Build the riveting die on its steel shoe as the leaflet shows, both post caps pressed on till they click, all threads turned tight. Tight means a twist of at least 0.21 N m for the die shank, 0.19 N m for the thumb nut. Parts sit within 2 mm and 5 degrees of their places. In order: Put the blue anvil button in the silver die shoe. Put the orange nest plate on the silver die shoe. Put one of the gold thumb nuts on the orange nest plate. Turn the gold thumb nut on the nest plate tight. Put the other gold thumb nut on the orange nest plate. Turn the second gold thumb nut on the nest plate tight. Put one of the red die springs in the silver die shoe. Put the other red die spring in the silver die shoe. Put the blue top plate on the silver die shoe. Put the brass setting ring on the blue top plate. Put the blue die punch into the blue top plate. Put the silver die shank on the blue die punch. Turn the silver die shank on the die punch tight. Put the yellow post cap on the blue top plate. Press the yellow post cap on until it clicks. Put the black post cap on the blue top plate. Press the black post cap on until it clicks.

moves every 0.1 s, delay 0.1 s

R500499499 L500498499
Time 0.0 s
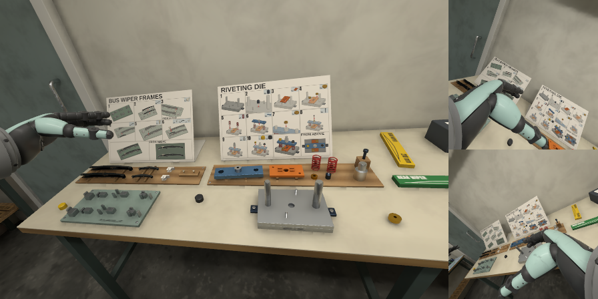C530 R566540273405522521525518595080t513490603i518589604m503590605e616590205 L447528325583529548550499414081t513510603i518411604m503411605e369565267 E528516

R500496498e501496496 L500496498
R499490497e504485488 L499491497e499492499
R499484497501500500500e504475481 L498484496501500500500e498486497
R499479497e502468479 L498479496e497478495
R499475497e501464481 L499475497e497472495
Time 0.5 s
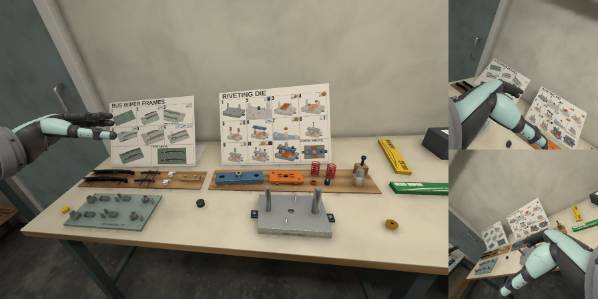C529 R568541275405522521525517595080t513490603i518589604m503590605e619587202 L449529328583528548550500413081t513510603i518411604m503411605e371566270 E528516

R499472498e501462484 L500472498e497469497
R500474499e500465487 L500473499500500500500e497470497
R501478499e499470489 L500477500e497473496
R501481500e498474491 L500481499e497477496
R500480499e498474492 L500480499e498477496
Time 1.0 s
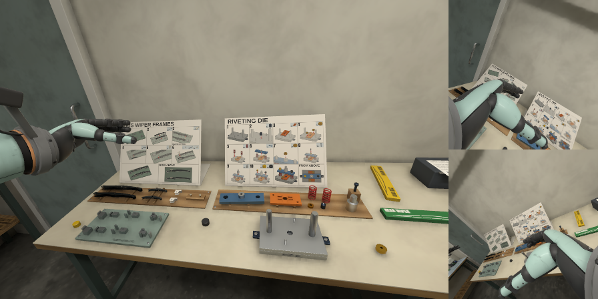C526 R572542282405522522526517595080t513490603i518589604m503590605e623585203 L453530336584528547549500413081t513510603i518411604m503411605e374567277 E528516

R500480499e498474492 L499480499e498477496
R500481499e498475493 L499480499e498477497
R500481499e498476493 L500481499e498477497
R500481499e498475494 L501481499e498477497
R500482499e498476494 L500482499e498478497
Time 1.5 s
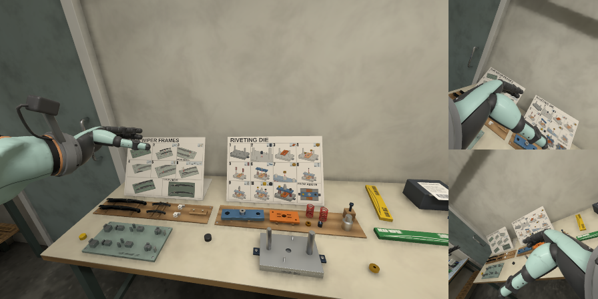C523 R575545289405522522526517595080t513490603i518589604m503590605e625584205 L457533342584528547549500413081t513510603i518411604m503411605e376567282 E528516

R500482499e498477495 L500482499e499479498
R500482500e498477495 L500482499e499479498
R500481500e498475495 L500481500e499477498
R500481500e498474494 L500480500e499477498
R501482500e498474494 L500481499e499477498
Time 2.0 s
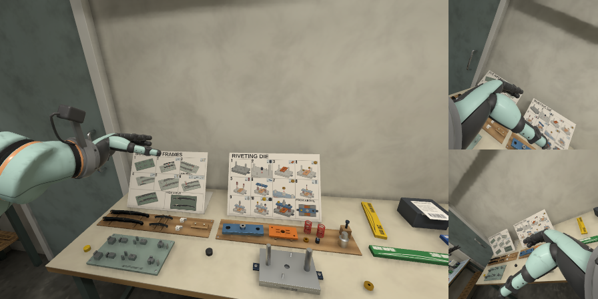C521 R578548295405522522526517595080t513490603i518589604m503590605e627583207 L460536349584528547549500413081t513510603i518411604m503411605e378568287 E528516

R501486499e498477493 L500485499499500500500e499480497
R500492499e499483494 L500491500e499487499
R500497500499500500500e500491497 L500497500e500495500
Le501500501
hold
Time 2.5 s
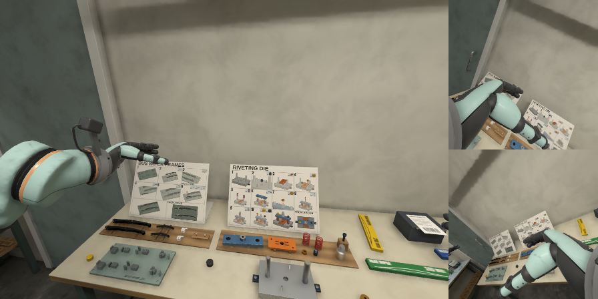C519 R581552299405522522526518595080t513490603i518589604m503590605e628581207 L462539353584528546549499413081t513510603i518411604m503411605e380568289 E528516

hold
hold
B501499501
B505496503
L501498499 B512490507
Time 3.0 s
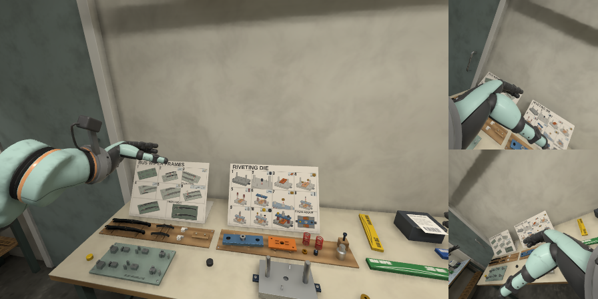C519 R581551298405522522527518595080t513490603i518589604m503590605e628581207 L462539352584528546549499413081t513510603i518411604m503411605e380568289 E528516

B520483511
B527477516
B534472520
B540468523
B544464525
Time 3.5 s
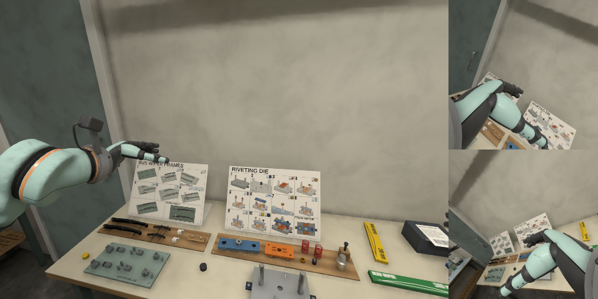C519 R581551298405522522527518595080t513490603i518589604m503590605e628581207 L463539352584528546549499413081t513510603i518411604m503411605e380567290 E528516

B548462528
B551460529
B552458530
B551458530
B550460529
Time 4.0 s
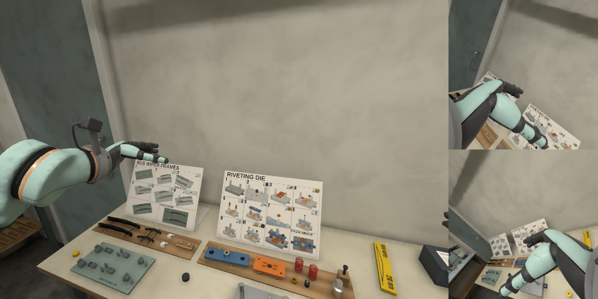C519 R581551299405522522526518595080t513490603i518589604m503590605e624581204 L462539352584529546549499413081t513510603i518411604m503411605e377567289 E528516

B548461527
B545464525
B540468523
B534473520
B527478516
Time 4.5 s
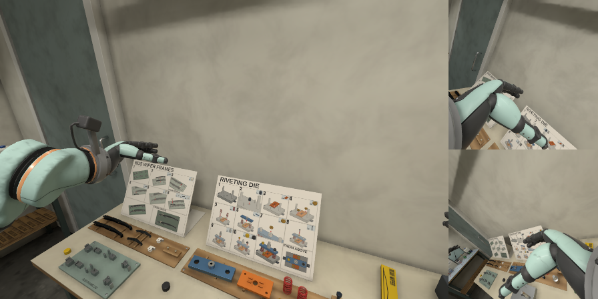C519 R580551298405522522526518595080t513490603i518589604m503590605e624581204 L462539352584529546549499413081t513510603i518411604m503411605e376567289 E528516

B520483512
B512489507
hold
hold
hold
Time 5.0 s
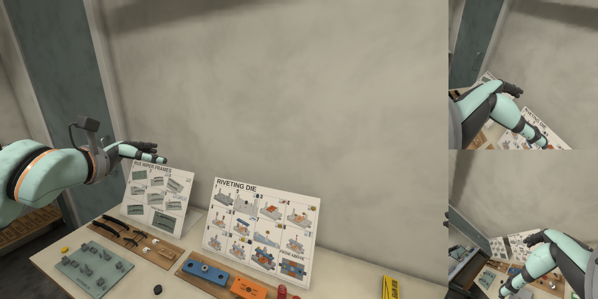C519 R580551298405522522526518595080t513490603i518589604m503590605e626580206 L462539352584529546549499413081t513510603i518411604m503411605e378568288 E528516

hold
hold
hold
hold
hold
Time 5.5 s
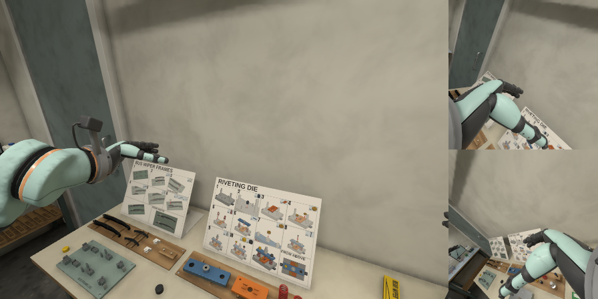C519 R581551298405522522526518595080t513490603i518589604m503590605e628581207 L462539352584529546549499413081t513510603i518411604m503411605e379567289 E528516

hold
hold
E500502
E499518
E498547
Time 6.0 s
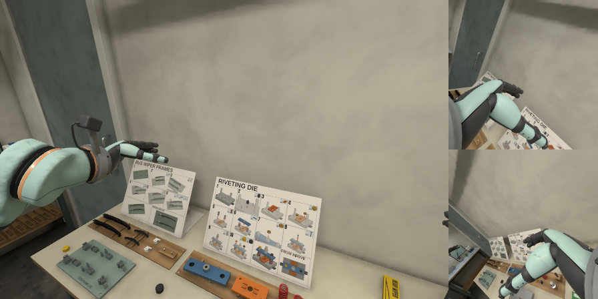C520 R581551298405522522526518595080t513490603i518589604m503590605e628580207 L462539352584528546549499413081t513510603i518411604m503411605e380567289 E528516

E498580
E497604
E497611
E497598
E498568
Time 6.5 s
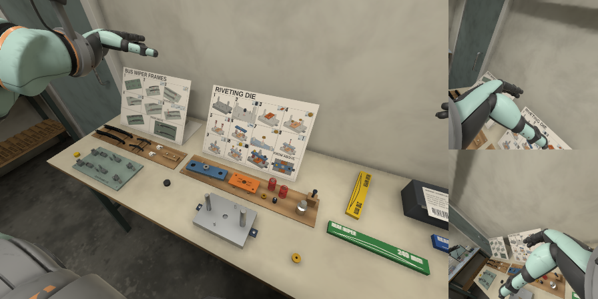C546 R580540302405522521525518595080t513490603i518589604m503590605e628570211 L461528354583529547550499413081t513510603i518411604m503411605e379557290 E527543

hold
hold
hold
hold
hold
hold
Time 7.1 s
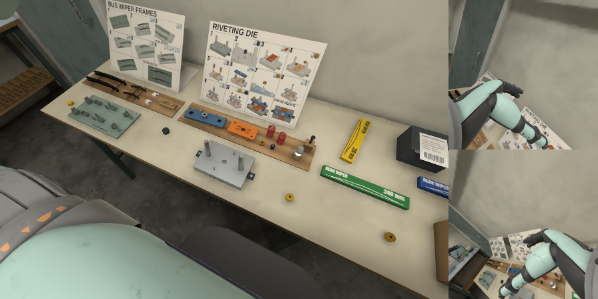C557 R580537305405522521525518595080t513490603i518589604m503590605e629567214 L461525356583529548550499413081t513510603i518411604m503411605e379553292 E527553

hold
L500499499
L500501499498501498500
L501505500495502496500
L502509501492503493500
L502512501489504490500
L504515501485505487500
L506518501482507484500e502512500
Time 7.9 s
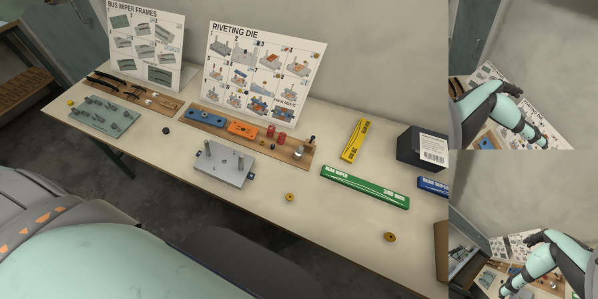C557 R580537305405522521525518595080t513490603i518589604m503590605e629567214 L462529357588525541545483412081t513510603i518411604m503411605e379557292 E527553

L508519501479508481500e502515500
L509520499476508478500e504519501
L511519498473509474500e505522501
L513517498470510471500e507524502
L514513499468510468500e509526503
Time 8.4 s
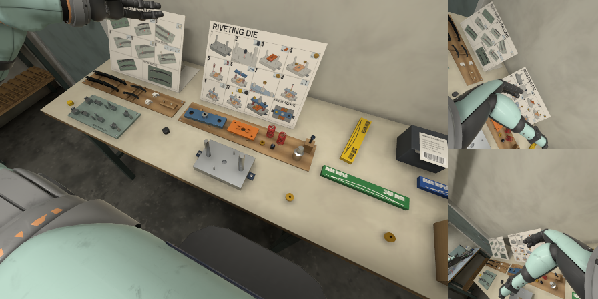C557 R580537305405522521525518595080t513490603i518589604m503590605e629567214 L467540357598500521516435426081t513510603i518411604m503410605e381567292 E527553

L513511500465510465500e511528503
L513509502461511462500e513530503
L512505506458511459500e517531504
L510505511455511458500e520532504
L508508517453511457500e523532504
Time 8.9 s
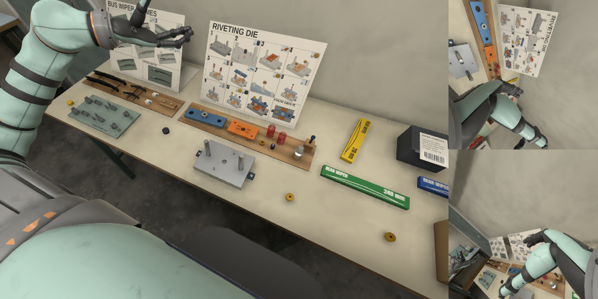C557 R580537305405522521525518595080t513490603i518589604m503590605e629567214 L475544359578443525442419497081t513510603i518411604m503410605e390586295 E527553

L508512523450511457500e526532505
L510519529447512457500e529531505
L515529532444514458500e532529505
L521540533442515459500e535528504
L530551531440516461500e537526504
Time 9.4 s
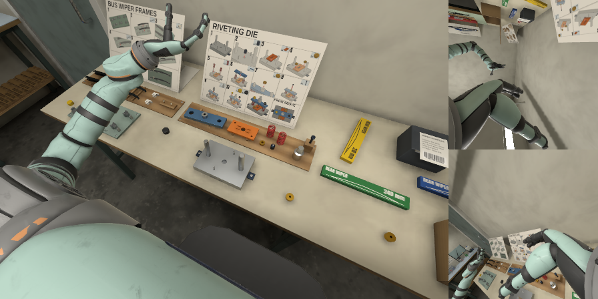C557 R580537304405522521525518595080t513490603i518589604m503590605e629567214 L480556377540447575418517555081t513510603i518411604m503410605e407603297 E527553

L542561525438519463500e540524504
L555568515438521466500e542521503
L567572503438521470500e543518502
L577573493440520478500e543513504
L581571487447518496500e542505511
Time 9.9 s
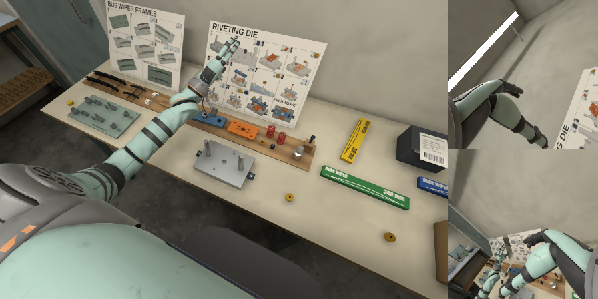C557 R580537304405522521525518595080t513490603i518589604m503590605e628567214 L506591387556513582469595506081t513510603i518411604m503410605e425612298 E527553

L573563485461517517500e537495519
L556550484476519530500e530488524
L540539481487522534500e526484525
L528530477492525533500e524483523
L520522473494528531500e523480523
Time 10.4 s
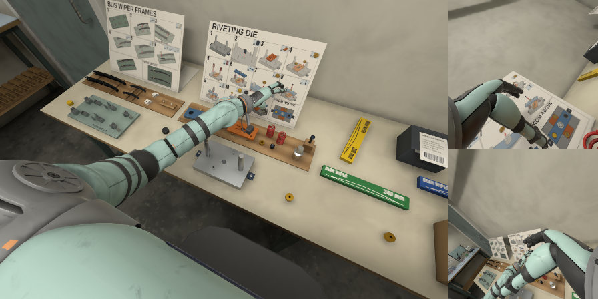C557 R580537304405522521525518595080t513490603i518589604m503590605e628567214 L542626377559573535437568463081t513510603i518411604m503410605e444609308 E527553

L513516471496530528500e522479522
L506508472498530524500e521479520
L500502474499530521500e520479517
L496498476500530518500e520479516
L493494479501530515500e519480514
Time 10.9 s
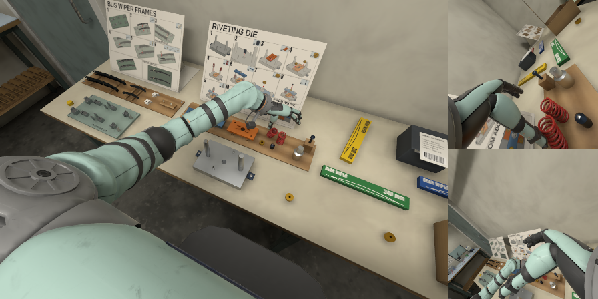C557 R579537304405522521525518595080t513490603i518589604m503590605e628567213 L548636359524597504403523511081t513510603i518411604m503410605e457597320 E527553

L491492483501528512500
L490490487501525510500
L489489490501523508500
L489489493501521506500
L491489495501517504500
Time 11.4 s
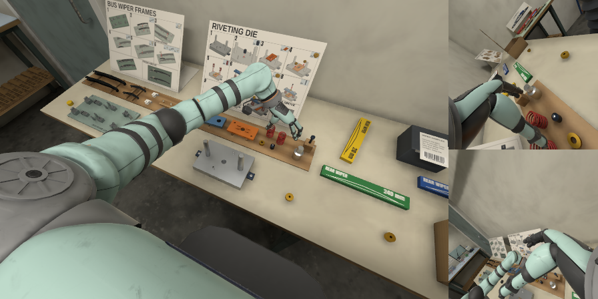C557 R579537304405522521525518595080t513490603i518589604m503590605e628566213 L543633350506600499415506553081t513510603i518411604m503410605e463590324 E527553

L492491497501514504500
L493493498501511503500
L495494499501508501500
L496496499500504501500
hold
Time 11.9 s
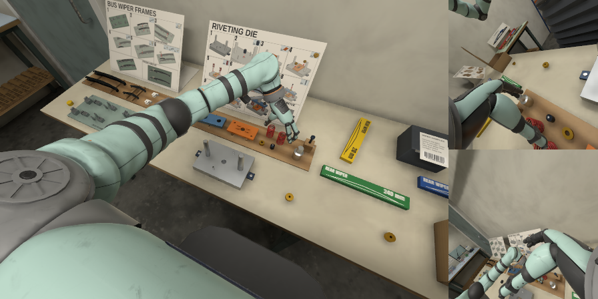C557 R579537304405522521525518595080t513490603i518589604m503590605e628566213 L540629349501600500432500573081t513510603i518411604m503410605e466585326 E527553

hold
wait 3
L498497499
hold
hold
hold
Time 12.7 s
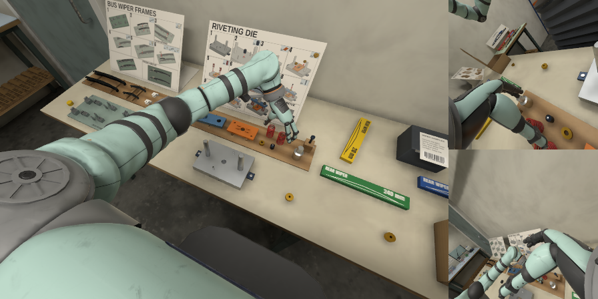C557 R579537304405522521525518595080t513490603i518589604m503590605e628566213 L540629348500600500432500573081t513510603i518411604m503410605e466585326 E527553

L498502500t500495501i500505501m500506500
L498507500t500489501i500511501m500511500
L499520499i500512501m500512500
L499531499t500488500i500512500m500512500
L499527499t500488500i500511500m500512500
L498518499t500496500i500502500m500501500
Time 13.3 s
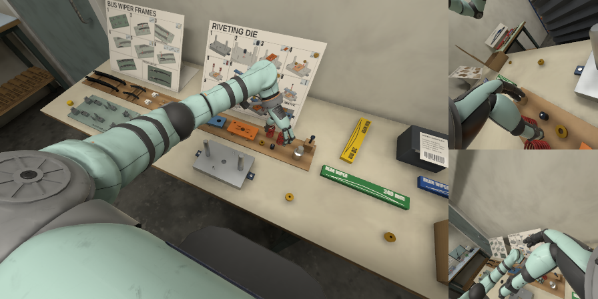C557 R579537304405522521525518595080t513490603i518589604m503590605e628566213 L540638349500600499432500573063t513499604i518424606m503423605e469588324 E527553

L499509499t501482498i500511499m500506499
L499502500t500496500i500503500m500504500
L499499500t500487499i500509499m500506499
L498499499t499504500i500499500m500502500
hold
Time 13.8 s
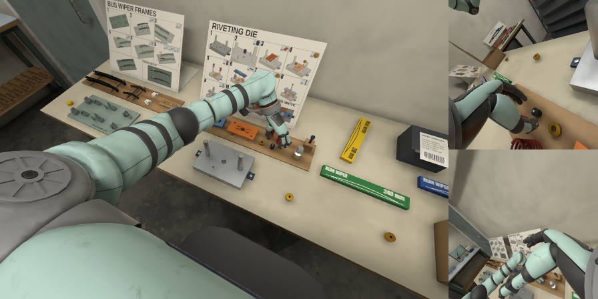C557 R579537304405522521525518595080t513490603i518589604m503590605e628566213 L539644349500600500432500573040t513485604i518434605m504432605e470589322 E527553

hold
Li500498500
hold
L499499499t500497500i500503500m500502500
L498504499t500495500i500505500m500504500
L497509499m500504500
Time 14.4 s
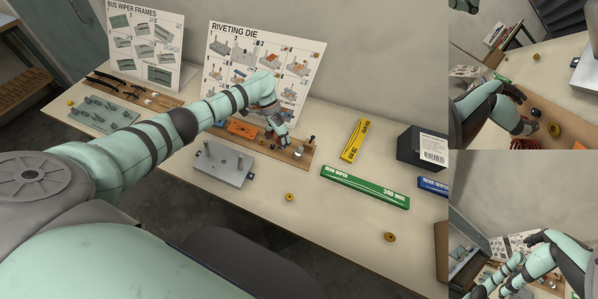C557 R579537304405522521525518595080t513490603i518589604m503590605e628566213 L539644349500600500432500573043t512488604i518433605m504433605e470589322 E527553

L497510499t500495500i500505500m500504500
L498508499i500504500m500504500
L498504499t500500501i500501500m500502500
L498500499501500500500t501497500i500502500
Lt500499500i500501500m500501500
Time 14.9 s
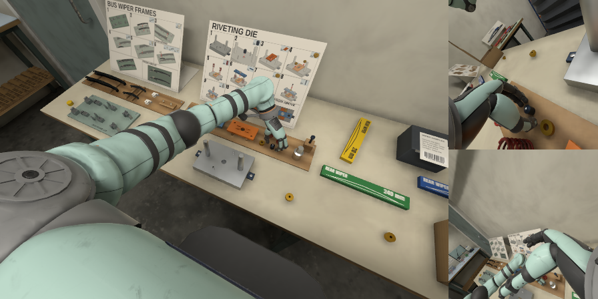C557 R579537304405522521525518595080t513490603i518589604m503590605e628566213 L539649349500600500432500573031t512483604i518440605m504439605e471590321 E527553

Lt500498500i500502500
Lt500494499i500504499m500502500
Lt500496500i500504500m500504500
Lt500496500i500504500
Lt500497501m500504501
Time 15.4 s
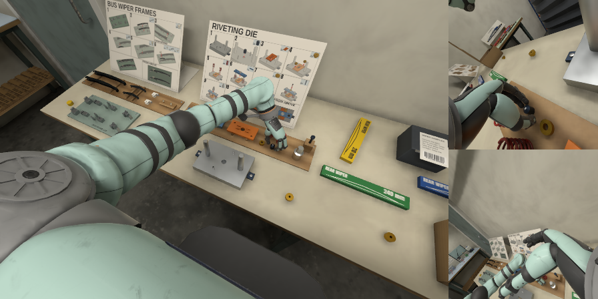C557 R579537304405522521525518595080t513490603i518589604m503590605e628566213 L539649349500600500432500573022t513478604i518444605m504442605e471590321 E527553

Lt500497500i500504500m500504500
Lt500496500i500504500m500504500
Lt500495500i500504500m500505500
Li500504500m500505500
Lt499500500i500501500m500505500
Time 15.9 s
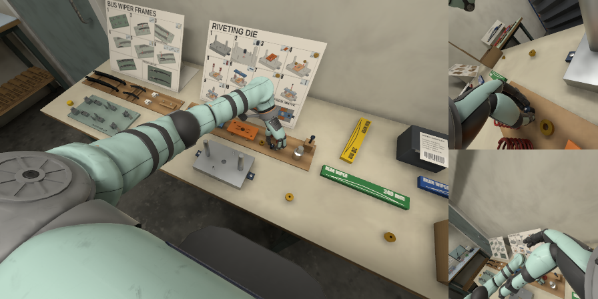C557 R579537304405522521525518595080t513490603i518589604m503590605e628566213 L539649349500600500432500573013t513474605i518448605m504447605e471590321 E527553

Lt500501500i500499500m500505500
Lm500505500
Lt500497500i500502500m500500499
Lt501491498i500505499m500500499
Lt500492498i500504499
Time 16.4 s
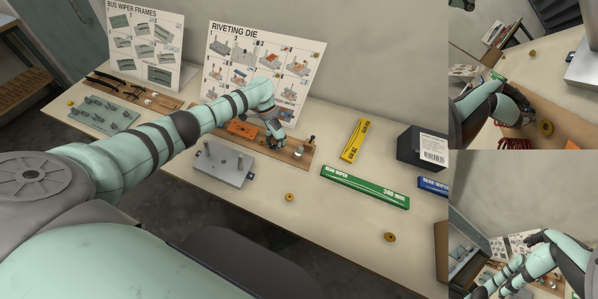C557 R579537304405522521525518595080t513490603i518589604m503590605e628566213 L539649349500600500432500573011t513474605i518449605m504452605e471590321 E527553

Li500504499
Lt500493498m500502499
Li499506498m500503499
Lt501493498
L499497499
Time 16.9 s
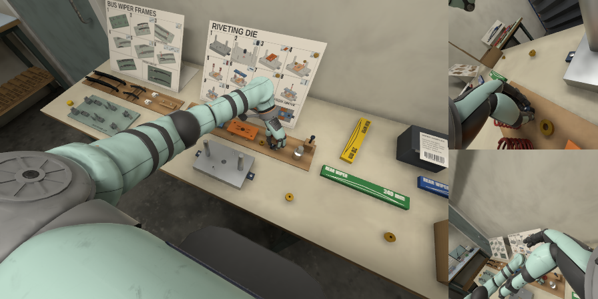C557 R579537304405522521525518595080t513490603i518589604m503590605e628566213 L539649349500600500432500573009t512472605i518449605m503451605e471590321 E527553

L498489499500498500500m500502499
L496482499500494500500
L490481497500486500500
L485482495500477500500t501491497
L481482492500469499500t501490497i500506498
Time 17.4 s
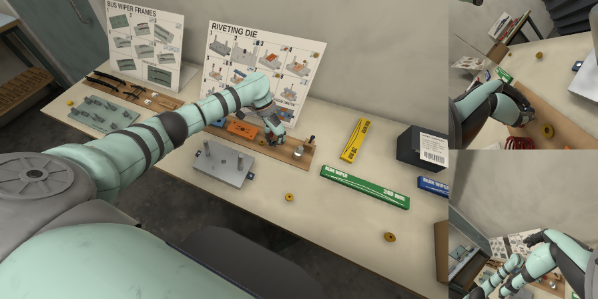C557 R579537304405522521525518595080t513490603i518589604m503590605e628566213 L535641348499600501418499557009t513472604i517449605m503451605e458594322 E527553

L478480491499464499500t501489497i500507498m500503499
L476481491499461499500t501490497e452509489
L475484490499460500500e457509486
L473490489499460500500i499508497e461510483
L471495489500460499500e467513478
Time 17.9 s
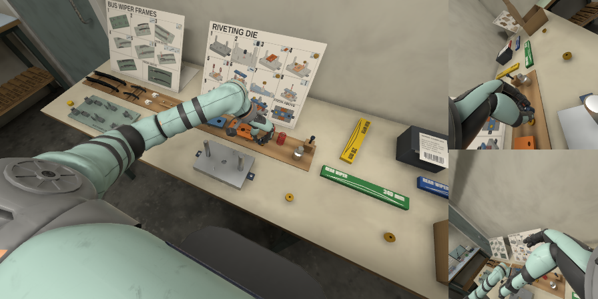C557 R580537304405522521525518595080t513490603i518589604m503590605e628567213 L524633343499600500400499494008t513471604i518449606m503452605e436598318 E527553

L470498488500460500500e473515475
L469499488500460500500e481518473
L470502488500460500500e489521470
L471504489500460500500e497523467
L472506489500461501500
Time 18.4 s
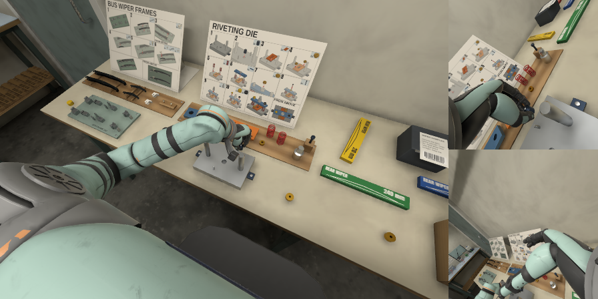C557 R580537304405522521525518595080t513490603i518589604m503590605e628567214 L508633337501600500432501426008t513471604i517449605m503452605e422607304 E527553

L474509490500463501500
L478513491500469501500
L482516492500475501500
L488517495500485500500
L495516498500494500500
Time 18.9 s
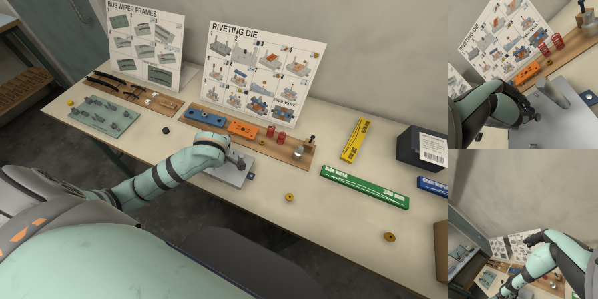C557 R580537304405522521525518595080t513490603i518589604m503590605e628567214 L496640333502600500484501401008t513471604i517449605m503452605e425619285 E527553

L498510499500498500500
L499504499
hold
hold
L499499499
hold
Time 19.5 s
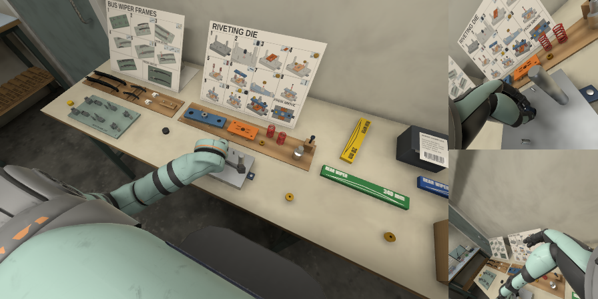C557 R580537304405522521525518595080t513490603i518589604m503590605e628567214 L495644333502600501487501401008t513471604i517449605m503452605e424619283 E527553

hold
L500498500502500502500t500491497m501502499
L500498499503500503500
L500498498504500503500
L500498499504500503500e502499503
L500498499503500503500
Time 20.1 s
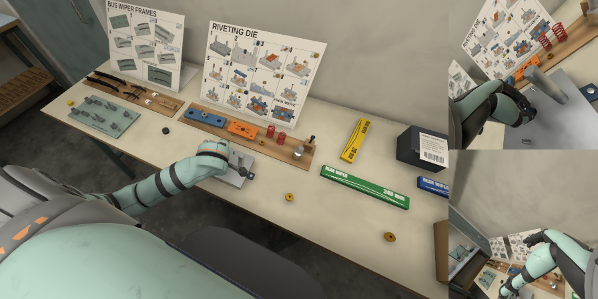C557 R580537304405522521525518595080t513490603i518589604m503590605e628567214 L495644333497600506487506401009t512472604i517449605m504452605e425619283 E527553

L499498499503500503500
L500498498503500503500
L500498499504500503500
L500498499504500503500
L499498499503500503500
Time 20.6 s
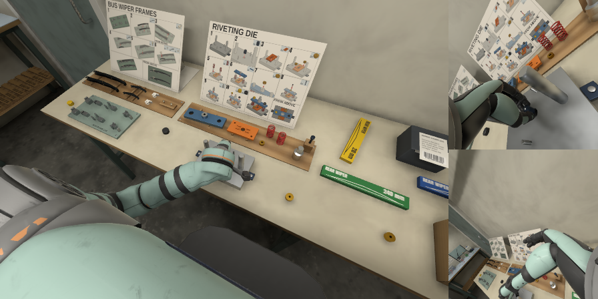C557 R580537305405522521525518595080t513490603i518589604m503590605e628567214 L495643333491599512487511401009t512472604i517449605m504452605e426620283 E527553

L499498499503500503500
L500498499502500502500
L500498499501500501500
L499498499501500501500
hold
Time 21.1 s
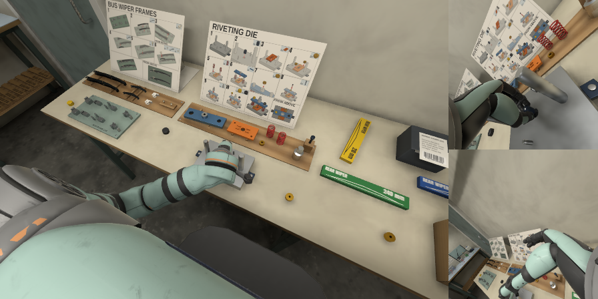C557 R580537305405522521525518595080t513490603i518589604m503590605e628567214 L495643333487598516486514402009t512472604i517449605m504452605e427620283 E527553

hold
hold
L499500500498500497500
L499500500496500493500
L498500500495500492500
L497500499494500492500e490496502
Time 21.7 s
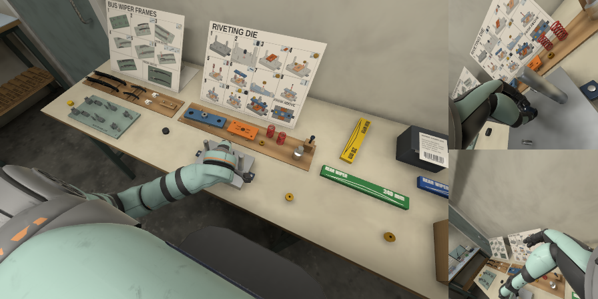C557 R580537305405522521525518595080t513490603i518589604m503590605e628567214 L496643333493599512487511401009t512472604i517449605m504452605e425620282 E527553

L498501499495500493500
L498502500497500495500
L498503500
L499503499
L500502499
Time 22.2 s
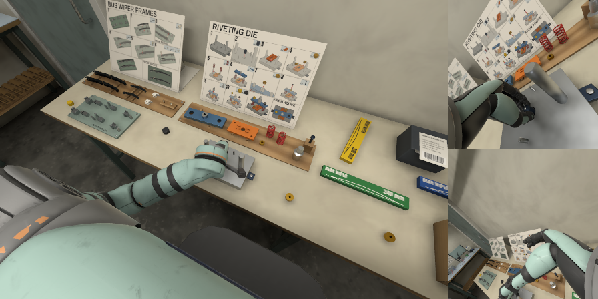C557 R580537305405522521525518595080t513490603i518589604m503590605e628567214 L495645332502600506488506401009t512472604i517450605m504452605e422618283 E527553

hold
L499500500
hold
Lt502490497
hold
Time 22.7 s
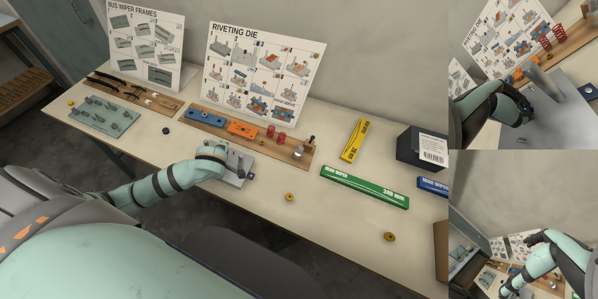C557 R580537305405522521525518595080t513490603i518589604m503590605e628567214 L495646333502600506488506401009t512472604i517450605m504452605e422618283 E527553

hold
L499496500
L499493500
L500492499
L500493499
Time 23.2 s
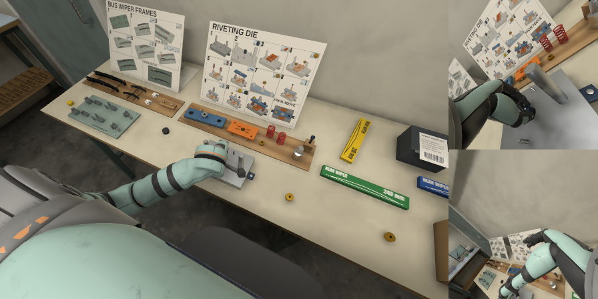C557 R580537305405522521525518595080t513490603i518589604m503590605e628567214 L495644333502600506488506401009t512472604i517449605m504452605e422619283 E527553

L499495499
hold
L499498500
L499498500
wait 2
L499499499
L499500500499500500500
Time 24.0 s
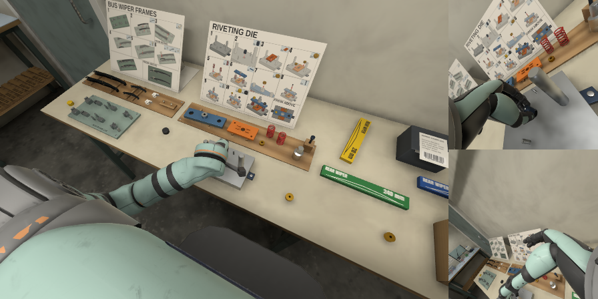C557 R580537305405522521525518595080t513490603i518589604m503590605e628567214 L495643332502600506488506401009t512472604i517449605m504452605e423619282 E527553

L499501500
L499501500499500500500
L499502500
L499502500499500500500
L499503500
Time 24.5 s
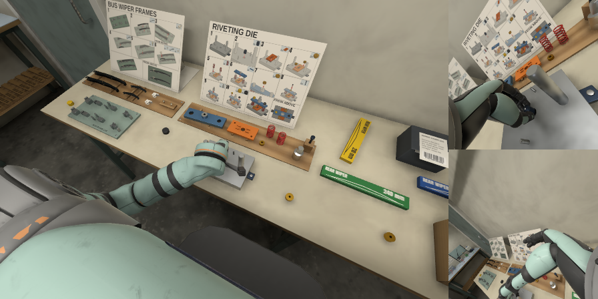C557 R580537305405522521525518595080t513490603i518589604m503590605e628567214 L495644333502600504488504401009t512472604i517449605m504452605e423619283 E527553

L499503499
L499502499
L499502500
hold
hold
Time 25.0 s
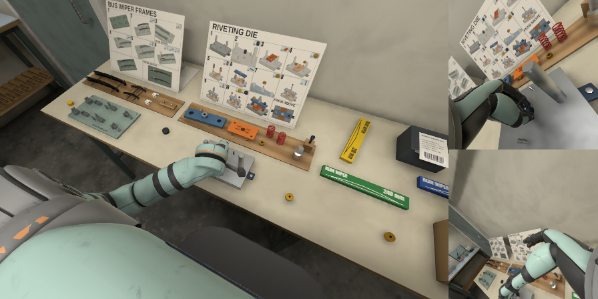C557 R580537305405522521525518595080t513490603i518589604m503590605e628567214 L495646333502600504488504401009t512472604i517450605m504452605e423619283 E527553

hold
L499497500
L499493500e501500503
L499492499e501500503
L499493499e502500501
Le502500500
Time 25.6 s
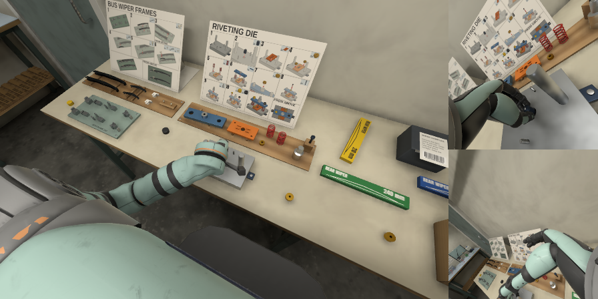C557 R580537304405522521525518595080t513490603i518589604m503590605e628566214 L495643333502600504488504401009t512472604i517450605m504452605e423619283 E527553

L499497499
hold
L499498500
hold
hold
hold
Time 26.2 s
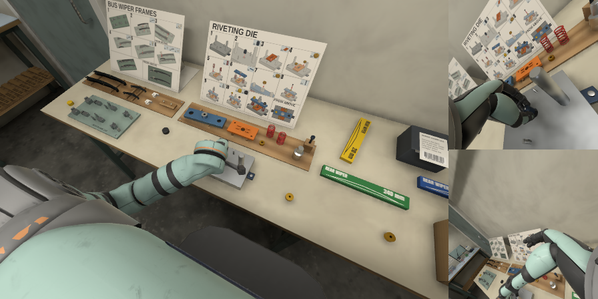C557 R580537304405522521525518595080t513490603i518589604m503590605e628567214 L495643333502600504488504401009t512472604i517450605m504452605e423619283 E527553

L500499499
L500501499499500500500
L499501500
L499501500
L499501500499500500500
L499502500
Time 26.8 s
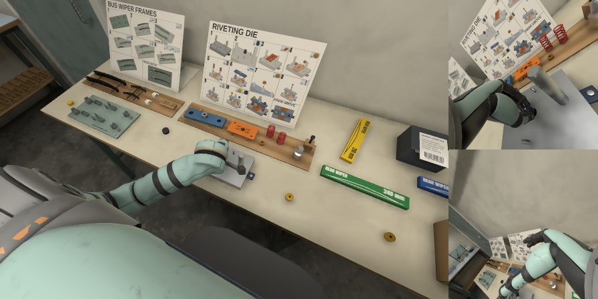C557 R580537304405522521525518595080t513490603i518589604m503590605e628567214 L495644333502600502488503401009t512472604i517450605m504452605e423619283 E527553

L499502500
L499503499
L499503499
L499503500
hold
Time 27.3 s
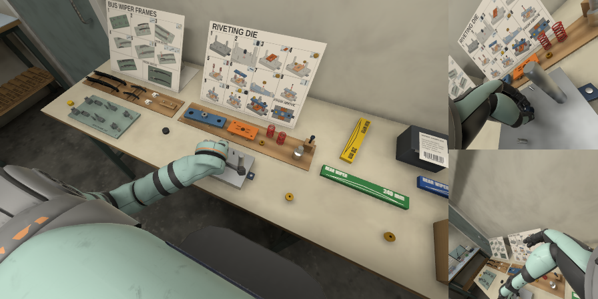C557 R580537305405522521525518595080t513490603i518589604m503590605e628567214 L495646333502600502488502401009t512472604i517450605m504452605e423619283 E527553

hold
hold
Lt501495499i500504499m500501500
Lt501500500i500501500m500501500
Lt500501500i500499500m500499500
Lt500502500i500498500m500498500
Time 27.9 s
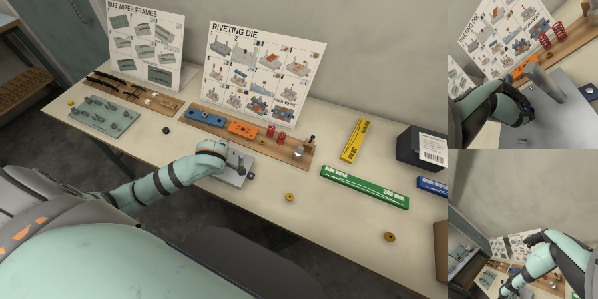C557 R580537305405522521525518595080t513490603i518589604m503590605e628567214 L495646333502600502488502401010t512473604i518449605m504451605e423619283 E527553

Lt500502500i500498500m500497500
Lt500503500i500497500m500497500
Lt500507500i500495500m500494500
Lt500508500m500494500
Lt500508500
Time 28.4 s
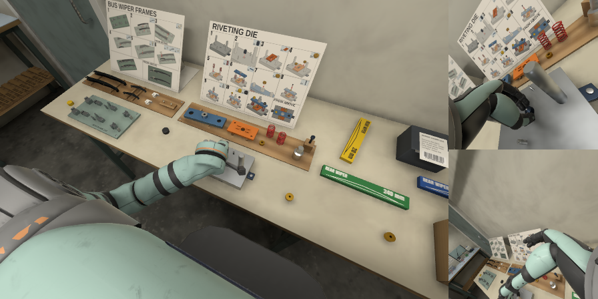C557 R580537305405522521525518595080t513490603i518589604m503590605e628567214 L495646333502600502488502401018t513476604i518444605m504446605e423619283 E527553

Li500499500
Lt501505501
hold
Lt501503501i500501500
Lt501496499i500503499m500502499
Lt501499501i500499500m499500500
L500495500500500499500t501500501m500499500
L500486501
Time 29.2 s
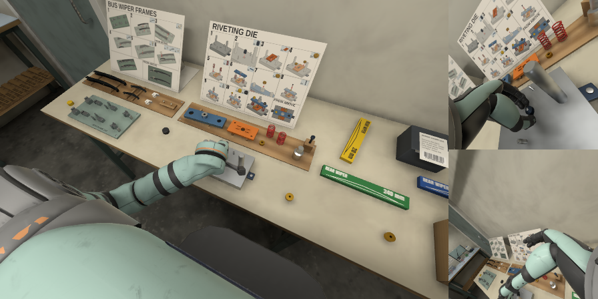C557 R580537305405522521525518595080t513490603i518589604m503590605e628567214 L495645333502600502488502401022t512478604i518444605m503443605e423619283 E527553

L502480510499502496500t501507500i500493500m500493500e500496511
L505477523497506490500t500507500i500493500m500493500e493488524
L508480535494509484500t500504500i500496500m500496500
L510487544493511481500t500507500i500494500m500493500
L511494548493512479500t500503500i500497500m500496500
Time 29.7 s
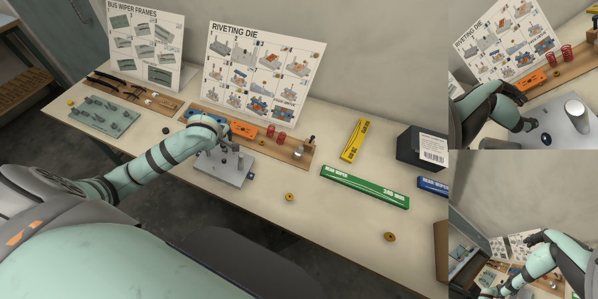C557 R580537304405522521525518595080t513490603i518589604m503590605e628567214 L500636347522597492475497403037t513486605i518436605m503436605e420612295 E527553

L512501549493512478500t500508500i500492500m500492500
L511507547494511478500t500502500i500497500m500498500
L509512540495510480500t500507500i500493500m500494500
L508514529497507485500t500511500i500490500m500490500
L507512515499503492500i500490500m500490500
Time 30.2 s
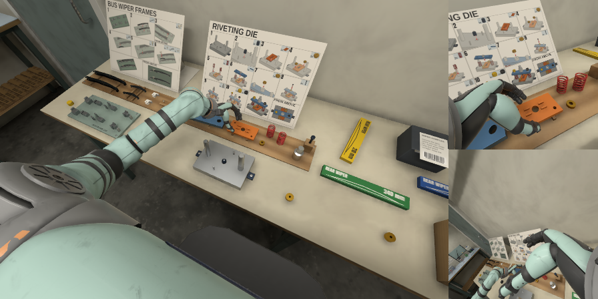C557 R580537304405522521525518595080t513490603i518589604m503590605e628567214 L507639368549583474456498410051t513492605i518428605m503428605e422606305 E527553

L505508505500501496500m500493500
L502504500
L500502499
hold
hold
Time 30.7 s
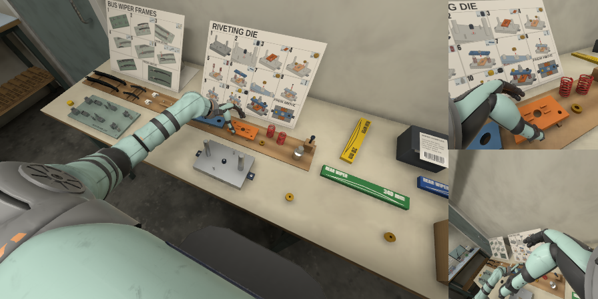C557 R580537304405522521525518595080t513490603i518589604m503590605e628567214 L509643371553580473454500411069t513502605i518420605m503420605e426606307 E527553

L500499500
hold
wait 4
Lt500501500i499498500m500505499
Lt500504500i498495500m500522493
Lt500507499i496493499m501539475
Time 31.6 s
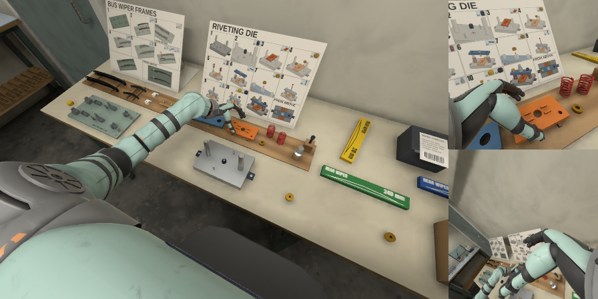C557 R580537304405522521525518595080t513490603i518589604m503590605e628567214 L509643371553580473454500411069t513502605i517419605m503422605e426606307 E527553

Lt500507498i496494498m502537462
hold
Lt500503499
Lm500502494
Lm500500495
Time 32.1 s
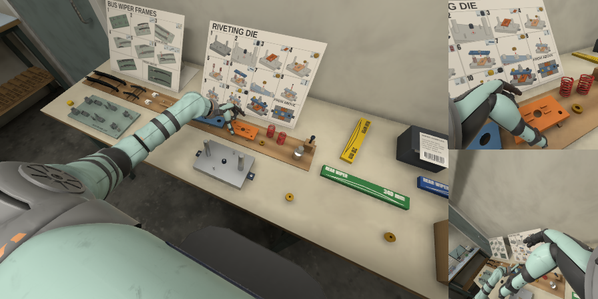C557 R580537304405522521525518595080t513490603i518589604m503590605e628567214 L509643371553580473454500411060t513511603i513411604m505463566e426606307 E527553

hold
hold
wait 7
L502503497500500499500t500495502i500504502
L505507495t500493502i500507502
L506508495t500492502i500510502
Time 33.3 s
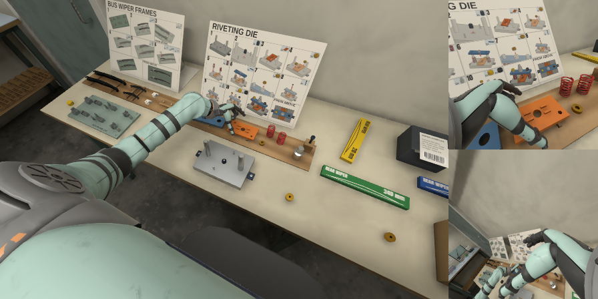C557 R580537304405522521525518595080t513490603i518589604m503590605e628567214 L509644371554580473454500411060t513510603i513412604m505463562e427607306 E527553

L506508495t500499500i500504500
L505507496t500497500
L504505497t500497501i500503501
L502502498t501500500i499500500
Lt500501500i500502500
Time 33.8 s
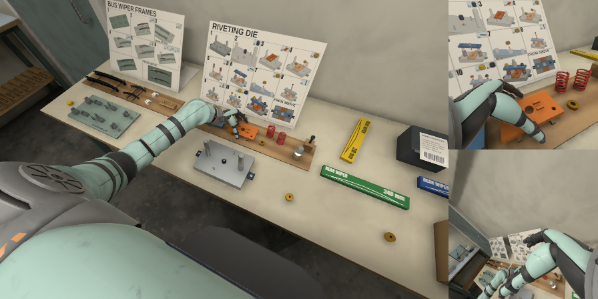C557 R580537304405522521525518595080t513490603i518589604m503590605e628567214 L513649369554580473454500411050t512503605i513419605m505463562e429609305 E527553

Lt500498500i500506500m500500499
Lt500501499i500501500m500501500
Lt500498499i500504500
Lt500498499i500503499m500500501
Lt500496500i500503500
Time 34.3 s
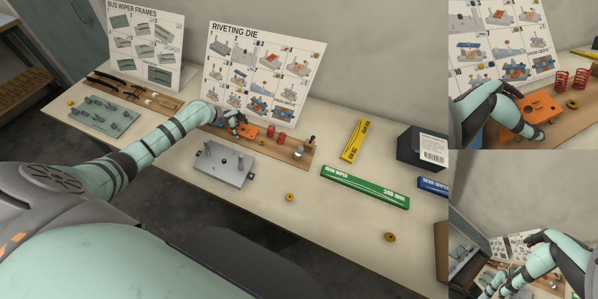C557 R580537304405522521525518595080t513490603i518589604m503590605e628567214 L513649368554580473454500411046t513502605i513423606m505464562e430609305 E527553

Lt500495500i500504500
Lt500495500i500506500
Li500504500
Lt500501500i500500499
Lt500495500i500504500m500500499
Lt500489501i500510500m500500497
Lt500485500i501514499
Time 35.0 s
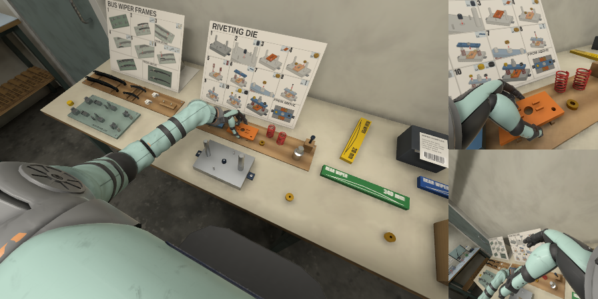C557 R580537304405522521525518595080t513490603i518589604m503590605e628567214 L513649368554580473454500411039t513498604i513429605m505463563e430609305 E527553

Lm500500497
Lt501485499i502514498m500500497
Li501514499
Lm500500497
L499497499
L499488499
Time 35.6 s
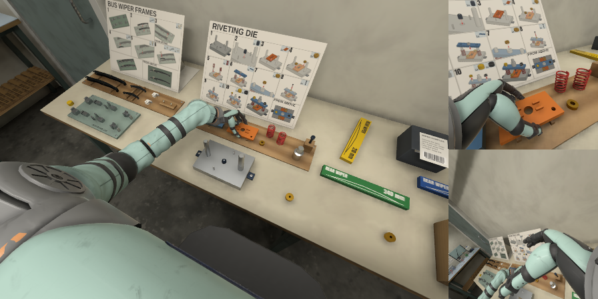C557 R580537304405522521525518595080t513490603i518589604m503590605e628567214 L513649368554580473454500411036t513495605i512430605m505463556e429609305 E527553

L499478499500498500500t500487499m500500498
L497470494500491500500
L495465488500483500500e490507485
L493466485500477500500t501486500m500499498e497515477
L493469483500473499500
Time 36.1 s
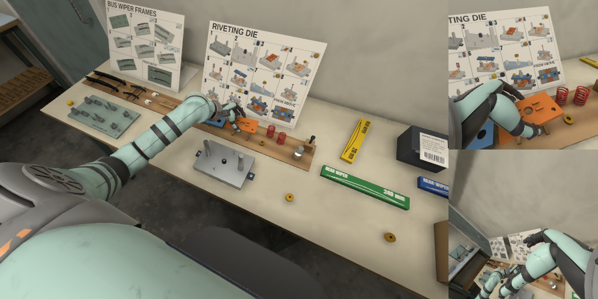C557 R580537304405522521525518595080t513490603i518589604m503590605e628567213 L511635366558580483472500404036t512496604i512430605m505463555e425609302 E527553

L493472482500472500500
L492475481500472500500
L491479479500471500500
L490484476500471500500
L489490472500471500500e531514466
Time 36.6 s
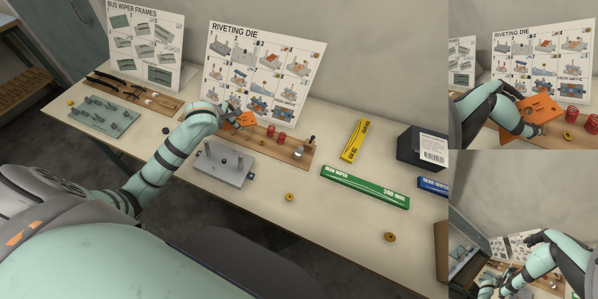C557 R580537304405522520525518595080t513490603i518589604m503590605e628567214 L507622356559579515525500403037t513496605i512430605m505462553e434621286 E527553

L488495470499471501500e521508473
L486497469499471501500e515505479
L487499468500472501500e519505476
L487501469500472501500e528505467
L488504470499473501500e528502466
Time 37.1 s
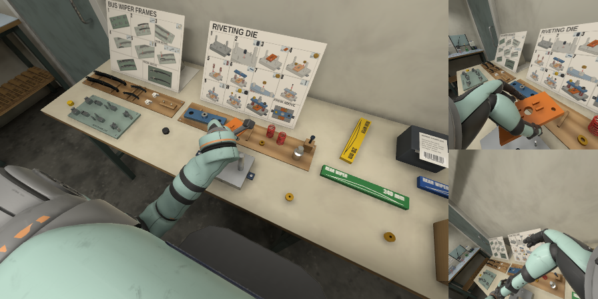C557 R580537304405522521525518595080t513490603i518589604m503590605e628567214 L499620341542579544572500431037t513496605i512430605m505462553e445626270 E527553

L491516476499479501500e514500474
L494528484499486500500e500500481
L497533492499493500500e492501489
L498533497e488500496
L498526499e489500499
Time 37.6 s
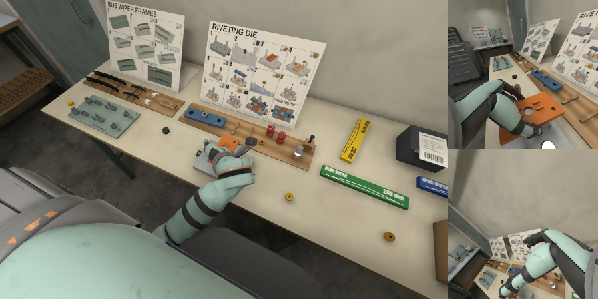C557 R580537305405522521525518595080t513490603i518589604m503590605e628567214 L495635333528580554589500454037t513496605i512430605m505462553e448626257 E527553

L499517499
L500509499500500500500
L499503499
L499500500
L499500500
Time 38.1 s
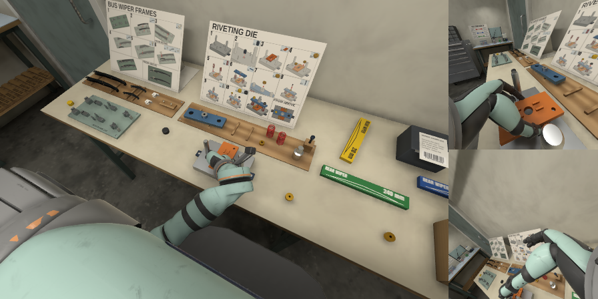C557 R580537305405522521525518595080t513490603i518589604m503590605e628567214 L495640333528580554589500454037t513496605i512430605m505462553e445626257 E527553

hold
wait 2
L498499499
L497500499
L498503499
L498506499
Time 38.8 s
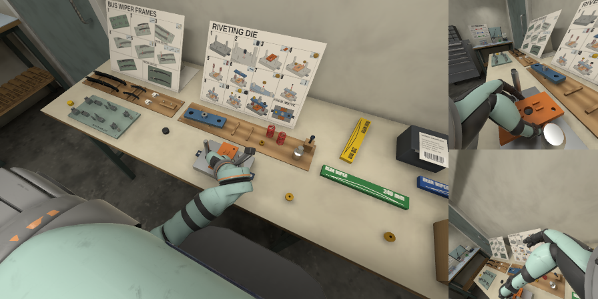C557 R580537305405522521525518595080t513490603i518589604m503590605e628567214 L494641333528580554589500454037t513496605i512430605m505462553e445626256 E527553

L498507499
L499507499
L499506500
L499504500
L499502499
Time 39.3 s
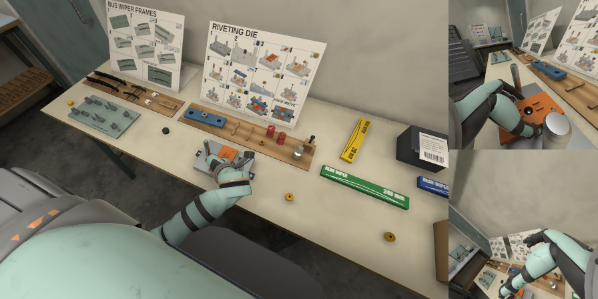C557 R580537305405522521525518595080t513490603i518589604m503590605e628567214 L494645333527580554589500454037t513496605i512430605m505462553e444626256 E527553

L499501499
hold
L499500500
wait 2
Lt500493500i501507500
Lt499500500i500501500
Lt500501500i500499500
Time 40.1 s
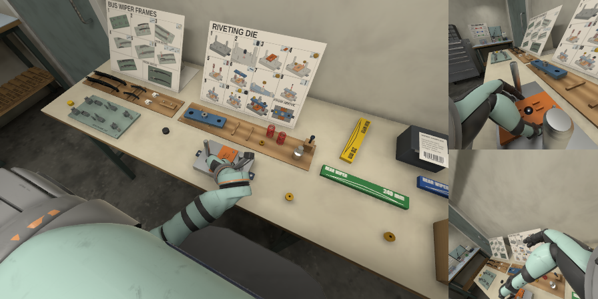C557 R580537305405522521525518595080t513490603i518589604m503590605e628567214 L494646333528580554589500454037t513496605i513430606m505462553e444626256 E527553

Lt500502500i500498500
Lt500502500i500498500
Lt500502500i500497500
Lt500504500i500495500
Li499495500
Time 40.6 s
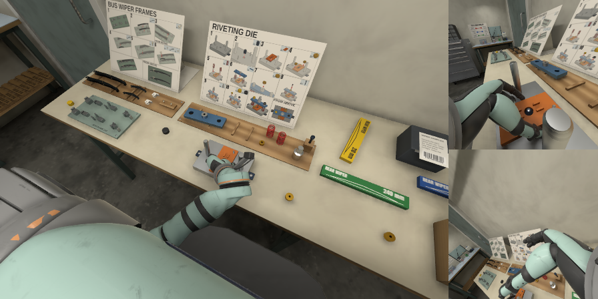C557 R580537305405522521525518595080t513490603i518589604m503590605e628567214 L494646333528580554589500454042t513499605i513428606m505462553e444626256 E527553

Lt500503500
Li499498500
Lt499498500i499497499m500501509
L499500500500500500500t499496501i500502500
Lt499490501i500509500m500501506
Lt500485501i501515501m500500498
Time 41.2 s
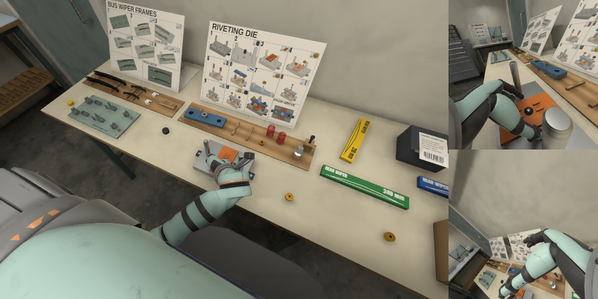C557 R580537305405522521525518595080t513490603i518589604m503590605e628567214 L494646333527580554589500454044t514501605i513425606m505463561e444626256 E527553

Lm500500497
L499496497500502501500t499493500i500505500
L501489493500505502500t498503499i499496499m500500497e495500501
L504484486499511504500t500502500i500498500m500500499e490499501
L507484475498518508500t501502500i501500500m500500501e483498499
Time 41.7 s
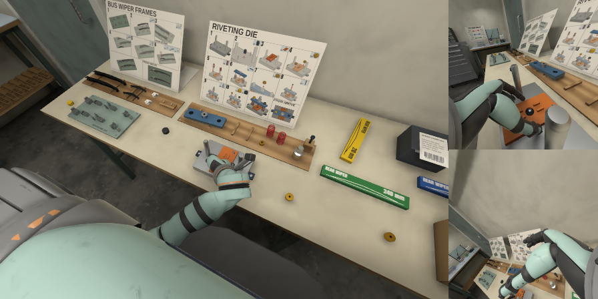C557 R580537305405522521525518595080t513490603i518589604m503590605e628567214 L495642329529581551584503447038t513496605i513428606m505463557e441626256 E527553

L509486469498523510500t500503500i500496500m500500504e480498501
L511487468498525511500i500495500m500500504e481498504
L515489470497526511500t499503499i499494499m500500503e487499507
L520491472496526511500m500500502e494499511
L524493475497526511500t500502499i500497499
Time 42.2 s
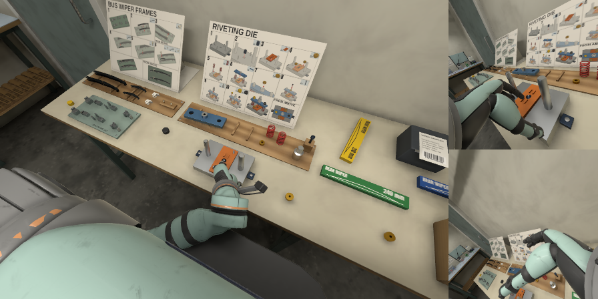C557 R580537305405522521525518595080t513490603i518589604m503590605e628567214 L502637314531589535554514417043t513499605i513422606m505464561e434625258 E527553

L528495477497526510500t500502500i500498500m500500501
L531497479497527511500
L534498482497527511500e518501523
L535500487496526510500e522500526
L536501491496526511500e525498527
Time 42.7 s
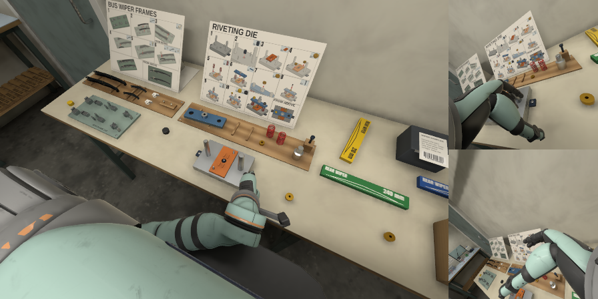C557 R580537305405522521525518595080t513490603i518589604m503590605e628567214 L521636301522597514499515401047t513501605i513420605m505464562e442626269 E527553

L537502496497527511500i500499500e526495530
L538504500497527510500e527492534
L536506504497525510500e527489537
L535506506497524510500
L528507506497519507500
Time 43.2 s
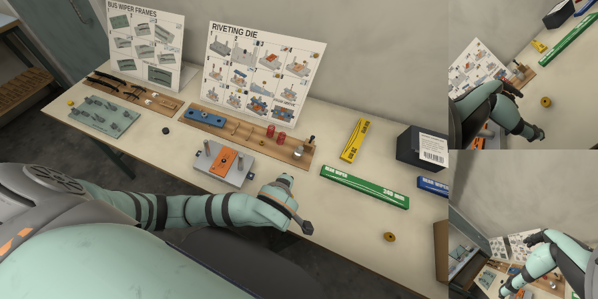C557 R580537305405522521525518595080t513490603i518589604m503590605e628567214 L539639300506600503455506411048t513501605i513419605m505464562e453623283 E527553

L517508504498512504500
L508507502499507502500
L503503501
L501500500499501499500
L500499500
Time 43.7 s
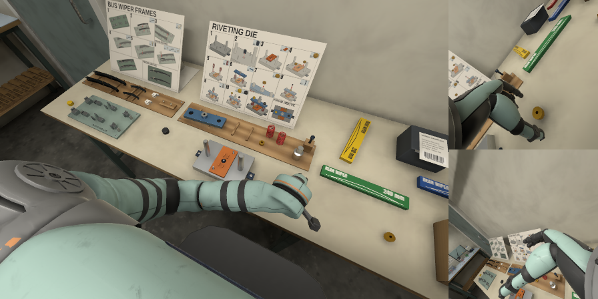C557 R579537304405522521525518595080t513490603i518589604m503590605e628567214 L546643302500600500440500420048t513501605i513419605m505464562e460618292 E527553

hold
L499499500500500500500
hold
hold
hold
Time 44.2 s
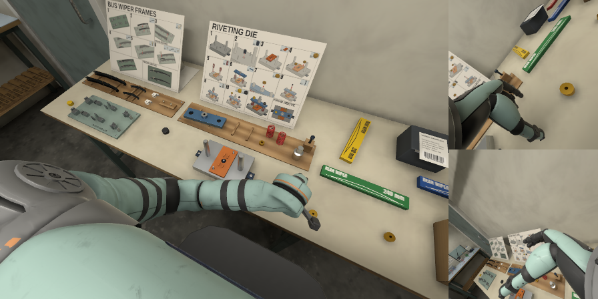C557 R580537304405522521525518595080t513490603i518589604m503590605e628567214 L546643302500600500440500420048t513501605i513419605m505464562e460618292 E527553

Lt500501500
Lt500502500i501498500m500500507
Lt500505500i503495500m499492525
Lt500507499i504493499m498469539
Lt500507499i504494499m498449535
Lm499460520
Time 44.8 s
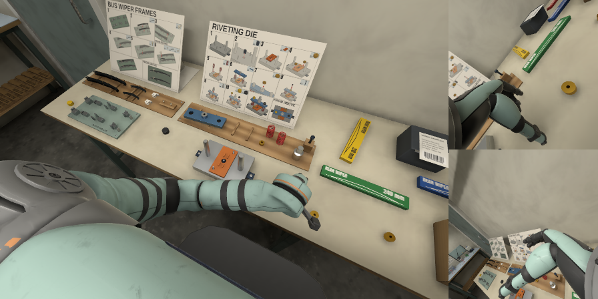C557 R580537304405522521525518595080t513490603i518589604m503590605e628567214 L546643302500600500440500420064t513507604i516413605m504449594e460618292 E527553

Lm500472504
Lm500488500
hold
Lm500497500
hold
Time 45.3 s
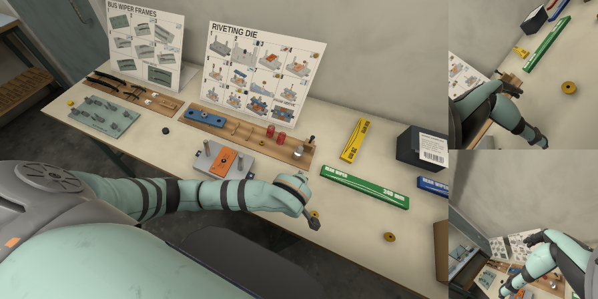C557 R580537304405522521525518595080t513490603i518589604m503590605e628567214 L546643302500600500440500420081t513510603i518411604m503410606e460618292 E527553

L501496498500501500500t500498501i500502501m500502500
L504490495500503500500
L511489489500508500500t500491501i500505501m500505500
L521494481500514500500t500495501i500505501e516492510
L526498476500517500500t500491501i500510501m500509500e520489512
L526500475500518500500t500491500i500510500m500511500
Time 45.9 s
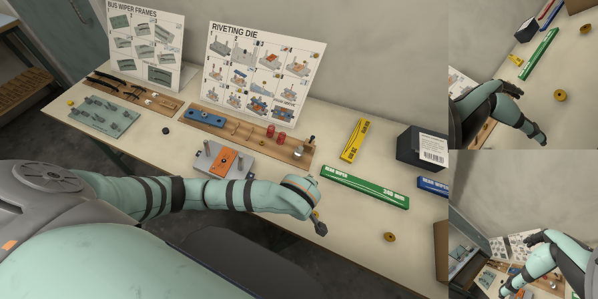C557 R580537304405522521525518595080t513490603i518589604m503590605e628567214 L552640297500600500430500428078t513505604i518416605m503415606e465616294 E527553

L521503480500514499500t500491500i500510500m500511500
L512505488499509499500i500502500m500504500
L505505494t499497499i500503500m500504500
L501503497500502499500t500502500i500504500m500504500
Lt500500499i500500499m500502500
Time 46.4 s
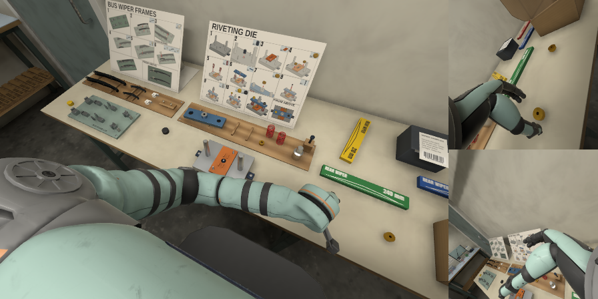C557 R579537304405522521525518595080t513490603i518589604m503590605e628567214 L562643288500600500417500445056t513495605i518426606m503426606e471613296 E527553

L499499499t500500499i500498500
Lt500493500i500501500m500502500
Lt500499500i500501500m500500499
L499499500
Lm500499500
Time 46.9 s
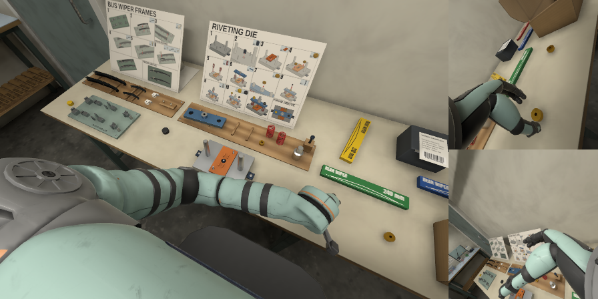C557 R579537304405522521525518595080t513490603i518589604m503590605e628567214 L562643288500600500416500446051t513492605i517428605m503429605e471613296 E527553

hold
L499501500t500499500m500501500
L498507500t500495500i500503500m500502500
L498510500500500501500t500498500i500502500
L498511499t500495500i500505500m500505500
L499510499t500495500i500505500m500505500
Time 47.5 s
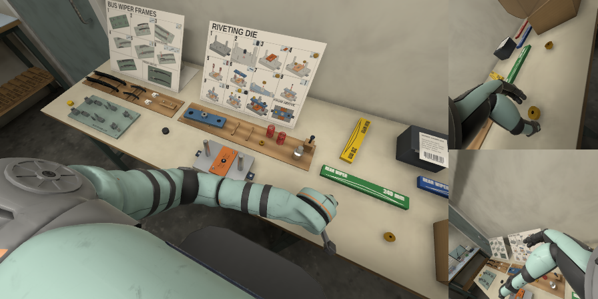C557 R579537304405522521525518595080t513490603i518589604m503590605e628567214 L562647288499600500416500446048t513491604i517430605m503430605e471613296 E527553

L499508500i500505500m500505500
L499505500t500499500i500501500m500501500
Lt500494500i500504500m500502500
L498499499t500499500i500501500m500501500
Lt500494499i500505499m500502499
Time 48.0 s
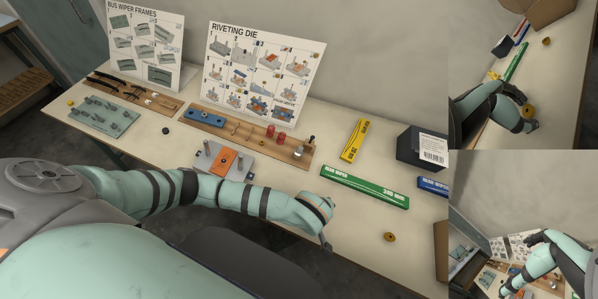C557 R579537304405522521525518595080t513490603i518589604m503590605e628567214 L562651288499600500416499446037t513485605i517436605m503435605e471613296 E527553

Lt500499500i500502500m500502500
Lt500496500i500505500m500505500
hold
Lt500496500i500505500m500504500
Lt499496500i500505500m500504500
Lt499496500i500505500m500504500
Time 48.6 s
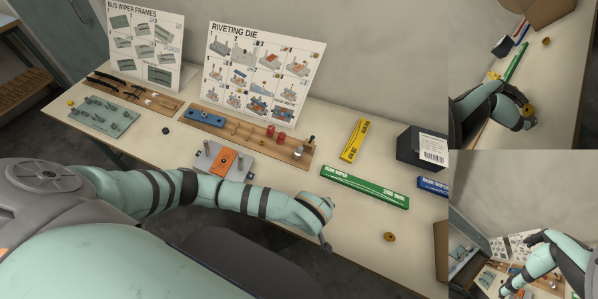C557 R579537304405522521525518595080t513490603i518589604m503590605e628567214 L562651288499600500416499446026t513480604i517442605m503441605e470614296 E527553

Lt500496500i500505500m500504500
Lt500501500i501500500m500504500
Lm500504500
Lm500504501
Lm500505500
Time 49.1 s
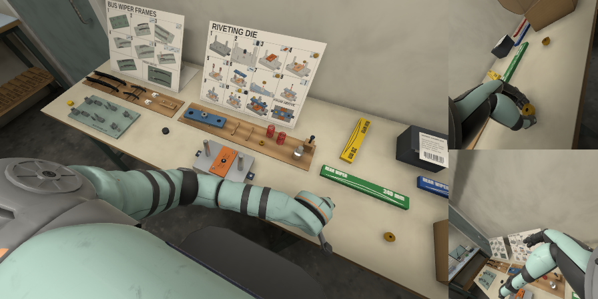C557 R579537304405522521525518595080t513490603i518589604m503590605e628567214 L562651288499600500416499446022t512479605i518444606m503446605e470614296 E527553

Lt500495499i499503499m500500499
Lt501490498i499506498m500501498
Lt501491498i499505499m500500499
Lm500502499
Lt500492498i500506499
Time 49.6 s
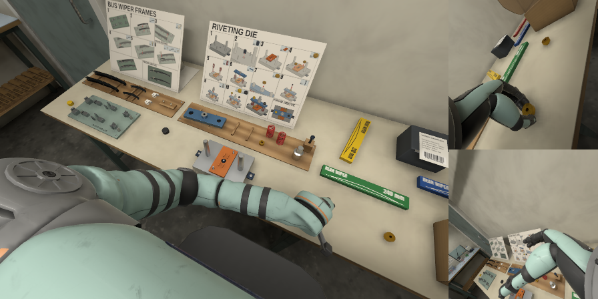C557 R579537304405522521525518595080t513490603i518589604m503590605e628567214 L562651288499600500416499446019t513478604i518445605m503447605e470614296 E527553

Lt500491498i500507498m500503499
hold
L499497500t501490498i500508498
L499490501e501497505
L498483505
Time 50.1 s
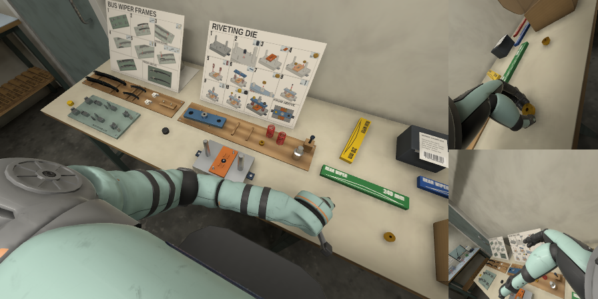C557 R579537304405522521525518595080t513490603i518589604m503590605e628567214 L562651288499600500416499446018t512477604i518446605m503447605e470614296 E527553

L495481518500501499500
L491482531499502499500
L487482539499502500500
L485482543500502500500
L481484543500502500500t502488497i499509497m501503499
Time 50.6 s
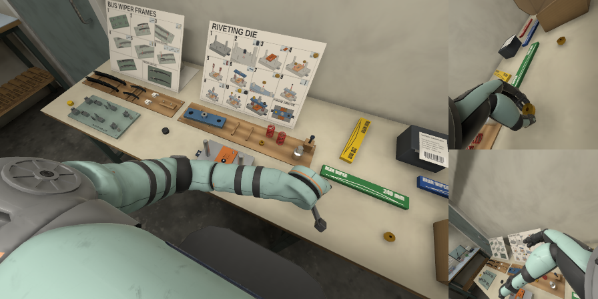C557 R579537304405522521525518595080t513490603i518589604m503590605e628567214 L558642300500600499415499447018t512477604i518446605m503447605e466610304 E527553

L475487542500502500500t502486496i499510497m501504499e473484526
L470491539500503499500t502488497i499509497m500503499
L466494537499503499500t502487496i499510497m500504499
L463496534499502500500t502486496
L460498531500502500500
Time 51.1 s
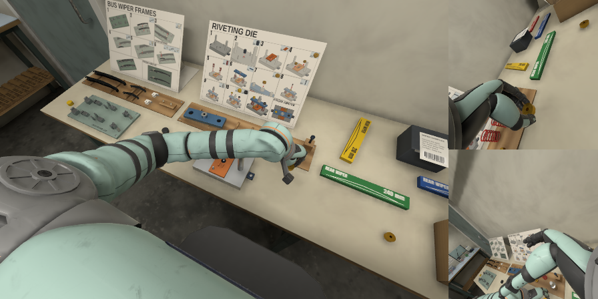C557 R579537304405522521525518595080t513490603i518589604m503590605e628566214 L545636323501600499412500452018t512477604i518446605m503448605e450602317 E527553

L457499527500502500500
L455499523499502500500t501488497m500503499
L454499517499502500500t502486496
L453499512499502500500t501488497i499509497
L456500508500502500500t502487497i499510497
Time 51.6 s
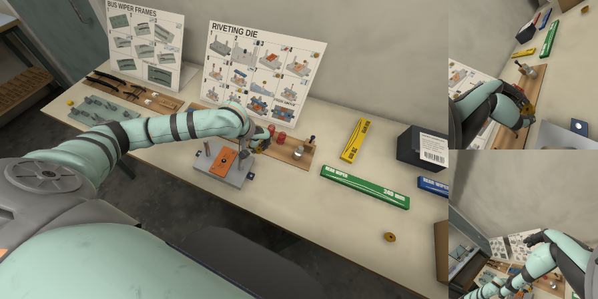C557 R580537304405522521525518595080t513490603i518589604m503590605e628566213 L519636338501600497410500456017t512477604i518446605m503448605e421592318 E527553

L462501505500502500500t502486496
L475503502
L486505501t501488497i499509497
L494504500t501491498i499508498m501502500
L497502500
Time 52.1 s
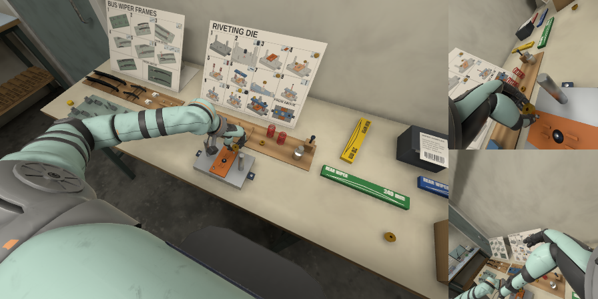C557 R580537304405522521525518595080t513490603i518589604m503590605e629567214 L505638340502600497409500458017t512477604i518446605m503448605e411588315 E527553

Lm500502499
hold
hold
hold
hold
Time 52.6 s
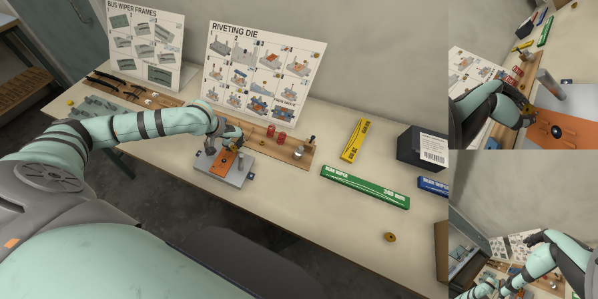C557 R580537304405522521525518595080t513490603i518589604m503590605e628566214 L504638340501600497409500458018t512477604i517446605m503448605e411588315 E527553

hold
L500499499
hold
L500498499
hold
L500499499
L499502499499500499500
L499504499498500498500
L499504499
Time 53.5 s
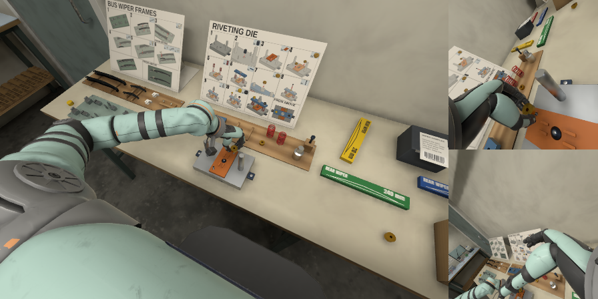C557 R580537304405522521525518595080t513490603i518589604m503590605e628566214 L504639340502600496409500458018t512477604i517446605m503448605e411588314 E527553

L500504499
L500503499
hold
L500500499t501489497i500508497
Lt501490497m501501499
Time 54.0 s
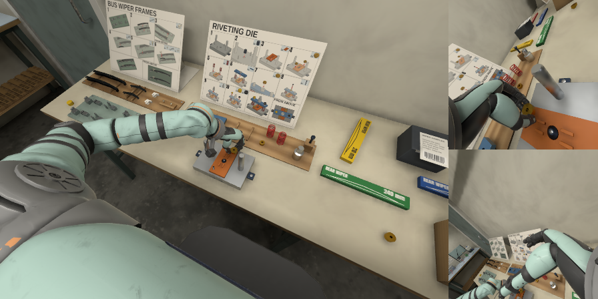C557 R580537304405522521525518595080t513490603i518589604m503590605e628566214 L504642340503600495409501458018t512478605i517446605m503448605e411590314 E527553

Lt501489497m501501500
Lt501487497i500509498
Lt501486496i500510497m500503499
Lt502485496
L499499499500504500500
L499500498500524501500t502488497i499509497m500502499
L500500499500544501500t502490498i499508498m500502500e511480520
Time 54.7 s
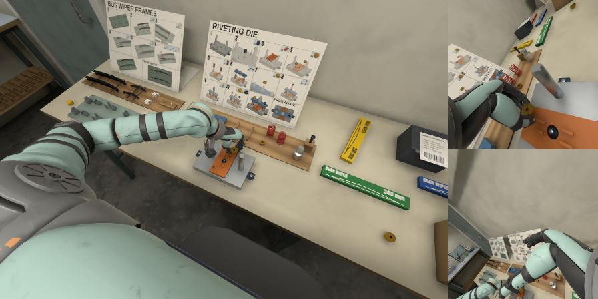C557 R580537304405522521525518595080t513490603i518589604m503590605e628566214 L504642340502600495406500465018t512477604i518446605m503447605e411586316 E527553

L500499500500552500500t502489497i499509497
L500499499499554499500t502487496i499510496m500503499
L500499499499555499500t501486496i499511496m500504499
L500499499500555500500
L500499498500555500500
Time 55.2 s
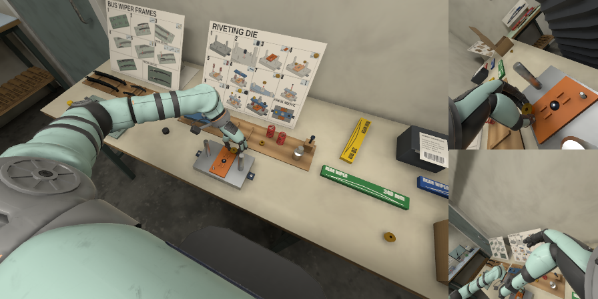C557 R580537304405522521525518595080t513490603i518589604m503590605e628567214 L504642340498600496420501560018t513477604i517445605m503447605e428583326 E527553

L499499498500555501500
L499499499500555501500
L499499499500555501500
L499499499501556501500
L499499499501555501500
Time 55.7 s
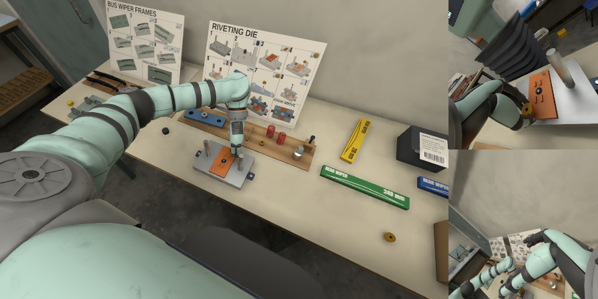C557 R579537304405522521525518595080t513490603i518589604m503590605e628566213 L504642340496600499511501599018t512477604i517445605m503447606e451580331 E527553

L499499499501555501500
L499499499501555501500e523491501
L499499500501555501500e516486503
L499499500500552501500t500490497i500509498m501502499e509488503
L499499500500536501500t500497499i500503499m500501499
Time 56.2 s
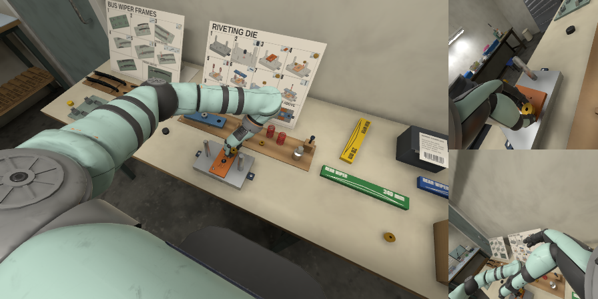C557 R579537304405522521525518595080t513490603i518589604m503590605e628567213 L504642340497600504587500549018t513477604i517445605m503448606e460576332 E527553

Lt500501500i500499500m500499500e502494502
L498498501501483500500t500501500i500499500
L498496500500457500500t500502500i500498500m500498500
L499496500500445499500t500502500i500498500m500497500
L499497499500443499500t501505500i500495500m500493500
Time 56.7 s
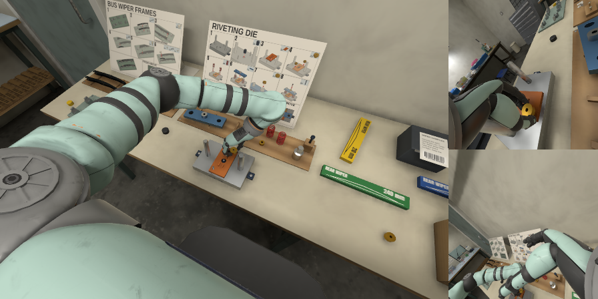C557 R579537304405522521525518595080t513490603i518589604m503590605e628566214 L503641340496600504587501549022t512479604i517444605m503446606e461571333 E527553

L499497499500443500500t500504500i500495500m500493500
L499497499500443500500i500497500
L499498499500443500500
L499499500499443499500
L499499500499443499500
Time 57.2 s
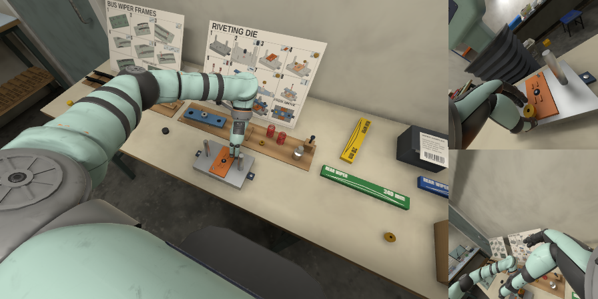C557 R579537304405522521525518595080t513490603i518589604m503590605e628566213 L504641339494600499488500599032t513483604i517439605m503438606e443572334 E527553

L499498500500443499500
L499498500500442499500
L499498500500443499500
L499499499500448499500
L499499499500452499500
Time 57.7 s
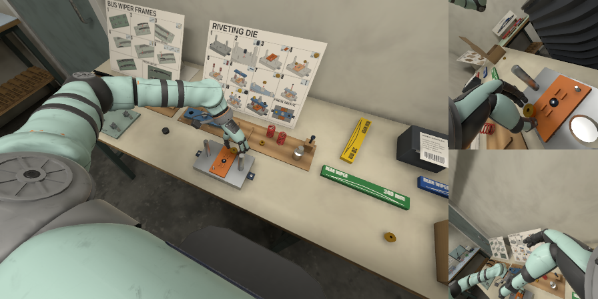C557 R580537304405522521525518595080t513490603i518589604m503590605e628566213 L504641340497600496411499546032t512483604i517439605m503438606e423570330 E527553

L499498499500455499500
L501498497500457498500e483513487
L501498497500458498500e483540477
L499498500500453499500
L499499501501446500500t500498500i501501500m501503499
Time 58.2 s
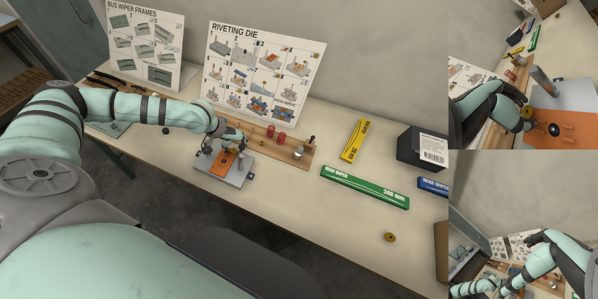C557 R580537304405522521525518595080t513490603i518589604m503590605e628567213 L504641339501600495407499464032t512483604i517439605m503438606e412574323 E527553

L500500501502442500500t500495500i501504500m501506499
L500500501502442500500m500506500
L500500500502442502500t500496500i500504500e544556474
L500499500502444505500t500496500i500504500m500504500
L500498499501462505500t501501500i500504500m500505500
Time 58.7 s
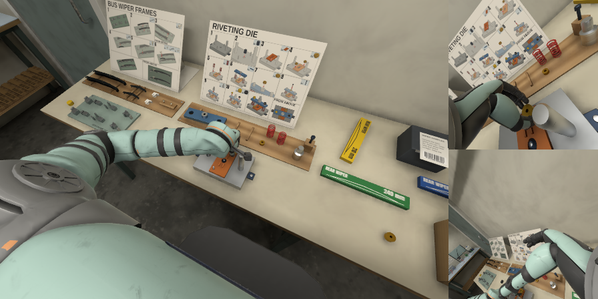C557 R580537304405522521525518595080t513490603i518589604m503590605e628567214 L504642340504600498496499400024t512480604i518443605m503444605e430607308 E527553

L500498498501485503500i500504500m500505500
Li500505500m500500499
Lt500497500i500501500m500502499
L498499499t501490498i499504498m500503498
Lt501485496i499507497m500505498
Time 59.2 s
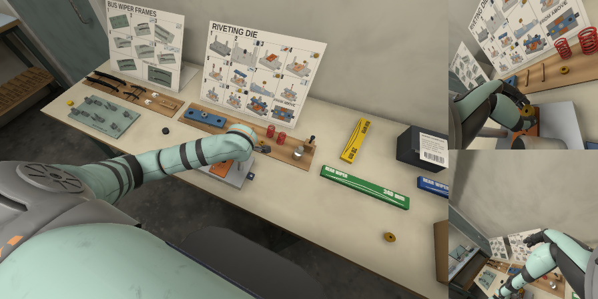C557 R580537304405522521525518595080t513490603i518589604m503590605e628567213 L504642340500600500518500402021t513480604i518446606m503446605e436611304 E527553

L499499499501508500500t501490498i499506498m500504499
L499499500500530500500t500491498
L499499500499548500500m501504499
L499499499499554500500t500489497i500507498m501505498e456448528
L499498499499556499500t500488497i500508498
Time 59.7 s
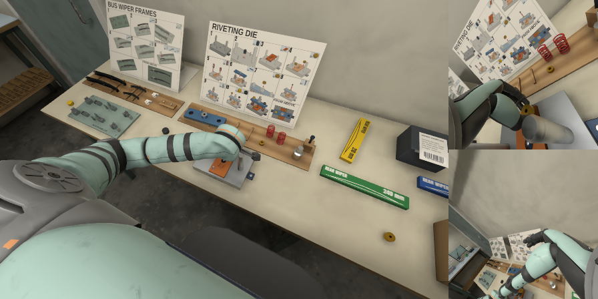C557 R580537304405522521525518595080t513490603i518589604m503590605e628567214 L504642340499600500468500405018t513478604i517447605m503447605e420594316 E527553

L499498499499556499500t500486496m500505498
L499499498499554499500
L499499498499550499500
L499498499499546499500i499508497m501506498e509457522
L498498501499544499500
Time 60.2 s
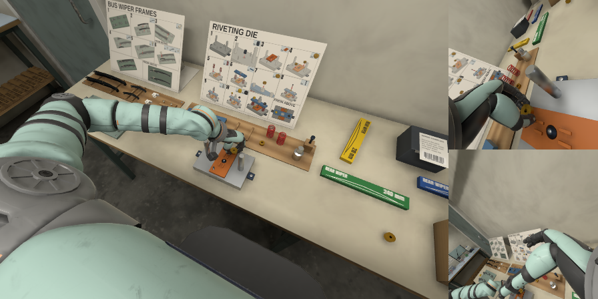C557 R580537304405522521525518595080t513490603i518589604m503590605e628567214 L504642339499600500403499477017t513477604i518447605m503447605e415570326 E527553

L499498502499542500500
L499498501499544500500
L499498500499549499500
L500498500499554499500t498488497i500510497
L500498499499556500500
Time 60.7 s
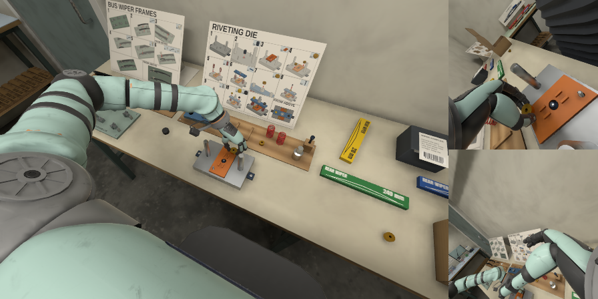C557 R580537304405522521525518595080t513490603i518589604m503590605e628567214 L504642340499600501414499552017t514476604i518446605m503447605e423570330 E527553

L500498499499556500500
L500498499500556500500
L500498499500556500500
L500498500500556501500e546496503
L500498500501556501500t499487496i499508498
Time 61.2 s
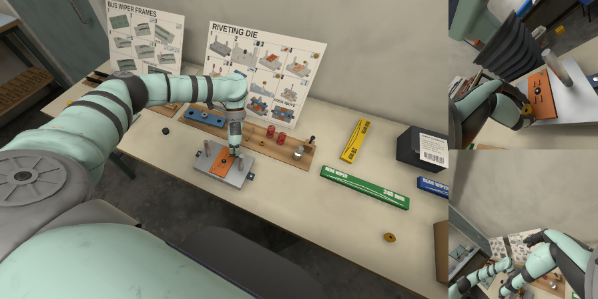C557 R580537304405522521525518595080t513490603i518589604m503590605e628567213 L503642340501600499514500599017t513477604i519447605m503447605e450572334 E527553

L500498500501556501500
L500499499500556501500e526497498
L500499499500556501500
L500498499500551500500t499491498i499505498m500504498
L500498499500533500500t500498500i500501500m500501500
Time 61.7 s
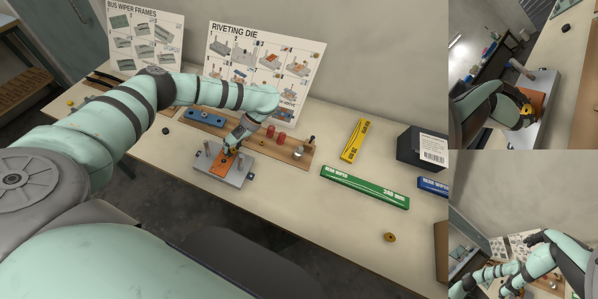C557 R579537304405522521525518595080t513490603i518589604m503590605e628567213 L503642340500600500593500537017t513477604i518447605m503447605e460571333 E527553

L500498499501508500500t500501500i500499500m500499500
L499497498501477500500t500501500i500498500m500498500
L499496498500454500500t500502500i500498500m500498500
L499496499500445500500t500502500i500498500m500497500
L499497500500444500500t500504500i500495500m500494500
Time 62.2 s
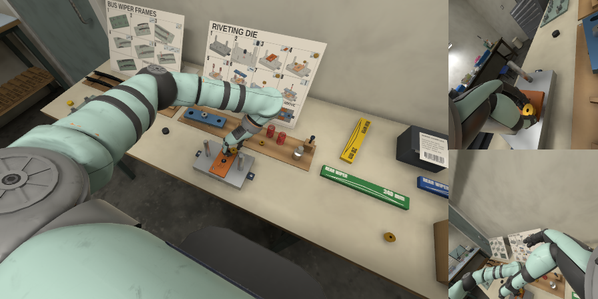C557 R579537304405522521525518595080t513490603i518589604m503590605e628567213 L503641340500600500579500562023t513480605i519444606m503445605e459570334 E527553

L499498499499444500500t500503500
L498498499500443499500t499501500
L498499499500443499500i499499500
L499499499500444499500e457500496
L500499499500444499500
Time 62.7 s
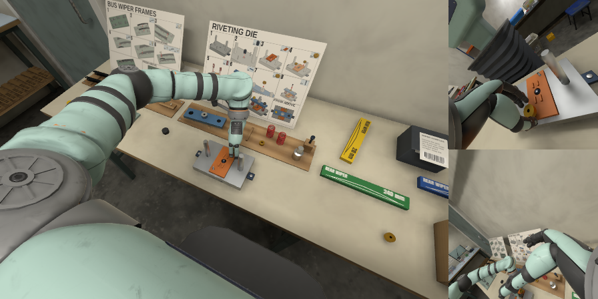C557 R579537304405522521525518595080t513490603i518589604m503590605e628567213 L504641339499600500493499600030t513482605i518440605m503439605e444571334 E527553

L499499499500444499500
L499499499500443499500e458492491
L499498499500445499500
L499498500500453498500
L500498499500460498500
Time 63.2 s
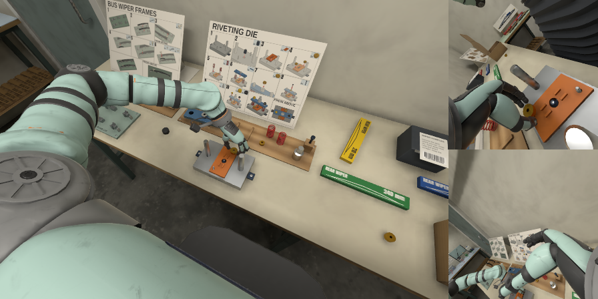C557 R580537304405522521525518595080t513490603i518589604m503590605e628567213 L504641340498600500406498534030t512482605i518440605m503439605e420565330 E527553

L500499498500462499500e489495496
L501498497500463499500e484520487
L501498497501461499500e484538481
L499499500501456500500
L499499501501450500500
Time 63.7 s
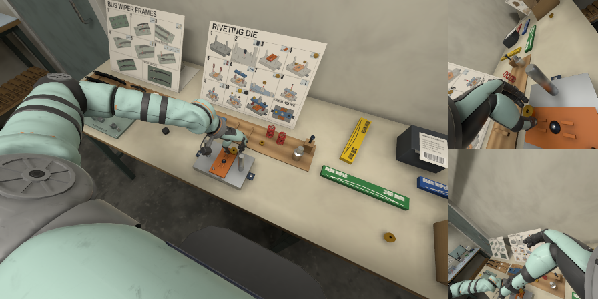C557 R580537304405522521525518595080t513490603i518589604m503590605e628567213 L504641339499600499405499469030t512482605i518440605m503439605e414571325 E527553

L500500501502445500500t500495500i500506500m500505500
L500501501502443500500
L500500500502443501500t500495500i500506500m500505500
L500499500502443501500t501500500i500506500m500505500
L499499499502454501500t501500500i500504500m500505500
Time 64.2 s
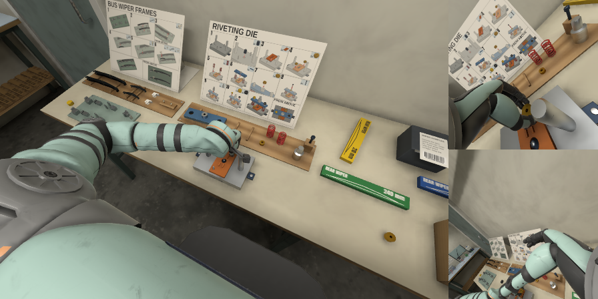C557 R580537304405522521525518595080t513490603i518589604m503590605e628566214 L504642340501600499488499401022t512479605i518445606m503444605e428600314 E527553

L499499499501477502500i500501500m500505500
Lt500495499i500504499m500501499
Lt501489498i500507498m501502499
Lt501487497i500509497m501503498
hold
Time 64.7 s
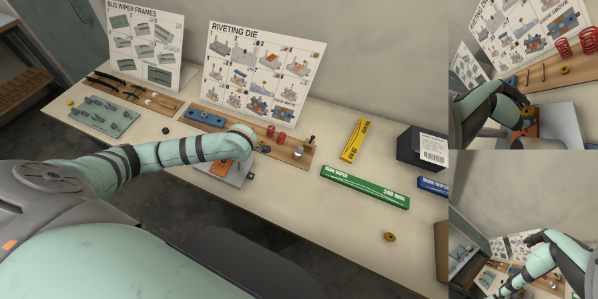C557 R580537304405522521525518595080t513490603i518589604m503590605e628566214 L504642340500600500519500402019t513478605i518448606m503447605e434607310 E527553

L499498499500502500500t501488497i499509497m500505498
L499498499500521500500t501488497
L499499499500543500500
L499499499500553500500t501486496i499510496e458449525
L498498498499556499500t501484495i499511496
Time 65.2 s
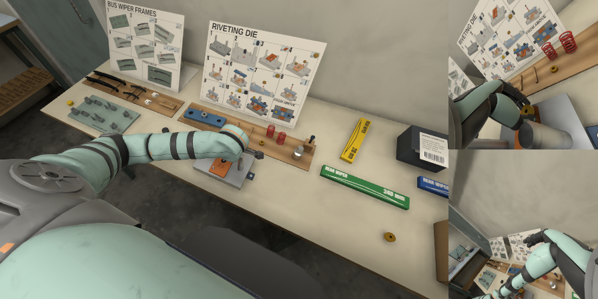C557 R580537304405522521525518595080t513490603i518589604m503590605e628566214 L504642340499600500477500403018t513478605i518448606m503447605e422592318 E527553

L498498498499557499500m500505498
L499499498499556499500i499512496
L499498499499551499500t500485496
L499498499499545499500e507457520
L498498500499541499500
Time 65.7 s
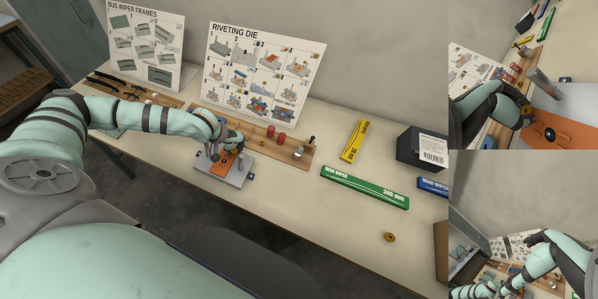C557 R580537304405522521525518595080t513490603i518589604m503590605e628567214 L505642339499600500408499461017t513477604i518448605m503447605e414574324 E527553

L498498502500538500500e515480513
L499498502500538500500e511507503
L499498500500542499500
L499498500499548499500
L499498500499553500500
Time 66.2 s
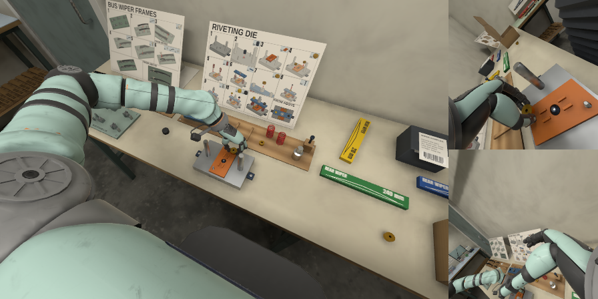C557 R580537304405522521525518595080t513490603i518589604m503590605e628567214 L504642340499600501411499545017t514477604i518448606m503447605e424569331 E527553

L499498500499556500500
L500498500500557500500
L500498500500556500500
L500498500500556500500
L500498500500556500500e545496503
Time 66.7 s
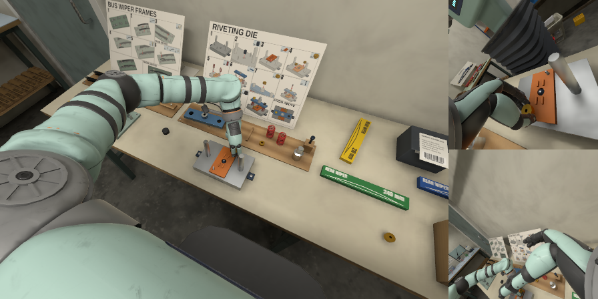C557 R580537304405522521525518595080t513490603i518589604m503590605e628567213 L503642340500600500495500600017t513477605i518448606m503447605e447573334 E527553

L500498500501556501500
L500498500501556501500
L501498500500556500500e525497498
L500498499500556500500
L500497499501549501500t499491498i500508498m501503499
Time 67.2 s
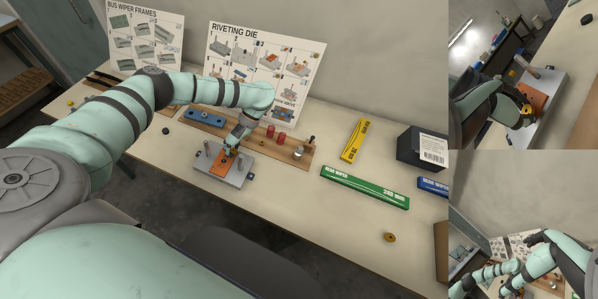C557 R579537304405522521525518595080t513490603i518589604m503590605e628567213 L503642340501600499584500553017t513477605i518447606m503447605e460571334 E527553

L501498499501531501500t500498500i500501500m500501500
L500498499500506500500t500501500i500499500m500499500
L499496498500475500500i499499500m500499500
L499496498500452500500t500502500i500498500m500498500
L499496499500445500500t500502500i500498500m500497500
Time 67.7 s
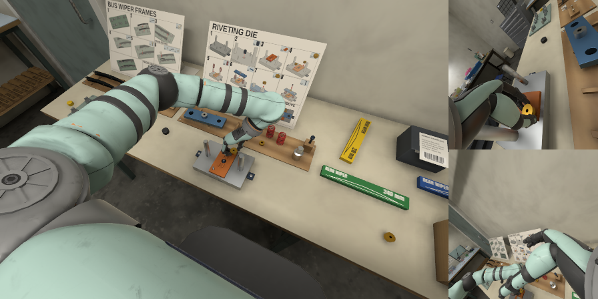C557 R579537304405522521525518595080t513490603i518589604m503590605e628567213 L503642340500600500593500536021t513479605i518446606m503446605e461570334 E527553

L499497500500444500500t500505499i500493499m500494499
L499498499500444499500t500503500m500495500
L498498499500444499500t500501500i500496499
L499498499500444499500
L499499499500443499500e456500497
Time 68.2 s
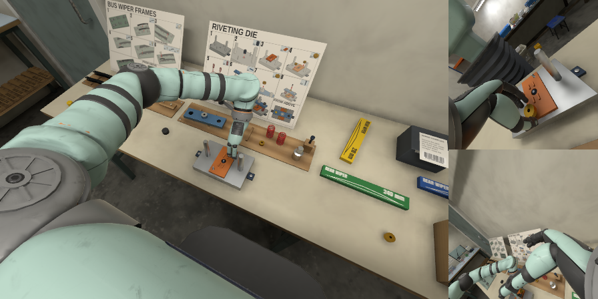C557 R579537304405522521525518595080t513490603i518589604m503590605e628567213 L504641340499600501513500599031t513483605i518439605m503440605e449570335 E527553

L499499499500443499500
L499499499500444499500t499500500m501500500
L499498500500444499500e459491490
L499498500500447498500
L500498499501455498500
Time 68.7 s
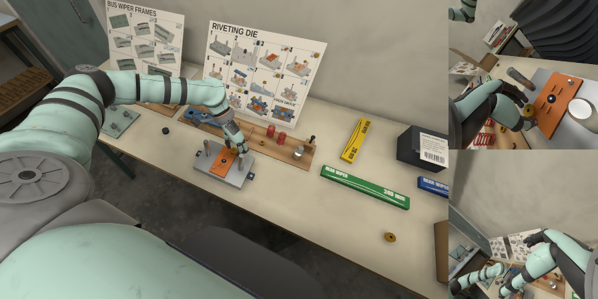C557 R580537304405522521525518595080t513490603i518589604m503590605e628567213 L504641340498600500419498558030t513482605i518439605m504440605e425567331 E527553

L500499498501461499500
L500499498500463499500
L500498497499464499500e484519488
L501498498500463499500
L499499500501458500500e490542481
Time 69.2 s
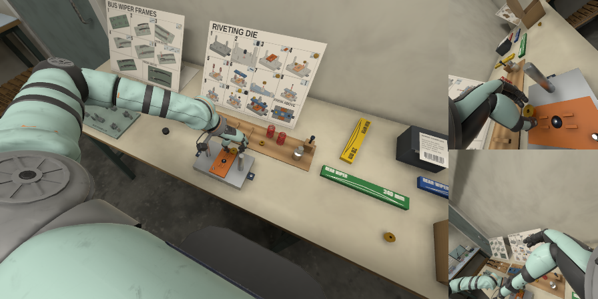C557 R580537304405522521525518595080t513490603i518589604m503590605e628567213 L504641339499600499401499485030t512482605i518439605m504440605e416565328 E527553

L499499500502451500500
L499500501502445500500t500494500i500504501m500505500
L500501501502443500500
L500501500501443501500t500494500i500505500m500505500e536547486
L500500500501443501500t501499500i500507500m500506500
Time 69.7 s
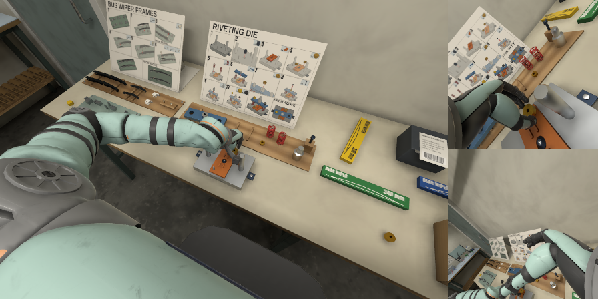C557 R580537304405522521525518595080t513490603i518589604m503590605e628567214 L504642340501600498465499406024t512479605i518442606m504444605e423593318 E527553

L500499499502452501500i500507500m500505500
L499498499502475502500i500506500m500506500
L499499499501493502500t501496499i499503499m500502499
Lt501490498i499505498m500503498
L498499498t501484496i499508497m500505497
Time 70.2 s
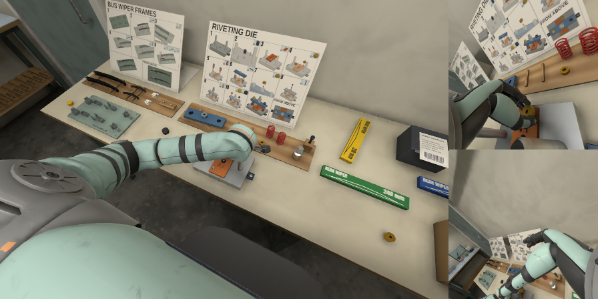C557 R580537304405522521525518595080t513490603i518589604m503590605e628567214 L504642341501600500519500402020t513480605i518448606m504447607e433605311 E527553

L498499498500509501500t501482495i499510496m500507497
L499499499500530500500
L499499499500548500500t500485495i499511496
L498498499500556500500e460450521
L498498499499557500500
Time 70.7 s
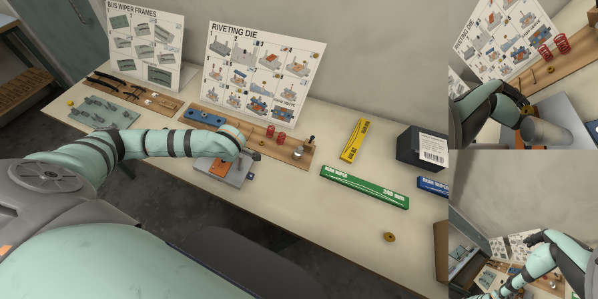C557 R580537304405522521525518595080t513490603i518589604m503590605e628567214 L504642340500600500479500402017t513477605i517448605m503447606e424595317 E527553

L498498499499556500500
L498499498499554499500
L498498499499548499500
L498498499499542499500e512455521
L498498500499539499500
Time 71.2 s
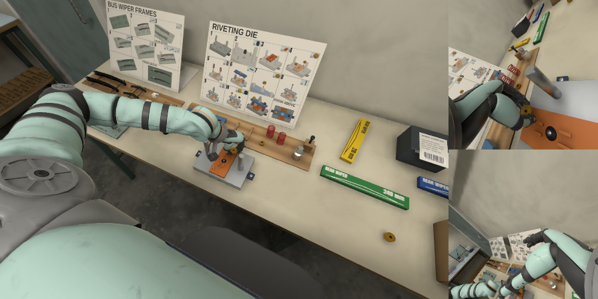C557 R580537304405522521525518595080t513490603i518589604m503590605e628567214 L504642339499600500406499467017t513477604i517448605m503447605e414571326 E527553

L498498503500537500500t499485496i500509497e514486510
L498497503500536500500e507513500
L498497501499540499500
L499498501499548499500t496486496
L500498501500554499500
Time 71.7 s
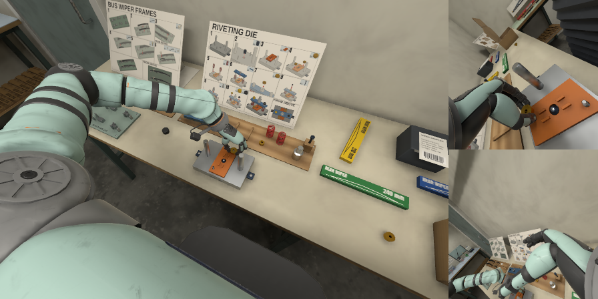C557 R580537304405522521525518595080t513490603i518589604m503590605e628567214 L504642340499600500408499538016t515476604i518448605m503447606e421567331 E527553

L500498501500556499500
L501498501500556500500
L501497501500556500500e550500508
L501497500500556500500
L501498500500556500500
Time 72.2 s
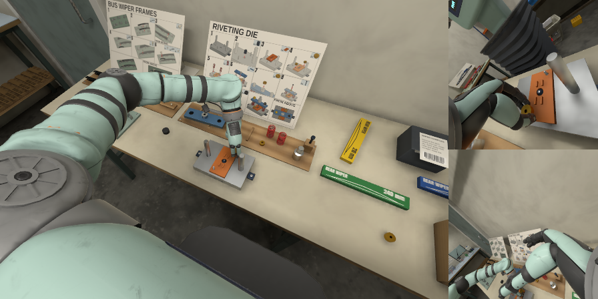C557 R580537304405522521525518595080t513490603i518589604m503590605e628567214 L503642340500600500486500599017t514477604i518448605m503447606e443571334 E527553

L502498500500556500500t496486496
L502497499501556500500
L502497499501556500500e525495499
L501498499500556500500
L501497498500548501500t498492498i500505498m500504498
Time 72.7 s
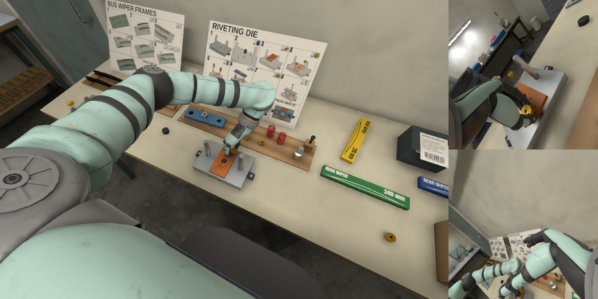C557 R579537304405522521525518595080t513490603i518589604m503590605e628566213 L503642340500600500580500560017t513477604i518448605m503446606e460570334 E527553

L501497497500529501500t500499500i500501500m500501500
L501497497500502500500t501501500i500499500m500499500
L500496497500471499500t500502500i500498500m500498500
L500495497500452499500t499502500i500498500m500498500
L500496499499445500500t500502500i500498500m500497500
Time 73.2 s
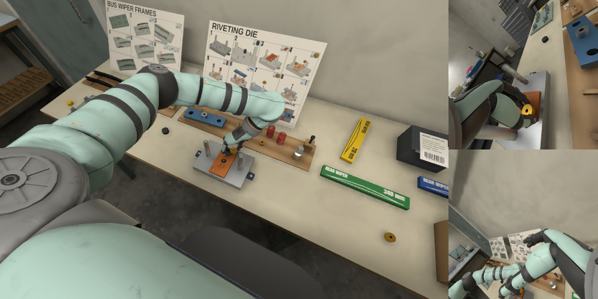C557 R579537304405522521525518595080t513490603i518589604m503590605e628566213 L503642340500600500592500539021t513479605i519446606m503445606e461570334 E527553

L499497499499444500500t500504500i499494500m500494500
L499498499500444500500i499493499m500495499
L499499499500444499500t500501499i499495499m500497499
L498499499500444499500i500499500e459500499
L498498499500444499500t500499500
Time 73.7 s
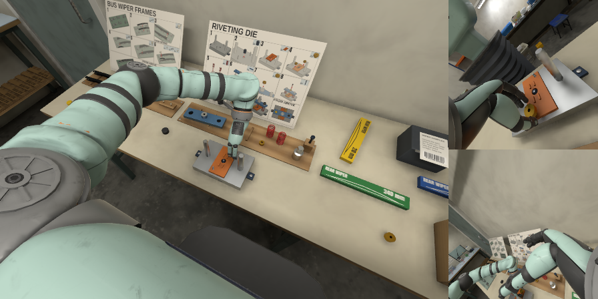C557 R579537304405522521525518595080t513490603i518589604m503590605e628566213 L504641339499600500510500599031t513483605i518439605m503439605e449569335 E527553

L499498499500444499500
L499499499500444499500e456494491
L499499500500444499500
L499499500501448498500
L500499499501457498500
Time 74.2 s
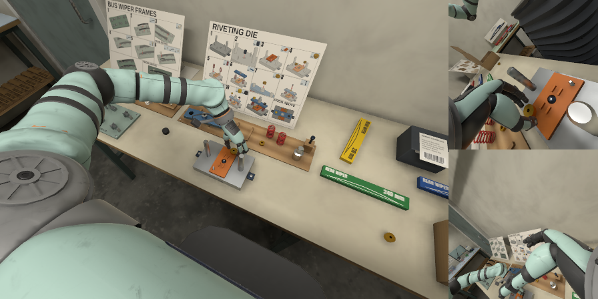C557 R580537304405522521525518595080t513490603i518589604m503590605e628567213 L504641340498600500417498556030t513482605i518440606m503439605e426566332 E527553

L500498498501463499500
L500498497500465499500e490494497
L501498496499464499500e482522487
L500499498500463499500e481543480
L499499501501458500500
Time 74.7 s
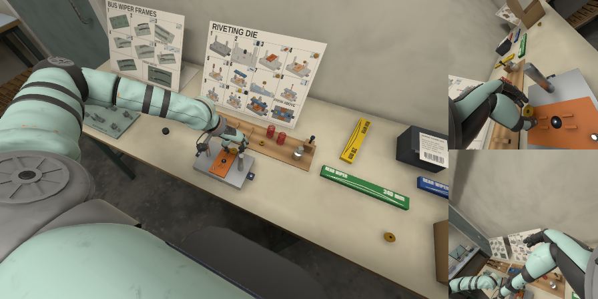C557 R580537304405522521525518595080t513490603i518589604m503590605e628567213 L504641339499600499403499477030t513482605i518440606m503439605e414569326 E527553

L499499501501450500500
L500499501502445500500t500496500i500505500m500504500
L500501501502443500500t500495500i500506500m500505500
L500501500501443501500i500506500
L499500499501443501500t499500500i500506500m500505500
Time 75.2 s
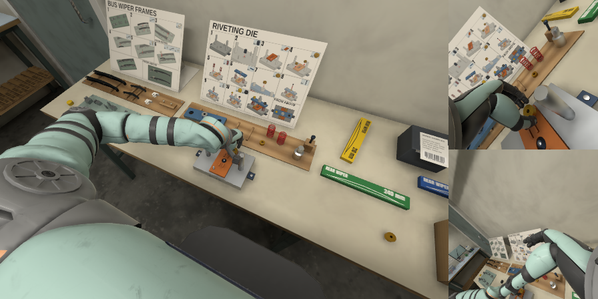C557 R580537304405522521525518595080t513490603i518589604m503590605e628566214 L504641340501600499465499406024t512480605i518444606m503443605e423593318 E527553

L499499499502453502500t500500499i500506500m500505500
L499499499501475502500m500505500
Li499501499m500505500
Lt501494499i499505498m500501499
Lt501488498i499508497m500502498
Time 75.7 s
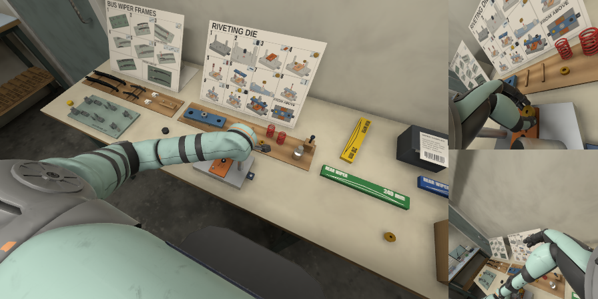C557 R579537304405522521525518595080t513490603i518589604m503590605e628566214 L504641340501600500519500402021t512481604i518448606m503447606e433605311 E527553

L499499498500509501500t502483496i499512496m501504497
L499499498500531501500t501484496
L498499498500549501500t500486496
L497499499499555500500m500505498
L497499499499557500500e466451516
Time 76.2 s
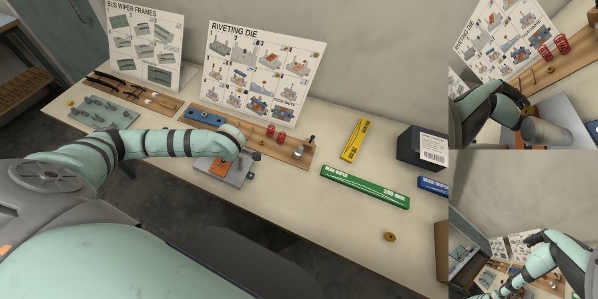C557 R579537304405522521525518595080t513490603i518589604m503590605e628566214 L504642340500600501479500402017t513478604i518449605m504447605e424595317 E527553

L497499498499557500500
L497499499499554500500
L498499499499548499500
L498499500499543499500e512457520
L497499501500539499500
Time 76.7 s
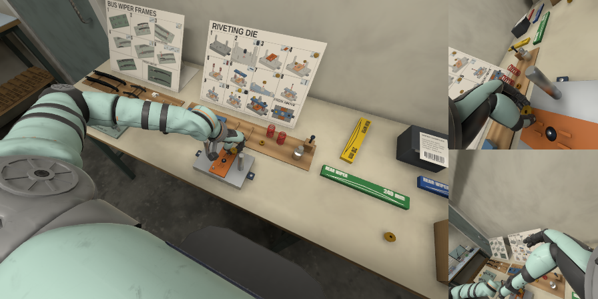C557 R580537304405522521525518595080t513490603i518589604m503590605e628566214 L504642339499600500406499467017t513477604i517449605m503447605e414572325 E527553

L497498503500537500500e515487510
L498498503500537500500t498487497e509512501
L498498502500542499500
L498498501499549499500
L499498501499554500500t495488496
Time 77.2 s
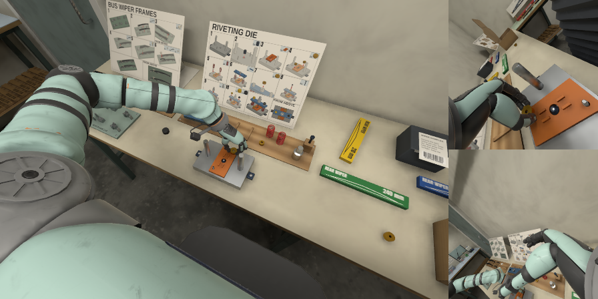C557 R580537305405522521525518595080t513490603i518589604m503590605e628567214 L504642340499600500412499548016t515477604i518448605m503447605e424569331 E527553

L500498502500556500500
L501498501500557500500
L501498501500557500500
L502498501500557500500e549497505
L502498500500556500500
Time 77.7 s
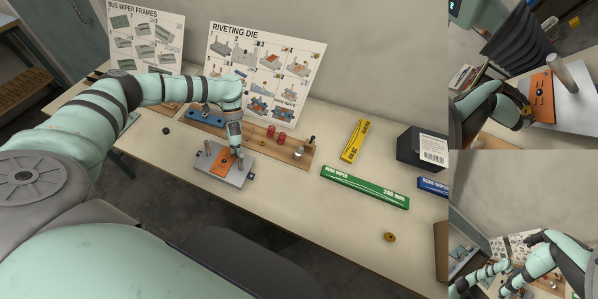C557 R580537304405522521525518595080t513490603i518589604m503590605e629567214 L503642340500600500488500599017t513477604i518449605m503446605e443572334 E527553

L502498500500556500500
L502498499500557500500
L502497499500557500500e524496498
L502498498500556500500
L502498497499546501500t499494498i500505498m500503499
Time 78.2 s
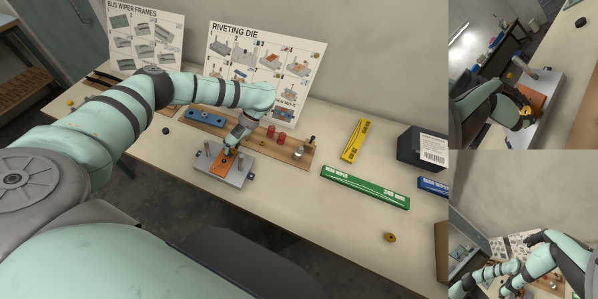C557 R580537304405522521525518595080t513490603i518589604m503590605e628567213 L503642340500600501581500559017t512477604i518449605m503446605e460570334 E527553

L502498497499527501500t501500500i500499500m500501500
L501497496500500500500t500501500m500499500
L500496496500469499500t500502500i500499500m500498500
L500496497499450499500t499502500i500499500m500498500
L500496498499445500500t499502500i500499500m500497500
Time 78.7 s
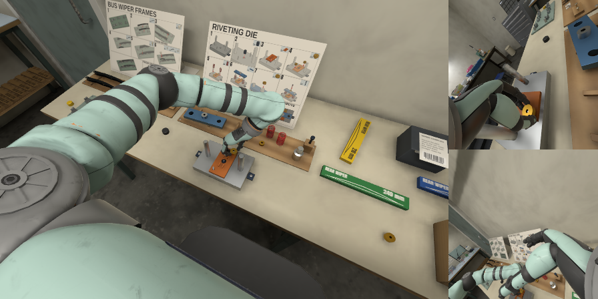C557 R579537304405522521525518595080t513490603i518589604m503590605e628567213 L503642340500600501587500550022t512479604i518446606m503445605e460570334 E527553

L499497499499444500500t500504500i499493499m500496500
L499498499499444499500t500502500i499493499m500496500
L499498499500445499500i499493499
L499498499500445499500i500498500e459500499
L499499499500444499500
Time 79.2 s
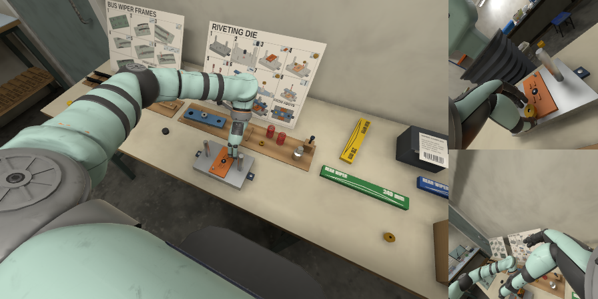C557 R580537304405522521525518595080t513490603i518589604m503590605e628567213 L504641340499600501508500600030t512482604i517439605m503440605e448570335 E527553

L499499499500444499500i500502500
L499498499500444499500i500501500e455494491
L499498499500444499500
L499498499501449498500
L499499499501458498500
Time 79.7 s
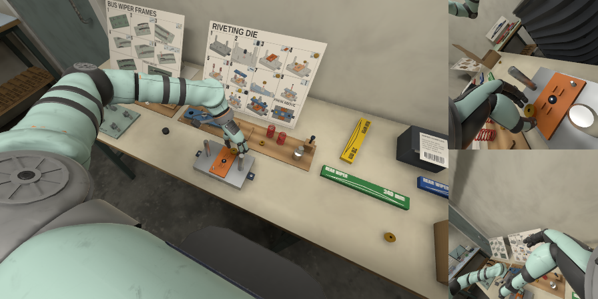C557 R580537304405522521525518595080t513490603i518589604m503590605e628567213 L504641340498600500416498554030t512482604i517439605m503440605e425566331 E527553

L500499499501464499500
L500499497500466499500
L501498496499465499500e484519488
L500498497500463499500e482539481
L499499500501459500500
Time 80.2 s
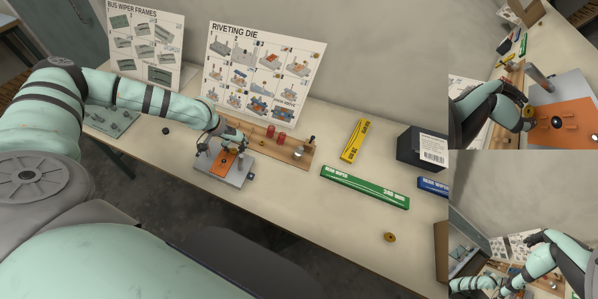C557 R580537304405522521525518595080t513490603i518589604m503590605e628567213 L504641339499600499403499477030t512482604i517439605m503440605e414569326 E527553

L499500501501452500500
L500500501502446500500t501497500i500504500m500504500
L500500500502443500500t501496500m500505500
L500501500501443501500i500504500
L499500500501443501500t500497500i500504500m500505500
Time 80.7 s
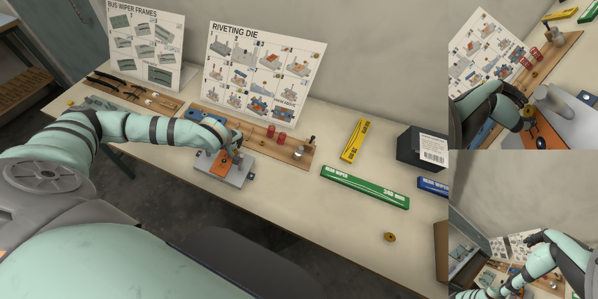C557 R580537304405522521525518595080t513490603i518589604m503590605e628567214 L504642340501600499455499411026t513480604i518442605m503442605e419588320 E527553

L499499499501452502500t500501500i500504500m500505500e542542479
L499499498501475502500i500504500m500505500
Li500504500m500505500
Lt500499500i500501500m501501499
Lt501493499i500503499m501502499
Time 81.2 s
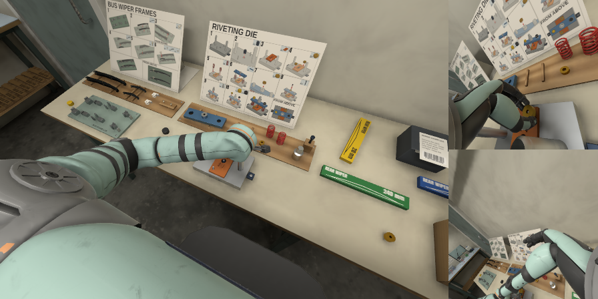C557 R580537304405522521525518595080t513490603i518589604m503590605e628567214 L504642341501600500519500402022t512481604i518446605m503448606e433604312 E527553

L499499498500509501500t501487498i500506498m501504498
L500499498500531500500t501485497i500509497m500506498
L500499499500550500500t501487497
L499499499500557500500t501487497i499510497m500508497
L499499499499558499500e467451515
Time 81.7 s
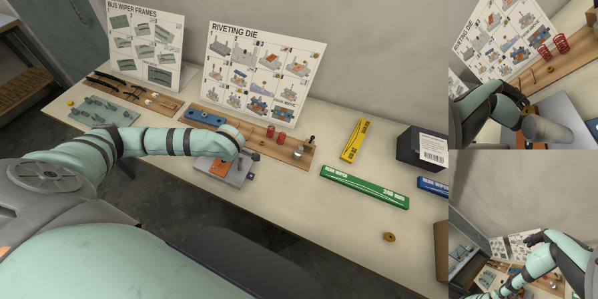C557 R580537304405522521525518595080t513490603i518589604m503590605e628567214 L504642340499600500477500403018t513478604i518448605m503448605e424594318 E527553

L499499498499559499500
L499498498499555499500t499487496
L499498498499546499500e504457518
L498498498499539499500
L498498499499536500500
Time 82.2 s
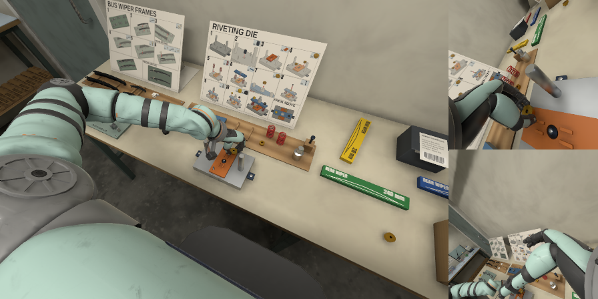C557 R580537304405522521525518595080t513490603i518589604m503590605e628567213 L504642339499600500403499477017t513478604i518448605m503448605e417564328 E527553

L498498501500534500500e515489509
L499498501500534500500e507514500
L499498500499536500500
L498499500499543500500
L499499500499552500500
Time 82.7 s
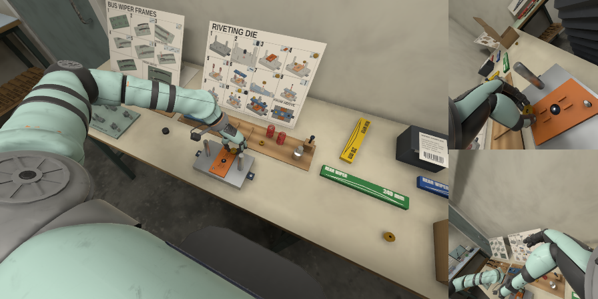C557 R580537304405522521525518595080t513490603i518589604m503590605e628567214 L504642340499600500407499536017t514478604i518447605m503449605e421566331 E527553

L499498500499557500500
L499498500500558500500t497488497
L499498500500558500500e550501508
L499498500500558500500
L500498500500558501500
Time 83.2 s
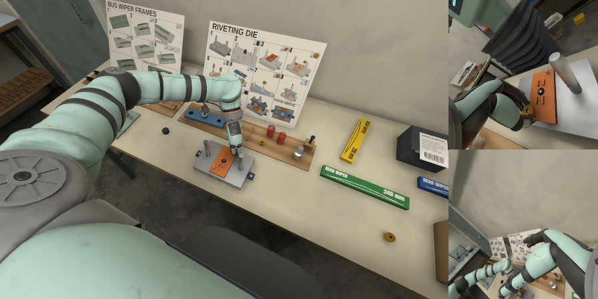C557 R579537304405522521525518595080t513490603i518589604m503590605e628566214 L503642339501600500495500600017t513478604i518447605m503448605e447571335 E527553

L500498500500557501500t499489497i500508497m501506498
L501498500500542501500t499495499i500503499m500502499
L501498499501521501500t500501500i500499500m500499500
L501497499501492500500
L501496499500465500500t500502500i500499500m500498500
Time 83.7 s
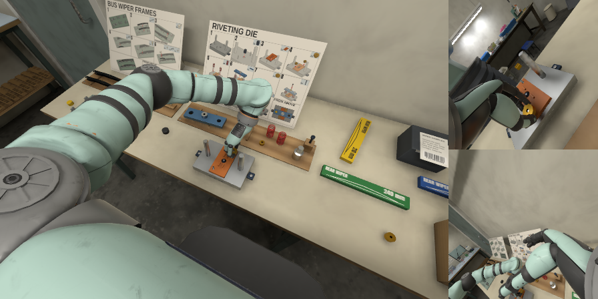C557 R579537304405522521525518595080t513490603i518589604m503590605e628566213 L503642340500600500560500580020t513479604i518445605m503447606e457570334 E527553

L500496499500452500500t500502500i499499500m500498500e475497502
L499496500500449500500t500505500i499496500m500495500
L499497500500449499500i499494500m500493500
L499498500500449499500t500502500
L499499500500449499500t500499500i500498499
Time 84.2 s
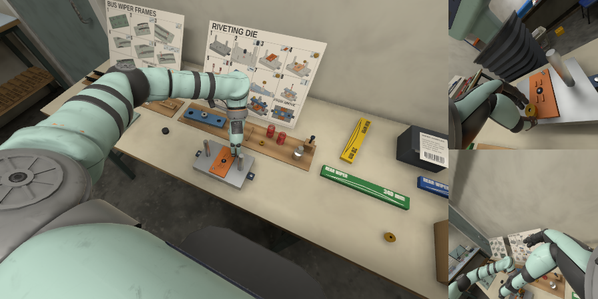C557 R579537304405522521525518595080t513490603i518589604m503590605e628566213 L504641340499600500483500599028t513483604i517441606m503443606e443570334 E527553

L499500500500449499500i501500500m501499500e461496492
L499502499500449499500
L499503499500449499500
L499501500500454499500
L499500499500459499500
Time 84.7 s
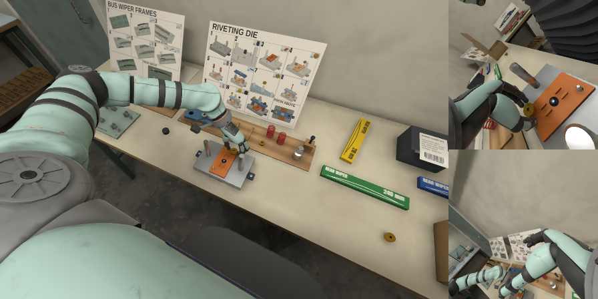C557 R580537304405522521525518595080t513490603i518589604m503590605e628567213 L504642340499600500409498541030t513482604i518439606m504439606e423567331 E527553

L499499498500466499500
L500498497500481498500e493501497
L500498498
L499499499500499500500
hold
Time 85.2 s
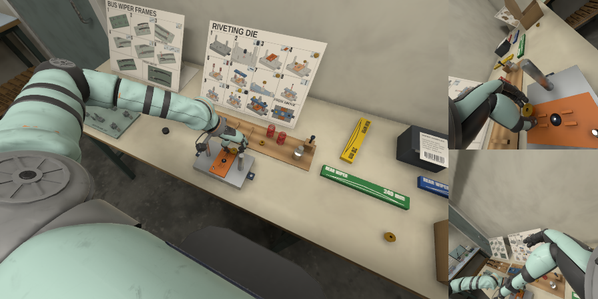C557 R580537304405522521525518595080t513490603i518589604m503590605e628566214 L504642340500600500400500494030t513482604i518439606m504439606e418563330 E527553

hold
L500498499
Lt499498501i500504500m500504500
Lt499496501i500506500m500506500
Lt500495500i500506500
Lt500494500i500506500m500506500
Lt500498500i500507500m500506500
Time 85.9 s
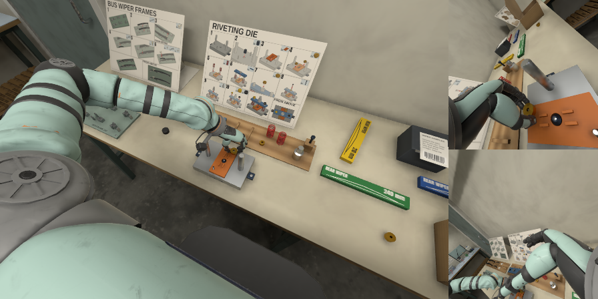C557 R580537304405522521525518595080t513490603i518589604m503590605e628566214 L504642340500600500400500494022t513479605i518444606m504445606e418563330 E527553

Li500501499m500506499
Lt500497499i499503499m500502499
Lt501489497i499508497m500502498
Lt502483495i499512497m500504498
Lt501482495i499512496
L499499499500502500500t501484495
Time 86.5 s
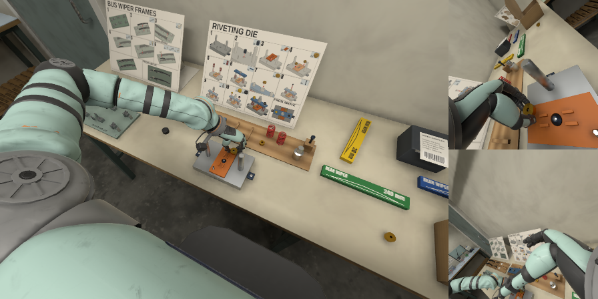C557 R580537304405522521525518595080t513490603i518589604m503590605e628566213 L504642340500600500400500494018t513478605i518446606m504448605e418563329 E527553

L498499499500512500500e504499502
L498499500501523500500i500513496
L498499500500528500500t501484496i500514496m500505498
L497498500500530500500t501483495i500516495m500506498
L497498500500530500500t500481494i499518494m500506497
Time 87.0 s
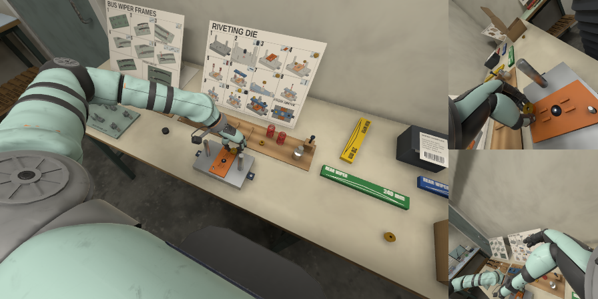C557 R579537304405522521525518595080t513490603i518589604m503590605e628566214 L504642341500600500403500522017t513476604i518445606m503448605e420564330 E527553

L498499500500530500500i499519493m501507497
L498499500500530500500
L498498500500530500500
L498499500500526500500i499518494
L497499500500522501500
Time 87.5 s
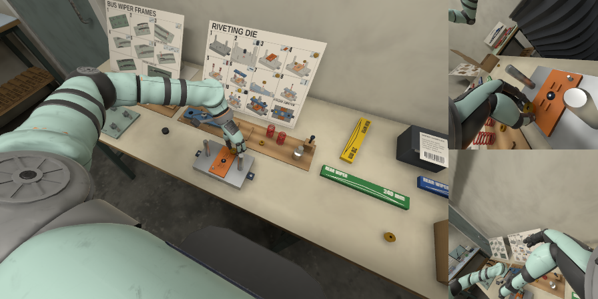C557 R579537304405522521525518595080t513490603i518589604m503590605e628566213 L504642340501600500433501574016t515475605i519444606m503449605e430570332 E527553

L498498500501520501500t497481493i498519493
L498499500501520500500
L498499501500520500500
L498498500500520501500
L497499500501520501500t499483494i499519494m501505498e519497503
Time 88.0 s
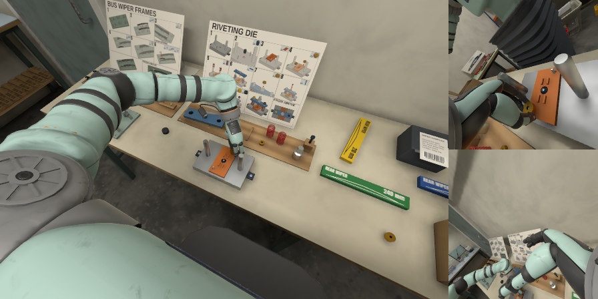C557 R579537304405522521525518595080t513490603i518589604m503590605e628566213 L504642341501600500462501593015t513474604i518444606m503449605e437571333 E527553

L497499500501518500500
L496498500500511500500
Li499521493
hold
hold
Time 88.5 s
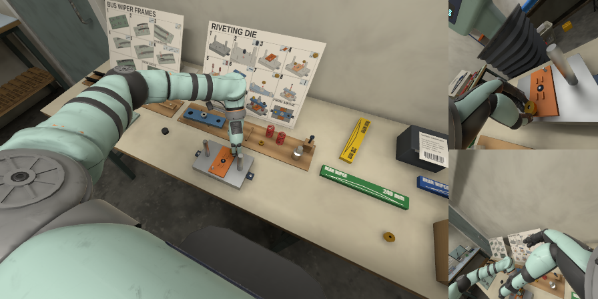C557 R579537304405522521525518595080t513490603i518589604m503590605e627566213 L504642340501600499485501599012t510473604i517444606m504452604e443571334 E527553

L495499500501507501500
L495499500501514501500t504485495i500519493m500502499
L495499501500516500500
L495499501500516500500
L494499501501515501500
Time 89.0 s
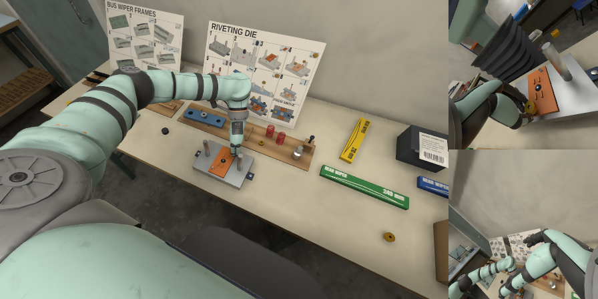C557 R579537304405522521525518595080t513490603i518589604m503590605e627566213 L504642340501600499501501600012t510472604i517444606m504453604e447571335 E527553

L494499502501514501500
L494499502501510501500t506486495m500499500
Lt504490497i500515496
Lt502496499i499505499m500501500
Lt500500499i499500500m501500500
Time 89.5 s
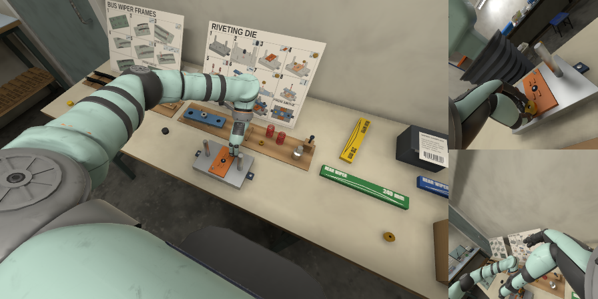C557 R579537304405522521525518595080t513490603i518589604m503590605e627566214 L505642340500600499521501598011t509472603i518444606m504453604e451571335 E527553

Lt500501500i499499500m500499500
Lt500502500i500499500m500498500
Lt500502500i500499499m500497500
Lt501506500i500496499m500492500
Lt502509501i500494499m500485501
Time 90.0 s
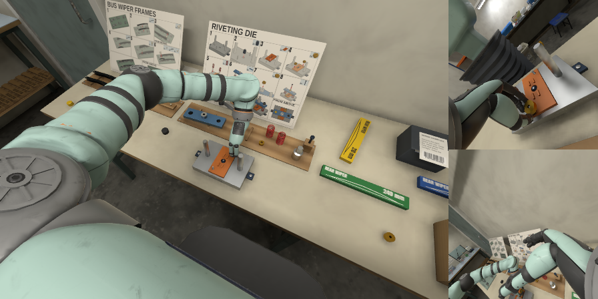C557 R579537304405522521525518595080t513490603i518589604m503590605e627566214 L504642340500600500521500598016t509474603i517440606m503451604e452571334 E527553

Lt503508501i500495499m501483501
Li500499500m501486501
Li500502500m501496501
Lm500502501
Lt501501500m500505500
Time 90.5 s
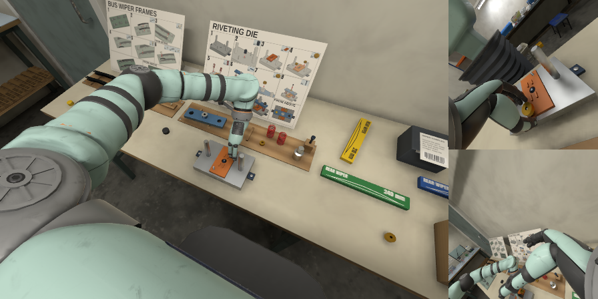C557 R580537304405522521525518595080t513490603i518589604m503590605e628567213 L504642341500600500521500598035t512483604i517437606m504434605e452571334 E527553

L499499498
L498499496
hold
hold
hold
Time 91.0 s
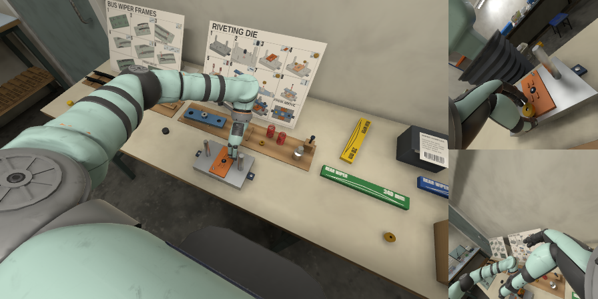C557 R579537304405522521525518595080t513490603i518589604m503590605e628567213 L504642340500600500521500598033t513483604i517437606m504438605e451571334 E527553

L498499498500478500500i500502499
L497499498500455500500t500496500i500505499m500501500e465499499
L497498500500448499500t500499500i501501500
L498498500500447499500t500494499i500504500m499502500
L498499500500447499500t500501500i500498500m499500500
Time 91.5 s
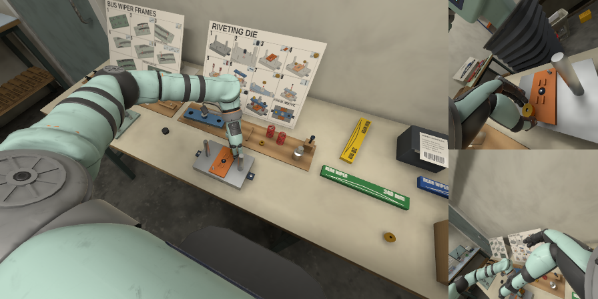C557 R579537304405522521525518595080t513490603i518589604m503590605e628567213 L504642340499600500450499587029t513481604i518440605m504439605e434570333 E527553

L499499500500448499500i500499500e462491492
L499498500500448499500
L499498500500452499500
L500498499500470499500
L500498499500489499500
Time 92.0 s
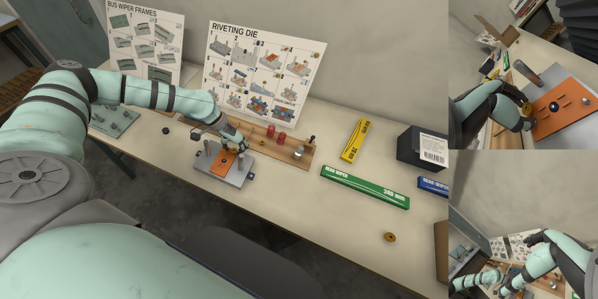C557 R580537304405522521525518595080t513490603i518589604m503590605e628567214 L504642340499600500402499520031t513482604i518439605m503439605e420563330 E527553

L500499499500497499500
hold
hold
L499498499
hold
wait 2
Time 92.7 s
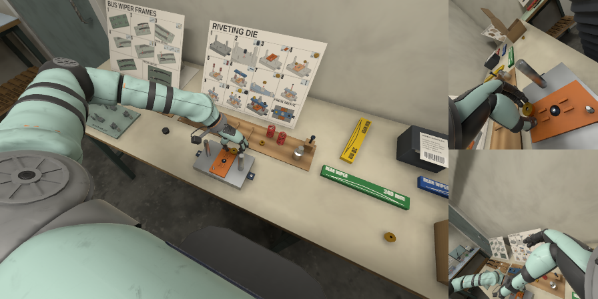C557 R580537304405522521525518595080t513490603i518589604m503590605e628566213 L504642340500600500402500517031t513482604i518439605m503439605e419563330 E527553

L500499499t500498500i500502500m501502500
Lt500496500i500504500m501505500
Lt500496500i500505500
L500498498t500496500i500505500m500505500
Lt500496500i500501500m500505500
Li500499500
Lt500501500m500505500
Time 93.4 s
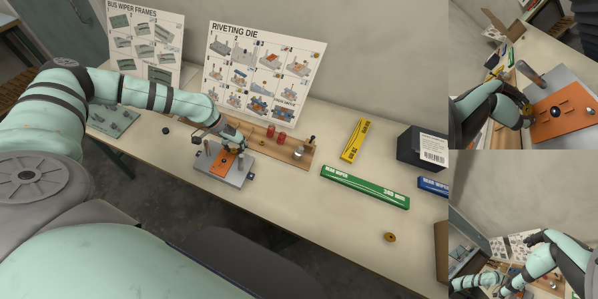C557 R580537304405522521525518595080t513490603i518589604m503590605e628566213 L504642340500600500402500518021t513478605i518443605m504446605e419563330 E527553

Lt500495499i500505499m500501499
Lt501485496i500512497m500504498
Lt502481494i499514496m500505497
L499499500500501500500i499512496
L499499500500506500500t502482494m500506498
L498498500500512500500i500512496
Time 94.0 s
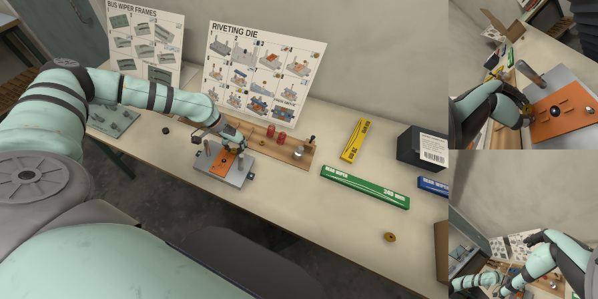C557 R580537304405522521525518595080t513490603i518589604m503590605e628566214 L504642340500600500402500520018t513476604i518445605m504446605e420563330 E527553

L497498500500515500500
L497499500500516500500t501481493i499515495m501508497
L498499500500516500500t501479492i499517494m501509496
L498498500500515500500t500477491i498519493m501510496
L498498500501515500500
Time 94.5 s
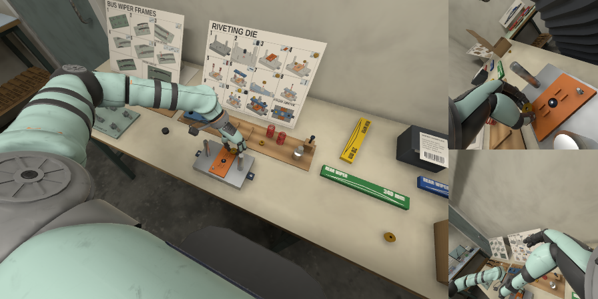C557 R579537304405522521525518595080t513490603i518589604m503590605e628566213 L503642340500600500411500546016t516474604i518444605m503446605e422567330 E527553

L498498500501516500500t498478491
L498498500500516500500t497478491i500520493
L498498499500515500500
L498498499500509500500t494479491
hold
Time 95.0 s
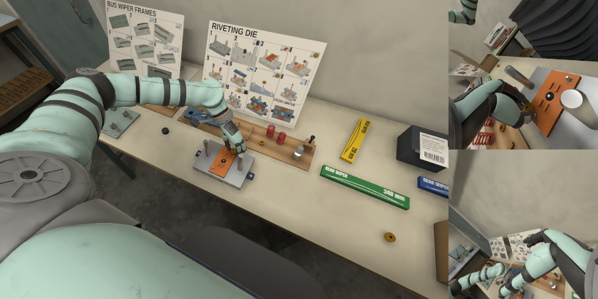C557 R579537304405522521525518595080t513490603i518589604m503590605e628566213 L503642340500600499427501569015t518473604i517443605m503447605e427570331 E527553

hold
L498498499501508500500t492479491
L498498499501514500500e513499504
L498499500500515501500
L498499500500516501500t491479491
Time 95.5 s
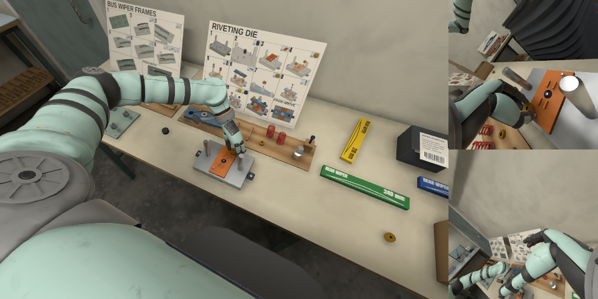C557 R579537304405522521525518595080t513490603i518589604m503590605e628567213 L503642340500600500437500578015t518473604i517443605m503447605e429570332 E527553

L498498499500516500500
L498498499500515500500t490479491
L498499500501510500500
Lt496484495i500514496m501508497
L500498502t498495499i500504499m500504499
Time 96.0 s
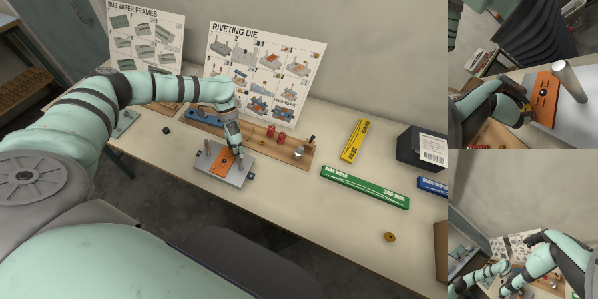C557 R580537304405522521525518595080t513490603i518589604m503590605e628567214 L503643340500600500456500590015t517473604i518446605m503446605e436571334 E527553

Lt501501500i499498500m500501500
Lt500502500i499497500m500500499
Lt499502500i499498500m500499500
Lt499503500i500498500m500498500
Lt499506500i500495500m500495500
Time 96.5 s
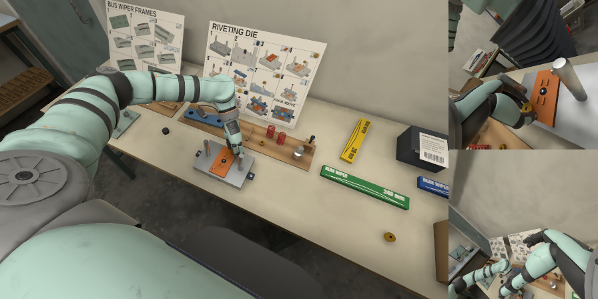C557 R580537304405522521525518595080t513490603i518589604m503590605e628567214 L503642340500600500456500590021t518475604i517441606m503443606e436570333 E527553

Lt497507500i500494499m501493499
Lt496506500m501495499
Li500500499m501498500
Lt497502500i500502500
L500499497
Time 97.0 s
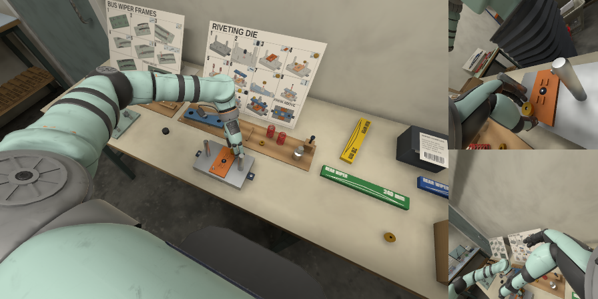C557 R580537304405522521525518595080t513490603i518589604m503590605e628567213 L503642341500600500456500590033t514483604i517437605m504437605e436570333 E527553

L501499496
hold
hold
hold
L500499499500483500500t500499500m500501500
L501499499500465500500t500492499i500504499m500503499
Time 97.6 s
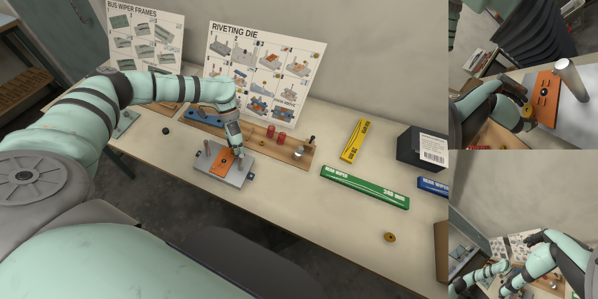C557 R580537304405522521525518595080t513490603i518589604m503590605e628567213 L504643340500600500456500590033t513483604i517438605m504438605e436570333 E527553

L500498499500459500500t500498500i500501500m500501500e473493495
L499498499500459500500t500491499i500506499m500504499
L499498500500460499500t500503501i500499501m500499500
L499499500500463499500
L500498499500477499500t500505501
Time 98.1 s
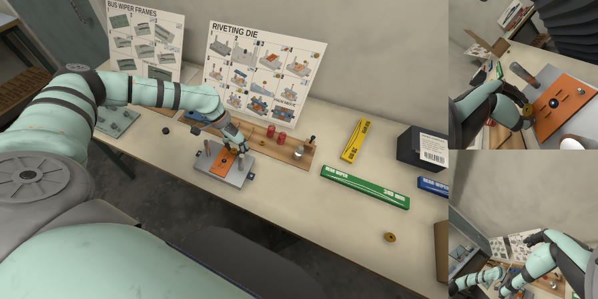C557 R580537304405522521525518595080t513490603i518589604m503590605e628567213 L504643340499600500408499539024t512478604i517442604m504441605e422566331 E527553

L500498498500491499500
Lt500501500
hold
hold
hold
L499498500
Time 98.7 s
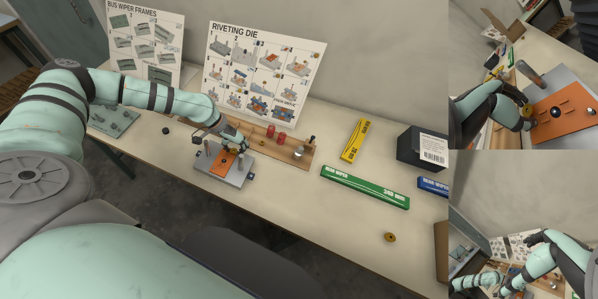C557 R580537304405522521525518595080t513490603i518589604m503590605e628567213 L504643340500600500402500518031t512483605i517439605m504439605e420564330 E527553

Lt500496500i500503500m500502500
Lt500494500i500505500m500504500
Li500506500m500504500
Lt500495500i500506500m500504500
Lt500500499i500504500m500504501
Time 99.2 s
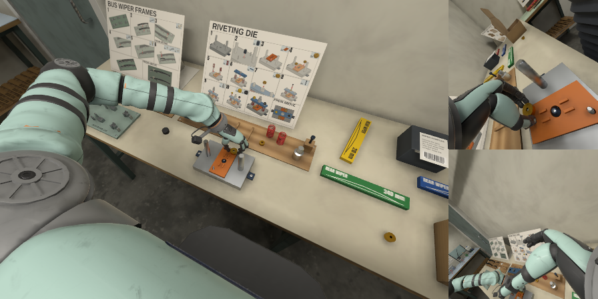C557 R580537304405522521525518595080t513490603i518589604m503590605e628567213 L504643340500600500402500518024t512479605i517443606m504442605e420564330 E527553

Li500500499m500504500
Li500500499m500505500
Lm500506500
Lt500501500
Lt501492499i500506499m500502499
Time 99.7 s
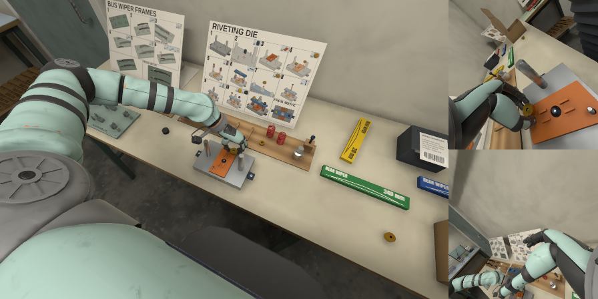C557 R580537304405522521525518595080t513490603i518589604m503590605e628567213 L504643340500600500402500518021t512479604i518444605m504447606e420564330 E527553

Lt502483496i500511497m500504497
Lt502477493i499514495m500506496
L499499499500501500500t502483495i499511497
L498499499500506500500t502482494i499512496m500507497
L498498500501512500500t502483495
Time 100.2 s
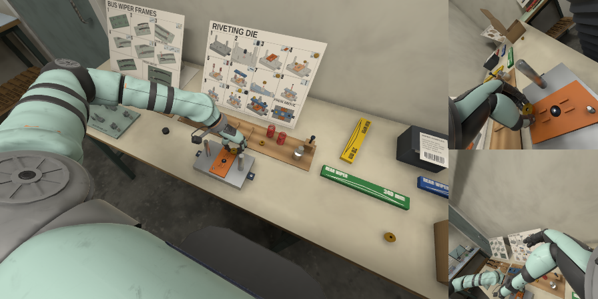C557 R580537304405522521525518595080t513490603i518589604m503590605e628567213 L504643340500600500402500520017t512477604i517445605m503448605e420564330 E527553

L497498500501515500500t502482494i500514495
L497499500500516500500t502480493i500516494m501508497
L497499500500516500500t501478492i499519493m501509497e508504502
L497498499500515500500t501478491i499520492
L497498499500515500500
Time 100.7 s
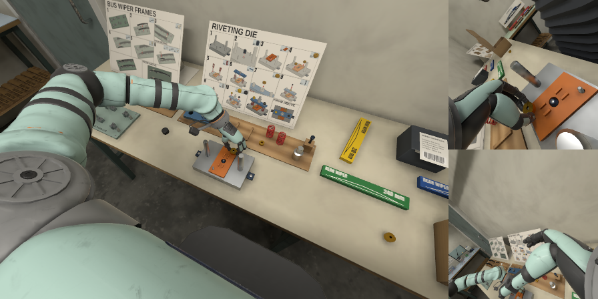C557 R579537304405522521525518595080t513490603i518589604m503590605e628567213 L503643340500600500413500549015t514474604i517444605m503449605e423567331 E527553

L497499499500516500500i500521492m501508496
L497499498500516500500
L497499498500515501500t497479492
L496498498500510501500
hold
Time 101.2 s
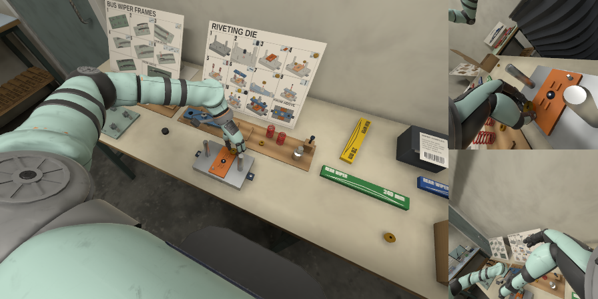C557 R579537304405522521525518595080t513490603i518589604m503590605e628566213 L503643340500600500427500568015t517474604i516443605m503451605e427569331 E527553

Lt494479491m501506497
hold
L496498497500502500500
L496498497500507500500
L496498497500513500500
L495498497500516501500t507481493i501519494
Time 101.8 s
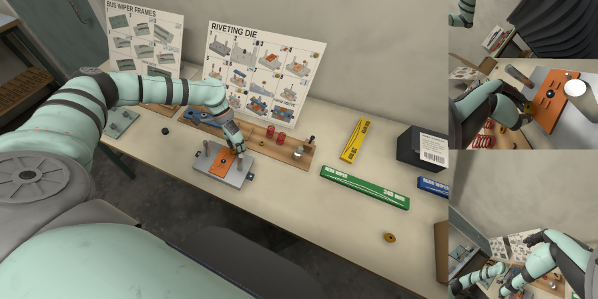C557 R579537304405522521525518595080t513490603i518589604m503590605e628566212 L504643340500600500431501572011t508471602i516443605m504451605e428569331 E527553

L494499497501516501500
L493500498501516501500t509485495i500520493m500505498
L493501499500515500500
L493501499500509501500t509487495i499521492m500506498
L493501499500504501500t507490497i501517495m500504499
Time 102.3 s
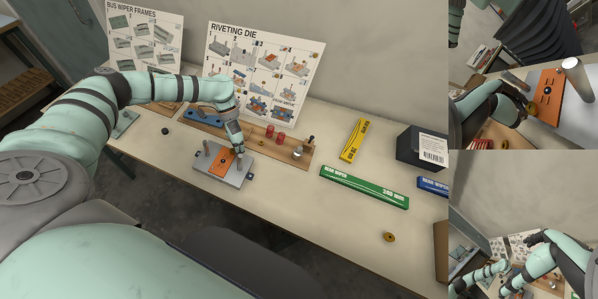C557 R579537304405522521525518595080t513490603i518589604m503590605e627567213 L504642341501600500455500589001t506463600i515445606m503455603e435571333 E527553

Lt502496499i501506499m500501500
Lt500501500i501500500m500499500
L493502499i500499499m500498499
Lt500503500i500499499m500498499
Lt501504500i500499499m500498499
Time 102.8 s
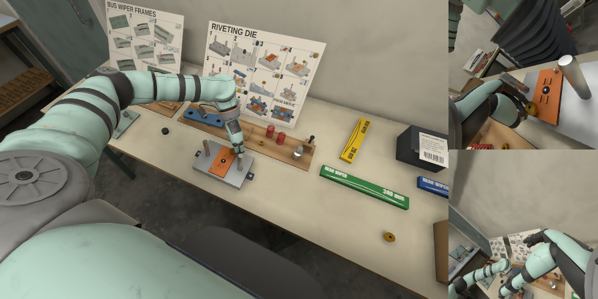C557 R579537304405522521525518595080t513490603i518589604m503590605e627567213 L504642341501600500457500590003t505463600i516442606m503453604e435571333 E527553

Lt502510502i500496500m501493500
Lt506519505i501492500m501486501
Lt508524505i501493500m502484501
Lt510525505i501498500m501487501
Lt508514502i501503500m500497501
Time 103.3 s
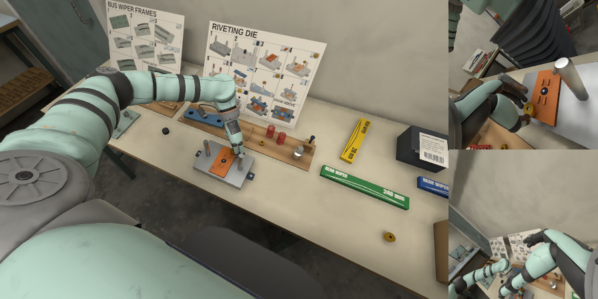C557 R579537304405522521525518595080t513490603i518589604m503590605e628567214 L503642341500600500457500590027t508477603i517435606m504440604e436571334 E527553

Lt502501501
Lt499495500m499504500
L501498497t498494500m500502500
L501498496
hold
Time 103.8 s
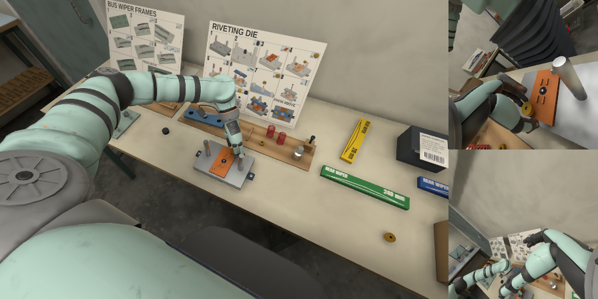C557 R579537304405522521525518595080t513490603i518589604m503590605e628567213 L504643340500600500457500590035t513485605i518438606m503437605e436571333 E527553

hold
hold
L500489499e501492503
L500478499
L501468499500499500500
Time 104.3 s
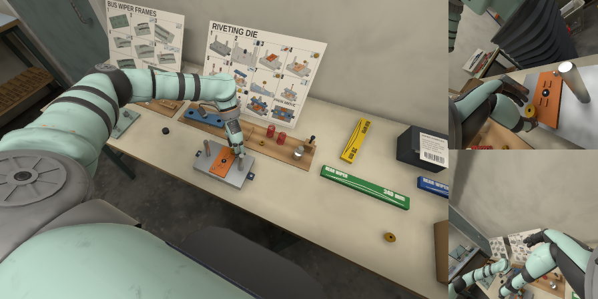C557 R579537304405522521525518595080t513490603i518589604m503590605e628566213 L504639340500600500457500590034t513484605i518438606m504438605e436569334 E527553

L505462499500497500500t500501500i500498500m500499500
L521465498500491500500
L537474497499485500500t500503500i500497500m500497500
L547482495499481500500e526493505
L551488492500479500500i500498500e529494504
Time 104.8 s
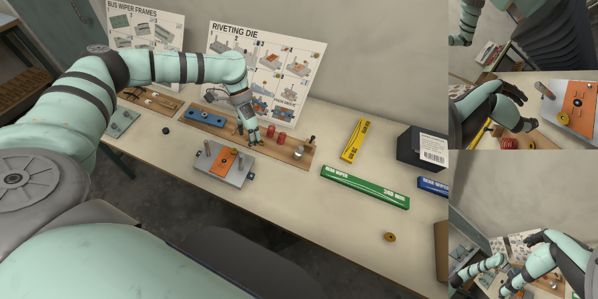C557 R580537304405522521525518595080t513490603i518589604m503590605e628567214 L516623339500600500442500581037t513485605i518436606m504436605e438561336 E527553

L551492487500478500500t500503500i500497500m500497500e529497503
L550494481500478499500i500498500e529496502
L548496476501478499500t500504500i500497500m500496500
L546497473501478499500t500502500m500498500
L544498469501478498500t500504500i500497500m500497500
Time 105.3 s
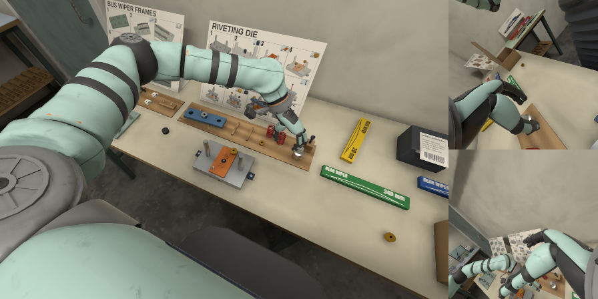C557 R579537304405522521525518595080t513490603i518589604m503590605e628566213 L544620330498600500414499551045t513489605i518432606m504432605e454557337 E527553

L542500467501478499500t500502500
L539503463500478499500t500503500i500497500m500497500
L535505460500478499500
L530508456501478499500t500502500
L526511454501479499500
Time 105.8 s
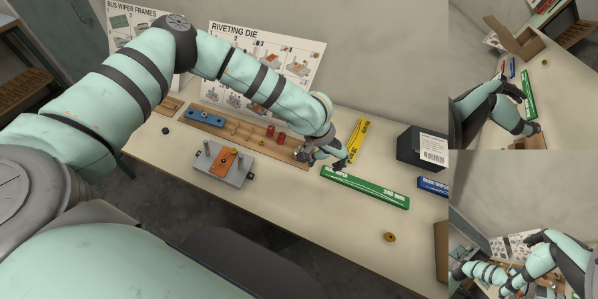C557 R579537304405522521525518595080t513490603i518589604m503590605e628566213 L565622310498600500401498511051t513492605i518429606m504428605e476548333 E527553

L521511457500480499500
L516510463501483499500
L511508471501487499500
L507505480500491499500
L503502489500496499500
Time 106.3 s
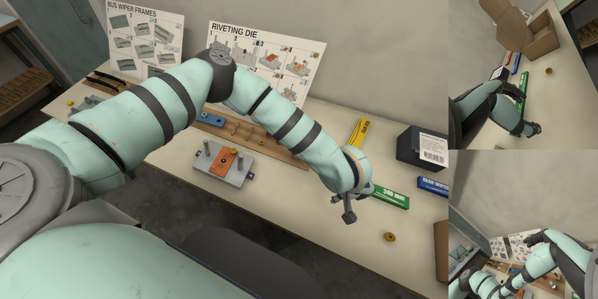C557 R579537304405522521525518595080t513490603i518589604m503590605e628566214 L576628290499600499402499478052t513493605i518428606m504428605e494558323 E527553

hold
hold
hold
hold
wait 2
L498498500
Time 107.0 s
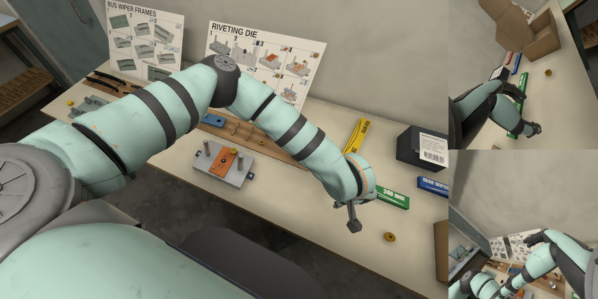C557 R579537304405522521525518595080t513490603i518589604m503590605e628566214 L576629289500600500403500478052t513493605i518428606m504428605e494559323 E527553

hold
L498499500
hold
hold
B500496500
B500485500
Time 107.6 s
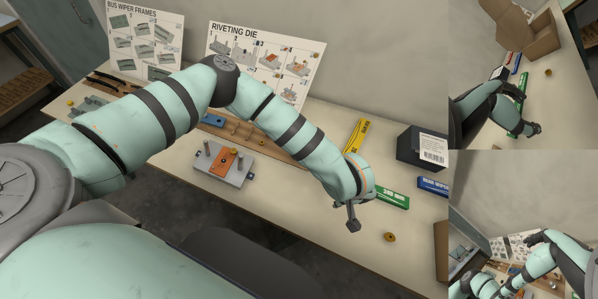C557 R579537304405522521525518595080t513490603i518589604m503590605e628566214 L576629289500600500403500478052t513493605i518428606m504428605e494559323 E527553

B500470499
B499458499
B499450499
B499447499
B499449499
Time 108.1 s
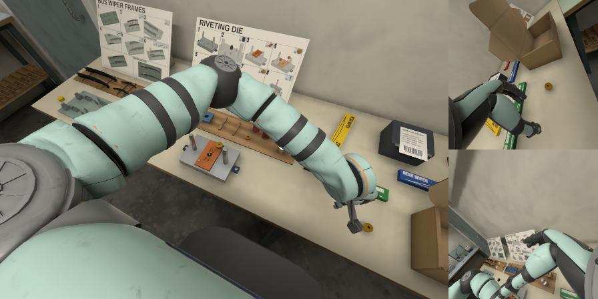C557 R580537304405522521525518595080t513490603i518589604m503590605e629567213 L576629289500600500402500478052t513493605i518428606m504428605e495559322 E527553

B500458499
B500471499
B500486499
hold
hold
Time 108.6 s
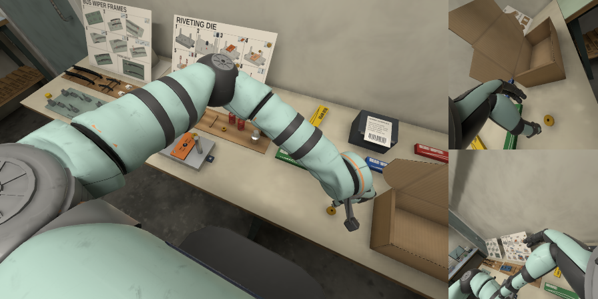C557 R578537305405522521525518595080t513490603i518589604m503590605e626566216 L574629290499600500403499478052t513493605i518428606m504428605e491559324 E527553

hold
hold
L503499497
hold
hold
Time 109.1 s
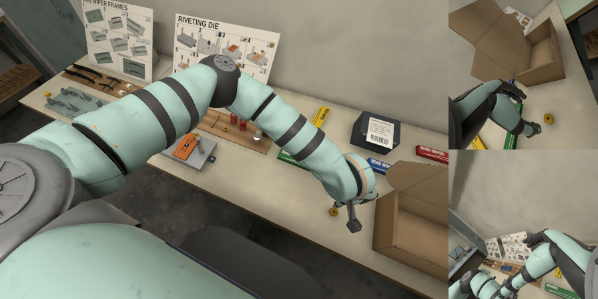C557 R579537304405522521525518595080t513490603i518589604m503590605e628567214 L576629289499600500403499478052t513493605i518428606m504428605e494559323 E527553

hold
hold
L498502500
L499507500
L500519500
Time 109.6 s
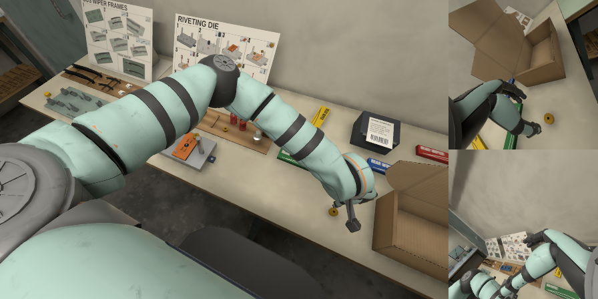C557 R579537304405522521525518595080t513490603i518589604m503590605e628566214 L576629290500600500403500478052t513493605i518428606m504428605e494559323 E527553

L499530500
L498527500
L498518500
L498509500
L498503499
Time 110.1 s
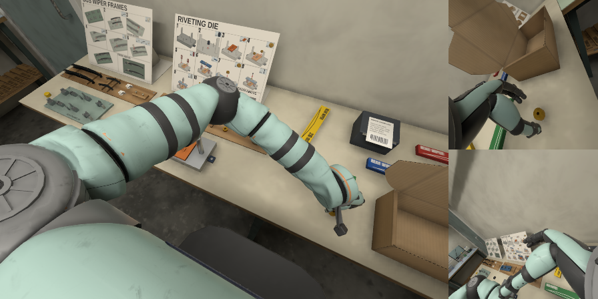C557 R579537304405522521525518595080t513490603i518589604m503590605e628566214 L576642290499600500403499478053t513493605i518428606m504428605e494569320 E527553

L499500499
L499499500
hold
hold
hold
L499504499t500499500m500501500
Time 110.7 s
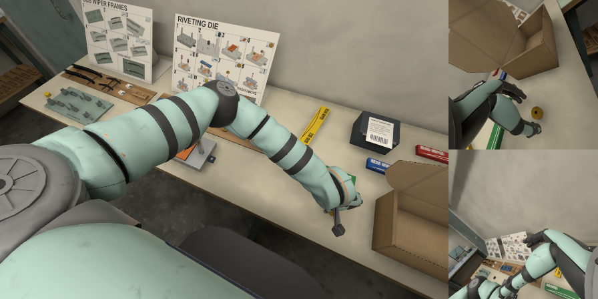C557 R579537304405522521525518595080t513490603i518589604m503590605e628566214 L575643290500600500403500478053t513493605i518428606m504428605e494570320 E527553

L500510499t500495500i500502500
L500511499t500498500m500502500
L499511499t500496500i500504500m500505500
L498509499t500496500i500505500
L498507499m500505500e502503497
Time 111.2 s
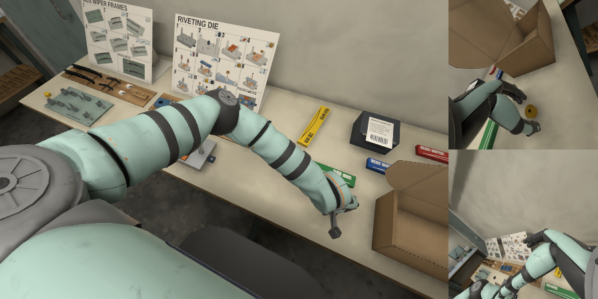C557 R579537304405522521525518595080t513490603i518589604m503590605e628566214 L576649290500600500403499478046t513490605i518431606m504431605e494574318 E527553

Lt500500499i500501500m500501500
L499500500t500495500i500503500m500502500
Lt500499500i500502500m500502500
Lt500496500i500506500m500505500
L499498500t500496500i500506500m500505500
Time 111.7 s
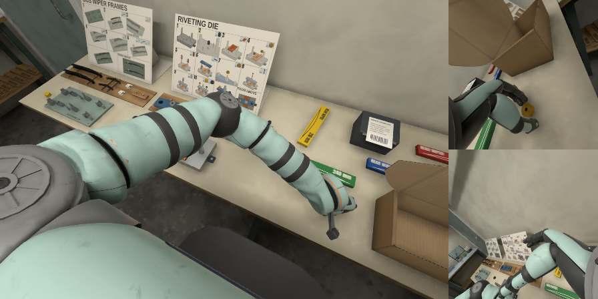C557 R579537304405522521525518595080t513490603i518589604m503590605e628566214 L576651290500600500403500478038t513486605i518436606m504435605e494574317 E527553

Li500506500m500505500
Lt500496500i500506500m500505500
Lt500496500i500506500m500505500
Lt500496500i500506500m500505500
Lt500496500i500506500m500505500
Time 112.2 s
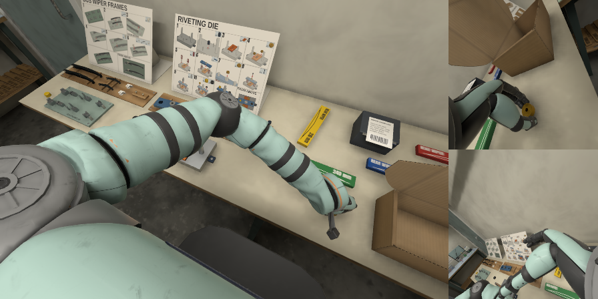C557 R579537304405522521525518595080t513490603i518589604m503590605e628566214 L576651290500600500403500478024t513481605i518445606m504443605e494574317 E527553

Lt499500500i500502500m500505500
Lm500505500
Lm500505500
Lt500495499i500505499m500500499
Lt501488498i499508498m500501499
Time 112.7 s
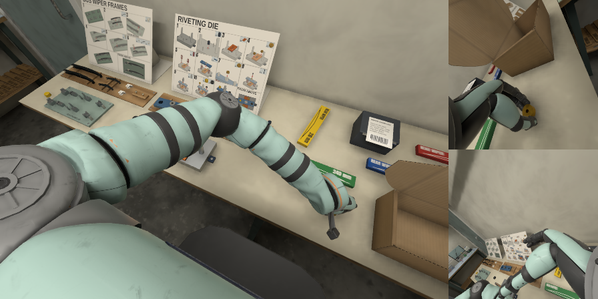C557 R579537304405522521525518595080t513490603i518589604m503590605e628566214 L576651290500600500403500478021t512481605i518447606m504449606e494574317 E527553

Lt502483496i499511497m500502498
Lt502483495i499511496m500504498
Lt502483496i499512496m500505498
Li499513496
hold
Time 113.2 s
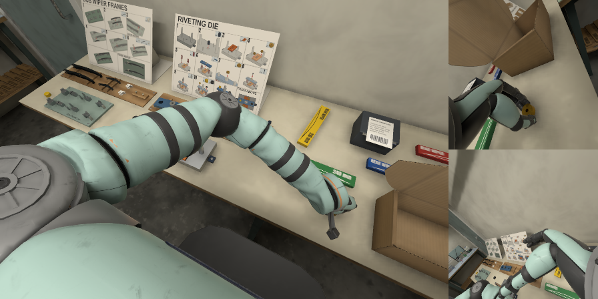C557 R579537304405522521525518595080t513490603i518589604m503590605e628566214 L576651290500600500403500478018t512479604i517448606m504449605e494574317 E527553

hold
L498489499
L497480500
L488474504500499500500
L476472509500498500500
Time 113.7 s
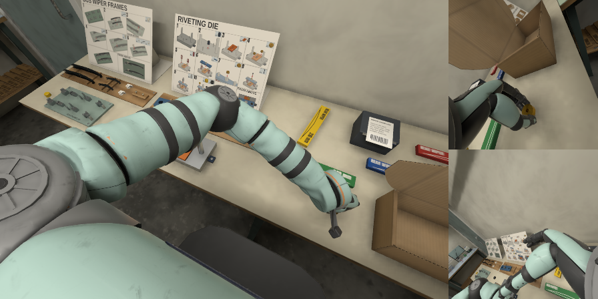C557 R579537304405522521525518595080t513490603i518589604m503590605e628566214 L575646290500600500403500478018t512479605i517448606m504449605e494572319 E527553

L464477514500498500500
L456482517499497500500e463485525
L453484518499497500500e459485523
L452484518499497500500e456485520
L452485517499497500500e455484516
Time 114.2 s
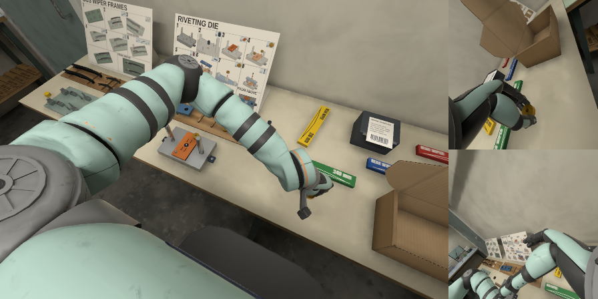C557 R579537304405522521525518595080t513490603i518589604m503590605e628566214 L554635299501600499404501473018t512479605i517448606m504449605e476564331 E527553

L453485518499497501500
L452485518499497501500
L452485518499497500500
L452485518499497500500
L452485518499497501500e449476497
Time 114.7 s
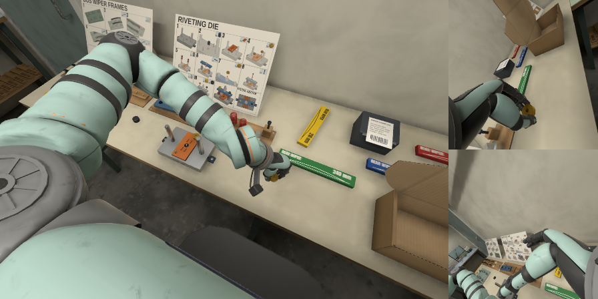C557 R580537304405522521525518595080t513490603i518589604m503590605e628567213 L529627309502600498406501467018t512479605i517448606m504449605e449555338 E527553

L452485518499497501500e449473492
L453484518499497500500e448474486
L453484518499497500500e448475480
L453485518499497501500e451474476
L457486516500497501500e458476474
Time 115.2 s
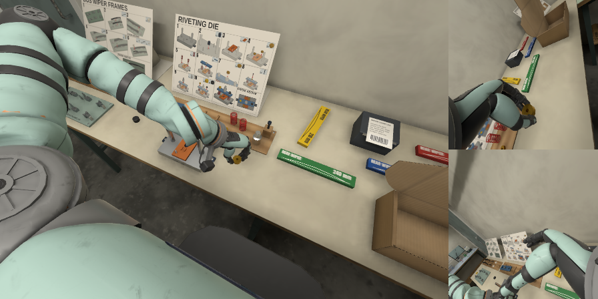C557 R580537304405522521525518595080t513490603i518589604m503590605e628567213 L503619319502600496408501461018t512479605i517448606m504449605e420542332 E527553

L464488513500497500500e466480475
L473490511
L481494507499499501500t501483495i500513495m500503499
L490497503
hold
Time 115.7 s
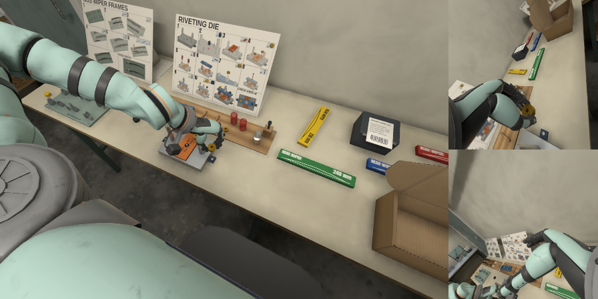C557 R580537304405522521525518595080t513490603i518589604m503590605e629567214 L488614326502600495409500458018t512479605i518448606m503449605e403532320 E527553

hold
L500498499
hold
B500508500
B500523500
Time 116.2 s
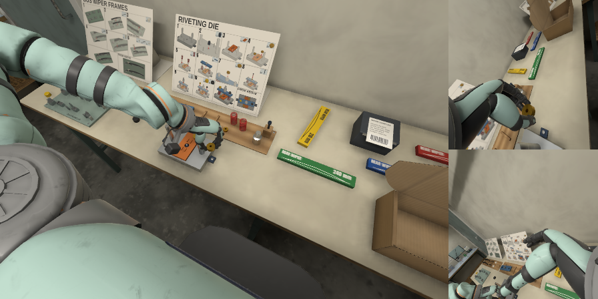C557 R580537304405522521525518595080t513490603i518589604m503590605e628567214 L488614326502600495409500458018t511479605i518448606m503448605e402532319 E527553

L496500501500500499500 B500537500
B500547500
Lt504484496m500504499 B500554501
B501554501
B501548500
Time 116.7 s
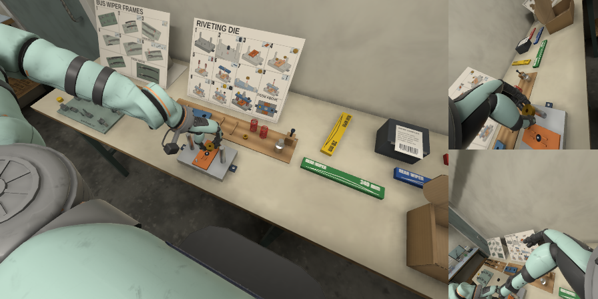C557 R579537305405523520525518595080t513490603i518589604m503590605e630567213 L488614326503600495409501458018t512479605i518448606m503449605e403532318 E527553

B500538500
B500523500
hold
hold
hold
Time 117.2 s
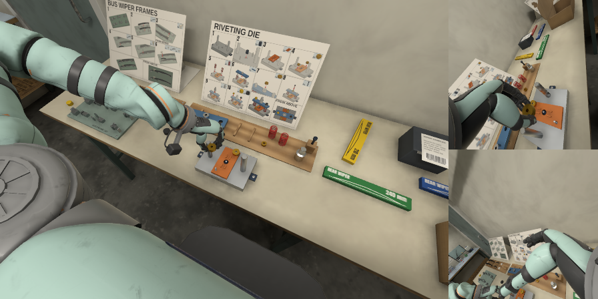C557 R581537304405522521525518595080t513490603i518589604m503590605e629567213 L489614325502600495409500458018t512479605i518448606m503449605e403532319 E527553

hold
hold
hold
hold
hold
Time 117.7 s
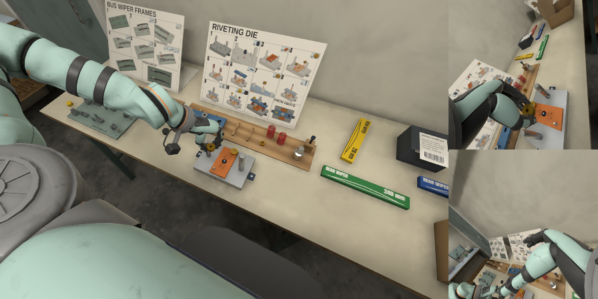C557 R580537304405522521525518595080t513490603i518589604m503590605e629567213 L488614326502600495409500458018t512479605i518448606m503449605e403532319 E527553

L501498498
hold
L500497499
L499494499
L499496499
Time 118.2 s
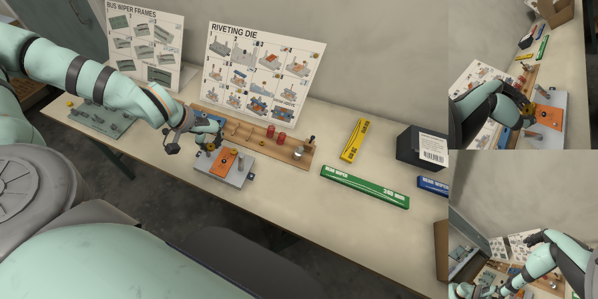C557 R580537304405522521525518595080t513490603i518589604m503590605e628567214 L488613326502600496409500458018t512479605i518448606m503449605e402532319 E527553

L499511498
L500527498
L500537498
L499539498
L499534498500500500500
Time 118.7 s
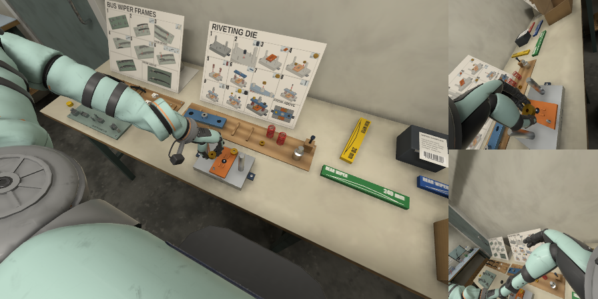C557 R580537304405522521525518595080t513490603i518589604m503590605e628567214 L488628325502600495409500458018t513479605i518448606m503449605e405542323 E527553

L499528497
L500519498
L500510499
L500504499
L499501499
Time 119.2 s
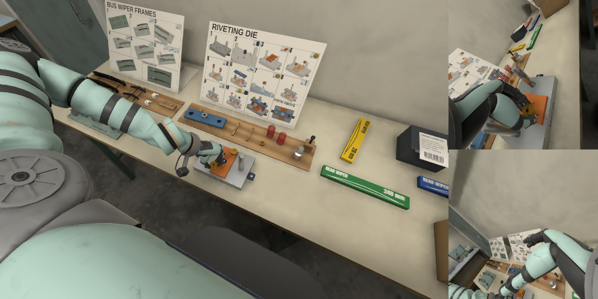C557 R580537304405522521525518595080t513490603i518589604m503590605e628567214 L488638325502600495409500458018t513479605i518448606m503449605e406550325 E527553

L499500499
hold
hold
L499500499502500501500
L499501500503500501500
L500502500503500500500
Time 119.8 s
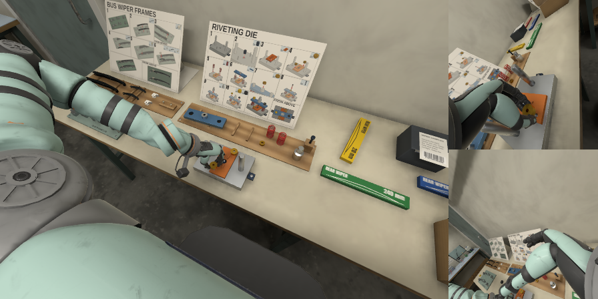C557 R580537304405522521525518595080t513490603i518589604m503590605e628567214 L487639325501600497409500458018t513479605i518448606m503449605e406552324 E527553

L500504499502500500500
L499505499
L499504500
L500502499
L500501499
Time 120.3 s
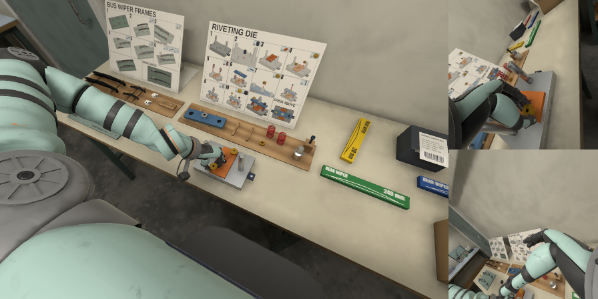C557 R580537304405522521525518595080t513490603i518589604m503590605e628567214 L488642325501600499409501458018t513479605i518448606m503449605e407554324 E527553

hold
hold
L499500499
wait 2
L500501498500524500500e514482510
L501501497500547500500
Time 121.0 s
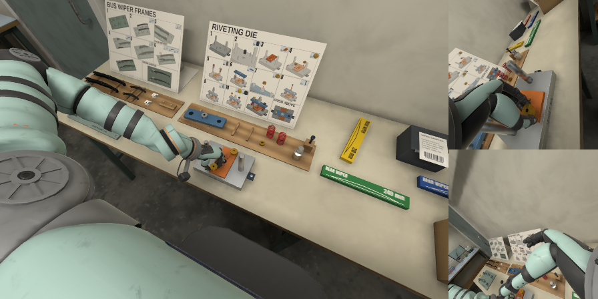C557 R580537304405522521525518595080t513490603i518589604m503590605e628567214 L488642325501600499407500463018t512479605i518448606m503449605e407554325 E527553

L501499498500554499500
L500498499499554499500
L500498500500554500500t500483495i499510496m501503499e570472518
L500498500500555501500e555487510
L499498499500556501500e543502507
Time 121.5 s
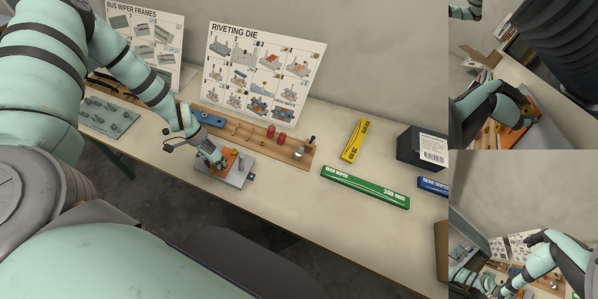C557 R580537304405522521525518595080t513490603i518589604m503590605e628567214 L488643324502600498420503560017t515479605i518450605m503450605e434535336 E527553

L499498499500556501500e533511505
L499498499500555501500e526514503
L499498500500555501500e523516502
L499499500500555501500e528514501
L499498500501555500500t498483495e533506499
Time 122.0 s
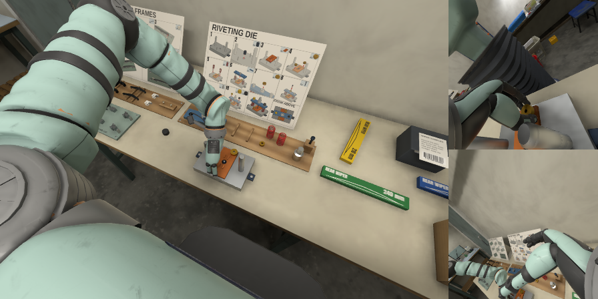C557 R580537304405522521525518595080t513490603i518589604m503590605e628567213 L486643324499600498522503597017t514479605i518449605m504448606e453541338 E527553

L500498499501555500500
L500498499500555500500e538497494
L500498499500555500500
L500498499500552500500t499487497i499508498m500503499e531494492
L500498499500536501500t499496499i500503499m500501499
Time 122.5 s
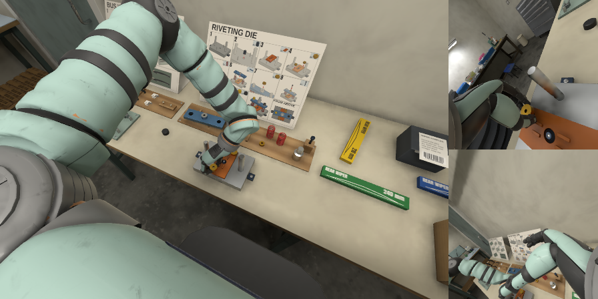C557 R579537304405522521525518595080t513490603i518589604m503590605e628567213 L486642325499600499595502532017t514479605i518449605m504448606e471538335 E527553

L501498499t500501500i500500499m500499500
L500497499501484500500t499502500i500499500m500499500
L499496499501457500500t499503500i500499500m500498500
L499496500500446500500t500503500i500499500m500498500
L499497500500444500500t500505500i500494500m500493500
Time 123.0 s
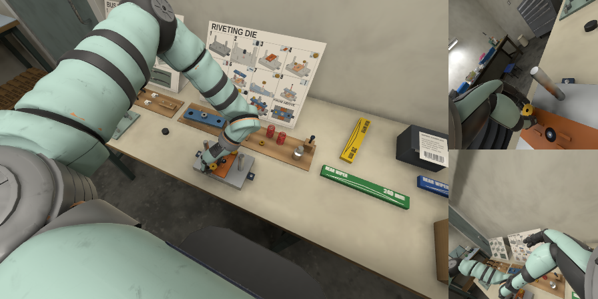C557 R579537304405522521525518595080t513490603i518589604m503590605e628567214 L486641325498600500581502558023t513481605i518446606m503446606e467540336 E527553

L499498499500444500500t500504500i499491499m500492499
L499499499500444500500t499501500i499493499
L499499499500444499500i499497500m500497500
L499498499500444499500
L499498499500443500500i500501500
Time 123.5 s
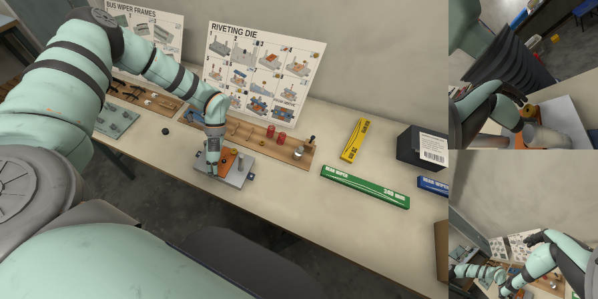C557 R579537304405522521525518595080t513490603i518589604m503590605e628567213 L487641324498600498488502599033t513484605i517438605m503438605e441545338 E527553

L499499499500443500500
L500499499501444499500e462494487
L500498499501444499500
L501498498500443499500
L502497498500443499500
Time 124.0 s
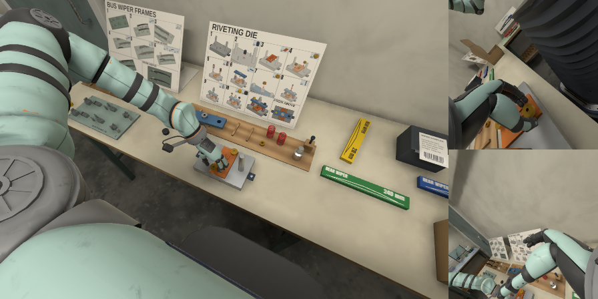C557 R580537304405522521525518595080t513490603i518589604m503590605e629567214 L487642325500600498407500536033t513483605i518439605m503438606e421543332 E527553

L502497499501444499500e510491503
L500498500501444500500e492516498
L496500499501443501500t500499500e486533497
L496501499501444502500t500499500i500502500m500504500e499539501
L497501499501444501500i500504500m500506500e514539505
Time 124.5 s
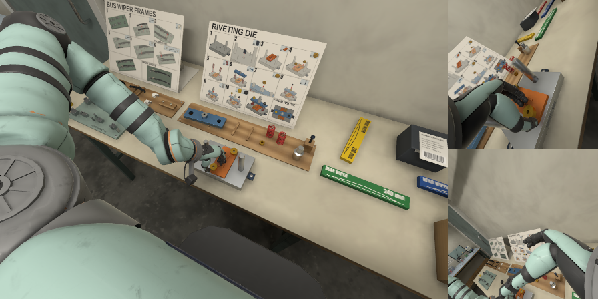C557 R580537304405522521525518595080t513490603i518589604m503590605e628567214 L487641325501600499425500434033t513484605i518439605m503438606e420544332 E527553

L499501498501447501500i500504500
L501500498501459501500i500504500m500506500
L501499498501472501500i500504500m500506500e513527500
L500498499501477501500i500504500m500506500e506528496
L499499499501478501500i500504500m500506499e502532493
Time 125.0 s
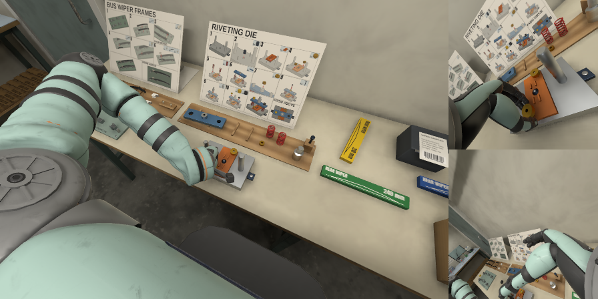C557 R580537304405522521525518595080t513490603i518589604m503590605e628567214 L487642325500600499499499400024t513483605i518445605m503447606e427565333 E527553

L500499498500480501500i500504500m500501499e491548481
L500499498500487501500t500498500i501500500m500502499e487542480
Lt500493499i500502499m500504498
L500499498t501488498i500505498m500506498
Lt501485496i499509497m500507497
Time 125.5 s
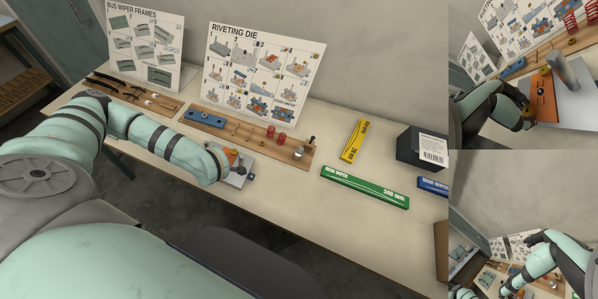C557 R580537304405522521525518595080t513490603i518589604m503590605e628567214 L487642325499600499519499402019t513479604i518447605m503448606e424579327 E527553

L500499499500502500500e497502499
L499499499500521499500t501489498m501507498e480497493
L499499499500543499500t500492498i500507498
L500498498500553499500t500490498i500508498
L500498498500556499500t500488497
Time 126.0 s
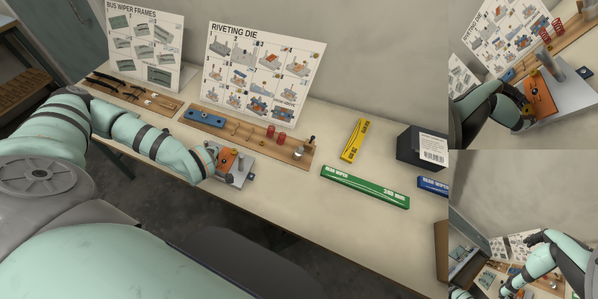C557 R580537304405522521525518595080t513490603i518589604m503590605e628567214 L487642325499600499467499406018t513479604i518447605m503449606e413571325 E527553

L500499498499557499500t500486496i499509497m500507497e478453499
L499499497499557499500
L499499497499557499500
L499499497499557499500m501508497
L500499497499556498500
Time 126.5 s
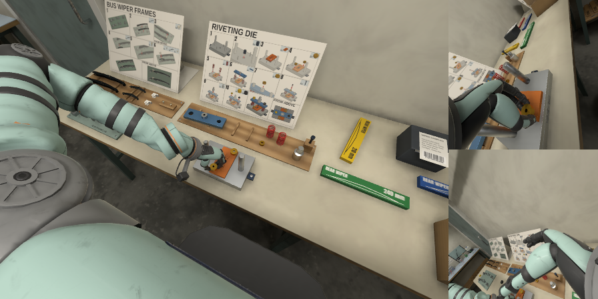C557 R580537304405522521525518595080t513490603i518589604m503590605e628567214 L487642324499600500403499475017t512478604i518448605m502449606e408553325 E527553

L500498499499555499500e572452528
L499497501500554500500
L498498500500555502500e565482513
L498498499500556501500e546496507
L498498500500556501500e530510505
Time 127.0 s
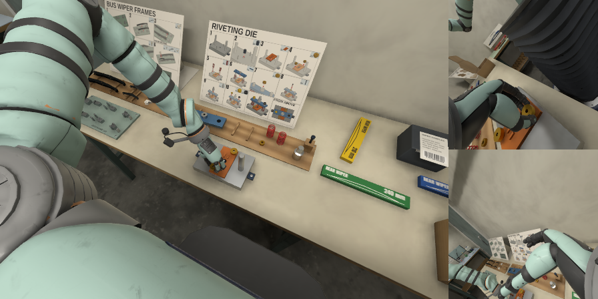C557 R579537304405522521525518595080t513490603i518589604m503590605e628566214 L487642324501600500430501572017t514479604i518449605m503450606e438533336 E527553

L498499500500556501500e522516504
L498499500500556501500e522521504
L499499501501555501500e528515502
L499500501501555501500e536506499
L500499501501555500500
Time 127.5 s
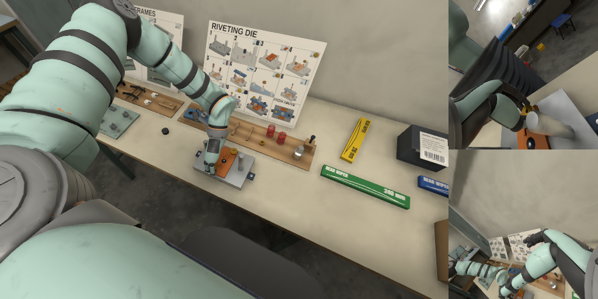C557 R579537304405522521525518595080t513490603i518589604m503590605e628567213 L486642324500600499530501596017t513479604i518449605m503449606e451540338 E527553

L500499501500555500500e537499495
L500500501500555500500
L500499500501553499500t499489497i500506498m501506497e529494493
L500499500501538499500t500496499i500502499m500503499e515498496
L500499500500516500500t500501500i500499500m500499500
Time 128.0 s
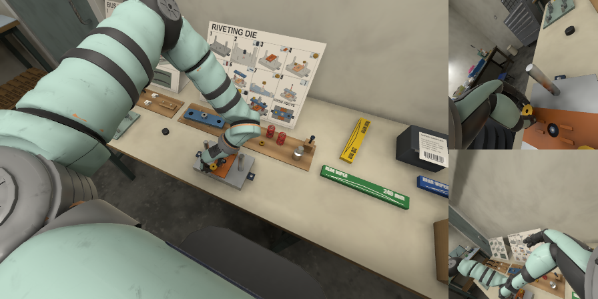C557 R579537304405522521525518595080t513490603i518589604m503590605e628567214 L486642325499600499598501522018t513479604i518448605m503449606e470538335 E527553

L500498499500485500500
L500497499501458500500t500502500i500499500m500498500
L499497499500446500500t500503500i500498500m500498500
L499498499500444500500t500505500i500496500m500495499
L499498499500444500500t500503500i499494500m500492499
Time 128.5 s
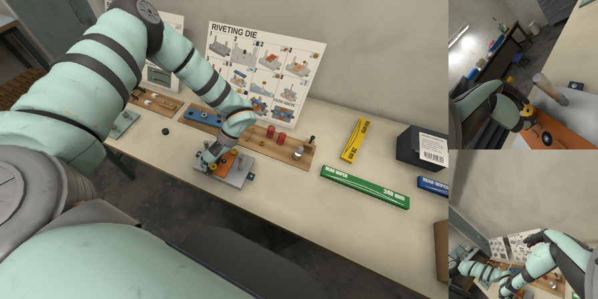C557 R580537304405522521525518595080t513490603i518589604m503590605e628567213 L487641325499600499569501573024t513481604i518445605m503446607e461542337 E527553

L499498499500443500500t500501500
L499499499500443499500t500499500m500496499e452506497
L499499498501444499500
L499499498500444500500
L500499499500443500500m500501500
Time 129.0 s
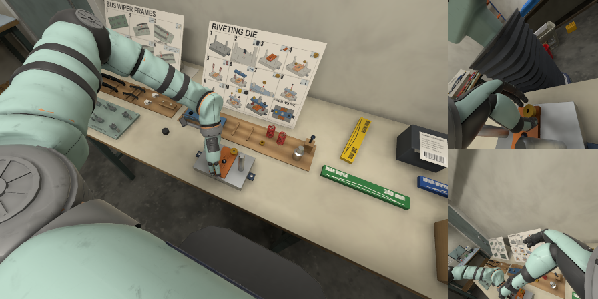C557 R580537304405522521525518595080t513490603i518589604m503590605e628567213 L487641324499600499459500591031t513483604i517439605m503439605e431546336 E527553

L500499500501443499500
L500498499501443499500
L501498498500443499500
L503497498500444498500e521473505
L502497499500443498500e521484506
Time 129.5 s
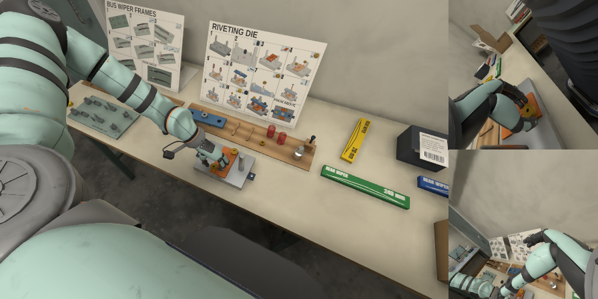C557 R580537304405522521525518595080t513490603i518589604m503590605e629567214 L488641324500600499402500517031t513483604i517439605m503440605e422540332 E527553

L499499501501443500500e500510501
L497501500501443502500e484532498
L495501499501443502500t500500501i500501500m500502500
L496502499501444501500i500504500m500505500
L499501499501446501500t500501500e523537506
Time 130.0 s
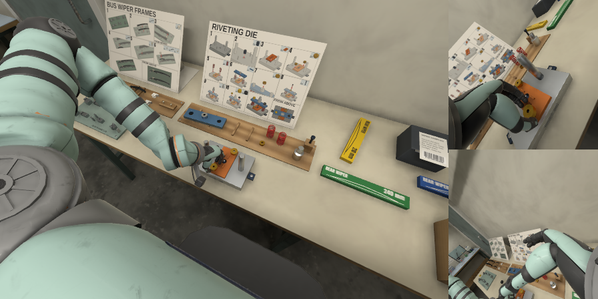C557 R580537304405522521525518595080t513490603i518589604m503590605e629567214 L488642325500600498448499415030t513484605i517440605m503441605e424551334 E527553

L500500498501457501500i500504500m500505500
L500499498502471501500i500504500m500505500e512526500
L499499498501477501500i500504500m500505500e503527497
L499499498501479501500i500504500m500505500e498532493
L500499498501480500500i500504500m501500500e486552480
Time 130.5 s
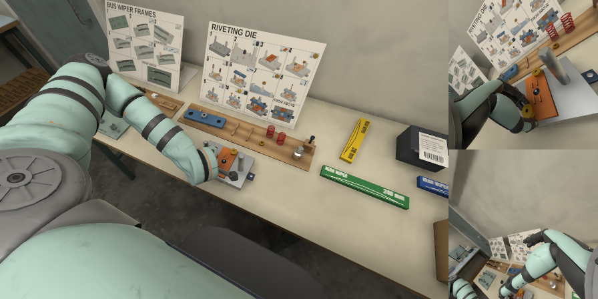C557 R580537304405522521525518595080t513490603i518589604m503590605e628567214 L487642325499600499505499400025t513484604i517446605m503447606e429567333 E527553

L499499499500485500500t500496500i500501500m501501499e482550477
Lt501490499i500504499m501504498
L499499498501499500500t501485497i500507497m500506498
Lt501486497i500508497m500505498
Lt501487497i499510497m500507498
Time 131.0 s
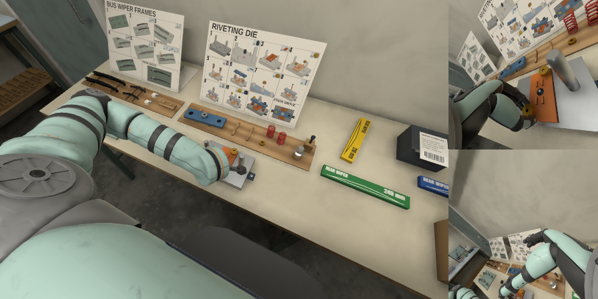C557 R580537304405522521525518595080t513490603i518589604m503590605e628567214 L487642325499600499519499402018t513478604i518447605m503448605e424579327 E527553

L500499499500517500500i499510497e484499493
L500499499500540500500
L499499498500552499500
L499499498499556499500
L499499498499557499500e476454498
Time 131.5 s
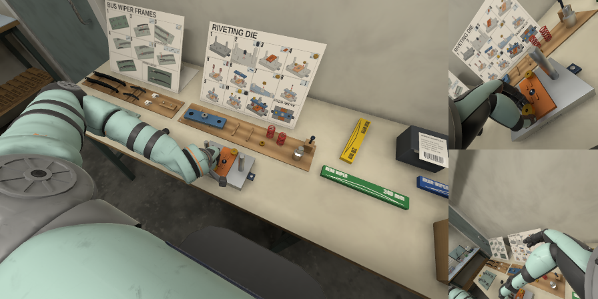C557 R580537304405522521525518595080t513490603i518589604m503590605e628567214 L487643325499600499461499408018t514478604i517447605m503449605e414572325 E527553

L499499498499557499500
L499499497499556499500t499487497
L499499497499556498500e518458514
L499499497499556498500
L499498499499555499500
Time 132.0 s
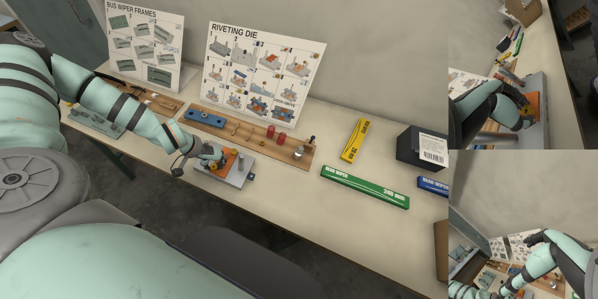C557 R580537304405522521525518595080t513490603i518589604m503590605e629567214 L488642324500600500400500502018t511479604i517449605m503448605e416544330 E527553

L499498500499555500500e574461522
L499498501500556501500t502486496i500507498e566479514
L498498500500556501500e548495508
L498498500500556501500e531507505
L498498500500556501500e523515504
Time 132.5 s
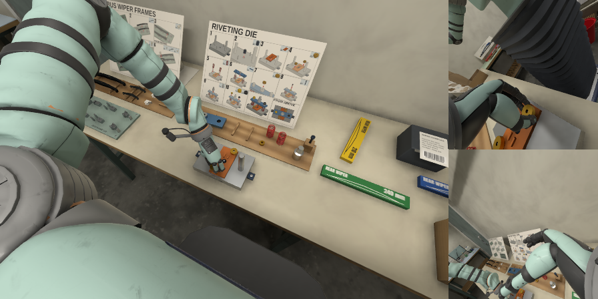C557 R579537304405522521525518595080t513490603i518589604m503590605e628567214 L487642324501600499444501583018t513479604i518449605m503449605e441534337 E527553

L498499500500555501500e519518503
L499499501501555501500e528514502
L499498501501555500500e534507500
L500498501500555500500
L500499500500556500500e539498495
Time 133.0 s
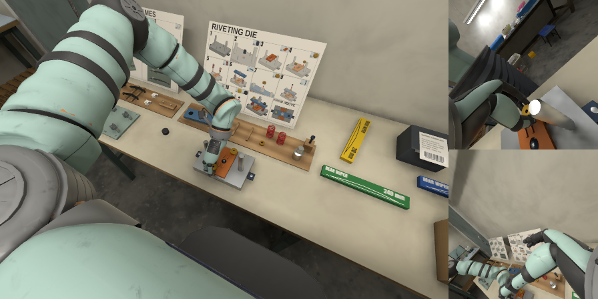C557 R579537304405522521525518595080t513490603i518589604m503590605e628567213 L486642325500600498554501584018t513478604i518448605m503449606e459540337 E527553

L500499500501556500500e534497494
L500498500501555500500t500489497
L500498500500541500500t500495499i500504499m500503499e525493493
L500498500500522500500t499500500i500499500m500499500
L500497499501492500500t500501500i500499500
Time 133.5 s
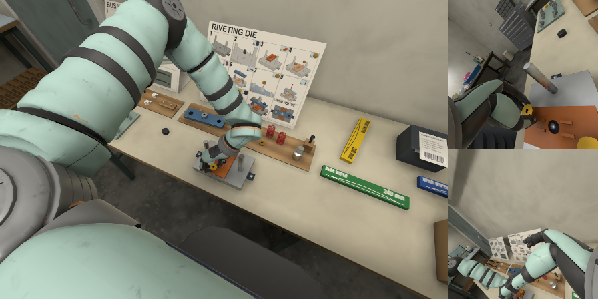C557 R579537304405522521525518595080t513490603i518589604m503590605e628567214 L486642325499600499598501520018t514479604i518448605m503449606e472538335 E527553

L500496499501462500500t500502500i500498500m500498500
L499497499500448500500t500502500i500498500m500498500
L499498499500444500500t500504500i500497500m500496500
L499498499500444500500i500494499m500492499
L499498499500444500500t500501500m500494499
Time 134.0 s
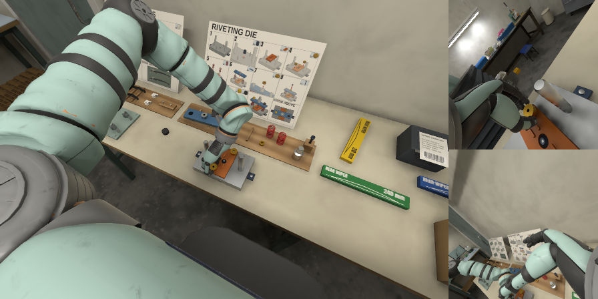C557 R580537304405522521525518595080t513490603i518589604m503590605e628567213 L487641324499600499546501589027t513483604i518442606m503443606e453543338 E527553

L499499499500443500500i500497500
L499499499500443499500
L499499499501444499500
L499499499501444500500
L500499499500443500500e463494488
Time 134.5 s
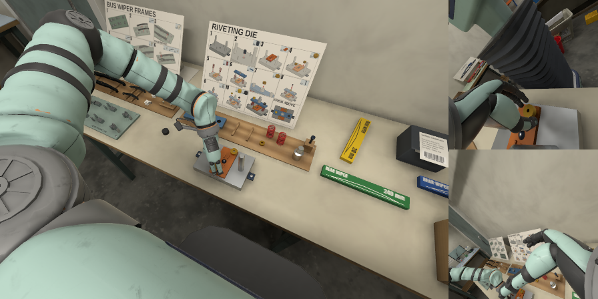C557 R580537304405522521525518595080t513490603i518589604m503590605e628567213 L487641324499600500453499588031t513482604i518439605m503439605e432545336 E527553

L500499498500443499500
L501498498501444499500
L502498498500444499500
L502497499500443498500e518483505
L500498500501443499500e500506501
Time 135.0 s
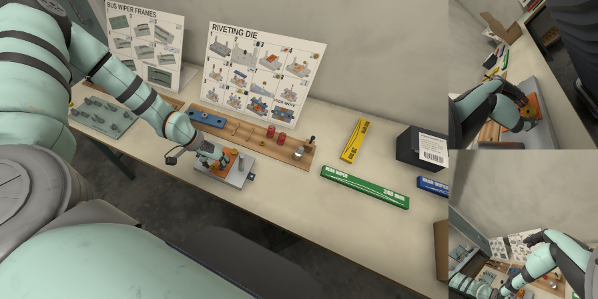C557 R580537304405522521525518595080t513490603i518589604m503590605e629567214 L488641325500600498400500500031t513482604i518439605m503439605e425537333 E527553

L498500500501444501500e486528498
L496501499501444502500i499502500m500501500
L496501499501444502500i499506500m500505500
L498501499501444501500e522539506
L500501498501454501500i500506500m500505500
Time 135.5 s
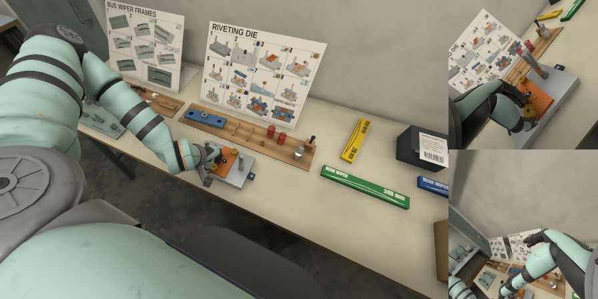C557 R580537304405522521525518595080t513490603i518589604m503590605e629567214 L487642325500600498453498412028t513482604i517442606m503441605e424549334 E527553

L501500498502469501500i500506500m500505500e514528501
L500499498502476501500i500506500m500505500e505528497
L499499498501478501500i500501499m500505500e499532493
L500499498500479500500i500500499m500505500e486551481
L499499498500484500500t500496499i500505498m500501499e481552476
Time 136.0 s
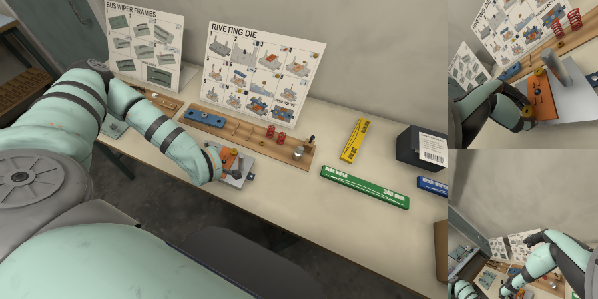C557 R580537304405522521525518595080t513490603i518589604m503590605e628567213 L487642325500600499508499400023t513482604i518447606m503447606e429566333 E527553

L497500498t500491499i500509498m501503498
L499500498501499500500t501487497i500512497m501504497
L500499498t501487497i499512496m501504498
Lt501487497i499513496m500505498
L499499498500515500500e486502493
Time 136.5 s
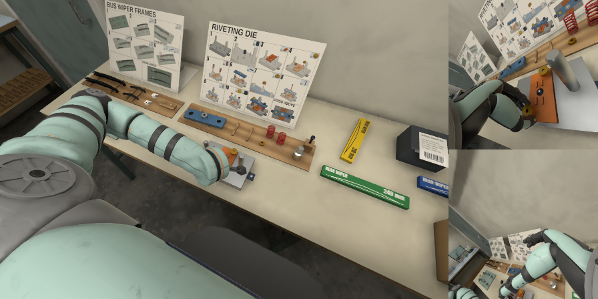C557 R580537304405522521525518595080t513490603i518589604m503590605e628567214 L487642325499600499519499402018t513479604i518448605m504448605e424579327 E527553

L499499498500538500500
L499499498500552499500
L500499497500556499500m500503499
L499499497500557499500e476455498
L499499497499558499500
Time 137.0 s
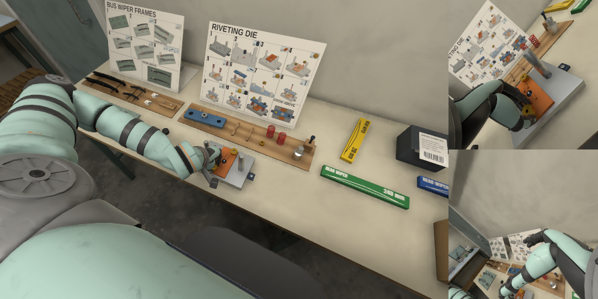C557 R580537304405522521525518595080t513490603i518589604m503590605e628567214 L488642325499600500444499417017t513479604i519449606m503449605e411568325 E527553

L498499498499557499500
L498499497499557499500e515458512
L499499497499557499500
L499499499499556499500
L498498500500556499500e574459523
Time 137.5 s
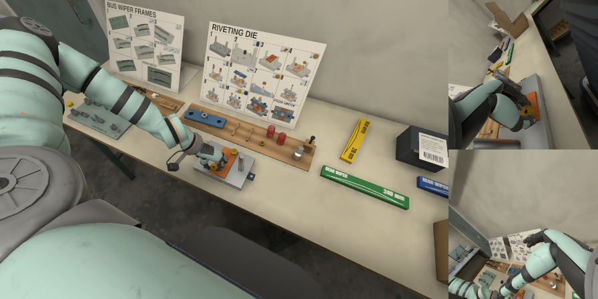C557 R580537305405522521525518595080t513490603i518589604m503590605e629567214 L488643324501600499402501520017t512479604i519450606m503449605e424540333 E527553

Re500503503 L498497501500556500500e565477514
L498498500500556501500e548494508
L498498500500557501500e532506505
L497499500500557501500e523514504
L498499501501557501500e522520504
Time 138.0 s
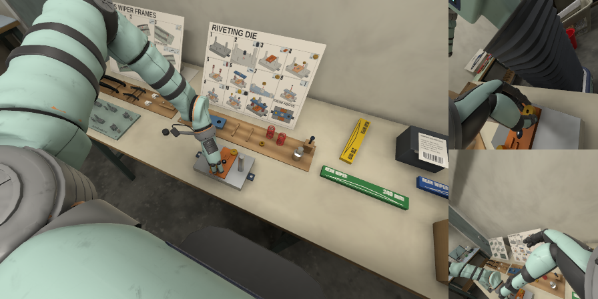C557 R580538304405522521525518595080t513490603i518589604m503590605e628568214 L487643324501600499470502595017t515479604i519450606m503449605e445538338 E527553

L499499501501557501500e528513502
L499499501501556501500e536506500
L499499501501556501500e538503498
L500498501500557500500
L500498501500557500500e536496494
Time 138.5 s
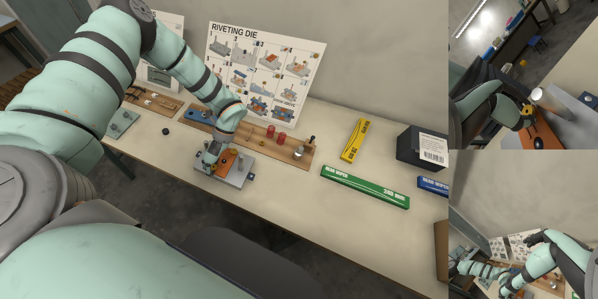C557 R580537304405522521525518595080t513490603i518589604m503590605e628567214 L486642324500600499560501580017t514479604i519449606m503449605e458541338 E527553

L500499501501557500500t499487497m501502500
L501498500501544500500t500494499i499506498m500501500
L501498500500525500500t500501500i500499500m500501500e516497495
L500498499500496501500m500500499e491507503
L499497499501466501500t500503500i500499500m500499500
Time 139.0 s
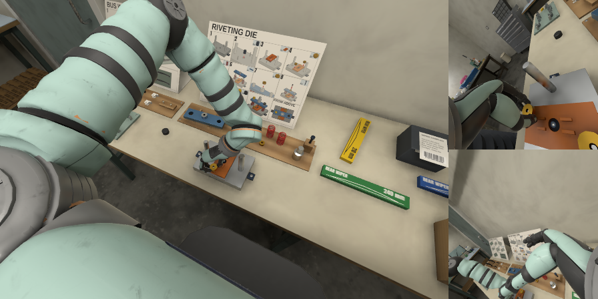C557 R580537304405522521525518595080t513490603i518589604m503590605e628567214 L486642325500600499598501521019t515479604i519446606m503448605e472537334 E527553

L499497500501450500500t500503500i500500499m500498499
L498497500500445500500t500504500i500498499m500497500
L498497499500444500500t499504500i499492499m500492500
L499498499500444500500t499501500
L499499499500444500500t499499500i499495500m500495500
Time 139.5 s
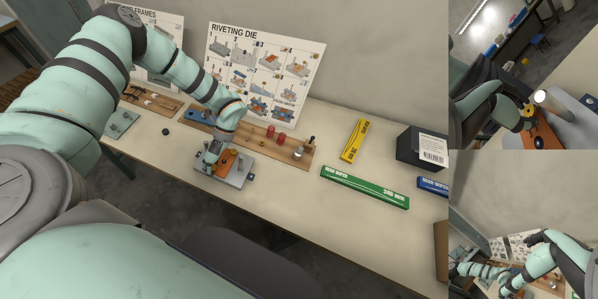C557 R580537304405522521525518595080t513490603i518589604m503590605e628567214 L487641324499600499528501596031t514484604i519440605m503441605e447546338 E527553

L498499499500444500500i499500500
L499499499501444499500t499499500m501500500
L499499499501444499500e455498488
L499498499500444499500
L500498499500444500500
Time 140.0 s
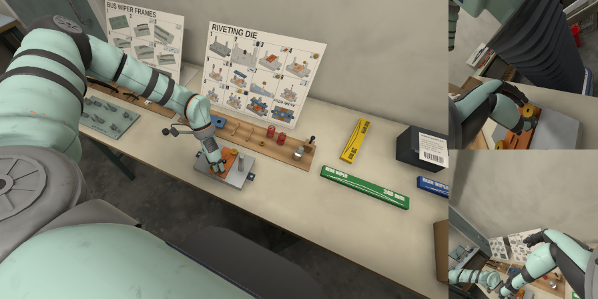C557 R580537304405522521525518595080t513490603i518589604m503590605e628567214 L487642325499600499436500577030t513482604i518439605m504439605e427547334 E527553

L500499498501444500500
L502498497501444499500e520469505
L503497498500444498500e526479507
L500498501501444500500e505503502
L498499500502444501500e485526498
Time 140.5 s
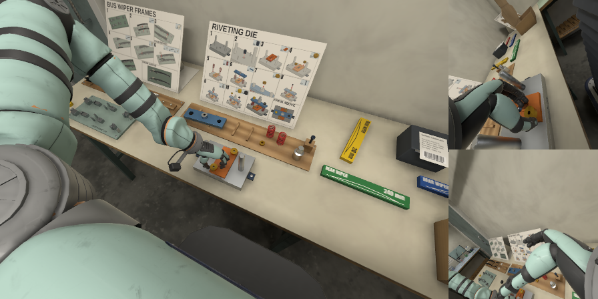C557 R580537304405522521525518595080t513490603i518589604m503590605e628567214 L488641325501600498402501480031t513483604i518440605m504439605e426536334 E527553

L495501498501445502500t500499500i500501500e485541497
L496501498501445502500t501500500i500505500m500505500e502542502
L498502499501444501500e519540506
L500501498501454501500i500506500
L501499498502468501500i500506500m500505500e514528501
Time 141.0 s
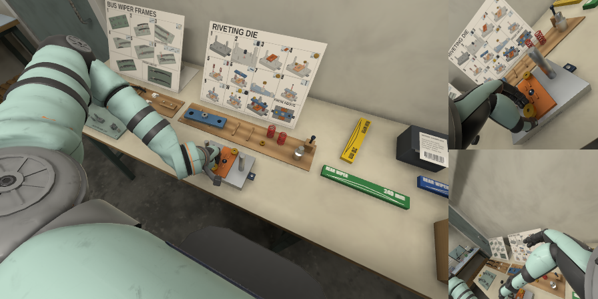C557 R580537304405522521525518595080t513490603i518589604m503590605e628567214 L487642325500600498476498403027t513484604i518444605m504444605e427557334 E527553

L500499498502476501500i500506500m500505500e506528497
L499499498501479501500i500504500m500505500e502528495
L500499497501480500500i500500499m500505500e494541487
L500499498501484500500t500498500i500504499m500501500e485550478
L498499498500492500500t500493499i499507498m500502499
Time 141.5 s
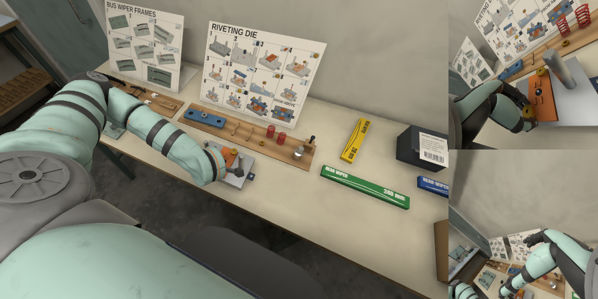C557 R580537304405522521525518595080t513490603i518589604m503590605e628567214 L487642325500600499514499401024t513484604i518447606m504447606e427571331 E527553

Lt500487498i499510498m500504498e496511493
L500499498501500500500t501485497i499512496m500505498
hold
L500499498t501486497i499514496m500506498
L500499498500511500500e491500496
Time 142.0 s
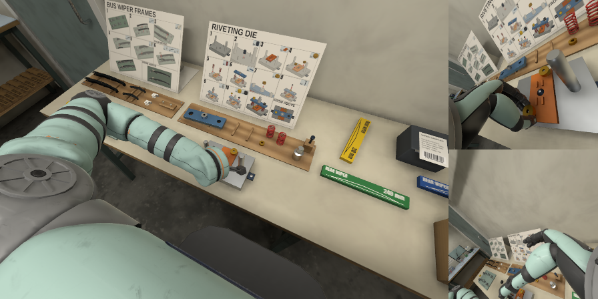C557 R580537304405522521525518595080t513490603i518589604m503590605e628567214 L487642325499600500519500402018t513479604i518449606m504449605e424580327 E527553

L500499498499533500500
L500499497499550499500i499513495
L500499497500556499500
L499499497500558499500e473456497
L499499497499558499500
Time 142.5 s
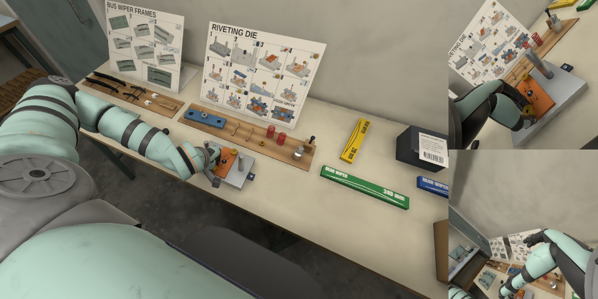C557 R580537304405522521525518595080t513490603i518589604m503590605e628567214 L488642325499600499439499421018t514479604i517448606m503449605e410564325 E527553

L498499497499557499500e493459502
L498499497499557499500
L499500497499557499500
L499499498499556498500
L498498500500556499500e573456524
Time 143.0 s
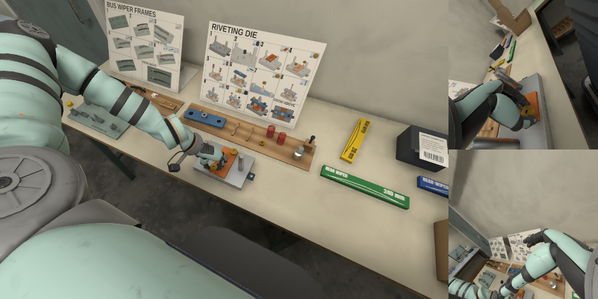C557 R580537304405522521525518595080t513490603i518589604m503590605e628567214 L488643324500600499400500505017t513480605i517450606m503449605e414546329 E527553

L498498501501556500500
L497498500500557501500t498485496m500504498e552489509
L497498500500557501500e535506506
Re500498499 L497498501500557501500e525514505
L498498501500557501500e522519504
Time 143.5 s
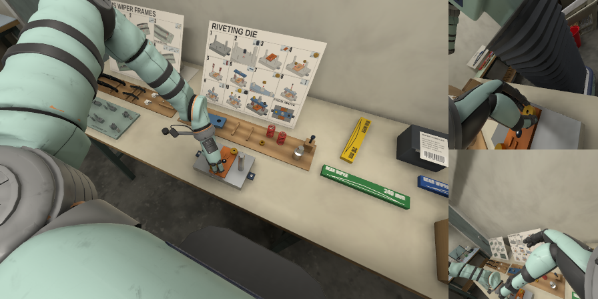C557 R579537304405522521525518595080t513490603i518589604m503590605e628567214 L487642324501600499456501590017t514480605i517450606m503450605e443534337 E527553

L498499502501557501500e525515502
L499499502501557500500
L500498501501556500500e539502498
L500498501501556500500
L500498501500557500500e537496494
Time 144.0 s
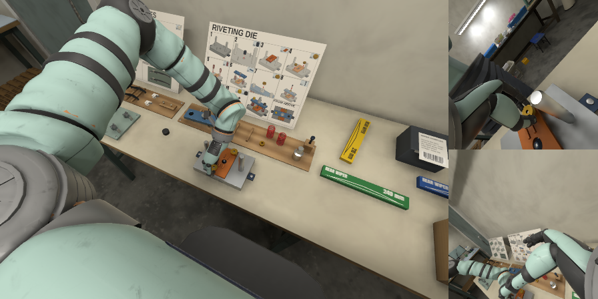C557 R580537304405522521525518595080t513490603i518589604m503590605e628567214 L486643325500600499556501583017t513479604i517449606m503449605e458541338 E527553

L501498501501557500500t498487496
L501498500501548500500t499492498i500507498m501503499e530493492
L501498500500530501500t500499500i500501500m500501500
L501497499500503501500t500501500i500499500m500499500e495505502
L500496499501472500500t500502500i500499500m500499500
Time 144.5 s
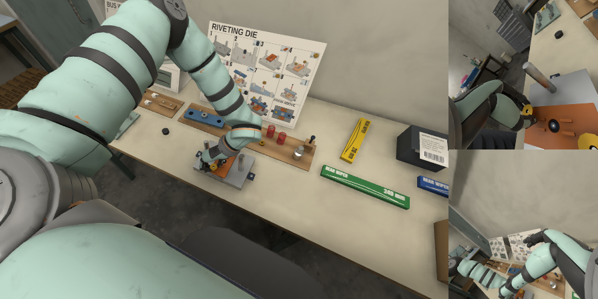C557 R579537304405522521525518595080t513490603i518589604m503590605e628567214 L486642325499600499597501524020t514479604i518446607m503448606e471538335 E527553

L499497499501452500500t500503500i499500499m500498499
L498497500500445500500t500504500i499500499m500497499
L498497500500444500500t500505500i499492499m500492500
L499498499500444500500t499502500i500492499
L499499499500444500500t499499500m500495500
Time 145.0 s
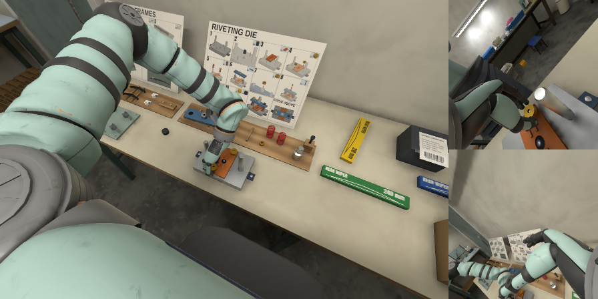C557 R580537304405522521525518595080t513490603i518589604m503590605e628567213 L487641324499600499532501595031t513484604i517440606m503441605e448545338 E527553

L498499499500444500500i501499500
L498498499500444500500
L499498499501444499500e456497489
L499499499501444499500i500501500
L499499499500444500500m501500500
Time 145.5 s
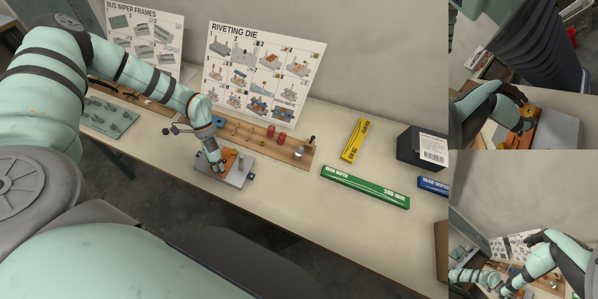C557 R580537304405522521525518595080t513490603i518589604m503590605e628567213 L487641324499600500439499580031t513482604i518439606m503439605e428546335 E527553

L500499499500444500500
L502498497500445499500
L503497498501445498500e526475507
L501497500502444499500e509497503
L497500500501443501500e488524498
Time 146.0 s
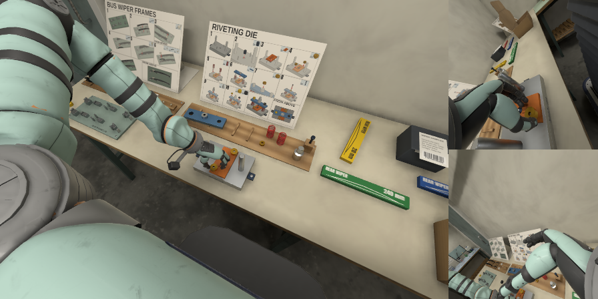C557 R580537304405522521525518595080t513490603i518589604m503590605e628567214 L488641325501600498401501484032t512483604i518439606m504439605e426536334 E527553

L496501499501444502500e484538498
L496501499501445502500i500506500m500504500
L497501499501445501500
L499501498501451501500i500506500m500504500e523535505
L501500498502465501500i500506500m500504500e519528503
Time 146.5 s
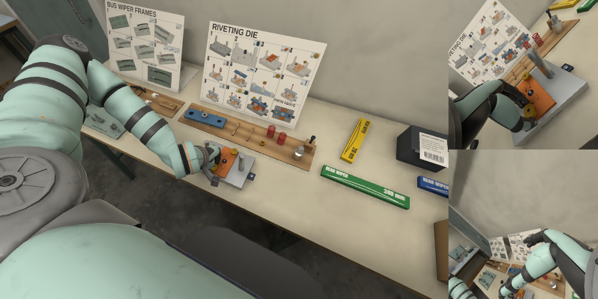C557 R580537304405522521525518595080t513490603i518589604m503590605e629567214 L487642325500600498466498406027t512482604i518444606m504442605e424554334 E527553

L501499498502476501500i500506500m500504500e509527498
L500499498501479501500i500506499m500504500e503528495
L500499498501479500500i500501499m500504500e496536490
L499499498500482500500m500504500e485550479
L498499498500490500500t500497500i500504499m499500500e487538481
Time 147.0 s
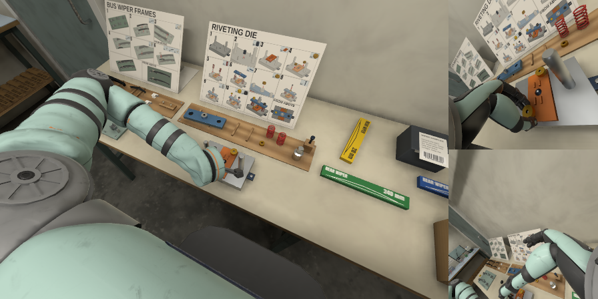C557 R580537304405522521525518595080t513490603i518589604m503590605e628567213 L487642325500600499513499401023t512482604i518447606m504447605e427570331 E527553

L498499498501497500500t501492499i500508499m500502499
Lt501487497i499511497m500503498
Lt501485496i499513496m500504498
L500499498500508500500e493502496
L500499499500529500500i499514495m500505498
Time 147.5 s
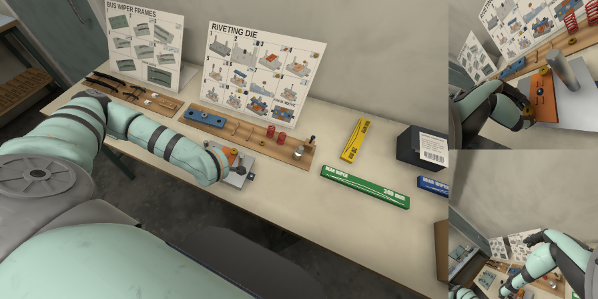C557 R580537304405522521525518595080t513490603i518589604m503590605e628567214 L487642325499600499515499401018t513478604i518448606m503448605e422579326 E527553

L500499499500549500500
L499498498500557499500t501486497
L499498498499559499500
L499499498499560499500e481454498
L499499498499559499500
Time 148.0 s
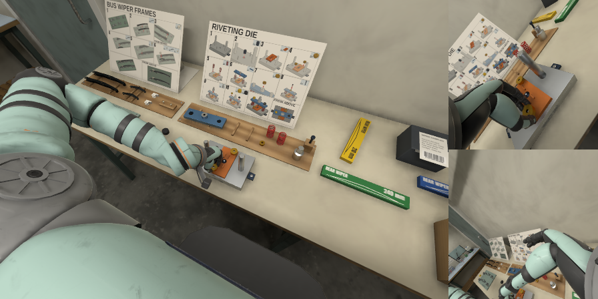C557 R580537304405522521525518595080t513490603i518589604m503590605e628567214 L488642325498600499431498428018t512479604i518448606m503449604e410564325 E527553

L498499497499559499500
L499499497499559498500
L500498499499557498500
L499497501500557499500t504486496i499511496m501505499e576456524
L498497501500558500500e568473515
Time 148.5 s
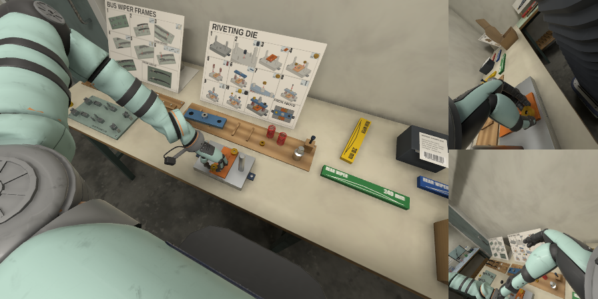C557 R580538305405522521525518595080t513490603i518589604m503590605e629567213 L488643324502600500408502539017t513480605i518450605m503449604e430537335 E527553

L498498500500559501500e553492509
L498498500500559501500e537507506
L498498501500558501500t499484496m500503499e526514504
L498498501501558501500e521518503
L498498501501558501500e527515502
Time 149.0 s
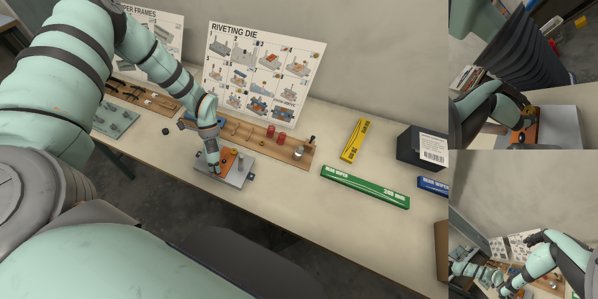C557 R580537304405522521525518595080t513490603i518589604m503590605e628567213 L487642324501600498483502598017t515479604i518449606m503449605e446537337 E527553

L499498501501558501500e534508500
L500498501501552500500t499490498i500508498m500503499
L501498500500534500500t500498500i500502500m500501500
L502498499500510501500t500501500i500499500m500499500
L501498499501481501500t499502500m500498500
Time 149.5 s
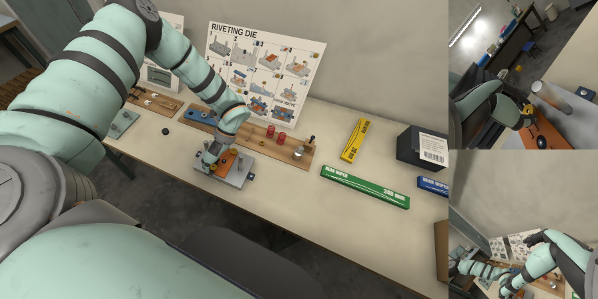C557 R579537304405522521525518595080t513490603i518589604m503590605e628567214 L486642324499600499560502580020t515480605i518447607m503448606e461540337 E527553

L500499500501460500500t499502500i499499499m500498500
L499499500500453500500t500502500i499499499m500497500
L499499500500451500500t500505500i499493499m500493500
L499499500501451500500t499502500i500492499m500493500
L499499500501451500500t499500500i500495500
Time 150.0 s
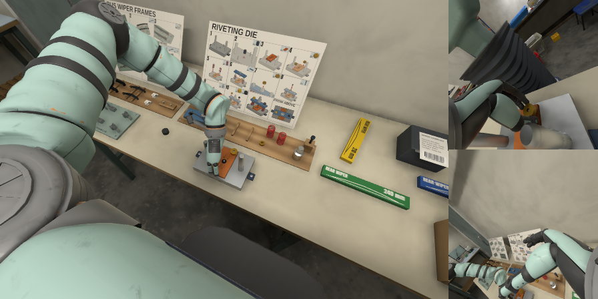C557 R580537304405522521525518595080t513490603i518589604m503590605e628567213 L487642324499600500479500598030t514484605i517441605m503442605e440543337 E527553

L500499500500451499500
L499499500500451499500t499499500
L498499500501452499500
L499499500501458500500
L499499499500476500500
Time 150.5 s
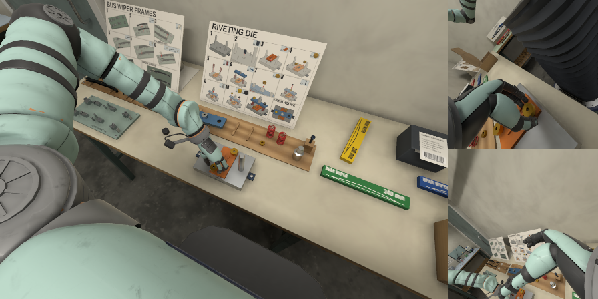C557 R580537304405522521525518595080t513490603i518589604m503590605e628567214 L487643325499600499414499551031t513483605i517439606m503439605e425542334 E527553

L500499499500492499500
hold
hold
hold
L500498501
L500498501501500500500t500496500i500504500m500503500
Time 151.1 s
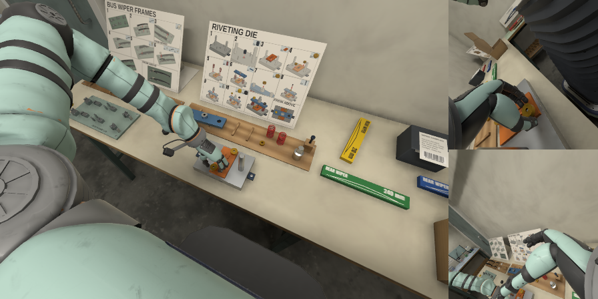C557 R580537304405522521525518595080t513490603i518589604m503590605e628567214 L487643325499600499407500538031t513483605i517439606m504439605e423541333 E527553

Lt500494500i500506500m500505500
Li500506500m500505500
Lt500494500i500506500m500505500
Lt500500499i500501500m500505500
Lm500505500
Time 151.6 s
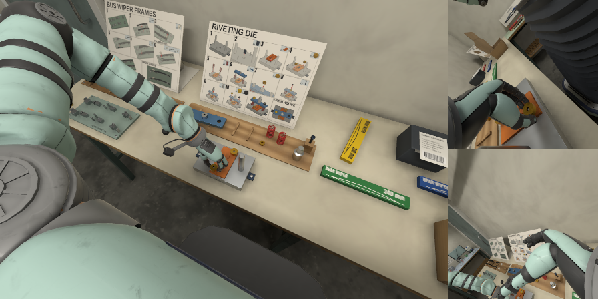C557 R580537304405522521525518595080t513490603i518589604m503590605e628567214 L487643325499600499407500538022t513478605i517444606m503444605e423541333 E527553

Lt500497499i500504499m500501499
Lt501489498i500509498m500502498
L499499500t501482495i500513496m500505497
Lt502478493i499515495m500507497
L499499500500502500500i499515495
L499499500500513500500m500508497
L498499500500524500500
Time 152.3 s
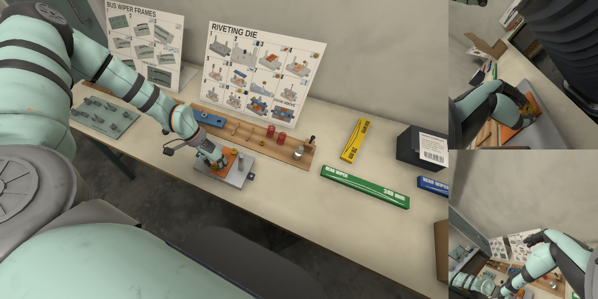C557 R580537304405522521525518595080t513490603i518589604m503590605e628567214 L487643325499600499408500539019t513477604i517445606m503446605e423541333 E527553

L498499501500528500500
L498499502500529500500t500481494i500517495m501504499
L498499501500530500500
L498499500500530500500
L498499499500530500500t499484494i498520492
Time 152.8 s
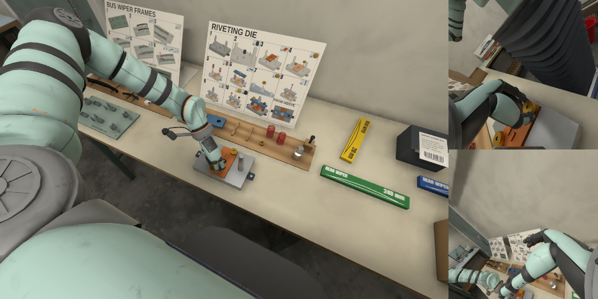C557 R580537304405522521525518595080t513490603i518589604m503590605e628567214 L487643326500600499439500579016t515473604i519443607m503448605e428544335 E527553

L498499499500529500500
L498499500500526500500t498484494i498519493
L498499500500522500500
L498499500500520500500
L497499500500520501500
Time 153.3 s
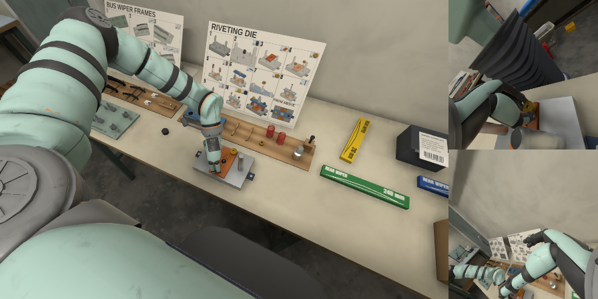C557 R579537304405522521525518595080t513490603i518589604m503590605e628567214 L487643326500600499484501599015t515473604i517442606m503449605e439545338 E527553

L497499500501520501500e523497502
L497499500501520500500
L496499500500520500500
L495499501500519500500i501519494m500500499
L494499501500512500500
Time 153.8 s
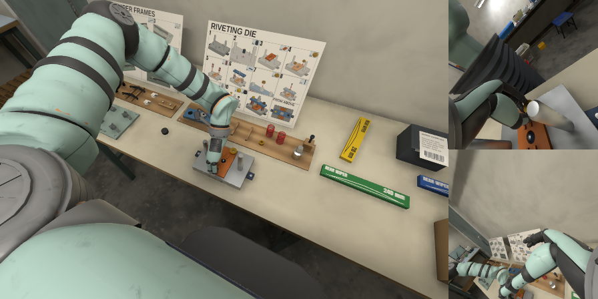C557 R579537304405522521525518595080t513490603i518589604m503590605e627566214 L487642325500600499521501598012t511472603i516442606m504451604e449543338 E527553

L494499502t504488496m500499500
Li500521493
hold
L496499502501501501500
L496499502501507500500t507487495i499519493
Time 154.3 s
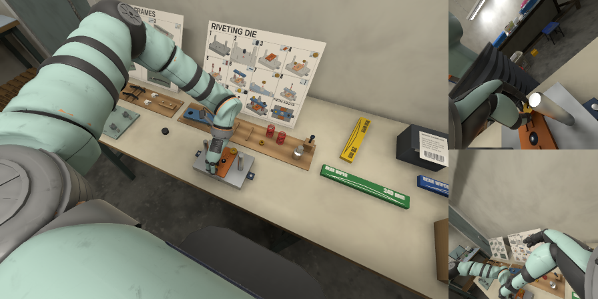C557 R579537304405522521525518595080t513490603i518589604m503590605e628566214 L487642325500600499531501595012t508471603i518443606m503450604e452543338 E527553

L496499502500513500500
L496499502500515500500
L496499502501515500500
L496499502501516500500
L496499502500515500500i500519494m500499501
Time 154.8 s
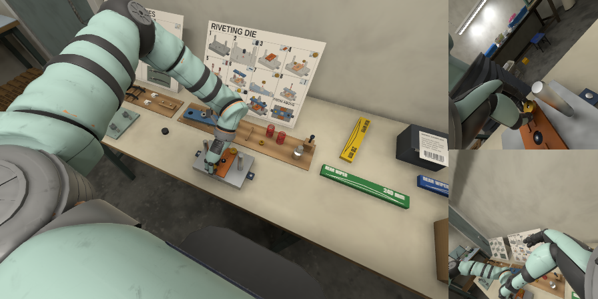C557 R579537304405522521525518595080t513490603i518589604m503590605e627566214 L487642325500600499552501585013t512472603i517442606m503450604e458542338 E527553

L495499502500509500500
L495499503t502489497i500515496
Lt500496499i500505499m500500499
Lt499500500i500499500m500500499
Lt500501500m500499500
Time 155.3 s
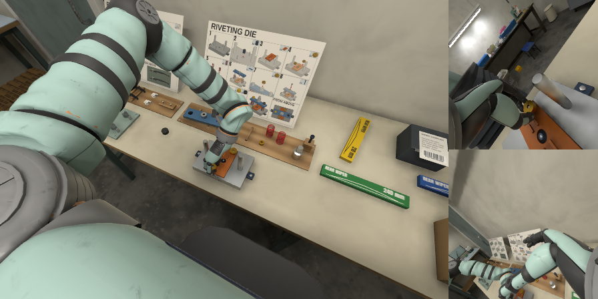C557 R579537304405522521525518595080t513490603i518589604m503590605e627566214 L487642325500600499561501579015t512473604i516441606m503449604e460542338 E527553

Lt500501500i500499500m501499500
Lt501502500i500498500m501499500
Lt501505500i500495499m501495499
Lt502509500i501495499m501492499
Lt501507501i501499500m501491500
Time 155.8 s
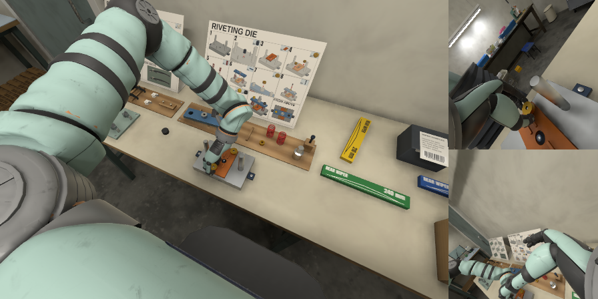C557 R579537304405522521525518595080t513490603i518589604m503590605e628566214 L487642325500600499561501579022t512476604i516438606m503445605e460542337 E527553

L499499500t501506501i501501500m501492501
L499499499m500498501
L498499498t500503501
L498499497t500503500m499502500
Lt500502500
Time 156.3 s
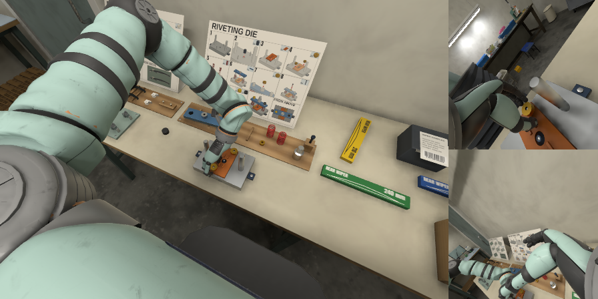C557 R579537304405522521525518595080t513490603i518589604m503590605e628566214 L487642325500600499561501579034t513484605i517437605m504436605e460541337 E527553

L498500499m500501500
hold
hold
L498499499500478501500t500498500i500502500m500501500
L498499499500456501500t500495500i500504500
L498500500500449500500t501488498i500508498m500504499
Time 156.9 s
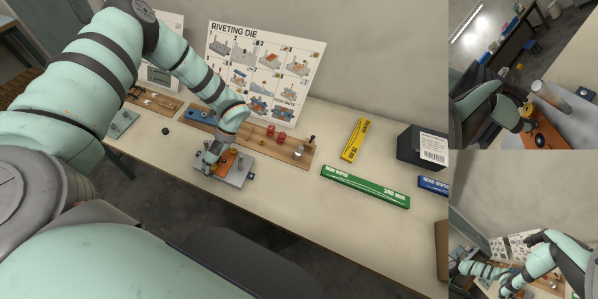C557 R579537304405522521525518595080t513490603i518589604m503590605e628566214 L486642325499600500550501586035t513485605i518438605m504438605e456542338 E527553

L498499500500447500500t502481495i500512497m500506498e457505498
L499499500500447500500t500502500i500498500m500500501
L499499500501447499500i500494501m500498501
L500498500501448499500t500509502i500494501
L500498500500452500500t500505501
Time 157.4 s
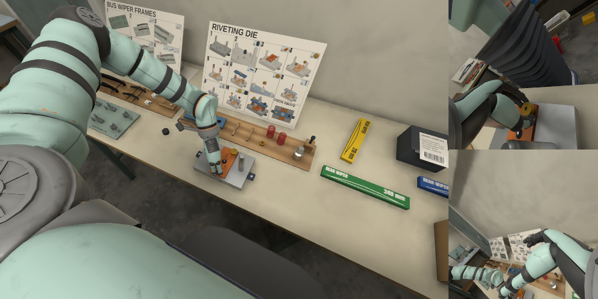C557 R580537304405522521525518595080t513490603i518589604m503590605e628567213 L487643325499600500447499585028t513481604i518440605m504440605e429544335 E527553

L499498499500470500500t500501500i500499500
L499498499500489499500i500501500
L500499500500497499500
L500499499
hold
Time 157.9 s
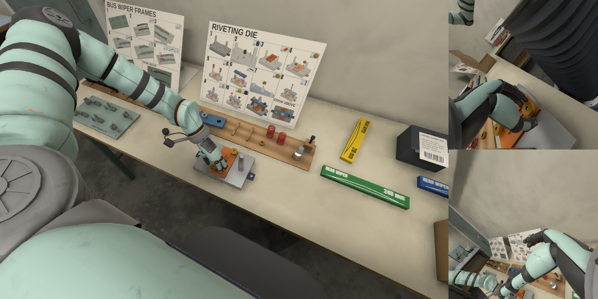C557 R580537304405522521525518595080t513490603i518589604m503590605e628567214 L487643325499600499419500559031t513483604i518439605m504439605e424543334 E527553

hold
hold
L500499498t500498500i500503500m500503500
Lt500495500i500505500m500505500
Li500505500m500505500
Lt500496500i500505500m500505500
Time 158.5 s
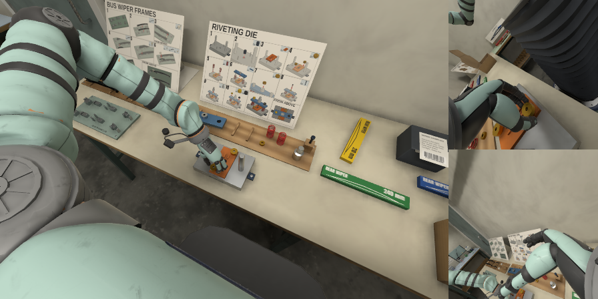C557 R580537304405522521525518595080t513490603i518589604m503590605e628567214 L487643325499600499419500559025t513480604i518442605m504442605e424543334 E527553

L500498499t500496500i500505500m500505500
Lt500496500i500500499m500505500
Lt500501500i500499500m500503500
Lt501491498i499508498m500503499
Lt502483494i499514496m500505497
Lt502483495i499512497
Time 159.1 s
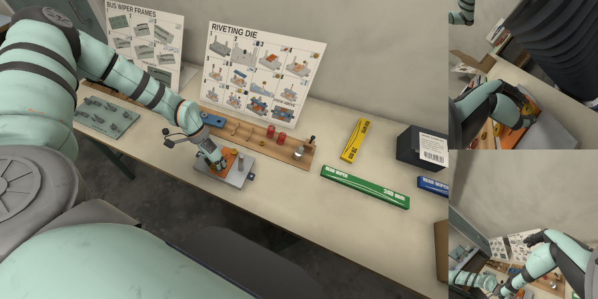C557 R580537304405522521525518595080t513490603i518589604m503590605e628567214 L487643325499600499419500559019t513477604i518445605m503447606e424543334 E527553

L499499499500501500500t502482494i500513496m500505497
L499499500500506500500
L498498500500512500500t502482494
L498498500500515500500i499514495
L498499501500516500500t501481494i498516495m501506498
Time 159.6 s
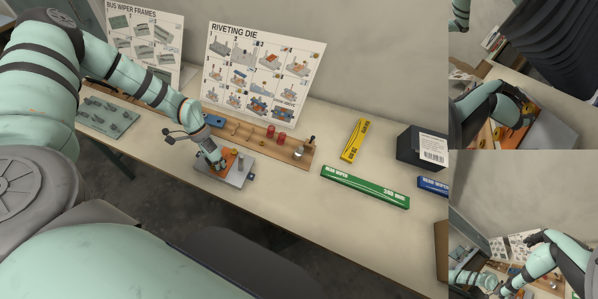C557 R580537304405522521525518595080t513490603i518589604m503590605e628567214 L487643325499600499427500569017t514475604i519445606m503448605e425543334 E527553

L497499500500516500500t501479492i498518493
L497499500500515500500t500477491i499521492m501507497
L498499500500516500500
L498499500500516500500t499478491
L498499500501516500500t498478491
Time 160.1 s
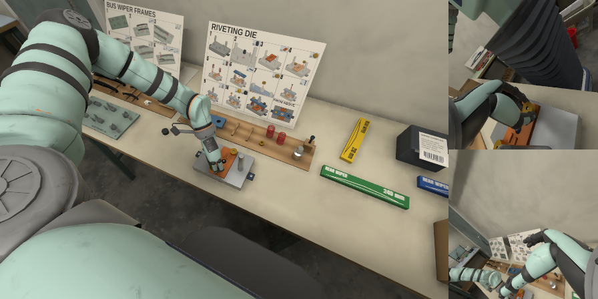C557 R579537304405522521525518595080t513490603i518589604m503590605e628567214 L487643325499600499451501587016t516474604i519444606m503448605e430545336 E527553

L498499500501515500500
L498499500500509500500
Lt495479491
hold
hold
L498499500500508500500
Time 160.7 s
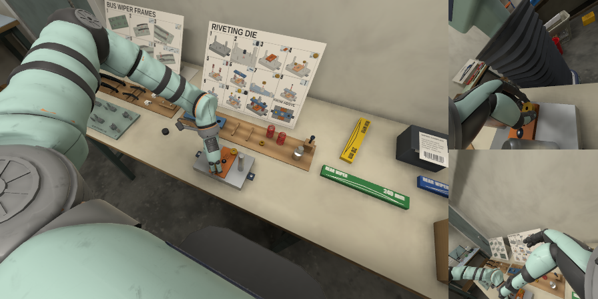C557 R580537304405522521525518595080t513490603i518589604m503590605e628567214 L487643325500600499465501594015t517474604i519444606m503448605e435545337 E527553

L498499500500514500500t493479491
L499498500501515500500
L499498501501516500500
L499499500500516500500
L499499500500515500500
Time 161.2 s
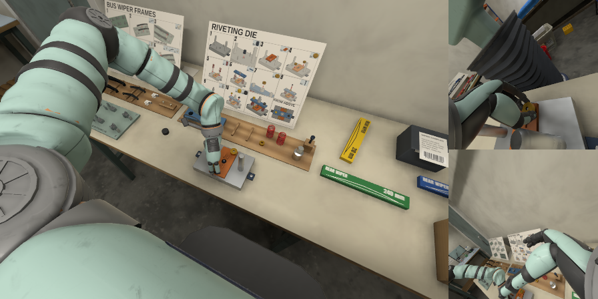C557 R580537304405522521525518595080t513490603i518589604m503590605e628567214 L487643325500600499489501599015t517474604i519444606m503448605e441545338 E527553

L498499501500510500500t491479491
Lt496485495i498516495m501506498
Lt498495499i499504499m500504499
Lt502501500i500497500m500502499
Lt501502500i500497500m500501499
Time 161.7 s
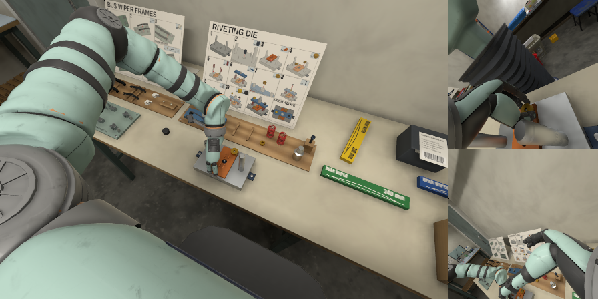C557 R580537304405522521525518595080t513490603i518589604m503590605e629567214 L487643325499600499500501600016t516474604i519446605m503445606e444545338 E527553

Lt500503500i500497500m500500499
Lt499503500i500498500m500500499
Lt499506500i500495500m500496499
Lt497506501i499495500m501494500
L500498499t496506501m501493500
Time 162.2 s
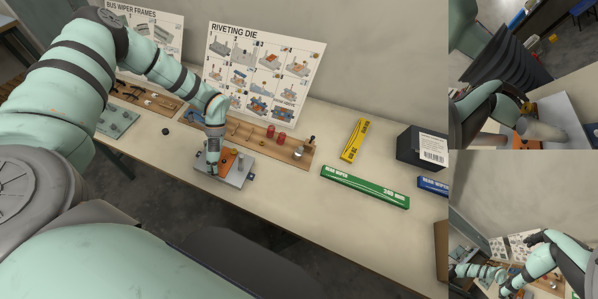C557 R580537304405522521525518595080t513490603i518589604m503590605e628567214 L487643326499600499500501600024t517478604i519440606m502443605e444545338 E527553

Li499500500m501497501
hold
L499499497t499501500m500501500
L499499496
L499499497t499500500
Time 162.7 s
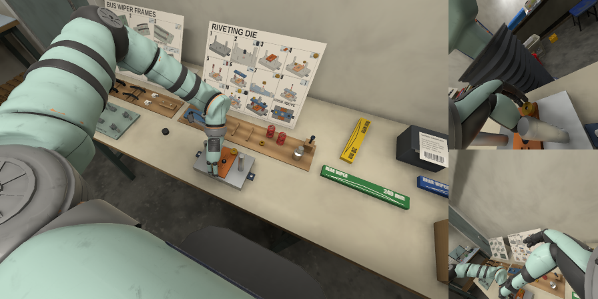C557 R580537304405522521525518595080t513490603i518589604m503590605e628567213 L487643325499600499500501600033t514483605i518438606m503437605e444545338 E527553

hold
hold
L499499499501483500500t500499500i500502500e489500499
L499499499501465500500i500501500m500501500
L498498500500459500500
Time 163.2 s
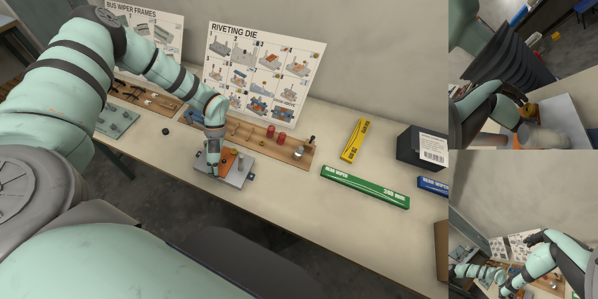C557 R579537304405522521525518595080t513490603i518589604m503590605e628567213 L487643324499600500483500598032t513483605i518439606m503438605e437544337 E527553

L498498500500459500500
L499498500500460500500
L500498499500463499500
L500499499500476499500
hold
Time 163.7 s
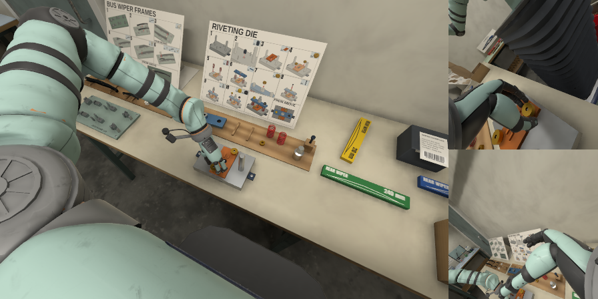C557 R580537304405522521525518595080t513490603i518589604m503590605e628567214 L487643325499600499425500566031t513483605i518439606m503439605e426543334 E527553

L499499499500498500500
L499499499500499500500
hold
L500498499
hold
hold
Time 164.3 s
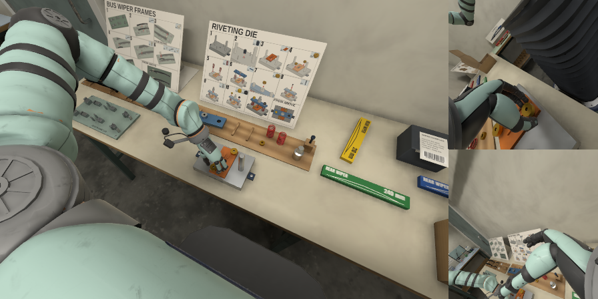C557 R580537304405522521525518595080t513490603i518589604m503590605e628567214 L487643325499600499419500559031t513483605i518439606m503439605e424543333 E527553

hold
L500499500t500497500i500504500m500502500
Lt500495500i500507500m500505500
hold
Lt500495500i500507500m500505500
Lt500496500i500502499m500505500
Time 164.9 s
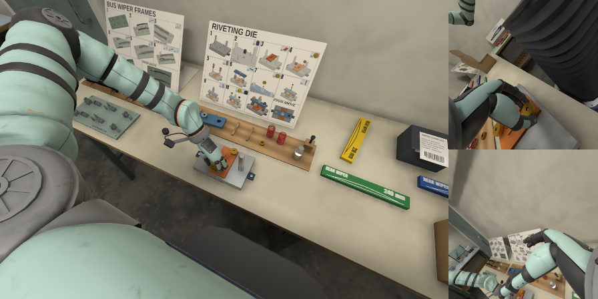C557 R580537304405522521525518595080t513490603i518589604m503590605e628567214 L487643325499600499420500559023t513479605i518444606m503443605e424543333 E527553

Lt499500500m500505500
Lm500505500
Lt500498500i499503500m501500500
Lt501487497i499509498m500502499
Lt502478493i499515496m500505497
L499498499500501500500i499514495m500506497
L499498500500506500500i499515495m500507497
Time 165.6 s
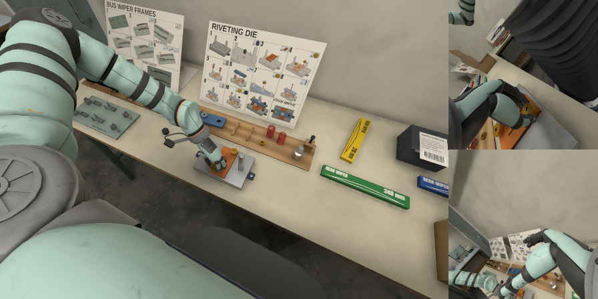C557 R580537304405522521525518595080t513490603i518589604m503590605e628567214 L487643325499600499420500559018t513476605i518445606m503447605e424543333 E527553

L499498500500512500500
L499498501500515500500
L498498501500516500500t501478492i499517494m501507497
L498498501500515500500t500477491i499519493m501508497
L498498501500515500500t499475490i499521492
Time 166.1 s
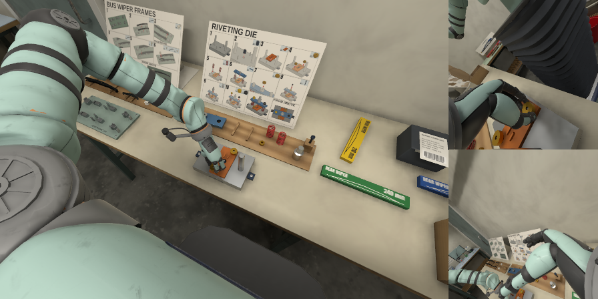C557 R579537304405522521525518595080t513490603i518589604m503590605e628567214 L487643325499600499434500575016t515475604i518444606m503448605e427544335 E527553

L498498500500516500500i499522491
L498499499501516500500i499523491
L498499499501516500500
L497498499500515500500
L497498499500509500500
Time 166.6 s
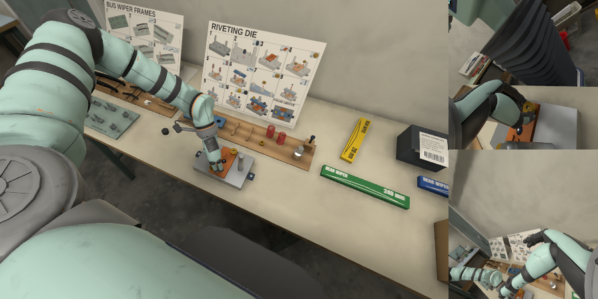C557 R579537304405522521525518595080t513490603i518589604m503590605e628567213 L487643325499600500459500591015t515474604i514443606m503450605e433545336 E527553

Lt497477490i504524491
hold
Lt495477490i501523491
L497499499500501500500i492520492
L498499499500507500500i491517493
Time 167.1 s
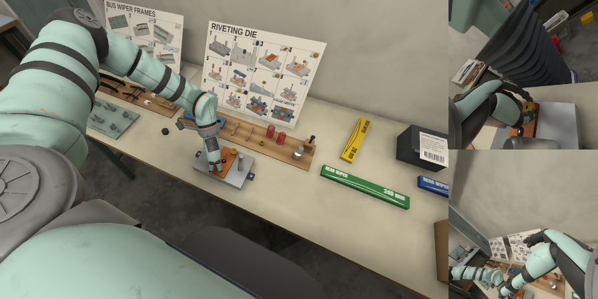C557 R579537304405522521525518595080t513490603i518589604m503590605e628567213 L487643325500600500466500594012t515473604i526447605m502449605e434545336 E527553

L501498501500513500500i496520493m502512495
L502499501500515500500
L502499501500515500500
L501498501500516500500i500522492
L501499500501515500500e518498502
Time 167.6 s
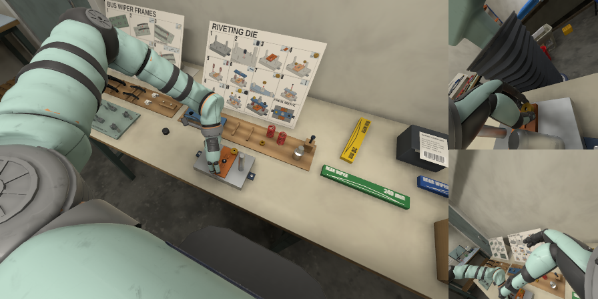C557 R580537304405522521525518595080t513490603i518589604m503590605e628567214 L487643325499600499489501599016t516473604i517444606m502447606e441545338 E527553

L500499500501509500500
Lt496483494i498516494m501508496
Lt497494499i498505499m501503499
Lt499501500i499499500m500499500
Lt499502500i499498500m500498500
Lt498502500i499498500m500498500
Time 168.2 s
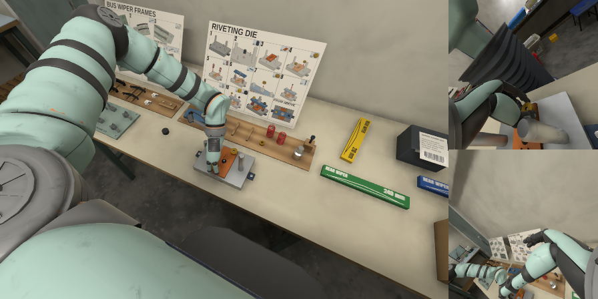C557 R580537304405522521525518595080t513490603i518589604m503590605e628567214 L487643325499600499500501600016t518474604i520443606m501447606e444544338 E527553

Lt499503500i499498500m500498500
Lt499506500i499496499m501494500
Lt498508500i499494499m501491499
Lt497506500i499496499m502493499
Li499499499m501497499
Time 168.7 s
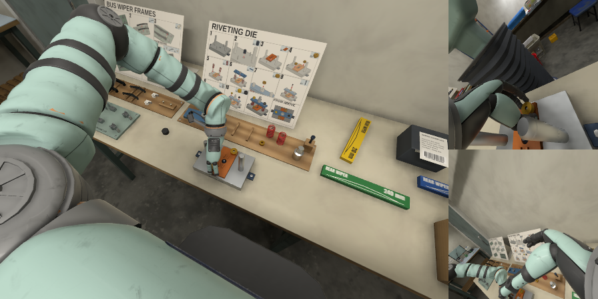C557 R579537304405522521525518595080t513490603i518589604m503590605e628567213 L487643325499600499500501600031t516481604i519437606m502438605e444544338 E527553

Lt498501500i499501500m501500500
L500498498t498501500
L500499496i500501500
L499499497m500501500
hold
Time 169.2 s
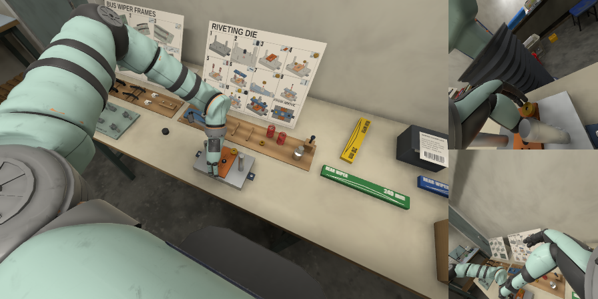C557 R579537304405522521525518595080t513490603i518589604m503590605e628567213 L487643325499600500500500600034t513483604i518437605m503437605e444544338 E527553

hold
hold
L499489499
L500479500500499500500t500501500i500499500m500499500
L502472502500492500500
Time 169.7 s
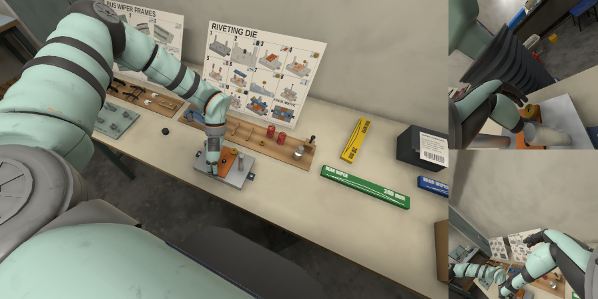C557 R579537304405522521525518595080t513490603i518589604m503590605e628567213 L487640325499600500500500600033t513484604i518438605m503438605e443543338 E527553

L505469504500483500500t500503500i500497500m500497500
L508475507500474500500t500502500i500498500
L510484510500466500500t500503500i500497500m500497500
L511488512500462500500
L511488512500461500500t500503500i500497500m500498500
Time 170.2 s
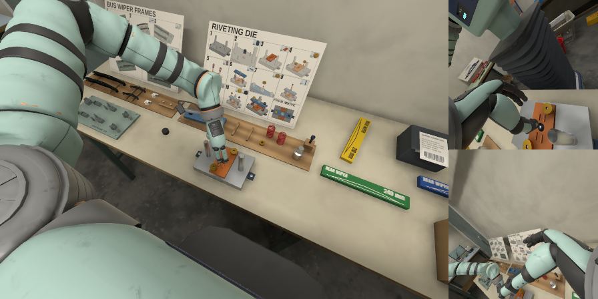C557 R580537304405522521525518595080t513490603i518589604m503590605e628567214 L492627330499600500449500586040t513487604i518435605m503434605e431535335 E527553

Re500500500 L512488512500460499500t500503500i500497500m500497500e485490494
L512488511500460499500
L513489511501461500500t500504500i500497500m500497500
L513492512501461500500t500502500
L514493512500460500500t500504500i500496500m500497500
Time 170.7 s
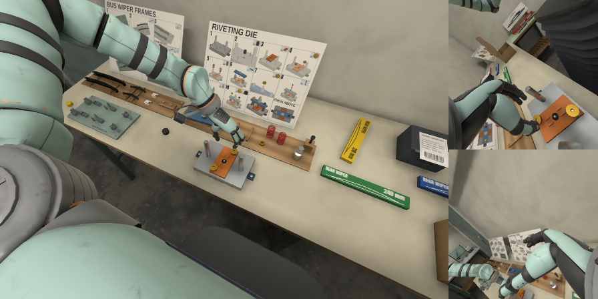C557 R580537304405522521525518595080t513490603i518589604m503590605e628567213 L499622336499600499406499535047t512490604i518431605m503431605e427529332 E527553

L514495512500460500500t500502500i500498500
L515496513501460500500t500504500i500496500m500496500
L515497515501461500500t500502500i500499500m500498500e546477498
L516498518499461499500t500505500i500495500m500495500e534492500
L517500520496463497500t500502500i500498500m500498500e522504503
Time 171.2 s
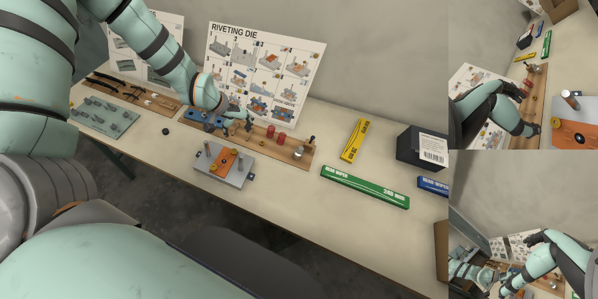C557 R580537304405522521525518595080t513490603i518589604m503590605e628567214 L507620344501600497408499460054t512494604i518427605m503427605e444515331 E527553

L519501523491472492500t500506500i500494500m500494500e502518507
L522503525486482486500t500502500i500499500m500499500e487532511
L522509526484489482500t500505500i500495500m500495500
L519515525483493480500
L517521523483495479500
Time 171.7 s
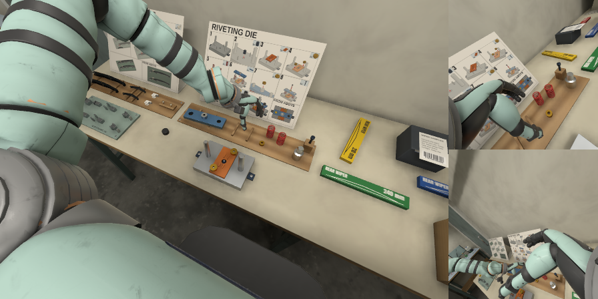C557 R580537304405522521525518595080t513490603i518589604m503590605e628567213 L520623356525594476432500427065t512500604i518421605m503422605e445527335 E527553

L516523522483495479500
L515524519484495480500
L514524515486495482500
L511520508491496487500
L509514501495498493500
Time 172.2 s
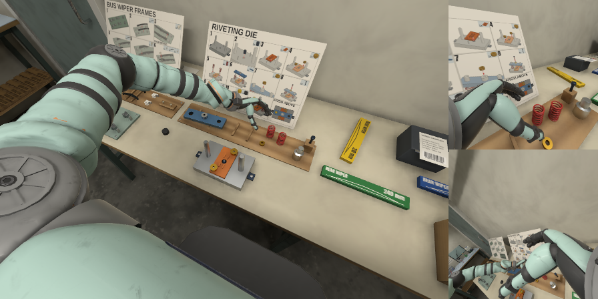C557 R580537304405522521525518595080t513490603i518589604m503590605e628567213 L530635366556569455438499421069t512501604i518419605m503420605e441560336 E527553

L506507498498499496500
L502502499
L500501499
hold
hold
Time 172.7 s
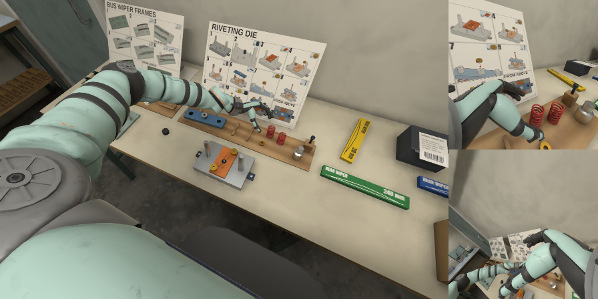C557 R580537304405522521525518595080t513490603i518589604m503590605e628567213 L533639366560565453439499421069t512501604i518419605m503420605e443569335 E527553

hold
Lt500501500m500501500
Lt500503500i498497500m500510499
Lt501505500i497494500m501533485
Lt501507499i496493499m502539469
Lt500506499i496495499m502532464
Lt500504499m501514474
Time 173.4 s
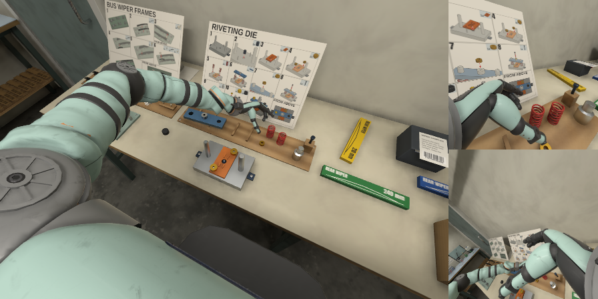C557 R580537304405522521525518595080t513490603i518589604m503590605e628567213 L533639366560565453439499420060t513508604i514412604m504459578e443569335 E527553

hold
Lm500502494
Lm500500495
hold
hold
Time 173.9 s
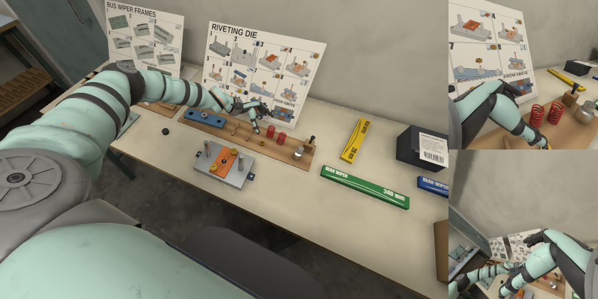C557 R580537304405522521525518595080t513490603i518589604m503590605e628567213 L533639366560565453439499421060t513510603i513413604m505463562e443569335 E527553

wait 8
L500499498t500497501i500502500
L501500498t500493501i500503501
L502500498t500494502i500504501
L502500498t500492502i500503501
L502500497t500497500i500500499
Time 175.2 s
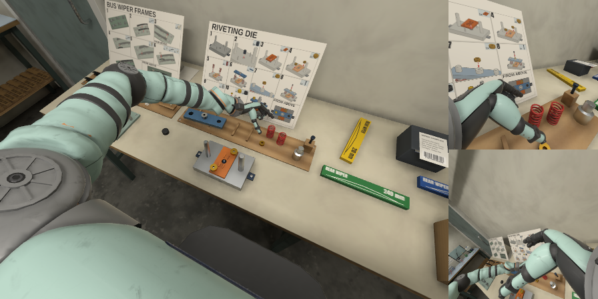C557 R580537304405522521525518595080t513490603i518589604m503590605e628567213 L534639366560565453439499420051t513504605i513417606m505463562e444569335 E527553

L502500497t500496500i500505500
L501500498500499499500t500499499i500508499
L501501498t500496499i500507499
L503502496t500491499
L505503495t500489500i500505499
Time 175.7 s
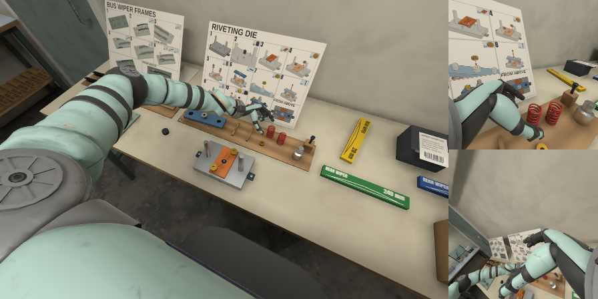C557 R580537304405522521525518595080t513490603i518589604m503590605e628567213 L535641365561564454440500420040t513497604i513427606m505463562e444571334 E527553

L506504495t500499500i500501500
L506504495t500495500i500507500m500500499
L503502496t500499500i500502500m500501500
L500500498t500496500i500504500
Lt500496500i500503500m500500501
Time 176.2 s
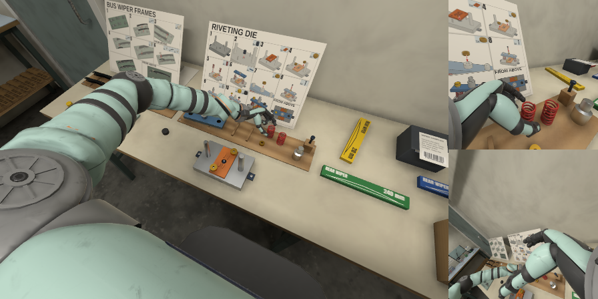C557 R579537304405522521525518595080t513490603i518589604m503590605e628567213 L538643363561564454440500420031t513491604i513432606m505463562e446573334 E527553

Lt500496500i500505500m501500500
Lt500499500i500502500
Lt500496500i500505500
Lt500496500i500505500
Li500506500m499500500
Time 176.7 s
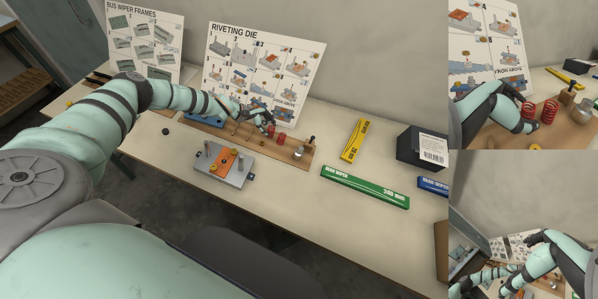C557 R580537304405522521525518595080t513490603i518589604m503590605e628567213 L538643363561564454440500420024t513487604i513437606m506464562e446573334 E527553

Lt500496500i500506500
Lt500496500i500506500
Lt500496500i500506500
Lt500496500i500506500
Lt500499500i500503499
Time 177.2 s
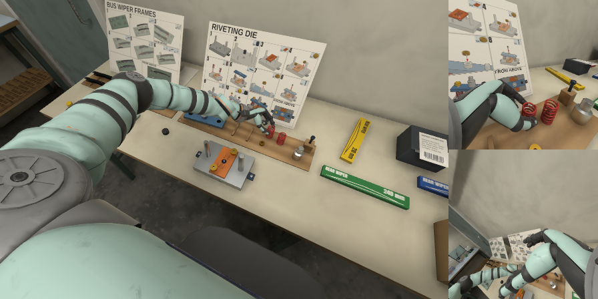C557 R580537304405522521525518595080t513490603i518589604m503590605e628567213 L538643363561564454440500420015t513482605i513445606m505464562e446573334 E527553

Lt500493499i501508498m500500499
Lt501487497i502513496m500500497
Lt501484496i502515495
Li502514495m500500497
Lt501483496i502516495m500500497
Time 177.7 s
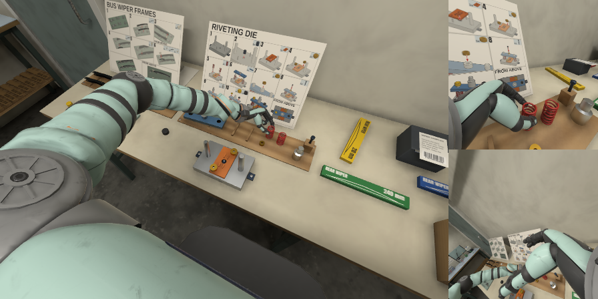C557 R580537304405522521525518595080t513490603i518589604m503590605e628567213 L538643363561564454440500420013t513481604i513447605m505463559e446573334 E527553

hold
Lm500500497
L499497499
L497490498500499500500
L493482497500497500500m500500498
L480479491500492500500
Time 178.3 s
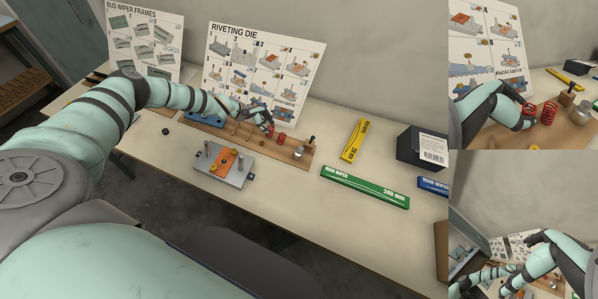C557 R579537304405522521525518595080t513490603i518589604m503590605e628567213 L537640363562564455441500419013t513481605i513447606m505463556e444572334 E527553

L467479485500487500500
L459477481499483500500m500499498
L455476480499482499500
L455475480500482499500e445504471
L456475480500481500500e452499471
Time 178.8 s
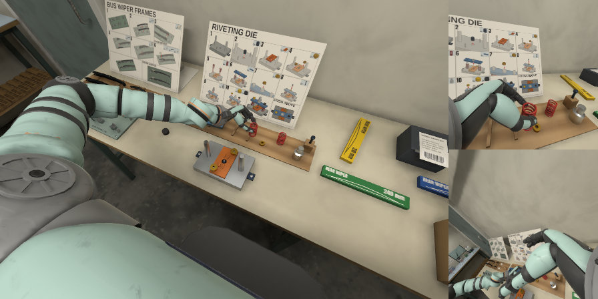C557 R580537304405522521525518595080t513490603i518589604m503590605e628567213 L518628355572565474467499406013t513480605i513447606m505462553e417571327 E527553

L456476480500481500500e457495470
L456477479500481499500e462489471
L457476479500481499500e465487470
L458478480500481499500e469491468
L460483481500483499500e473493468
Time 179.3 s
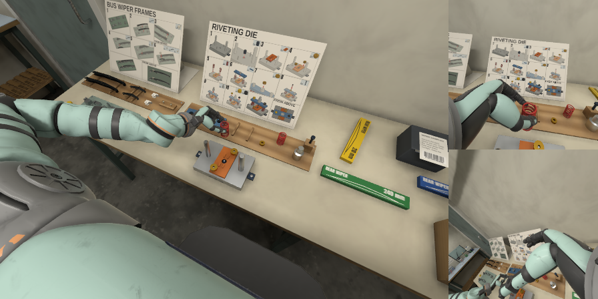C557 R580537304405522521525518595080t513490603i518589604m503590605e628567214 L493615345576565502503499400013t513480605i513447606m505462553e393566311 E527553

L466490484500485500500e479499471
L479501490500490500500e487511477
L491508496e494519483
L497508499500498500500e498517490
L498504499e499511493
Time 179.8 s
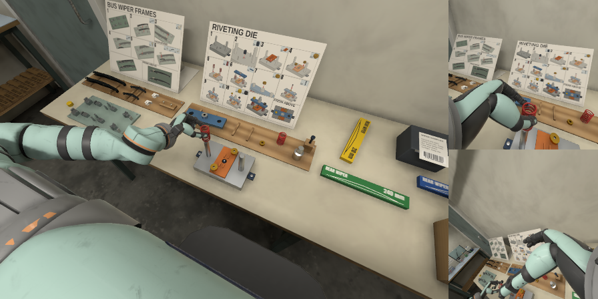C557 R580537305405522521525518595080t513490603i518589604m503590605e629567214 L481614341575565516521499402013t513480605i513447606m505462553e384567297 E527553

Le499508494
hold
hold
hold
hold
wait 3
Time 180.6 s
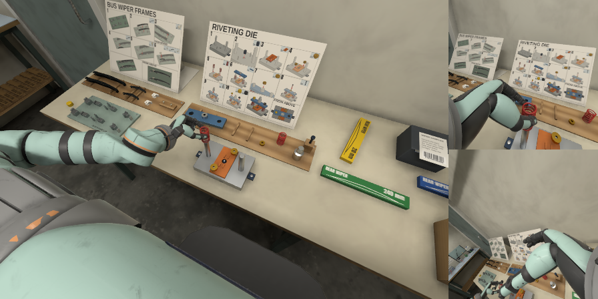C557 R580537305405522521525518595080t513490603i518589604m503590605e629567214 L481615340574565516522499402013t513480605i513447606m505462553e383571294 E527553

hold
L500499498e500508495
L500500498501500499500e500512492
L500502497e499511492
L500502498e500511493
L499504499e501511493
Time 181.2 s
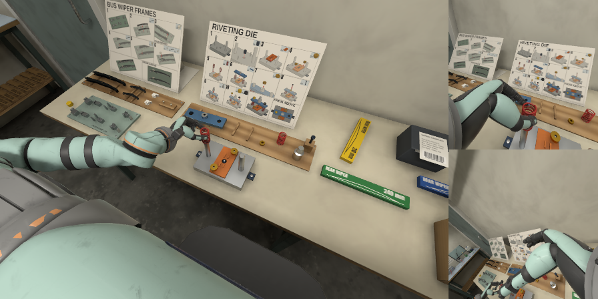C557 R580537305405522521525518595080t513490603i518589604m503590605e629567214 L481616340575564517522500402013t513480605i513447606m505462553e383574292 E527553

L500507499e501513492
L500510499e502516490
L499514498
L499518499
L500520499
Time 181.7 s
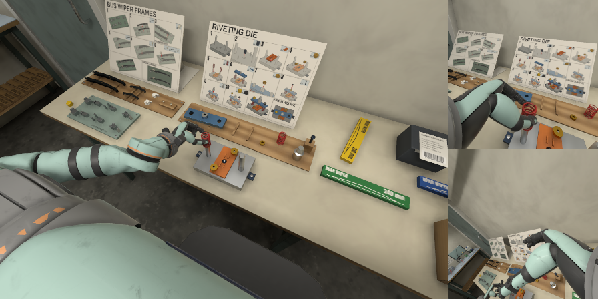C557 R580537305405522521525518595080t513490603i518589604m503590605e629567214 L481624340575564517522500402013t513480605i513447606m505462553e384584286 E527553

L499522499
L499521499
L499519498e505511494
L499517499e504509496
L500511499e503507497
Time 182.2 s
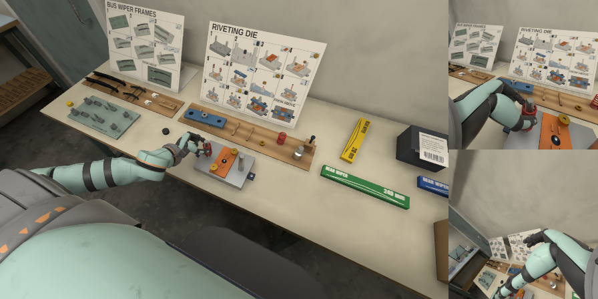C557 R580537305405522521525518595080t513490603i518589604m503590605e629567214 L481634340575564517522500402013t513480605i513447606m505462553e386590282 E527553

L500506499e502504498
L499503499e501502499
L499501499e501501500
hold
L500499500
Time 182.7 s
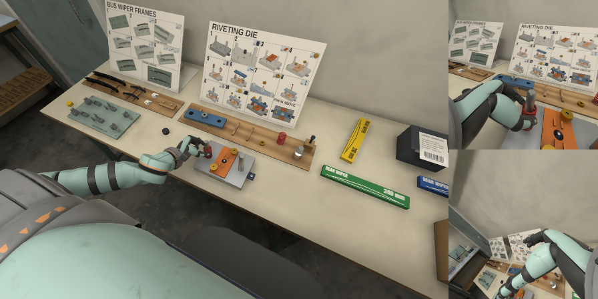C557 R580537305405522521525518595080t513490603i518589604m503590605e629567214 L481638340575564517522500402013t513480605i513447606m505462553e387592281 E527553

hold
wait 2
L499498500499500499500
hold
L500498500
L500499500
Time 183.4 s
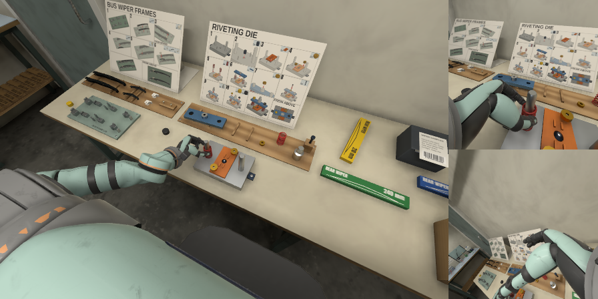C557 R580537305405522521525518595080t513490603i518589604m503590605e629567214 L481638340576563516522499402013t513480605i513447606m505462553e387592282 E527553

hold
hold
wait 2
Lt500492499i501508498
Lt499500500i500501500
Lt500501500i500499500
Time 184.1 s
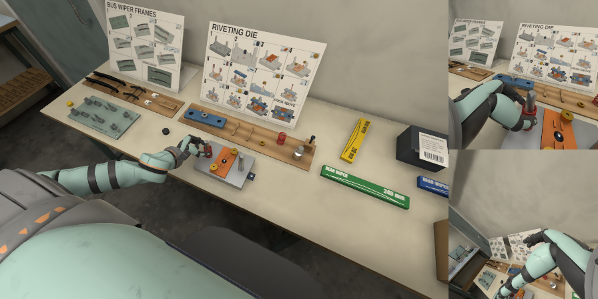C557 R580537305405522521525518595080t513490603i518589604m503590605e628567214 L481638340576563516522499402014t513481605i513447606m505462553e387592282 E527553

Lt500501500i500498500
Lt500501500i500498500
Lt500502500i500497500
Lt500508499i500490499m500501504
Lt500506499m500501503
Lt500503500i500493500m500502506
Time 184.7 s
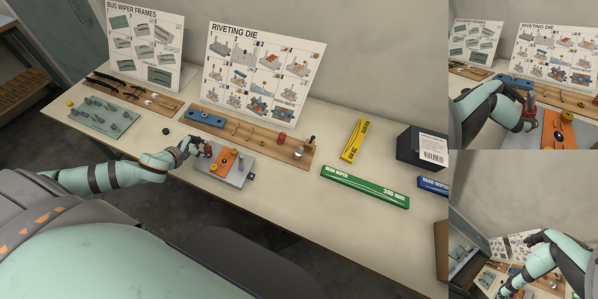C557 R580537305405522521525518595080t513490603i518589604m503590605e628567214 L481638340576563516522499402023t513487605i513439606m505463554e387592282 E527553

Lt500498500i500498500m500500505
Lm500500505
Lm500499504
hold
hold
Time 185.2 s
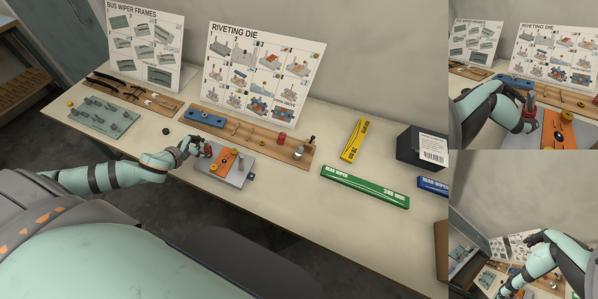C557 R580537305405522521525518595080t513490603i518589604m503590605e628567214 L481638340576563516522499402024t513486604i513435605m505464561e387592282 E527553

L492492497
L486484496t500501500i500499500
L494474497500498500500
L507465500500495500500t500503500i500497500
L525466503500494500500t500503500i500497500
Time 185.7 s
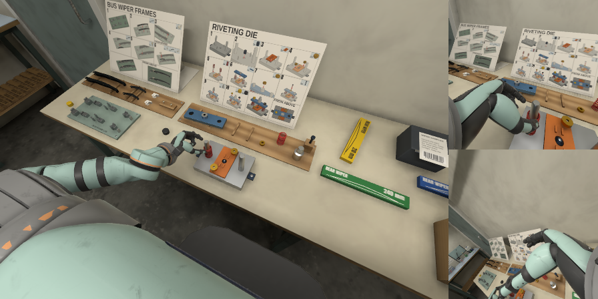C557 R580537305405522521525518595080t513490603i518589604m503590605e629567214 L478630339575564518524499403025t513487604i513435605m505463562e384587282 E527553

L541471505500493500500
L550478507500493501500t500504500i500497500
L553485507500493501500t500503500e563547522
L553492507501493500500t500504500i500496500e568540518
L553497507501492500500t500502500i500498500e570533512
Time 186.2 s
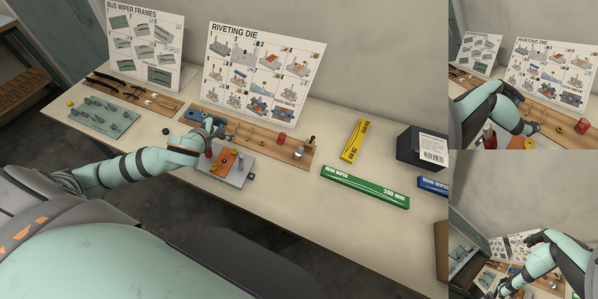C557 R580537305405522521525518595080t513490603i518589604m503590605e628567214 L505618344571564529538499408032t513491604i513430605m505463562e413609293 E527553

L553503507500492501500t500503500i500497500e569524508
L552509507500493501500e567519499
L550517506500493500500e562515492
L545523506501493500500e555510488
L535529506501494500500e541505489
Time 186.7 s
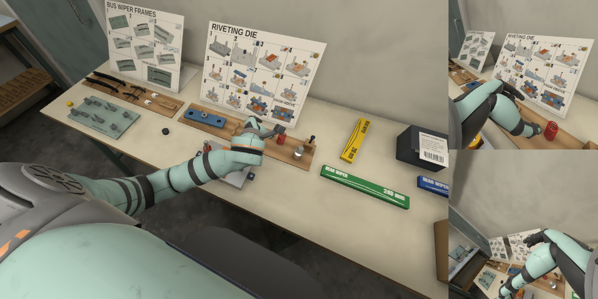C557 R580537304405522521525518595080t513490603i518589604m503590605e628567214 L531624348566565538550499413036t513494604i513427605m505463562e443618294 E527553

L524532505500496500500
L513526504
L503518503
L499511502
hold
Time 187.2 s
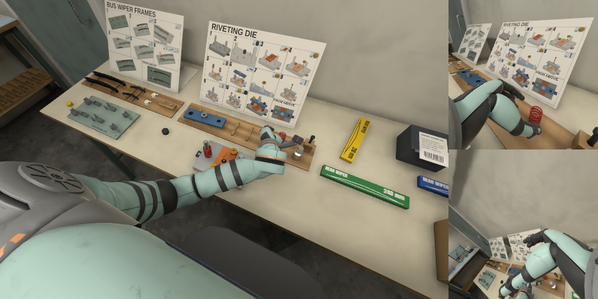C557 R579537304405522521525518595080t513490603i518589604m503590605e628566214 L542637350564565541554500416036t513494604i513427605m505463562e456619291 E527553

L498501500
hold
hold
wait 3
L498499500
hold
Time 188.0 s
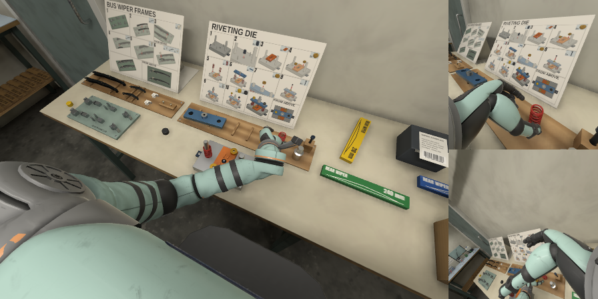C557 R580537304405522521525518595080t513490603i518589604m503590605e628567214 L542638350564565541554500416036t513494604i513427605m505463562e456619291 E527553

L498498500
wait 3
L502502503t500498500i500501500
L506505506501500499500t500494500i500505500m500500499
L507506506t500497500i500502500m500501500
L506506505t500495500i500505500m500500501
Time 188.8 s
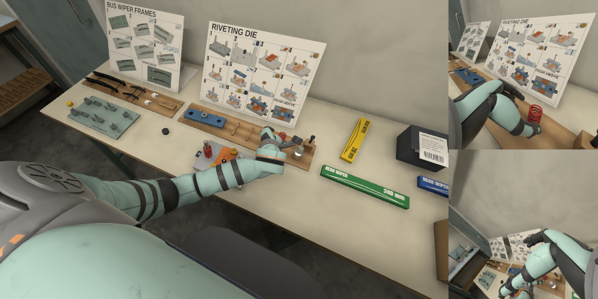C557 R580537304405522521525518595080t513490603i518589604m503590605e628567214 L543639352564564541554500416034t513493604i513428605m505463562e457619292 E527553

L505505504t500499500i500502500m500500501
L504503503t500494500i500507500m500500499
L502501501t500498500i500503500m500500499
Lt500495500i500506500
Lt500500501i500499500m500500501
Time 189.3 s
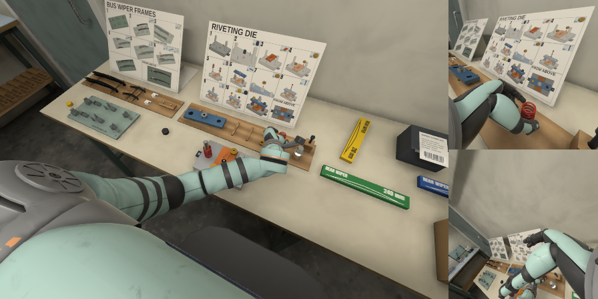C557 R579537304405522521525518595080t513490603i518589604m503590605e628567214 L546642354564564542554500416025t513487604i513435605m505464562e460618293 E527553

Lt500498500i500503500
Lt500496500i500506500
Lt500495500i500506500
Lt500495500i500506500
Lt500495500i500506500
Lt500495500i500506500
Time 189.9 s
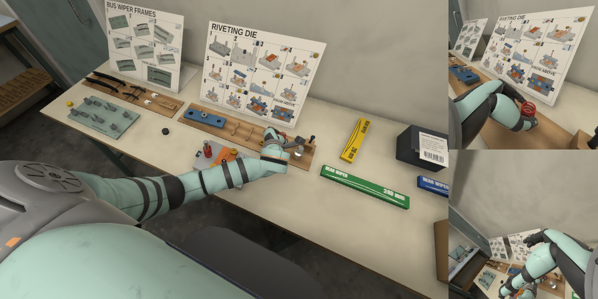C557 R580537304405522521525518595080t513490603i518589604m503590605e628567214 L546643354564564541554500416016t513481605i513442606m505464563e460618293 E527553

Lt500499500i500502500
Lt500494498i501506498m500500499
Lt501488497i502512496m500500497
Lt501484496i502515495
Lt501484496m500500497
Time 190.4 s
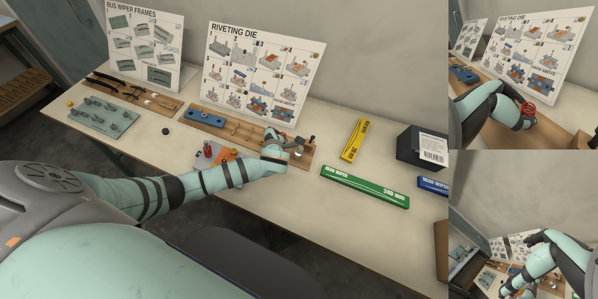C557 R580537304405522521525518595080t513490603i518589604m503590605e628567214 L546643354564564541554500416013t513480605i513445605m505464562e460618293 E527553

Li502514496m500500497
hold
Lm500500497
hold
L499497500
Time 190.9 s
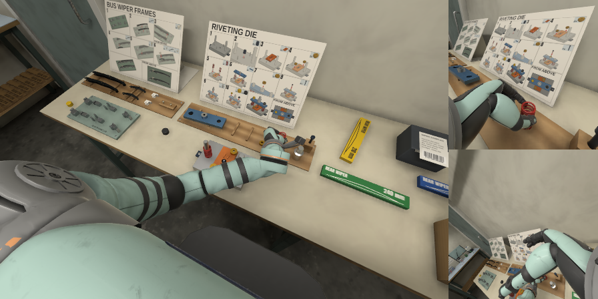C557 R580537304405522521525518595080t513490603i518589604m503590605e628567214 L546643354564564541554500416012t513479604i513445605m505463557e460618293 E527553

L499489500i502515495m500500498e501498503
L498478499e501498504
L496470498e500499502
L492466495500501500500m500499498e496500500
L481468486500505500500
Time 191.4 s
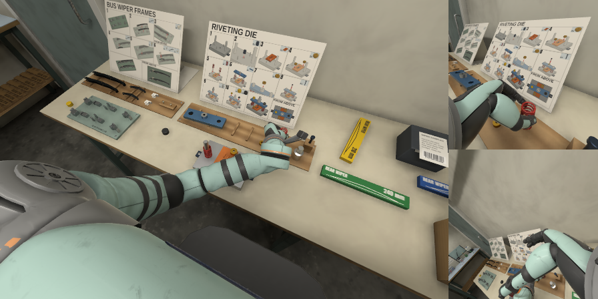C557 R580537304405522521525518595080t513490603i518589604m503590605e628567214 L545635354564564541554500416012t513479605i513445605m505463555e460617294 E527553

L468473477500508500500
L460478472500510500500e455507490
L457482470500511500500e450503491
L457483470499511500500e448499490
L458483470499511500500e448494490
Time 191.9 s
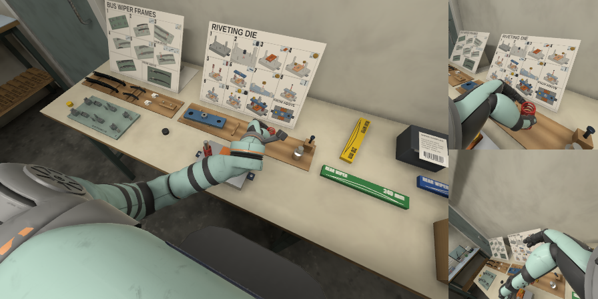C557 R580537304405522521525518595080t513490603i518589604m503590605e628567214 L529621341570565531541500409013t513479605i513445605m505462553e441620289 E527553

L461485472500511500500e450490490
L466488475500509500500e455488491
L475494482499506500500
L485500489499504500500
L493502495500502500500
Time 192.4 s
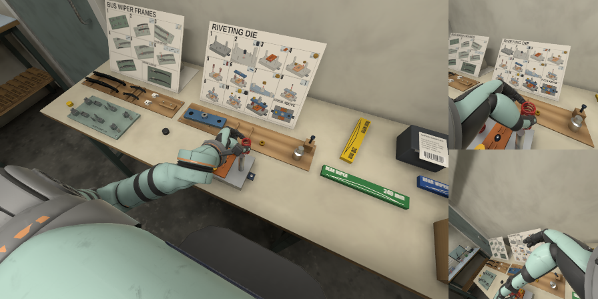C557 R580537305405522521525518595080t513490603i518589604m503590605e628567214 L510614327574565518524499403013t513479605i513445605m505462553e416615284 E527553

L497501497
L498500498
hold
hold
L499500499
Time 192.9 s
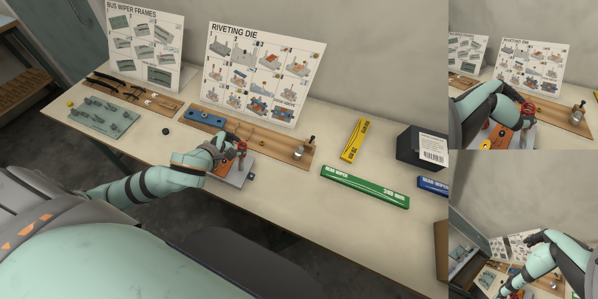C557 R580537305405522521525518595080t513490603i518589604m503590605e628567214 L508615326574565517523499403013t513479605i513445605m505462553e413614283 E527553

L499501499
L499502498501501499500
L499503498
L499505499
L499507499
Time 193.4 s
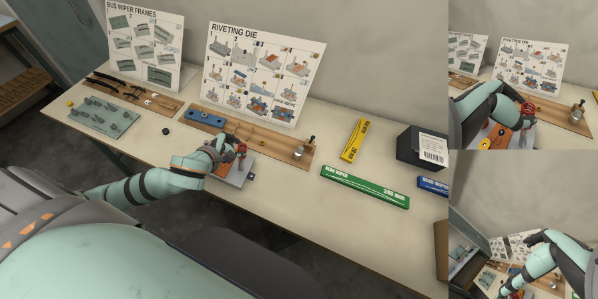C557 R580537305405522521525518595080t513490603i518589604m503590605e628567214 L508617326575564516522500402013t513479605i513445605m505462553e411614282 E527553

L499511500e496498499
L499515500e495498498
L499519499e496499496
L499520499e496499496
L499520499e497499496
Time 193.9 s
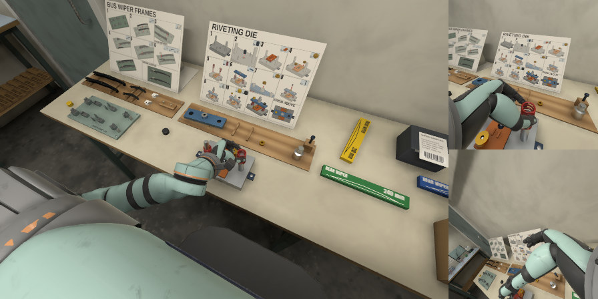C557 R580537305405522521525518595080t513490603i518589604m503590605e628567214 L508627326575564517522500402013t513479605i513445605m505462553e409613280 E527553

L499520499e498500496
L498519499e499501496
L498516499e499501497
L499510499e500500498
L499505499e500500499
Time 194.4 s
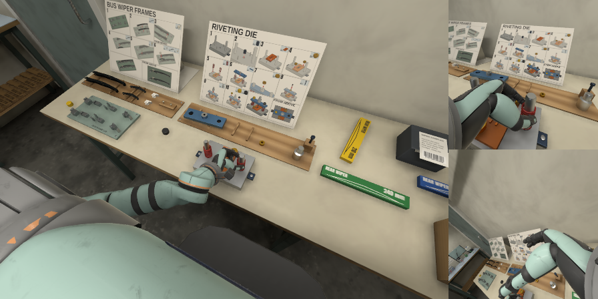C557 R580537305405522521525518595080t513490603i518589604m503590605e628567214 L508636325575564516522500402013t513479605i513445605m505462553e408613278 E527553

L498503499
L499501499
L499500499
hold
hold
Lt501488497i502511497
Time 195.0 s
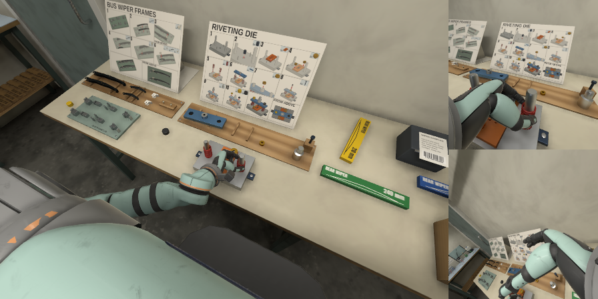C557 R580537305405522521525518595080t513490603i518589604m503590605e628567214 L508638325575564516522500402014t514480605i513444605m505462553e408613278 E527553

Lt500496499i500504499
Lt500501500i500499500
Lt500501500i500499500
Lt500502500i500498500
Lt500502500i500498500
Lt500506500i500494500m500500501
Lt499504500m500501505
Lm500502506
Lm500501506
Lm500500505
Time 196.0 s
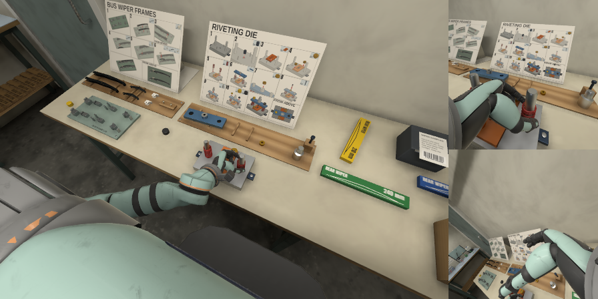C557 R580537305405522521525518595080t513490603i518589604m503590605e628567214 L508638325575564516522500402022t513485605i513437605m505464559e408613278 E527553

hold
Lt500499500
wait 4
L500499499
hold
hold
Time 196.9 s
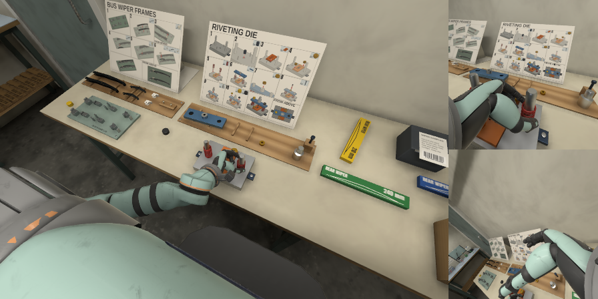C557 R580537305405522521525518595080t513490603i518589604m503590605e628567214 L508638325575564516522500402022t513485605i513437605m505464562e408613278 E527553

hold
L492492498
L484485498t500502500i500498500
L478478504501502503500e480482510
L475472512501504507500i500498500e477473524
L477471526501508512500t500507500i500494500e480463541
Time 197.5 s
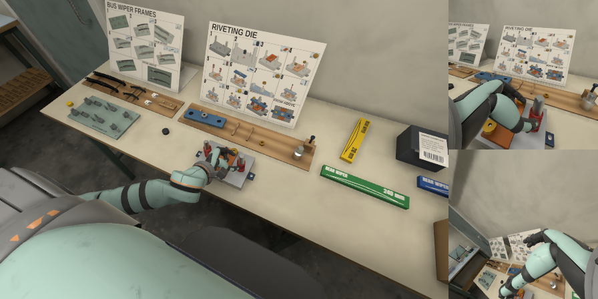C557 R580537305405522521525518595080t513490603i518589604m503590605e628567214 L501631327573567515520501402024t513486605i513435605m505464562e400606282 E527553

L482473538501511516500t500502500i500498500e486454553
L484478545501512518500t500507500i500493500e491448552
L483483547501512519500t500502500i500498500e494447544
L482489547502512519500t500507500i500493500e499451536
L482495547502511518500t500502500i500498500
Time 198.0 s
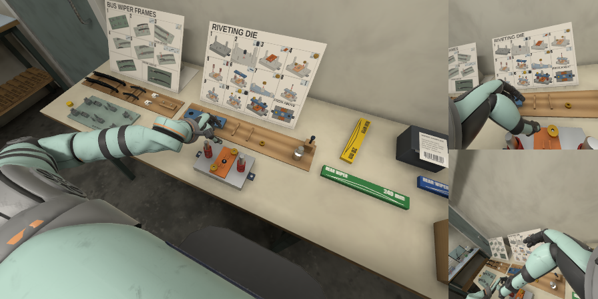C557 R580537305405522521525518595080t513490603i518589604m503590605e628567214 L490621349550586504497506400033t513492605i513429606m505464562e395579307 E527553

L482502547501511518500t500507500i500493500
L482510546501512519500t500503500i500497500
L484519543502512519500t500509500i500492500
L487526538502512518500t500510499i500491499
L489529531502511516500
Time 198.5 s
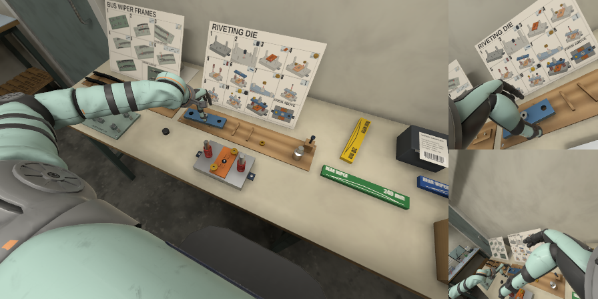C557 R580537304405522521525518595080t513490603i518589604m503590605e628567214 L481626372521598499476504403043t512498605i513422606m505464562e401571316 E527553

L491528524502509513500
L494522514501505509500t500502500
L497515505501502505500
L499508500501501502500
L499503499
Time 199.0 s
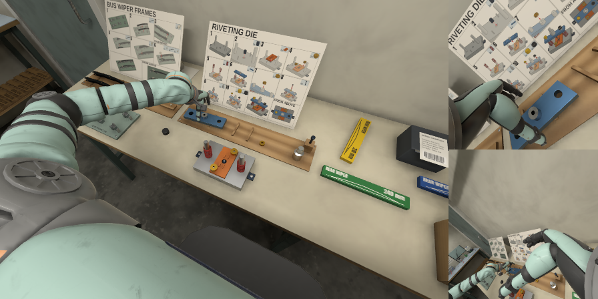C557 R580537304405522521525518595080t513490603i518589604m503590605e628567213 L476640384500600499462499407055t512507604i512415605m505464562e409575321 E527553

L500501499
hold
hold
hold
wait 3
L500498499
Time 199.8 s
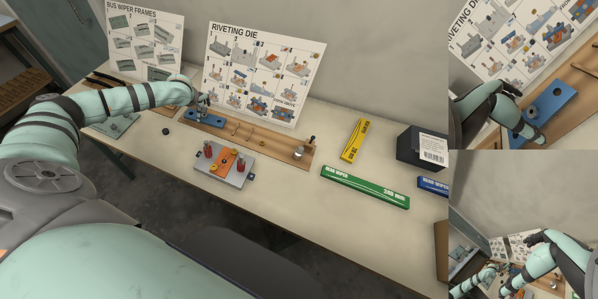C557 R580537304405522521525518595080t513490603i518589604m503590605e628567213 L476641384500600499462499408055t512507604i512415605m505464562e409576321 E527553

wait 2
L500504499t500497500i500504500
L500509498501500500500t500496501i500506501
L500511499t500490502i500511502m500500499
L500510499t500496500i500504500m500500501
L500509499
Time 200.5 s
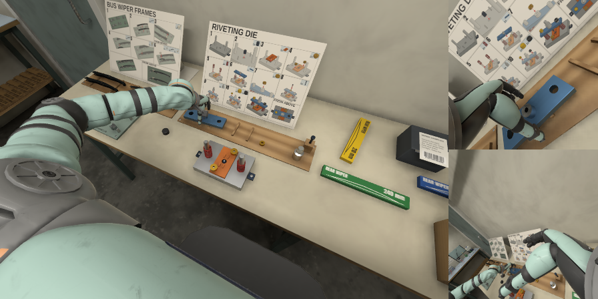C557 R580537304405522521525518595080t513490603i518589604m503590605e628567213 L477646384500600500462500408043t512500606i513424606m505464562e411579320 E527553

L499507499m500500501
L499503499i500501500
Lt500495501i500506501m500500499
Lt500499500i500499500m500499500
Lt500499500i500502500
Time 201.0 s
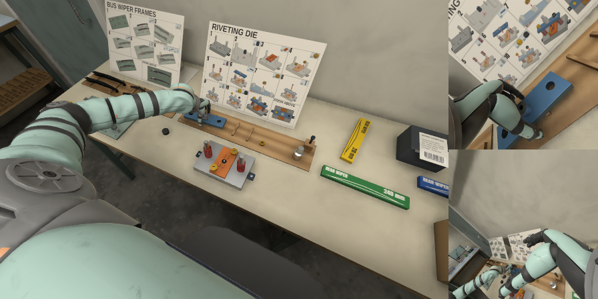C557 R580537304405522521525518595080t513490603i518589604m503590605e628567213 L476648384500600500462500408041t512499605i513426606m505464562e411580320 E527553

Lt500499499i500502499
Li500504500
Lt500497500i500505500m500501500
Lt500496500i500506500
Lt500496500
Lt500496500i500505500
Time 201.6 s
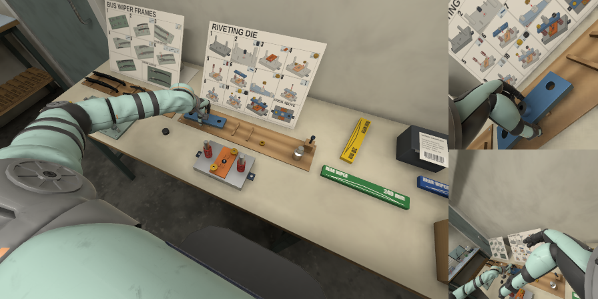C557 R580537304405522521525518595080t513490603i518589604m503590605e628567213 L476648384500600500462500408036t513496605i513430605m505463563e411580320 E527553

Lt500496500i500500501
Lt500496500i500499500
Lt500496500
Lt500496500
Li500504500
Lt501490499i501512499m500500498
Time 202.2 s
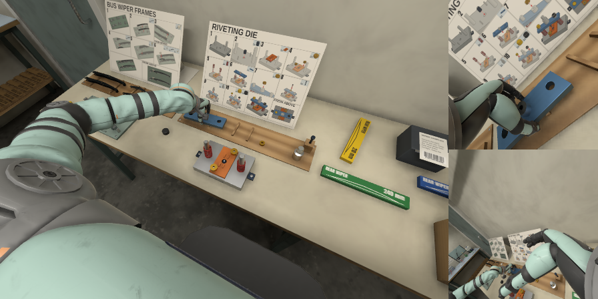C557 R580537304405522521525518595080t513490603i518589604m503590605e628567214 L476648384500600500462500408029t513490605i513432605m505464562e411580320 E527553

Lt501483497i502518497m500500497
Lt501482497i502517497
Lt501480497i502519497m500500497
Lm500500497
hold
Lm500500497
L500497499
L500489499
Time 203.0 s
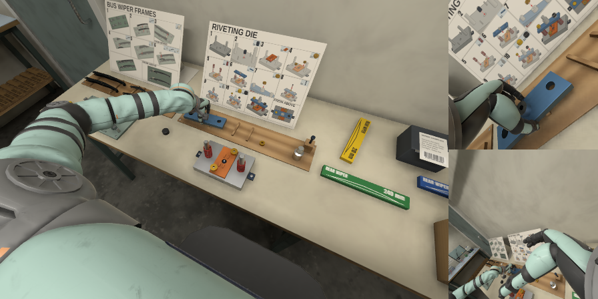C557 R580537304405522521525518595080t513490603i518589604m503590605e628567214 L476648384500600500462500408027t513489605i513434606m505464557e411580320 E527553

L500479498501502500500m500500498
L501472495501510500500
L503469491500519500500
L504471487499529500500m500499499
L505474485499536500500
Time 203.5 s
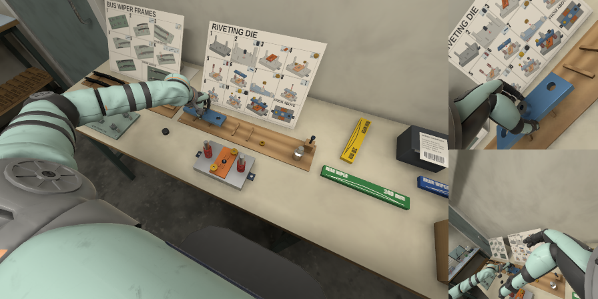C557 R580537304405522521525518595080t513490603i518589604m503590605e628567213 L477637381499600501444500417027t512488605i513434606m505464554e406570320 E527553

L506475485500539500500
L506475484500541500500
L506476483499541500500
L508476482499541500500
L508479480499542499500
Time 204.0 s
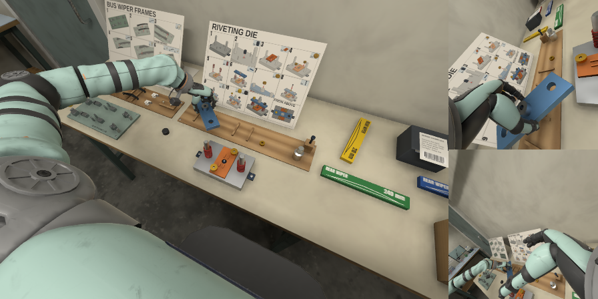C557 R580537304405522521525518595080t513490603i518589604m503590605e628567213 L480626373499600501404499471028t512488605i513434606m505463553e405563321 E527553

L508484478499542499500
L509490475499542500500
L510494473499542501500
L511497472499541500500
L511497472499541500500t502481497i501519496m500499499
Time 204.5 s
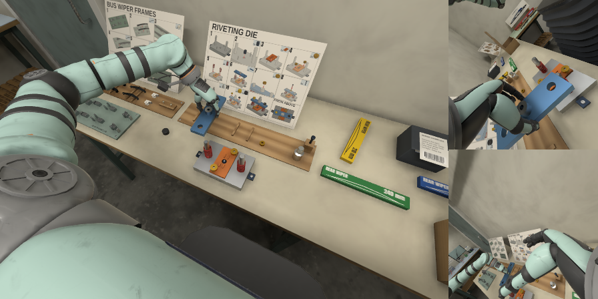C557 R580537304405522521525518595080t513490603i518589604m503590605e628567213 L485620361499600501412499548028t512488605i513434606m505463553e413566326 E527553

L510498472500542501500
L510498472500542501500
L510497472499541501500
L510497472499541501500
L510498472499540500500
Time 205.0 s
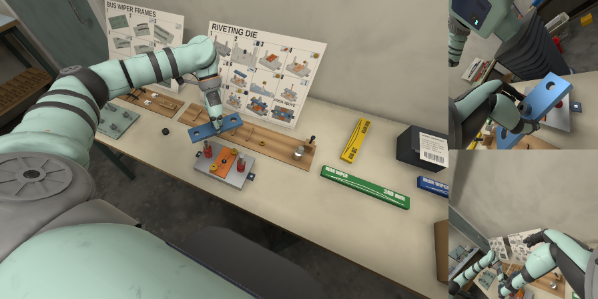C557 R580537304405522521525518595080t513490603i518589604m503590605e628567213 L490619347500600501471499596028t513489605i512434606m505462553e426568331 E527553

L509498474499538500500
L508498478500533501500
L506499482500526501500
L504502487499517500500
L502504492499510500500
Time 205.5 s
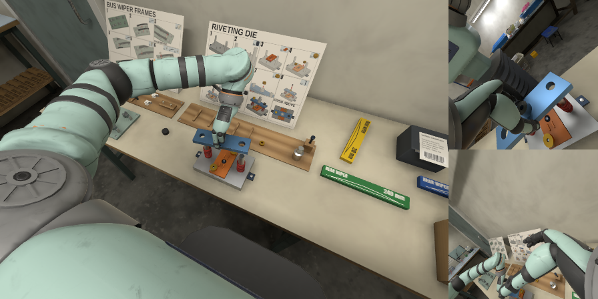C557 R579537304405522521525518595080t513490603i518589604m503590605e628567213 L494620334499600501536500593028t513489605i512434605m505462553e437567335 E527553

L500503496500505500500
L499500498500502500500
L499499498
hold
hold
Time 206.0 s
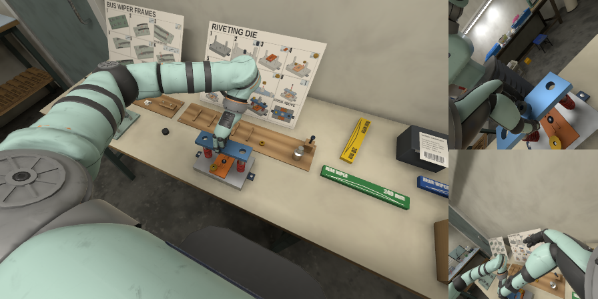C557 R580537304405522521525518595080t513490603i518589604m503590605e628567213 L495622332499600500545500589028t513489605i512434605m505462553e440568334 E527553

hold
L499500499501502501500
L499503499501503501500t500481496
L499504499
L499505499
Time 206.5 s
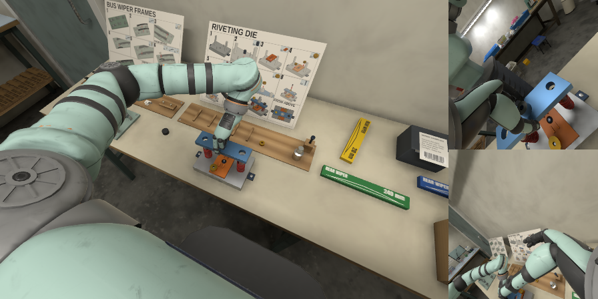C557 R580537304405522521525518595080t513490603i518589604m503590605e628567213 L495623332498600501547500588028t513489605i512434605m505462553e441569334 E527553

L499507499
L499510499
L499511499
L499511499
L500507499
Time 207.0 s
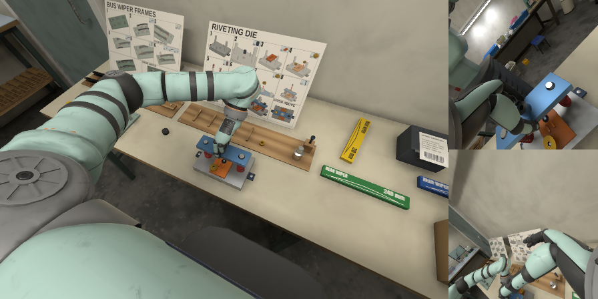C557 R579537304405522521525518595080t513490603i518589604m503590605e628567213 L495630332498600500548500588028t513489604i512434605m505462553e441574333 E527553

L499504498
L499501499
L499500499
hold
hold
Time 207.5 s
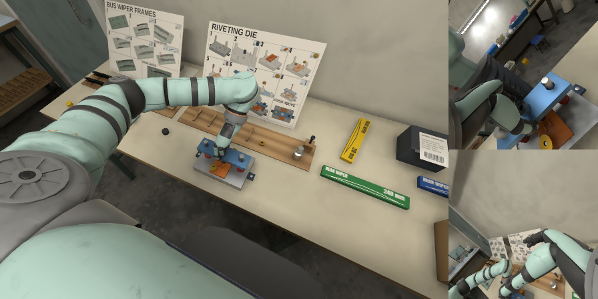C557 R579537304405522521525518595080t513490603i518589604m503590605e628567213 L495632332498600501548500588028t513489604i512434605m505462553e441576332 E527553

hold
L499499499t500490499i502509499
Lt500501500i500501500
Li500499500
Lt500501500i500498500
Lt500501500i500498500
Lt500502500i500497500
Lt500507500i500493500m500501504
Lt500506500m500500505
Lt500503500m500500505
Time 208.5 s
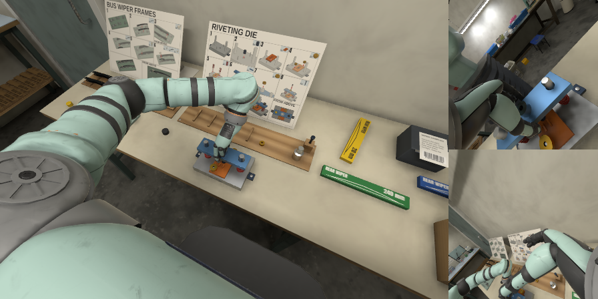C557 R580537304405522521525518595080t513490603i518589604m503590605e628567213 L495632332498600501548500588039t513496605i512427606m505462555e441576332 E527553

Li501499500m500500505
Lm500501504
Lm500501504
hold
hold
hold
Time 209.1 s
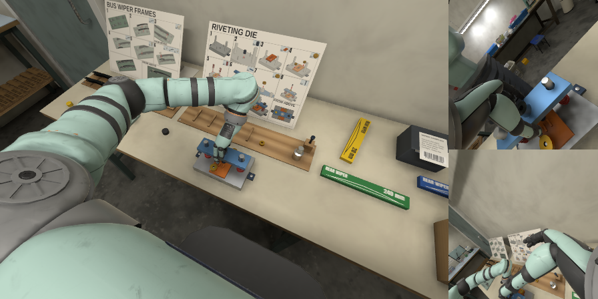C557 R580537304405522521525518595080t513490603i518589604m503590605e628567213 L495632332498600501548500588040t513497604i513426606m505463562e441576332 E527553

hold
L499499500
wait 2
L500489500500499500500
L501479501500496500500i500499500
L505477503500486500500
L510478505501476500500t500501500i500498500
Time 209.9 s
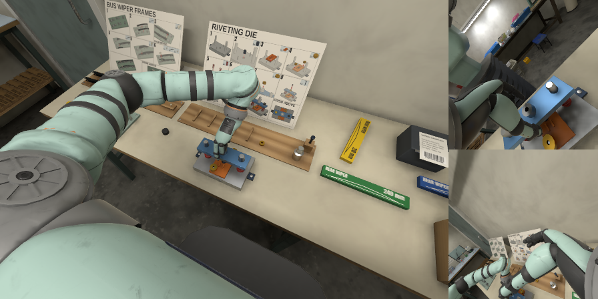C557 R580537304405522521525518595080t513490603i518589604m503590605e628567213 L496627333498600501543500591040t513497604i513425606m505463562e441573333 E527553

L513480508501468500500
L516481510500463500500t500502500i500498500
L518483511500460499500
L520486512501459499500t500502500i500498500
L521490513501459499500
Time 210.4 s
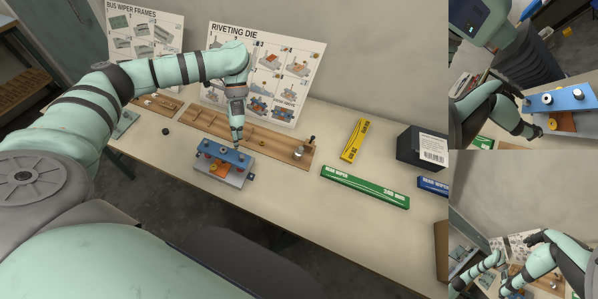C557 R580537304405522521525518595080t513490603i518589604m503590605e628567213 L506617339497600501470499595043t513498604i513423606m505463562e436568334 E527553

L522494514501459499500t500502500i500498500
L522499514501459499500
L522503513502459499500t500502500
L520507511502459499500t500501500
L517511510502459498500t500501500i500499500
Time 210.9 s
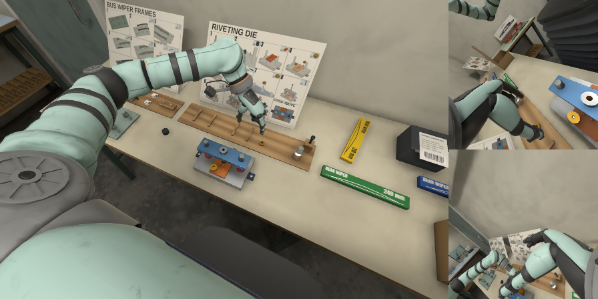C557 R580537304405522521525518595080t513490603i518589604m503590605e628567213 L518617346497600500415497553046t513501604i513421606m505463562e434569333 E527553

L514516509502458498500
L513520507502458499500e498512495
L512523506502459499500e503517495
L510525505502459499500e507522494
L510526504502460499500
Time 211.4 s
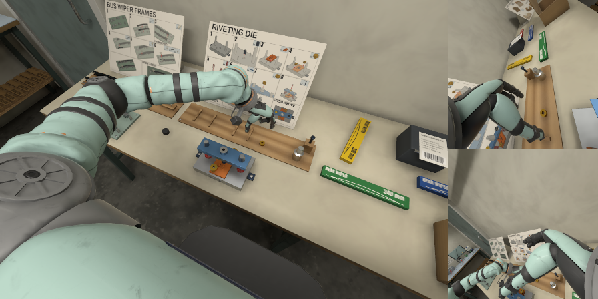C557 R580537304405522521525518595080t513490603i518589604m503590605e628567214 L526629351497600500405497469047t513501604i513420606m505463562e433577331 E527553

L509524504502462499500
L508521504502467499500
L506518503502474499500
L503516501501482499500
L501513500500490499500
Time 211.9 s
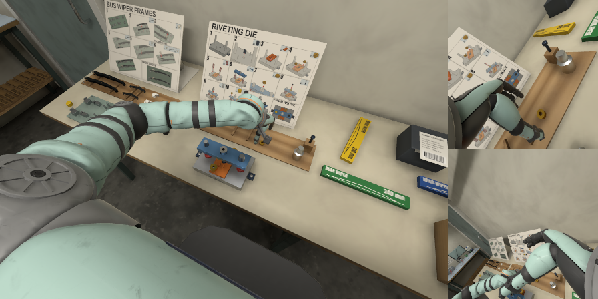C557 R579537304405522521525518595080t513490603i518589604m503590605e628566213 L530640353499600500434499425047t513501604i513420606m505463562e440588326 E527553

L500509499500495500500
hold
L499501500500499500500
L499500500
hold
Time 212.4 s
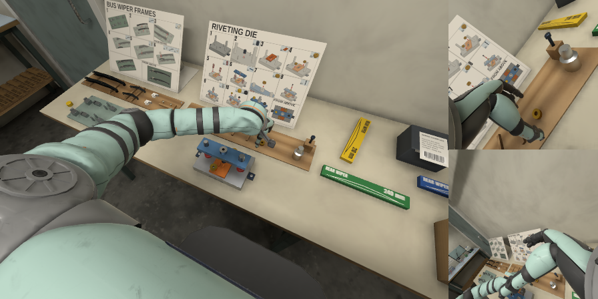C557 R579537304405522521525518595080t513490603i518589604m503590605e628566213 L530643353499600499440499420047t513501604i513420606m505463562e443591324 E527553

hold
Lt500501500i500499500m500500501
Lt500503500i501497500m499499509
Lt500505499i503494499m499491527
Lt500507499i504493499m498467540
Lt500506499i504494499m499450533
Lm499455517
Lt500502500m500478504
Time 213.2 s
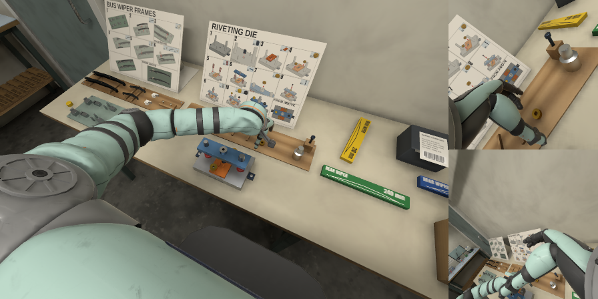C557 R579537304405522521525518595080t513490603i518589604m503590605e628566213 L530643353499600499440499420077t513509603i517411604m504428605e443591324 E527553

Lm500490500
hold
hold
L499500499i500502501
L499501499t500494502i500505502m500503500
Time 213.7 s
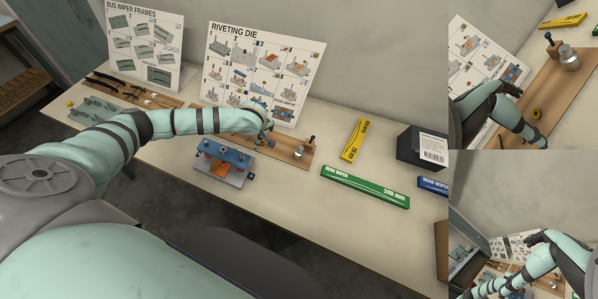C557 R579537304405522521525518595080t513490603i518589604m503590605e628566213 L530643353499600499440499420081t513510603i518411604m503411606e443591324 E527553

L499501499t500494501i500502500m500502499
L499501499t500492501i500506501m500507500
L499501499501500499500i500508500m500510500
L500501499t500494500i500508499m500507500
L499501500t500496500m500505500
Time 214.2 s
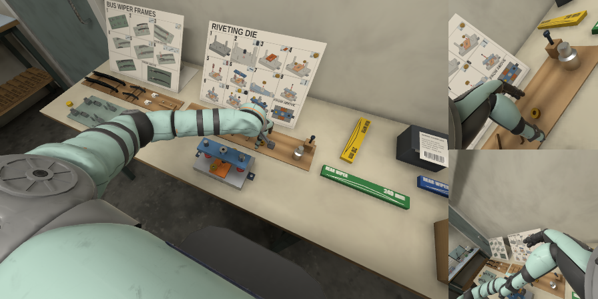C557 R579537304405522521525518595080t513490603i518589604m503590605e628566213 L530645353500600500440500420071t513502605i518420607m503417605e442592324 E527553

L499501500t500494500i500506499m500506500
L499504499t500490500i500510500m500511500
L499507499t500489500i500512500m500512500
L499508500t500489500i500510500m500512500
L499508500t500491500i500505500m500505500
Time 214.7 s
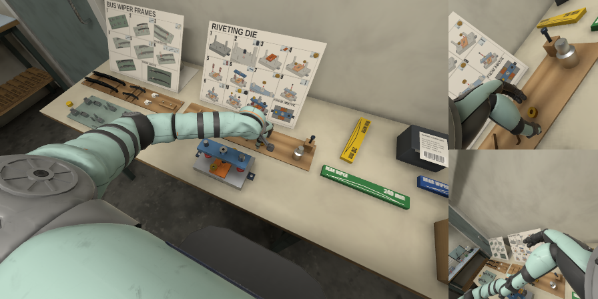C557 R579537304405522521525518595080t513490603i518589604m503590605e628566214 L530648353500600500440500420044t513490605i517435605m504432605e443594323 E527553

L499505499t500497500m500505500
Lt500497500
Lt500498499i500503499
Lt500493499i500507499m500503499
Lt501491498i500509499m500504499
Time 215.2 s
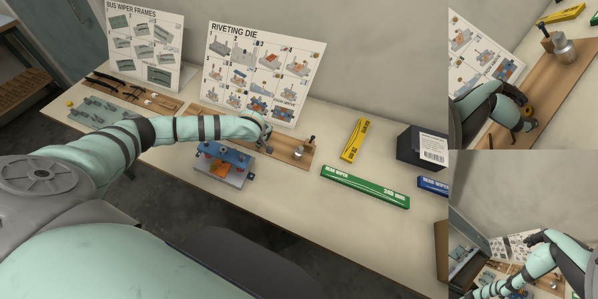C557 R579537304405522521525518595080t513490603i518589604m503590605e628566214 L530650353500600500440500420033t513484605i517438605m504438605e443594322 E527553

Li500507499m500504499
Lt500494499i500505499m500504499
Lt499500501i500501501m500503501
Lt499505501i500496501m500503501
Lm500503501
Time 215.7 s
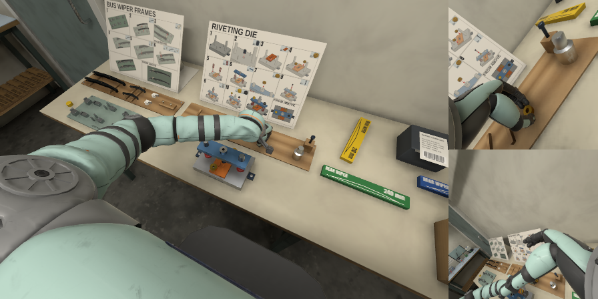C557 R579537304405522521525518595080t513490603i518589604m503590605e628566213 L530650353500600500440500420018t513476603i517447604m504443604e443595322 E527553

Li500497500m500505500
Lm500505500
Lm500505500
Lm500505500
Lm500505500
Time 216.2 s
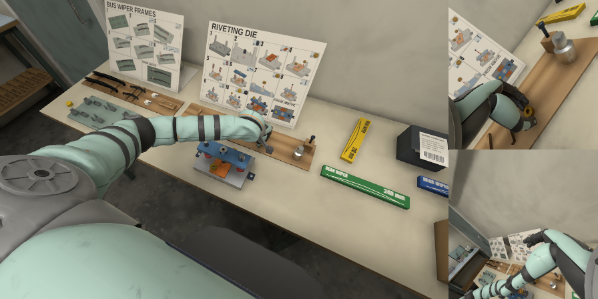C557 R579537304405522521525518595080t513490603i518589604m503590605e628566213 L530650353500600500440500420022t512481604i517443605m504449605e443595322 E527553

Lm500505499
Lm500506499
Lt500498500m500501499
Lt501493499i500503499m500500499
Lt501494500i500502500m500499500
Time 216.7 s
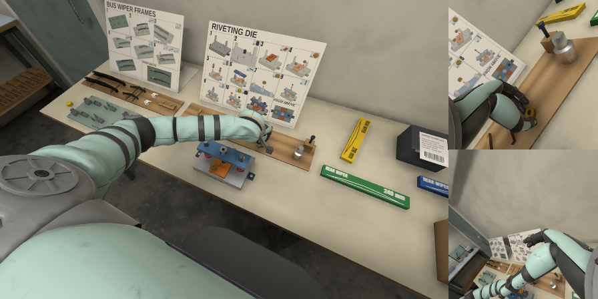C557 R579537304405522521525518595080t513490603i518589604m503590605e628566213 L530650353500600500440500420020t512482604i517443605m504455605e443595322 E527553

Li500502500m500501500
Li500501500
Li500501500
Lt499496500i500504500m500504500
Lt499501500i500499500m500493500
L501499498t499508500i500492500m500486500
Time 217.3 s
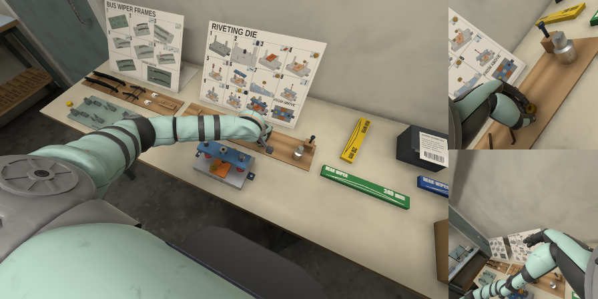C557 R579537304405522521525518595080t513490603i518589604m503590605e628566213 L530650353500600500440500420012t513475604i518446605m504456605e443595322 E527553

L502499497t500510500i500490500
L501499497i500493500m500488500
L501499498t501506500i500498500
Lt500501500
L500499499t500499500
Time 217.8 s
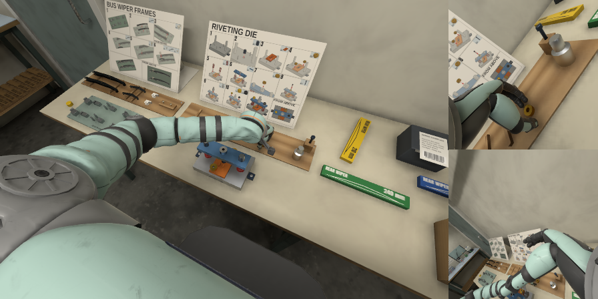C557 R580537304405522521525518595080t513490603i518589604m503590605e628566214 L532650352500600500440500420034t513485604i517438605m503439605e444595322 E527553

Lt500498500
Lt500498500
L499499499t500496500i500501500
Lt501492499i500504500m500502500
Lt501490498i500506499m500503499
hold
Lt499505501i500498501m500498501
Li500496501m500497501
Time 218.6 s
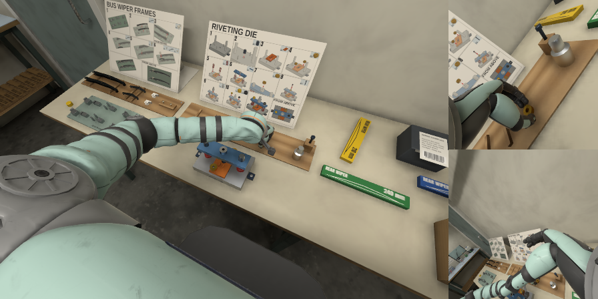C557 R580537304405522521525518595080t513490603i518589604m503590605e628566214 L532650352500600500440500420020t514475603i517443604m503441604e444595322 E527553

L500498499t499503502i500500501m500501501
Lt500496500i500504500m500505500
hold
Lt500493500i500505500m500505500
Li500505500m500505500
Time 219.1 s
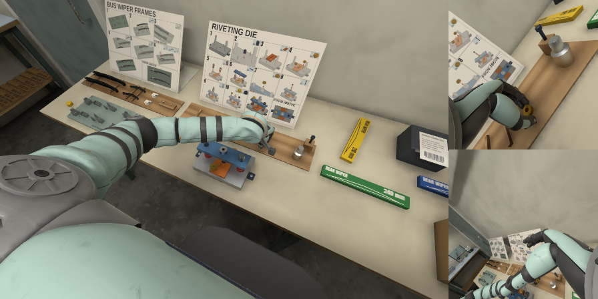C557 R580537304405522521525518595080t513490603i518589604m503590605e628566214 L532650352500600500440500420021t513477604i517445605m503444605e444595322 E527553

Li500505500m500505500
Lt500495500i500506500m500505500
Lt500497499i500502499m500501499
Lt501493498i500503499m500501499
Lt501491497i500503498
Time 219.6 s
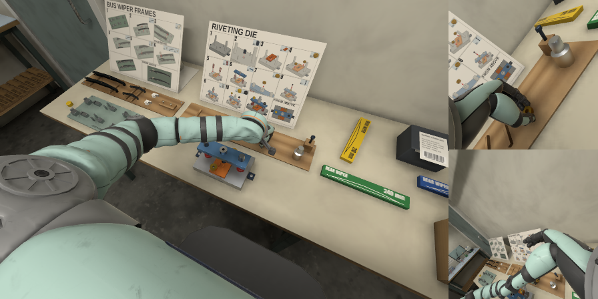C557 R580537304405522521525518595080t513490603i518589604m503590605e628567214 L532650352500600500440500420015t513475605i518448606m503447605e444595322 E527553

Li500505498m500503499
Li500504499m500504499
Lt500496499i500502500
hold
hold
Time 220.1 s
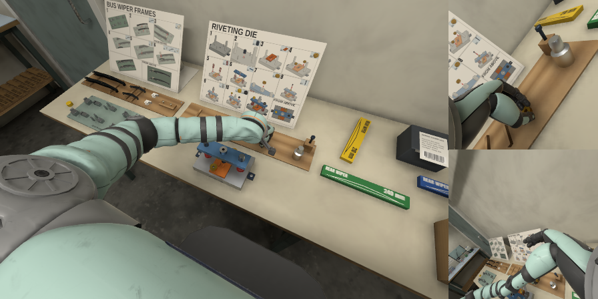C557 R580537304405522521525518595080t513490603i518589604m503590605e628566214 L532650352500600500440500420012t513473604i518450605m503447605e444595322 E527553

L498499500t500497500i500501500m500502500
L497499500t500499500i500500499m500499500
L497499501t500501500i500499500
Li500498500m500498500
Lt500502500i500497500m500497500
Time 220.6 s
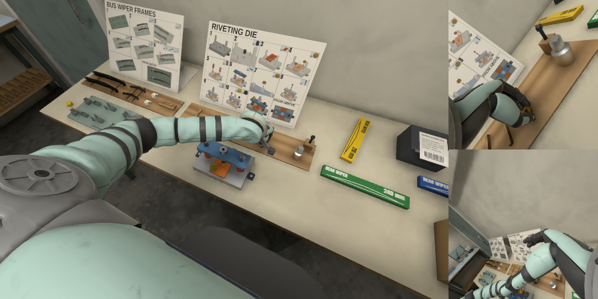C557 R580537304405522521525518595080t513490603i518589604m503590605e628567214 L531650352500600500440500420014t514474605i518449605m503446606e444595322 E527553

Lt500503500i500497500m500497500
Lt499507500i500493500m500493500
Lt499508500m500493500
Lt499508500m501494500
Lt499506500
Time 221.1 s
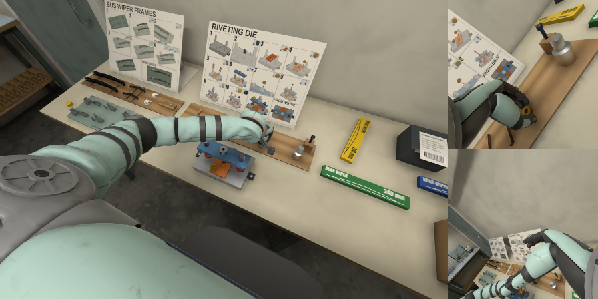C557 R580537304405522521525518595080t513490603i518589604m503590605e628566214 L531650353500600500440500420027t513480605i518442605m503439605e444595322 E527553

L498499500
L498499501
L498499501t500499500m500501500
L498499501t500495500i500502500
Lt501491498i500504499m500502499
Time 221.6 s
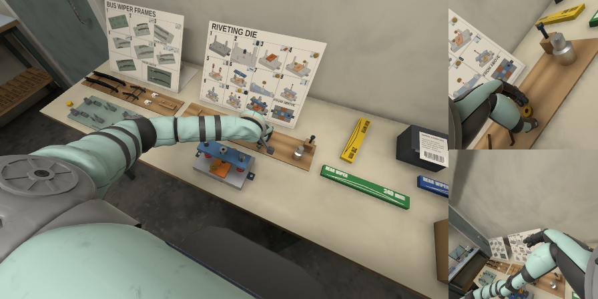C557 R580537304405522521525518595080t513490603i518589604m503590605e628566214 L531650353500600500440500420032t512484604i518441605m504438605e444595322 E527553

Lt501489498i499506499m500503499
Lt501490498
L499498499i500503499m500502500
Lt500498500i500502500
Lm500502500
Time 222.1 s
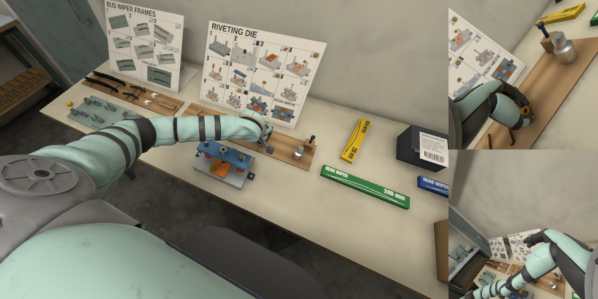C557 R579537304405522521525518595080t513490603i518589604m503590605e628566213 L531650353500600500440500420017t514473603i517447604m504441604e443595322 E527553

hold
Lt499501502i500501501m499503501
Lm499503501
Lm500504501
Lm500501500
Lt500495499i500503499m500502499
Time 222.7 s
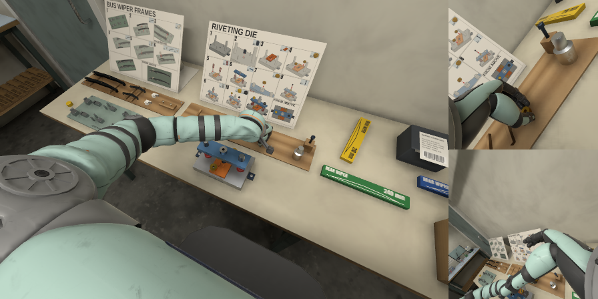C557 R580537304405522521525518595080t513490603i518589604m503590605e628566214 L531650353500600500440500420015t513474605i517448605m503444606e443595322 E527553

L499495500t501491497i500506498m500502498
L499491500t501492498i500505499m500502499
L499491499t500494498m500503499
L499493499t499505501i500496501m500502501
L499494499
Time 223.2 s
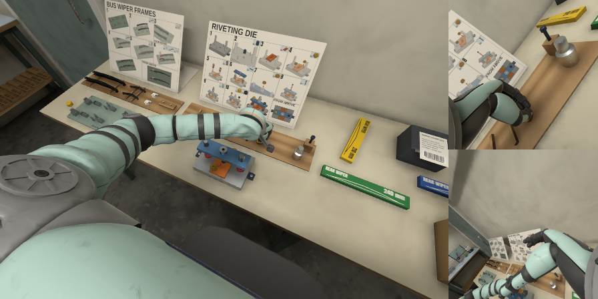C557 R579537304405522521525518595080t513490603i518589604m503590605e628566213 L531648353500600500440500420004t514466603i517453604m503447604e443594323 E527553

hold
L499498500
L499498500
hold
hold
L497499501t500504500i500496500m500497500
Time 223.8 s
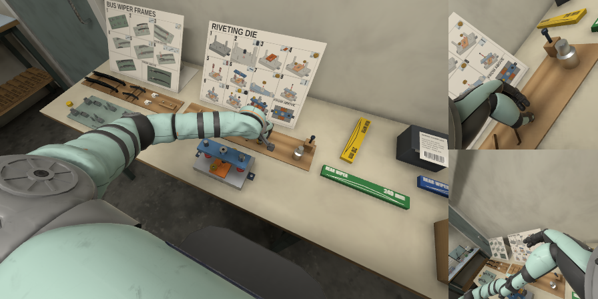C557 R579537304405522521525518595080t513490603i518589604m503590605e628566213 L531647353500600500440500420012t513473604i518448605m503448605e443593323 E527553

L495499503t500509500i500491500m500492500
L494499504t500510500i500490500m500490500
L494500503t500508500
hold
hold
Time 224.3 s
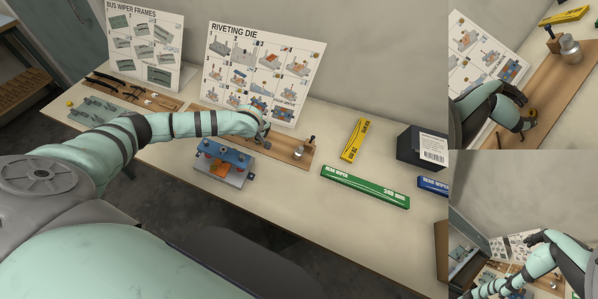C557 R580537304405522521525518595080t513490603i518589604m503590605e628566213 L529647355500600500440500420032t512483604i518438605m503438605e441593323 E527553

L499498500
hold
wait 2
L499502499t501497500i500501500m500501500
L499505499t501491499i500505499m500503499
L499506499t500499500i500501500m500501500
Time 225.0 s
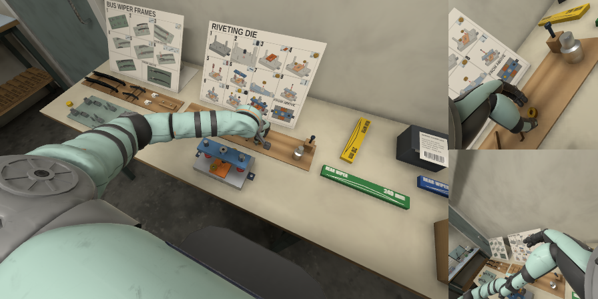C557 R579537304405522521525518595080t513490603i518589604m503590605e628566213 L528648355500600500440500420032t513483604i518438605m503438605e441593323 E527553

L499506499t501491498i500505499m500504499
Lt500502501i500500501m500501501
Lt500495500i500503500m500502500
Lt501487497i500508499m500505499
Lt500498500i500503500m500505500
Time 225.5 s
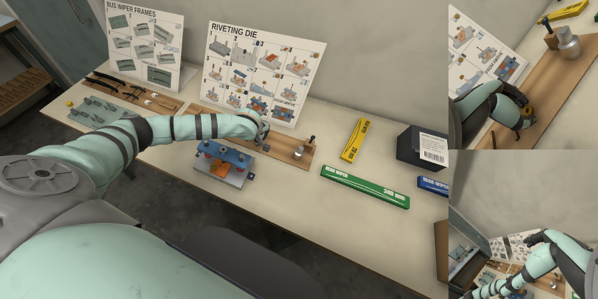C557 R579537304405522521525518595080t513490603i518589604m503590605e628566213 L528650355500600500440500420023t513477604i518442605m503441605e442594322 E527553

Lt499500501i500503501
Lt499500500i500501500m500501500
Lt501489496i500507497m500503498
Lt501491497i500504498m500501499
Lt500494499i500503499m500504499
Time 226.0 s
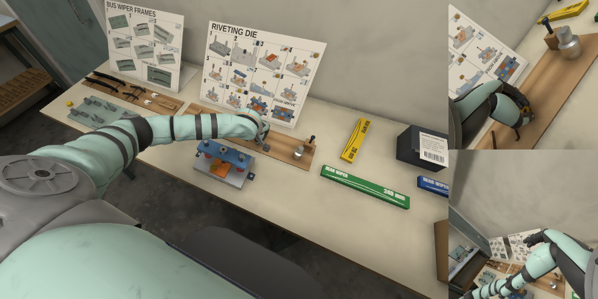C557 R580537304405522521525518595080t513490603i518589604m503590605e628566213 L528650355500600500440500420011t514470603i518449604m503444605e442594322 E527553

Lt500495499i500502500
Lt500494498i500504499m500503499
Lt500499500i500501500m500501500
Lt499511503i500494502m500498501
hold
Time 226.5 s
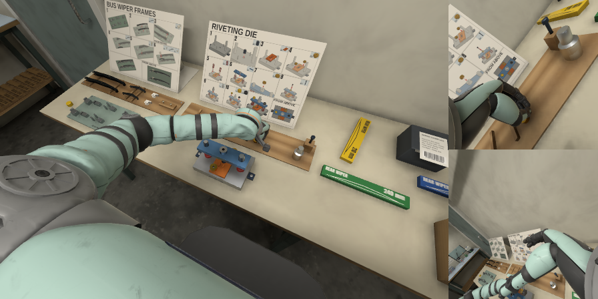C557 R579537304405522521525518595080t513490603i518589604m503590605e628566213 L528650355500600500440500420003t513465602i518451603m503448604e442594322 E527553

Lt499511503i500494502m500497501
L499495499
L499490499t500504500i500497500m500498500
L497488501t500504500i500497500m500497500
L495489502t500502500i500498500m500499500e496492504
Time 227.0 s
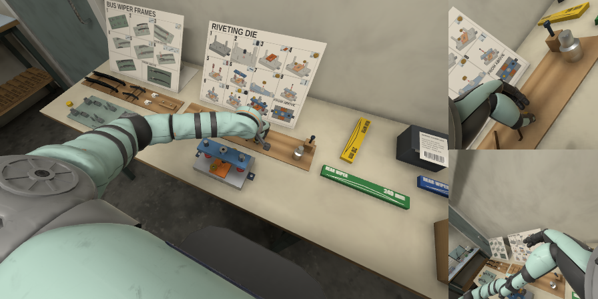C557 R579537304405522521525518595080t513490603i518589604m503590605e628566213 L528647355500600500440500420020t513477604i518444605m503444605e441593323 E527553

L494492502500500499500t500505500i500495500m500495500
L493495502
L494497501
L496498501
L497498501
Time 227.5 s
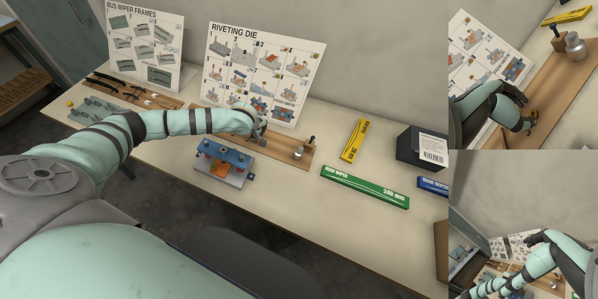C557 R580537304405522521525518595080t513490603i518589604m503590605e628567213 L526645356501600500440501420029t512481604i518440605m503440605e438591324 E527553

hold
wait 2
Lt500503501i500496501m500503499
Lt500511502i498488502m501513491
Lt500521501i496479501m501522476
Lt501525499i496477498m502519467
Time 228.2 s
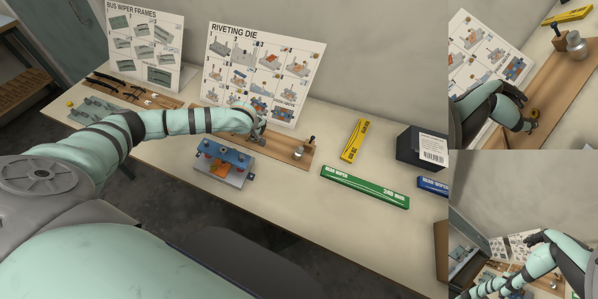C557 R580537304405522521525518595080t513490603i518589604m503590605e628567213 L525645357501600500440500420039t512491606i516428607m504452596e438591324 E527553

Lt501519497i497483496m501512470
Lm501504480
Lm500501491
Lm500500495
hold
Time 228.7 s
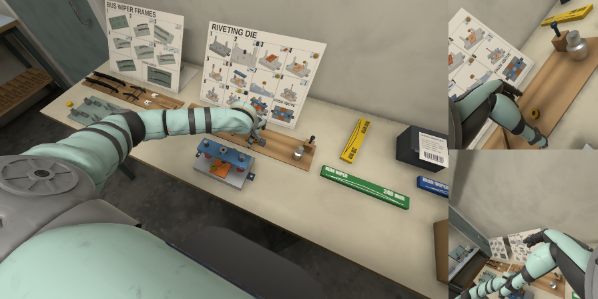C557 R580537304405522521525518595080t513490603i518589604m503590605e628567213 L525645357501600500440500420059t513510603i513414605m505463563e438591324 E527553

hold
Lt500492500i500505500
Lt500488497i500511493
Lt500485490i500511491
Lt500486487i500508488
Lt500489489i500507489
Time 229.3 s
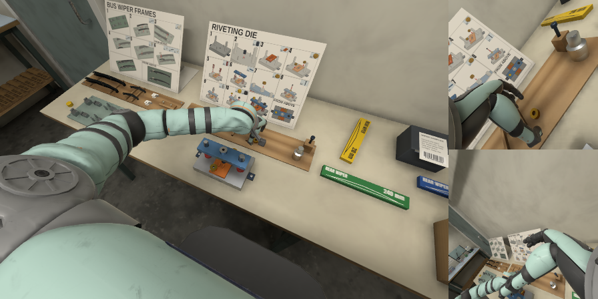C557 R580537304405522521525518595080t513490603i518589604m503590605e628567213 L525645357501600500440500420038t513496599i513427599m505463562e438591324 E527553

Lt500489494i500510494
Lt500495499i500500499
Lt500494499i501506498m500500499
Lt500498500i500504499m501500500
Lt500498500i500502499m500500501
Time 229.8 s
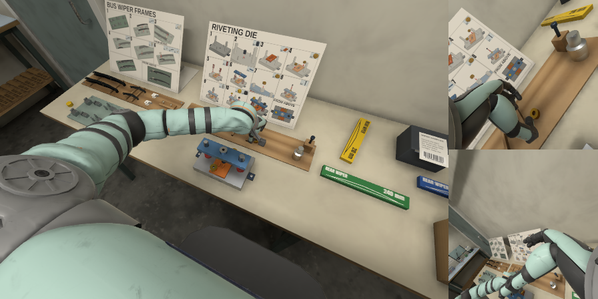C557 R580537304405522521525518595080t513490603i518589604m503590605e628567213 L525645357501600500440500420022t513484591i513435592m505463562e438591324 E527553

Lt500501500i500501500m500500501
Lt500496499i501506498m500500499
Lt500501500i500502500m500500499
Lt500499500i500503500
Li500498501m500500501
hold
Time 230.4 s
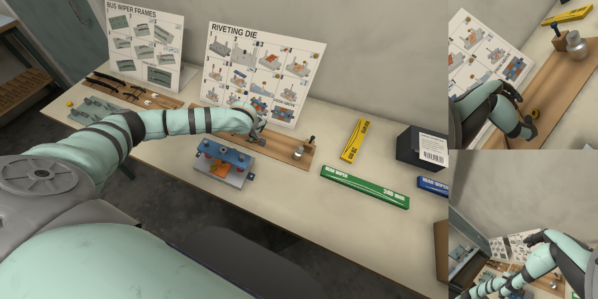C557 R580537304405522521525518595080t513490603i518589604m503590605e628567213 L525645357501600500440500420018t513482590i514439591m505463563e438591324 E527553

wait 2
L499504500
L498509500
L498510500
L499510501
L499508500t501497499i500502499m500500499
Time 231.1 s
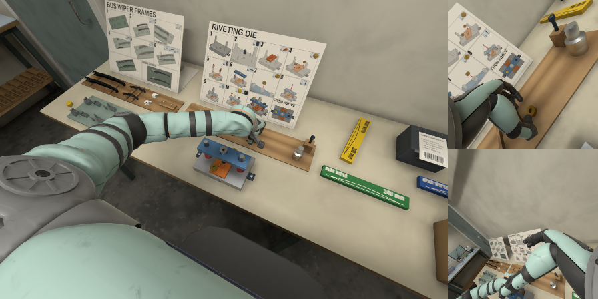C557 R580537304405522521525518595080t513490603i518589604m503590605e628567213 L525650357500600500440500420018t513482590i514439591m505463563e438593323 E527553

L499506499t501499500i500502500
L499506499t500496499i500504499
L500505499t501492498i501508498m500500497
L499502500t500499500i500501500m500500501
Lt500502501i500498501m500500501
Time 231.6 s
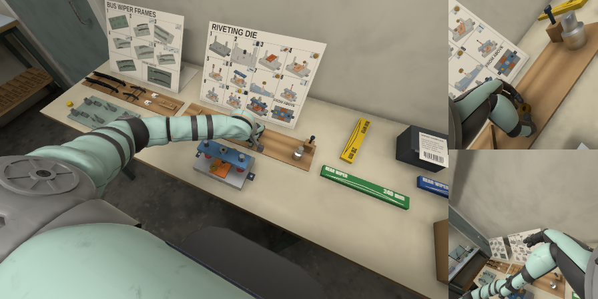C557 R580537304405522521525518595080t513490603i518589604m503590605e628567213 L525654357501600500440500420009t514476589i515445590m505463561e439595322 E527553

hold
hold
hold
L499500499t500501500
hold
L499500499
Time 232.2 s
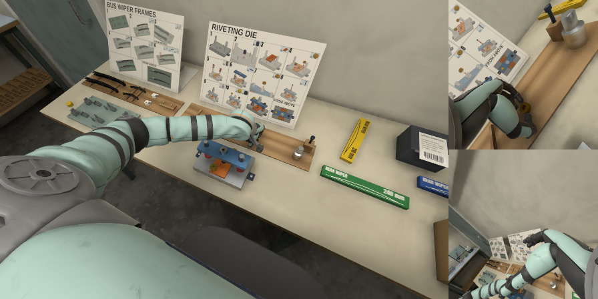C557 R580537304405522521525518595080t513490603i518589604m503590605e628567213 L525654357501600500440500420015t514480590i514441591m505463562e439595322 E527553

Lt501497500i500502500
Lt501495500i500504500
hold
Li500504500
Lt500498500i501504501
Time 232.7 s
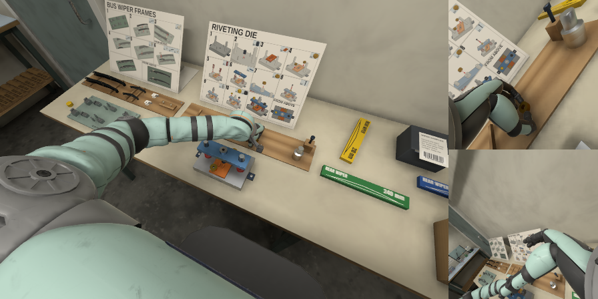C557 R580537304405522521525518595080t513490603i518589604m503590605e628567214 L525654357501600500440500420009t515476590i515445591m505463562e439595322 E527553

Li501504501
Lt499502500i500501500
Lt500500499i500501499m500500498
Lt500499499m500500497
Lt501496499i500503499
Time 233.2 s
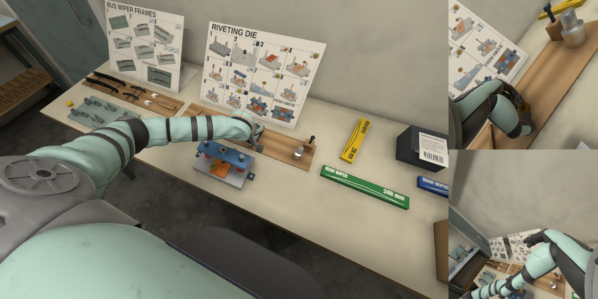C557 R580537304405522521525518595080t513490603i518589604m503590605e628567214 L525654357501600500440500420009t514476590i515447591m505463560e439595322 E527553

Lm500500497
Lm500500497
hold
L500498499m500500498
L500496499
L499493499
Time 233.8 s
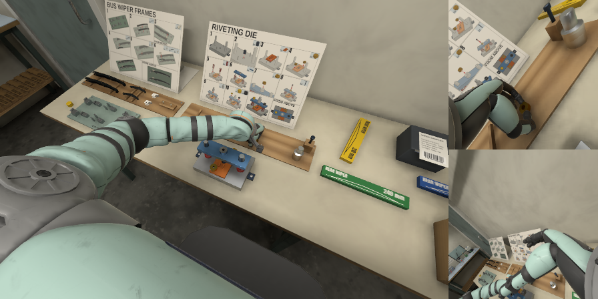C557 R580537304405522521525518595080t513490603i518589604m503590605e628567213 L525654357501600500440500420008t515475590i515447591m505463557e439595322 E527553

L499492500
L499493500
L499493499
L499494499
L499496499
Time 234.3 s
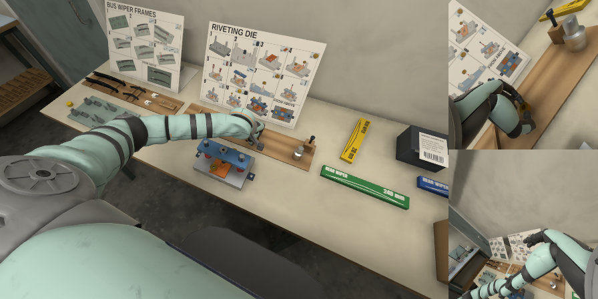C557 R580537304405522521525518595080t513490603i518589604m503590605e628567213 L525651357501600500440501420008t515475590i515447591m505463556e438594322 E527553

L499497499
hold
hold
hold
L499490499
L498480499
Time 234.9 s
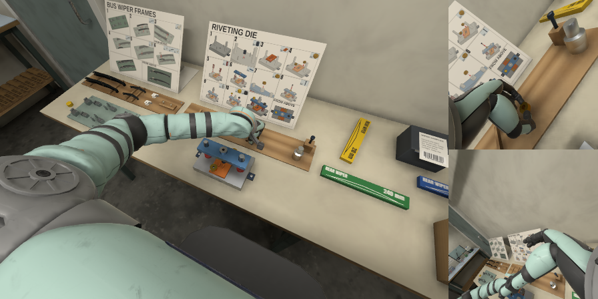C557 R580537304405522521525518595080t513490603i518589604m503590605e628567213 L525650357501600500440500420008t515475590i515447591m505463556e438593322 E527553

L496471498e494486508
L493465496
L486463490
L479465484
L472471478
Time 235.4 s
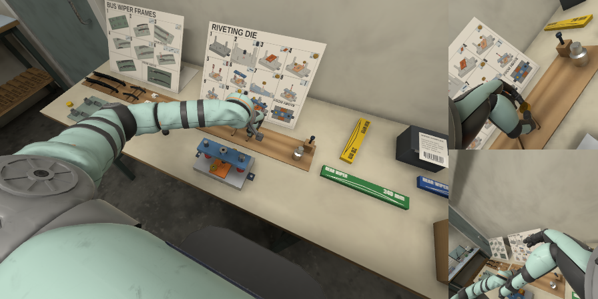C557 R580537304405522521525518595080t513490603i518589604m503590605e628567213 L521635355501600500440501420008t515475590i515447591m505463556e432587326 E527553

L468478474
L467483473
L468488473
L473493476499500501500
L477499480
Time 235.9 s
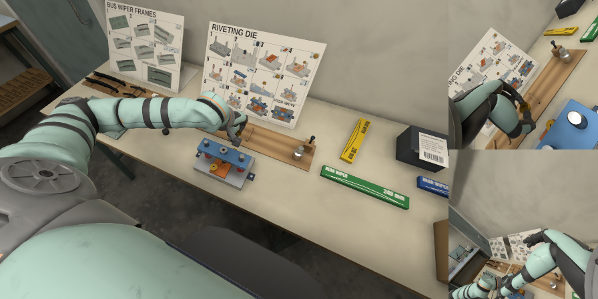C557 R580537304405522521525518595080t513490603i518589604m503590605e628567214 L504624341501600501440501420008t515475590i515447591m505463556e413579322 E527553

L481503482
L484505485
L489506490
L494506494
L497505498499500501500
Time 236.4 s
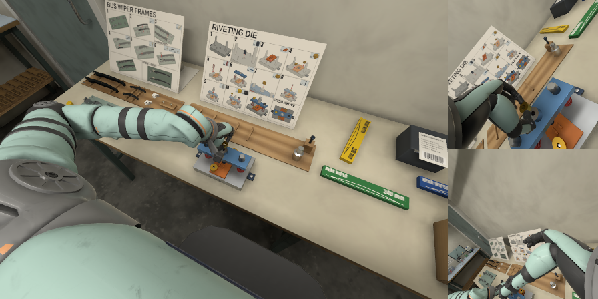C557 R580537305405522521525518595080t513490603i518589604m503590605e628567214 L496626333501600500440500420008t515475590i515447591m505463556e406579317 E527553

L499502499
L500500499
hold
hold
hold
L499500498500500499500
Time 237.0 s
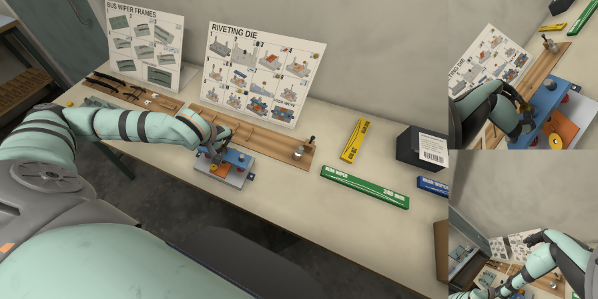C557 R580537304405522521525518595080t513490603i518589604m503590605e628567214 L495628333500600499440499420008t515475590i515447591m505463556e406579317 E527553

L499500498501500498500
L499500499
L499501499501500499500
L500502498
L500502498
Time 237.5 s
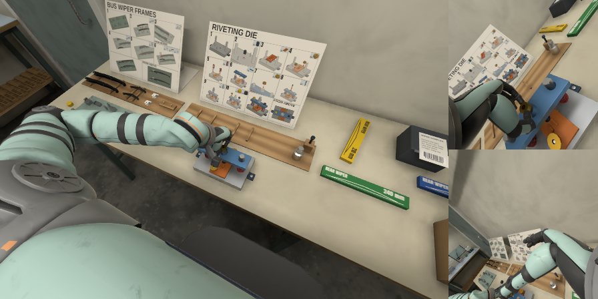C557 R580537304405522521525518595080t513490603i518589604m503590605e628567214 L495629332502600501440502420008t515475590i515447591m505463556e405580316 E527553

hold
L499500500
hold
L500499499
hold
hold
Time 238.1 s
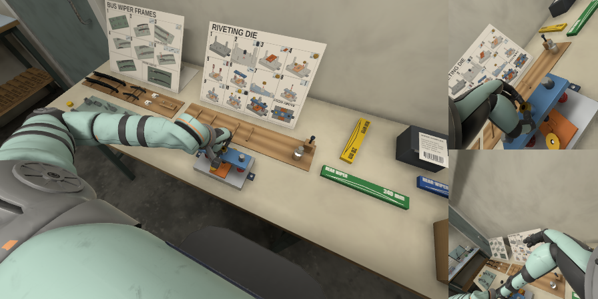C557 R580537305405522521525518595080t513490603i518589604m503590605e628567214 L495630333502600501440502420008t515475590i515447591m505463556e405581316 E527553

hold
Lt500499500i500502500
Lt500499500i500501500
Lt500501500i500499500
Lt500502500i500498500
Lt500503501i500497500
Lt500504501i500497500
Lt499506500i499493500m500500502
Lm500500504
Lt499503499m500500505
hold
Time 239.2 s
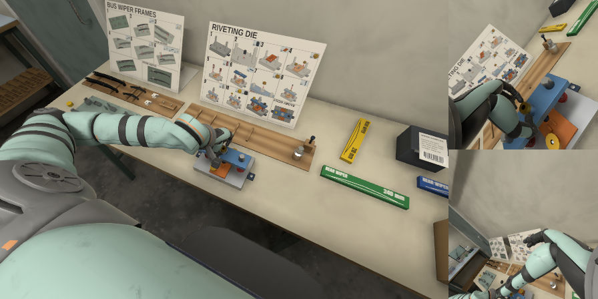C557 R580537305405522521525518595080t513490603i518589604m503590605e628567214 L495630332502600501440502420018t514482591i514440592m505463558e405581316 E527553

Lm500500502
Lm500500501
Lm500500501
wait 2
L500489499e500492505
L503480500
L517481504
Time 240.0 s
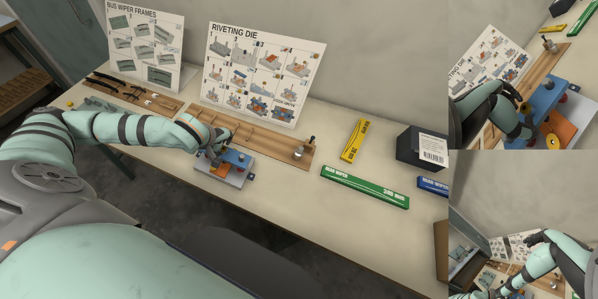C557 R580537304405522521525518595080t513490603i518589604m503590605e628567214 L495628332502600501440502420020t514483590i514438592m505463562e406579316 E527553

L533486507
L545491510
L553494512
L556496512
L556497511i500501500
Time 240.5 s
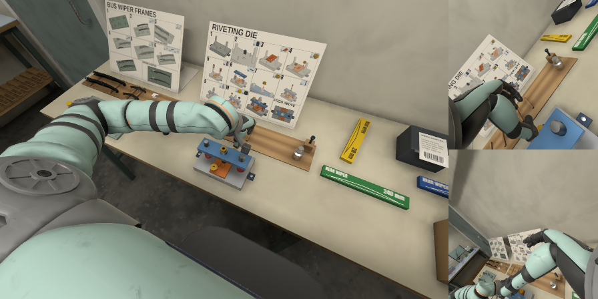C557 R580537305405522521525518595080t513490603i518589604m503590605e628567214 L518622338501600500440501420020t514483590i514438592m505463562e432584327 E527553

L555498510t500499500
L555501509t500498500i500502500
L556503509t500497500i500502500
L555505509t500498500
L552506508i500502500
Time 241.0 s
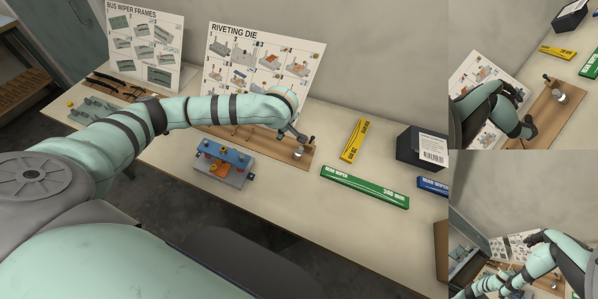C557 R580537304405522521525518595080t513490603i518589604m503590605e628567214 L546623343501600500440500420017t514482590i514440592m505463562e457586328 E527553

L547506507501500498500t500498499i500503499m500500498e546492491
L534510505t500501500i500501500m499500500
L520515503t500500501m500500501
L509515502t500500501m500500501
L503513501i500499500
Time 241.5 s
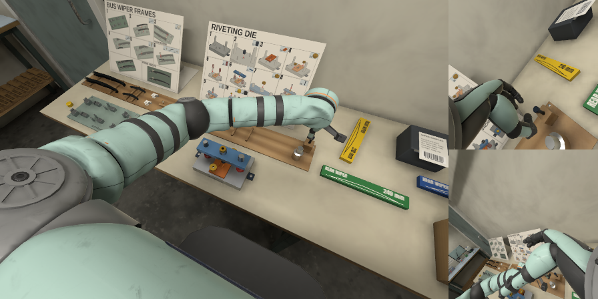C557 R579537304405522521525518595080t513490603i518589604m503590605e628567214 L568629346501600500440501420015t514480590i514442591m505463562e478583323 E527553

L500508500
L499503500
hold
L499500499
hold
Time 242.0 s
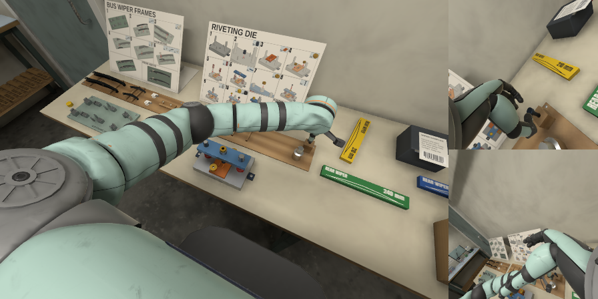C557 R579537304405522521525518595080t513490603i518589604m503590605e628567213 L570633347502600501440502420015t514480591i514441591m505463562e480585321 E527553

hold
L498498500
hold
hold
hold
L498501500500500501500i500501500
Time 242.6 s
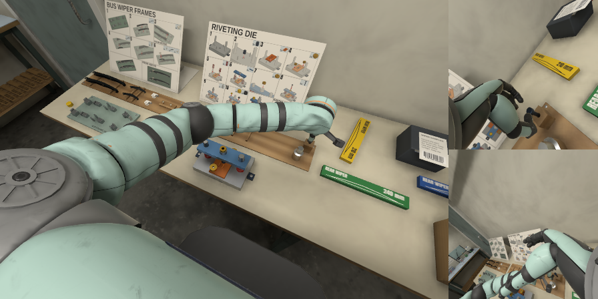C557 R579537304405522521525518595080t513490603i518589604m503590605e628567213 L570633347502600501440502420015t514480591i514441591m505463562e480585321 E527553

L498504502500500502500i499500500
L498505502t500497499i500502499m500500499
L498505501500500501500t500498500i500502500m500500501
L498505500t500498499m500500499
L498504499t500498499i500502499m500500497
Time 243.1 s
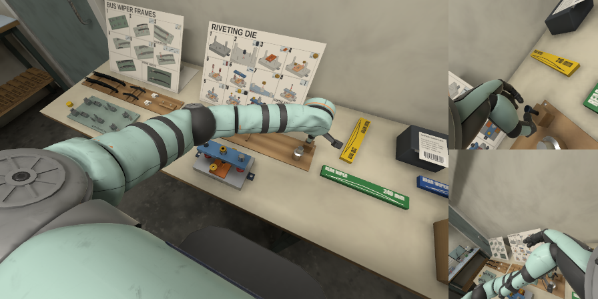C557 R579537304405522521525518595080t513490603i518589604m503590605e628567213 L569636348500600500440500420012t514478590i514443591m505463562e481585320 E527553

L498502499t501500500i500500501m500500501
Lt500501500m500500501
Lt500501501i500499501
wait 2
L499498498
hold
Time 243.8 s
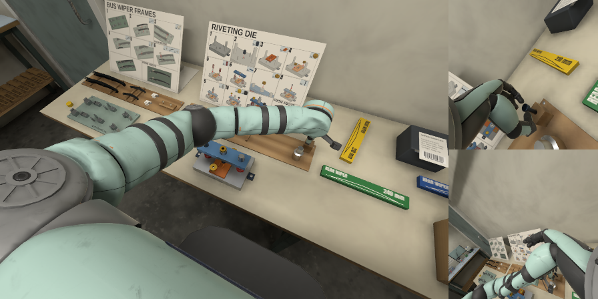C557 R579537304405522521525518595080t513490603i518589604m503590605e628567213 L569638347500600500440500420012t514478591i514443592m505463562e481586320 E527553

hold
L499499499
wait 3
Lt500495500i500505500
hold
Li501505500
Li501505500
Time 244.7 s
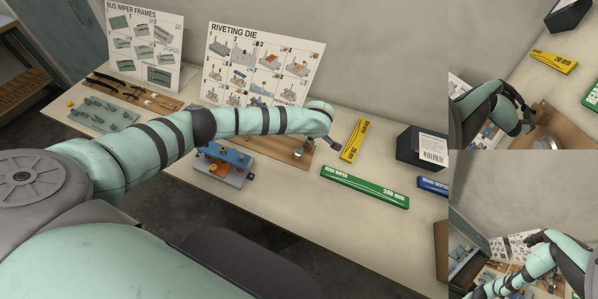C557 R579537304405522521525518595080t513490603i518589604m503590605e628567214 L569638347500600500439500420006t514474591i515447592m505463562e481586320 E527553

Li501505500
Lt500502500i500502500
Lt500501498i500502498
Lt501498498i500502498m500500497
hold
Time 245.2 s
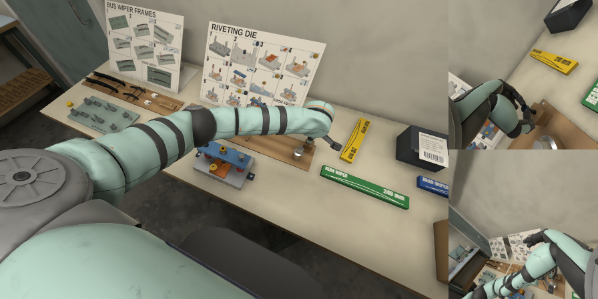C557 R579537304405522521525518595080t513490603i518589604m503590605e628567214 L569638347500600500440500420005t514475590i515450592m505463562e481586320 E527553

Lt501496499i501503499
Lm500500497
hold
Lt500496499i500504499m500500497
L499496499m500500497
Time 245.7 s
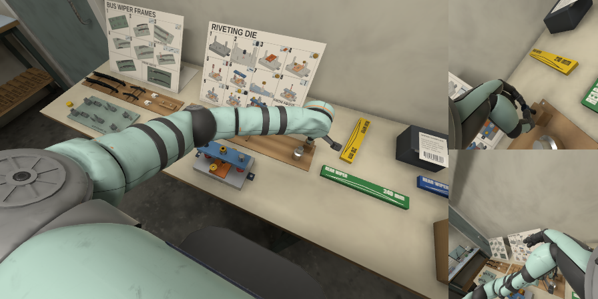C557 R579537304405522521525518595080t513490603i518589604m503590605e628567213 L569638347500600500440500420004t515474590i516451591m505463557e481586320 E527553

L499492499
L499489500
L499488500
L498489500
L498490500
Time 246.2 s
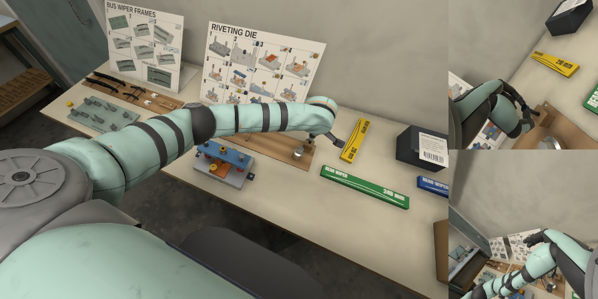C557 R579537304405522521525518595080t513490603i518589604m503590605e628567213 L569633347500600500439500420004t514473590i515451592m505463555e481584321 E527553

L499492500
L499495499
L499497499
hold
hold
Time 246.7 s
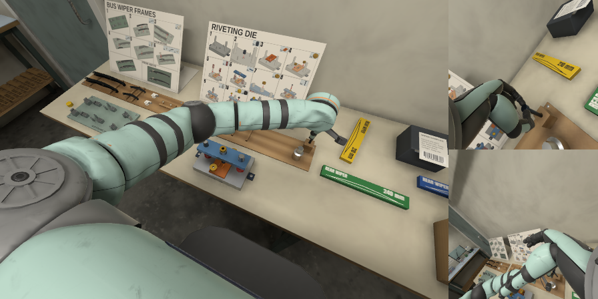C557 R579537304405522521525518595080t513490603i518589604m503590605e628567213 L570632347500600500439500420004t514473590i515451592m505463555e481584321 E527553

hold
L498496499
L498495499
L499495500
L499495500
L499495499
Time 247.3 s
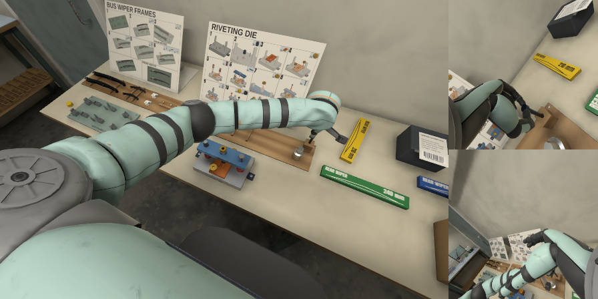C557 R579537304405522521525518595080t513490603i518589604m503590605e628567213 L570630347500600500440500420004t514473590i515451592m505463555e481583321 E527553

L498495499
hold
hold
L499498499
hold
hold
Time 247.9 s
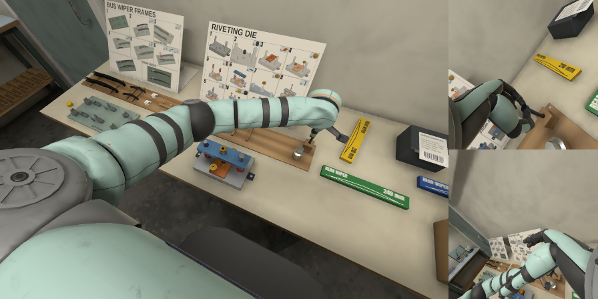C557 R579537304405522521525518595080t513490603i518589604m503590605e628567213 L570629347500600500439500420004t514473590i515451592m505463555e480583322 E527553

hold
L498490500
L498482500e500491506
L495476499
L489471498
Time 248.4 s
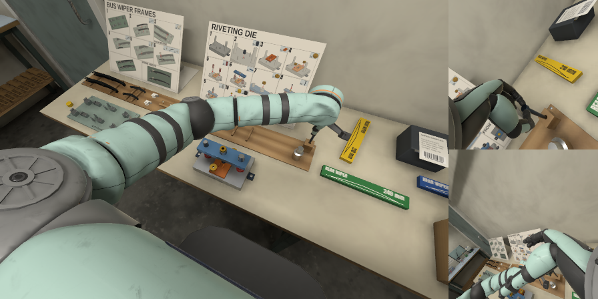C557 R579537304405522521525518595080t513490603i518589604m503590605e628566214 L569624347500600501439500420004t514473590i515451592m505463555e479580324 E527553

L480468497
L469469495
L459477493499500500500
L453486491
L450491490
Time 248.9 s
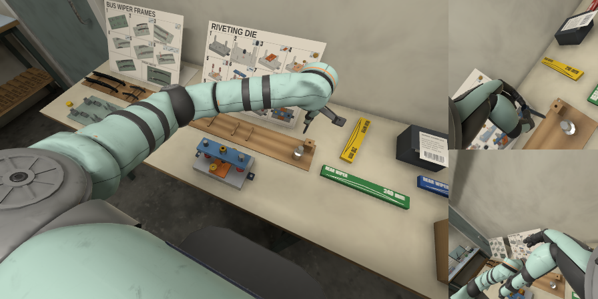C557 R579537304405522521525518595080t513490603i518589604m503590605e628566213 L554610345501600500439501420004t514473590i515451592m505463555e463579330 E527553

L450492490
L450492490
L449492490e453492501
L449492490
L450492490498500501500
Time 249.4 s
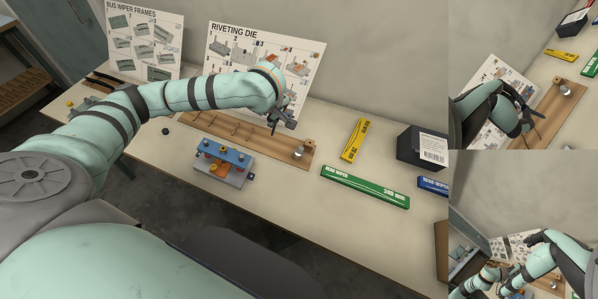C557 R580537304405522521525518595080t513490603i518589604m503590605e628567213 L530606340501600501439501420004t514473590i515451592m505463555e442579331 E527553

L451493491
L453494491
L459497492
L466501493
L473505493
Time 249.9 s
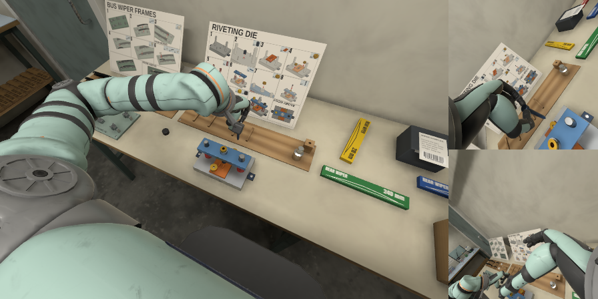C557 R580537304405522521525518595080t513490603i518589604m503590605e628567214 L505604335501600499439500420004t514473590i515451592m505463555e417572326 E527553

L480508494
L488509497
L494507499
L497504499
L499502499
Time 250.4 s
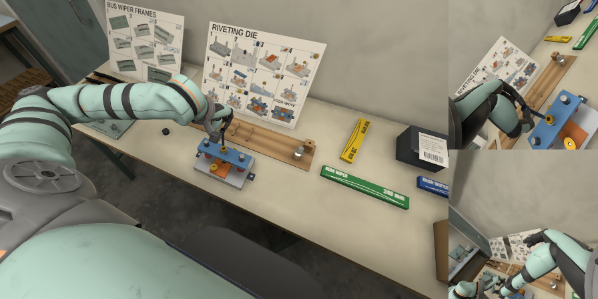C557 R580537305405522521525518595080t513490603i518589604m503590605e628567214 L496608334500600499439499420004t514473590i515451592m505463555e407571321 E527553

hold
L499499499
hold
hold
L500500498501500499500
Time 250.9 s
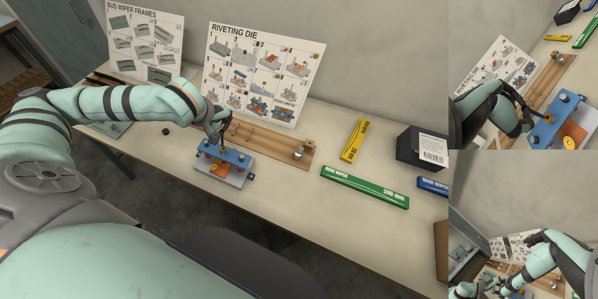C557 R580537304405522521525518595080t513490603i518589604m503590605e628567214 L495609333500600499439499420004t514473590i515451592m505463555e406572320 E527553

hold
L500500498502500499500
L499501497502500499500
L499503497501500499500t500497499i501504497m500499499
L500504499
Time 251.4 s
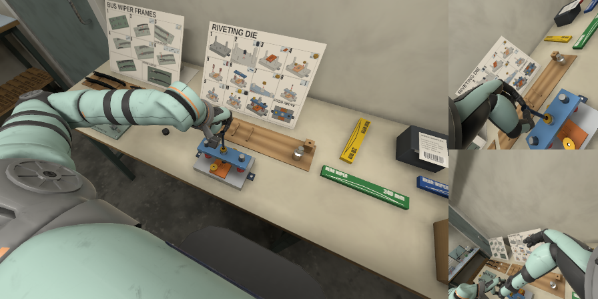C557 R580537304405522521525518595080t513490603i518589604m503590605e628567214 L495610333502600501439502420004t514473590i515451592m505463555e406573319 E527553

L500506499
L499509499
L499512499
L499515499
L499517499
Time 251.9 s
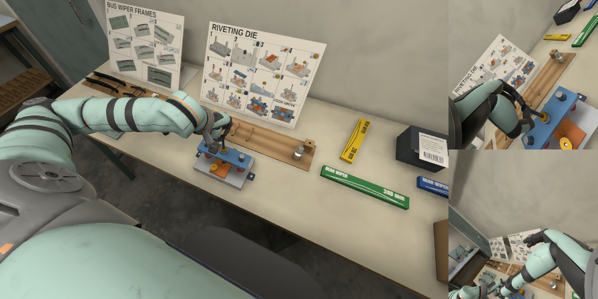C557 R580537305405522521525518595080t513490603i518589604m503590605e628567214 L495615333502600501439502420004t514474590i515451591m505462554e405577318 E527553

L499517499
L500516499
L500515499
L499510499
L499505499
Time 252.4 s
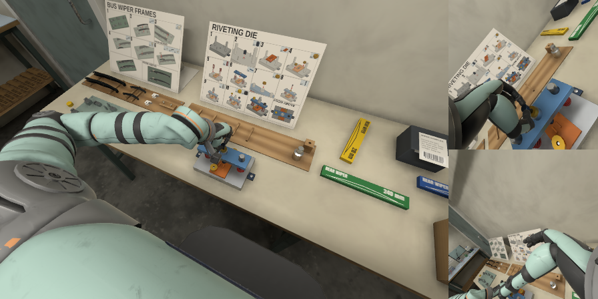C557 R580537305405522521525518595080t513490603i518589604m503590605e628567214 L496625333502600501439502420004t514474590i515451591m505462554e405582314 E527553

L499503499
L500501499
L500500499
hold
hold
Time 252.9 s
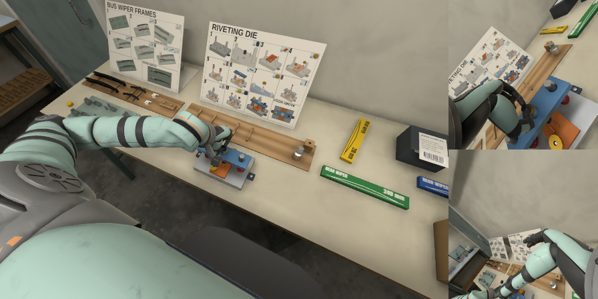C557 R580537305405522521525518595080t513490603i518589604m503590605e628567214 L495627333502600501439503420004t514474590i515451591m505462554e405584314 E527553

hold
Lt500498499i500502499
Lt500499500i500501500
Lt500501500i500499500
Lt500502500i500498500
Lt500503500i500497500
Lt500503500
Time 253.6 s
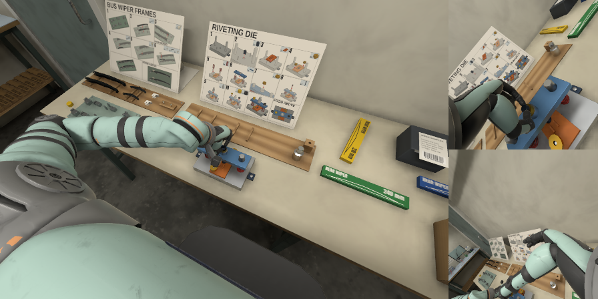C557 R580537305405522521525518595080t513490603i518589604m503590605e628567214 L495627333502600501439502420006t514475591i515450592m505462554e405584314 E527553

Lt499508500i499491500m500501503
Lt500506500m500501506
Lt500504500i499493500m500501506
Lm500500505
Lm500500503
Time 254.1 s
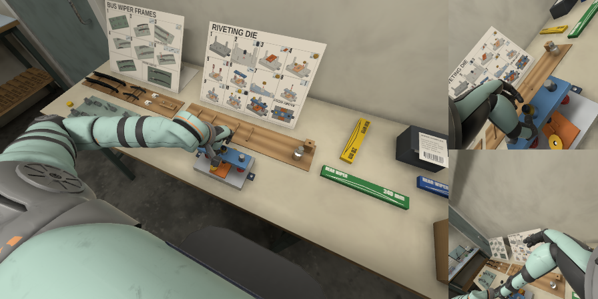C557 R580537305405522521525518595080t513490603i518589604m503590605e628567214 L495627333502600501439502420018t514482591i514440592m505464559e405584314 E527553

Lm500500502
hold
hold
L499489499
L501479499500501500500t500502500i500498500
L511479500501507500500
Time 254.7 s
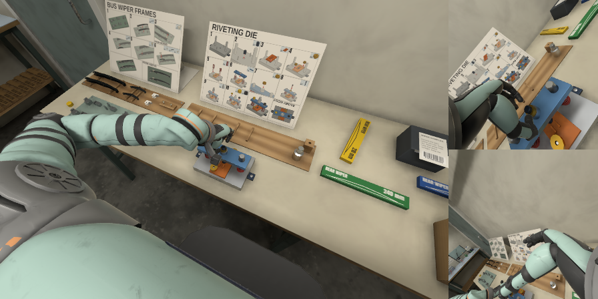C557 R580537305405522521525518595080t513490603i518589604m503590605e628567214 L496623333502600501439503421018t514483591i514439592m505464562e405582315 E527553

L524485502501515500500i500497500
L538497503500524500500t499504500i499495500
L548508504500530500500t499502500i499497500
L551513504501532500500t498507501i499494500
L552513504501533500500t500502500i500498500
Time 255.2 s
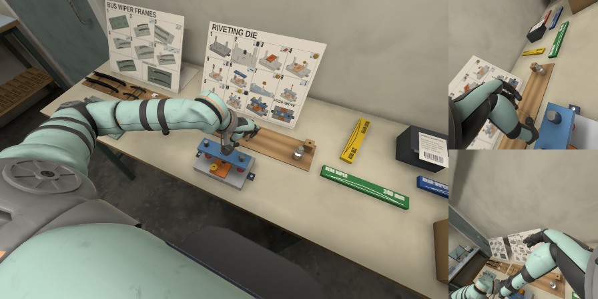C557 R580537305405522521525518595080t513490603i518589604m503590605e628567214 L517624335502600501410502456025t513487591i513434592m505464562e421583324 E527553

L552513503501534499500t500507503i500493504
L552513503501534499500t501502500i500499499
L552514504501533500500t500506505i500494505e558504508
L551514505501532500500i500497503
L546513504501529500500t500507508i500491510
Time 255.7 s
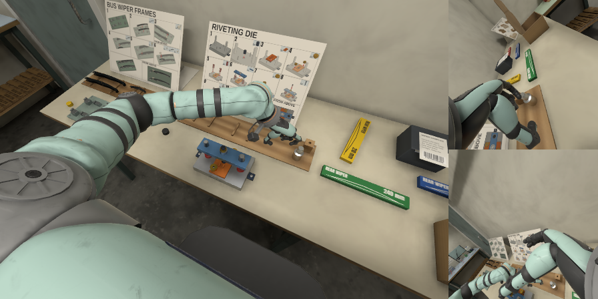C557 R580537304405522521525518595080t513490603i518589604m503590605e628566213 L543631337501600501401501512035t513493594i513428595m505464562e444583329 E527553

L539511502501525500500t500505506i500497504
L526511500500517500500t500505505i500497506
L513510500499509501500t500504504i500498503
L505507500499504501500i500497503
hold
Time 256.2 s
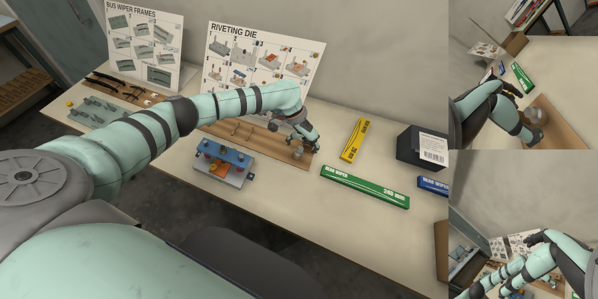C557 R579537304405522521525518595080t513490603i518589604m503590605e628566213 L558638338500600499411500545047t513501603i513420604m505464562e470584326 E527553

L499500500500500500500
hold
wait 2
Lm500500501
Lt500502500i501497500m499499510
Lt500505500i503494500m499492527
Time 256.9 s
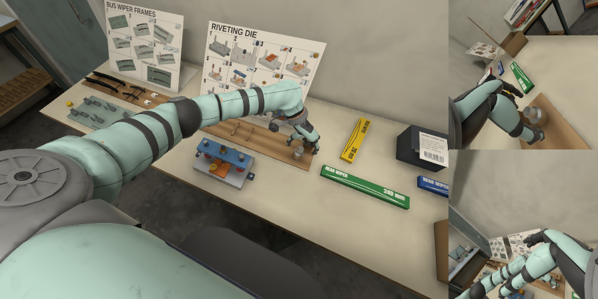C557 R579537304405522521525518595080t513490603i518589604m503590605e628566213 L559638338500600499411500545048t513502604i513419605m505464562e472584325 E527553

Lt500507500i504493500m498468540
Lt500507500i504494500m499450533
Lm499460518
Lm500475503
Lm500488499
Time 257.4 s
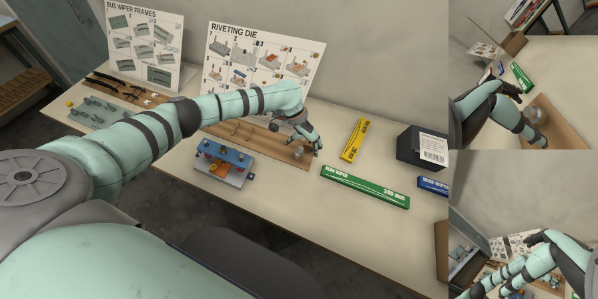C557 R579537304405522521525518595080t513490603i518589604m503590605e628566213 L559638338500600499411500545081t513510603i517411604m504422606e472584325 E527553

hold
hold
hold
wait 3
L499500500t500496501i500503501m500504500
L499502500t500492502m500502500
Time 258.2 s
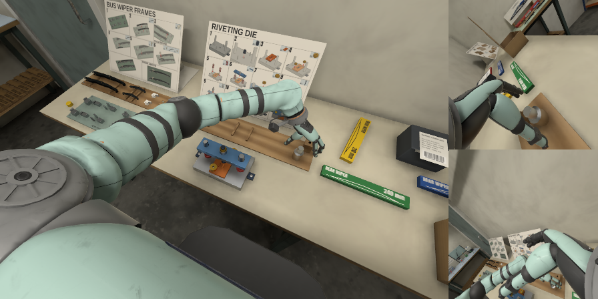C557 R579537304405522521525518595080t513490603i518589604m503590605e628566213 L559638338500600499411500545081t513510603i518412605m504410605e472584325 E527553

L498502499t500486503i500507502m500504501
L498502500501500500500t500494500i500503500m500504500
L498502500t500497499i500507499m500509500
L498503500t500498499i500506499m500511500
L498505500t499492500m500512500
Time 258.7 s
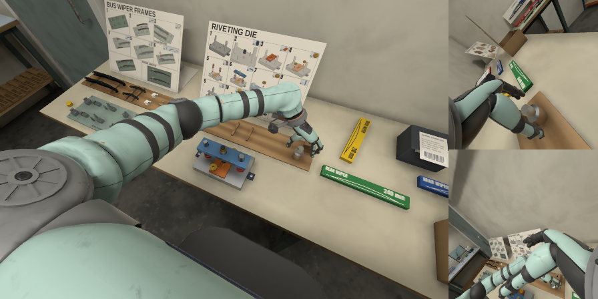C557 R579537304405522521525518595080t513490603i518589604m503590605e628566213 L559640338500600500411500546069t513500605i517420607m504417605e473585324 E527553

L498507500t499493500i500507499m500511500
L499508500t500495500i500503500m500505500
L499508500t500497500i500504500m500504500
L498505499t500496500i500504500
Li500503500
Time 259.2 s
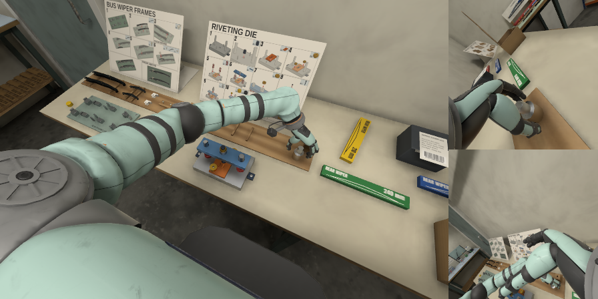C557 R579537304405522521525518595080t513490603i518589604m503590605e628566213 L559645339500600500411500546051t513493605i517428606m504430605e474587323 E527553

Lt501490499i500507499m500504499
Lt500498500i500503500m500503500
Lt500496500i500505500m500505500
Lt500497500i500505500m500504500
Lt500496500m500505500
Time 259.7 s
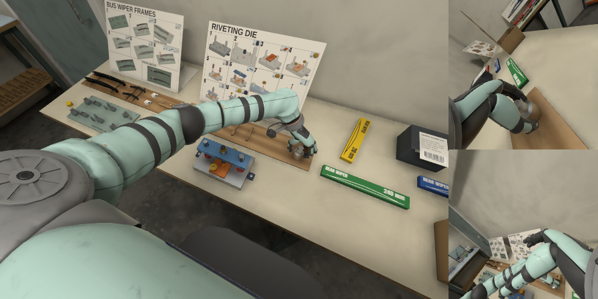C557 R579537304405522521525518595080t513490603i518589604m503590605e628566213 L559646338500600500411500546040t513487604i517434605m504434605e474587322 E527553

Lt500496500i500505500m500505500
Lt500496500i500505500m500505500
Lt500496500i500499500m500505500
Lt500499500m500505500
Lt500494499i500505499m500502499
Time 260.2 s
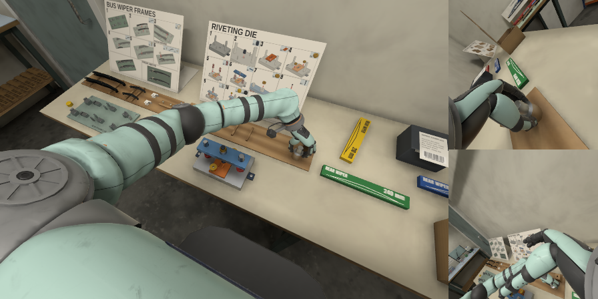C557 R579537304405522521525518595080t513490603i518589604m503590605e628566213 L559646338500600500411500546029t513482605i517439605m504441606e474587322 E527553

Lt501486497i500511498m500504498
Lt501485496i500511498
Lt501488498i500507499
Lt501487497i500508498
Lm500505499
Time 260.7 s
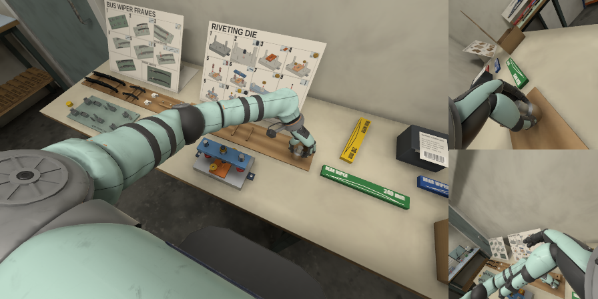C557 R579537304405522521525518595080t513490603i518589604m503590605e628566213 L559646338500600500411500546026t513480604i518441605m504441605e474587322 E527553

Lt501485496i500510497m500506498
L499496499t501484496i499510498
L496489499i499510498
L491481499500498500500t501483495m500506498
L478477498500494500500i500511497
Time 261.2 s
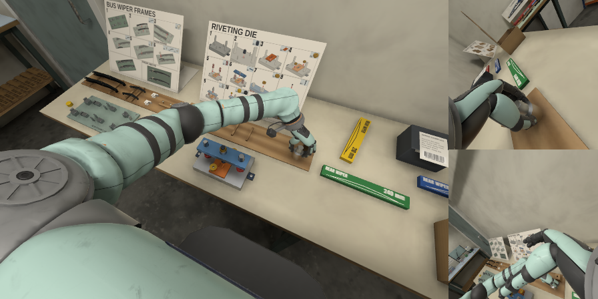C557 R579537304405522521525518595080t513490603i518589604m503590605e628566213 L558643338500600500411500545026t513480604i518442605m503442605e470586324 E527553

L463475496500491500500t501481494i500513496m500507498
L454474495499489500500t501480494i499514496m501508498
L451474494499488500500
L451474494499488500500i499513496
L451474494499488500500
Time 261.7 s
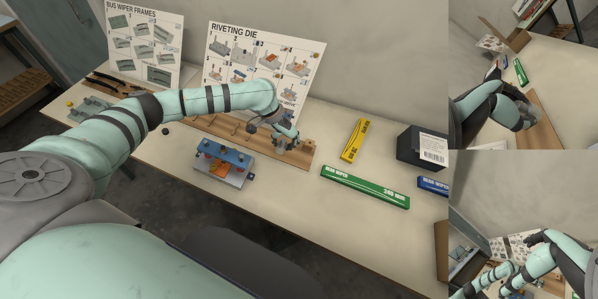C557 R579537304405522521525518595080t513490603i518589604m503590605e628567213 L537630336500600501404500527026t513480604i517442605m504442605e441581330 E527553

L451474494498487500500
L450474494498487501500
L450473494499488501500
L452474495499488500500
L455480495499488501500
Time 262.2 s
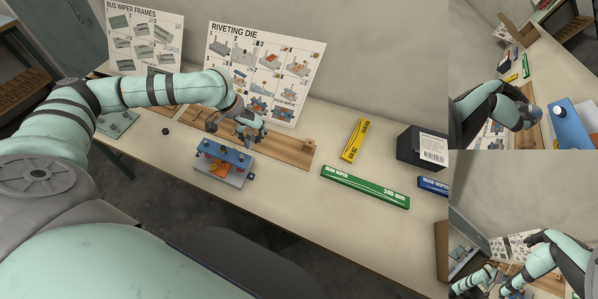C557 R580537304405522521525518595080t513490603i518589604m503590605e628567213 L510616333500600500400500503025t513480604i518442605m504442605e412567325 E527553

L460486495499490501500
L474497497499494501500
L489507499499497501500
L497508499
L499503499
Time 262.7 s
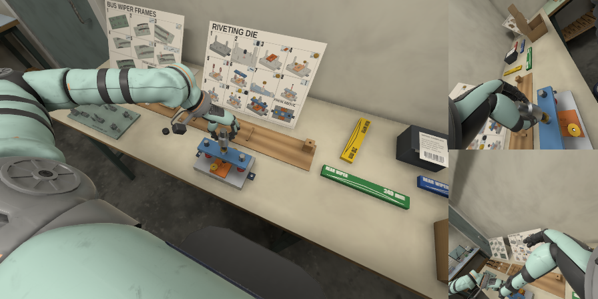C557 R580537304405522521525518595080t513490603i518589604m503590605e629567214 L496613332500600499400499490025t513480604i518442605m504442605e402561320 E527553

L499500499
hold
hold
L499498499
hold
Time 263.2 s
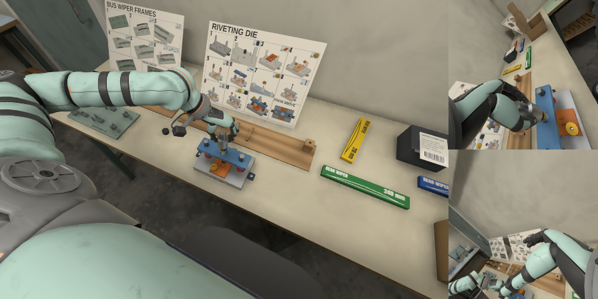C557 R580537304405522521525518595080t513490603i518589604m503590605e628567214 L496615332499600498401499490025t513480604i518442605m504442605e401562319 E527553

hold
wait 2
L500499498501500499500
L500500498502500498500
L500501498503500498500
L499501498503500499500
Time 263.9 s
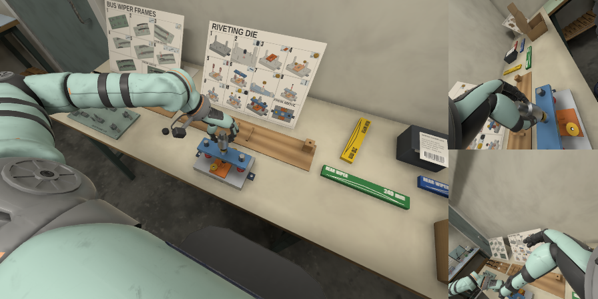C557 R580537304405522521525518595080t513490603i518589604m503590605e628567214 L496615332501600500401501490025t513480604i518442605m504442605e400562318 E527553

L500502498
L500504498t503480494m500508497
L499506499
L499506499
L500507499
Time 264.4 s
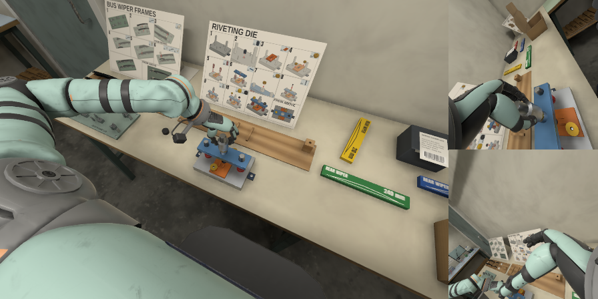C557 R580537304405522521525518595080t513490603i518589604m503590605e628567214 L496618332502600502401502490025t514480604i518442605m504442605e400564318 E527553

L500507499
L499505499
L499503499
L500502499
L500501499
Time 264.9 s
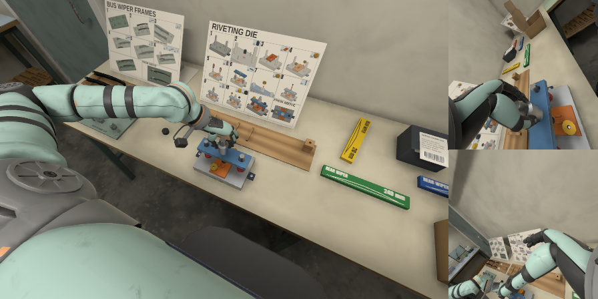C557 R580537304405522521525518595080t513490603i518589604m503590605e628567214 L496622332501600502401502490025t514480604i518442605m504442605e401567317 E527553

hold
hold
hold
L498500499500523500500
L498500499500546500500t500480494
L498500500500553499500
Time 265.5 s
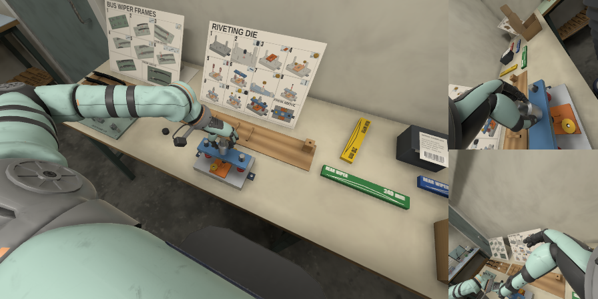C557 R580537304405522521525518595080t513490603i518589604m503590605e628567214 L495623332501600502400501504025t514480604i518442605m503442605e402566319 E527553

L498500499499554499500
L498499499499554499500
L499499500499555499500
L499499500500555500500
L499499499500554500500
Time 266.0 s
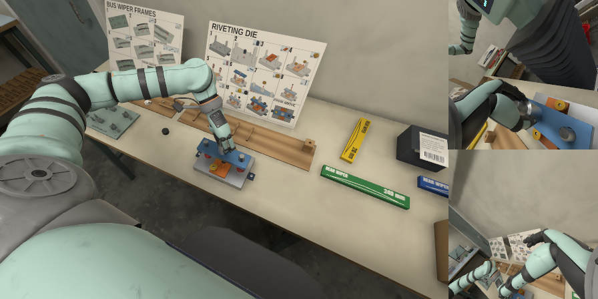C557 R580537304405522521525518595080t513490603i518589604m503590605e628566213 L495623332504600498451504587025t513480604i518442605m503442605e418570328 E527553

L499499500500554500500
L499499500500555500500
L499499500500555500500
L500499500500554500500e537484508
L500499500501554500500e534474508
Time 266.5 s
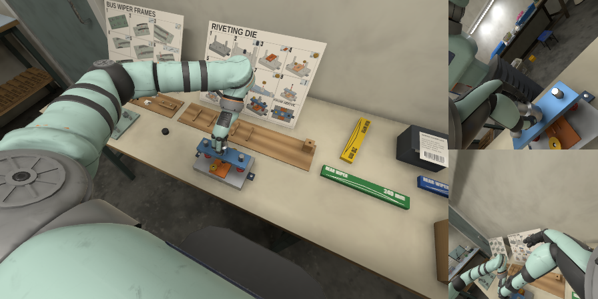C557 R579537304405522521525518595080t513490603i518589604m503590605e628566213 L495623332501600495558503581025t513480604i518442605m503442605e443565336 E527553

L500499500501555500500e530470507
L500498500500554501500e525473504
L500499500500550501500t501485496i499510497m500506498e517481502
L499499500500535500500t500495499i500503499m500502499
Lt500501500i500499500m500499500
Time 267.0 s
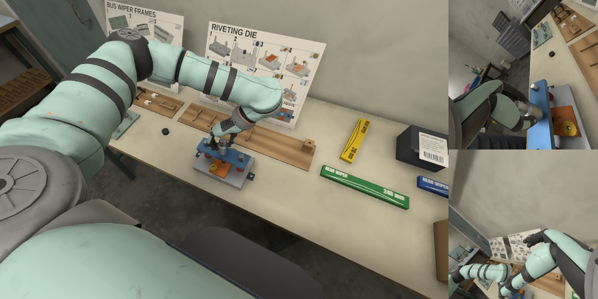C557 R579537304405522521525518595080t513490603i518589604m503590605e628567214 L495623333497600496600503497026t513480604i517442605m503442605e453553338 E527553

L498499499500482500500t500501500
L498499499500456500500t500501500i500498500m500498500
L498499499500446500500t500501500i500498500m500497500
L498498499500444500500t500505500i500494500m500494500
L498498499500443500500t500505500
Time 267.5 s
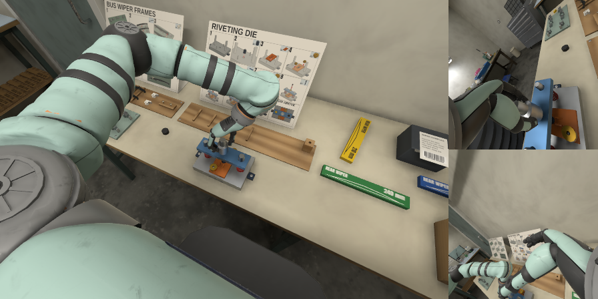C557 R579537304405522521525518595080t513490603i518589604m503590605e628566213 L495623332499600495590503543031t513483604i518440605m503440605e452552338 E527553

L498498499500443500500t500504500m500496500
L498498498500443500500t500501500
L499498498500443500500e461499494
L499499499500444500500
L499499499500444500500
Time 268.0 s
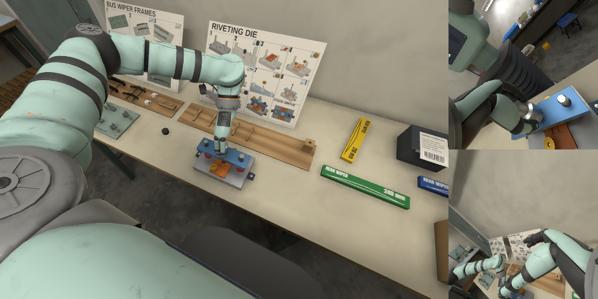C557 R579537304405522521525518595080t513490603i518589604m503590605e628566213 L495623332502600497505503600040t513487604i518435605m503434605e435551336 E527553

L499498499500443499500e458492485
L499498499500443499500
L499498499501443499500
L500499499501445500500e479477488
L501498499500456499500e494473495
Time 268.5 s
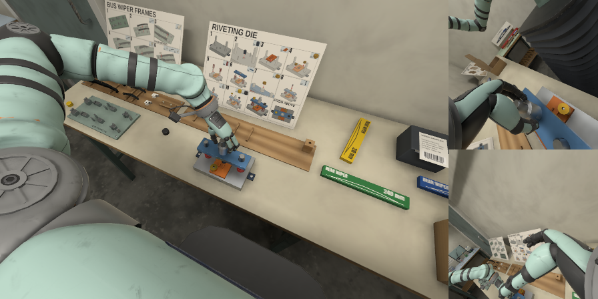C557 R580537304405522521525518595080t513490603i518589604m503590605e629567213 L495623332501600502409500541040t513487604i518435605m503434605e412543328 E527553

L501497498500467498500
Re500499501 L501497497500472499500e490505494
L501498496500471500500e481528491
L499499499501462500500e483541490
L499499501501453500500t500498500i500501500m500502500
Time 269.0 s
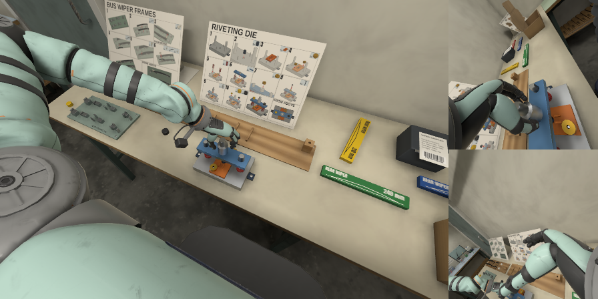C557 R580537304405522521525518595080t513490603i518589604m503590605e628567213 L495623331500600502401501485040t513487604i518435605m503434605e408544325 E527553

L500498501502447500500t500495500i500505500m500505500
L501498501502444500500t500495500
L501498501500443499500t500495500i500505500m500505500
L500498500498445499500t500496500i500504500m500505500
L500498500499463500500t500501500i500504500m500505500
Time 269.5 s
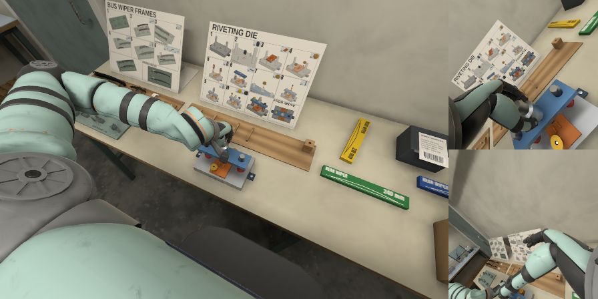C557 R580537305405522521525518595080t513490603i518589604m503590605e628567214 L496623333499600501459500409031t513483604i518439605m503439605e415564328 E527553

L500498499501486501500i500505500m500505500
Lt501494499i500502499m500501499
L498499499500500501500t502484497i500506499m500502499
Lt502477494i499510497m500504498
L499498499i499511497m500506498
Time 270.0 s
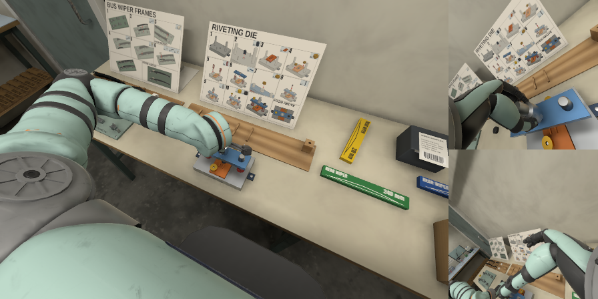C557 R580537304405522521525518595080t513490603i518589604m503590605e628567213 L496623333500600500491499400027t513482604i518442605m503442605e422569330 E527553

L499498500500504500500t501479494i499513496m500507498
L499499500499523500500e480489495
L499499499499544500500t501482495i500512497
L498498498500554499500t501479494i500513496
L498498498500556499500
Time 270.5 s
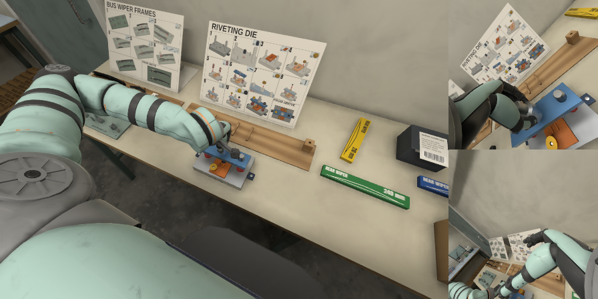C557 R580537304405522521525518595080t513490603i518589604m503590605e628566214 L496623332499600499458498409025t513481604i517443605m503443605e414564328 E527553

L499499499499553499500
L499499499499549499500t500480494e495467499
L499498499499545499500
L499498500499542499500
L499499501500540499500
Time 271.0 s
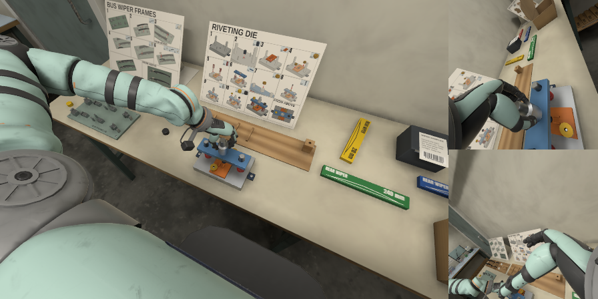C557 R580537304405522521525518595080t513490603i518589604m503590605e628567214 L496623332498600499401498483025t512481604i518443605m503442605e407548325 E527553

L499499501500544499500
L498498500499552499500
L499498499498556499500
L500498499498556499500m501508497
L500498499499556500500
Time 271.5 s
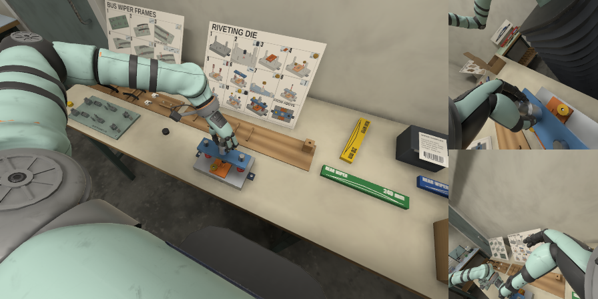C557 R580537304405522521525518595080t513490603i518589604m503590605e628566214 L495623332499600500426500567025t513480604i518442605m503442605e416552330 E527553

L500498499500556500500
L500498499500556500500
L500498499500556500500e544499510
L500498499500556500500
L499498499500556500500
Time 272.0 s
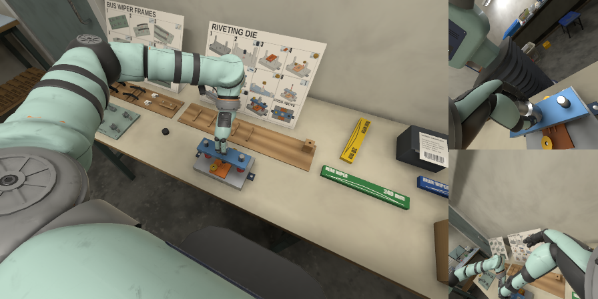C557 R579537304405522521525518595080t513490603i518589604m503590605e628566213 L495623332500600499523501597025t513480604i518443605m503442605e437556337 E527553

L499498499500556500500
L500498499500557500500
L500498499500557500500
L499498499500555500500t500483495i499511497m501507498e512497500
L499498499500540500500t500493499i500504499m500503499
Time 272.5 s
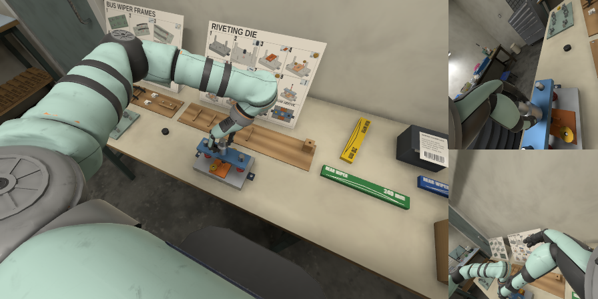C557 R579537304405522521525518595080t513490603i518589604m503590605e628566213 L495623332500600499599500517025t513480604i518443605m503442605e451555338 E527553

L499498499500519501500t500501500i500499500m500499500
L499498499500489501500t500501500i500499500
L499498499500461500500t500501500i500498500m500498500
L499498499500447500500t500501500i500498500m500498500
L498499499500444500500t500504500i500496500m500495500
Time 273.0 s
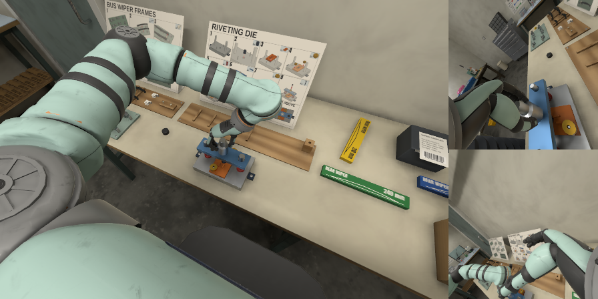C557 R580537304405522521525518595080t513490603i518589604m503590605e628566213 L495623332499600499598501519030t513483604i518441605m503441605e452553338 E527553

L498499499500444500500t500504500i500496500m500495500
L498498499500444500500t500503500
L499498499500444500500t500501500i499498500
L499499499500444500500
L499499499500444500500
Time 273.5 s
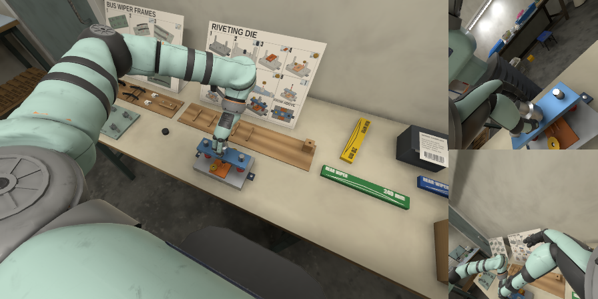C557 R579537304405522521525518595080t513490603i518589604m503590605e628566213 L495623332499600499519501598038t512487604i518436605m503435605e436553337 E527553

L499499498500444500500
L499499498500444500500e457493486
L499499499501444499500
L499499499501444499500
L499499499501444500500e476480487
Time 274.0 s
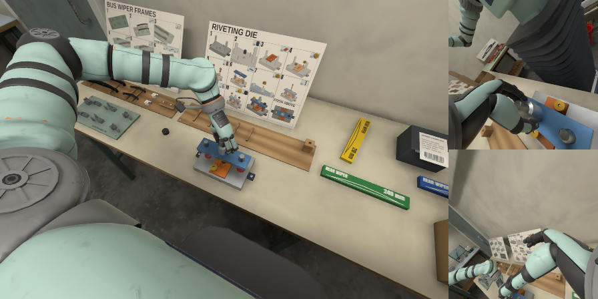C557 R580537304405522521525518595080t513490603i518589604m503590605e628566213 L495623332498600499430499571039t512487604i517436605m503435605e418550331 E527553

L500498499501451500500
L501497498501461498500
L501498497500466498500e490501494
L500499497500464500500e486523492
L500499498501458500500e486538491
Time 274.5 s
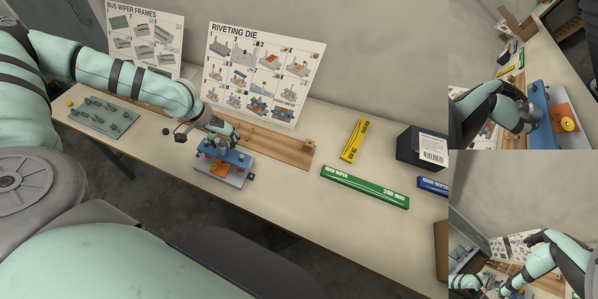C557 R580537304405522521525518595080t513490603i518589604m503590605e628566214 L495623332498600499401498486039t512487604i517436605m503435605e407546325 E527553

L499498500502453500500t500496500i500503500m500504500
L499498501501448500500t500494500i500505500m500505500
L501498500501445500500m500505500
L501498499502443501500t500495500i500505500m500505500
L500498500502449501500t500501500i500505500m500505500
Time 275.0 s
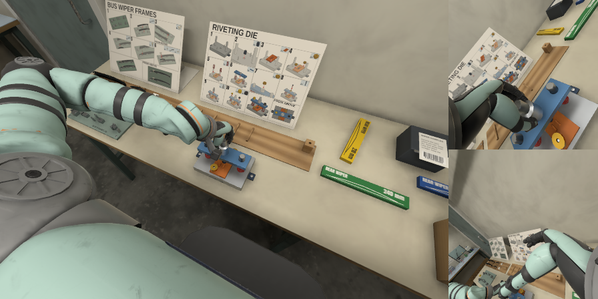C557 R580537305405522521525518595080t513490603i518589604m503590605e629567214 L496623333500600498446498416031t512483605i518439605m503440605e411561327 E527553

L501498499502471501500i500499500m500505500
Lt501499500i500501500m500501500
Lt502488498i500505499m500502499
Lt502480496i500511498m500504498
Lt502477493i500513496m501507497
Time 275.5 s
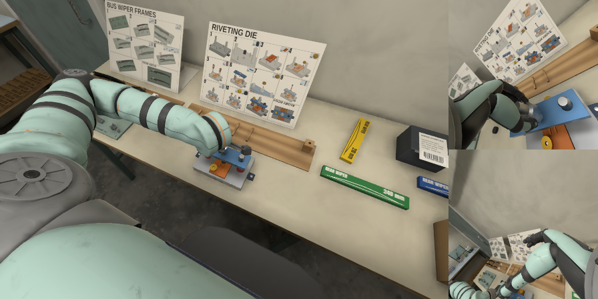C557 R580537304405522521525518595080t513490603i518589604m503590605e628567213 L496623333500600499491499400029t512483605i518442605m503443606e422569330 E527553

L499498500t501485497i499509498m501505498
L499499500500514500500
L499499499499537500500
L498499498499551500500t500484496
L498499498500556499500t500482495i500510497m500506498
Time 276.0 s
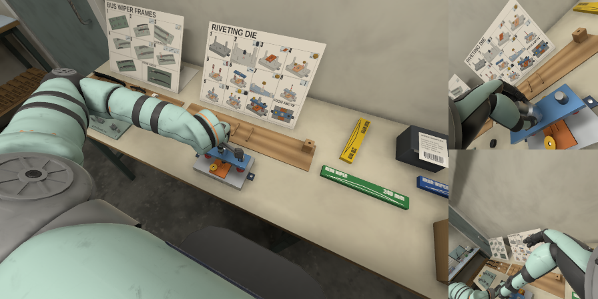C557 R580537304405522521525518595080t513490603i518589604m503590605e628567213 L496623333499600499465498406026t513482605i517443605m504443605e415566328 E527553

L499499498500554498500t500480494i500512496
L499499499499550499500t501480494i500513496m500508497e490468497
L498499499499547499500
L499498500499543499500
L499498501500540499500
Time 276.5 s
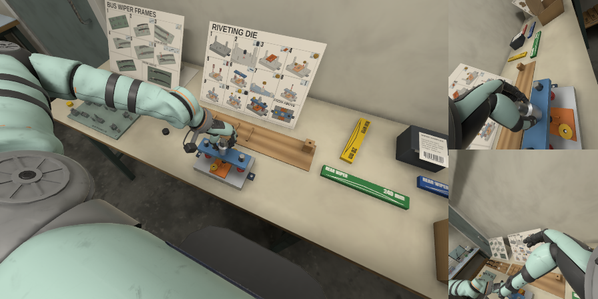C557 R580537304405522521525518595080t513490603i518589604m503590605e628567214 L495623332498600499401498485025t513480604i518443605m503442605e407548325 E527553

L499498500500543499500
L499498500499549499500
L499498499498554499500
L499498499499556499500
L499498499499556499500t499481494
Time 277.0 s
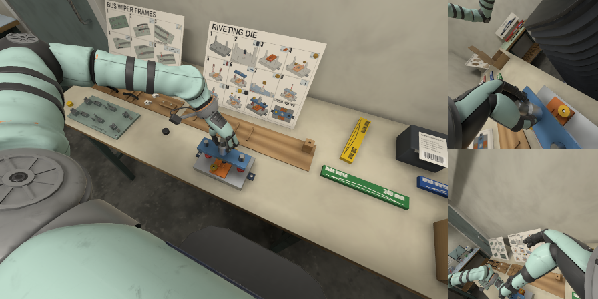C557 R580537304405522521525518595080t513490603i518589604m503590605e628566214 L495623332499600500420499560025t513480604i518442605m503442605e414552329 E527553

L500498499499556500500
L500498499500556500500e546503514
L500498499500556500500
L500498499500556500500
L500498499500556500500
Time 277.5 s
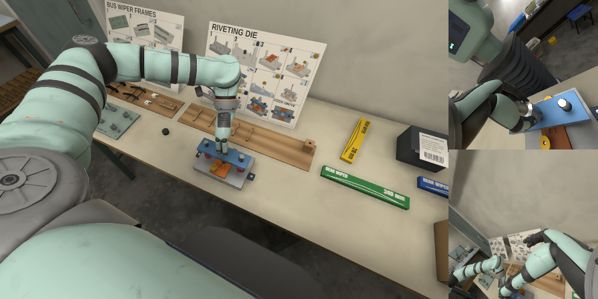C557 R580537304405522521525518595080t513490603i518589604m503590605e628566213 L495623332500600499514501599025t512481604i518443605m503442605e436556336 E527553

L499498499500556500500
L500498499500557500500
L500498499500557500500
L500498499500556500500e514496501
L499498499500547500500t500489498i499507499m500504499
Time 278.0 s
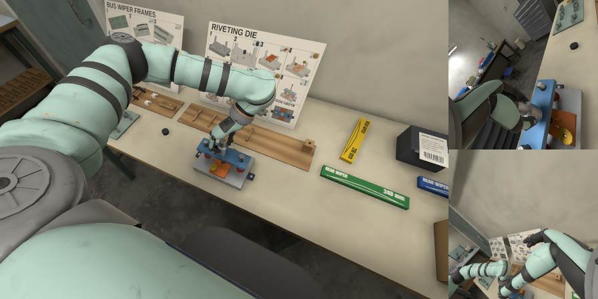C557 R579537304405522521525518595080t513490603i518589604m503590605e628566213 L495623332500600499594501535025t512481604i518443605m503443605e450556337 E527553

L499497499500529500500t500499500i500501500m500501500
L499498499500502500500t500501500i500499500m500499500
L498499499500471500500t500501500i500499500m500498500
L498498498500451501500t500501500i500498500m500498500
L499498499500445501500t500502500i500497500m500497500
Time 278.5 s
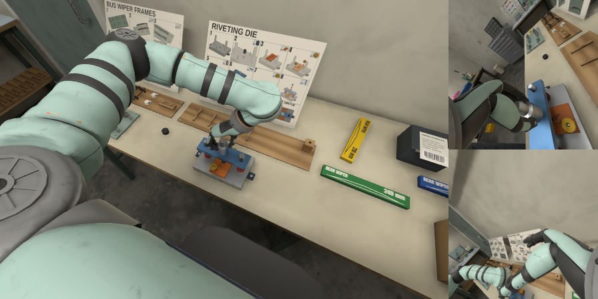C557 R579537304405522521525518595080t513490603i518589604m503590605e628566213 L495623332500600499598501521030t511484604i518441605m503441605e451553338 E527553

L499498499500444500500t501504500i500495500m500495500
L498499499500444500500t501503500
L499499499500443500500t501501500i500497500
L499499499500443500500
L499498499500444500500
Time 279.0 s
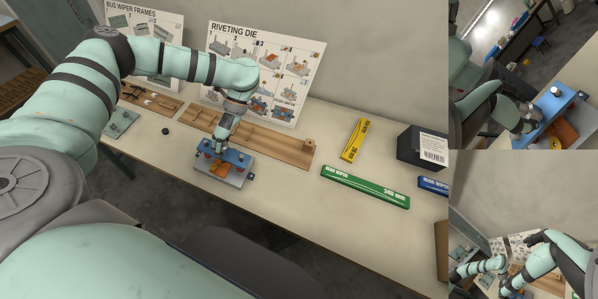C557 R579537304405522521525518595080t513490603i518589604m503590605e628566213 L495623332499600499528501596038t512487604i518436606m503436605e438553337 E527553

L499498499500444500500e458496490
L499499499501444499500
L499499499501444499500
L499499499500444499500e463487484
L499499499500443500500
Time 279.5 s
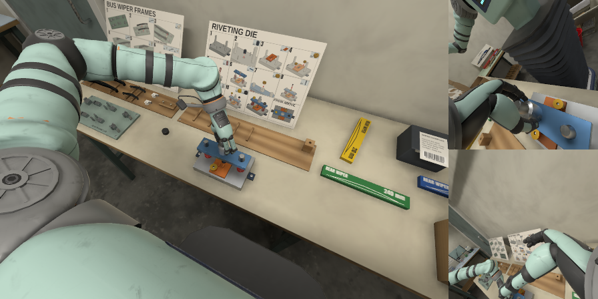C557 R580537304405522521525518595080t513490603i518589604m503590605e628566213 L495623332498600500429499570038t513486604i518436606m503436605e416549330 E527553

L500498499501447500500
L500498498501456499500
L501497497500463499500
L501498496500465499500e486516492
L500499498501460500500e482539489
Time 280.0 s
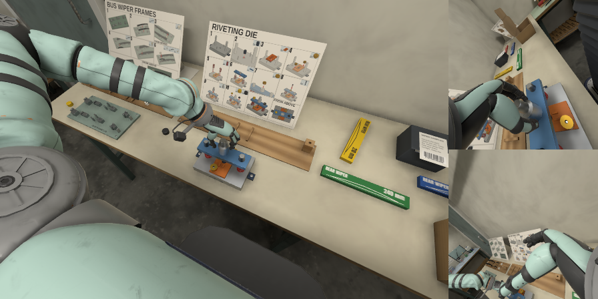C557 R580537304405522521525518595080t513490603i518589604m503590605e628566214 L495623332498600499401498490038t513486604i518436606m503436605e408545326 E527553

L499499500501454500500t500497500i500502500m501502500
L499498501502449499500t500494500i500506500m501505500
L501498501502445500500m500505500
L501498500502444501500t500495500i500506500m500505500
L500498499502445501500t500501500i500501500m500505500
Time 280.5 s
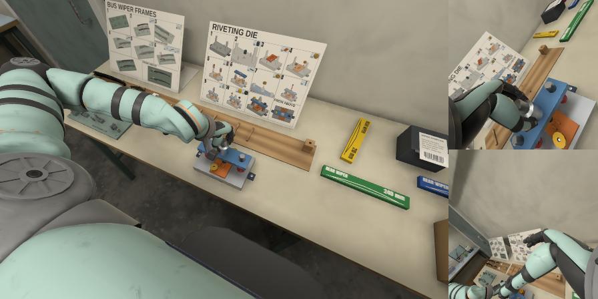C557 R580537304405522521525518595080t513490603i518589604m503590605e629567214 L496623333500600498441498420030t512482605i518440606m504439605e410561326 E527553

L500498499502463501500t501500500m500505500
L501498499m500506500
Lt502491499i499506499m500502499
Lt502482496i499511497m500503498
Lt502475494i499515496m500506497
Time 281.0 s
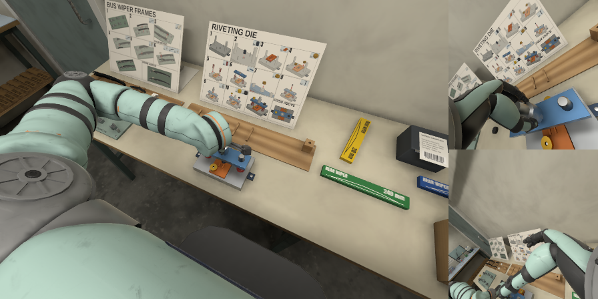C557 R580537304405522521525518595080t513490603i518589604m503590605e628566213 L496623333500600499491499400029t512484605i518442606m503444606e422570329 E527553

Lt501482496i500510497m500505498
L499498499500508500500t501485496
L498499499499529500500
L498499499499548500500t501484496e462474487
L498499498500556499500t500482495i499511497m501506498
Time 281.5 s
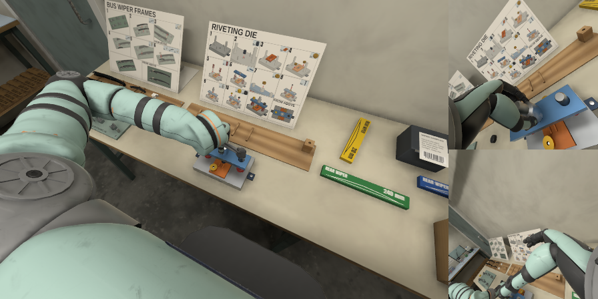C557 R580537304405522521525518595080t513490603i518589604m503590605e628566213 L496623332499600498462498408026t513482604i518443605m503443605e412564327 E527553

L498499498500555498500t500480494i499513496
L498499499499551499500t500479494m500507497
L499499499499548499500t500480494e499468502
L499498499499544499500m500508497
L498498500499540499500
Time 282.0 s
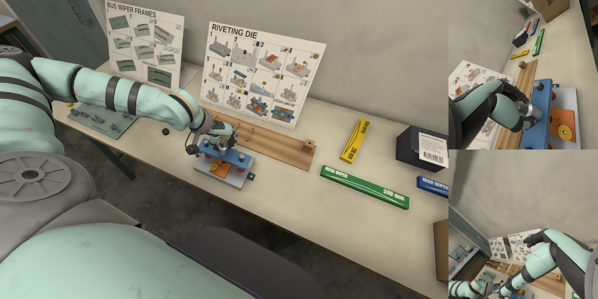C557 R580537305405522521525518595080t513490603i518589604m503590605e628567214 L496624332498600499402498481025t512481604i518443605m503442605e407548325 E527553

L498498501500540499500e511500507
L499498501500547499500
L499498499499554500500
L499498499498556499500
L499498499498556499500
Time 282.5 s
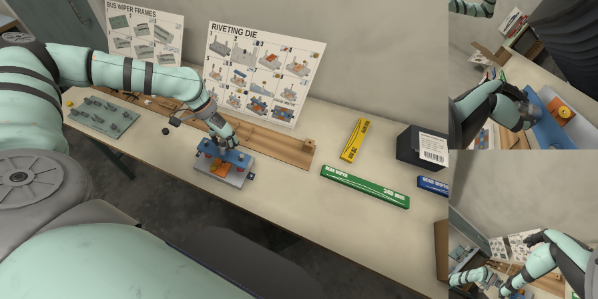C557 R580537304405522521525518595080t513490603i518589604m503590605e628566214 L495623332499600500417499556025t512480604i518443605m503442605e413551329 E527553

L500498499499556500500
L500498499500556500500e546504515
L500498499500556500500
L500498499500556500500
L500498499500556500500
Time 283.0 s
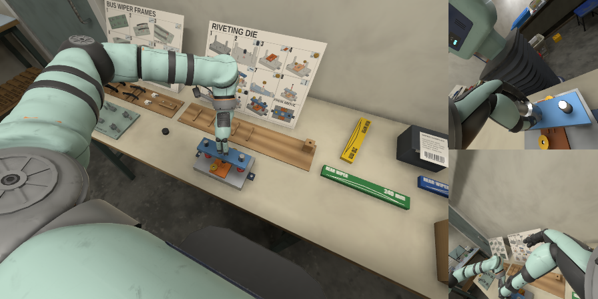C557 R579537304405522521525518595080t513490603i518589604m503590605e628566213 L495623332500600499508501600025t512481604i518443605m503442605e434556336 E527553

L500498499501556500500
L499498499501556501500
L499498499500556501500
L500498499500556500500e516496500
L500498499500552500500t501486497i499509498m501506498
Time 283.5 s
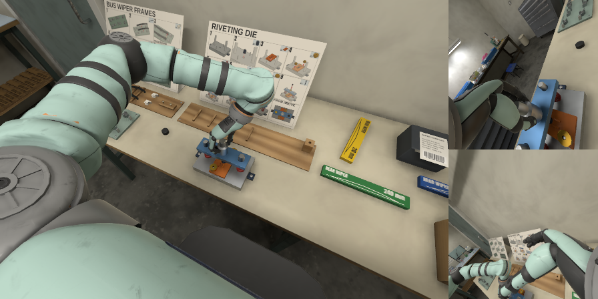C557 R579537304405522521525518595080t513490603i518589604m503590605e628566213 L495623332500600499591501542025t512481604i518443605m503442605e449556338 E527553

L499498499500534500500t500496499i500503499m500502499
L499498499500511500500t500501500i500499500m500499500
L499498499500480500500t499501500i500499500m500498500
L499498499500456501500t499501500i500498500m500498500
L499498499500446501500t500502500i500498500m500497500
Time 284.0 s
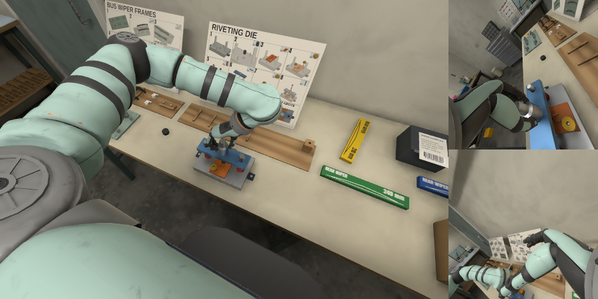C557 R580537304405522521525518595080t513490603i518589604m503590605e628567213 L495624332500600499600500506029t512483604i519441605m503441605e452555338 E527553

L499498499501444500500t501504500i500495500m500495500
L498499499501444500500
L498499499500444500500t501502500i499496500m500497500
L498499499500444500500
L499499499500444499500t500499500
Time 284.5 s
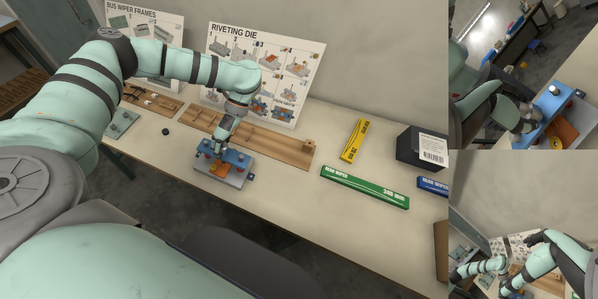C557 R580537304405522521525518595080t513490603i518589604m503590605e628567213 L495624332499600500534501594038t512487604i518436605m503436605e439554337 E527553

L499499499500444499500e458498491
L499498498500444500500
L499498499500444500500
L499499499500444499500e461490484
L499499499501444499500
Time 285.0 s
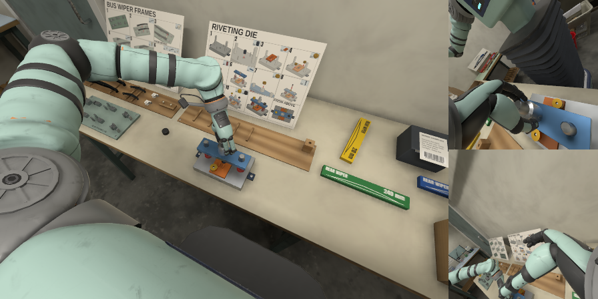C557 R580537304405522521525518595080t513490603i518589604m503590605e628566213 L495624332498600499433499574038t512486604i518435605m503436605e417550330 E527553

L499499499501446500500
L500498498501453499500
L501498497501462499500
L501498496500465499500e491507494
L500499497500461500500e485532490
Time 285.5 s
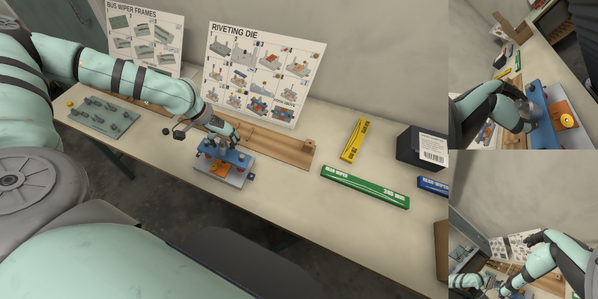C557 R580537304405522521525518595080t513490603i518589604m503590605e628567214 L495624332498600499400498494038t512486604i518435605m503436605e408545326 E527553

L499499499501454500500i500501500m500501500
L499498501502449500500t500495500i500505500m500505500e502536499
L501497501502445500500
L501498500502443500500t500495500i500505500m500505500
L500498499502444501500t500499500i500505500m500505500
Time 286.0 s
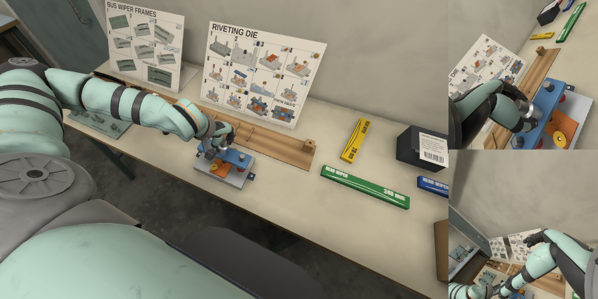C557 R580537304405522521525518595080t513490603i518589604m503590605e629566214 L496624333499600497446497416031t512483604i518439605m503440605e413565327 E527553

L500498499502459501500t501501500i500505500m500505500
L501497499502483501500i500499500m500505500
Lt501493499i500502499m500501499
L499498498501500501500t502484497i500506498m500502498
L499499499t502477494i499513496m500505497
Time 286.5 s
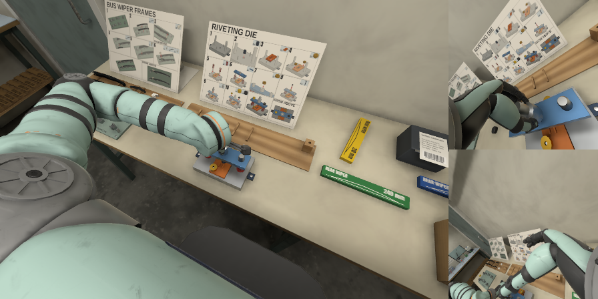C557 R580537304405522521525518595080t513490603i518589604m503590605e628566213 L496623332500600499491499400028t512483605i518442605m503443606e422571329 E527553

Lm500507497
Lt500486497i499509498m501506498
L499498500500502500500i500509498
L498498499500521500500
L499499498499543500500e465478489
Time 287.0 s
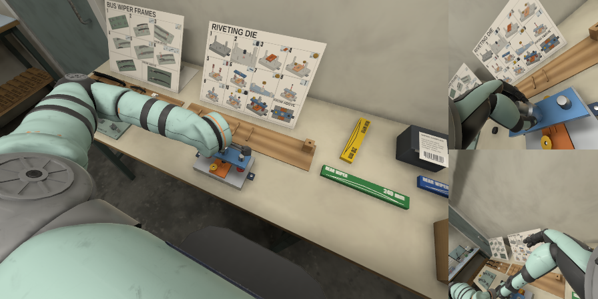C557 R580537304405522521525518595080t513490603i518589604m503590605e628566214 L496623333500600499489499401026t513481604i517443605m503443605e421571329 E527553

L499499498499553500500t500483496i499510498
L498498498500556499500t501481495i499511497m500507498
L498499499500553498500t501480494i499513496
L499499499499549499500e493468499
L499499499499546499500m500508497
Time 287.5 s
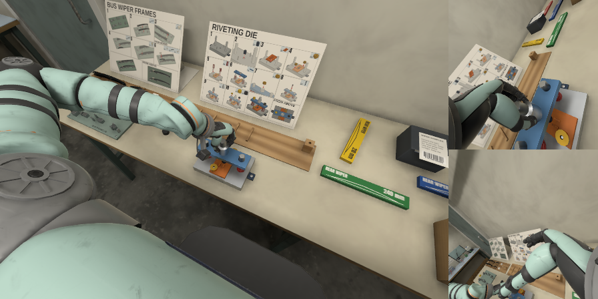C557 R580537304405522521525518595080t513490603i518589604m503590605e628567214 L496624332498600500410498457025t513480604i517442605m503442605e406553324 E527553

L499499500499542499500
L498498501499540499500
L499498500499544499500
L499498500499551499500
L499498500499555499500
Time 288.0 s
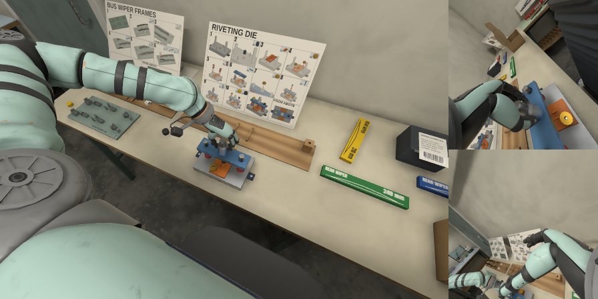C557 R580537304405522521525518595080t513490603i518589604m503590605e628567214 L495624332499600500408499539025t513480604i517442605m503442605e412551328 E527553

L499498499499556499500t499481495
L499498499499556500500
L500498499499556500500
L500498499500556500500
L500498499500556500500e544499510
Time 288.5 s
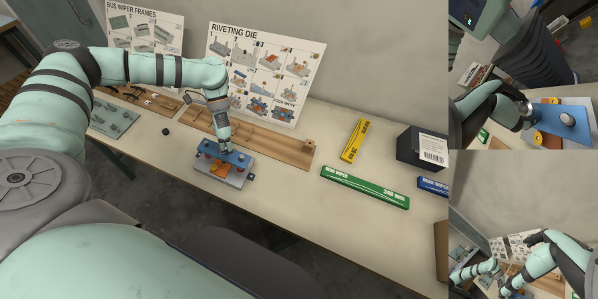C557 R580537304405522521525518595080t513490603i518589604m503590605e628567213 L495624332500600499479501598025t512481604i517443605m503442605e428557334 E527553

L500498499500556500500
L500498499500556500500
L500498499500556500500
L500498499500556500500
L500498499500556500500
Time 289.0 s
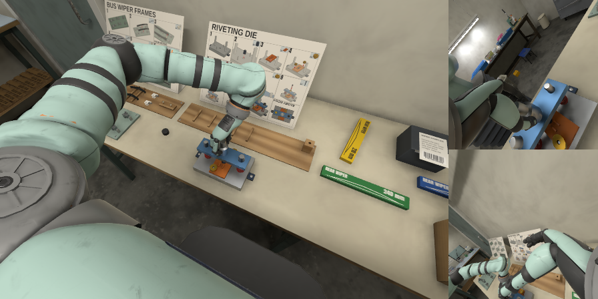C557 R579537304405522521525518595080t513490603i518589604m503590605e628567213 L495624332500600499575500566026t512481604i517443605m503443605e447557337 E527553

L500498499500556500500t499482495i500511497m501507498e513495501
L500498499500542501500t500492498i500505499m500503499
L499498499500522501500t500501500i500499500m500499500e504496500
L498498499500492500500
L498498498500463500500t500501500i500498500m500498500
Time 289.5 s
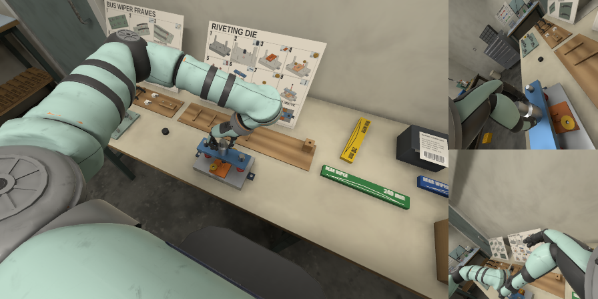C557 R579537304405522521525518595080t513490603i518589604m503590605e628566213 L495624333499600499600501491027t512482604i518442605m503442605e452555338 E527553

L498499499500448500500t500501500i500498500m500498500
L499498500500444500500t500503500i500496500m500496500
L499498499500444501500t501504500i500496500m500495500
L498499499500444501500t501502500i500496500
L499499498500443500500
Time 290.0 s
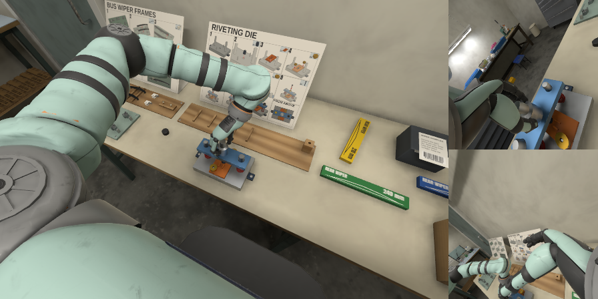C557 R580537304405522521525518595080t513490603i518589604m503590605e628567213 L495624332499600499569501573035t512486605i518438605m503438605e448552338 E527553

L499499498500443499500
L499498499500444500500m501499500
L499498499500444500500
L499499499500443499500e457494487
L499499499501443499500
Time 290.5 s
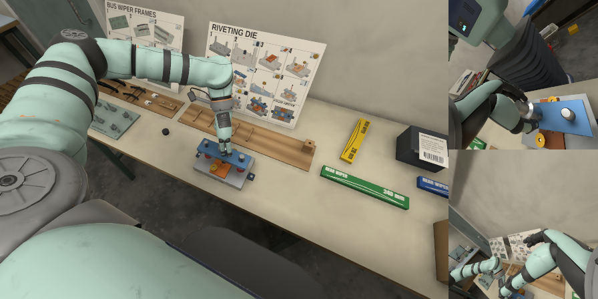C557 R580537304405522521525518595080t513490603i518589604m503590605e628567213 L495624332499600499468500595038t513486604i518436605m503435605e428553335 E527553

L499498499501444500500
L499498499501444500500
L500499499500450499500e485479491
L501498498500460498500
L501498497500466499500e489500494
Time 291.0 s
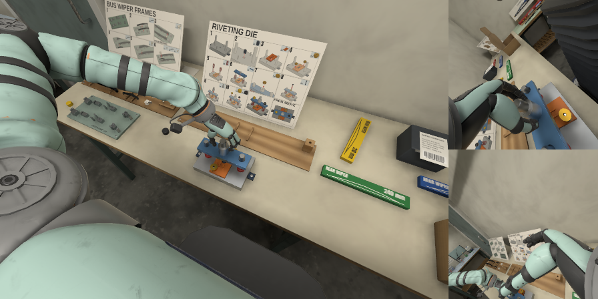C557 R580537304405522521525518595080t513490603i518589604m503590605e629566213 L495624332498600500402498520038t513486604i518436605m504435605e412544328 E527553

L501498496500464500500e482527490
L500499499501457500500e483542489
L499499501502451500500t500496500i500503500m500503500
L499498501502447500500t500495500i500505500m500505500
L500497501502444500500t500495500
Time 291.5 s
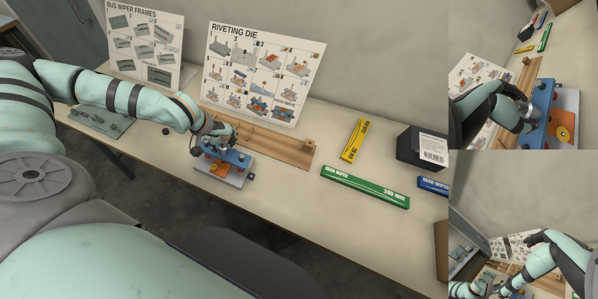C557 R580537304405522521525518595080t513490603i518589604m503590605e629566214 L496624332498600498416497446038t513486604i518436605m504435605e406556324 E527553

L500498500501443500500t500495500i500505500m500505500
L501498499502449501500t500501500i500505500m500505500
L501498499502471501500i500499500m500505500
Lm500505500
L499499498501499501500t502491498i500503499m500500499
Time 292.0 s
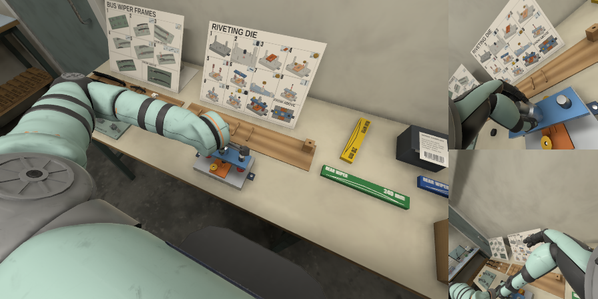C557 R580537304405522521525518595080t513490603i518589604m503590605e628566213 L496624333501600499490499401030t512484605i518442605m504443605e421570329 E527553

Lt502482497i500510498m500502499
L499499499500500501500t503476494i499514497m500504498
Lm500507497
Lt502479494i499514496m500508497
L499498500500505500500t501484496i500510497m500506498
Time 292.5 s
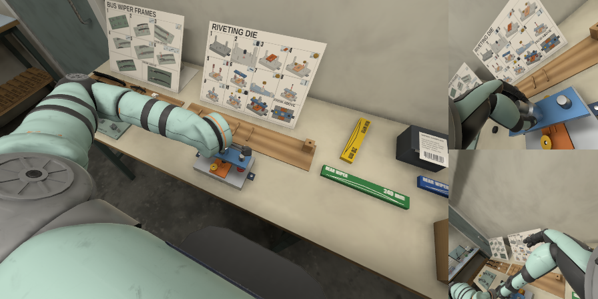C557 R580537304405522521525518595080t513490603i518589604m503590605e628566214 L496624333499600500491500400026t512481604i518442605m504442605e422571329 E527553

L499499499499524500500t501485497m500505499
L499499499499543500500t501484496e465477489
L499499498500552499500t501482495i499511497m500506498
L499499498500553499500t502479494i499512497
L499499498499552499500i499513497
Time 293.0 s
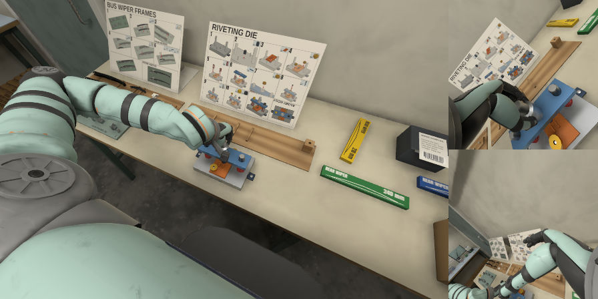C557 R580537304405522521525518595080t513490603i518589604m503590605e628567214 L496624332498600499440498420026t512481604i518442605m503443605e410563326 E527553

L499499498499551499500t501479494i500514496m501506498
L499499498499546498500t501480494e504469505
L499498499499541498500
L498498500499540500500e512493508
L499499500499545500500
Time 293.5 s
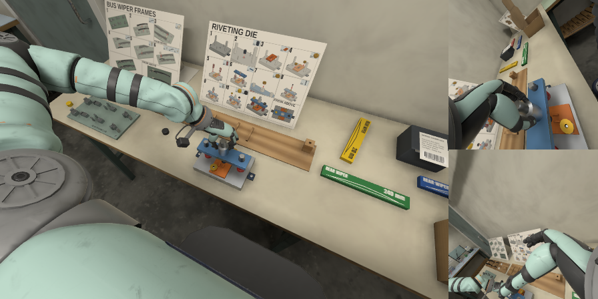C557 R580537304405522521525518595080t513490603i518589604m503590605e628566213 L495624332499600500400499505025t512480604i519442605m504443605e408547326 E527553

L499498499499551499500
L499498499499553499500
L499498499499553500500
L499498498499553500500
L499498498500553500500e541507514
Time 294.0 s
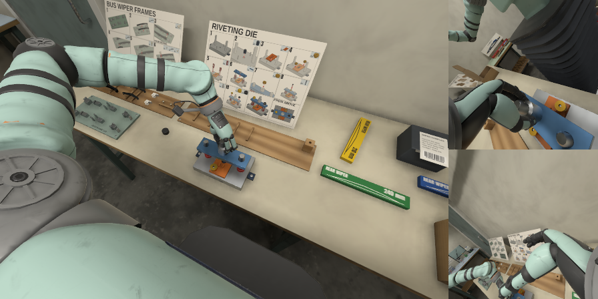C557 R580537304405522521525518595080t513490603i518589604m503590605e628566213 L495624332500600499439500579025t512480604i519442605m504442605e419555331 E527553

L499498499500552500500
L499498499500552500500
L499498499500553500500e541497508
L499498499501546501500t502488498i499509498m500505499
L499498499501528501500t500498500i500501500m500501500
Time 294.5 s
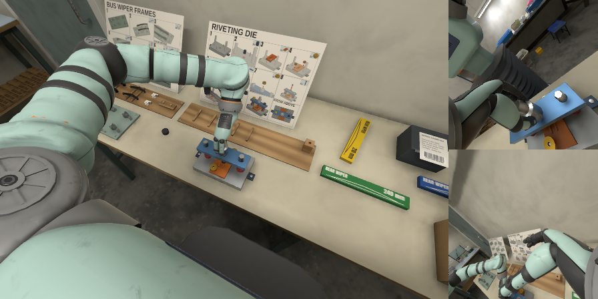C557 R579537304405522521525518595080t513490603i518589604m503590605e628566213 L495624332501600498535502594025t512481604i519442605m504443605e440556337 E527553

L500498499501505501500t499500500i500499500m500499500
L499498499501477500500t498501500i500498500m500497500
L499499499500458500500t498501500i500498500m500497500
L499499499500451500500t500502500i500498500m500497500
L499500500500449500500t501504500i500496500m500495500
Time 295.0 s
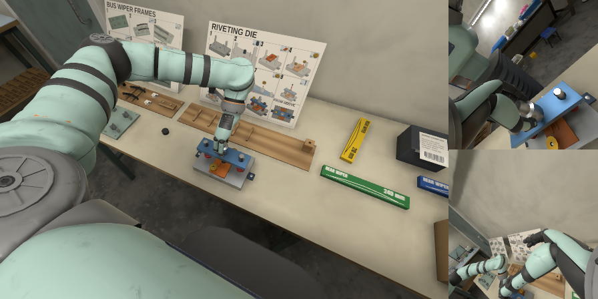C557 R579537304405522521525518595080t513490603i518589604m503590605e628566213 L495624332499600499517501599031t511484605i519440606m504440606e435556336 E527553

L499502500500449500500
L499504499500449500500t501502500i499497500e463497488
L499504499500449500500
L499504500501450500500
L499505500501451500500
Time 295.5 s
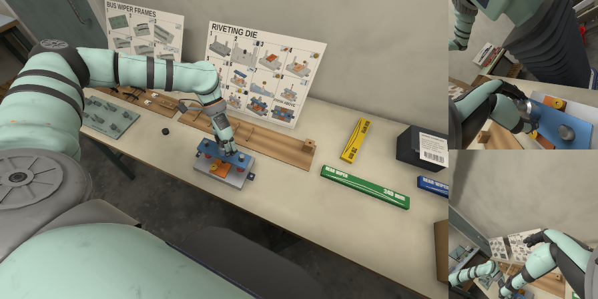C557 R580537304405522521525518595080t513490603i518589604m503590605e628566213 L496626332498600499429499570038t512487605i518436606m504436606e416554330 E527553

L500503500500459499500
L500500499500477498500
L500499499500492499500
hold
L500499499
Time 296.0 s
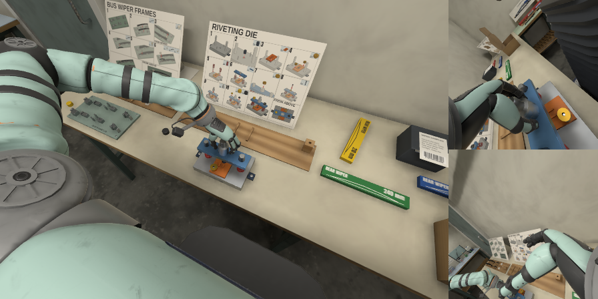C557 R580537304405522521525518595080t513490603i518589604m503590605e628566214 L496628333499600499404499528038t512487605i518436606m504436606e411552327 E527553

hold
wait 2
L499499499t500496500i500503500m500503500
L499499499t500494500i500506500m500505500
Lt500494500m500506500
Lt500495500i500506500m500506500
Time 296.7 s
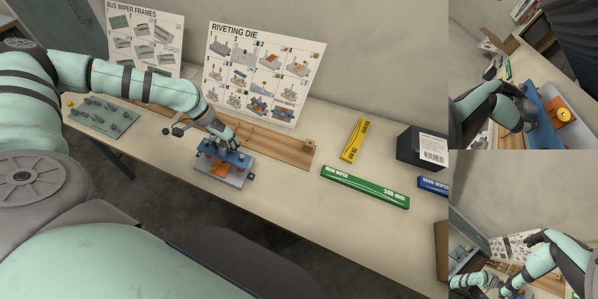C557 R580537304405522521525518595080t513490603i518589604m503590605e628566213 L496628332499600499404499528033t512484605i518438606m504438606e411552327 E527553

Lt500500499i500501500m500506500
Lt500499500i500502500m500501500
Lt501490498i500508498m500503499
Lt502480495i499513496m500505497
L499499499501501500500
L499499499500512500500i499513497m500506498
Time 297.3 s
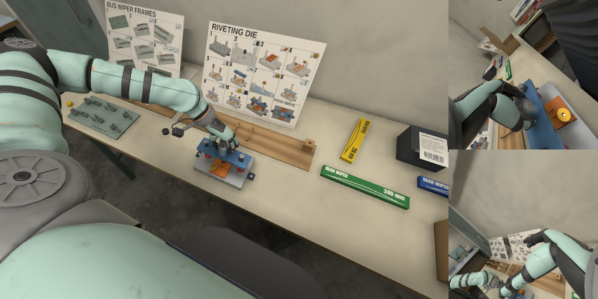C557 R580537304405522521525518595080t513490603i518589604m503590605e628566213 L495628332499600499404499529026t513481604i518441605m503443605e410552327 E527553

L498498500500524500500t501482495
L498498500500529499500t501482495i500514496m501507498
L498498500500529499500t500482495i500515496e517507508
L499498500500529500500t499481494i500516495
L499498500500530500500t498479493i499518494m501509497
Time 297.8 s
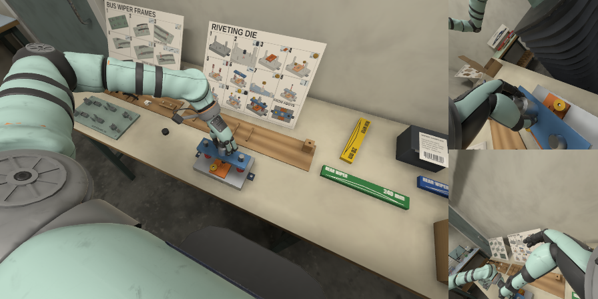C557 R580537304405522521525518595080t513490603i518589604m503590605e628567213 L495628333500600499427500568025t515479604i518440606m503443605e415556329 E527553

L498498499500530500500t498477492i499519494
L498498499500529500500t497477492
L499498500501525500500t496477492
L499499500501521501500
L498499500500520501500
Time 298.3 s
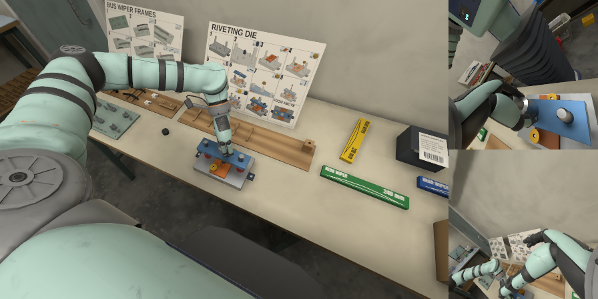C557 R580537304405522521525518595080t513490603i518589604m503590605e628567213 L495628333500600499470501596024t516479604i516440606m503444605e426559334 E527553

L498499499500520500500t494478492
L497499499500520500500e517498505
L497499500500520500500
L497499500501520500500
L497499500501518501500t493478492i501520494
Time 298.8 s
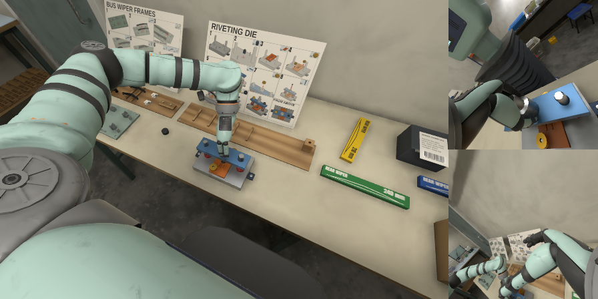C557 R579537304405522521525518595080t513490603i518589604m503590605e628566213 L495628332500600499507501600024t516479604i516440606m503444605e434559336 E527553

L497499500501512501500
Lt491477492m501506497
L496499500
L496499500500501500500
Lt490477492
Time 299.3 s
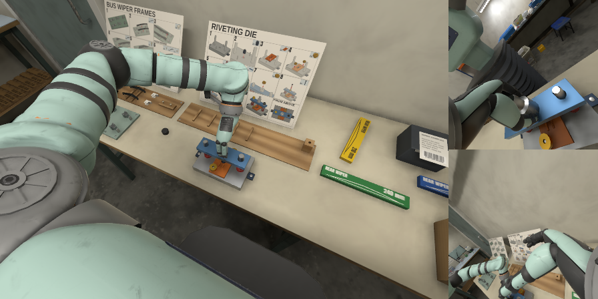C557 R579537304405522521525518595080t513490603i518589604m503590605e628566213 L496628332500600499520501598024t517479604i516440606m503445605e438559337 E527553

L497499500501502500500
L497499500501507500500t489477492
L497499500500513500500
L496499501500515501500t498480493
L495499502501516501500t506486496i501521493
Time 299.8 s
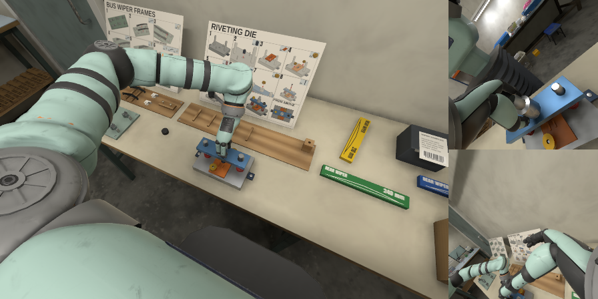C557 R579537304405522521525518595080t513490603i518589604m503590605e627566214 L496628332500600498533501594013t501470601i516441605m504447604e440559337 E527553

L494499503501516500500t513489497i501517495
L494499504501514500500
L494499504501509500500
Lt509488497i501515496m500504500
Lt503496499i500505499m500501500
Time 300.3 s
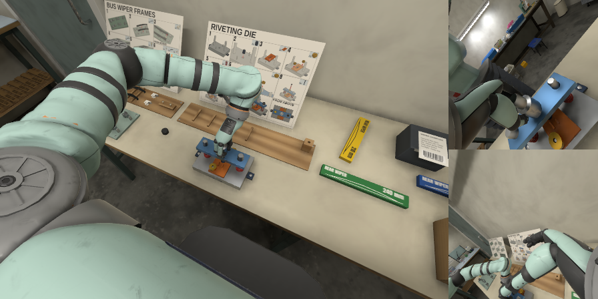C557 R579537305405522521525518595080t513490603i518589604m503590605e627566215 L496628332500600499553501585011t503469601i516442606m504449603e444559338 E527553

Lt499500500i499500500m500499500
Lt500501500i500499500m500498500
Lt500502500i500499500m501498500
L495500503t501503500i500499500m501497500
Lt503508501i500496499m501494500
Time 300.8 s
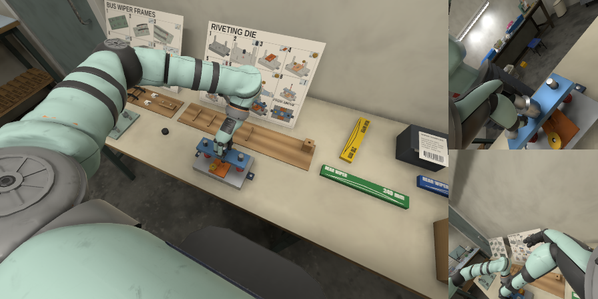C557 R579537305405522521525518595080t513490603i518589604m503590605e627566214 L496627332500600499553501584016t500471601i516439606m503447604e444559338 E527553

Lt508518502i501490499m501485500
Lt509517503i502488499m501481501
Lt508513502i502493500m501484500
Lt505506501i501500500m500495501
Lm500502500
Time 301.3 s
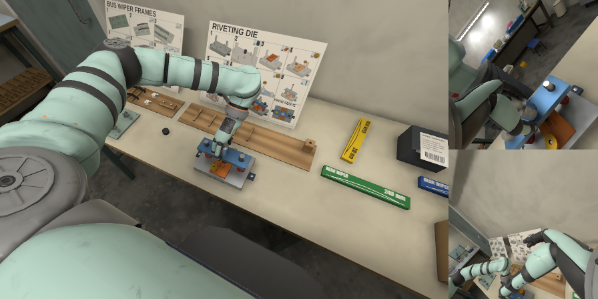C557 R580537304405522521525518595080t513490603i518589604m503590605e629566213 L496628332500600499553501585049t510489604i518427605m504427604e445559337 E527553

Lt502501500i500503500m500504501
L498499498
L497499497
hold
hold
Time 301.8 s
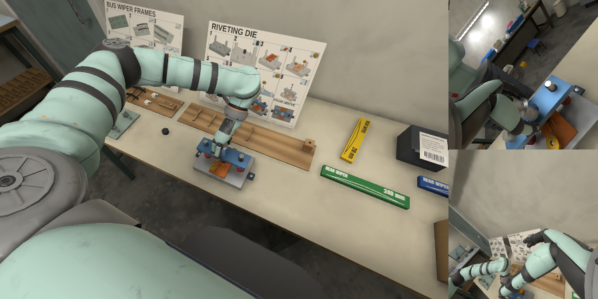C557 R579537304405522521525518595080t513490603i518589604m503590605e628566213 L495628332500600499553501585048t512491604i518431605m504430605e444559337 E527553

hold
hold
L499489499
L499477500
L499467500500499500500
L498462501500495500500
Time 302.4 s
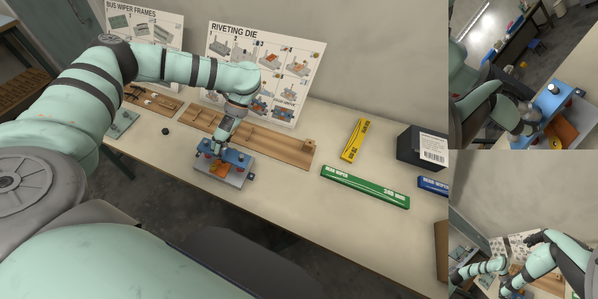C557 R579537304405522521525518595080t513490603i518589604m503590605e628566213 L495623332500600500553501585047t512491604i518431605m504431605e443555337 E527553

L494468506500483500500
L490479511499471501500
L488488515499464500500
L486493516500461500500
L486495516500459500500e469494491
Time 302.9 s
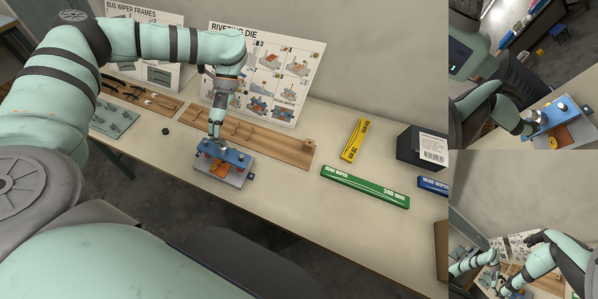C557 R579537304405522521525518595080t513490603i518589604m503590605e628566213 L492609337500600499516501599047t512491604i518431605m504431605e433546336 E527553

L487496515500459500500e469493489
L487495515500460500500e469493487
L486495516501460500500
L487495516501460500500
L487496515500460500500t500501500i500499500m500499500
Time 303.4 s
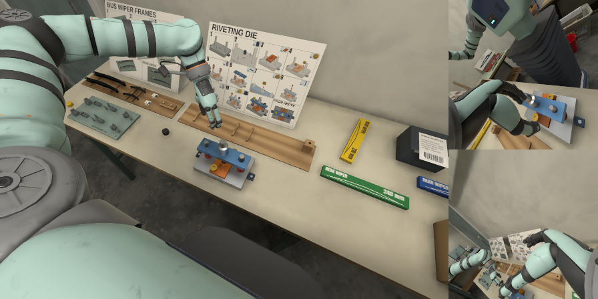C557 R580537304405522521525518595080t513490603i518589604m503590605e628567213 L484608347499600500435500576047t512491604i518431605m504431605e412542328 E527553

L486496514500460500500
L485496513501460500500
L484496512501460500500
L483497510501460500500
L483497509501460500500
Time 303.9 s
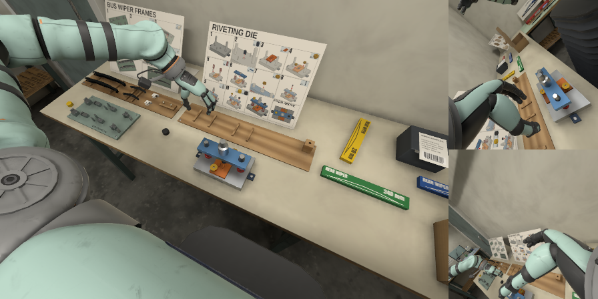C557 R580537304405522521525518595080t513490603i518589604m503590605e628567213 L477606354499600499401499516049t512491604i518430605m504430605e401537319 E527553

L482497508501460500500
L481498507501459500500
L481499507500459499500t500501500i500499500
L480498507500460499500
L478498508500460499500m500499500
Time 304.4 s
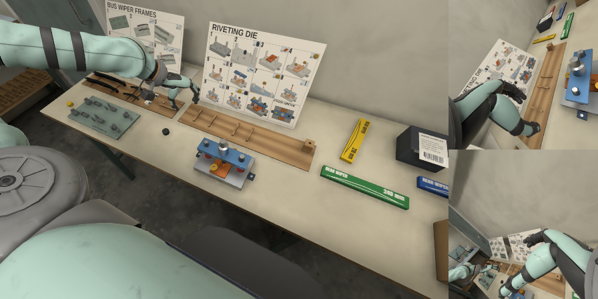C557 R580537305405522521525518595080t513490603i518589604m503590605e629567214 L467606360500600499419499442049t512491604i518430605m504430605e393531310 E527553

L473498510500460497500
L470499511499464494500
L480499507499478496500
L493499502500492499500
Le497505499
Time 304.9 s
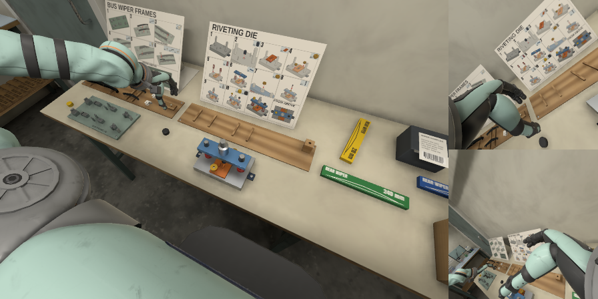C557 R580537305405522521525518595080t513490603i518589604m503590605e629567214 L455606365508600498470501404050t512492604i518429605m504429605e390529304 E527553

hold
Le497508499
hold
Le497508499
hold
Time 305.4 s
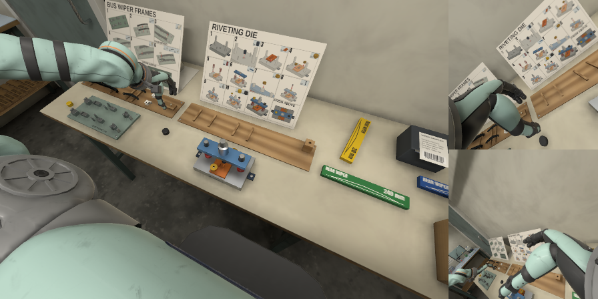C557 R580537304405522521525518595080t513490603i518589604m503590605e629566214 L454605365508600499471501404050t512492604i518429605m504429605e388533303 E527553

Le497510499
Le495515498
Le494518497
Le494520497
Le493526496
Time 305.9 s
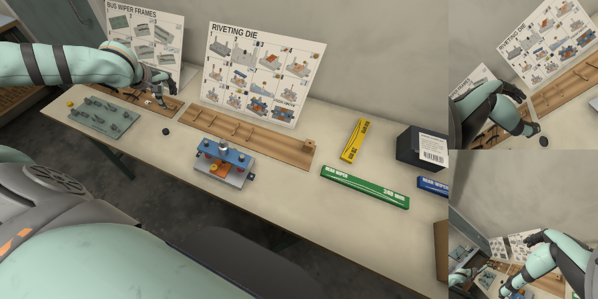C557 R580537305405522521525518595080t513490603i518589604m503590605e629567214 L454606365508600499471501404050t512492604i518429605m504429605e386540302 E527553

L492499501500497497500e491526490
L472501506500490488500e487509478
L458504509499485480500e483504468
L453509505499485477500
L451515500499485476500
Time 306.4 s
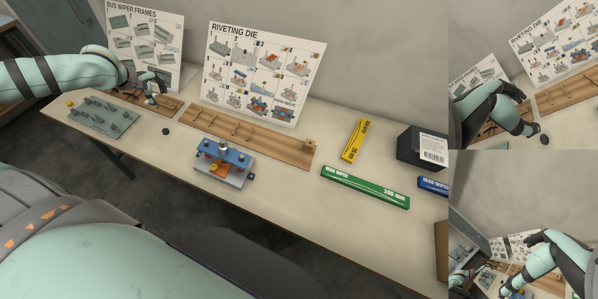C557 R580537304405522521525518595080t513490603i518589604m503590605e628567213 L442607368529596500487504401050t512492604i518429605m504429605e377549289 E527553

L451519495500485476500
L454521493500485477500
L458521493500486479500
L465519493500489482500
L475514493500492486500
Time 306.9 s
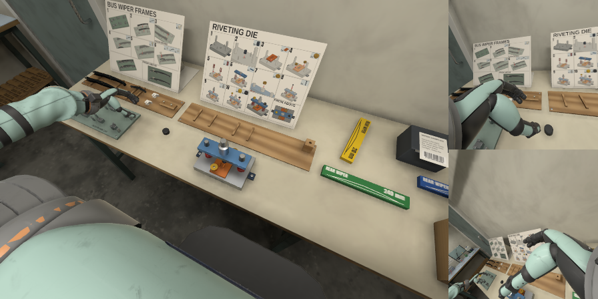C557 R580537305405522521525518595080t513490603i518589604m503590605e629567214 L420617366563577510513502401050t512492604i518429605m504429605e373565271 E527553

L484509495500495491500
L493503497
L499500498500499499500
hold
hold
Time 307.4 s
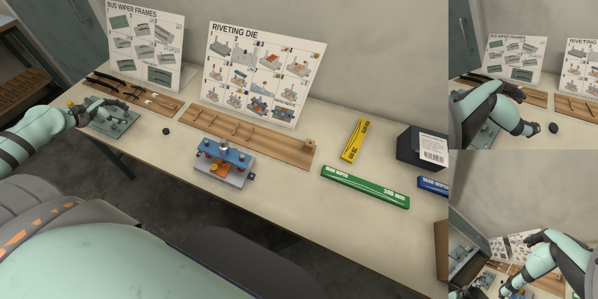C557 R580537305405522521525518595080t513490603i518589604m503590605e629567214 L413621365572567516522500402050t512492604i518429605m504429605e376577264 E527553

hold
hold
L501497499
hold
hold
hold
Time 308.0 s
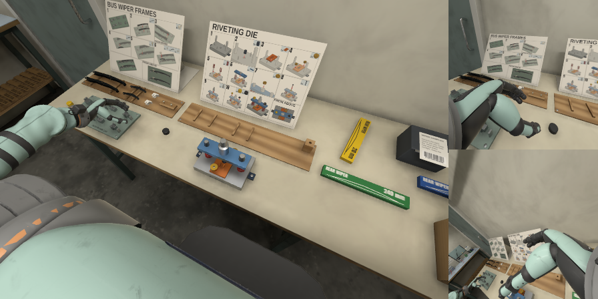C557 R580537305405522521525518595080t513490603i518589604m503590605e629567214 L413621365572567516522500402050t512492604i518429605m504429605e376577264 E527553

Lt500502500i499498500m500502499
Lt500507501i498492501m500514493
Lt501513500i497486500m500527480
Lt500515499i496485498m501529466
Lt500512499i497490498m502520465
Lm501509477
hold
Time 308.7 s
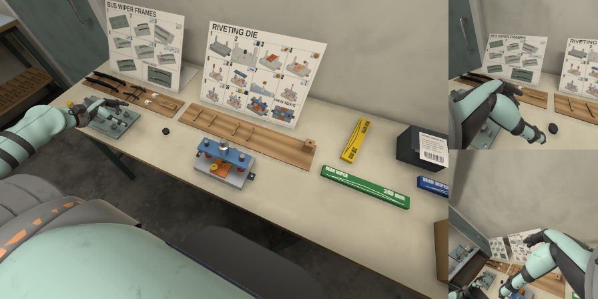C557 R580537305405522521525518595080t513490603i518589604m503590605e629567214 L413621365572567516522500402060t512509604i513412604m505462569e376577264 E527553

Lm500501496
Lt500501500
B500504500
B500511500
B500520500
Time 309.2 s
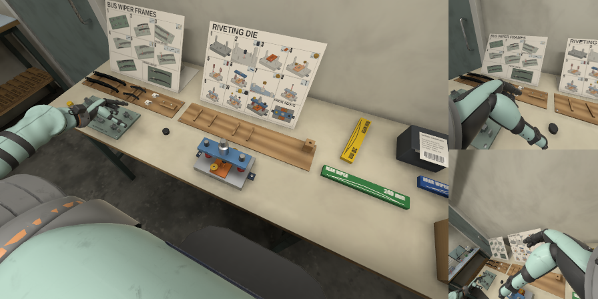C557 R580537305405522521525518595080t513490603i518589604m503590605e628567214 L413621365572567516522500402061t512511603i513411604m505463562e375577265 E527553

B500530500
B500538500
B500545500
B500552500
B500558500
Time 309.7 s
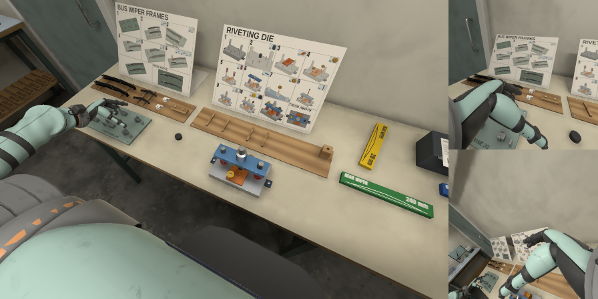C557 R579537305405522521525518595080t513490603i518589604m503590605e628566215 L413621365572567516522500402061t512511603i513411604m505463562e375577265 E527553

B500562500
B500565500
B500567500
B500568500
B500567499
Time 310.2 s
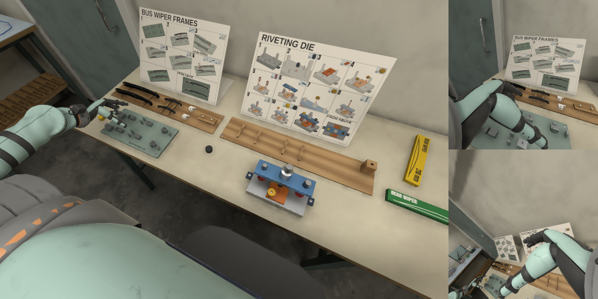C557 R580537305405522521525518595080t513490603i518589604m503590605e629567214 L413621365572567516522500402061t512511603i513411604m505463562e375576264 E527553

B500566499
B500563500
B500558500
B500552500
L502497498500500501500 B500546500
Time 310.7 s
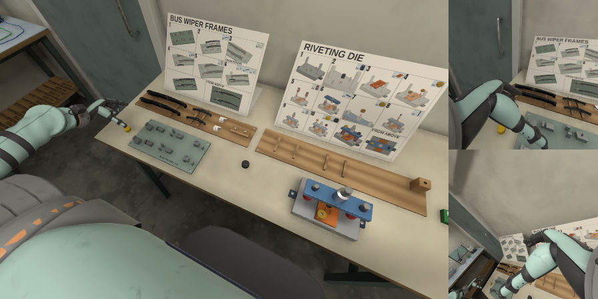C557 R580537305405523521525518595080t513490603i518589604m503590605e630567213 L413621365573567516522499402061t512511603i513411604m505463562e376576264 E527553

B500538500
B500530500
B500521500
B500512500
hold
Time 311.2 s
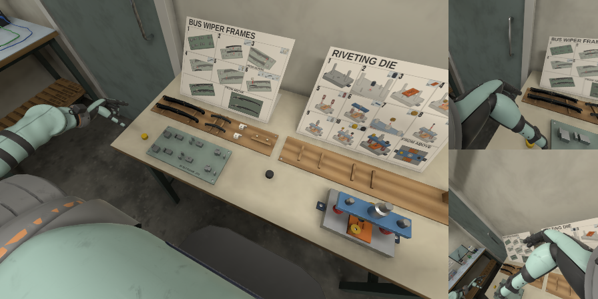C557 R580537304405523521525518595080t513490603i518589604m503590605e630567213 L414621365572567516522499402061t512511603i513411604m505463562e376576264 E527553

hold
L502497498
hold
hold
hold
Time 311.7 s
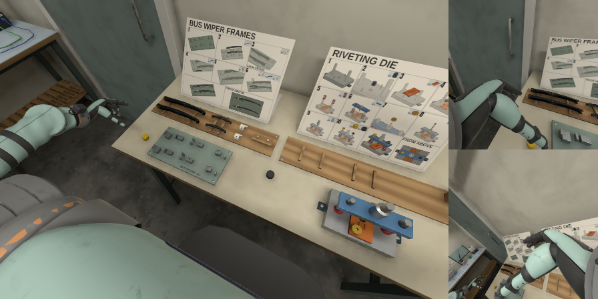C557 R580537305405522521525518595080t513490603i518589604m503590605e628567214 L413621365572568516522500402061t512511603i513411604m505463562e375576265 E527553

hold
hold
hold
L499500498t500496501i499504501
L497506497t500494502i500505502
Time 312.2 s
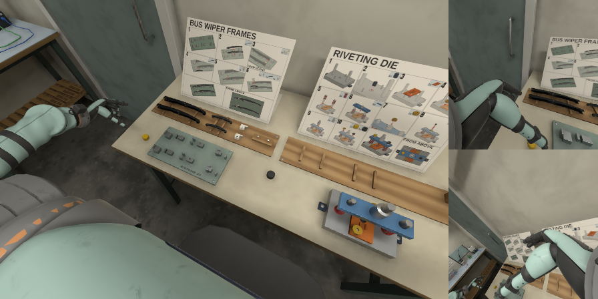C557 R580537305405522521525518595080t513490603i518589604m503590605e629567214 L413621365572568516522500402061t512511603i513411604m505463562e375576264 E527553

L496522495t500497501i500501500
L495537494t500493501i500504501
L498541496t500490500i500509500
L501539497t500489500i500513501
L503529498500499500500i500509500
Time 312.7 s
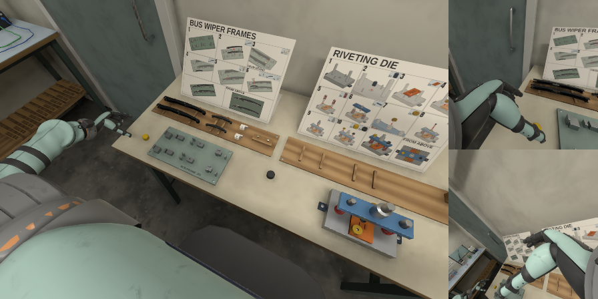C557 R580537305405522521525518595080t513490603i518589604m503590605e629567214 L412638363572567516522500402045t513500605i513421606m505463562e383592263 E527553

L503518499t500495500i500506500m500500499
L502508499t500500499i500500499m500500501
L501502499t500497500i500503500m500501500
L500500499t501487499i501513499m500500498
Lt500498500i500503500m500500499
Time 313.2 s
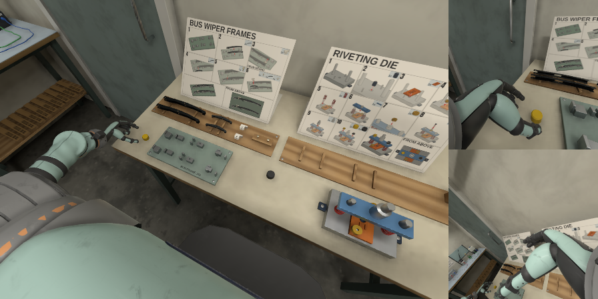C557 R580537305405522521525518595080t513490603i518589604m503590605e629567214 L413646363572567516522499403036t513494604i513428605m505463562e386595263 E527553

Lt500502500i500497500m500500501
hold
Lm500500501
Li500499500
L500499499t500497500i500503500
L504503500501500500500
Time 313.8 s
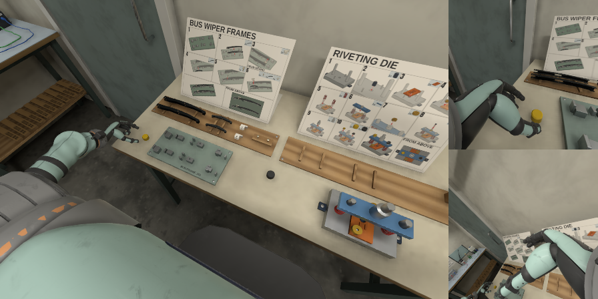C557 R580537305405522521525518595080t513490603i518589604m503590605e629567214 L413646363572567516523499403035t513493605i513428605m505464562e386595263 E527553

L508506501t500492500i500507500m500500498
L509507501t500496500i500504500m500499500
L508507501t500496500i500505500m500500501
L507506501t500499500m500500501
L506504501t500494499i500507499m500500499
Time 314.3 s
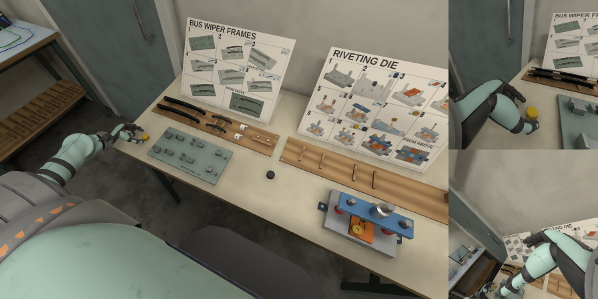C557 R580537305405522521525518595080t513490603i518589604m503590605e629567214 L416650364572567517522500403026t513487605i513435605m505463562e388598265 E527553

L504501500t500500499i500501500m500500499
Lt500499500m500500501
Lm500500501
Lt500498501i500503500
Lt500495500i500505500
Lt500495500
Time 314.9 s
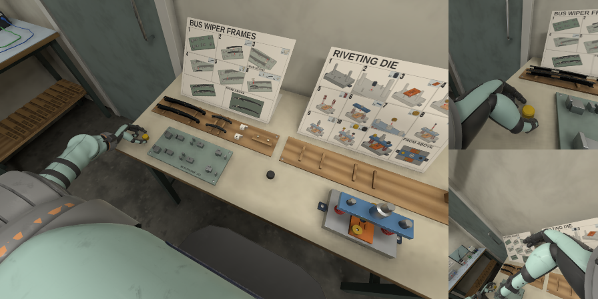C557 R580537305405522521525518595080t513490603i518589604m503590605e629567214 L418651364572567517523500403022t513485604i513437605m505463563e389599265 E527553

Lt500495500i500505500
Lt500496500i500505500
Lt500496500i500505500
Lt500496500i500505500
Lt500498499i500503499
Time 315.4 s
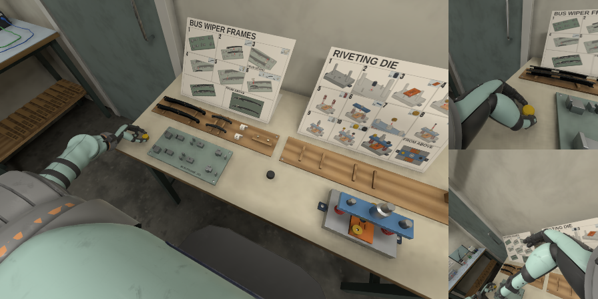C557 R580537305405522521525518595080t513490603i518589604m503590605e629567214 L418651364572567517523500403012t513479605i513444606m505463562e389599265 E527553

Lt500494498i500506498m500500498
Lt500490497i501509497m500500497
hold
Li502509498m500500497
Lt501491498m500500497
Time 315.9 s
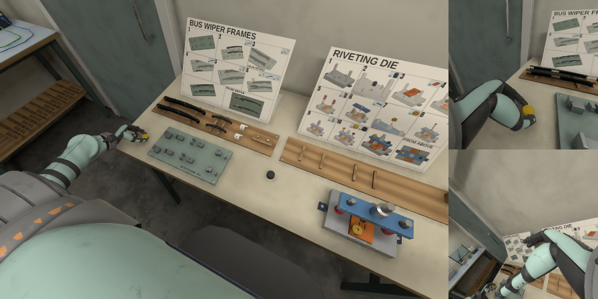C557 R580537305405522521525518595080t513490603i518589604m503590605e629567214 L418651364572567517523500403011t513478604i513446605m505463560e389599265 E527553

hold
Lm500500497
L500497499
L500489499
L500478499m500500498
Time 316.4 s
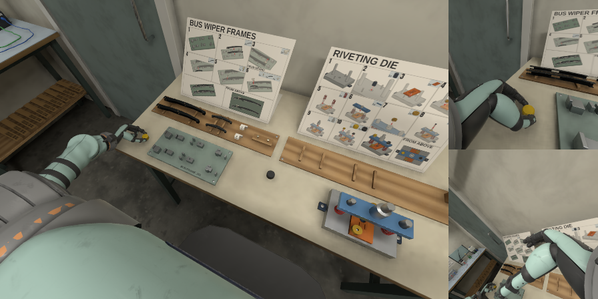C557 R580537305405522521525518595080t513490603i518589604m503590605e629567214 L418651364572567517523500403011t513478604i514446605m505463556e389599265 E527553

L502467499
L506461497
L520463491500501499500m500499498
L535468486500503499500
L544474483501504499500
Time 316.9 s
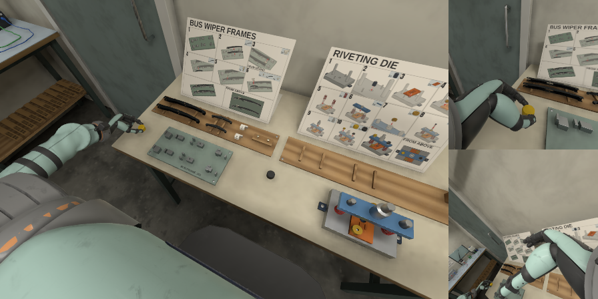C557 R580537305405522521525518595080t513490603i518589604m503590605e629567214 L424633362572567516522500402011t513478604i514446605m505463553e377580265 E527553

L548478481500505499500
L548478481500505499500
L547477481500504500500
L546478481500504500500
L546479482500504499500
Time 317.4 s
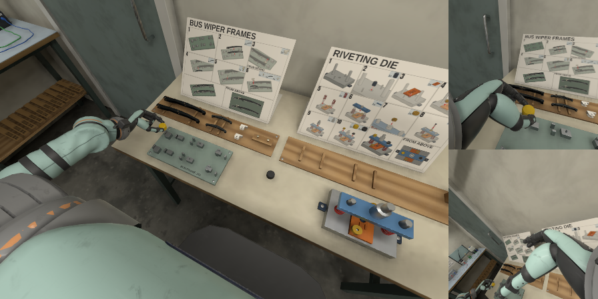C557 R580537305405522521525518595080t513490603i518589604m503590605e629567214 L450621352573567511514500401011t513478604i514446605m505462553e381589262 E527553

L547479482500505499500
L546479482500505500500
L541480483500504500500
L536482485500504499500
L527487488t502491498i500509497
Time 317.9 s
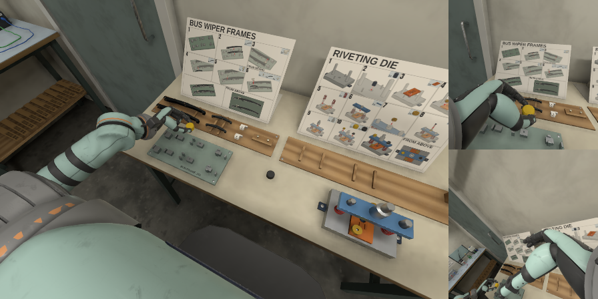C557 R580537305405522521525518595080t513490603i518589604m503590605e628567214 L474611342574567506507501400011t513478604i514446605m505462553e389599270 E527553

L518491492500502500500
L509495495
L502498498
hold
hold
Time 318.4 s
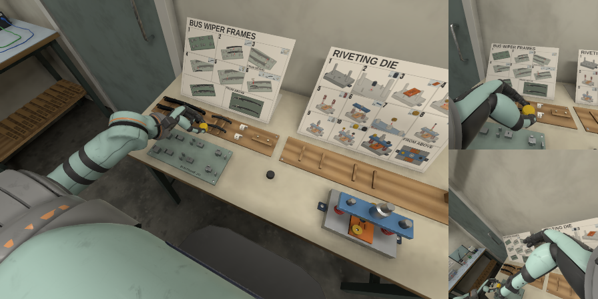C557 R580537305405522521525518595080t513490603i518589604m503590605e629567214 L481608340574567504504501400011t514478604i513446605m505462553e392601273 E527553

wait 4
B500498500
B500492500
L501499499 B500483500
L503498498500500500500 B500473500
B500464500
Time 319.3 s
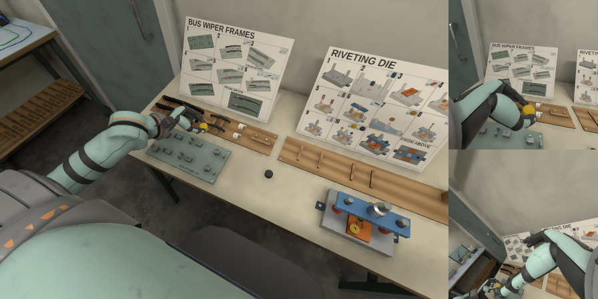C557 R580537304405523520525518595080t513490603i518589604m503590605e630566213 L482609339575567503504500400011t514478604i513446605m505462553e394601272 E527553

Lt499490498 B500457500
B500450500
B500444500
B500439500
B500436500
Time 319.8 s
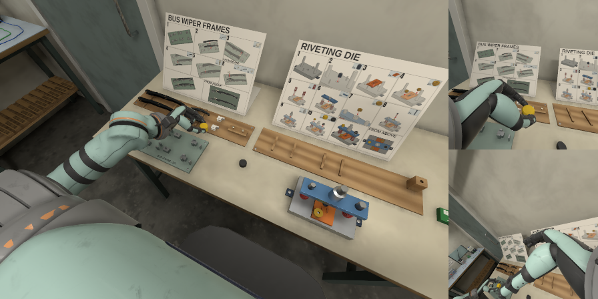C557 R580537305405522521525518595080t513490603i518589604m503590605e629567213 L481608340574567503504500400011t513478604i513446605m505462553e392601272 E527553

B500434501
B500432501
B500432500
B500433500
B500436500
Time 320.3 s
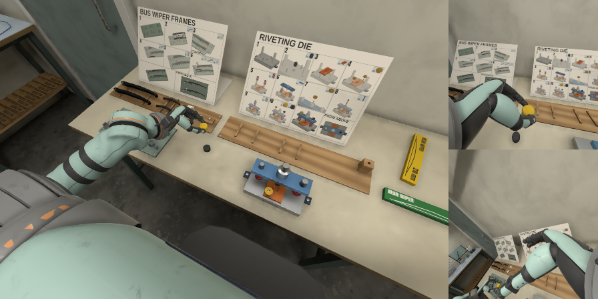C557 R580537305405522521525518595080t513490603i518589604m503590605e628567214 L481608340574567504504500400011t512478604i513446605m505462553e392601273 E527553

B500441500
B500446500
B500452500
B500460500
B500468500
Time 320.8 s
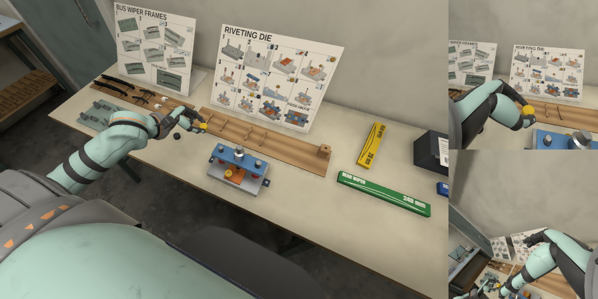C557 R579537305405522521525518595080t513490603i518589604m503590605e628566215 L481608340574567504504501400011t512478604i513446605m505462553e391601273 E527553

B500476500
B500485500
B500494500
hold
hold
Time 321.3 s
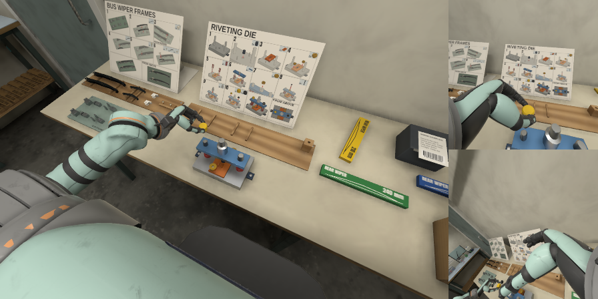C557 R579537305405522521525518595080t513490603i518589604m503590605e627566215 L480608340574567504504501400011t512478604i513446605m505462553e390601273 E527553

L499494499
L501492498
L502507498
L501523498
L500529498
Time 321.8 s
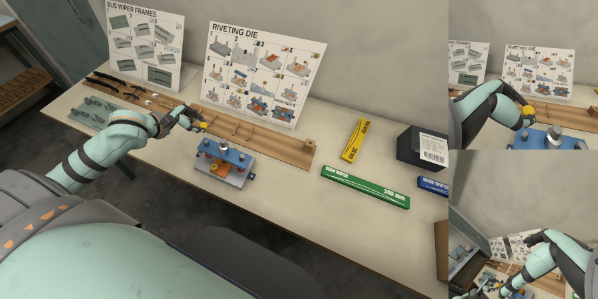C557 R580537305405522521525518595080t513490603i518589604m503590605e628567214 L481609340574567504504500400011t512478604i513446605m505462553e392601272 E527553

L499528498
L499521499
L499513499
L500506499
L500502499
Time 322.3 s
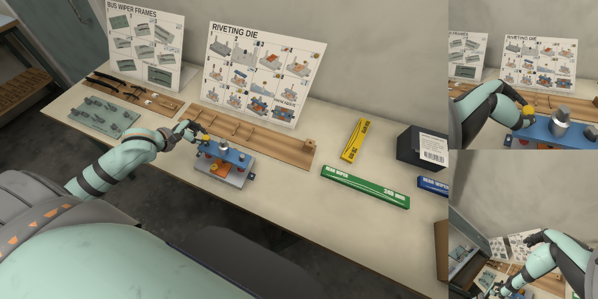C557 R580537305405522521525518595080t513490603i518589604m503590605e629567214 L481622339575567504504500400011t512478604i513446605m505462553e395606266 E527553

hold
hold
hold
L499499500
L498500500500500499500
L499502500
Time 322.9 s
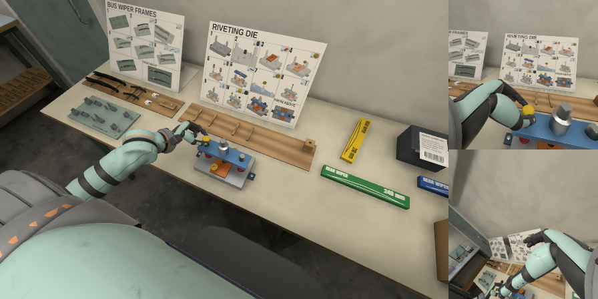C557 R580537305405522521525518595080t513490603i518589604m503590605e628567214 L481623340575566503504500400011t512478604i513446605m505462553e395606265 E527553

L499504500
L499505499
L500504499
hold
L499500500
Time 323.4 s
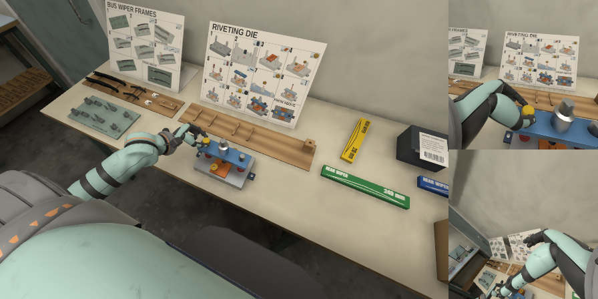C557 R580537305405522521525518595080t513490603i518589604m503590605e629567214 L481626340575566503504500400011t512478604i513446605m505462553e395606264 E527553

L499500499
hold
hold
hold
Lt501495499i501504499
Lt500501500i500501500
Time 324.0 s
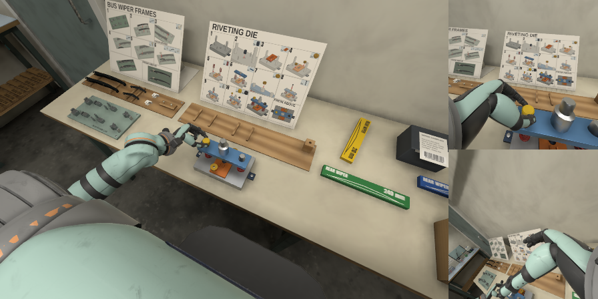C557 R580537305405522521525518595080t513490603i518589604m503590605e628567214 L481626340575566503504500400011t512478604i513446605m505462553e395606264 E527553

Li500499500
Lt500502500i500498500
Lt500502500i500498500
Lt500503500i500497500
Lt500504500i500496500
Lt500502500m500501504
Lm500500505
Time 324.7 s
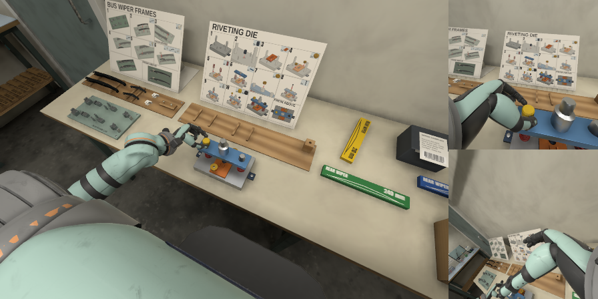C557 R580537305405522521525518595080t513490603i518589604m503590605e629567214 L481626340575566503504500400018t513482604i513441605m505462553e395606264 E527553

Li500499500m500500505
L499497499i500499500m500500505
L498493499m500500504
L498490499m500501503
L499489499m500501503
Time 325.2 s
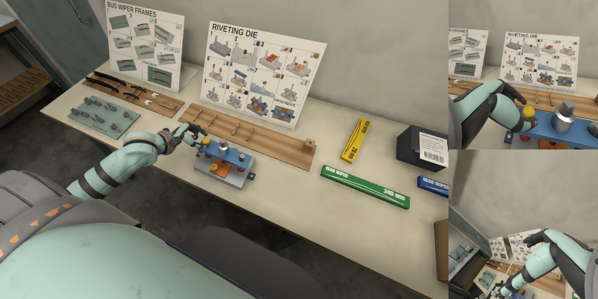C557 R580537305405522521525518595080t513490603i518589604m503590605e628567214 L481624340575566503505500400019t513483604i513439605m505463561e394605265 E527553

L500492499m500500501
L500496499m500500501
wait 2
Lt500495500i500505500
hold
Lt500495500i500505500
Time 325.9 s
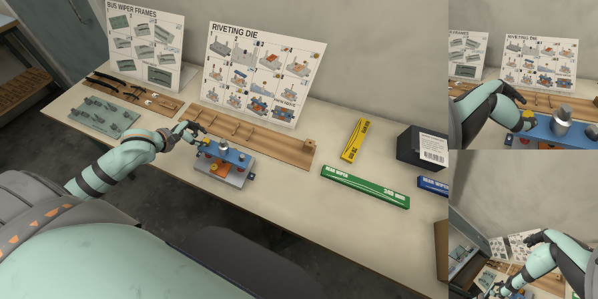C557 R580537305405522521525518595080t513490603i518589604m503590605e628567214 L481622339575566503504500400018t513482604i513439605m505464562e394605265 E527553

Lt500496500i500505500
Lt500496500i500505500
Lt500496500i500505500
Lt500496500i501505500
Lt500496500i501505500
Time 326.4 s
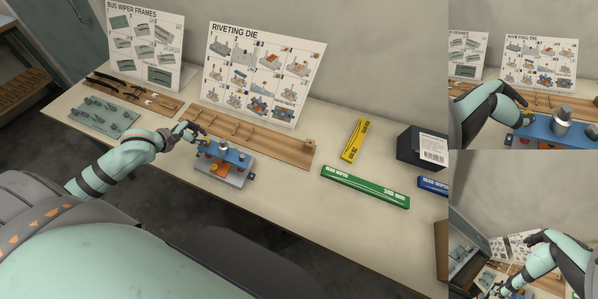C557 R580537305405522521525518595080t513490603i518589604m503590605e628567214 L481622339575566503504500400007t513475605i513447605m505464562e394605265 E527553

Lt500496500i501506500
Lt500495500i500506500
Lt500495500i501506500
Lt500495500
L499500499t500495500
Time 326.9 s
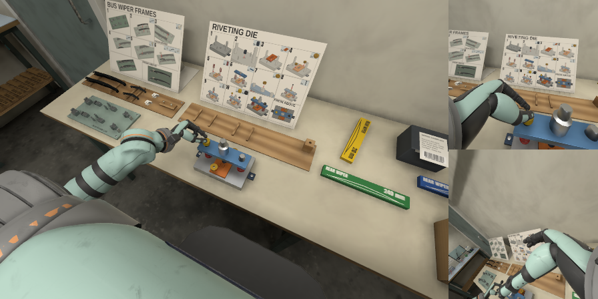C557 R580537305405522521525518595080t513490603i518589604m503590605e629567214 L481622339575566503504500400000t513469605i514455606m505463562e394605265 E527553

L499502499t500497500i500503499
L499504499t500495498i500506498m500500499
L499505499m500500498
L499506499t500494498i501506498m500500497
L499506500t499489496i502510496
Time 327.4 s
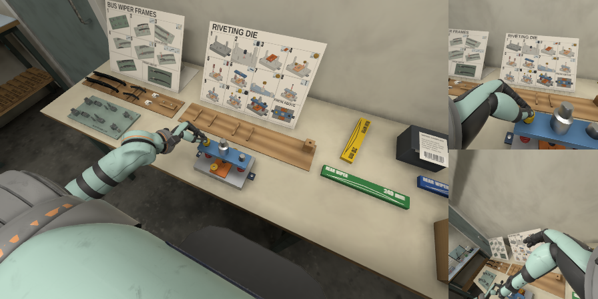C557 R580537305405522521525518595080t513490603i518589604m503590605e629567214 L481624340575566504504500400000t514467605i514458605m505463561e394605265 E527553

L499506500t499488496i502511496m500500497
L500506500
L501503500499500501500m500500497
L501498500
L502494500m500500497
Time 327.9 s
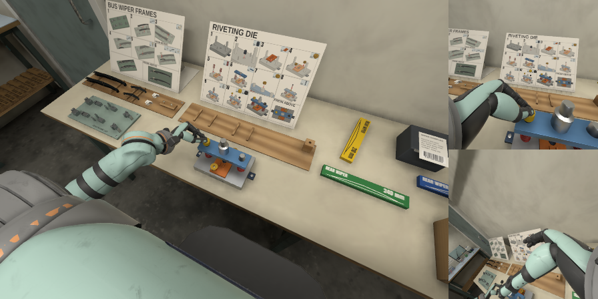C557 R580537305405522521525518595080t513490603i518589604m503590605e629567215 L480624340575566503504500400000t516466604i515458605m505463557e394605265 E527553

L501493500
L500494499t500492497i501508497m500500499
Lt500502499i499497500m500500503
Lt499513500i498484501m500501506
Lt499517500i498482500m500500507
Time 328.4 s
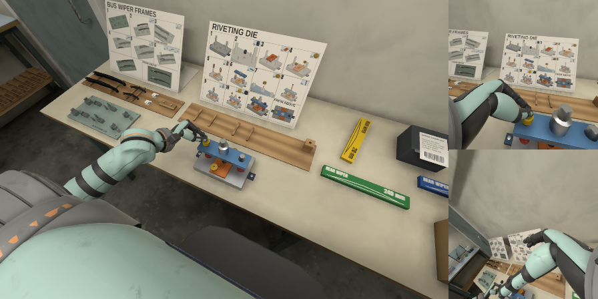C557 R580537305405522521525518595080t513490603i518589604m503590605e628566214 L481622339575566503504500400000t513467604i515458605m505463555e394605265 E527553

Li499483500
Lm500500502
Lm500500501
hold
hold
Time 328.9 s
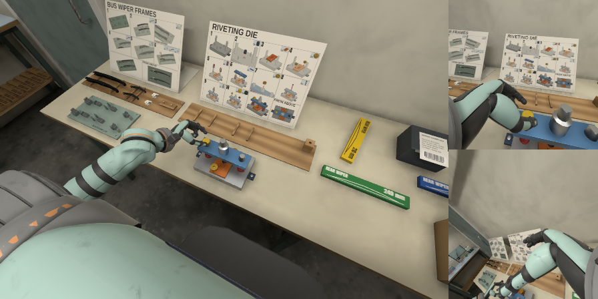C557 R580537305405522521525518595080t513490603i518589604m503590605e628567214 L481622339575566503504500400019t512483604i513439605m505464562e394605265 E527553

hold
L499501499
L499505499
L499509499
L499510499
L500506499
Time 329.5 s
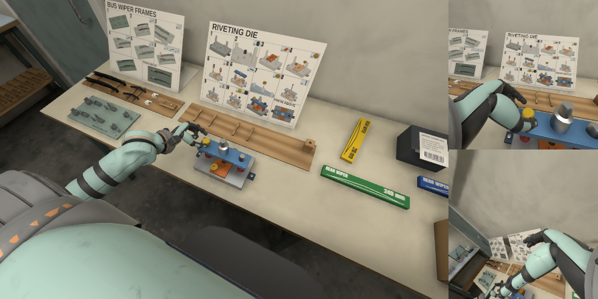C557 R580537305405522521525518595080t513490603i518589604m503590605e628567214 L481625339575566503504500400020t512484604i513438605m505464562e395606264 E527553

L500502500
hold
L499499499
Lt501494500i500505500
hold
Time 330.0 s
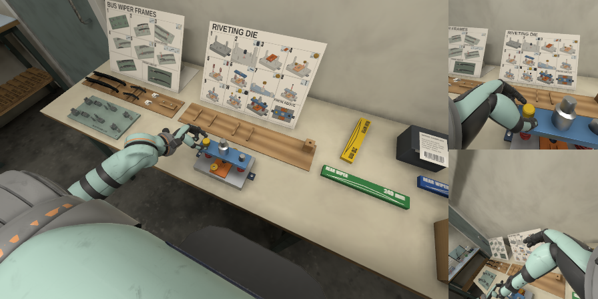C557 R580537305405522521525518595080t513490603i518589604m503590605e628567214 L481627339575566503504500400020t512484604i513438605m505464562e395606264 E527553

Lt500495500i499505500
Lt500496500i500505500
Lt500496500i500506500
Lt500496500i500502500
Lt500497499i500504499
Lt500493498i501508497m500500498
Lt501490497i502512496m500500497
hold
Lt501489497i502512497m500500497
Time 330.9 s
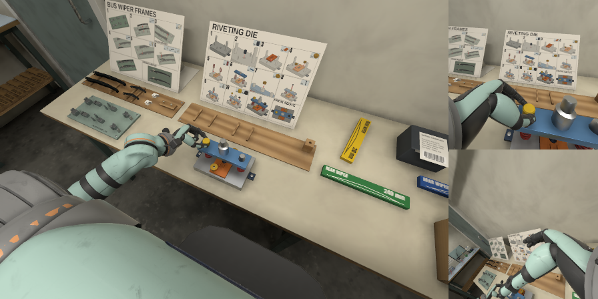C557 R580537305405522521525518595080t513490603i518589604m503590605e628567214 L481627339575566503504500400009t513477604i513446605m506464560e395606264 E527553

L499497499m500500497
L500496499
L500496499m500500497
hold
L499497499
Lm500500498
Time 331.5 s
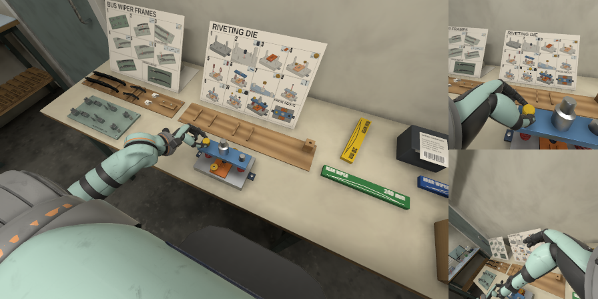C557 R580537305405522521525518595080t513490603i518589604m503590605e629566214 L481626339575566503504500400010t512477604i513445606m506464555e395606264 E527553

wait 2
Lt501495499i501506499
Lt501500500i501500500m500500501
Lt500501500i500499500
Lt500502500i500498500
Lt500502500i500498500
Lt500503500i500498500
Lt501505500i500494500m500500503
Lm500500505
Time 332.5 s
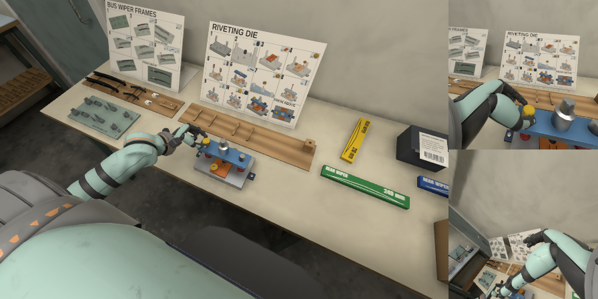C557 R580537305405522521525518595080t513490603i518589604m503590605e628567214 L481626339575566503504500400014t512479604i513442606m506463555e395606264 E527553

Li500496499m500500505
Lm500500504
Lm499500503
hold
hold
hold
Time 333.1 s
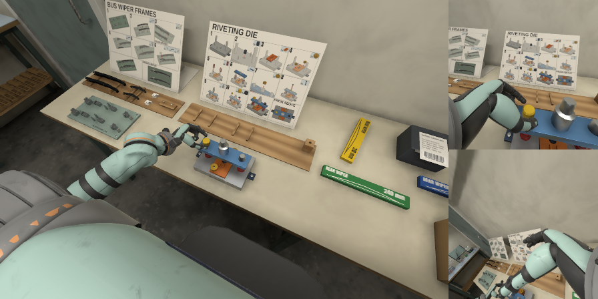C557 R580537305405522521525518595080t513490603i518589604m503590605e628567214 L481626339575566503504500400021t513484604i513437605m505464562e395606264 E527553

L492493500500499500500i500501500
L483490501500497500500t500502500i500499500
L473497506500491500500
L466506513500485500500t500503500i500497500
L462514517501480500500t500503500i500497500
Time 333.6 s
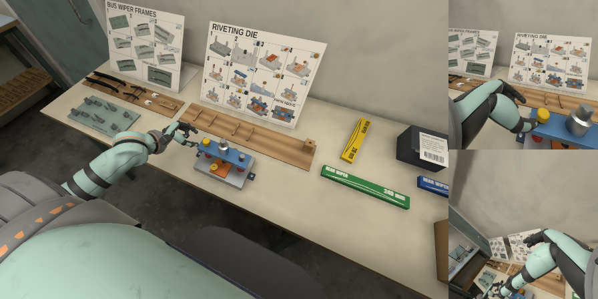C557 R580537305405522521525518595080t513490603i518589604m503590605e629567214 L472625342574566510514499401022t512485604i513436605m505464562e392604261 E527553

L460519520501477500500t500503500
L459520521500476500500t500504500i500496500
L459521521500476500500t500503500i500498500
L460521522501475500500t500505500i500496500
L461520522501475501500t501502500i500498500e537521497
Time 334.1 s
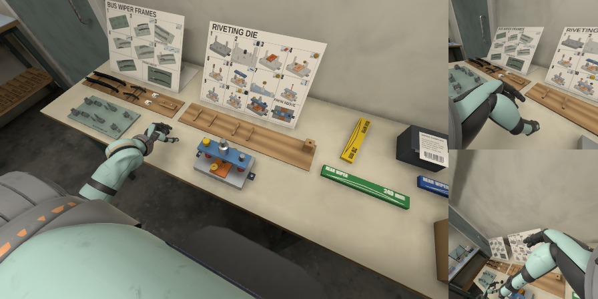C557 R580537305405522521525518595080t513490603i518589604m503590605e629567214 L449636355564566540554499416029t512489604i513432605m505464562e403612250 E527553

L465519519500478501500t501504500i500496500
L471517517500481500500t500502500i500498500
L482513514500486500500t500503500i500497500
L493509510500492501500
L498506505
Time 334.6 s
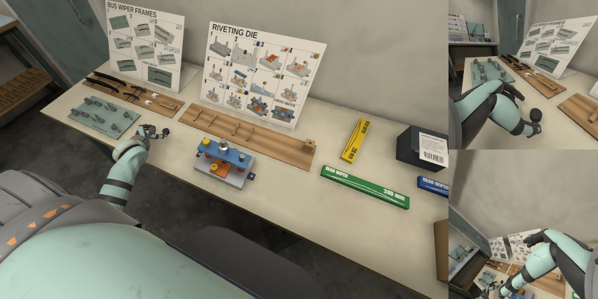C557 R580537305405522521525518595080t513490603i518589604m503590605e628567214 L434645365547566559578499438035t513493605i513428605m505464562e419621251 E527553

L500502502
hold
L499499500500499500500
hold
hold
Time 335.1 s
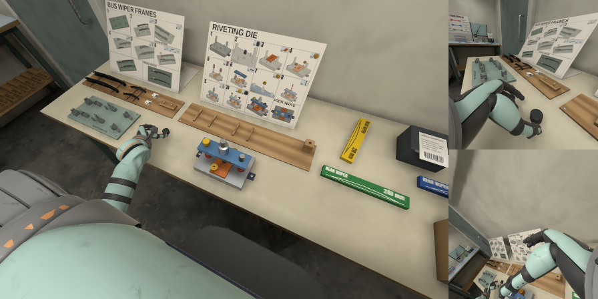C557 R580537305405522521525518595080t513490603i518589604m503590605e628567214 L434647367546566560580500439036t513494604i513427605m505464562e422622253 E527553

hold
L500499499
hold
L501499499
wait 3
L502503502501500500500t500499500i500502500
L504506505t500494500i500507500m500500499
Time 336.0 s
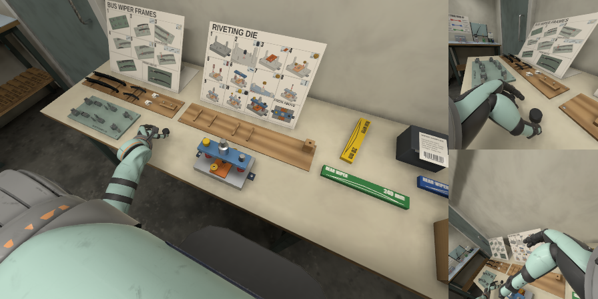C557 R580537305405522521525518595080t513490603i518589604m503590605e628567214 L434647367545566560580500440036t513494604i513427605m505464562e422622253 E527553

L505507506t500498500i500503500m501500500
L505507506t500495500i500506500
L504505506t500496500m500500501
L503504504
L502502502t500499500i500502500
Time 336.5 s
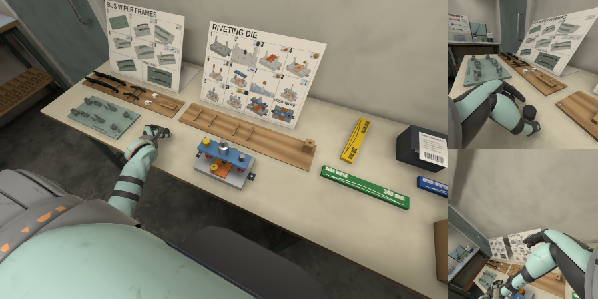C557 R580537305405522521525518595080t513490603i518589604m503590605e628567214 L437651370545565560580501439028t513489605i513434605m506464562e426624256 E527553

Lt500494500i500507500m500500498
Lt500499500i500501500m500499500
L499498499t500495500i500505500m500500499
Lt500499500i500501500m500500501
Lt500496500i500504500
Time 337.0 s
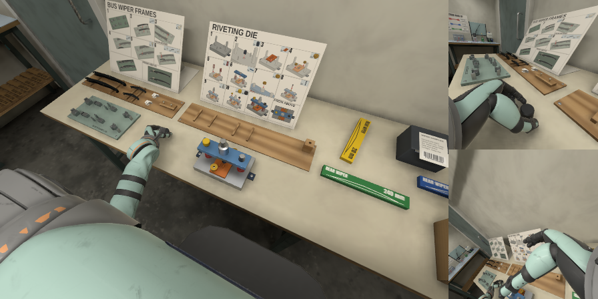C557 R580537305405522521525518595080t513490603i518589604m503590605e628567214 L437652371545566560580500440020t513484605i513439605m505464562e426624256 E527553

Lt500495500i500504500
Li500504500
Lt500495500i500504500
Lt500495500i500504500
Lt500498500i500501500
Lt500495499i501505499m500500499
Lt500491497i501509497m500500497
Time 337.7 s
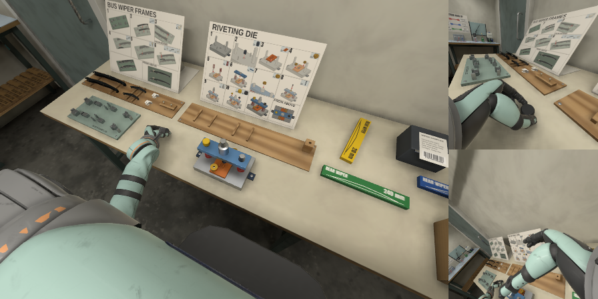C557 R580537305405522521525518595080t513490603i518589604m503590605e628567214 L437652371545566560580501440013t513479605i513443606m505464562e426624256 E527553

hold
Lt501490498i501510498m500500497
Lt501490498m500500497
Lt501493499i501507499
Lt500496499i500505499m500500497
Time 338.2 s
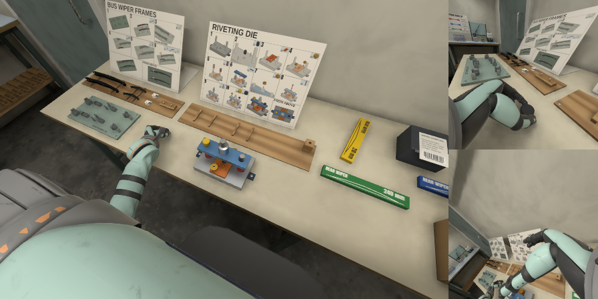C557 R580537305405522521525518595080t513490603i518589604m503590605e628567214 L437652371545566560580501440012t513478604i513444605m505464557e426624256 E527553

L500497499
L500490499m500499499
L502481498e494499500
L509472494e489497499
L516465489e496499497
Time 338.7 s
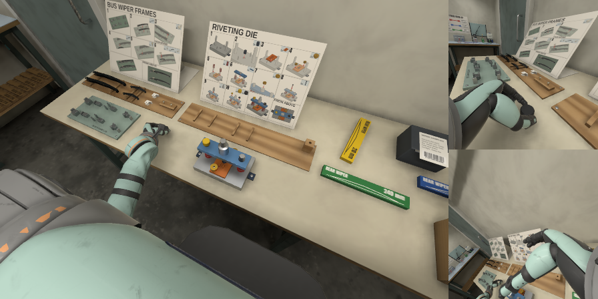C557 R580537305405522521525518595080t513490603i518589604m503590605e628567214 L439646370545566560580500440013t513479604i513444605m505463556e425623256 E527553

L520460486m500500501e499500498
L523457485t500493499i501506499e500500501
L525457484i501507498m500501500e501500505
L527459483t501491498i501508498m500500499e505502508
L530463481t501491498i501509498m500500498e509503509
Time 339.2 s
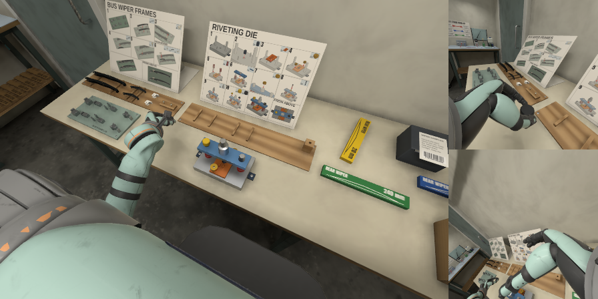C557 R580537305405522521525518595080t513490603i518589604m503590605e628567214 L452622361545566561580501440012t513479605i513444605m505463556e425623257 E527553

L534468479t501490498i501510498e513503509
L538476476m500499498e511503509
L540483474e508502511
L542491473i502510497e509502510
L543496473e513502508
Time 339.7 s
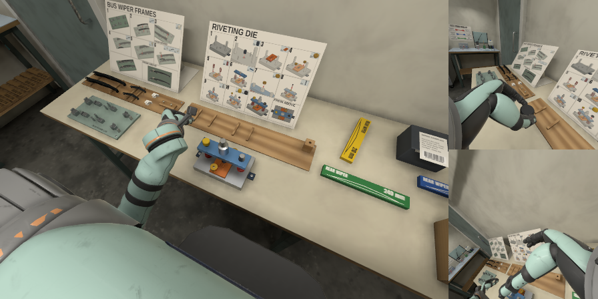C557 R580537305405522521525518595080t513490603i518589604m503590605e628567214 L471611349545565561580501440013t513478605i512444606m505462553e430625261 E527553

L543499472e519503505
L544499472e528504499
L544499472e534504493
L543500472499501500500e534502490
L542503473e530500490
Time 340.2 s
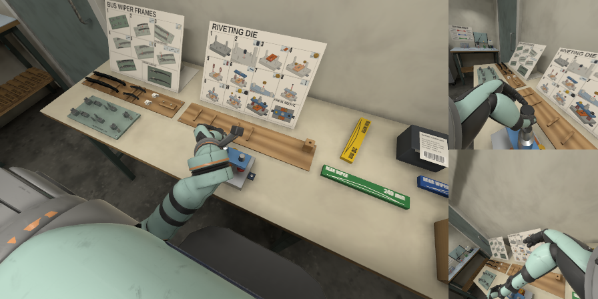C557 R580537305405522521525518595080t513490603i518589604m503590605e628566214 L497610332545566561580501440013t513479605i513444605m505462553e446627260 E527553

L538507476e524499490
L524517484e509499489
L511525492t501491498i501507498m500500499e495500490
L503523496t501492498e491500495
L499516498t500495499i500504499m500500501
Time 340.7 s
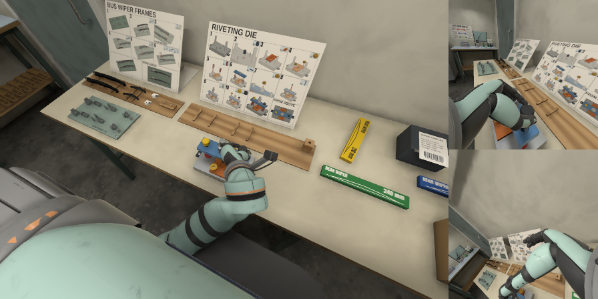C557 R580537305405522521525518595080t513490603i518589604m503590605e628567214 L509620325545566560580501440013t513478605i513444605m505462553e449626255 E527553

L499508500m500501502
L499503500m500501503
Lt501495499
Lm500500502
hold
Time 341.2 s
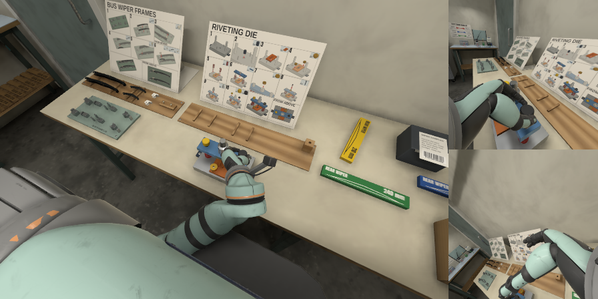C557 R580537305405522521525518595080t513490603i518589604m503590605e628567214 L509623325545566560580501439013t513479605i513443605m505463555e448626254 E527553

hold
L499499500
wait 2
L498498501500500501500
hold
L498498501
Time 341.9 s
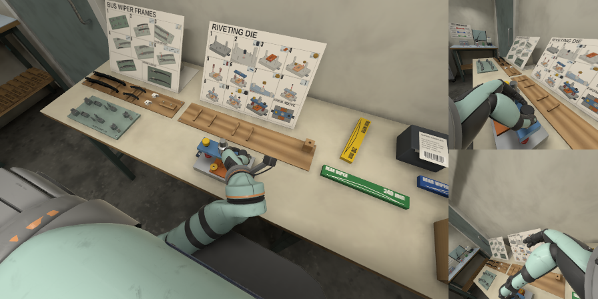C557 R580537305405522521525518595080t513490603i518589604m503590605e628567214 L509623325545566560580501439013t513479605i513443605m505463556e448626255 E527553

hold
hold
hold
Lt499495499m500500501
hold
L498499500
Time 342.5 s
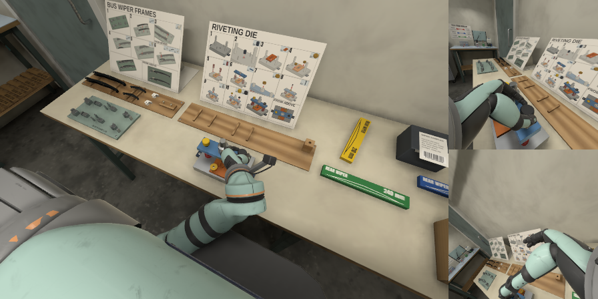C557 R580537305405522521525518595080t513490603i518589604m503590605e628567214 L509623325545566560580501439013t513479605i513443605m505463557e448626255 E527553

L497499500
hold
hold
hold
L500499499501500501500
L500500498502500501500
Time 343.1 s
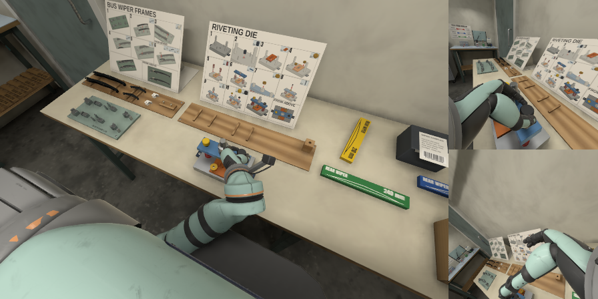C557 R580537305405522521525518595080t513490603i518589604m503590605e628567214 L509623325544566560580502439013t512479605i513443605m505463557e448626255 E527553

L500503499
L499505500
L498504499
L498504499
hold
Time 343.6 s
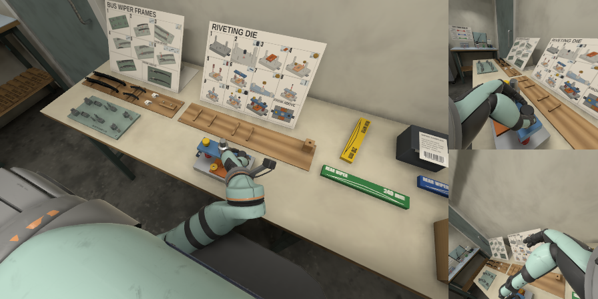C557 R580537305405522521525518595080t513490603i518589604m503590605e628567214 L509625325544566561580503439013t512479605i513443605m505463557e446626255 E527553

L499501500
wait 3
Lt500498500i500503500
Lt500499500i500501500
Lt500501500i500499500
Lt500502500i500498500
Lt500503500i500498500
Lt500503500i500497500
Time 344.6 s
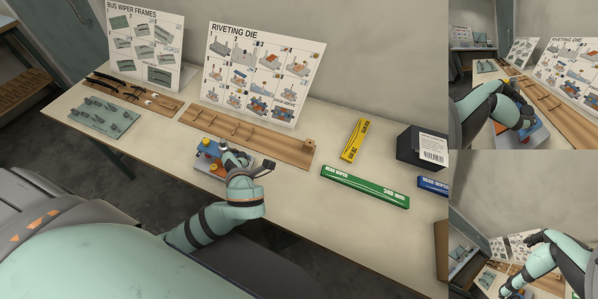C557 R580537305405522521525518595080t513490603i518589604m503590605e628567214 L509626325544566561580503439015t512480605i512442606m505463557e446626255 E527553

Lt500504500i500496500m500500501
L499499499m500501503
Lm500500504
Lm500500504
L498497500
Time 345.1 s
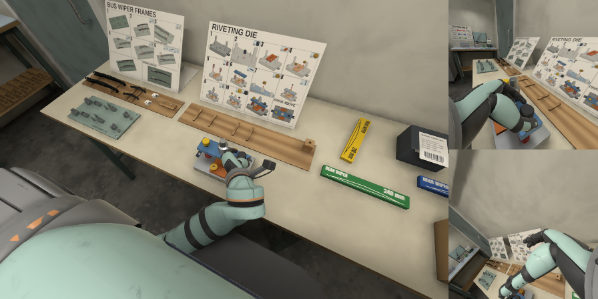C557 R580537305405522521525518595080t513490603i518589604m503590605e628567214 L509626325544566561580503439021t512484605i512437606m505464560e446626255 E527553

L497493500
L497490499
L498490499
L498493500
L499496500
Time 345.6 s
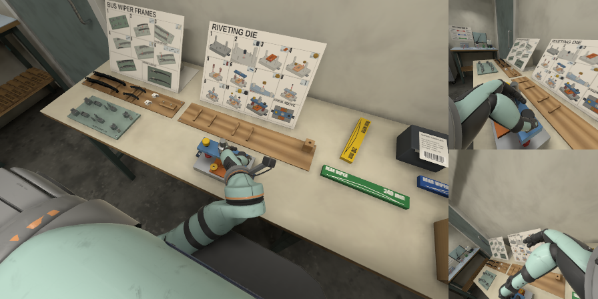C557 R580537305405522521525518595080t513490603i518589604m503590605e628567214 L508623325544566561579503439022t512484605i512437606m505463562e447626254 E527553

hold
hold
Lt500494500i500506500
hold
Lt500494500i500506500
Lt500494500i500507500
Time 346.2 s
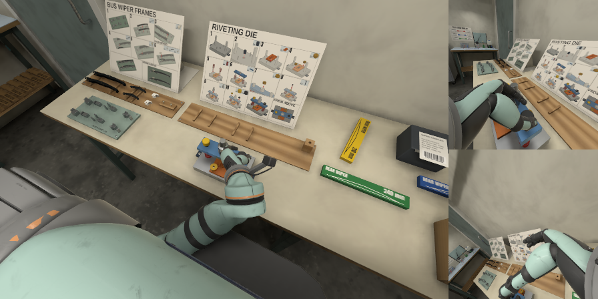C557 R580537305405522521525518595080t513490603i518589604m503590605e628567214 L509622325544566561580503439016t512481605i513441606m505463562e448626254 E527553

Lt500495500i500506500
Lt500495500i500507500
Lt500495500i501507500
Lt500494500i501507500
Lt500494500i501507500
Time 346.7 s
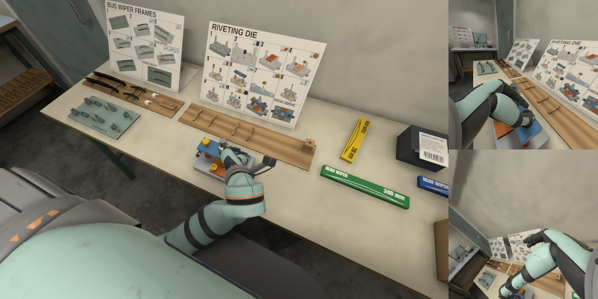C557 R580537305405522521525518595080t513490603i518589604m503590605e628567214 L509622325544566561580503439005t512474605i513450606m505463562e448626254 E527553

Lt500494500i501506499
L498500500t500494500
L498502500t500497499e496500504
L498504499t501494498i501506498m500500499
L499505499t501490496i502511496m500500497
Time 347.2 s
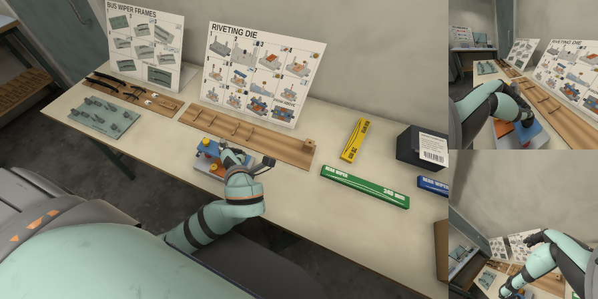C557 R580537305405522521525518595080t513490603i518589604m503590605e628567214 L508623325544566561580503439000t513467605i514456605m505463562e446626255 E527553

L499506499t500488495i502512495
L498506500t499489496m500500497
L498506500m500500497
hold
L499503500m500500497
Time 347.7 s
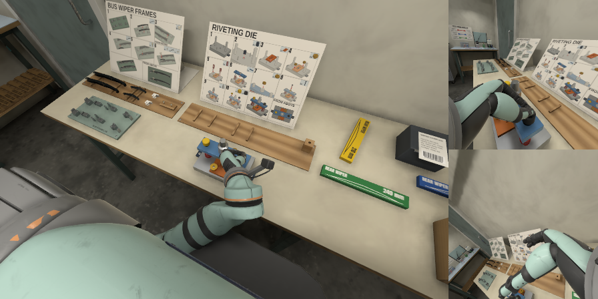C557 R580537305405522521525518595080t513490603i518589604m503590605e628567215 L508624325544565562580503440000t516466604i515458605m505463558e446626256 E527553

L500498501
L500494501m500500498
L499493501i502511496m500500498
L499494500t500492497i502508497
Lt499503499i499497500m500500502
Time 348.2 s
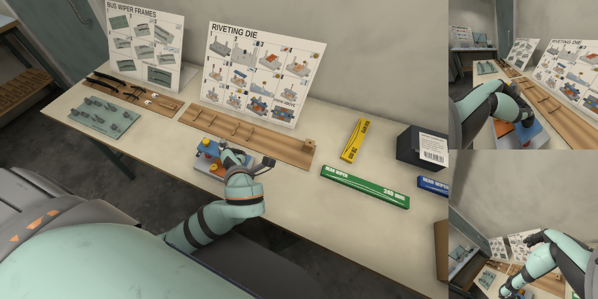C557 R580537305405522521525518595080t513490603i518589604m503590605e628567214 L508623325544566561579503439000t514466604i515458605m505463555e447626255 E527553

Lt499515500i498482501m500500505
Lt499517500i497477501m500499506
Li498478500m500500505
Li499489499m500500504
hold
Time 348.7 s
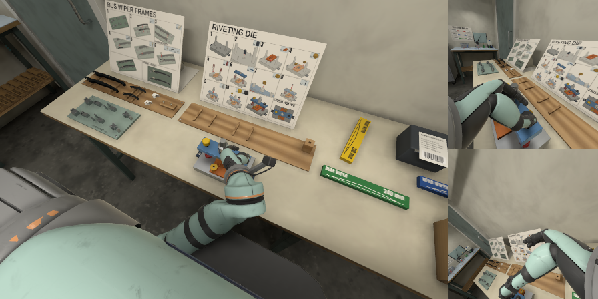C557 R580537305405522521525518595080t513490603i518589604m503590605e628567214 L508622325544566561580503439017t513481605i513440606m505463560e448626255 E527553

L499499499
Lt500501500
hold
L498501500
L498506500
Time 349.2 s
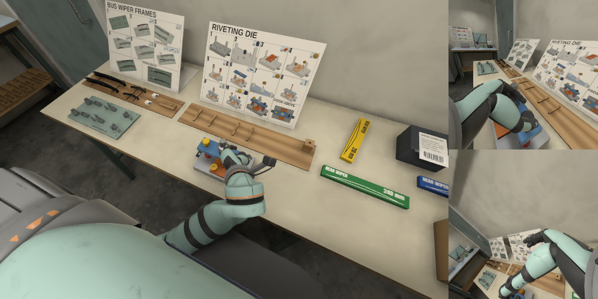C557 R580537305405522521525518595080t513490603i518589604m503590605e628567214 L508623325544566561579503439023t513485605i513436606m505463562e447626255 E527553

L499509499
L499509499
L499507499e495501503
hold
hold
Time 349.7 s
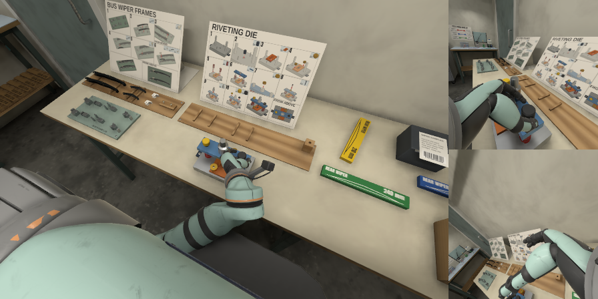C557 R580537305405522521525518595080t513490603i518589604m503590605e628566214 L508627325544566561580503439023t513485605i513436606m505463562e445626255 E527553

hold
Lt500495500i499506500
hold
Lt500495500i500506500
Lt500495500i500507500
Lt500501500i500506500
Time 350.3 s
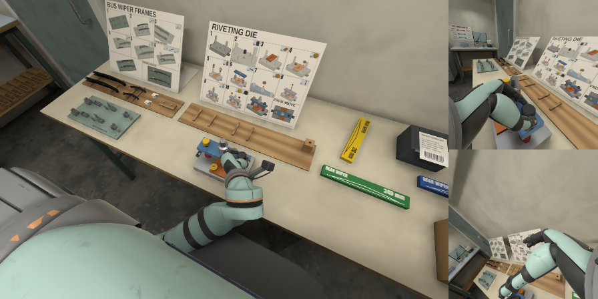C557 R580537305405522521525518595080t513490603i518589604m503590605e628566214 L508627325544566561579503439015t513480605i513443606m505463562e445626255 E527553

L498499500t500501500i500506500
Lt500495499i501505499
Lt501490498i502507498m500500498
Lt501486497i502510497m500500497
Li501510497
L499498500t501486497i501511496m500500497
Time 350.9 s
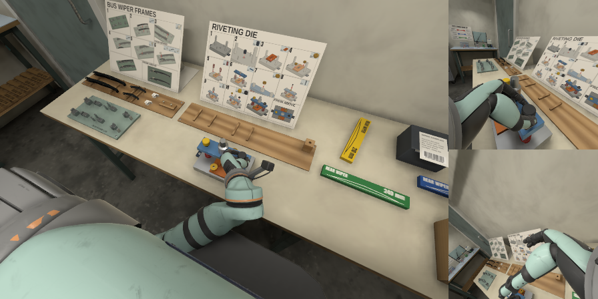C557 R580537305405522521525518595080t513490603i518589604m503590605e628566214 L508627325544566561580503439013t513480605i513445606m506463561e445626255 E527553

L499497500t501487497m500500497
L499496500
hold
Lm500500497
L498497499
hold
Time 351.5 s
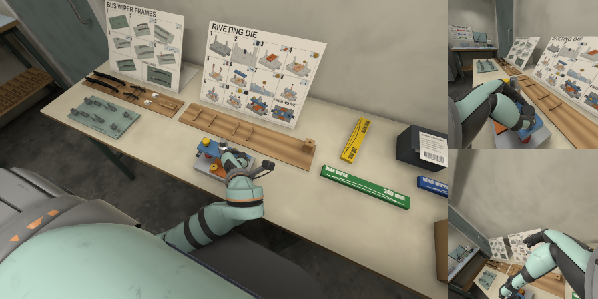C557 R580537305405522521525518595080t513490603i518589604m503590605e628566214 L509626325544566561580503439013t511479604i513445605m506463556e445626255 E527553

Lt504487497m500500498
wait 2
Lt501493499i501506499
Lt499500500i500500501m500500501
Lt499501500i500499500
Lt500501500i500499500
Lt500502500i500498499
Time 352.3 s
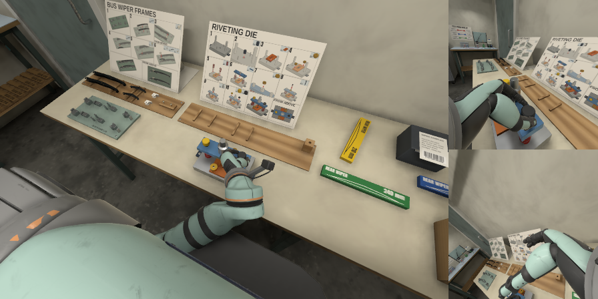C557 R580537305405522521525518595080t513490603i518589604m503590605e628566214 L508626325544566561580503439016t511482605i512444606m506463554e445626255 E527553

Lt500502500i500497500
Lt501506500i500493500m500501502
Lt501504500m500500505
Lt501502500
Lm500500505
Lt501499500m499500504
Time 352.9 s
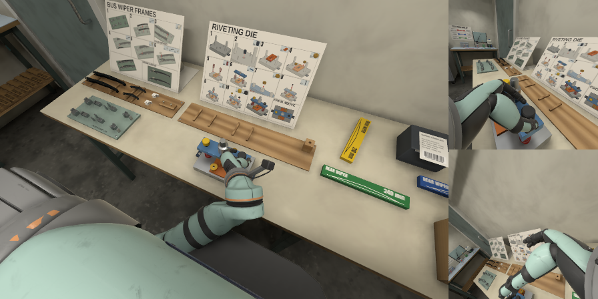C557 R580537305405522521525518595080t513490603i518589604m503590605e628566214 L508626325544566561580503439024t512486605i512437606m506463559e445626255 E527553

hold
hold
Lm500500501
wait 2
L501490500t500501500i500499500
L504481500500501499500
L512474501500503499500t500506500i500494500
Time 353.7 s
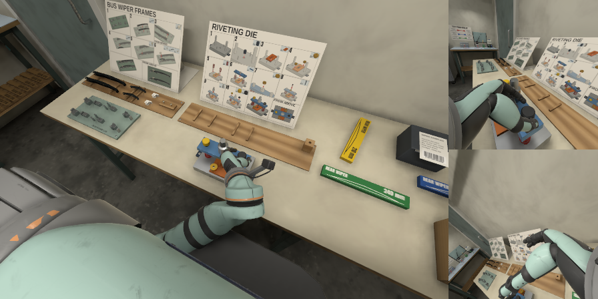C557 R580537305405522521525518595080t513490603i518589604m503590605e628566214 L509624325544566561579503439023t512485605i512436606m505464562e447626255 E527553

L520469503500504499500t500501500i500499500e525499517
L525465504500505499500t500506500i500494500e528497530
L527462504500505499500t500502500i500499500e531494535
L528461504500506499500t500507500i500493500e534490535
L528461504500506499500t500503500i500498500e534487533
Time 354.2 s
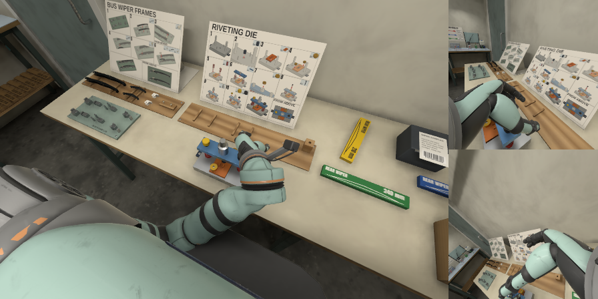C557 R580537305405522521525518595080t513490603i518589604m503590605e628567214 L520608327549565557575502434031t512490605i512431606m505464562e461625266 E527553

L524464503500505499500t500507500i500493500e531486529
L520469502500504499500i500496500e526486524
L515477502500503499500t500509500i500491500e519488518
L509484501500502499500t500512499i500488499e512491513
L504491500t501512498i501488498
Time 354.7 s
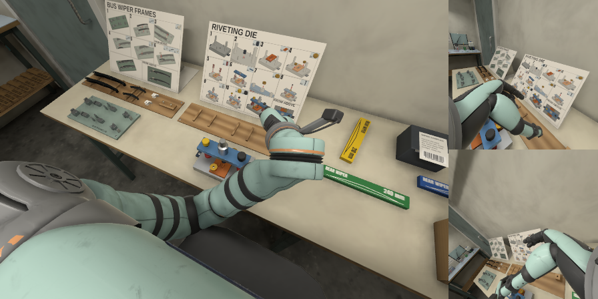C557 R579537305405522521525518595080t513490603i518589604m503590605e628566214 L534590328555565552569500427045t512500605i512421606m505464562e478617281 E527553

hold
hold
hold
L498499500t500501500
hold
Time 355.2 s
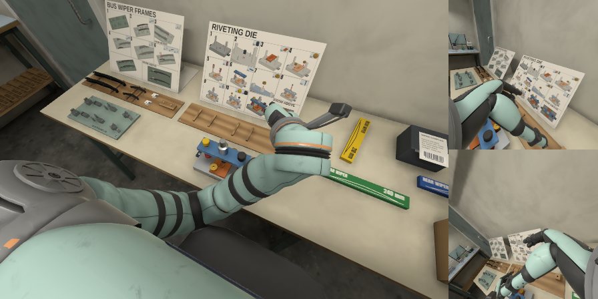C557 R579537305405522521525518595080t513490603i518589604m503590605e628567214 L535589328556565552568500427060t513510603i513411604m505464562e478616282 E527553

hold
hold
hold
hold
hold
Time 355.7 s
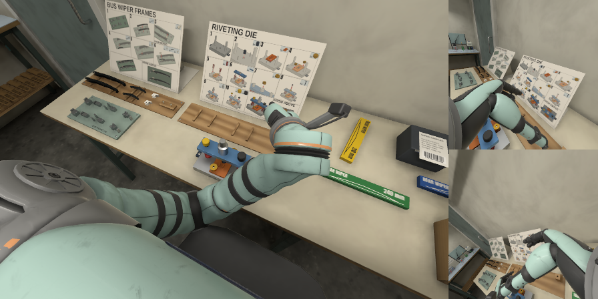C557 R579537305405522521525518595080t513490603i518589604m503590605e628567214 L535589329556565552568500427061t513511603i513411604m505464562e478616282 E527553

hold
hold
hold
hold
hold
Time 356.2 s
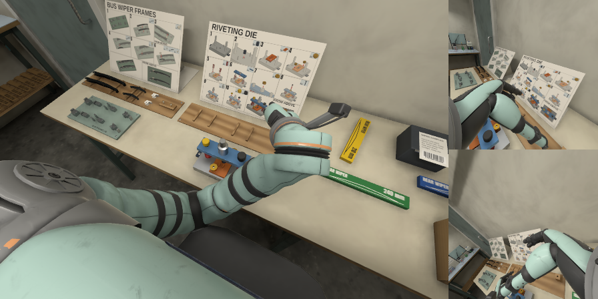C557 R579537305405522521525518595080t513490603i518589604m503590605e628567214 L535589329556565552568500427061t513511603i513411604m505464562e478616282 E527553

done
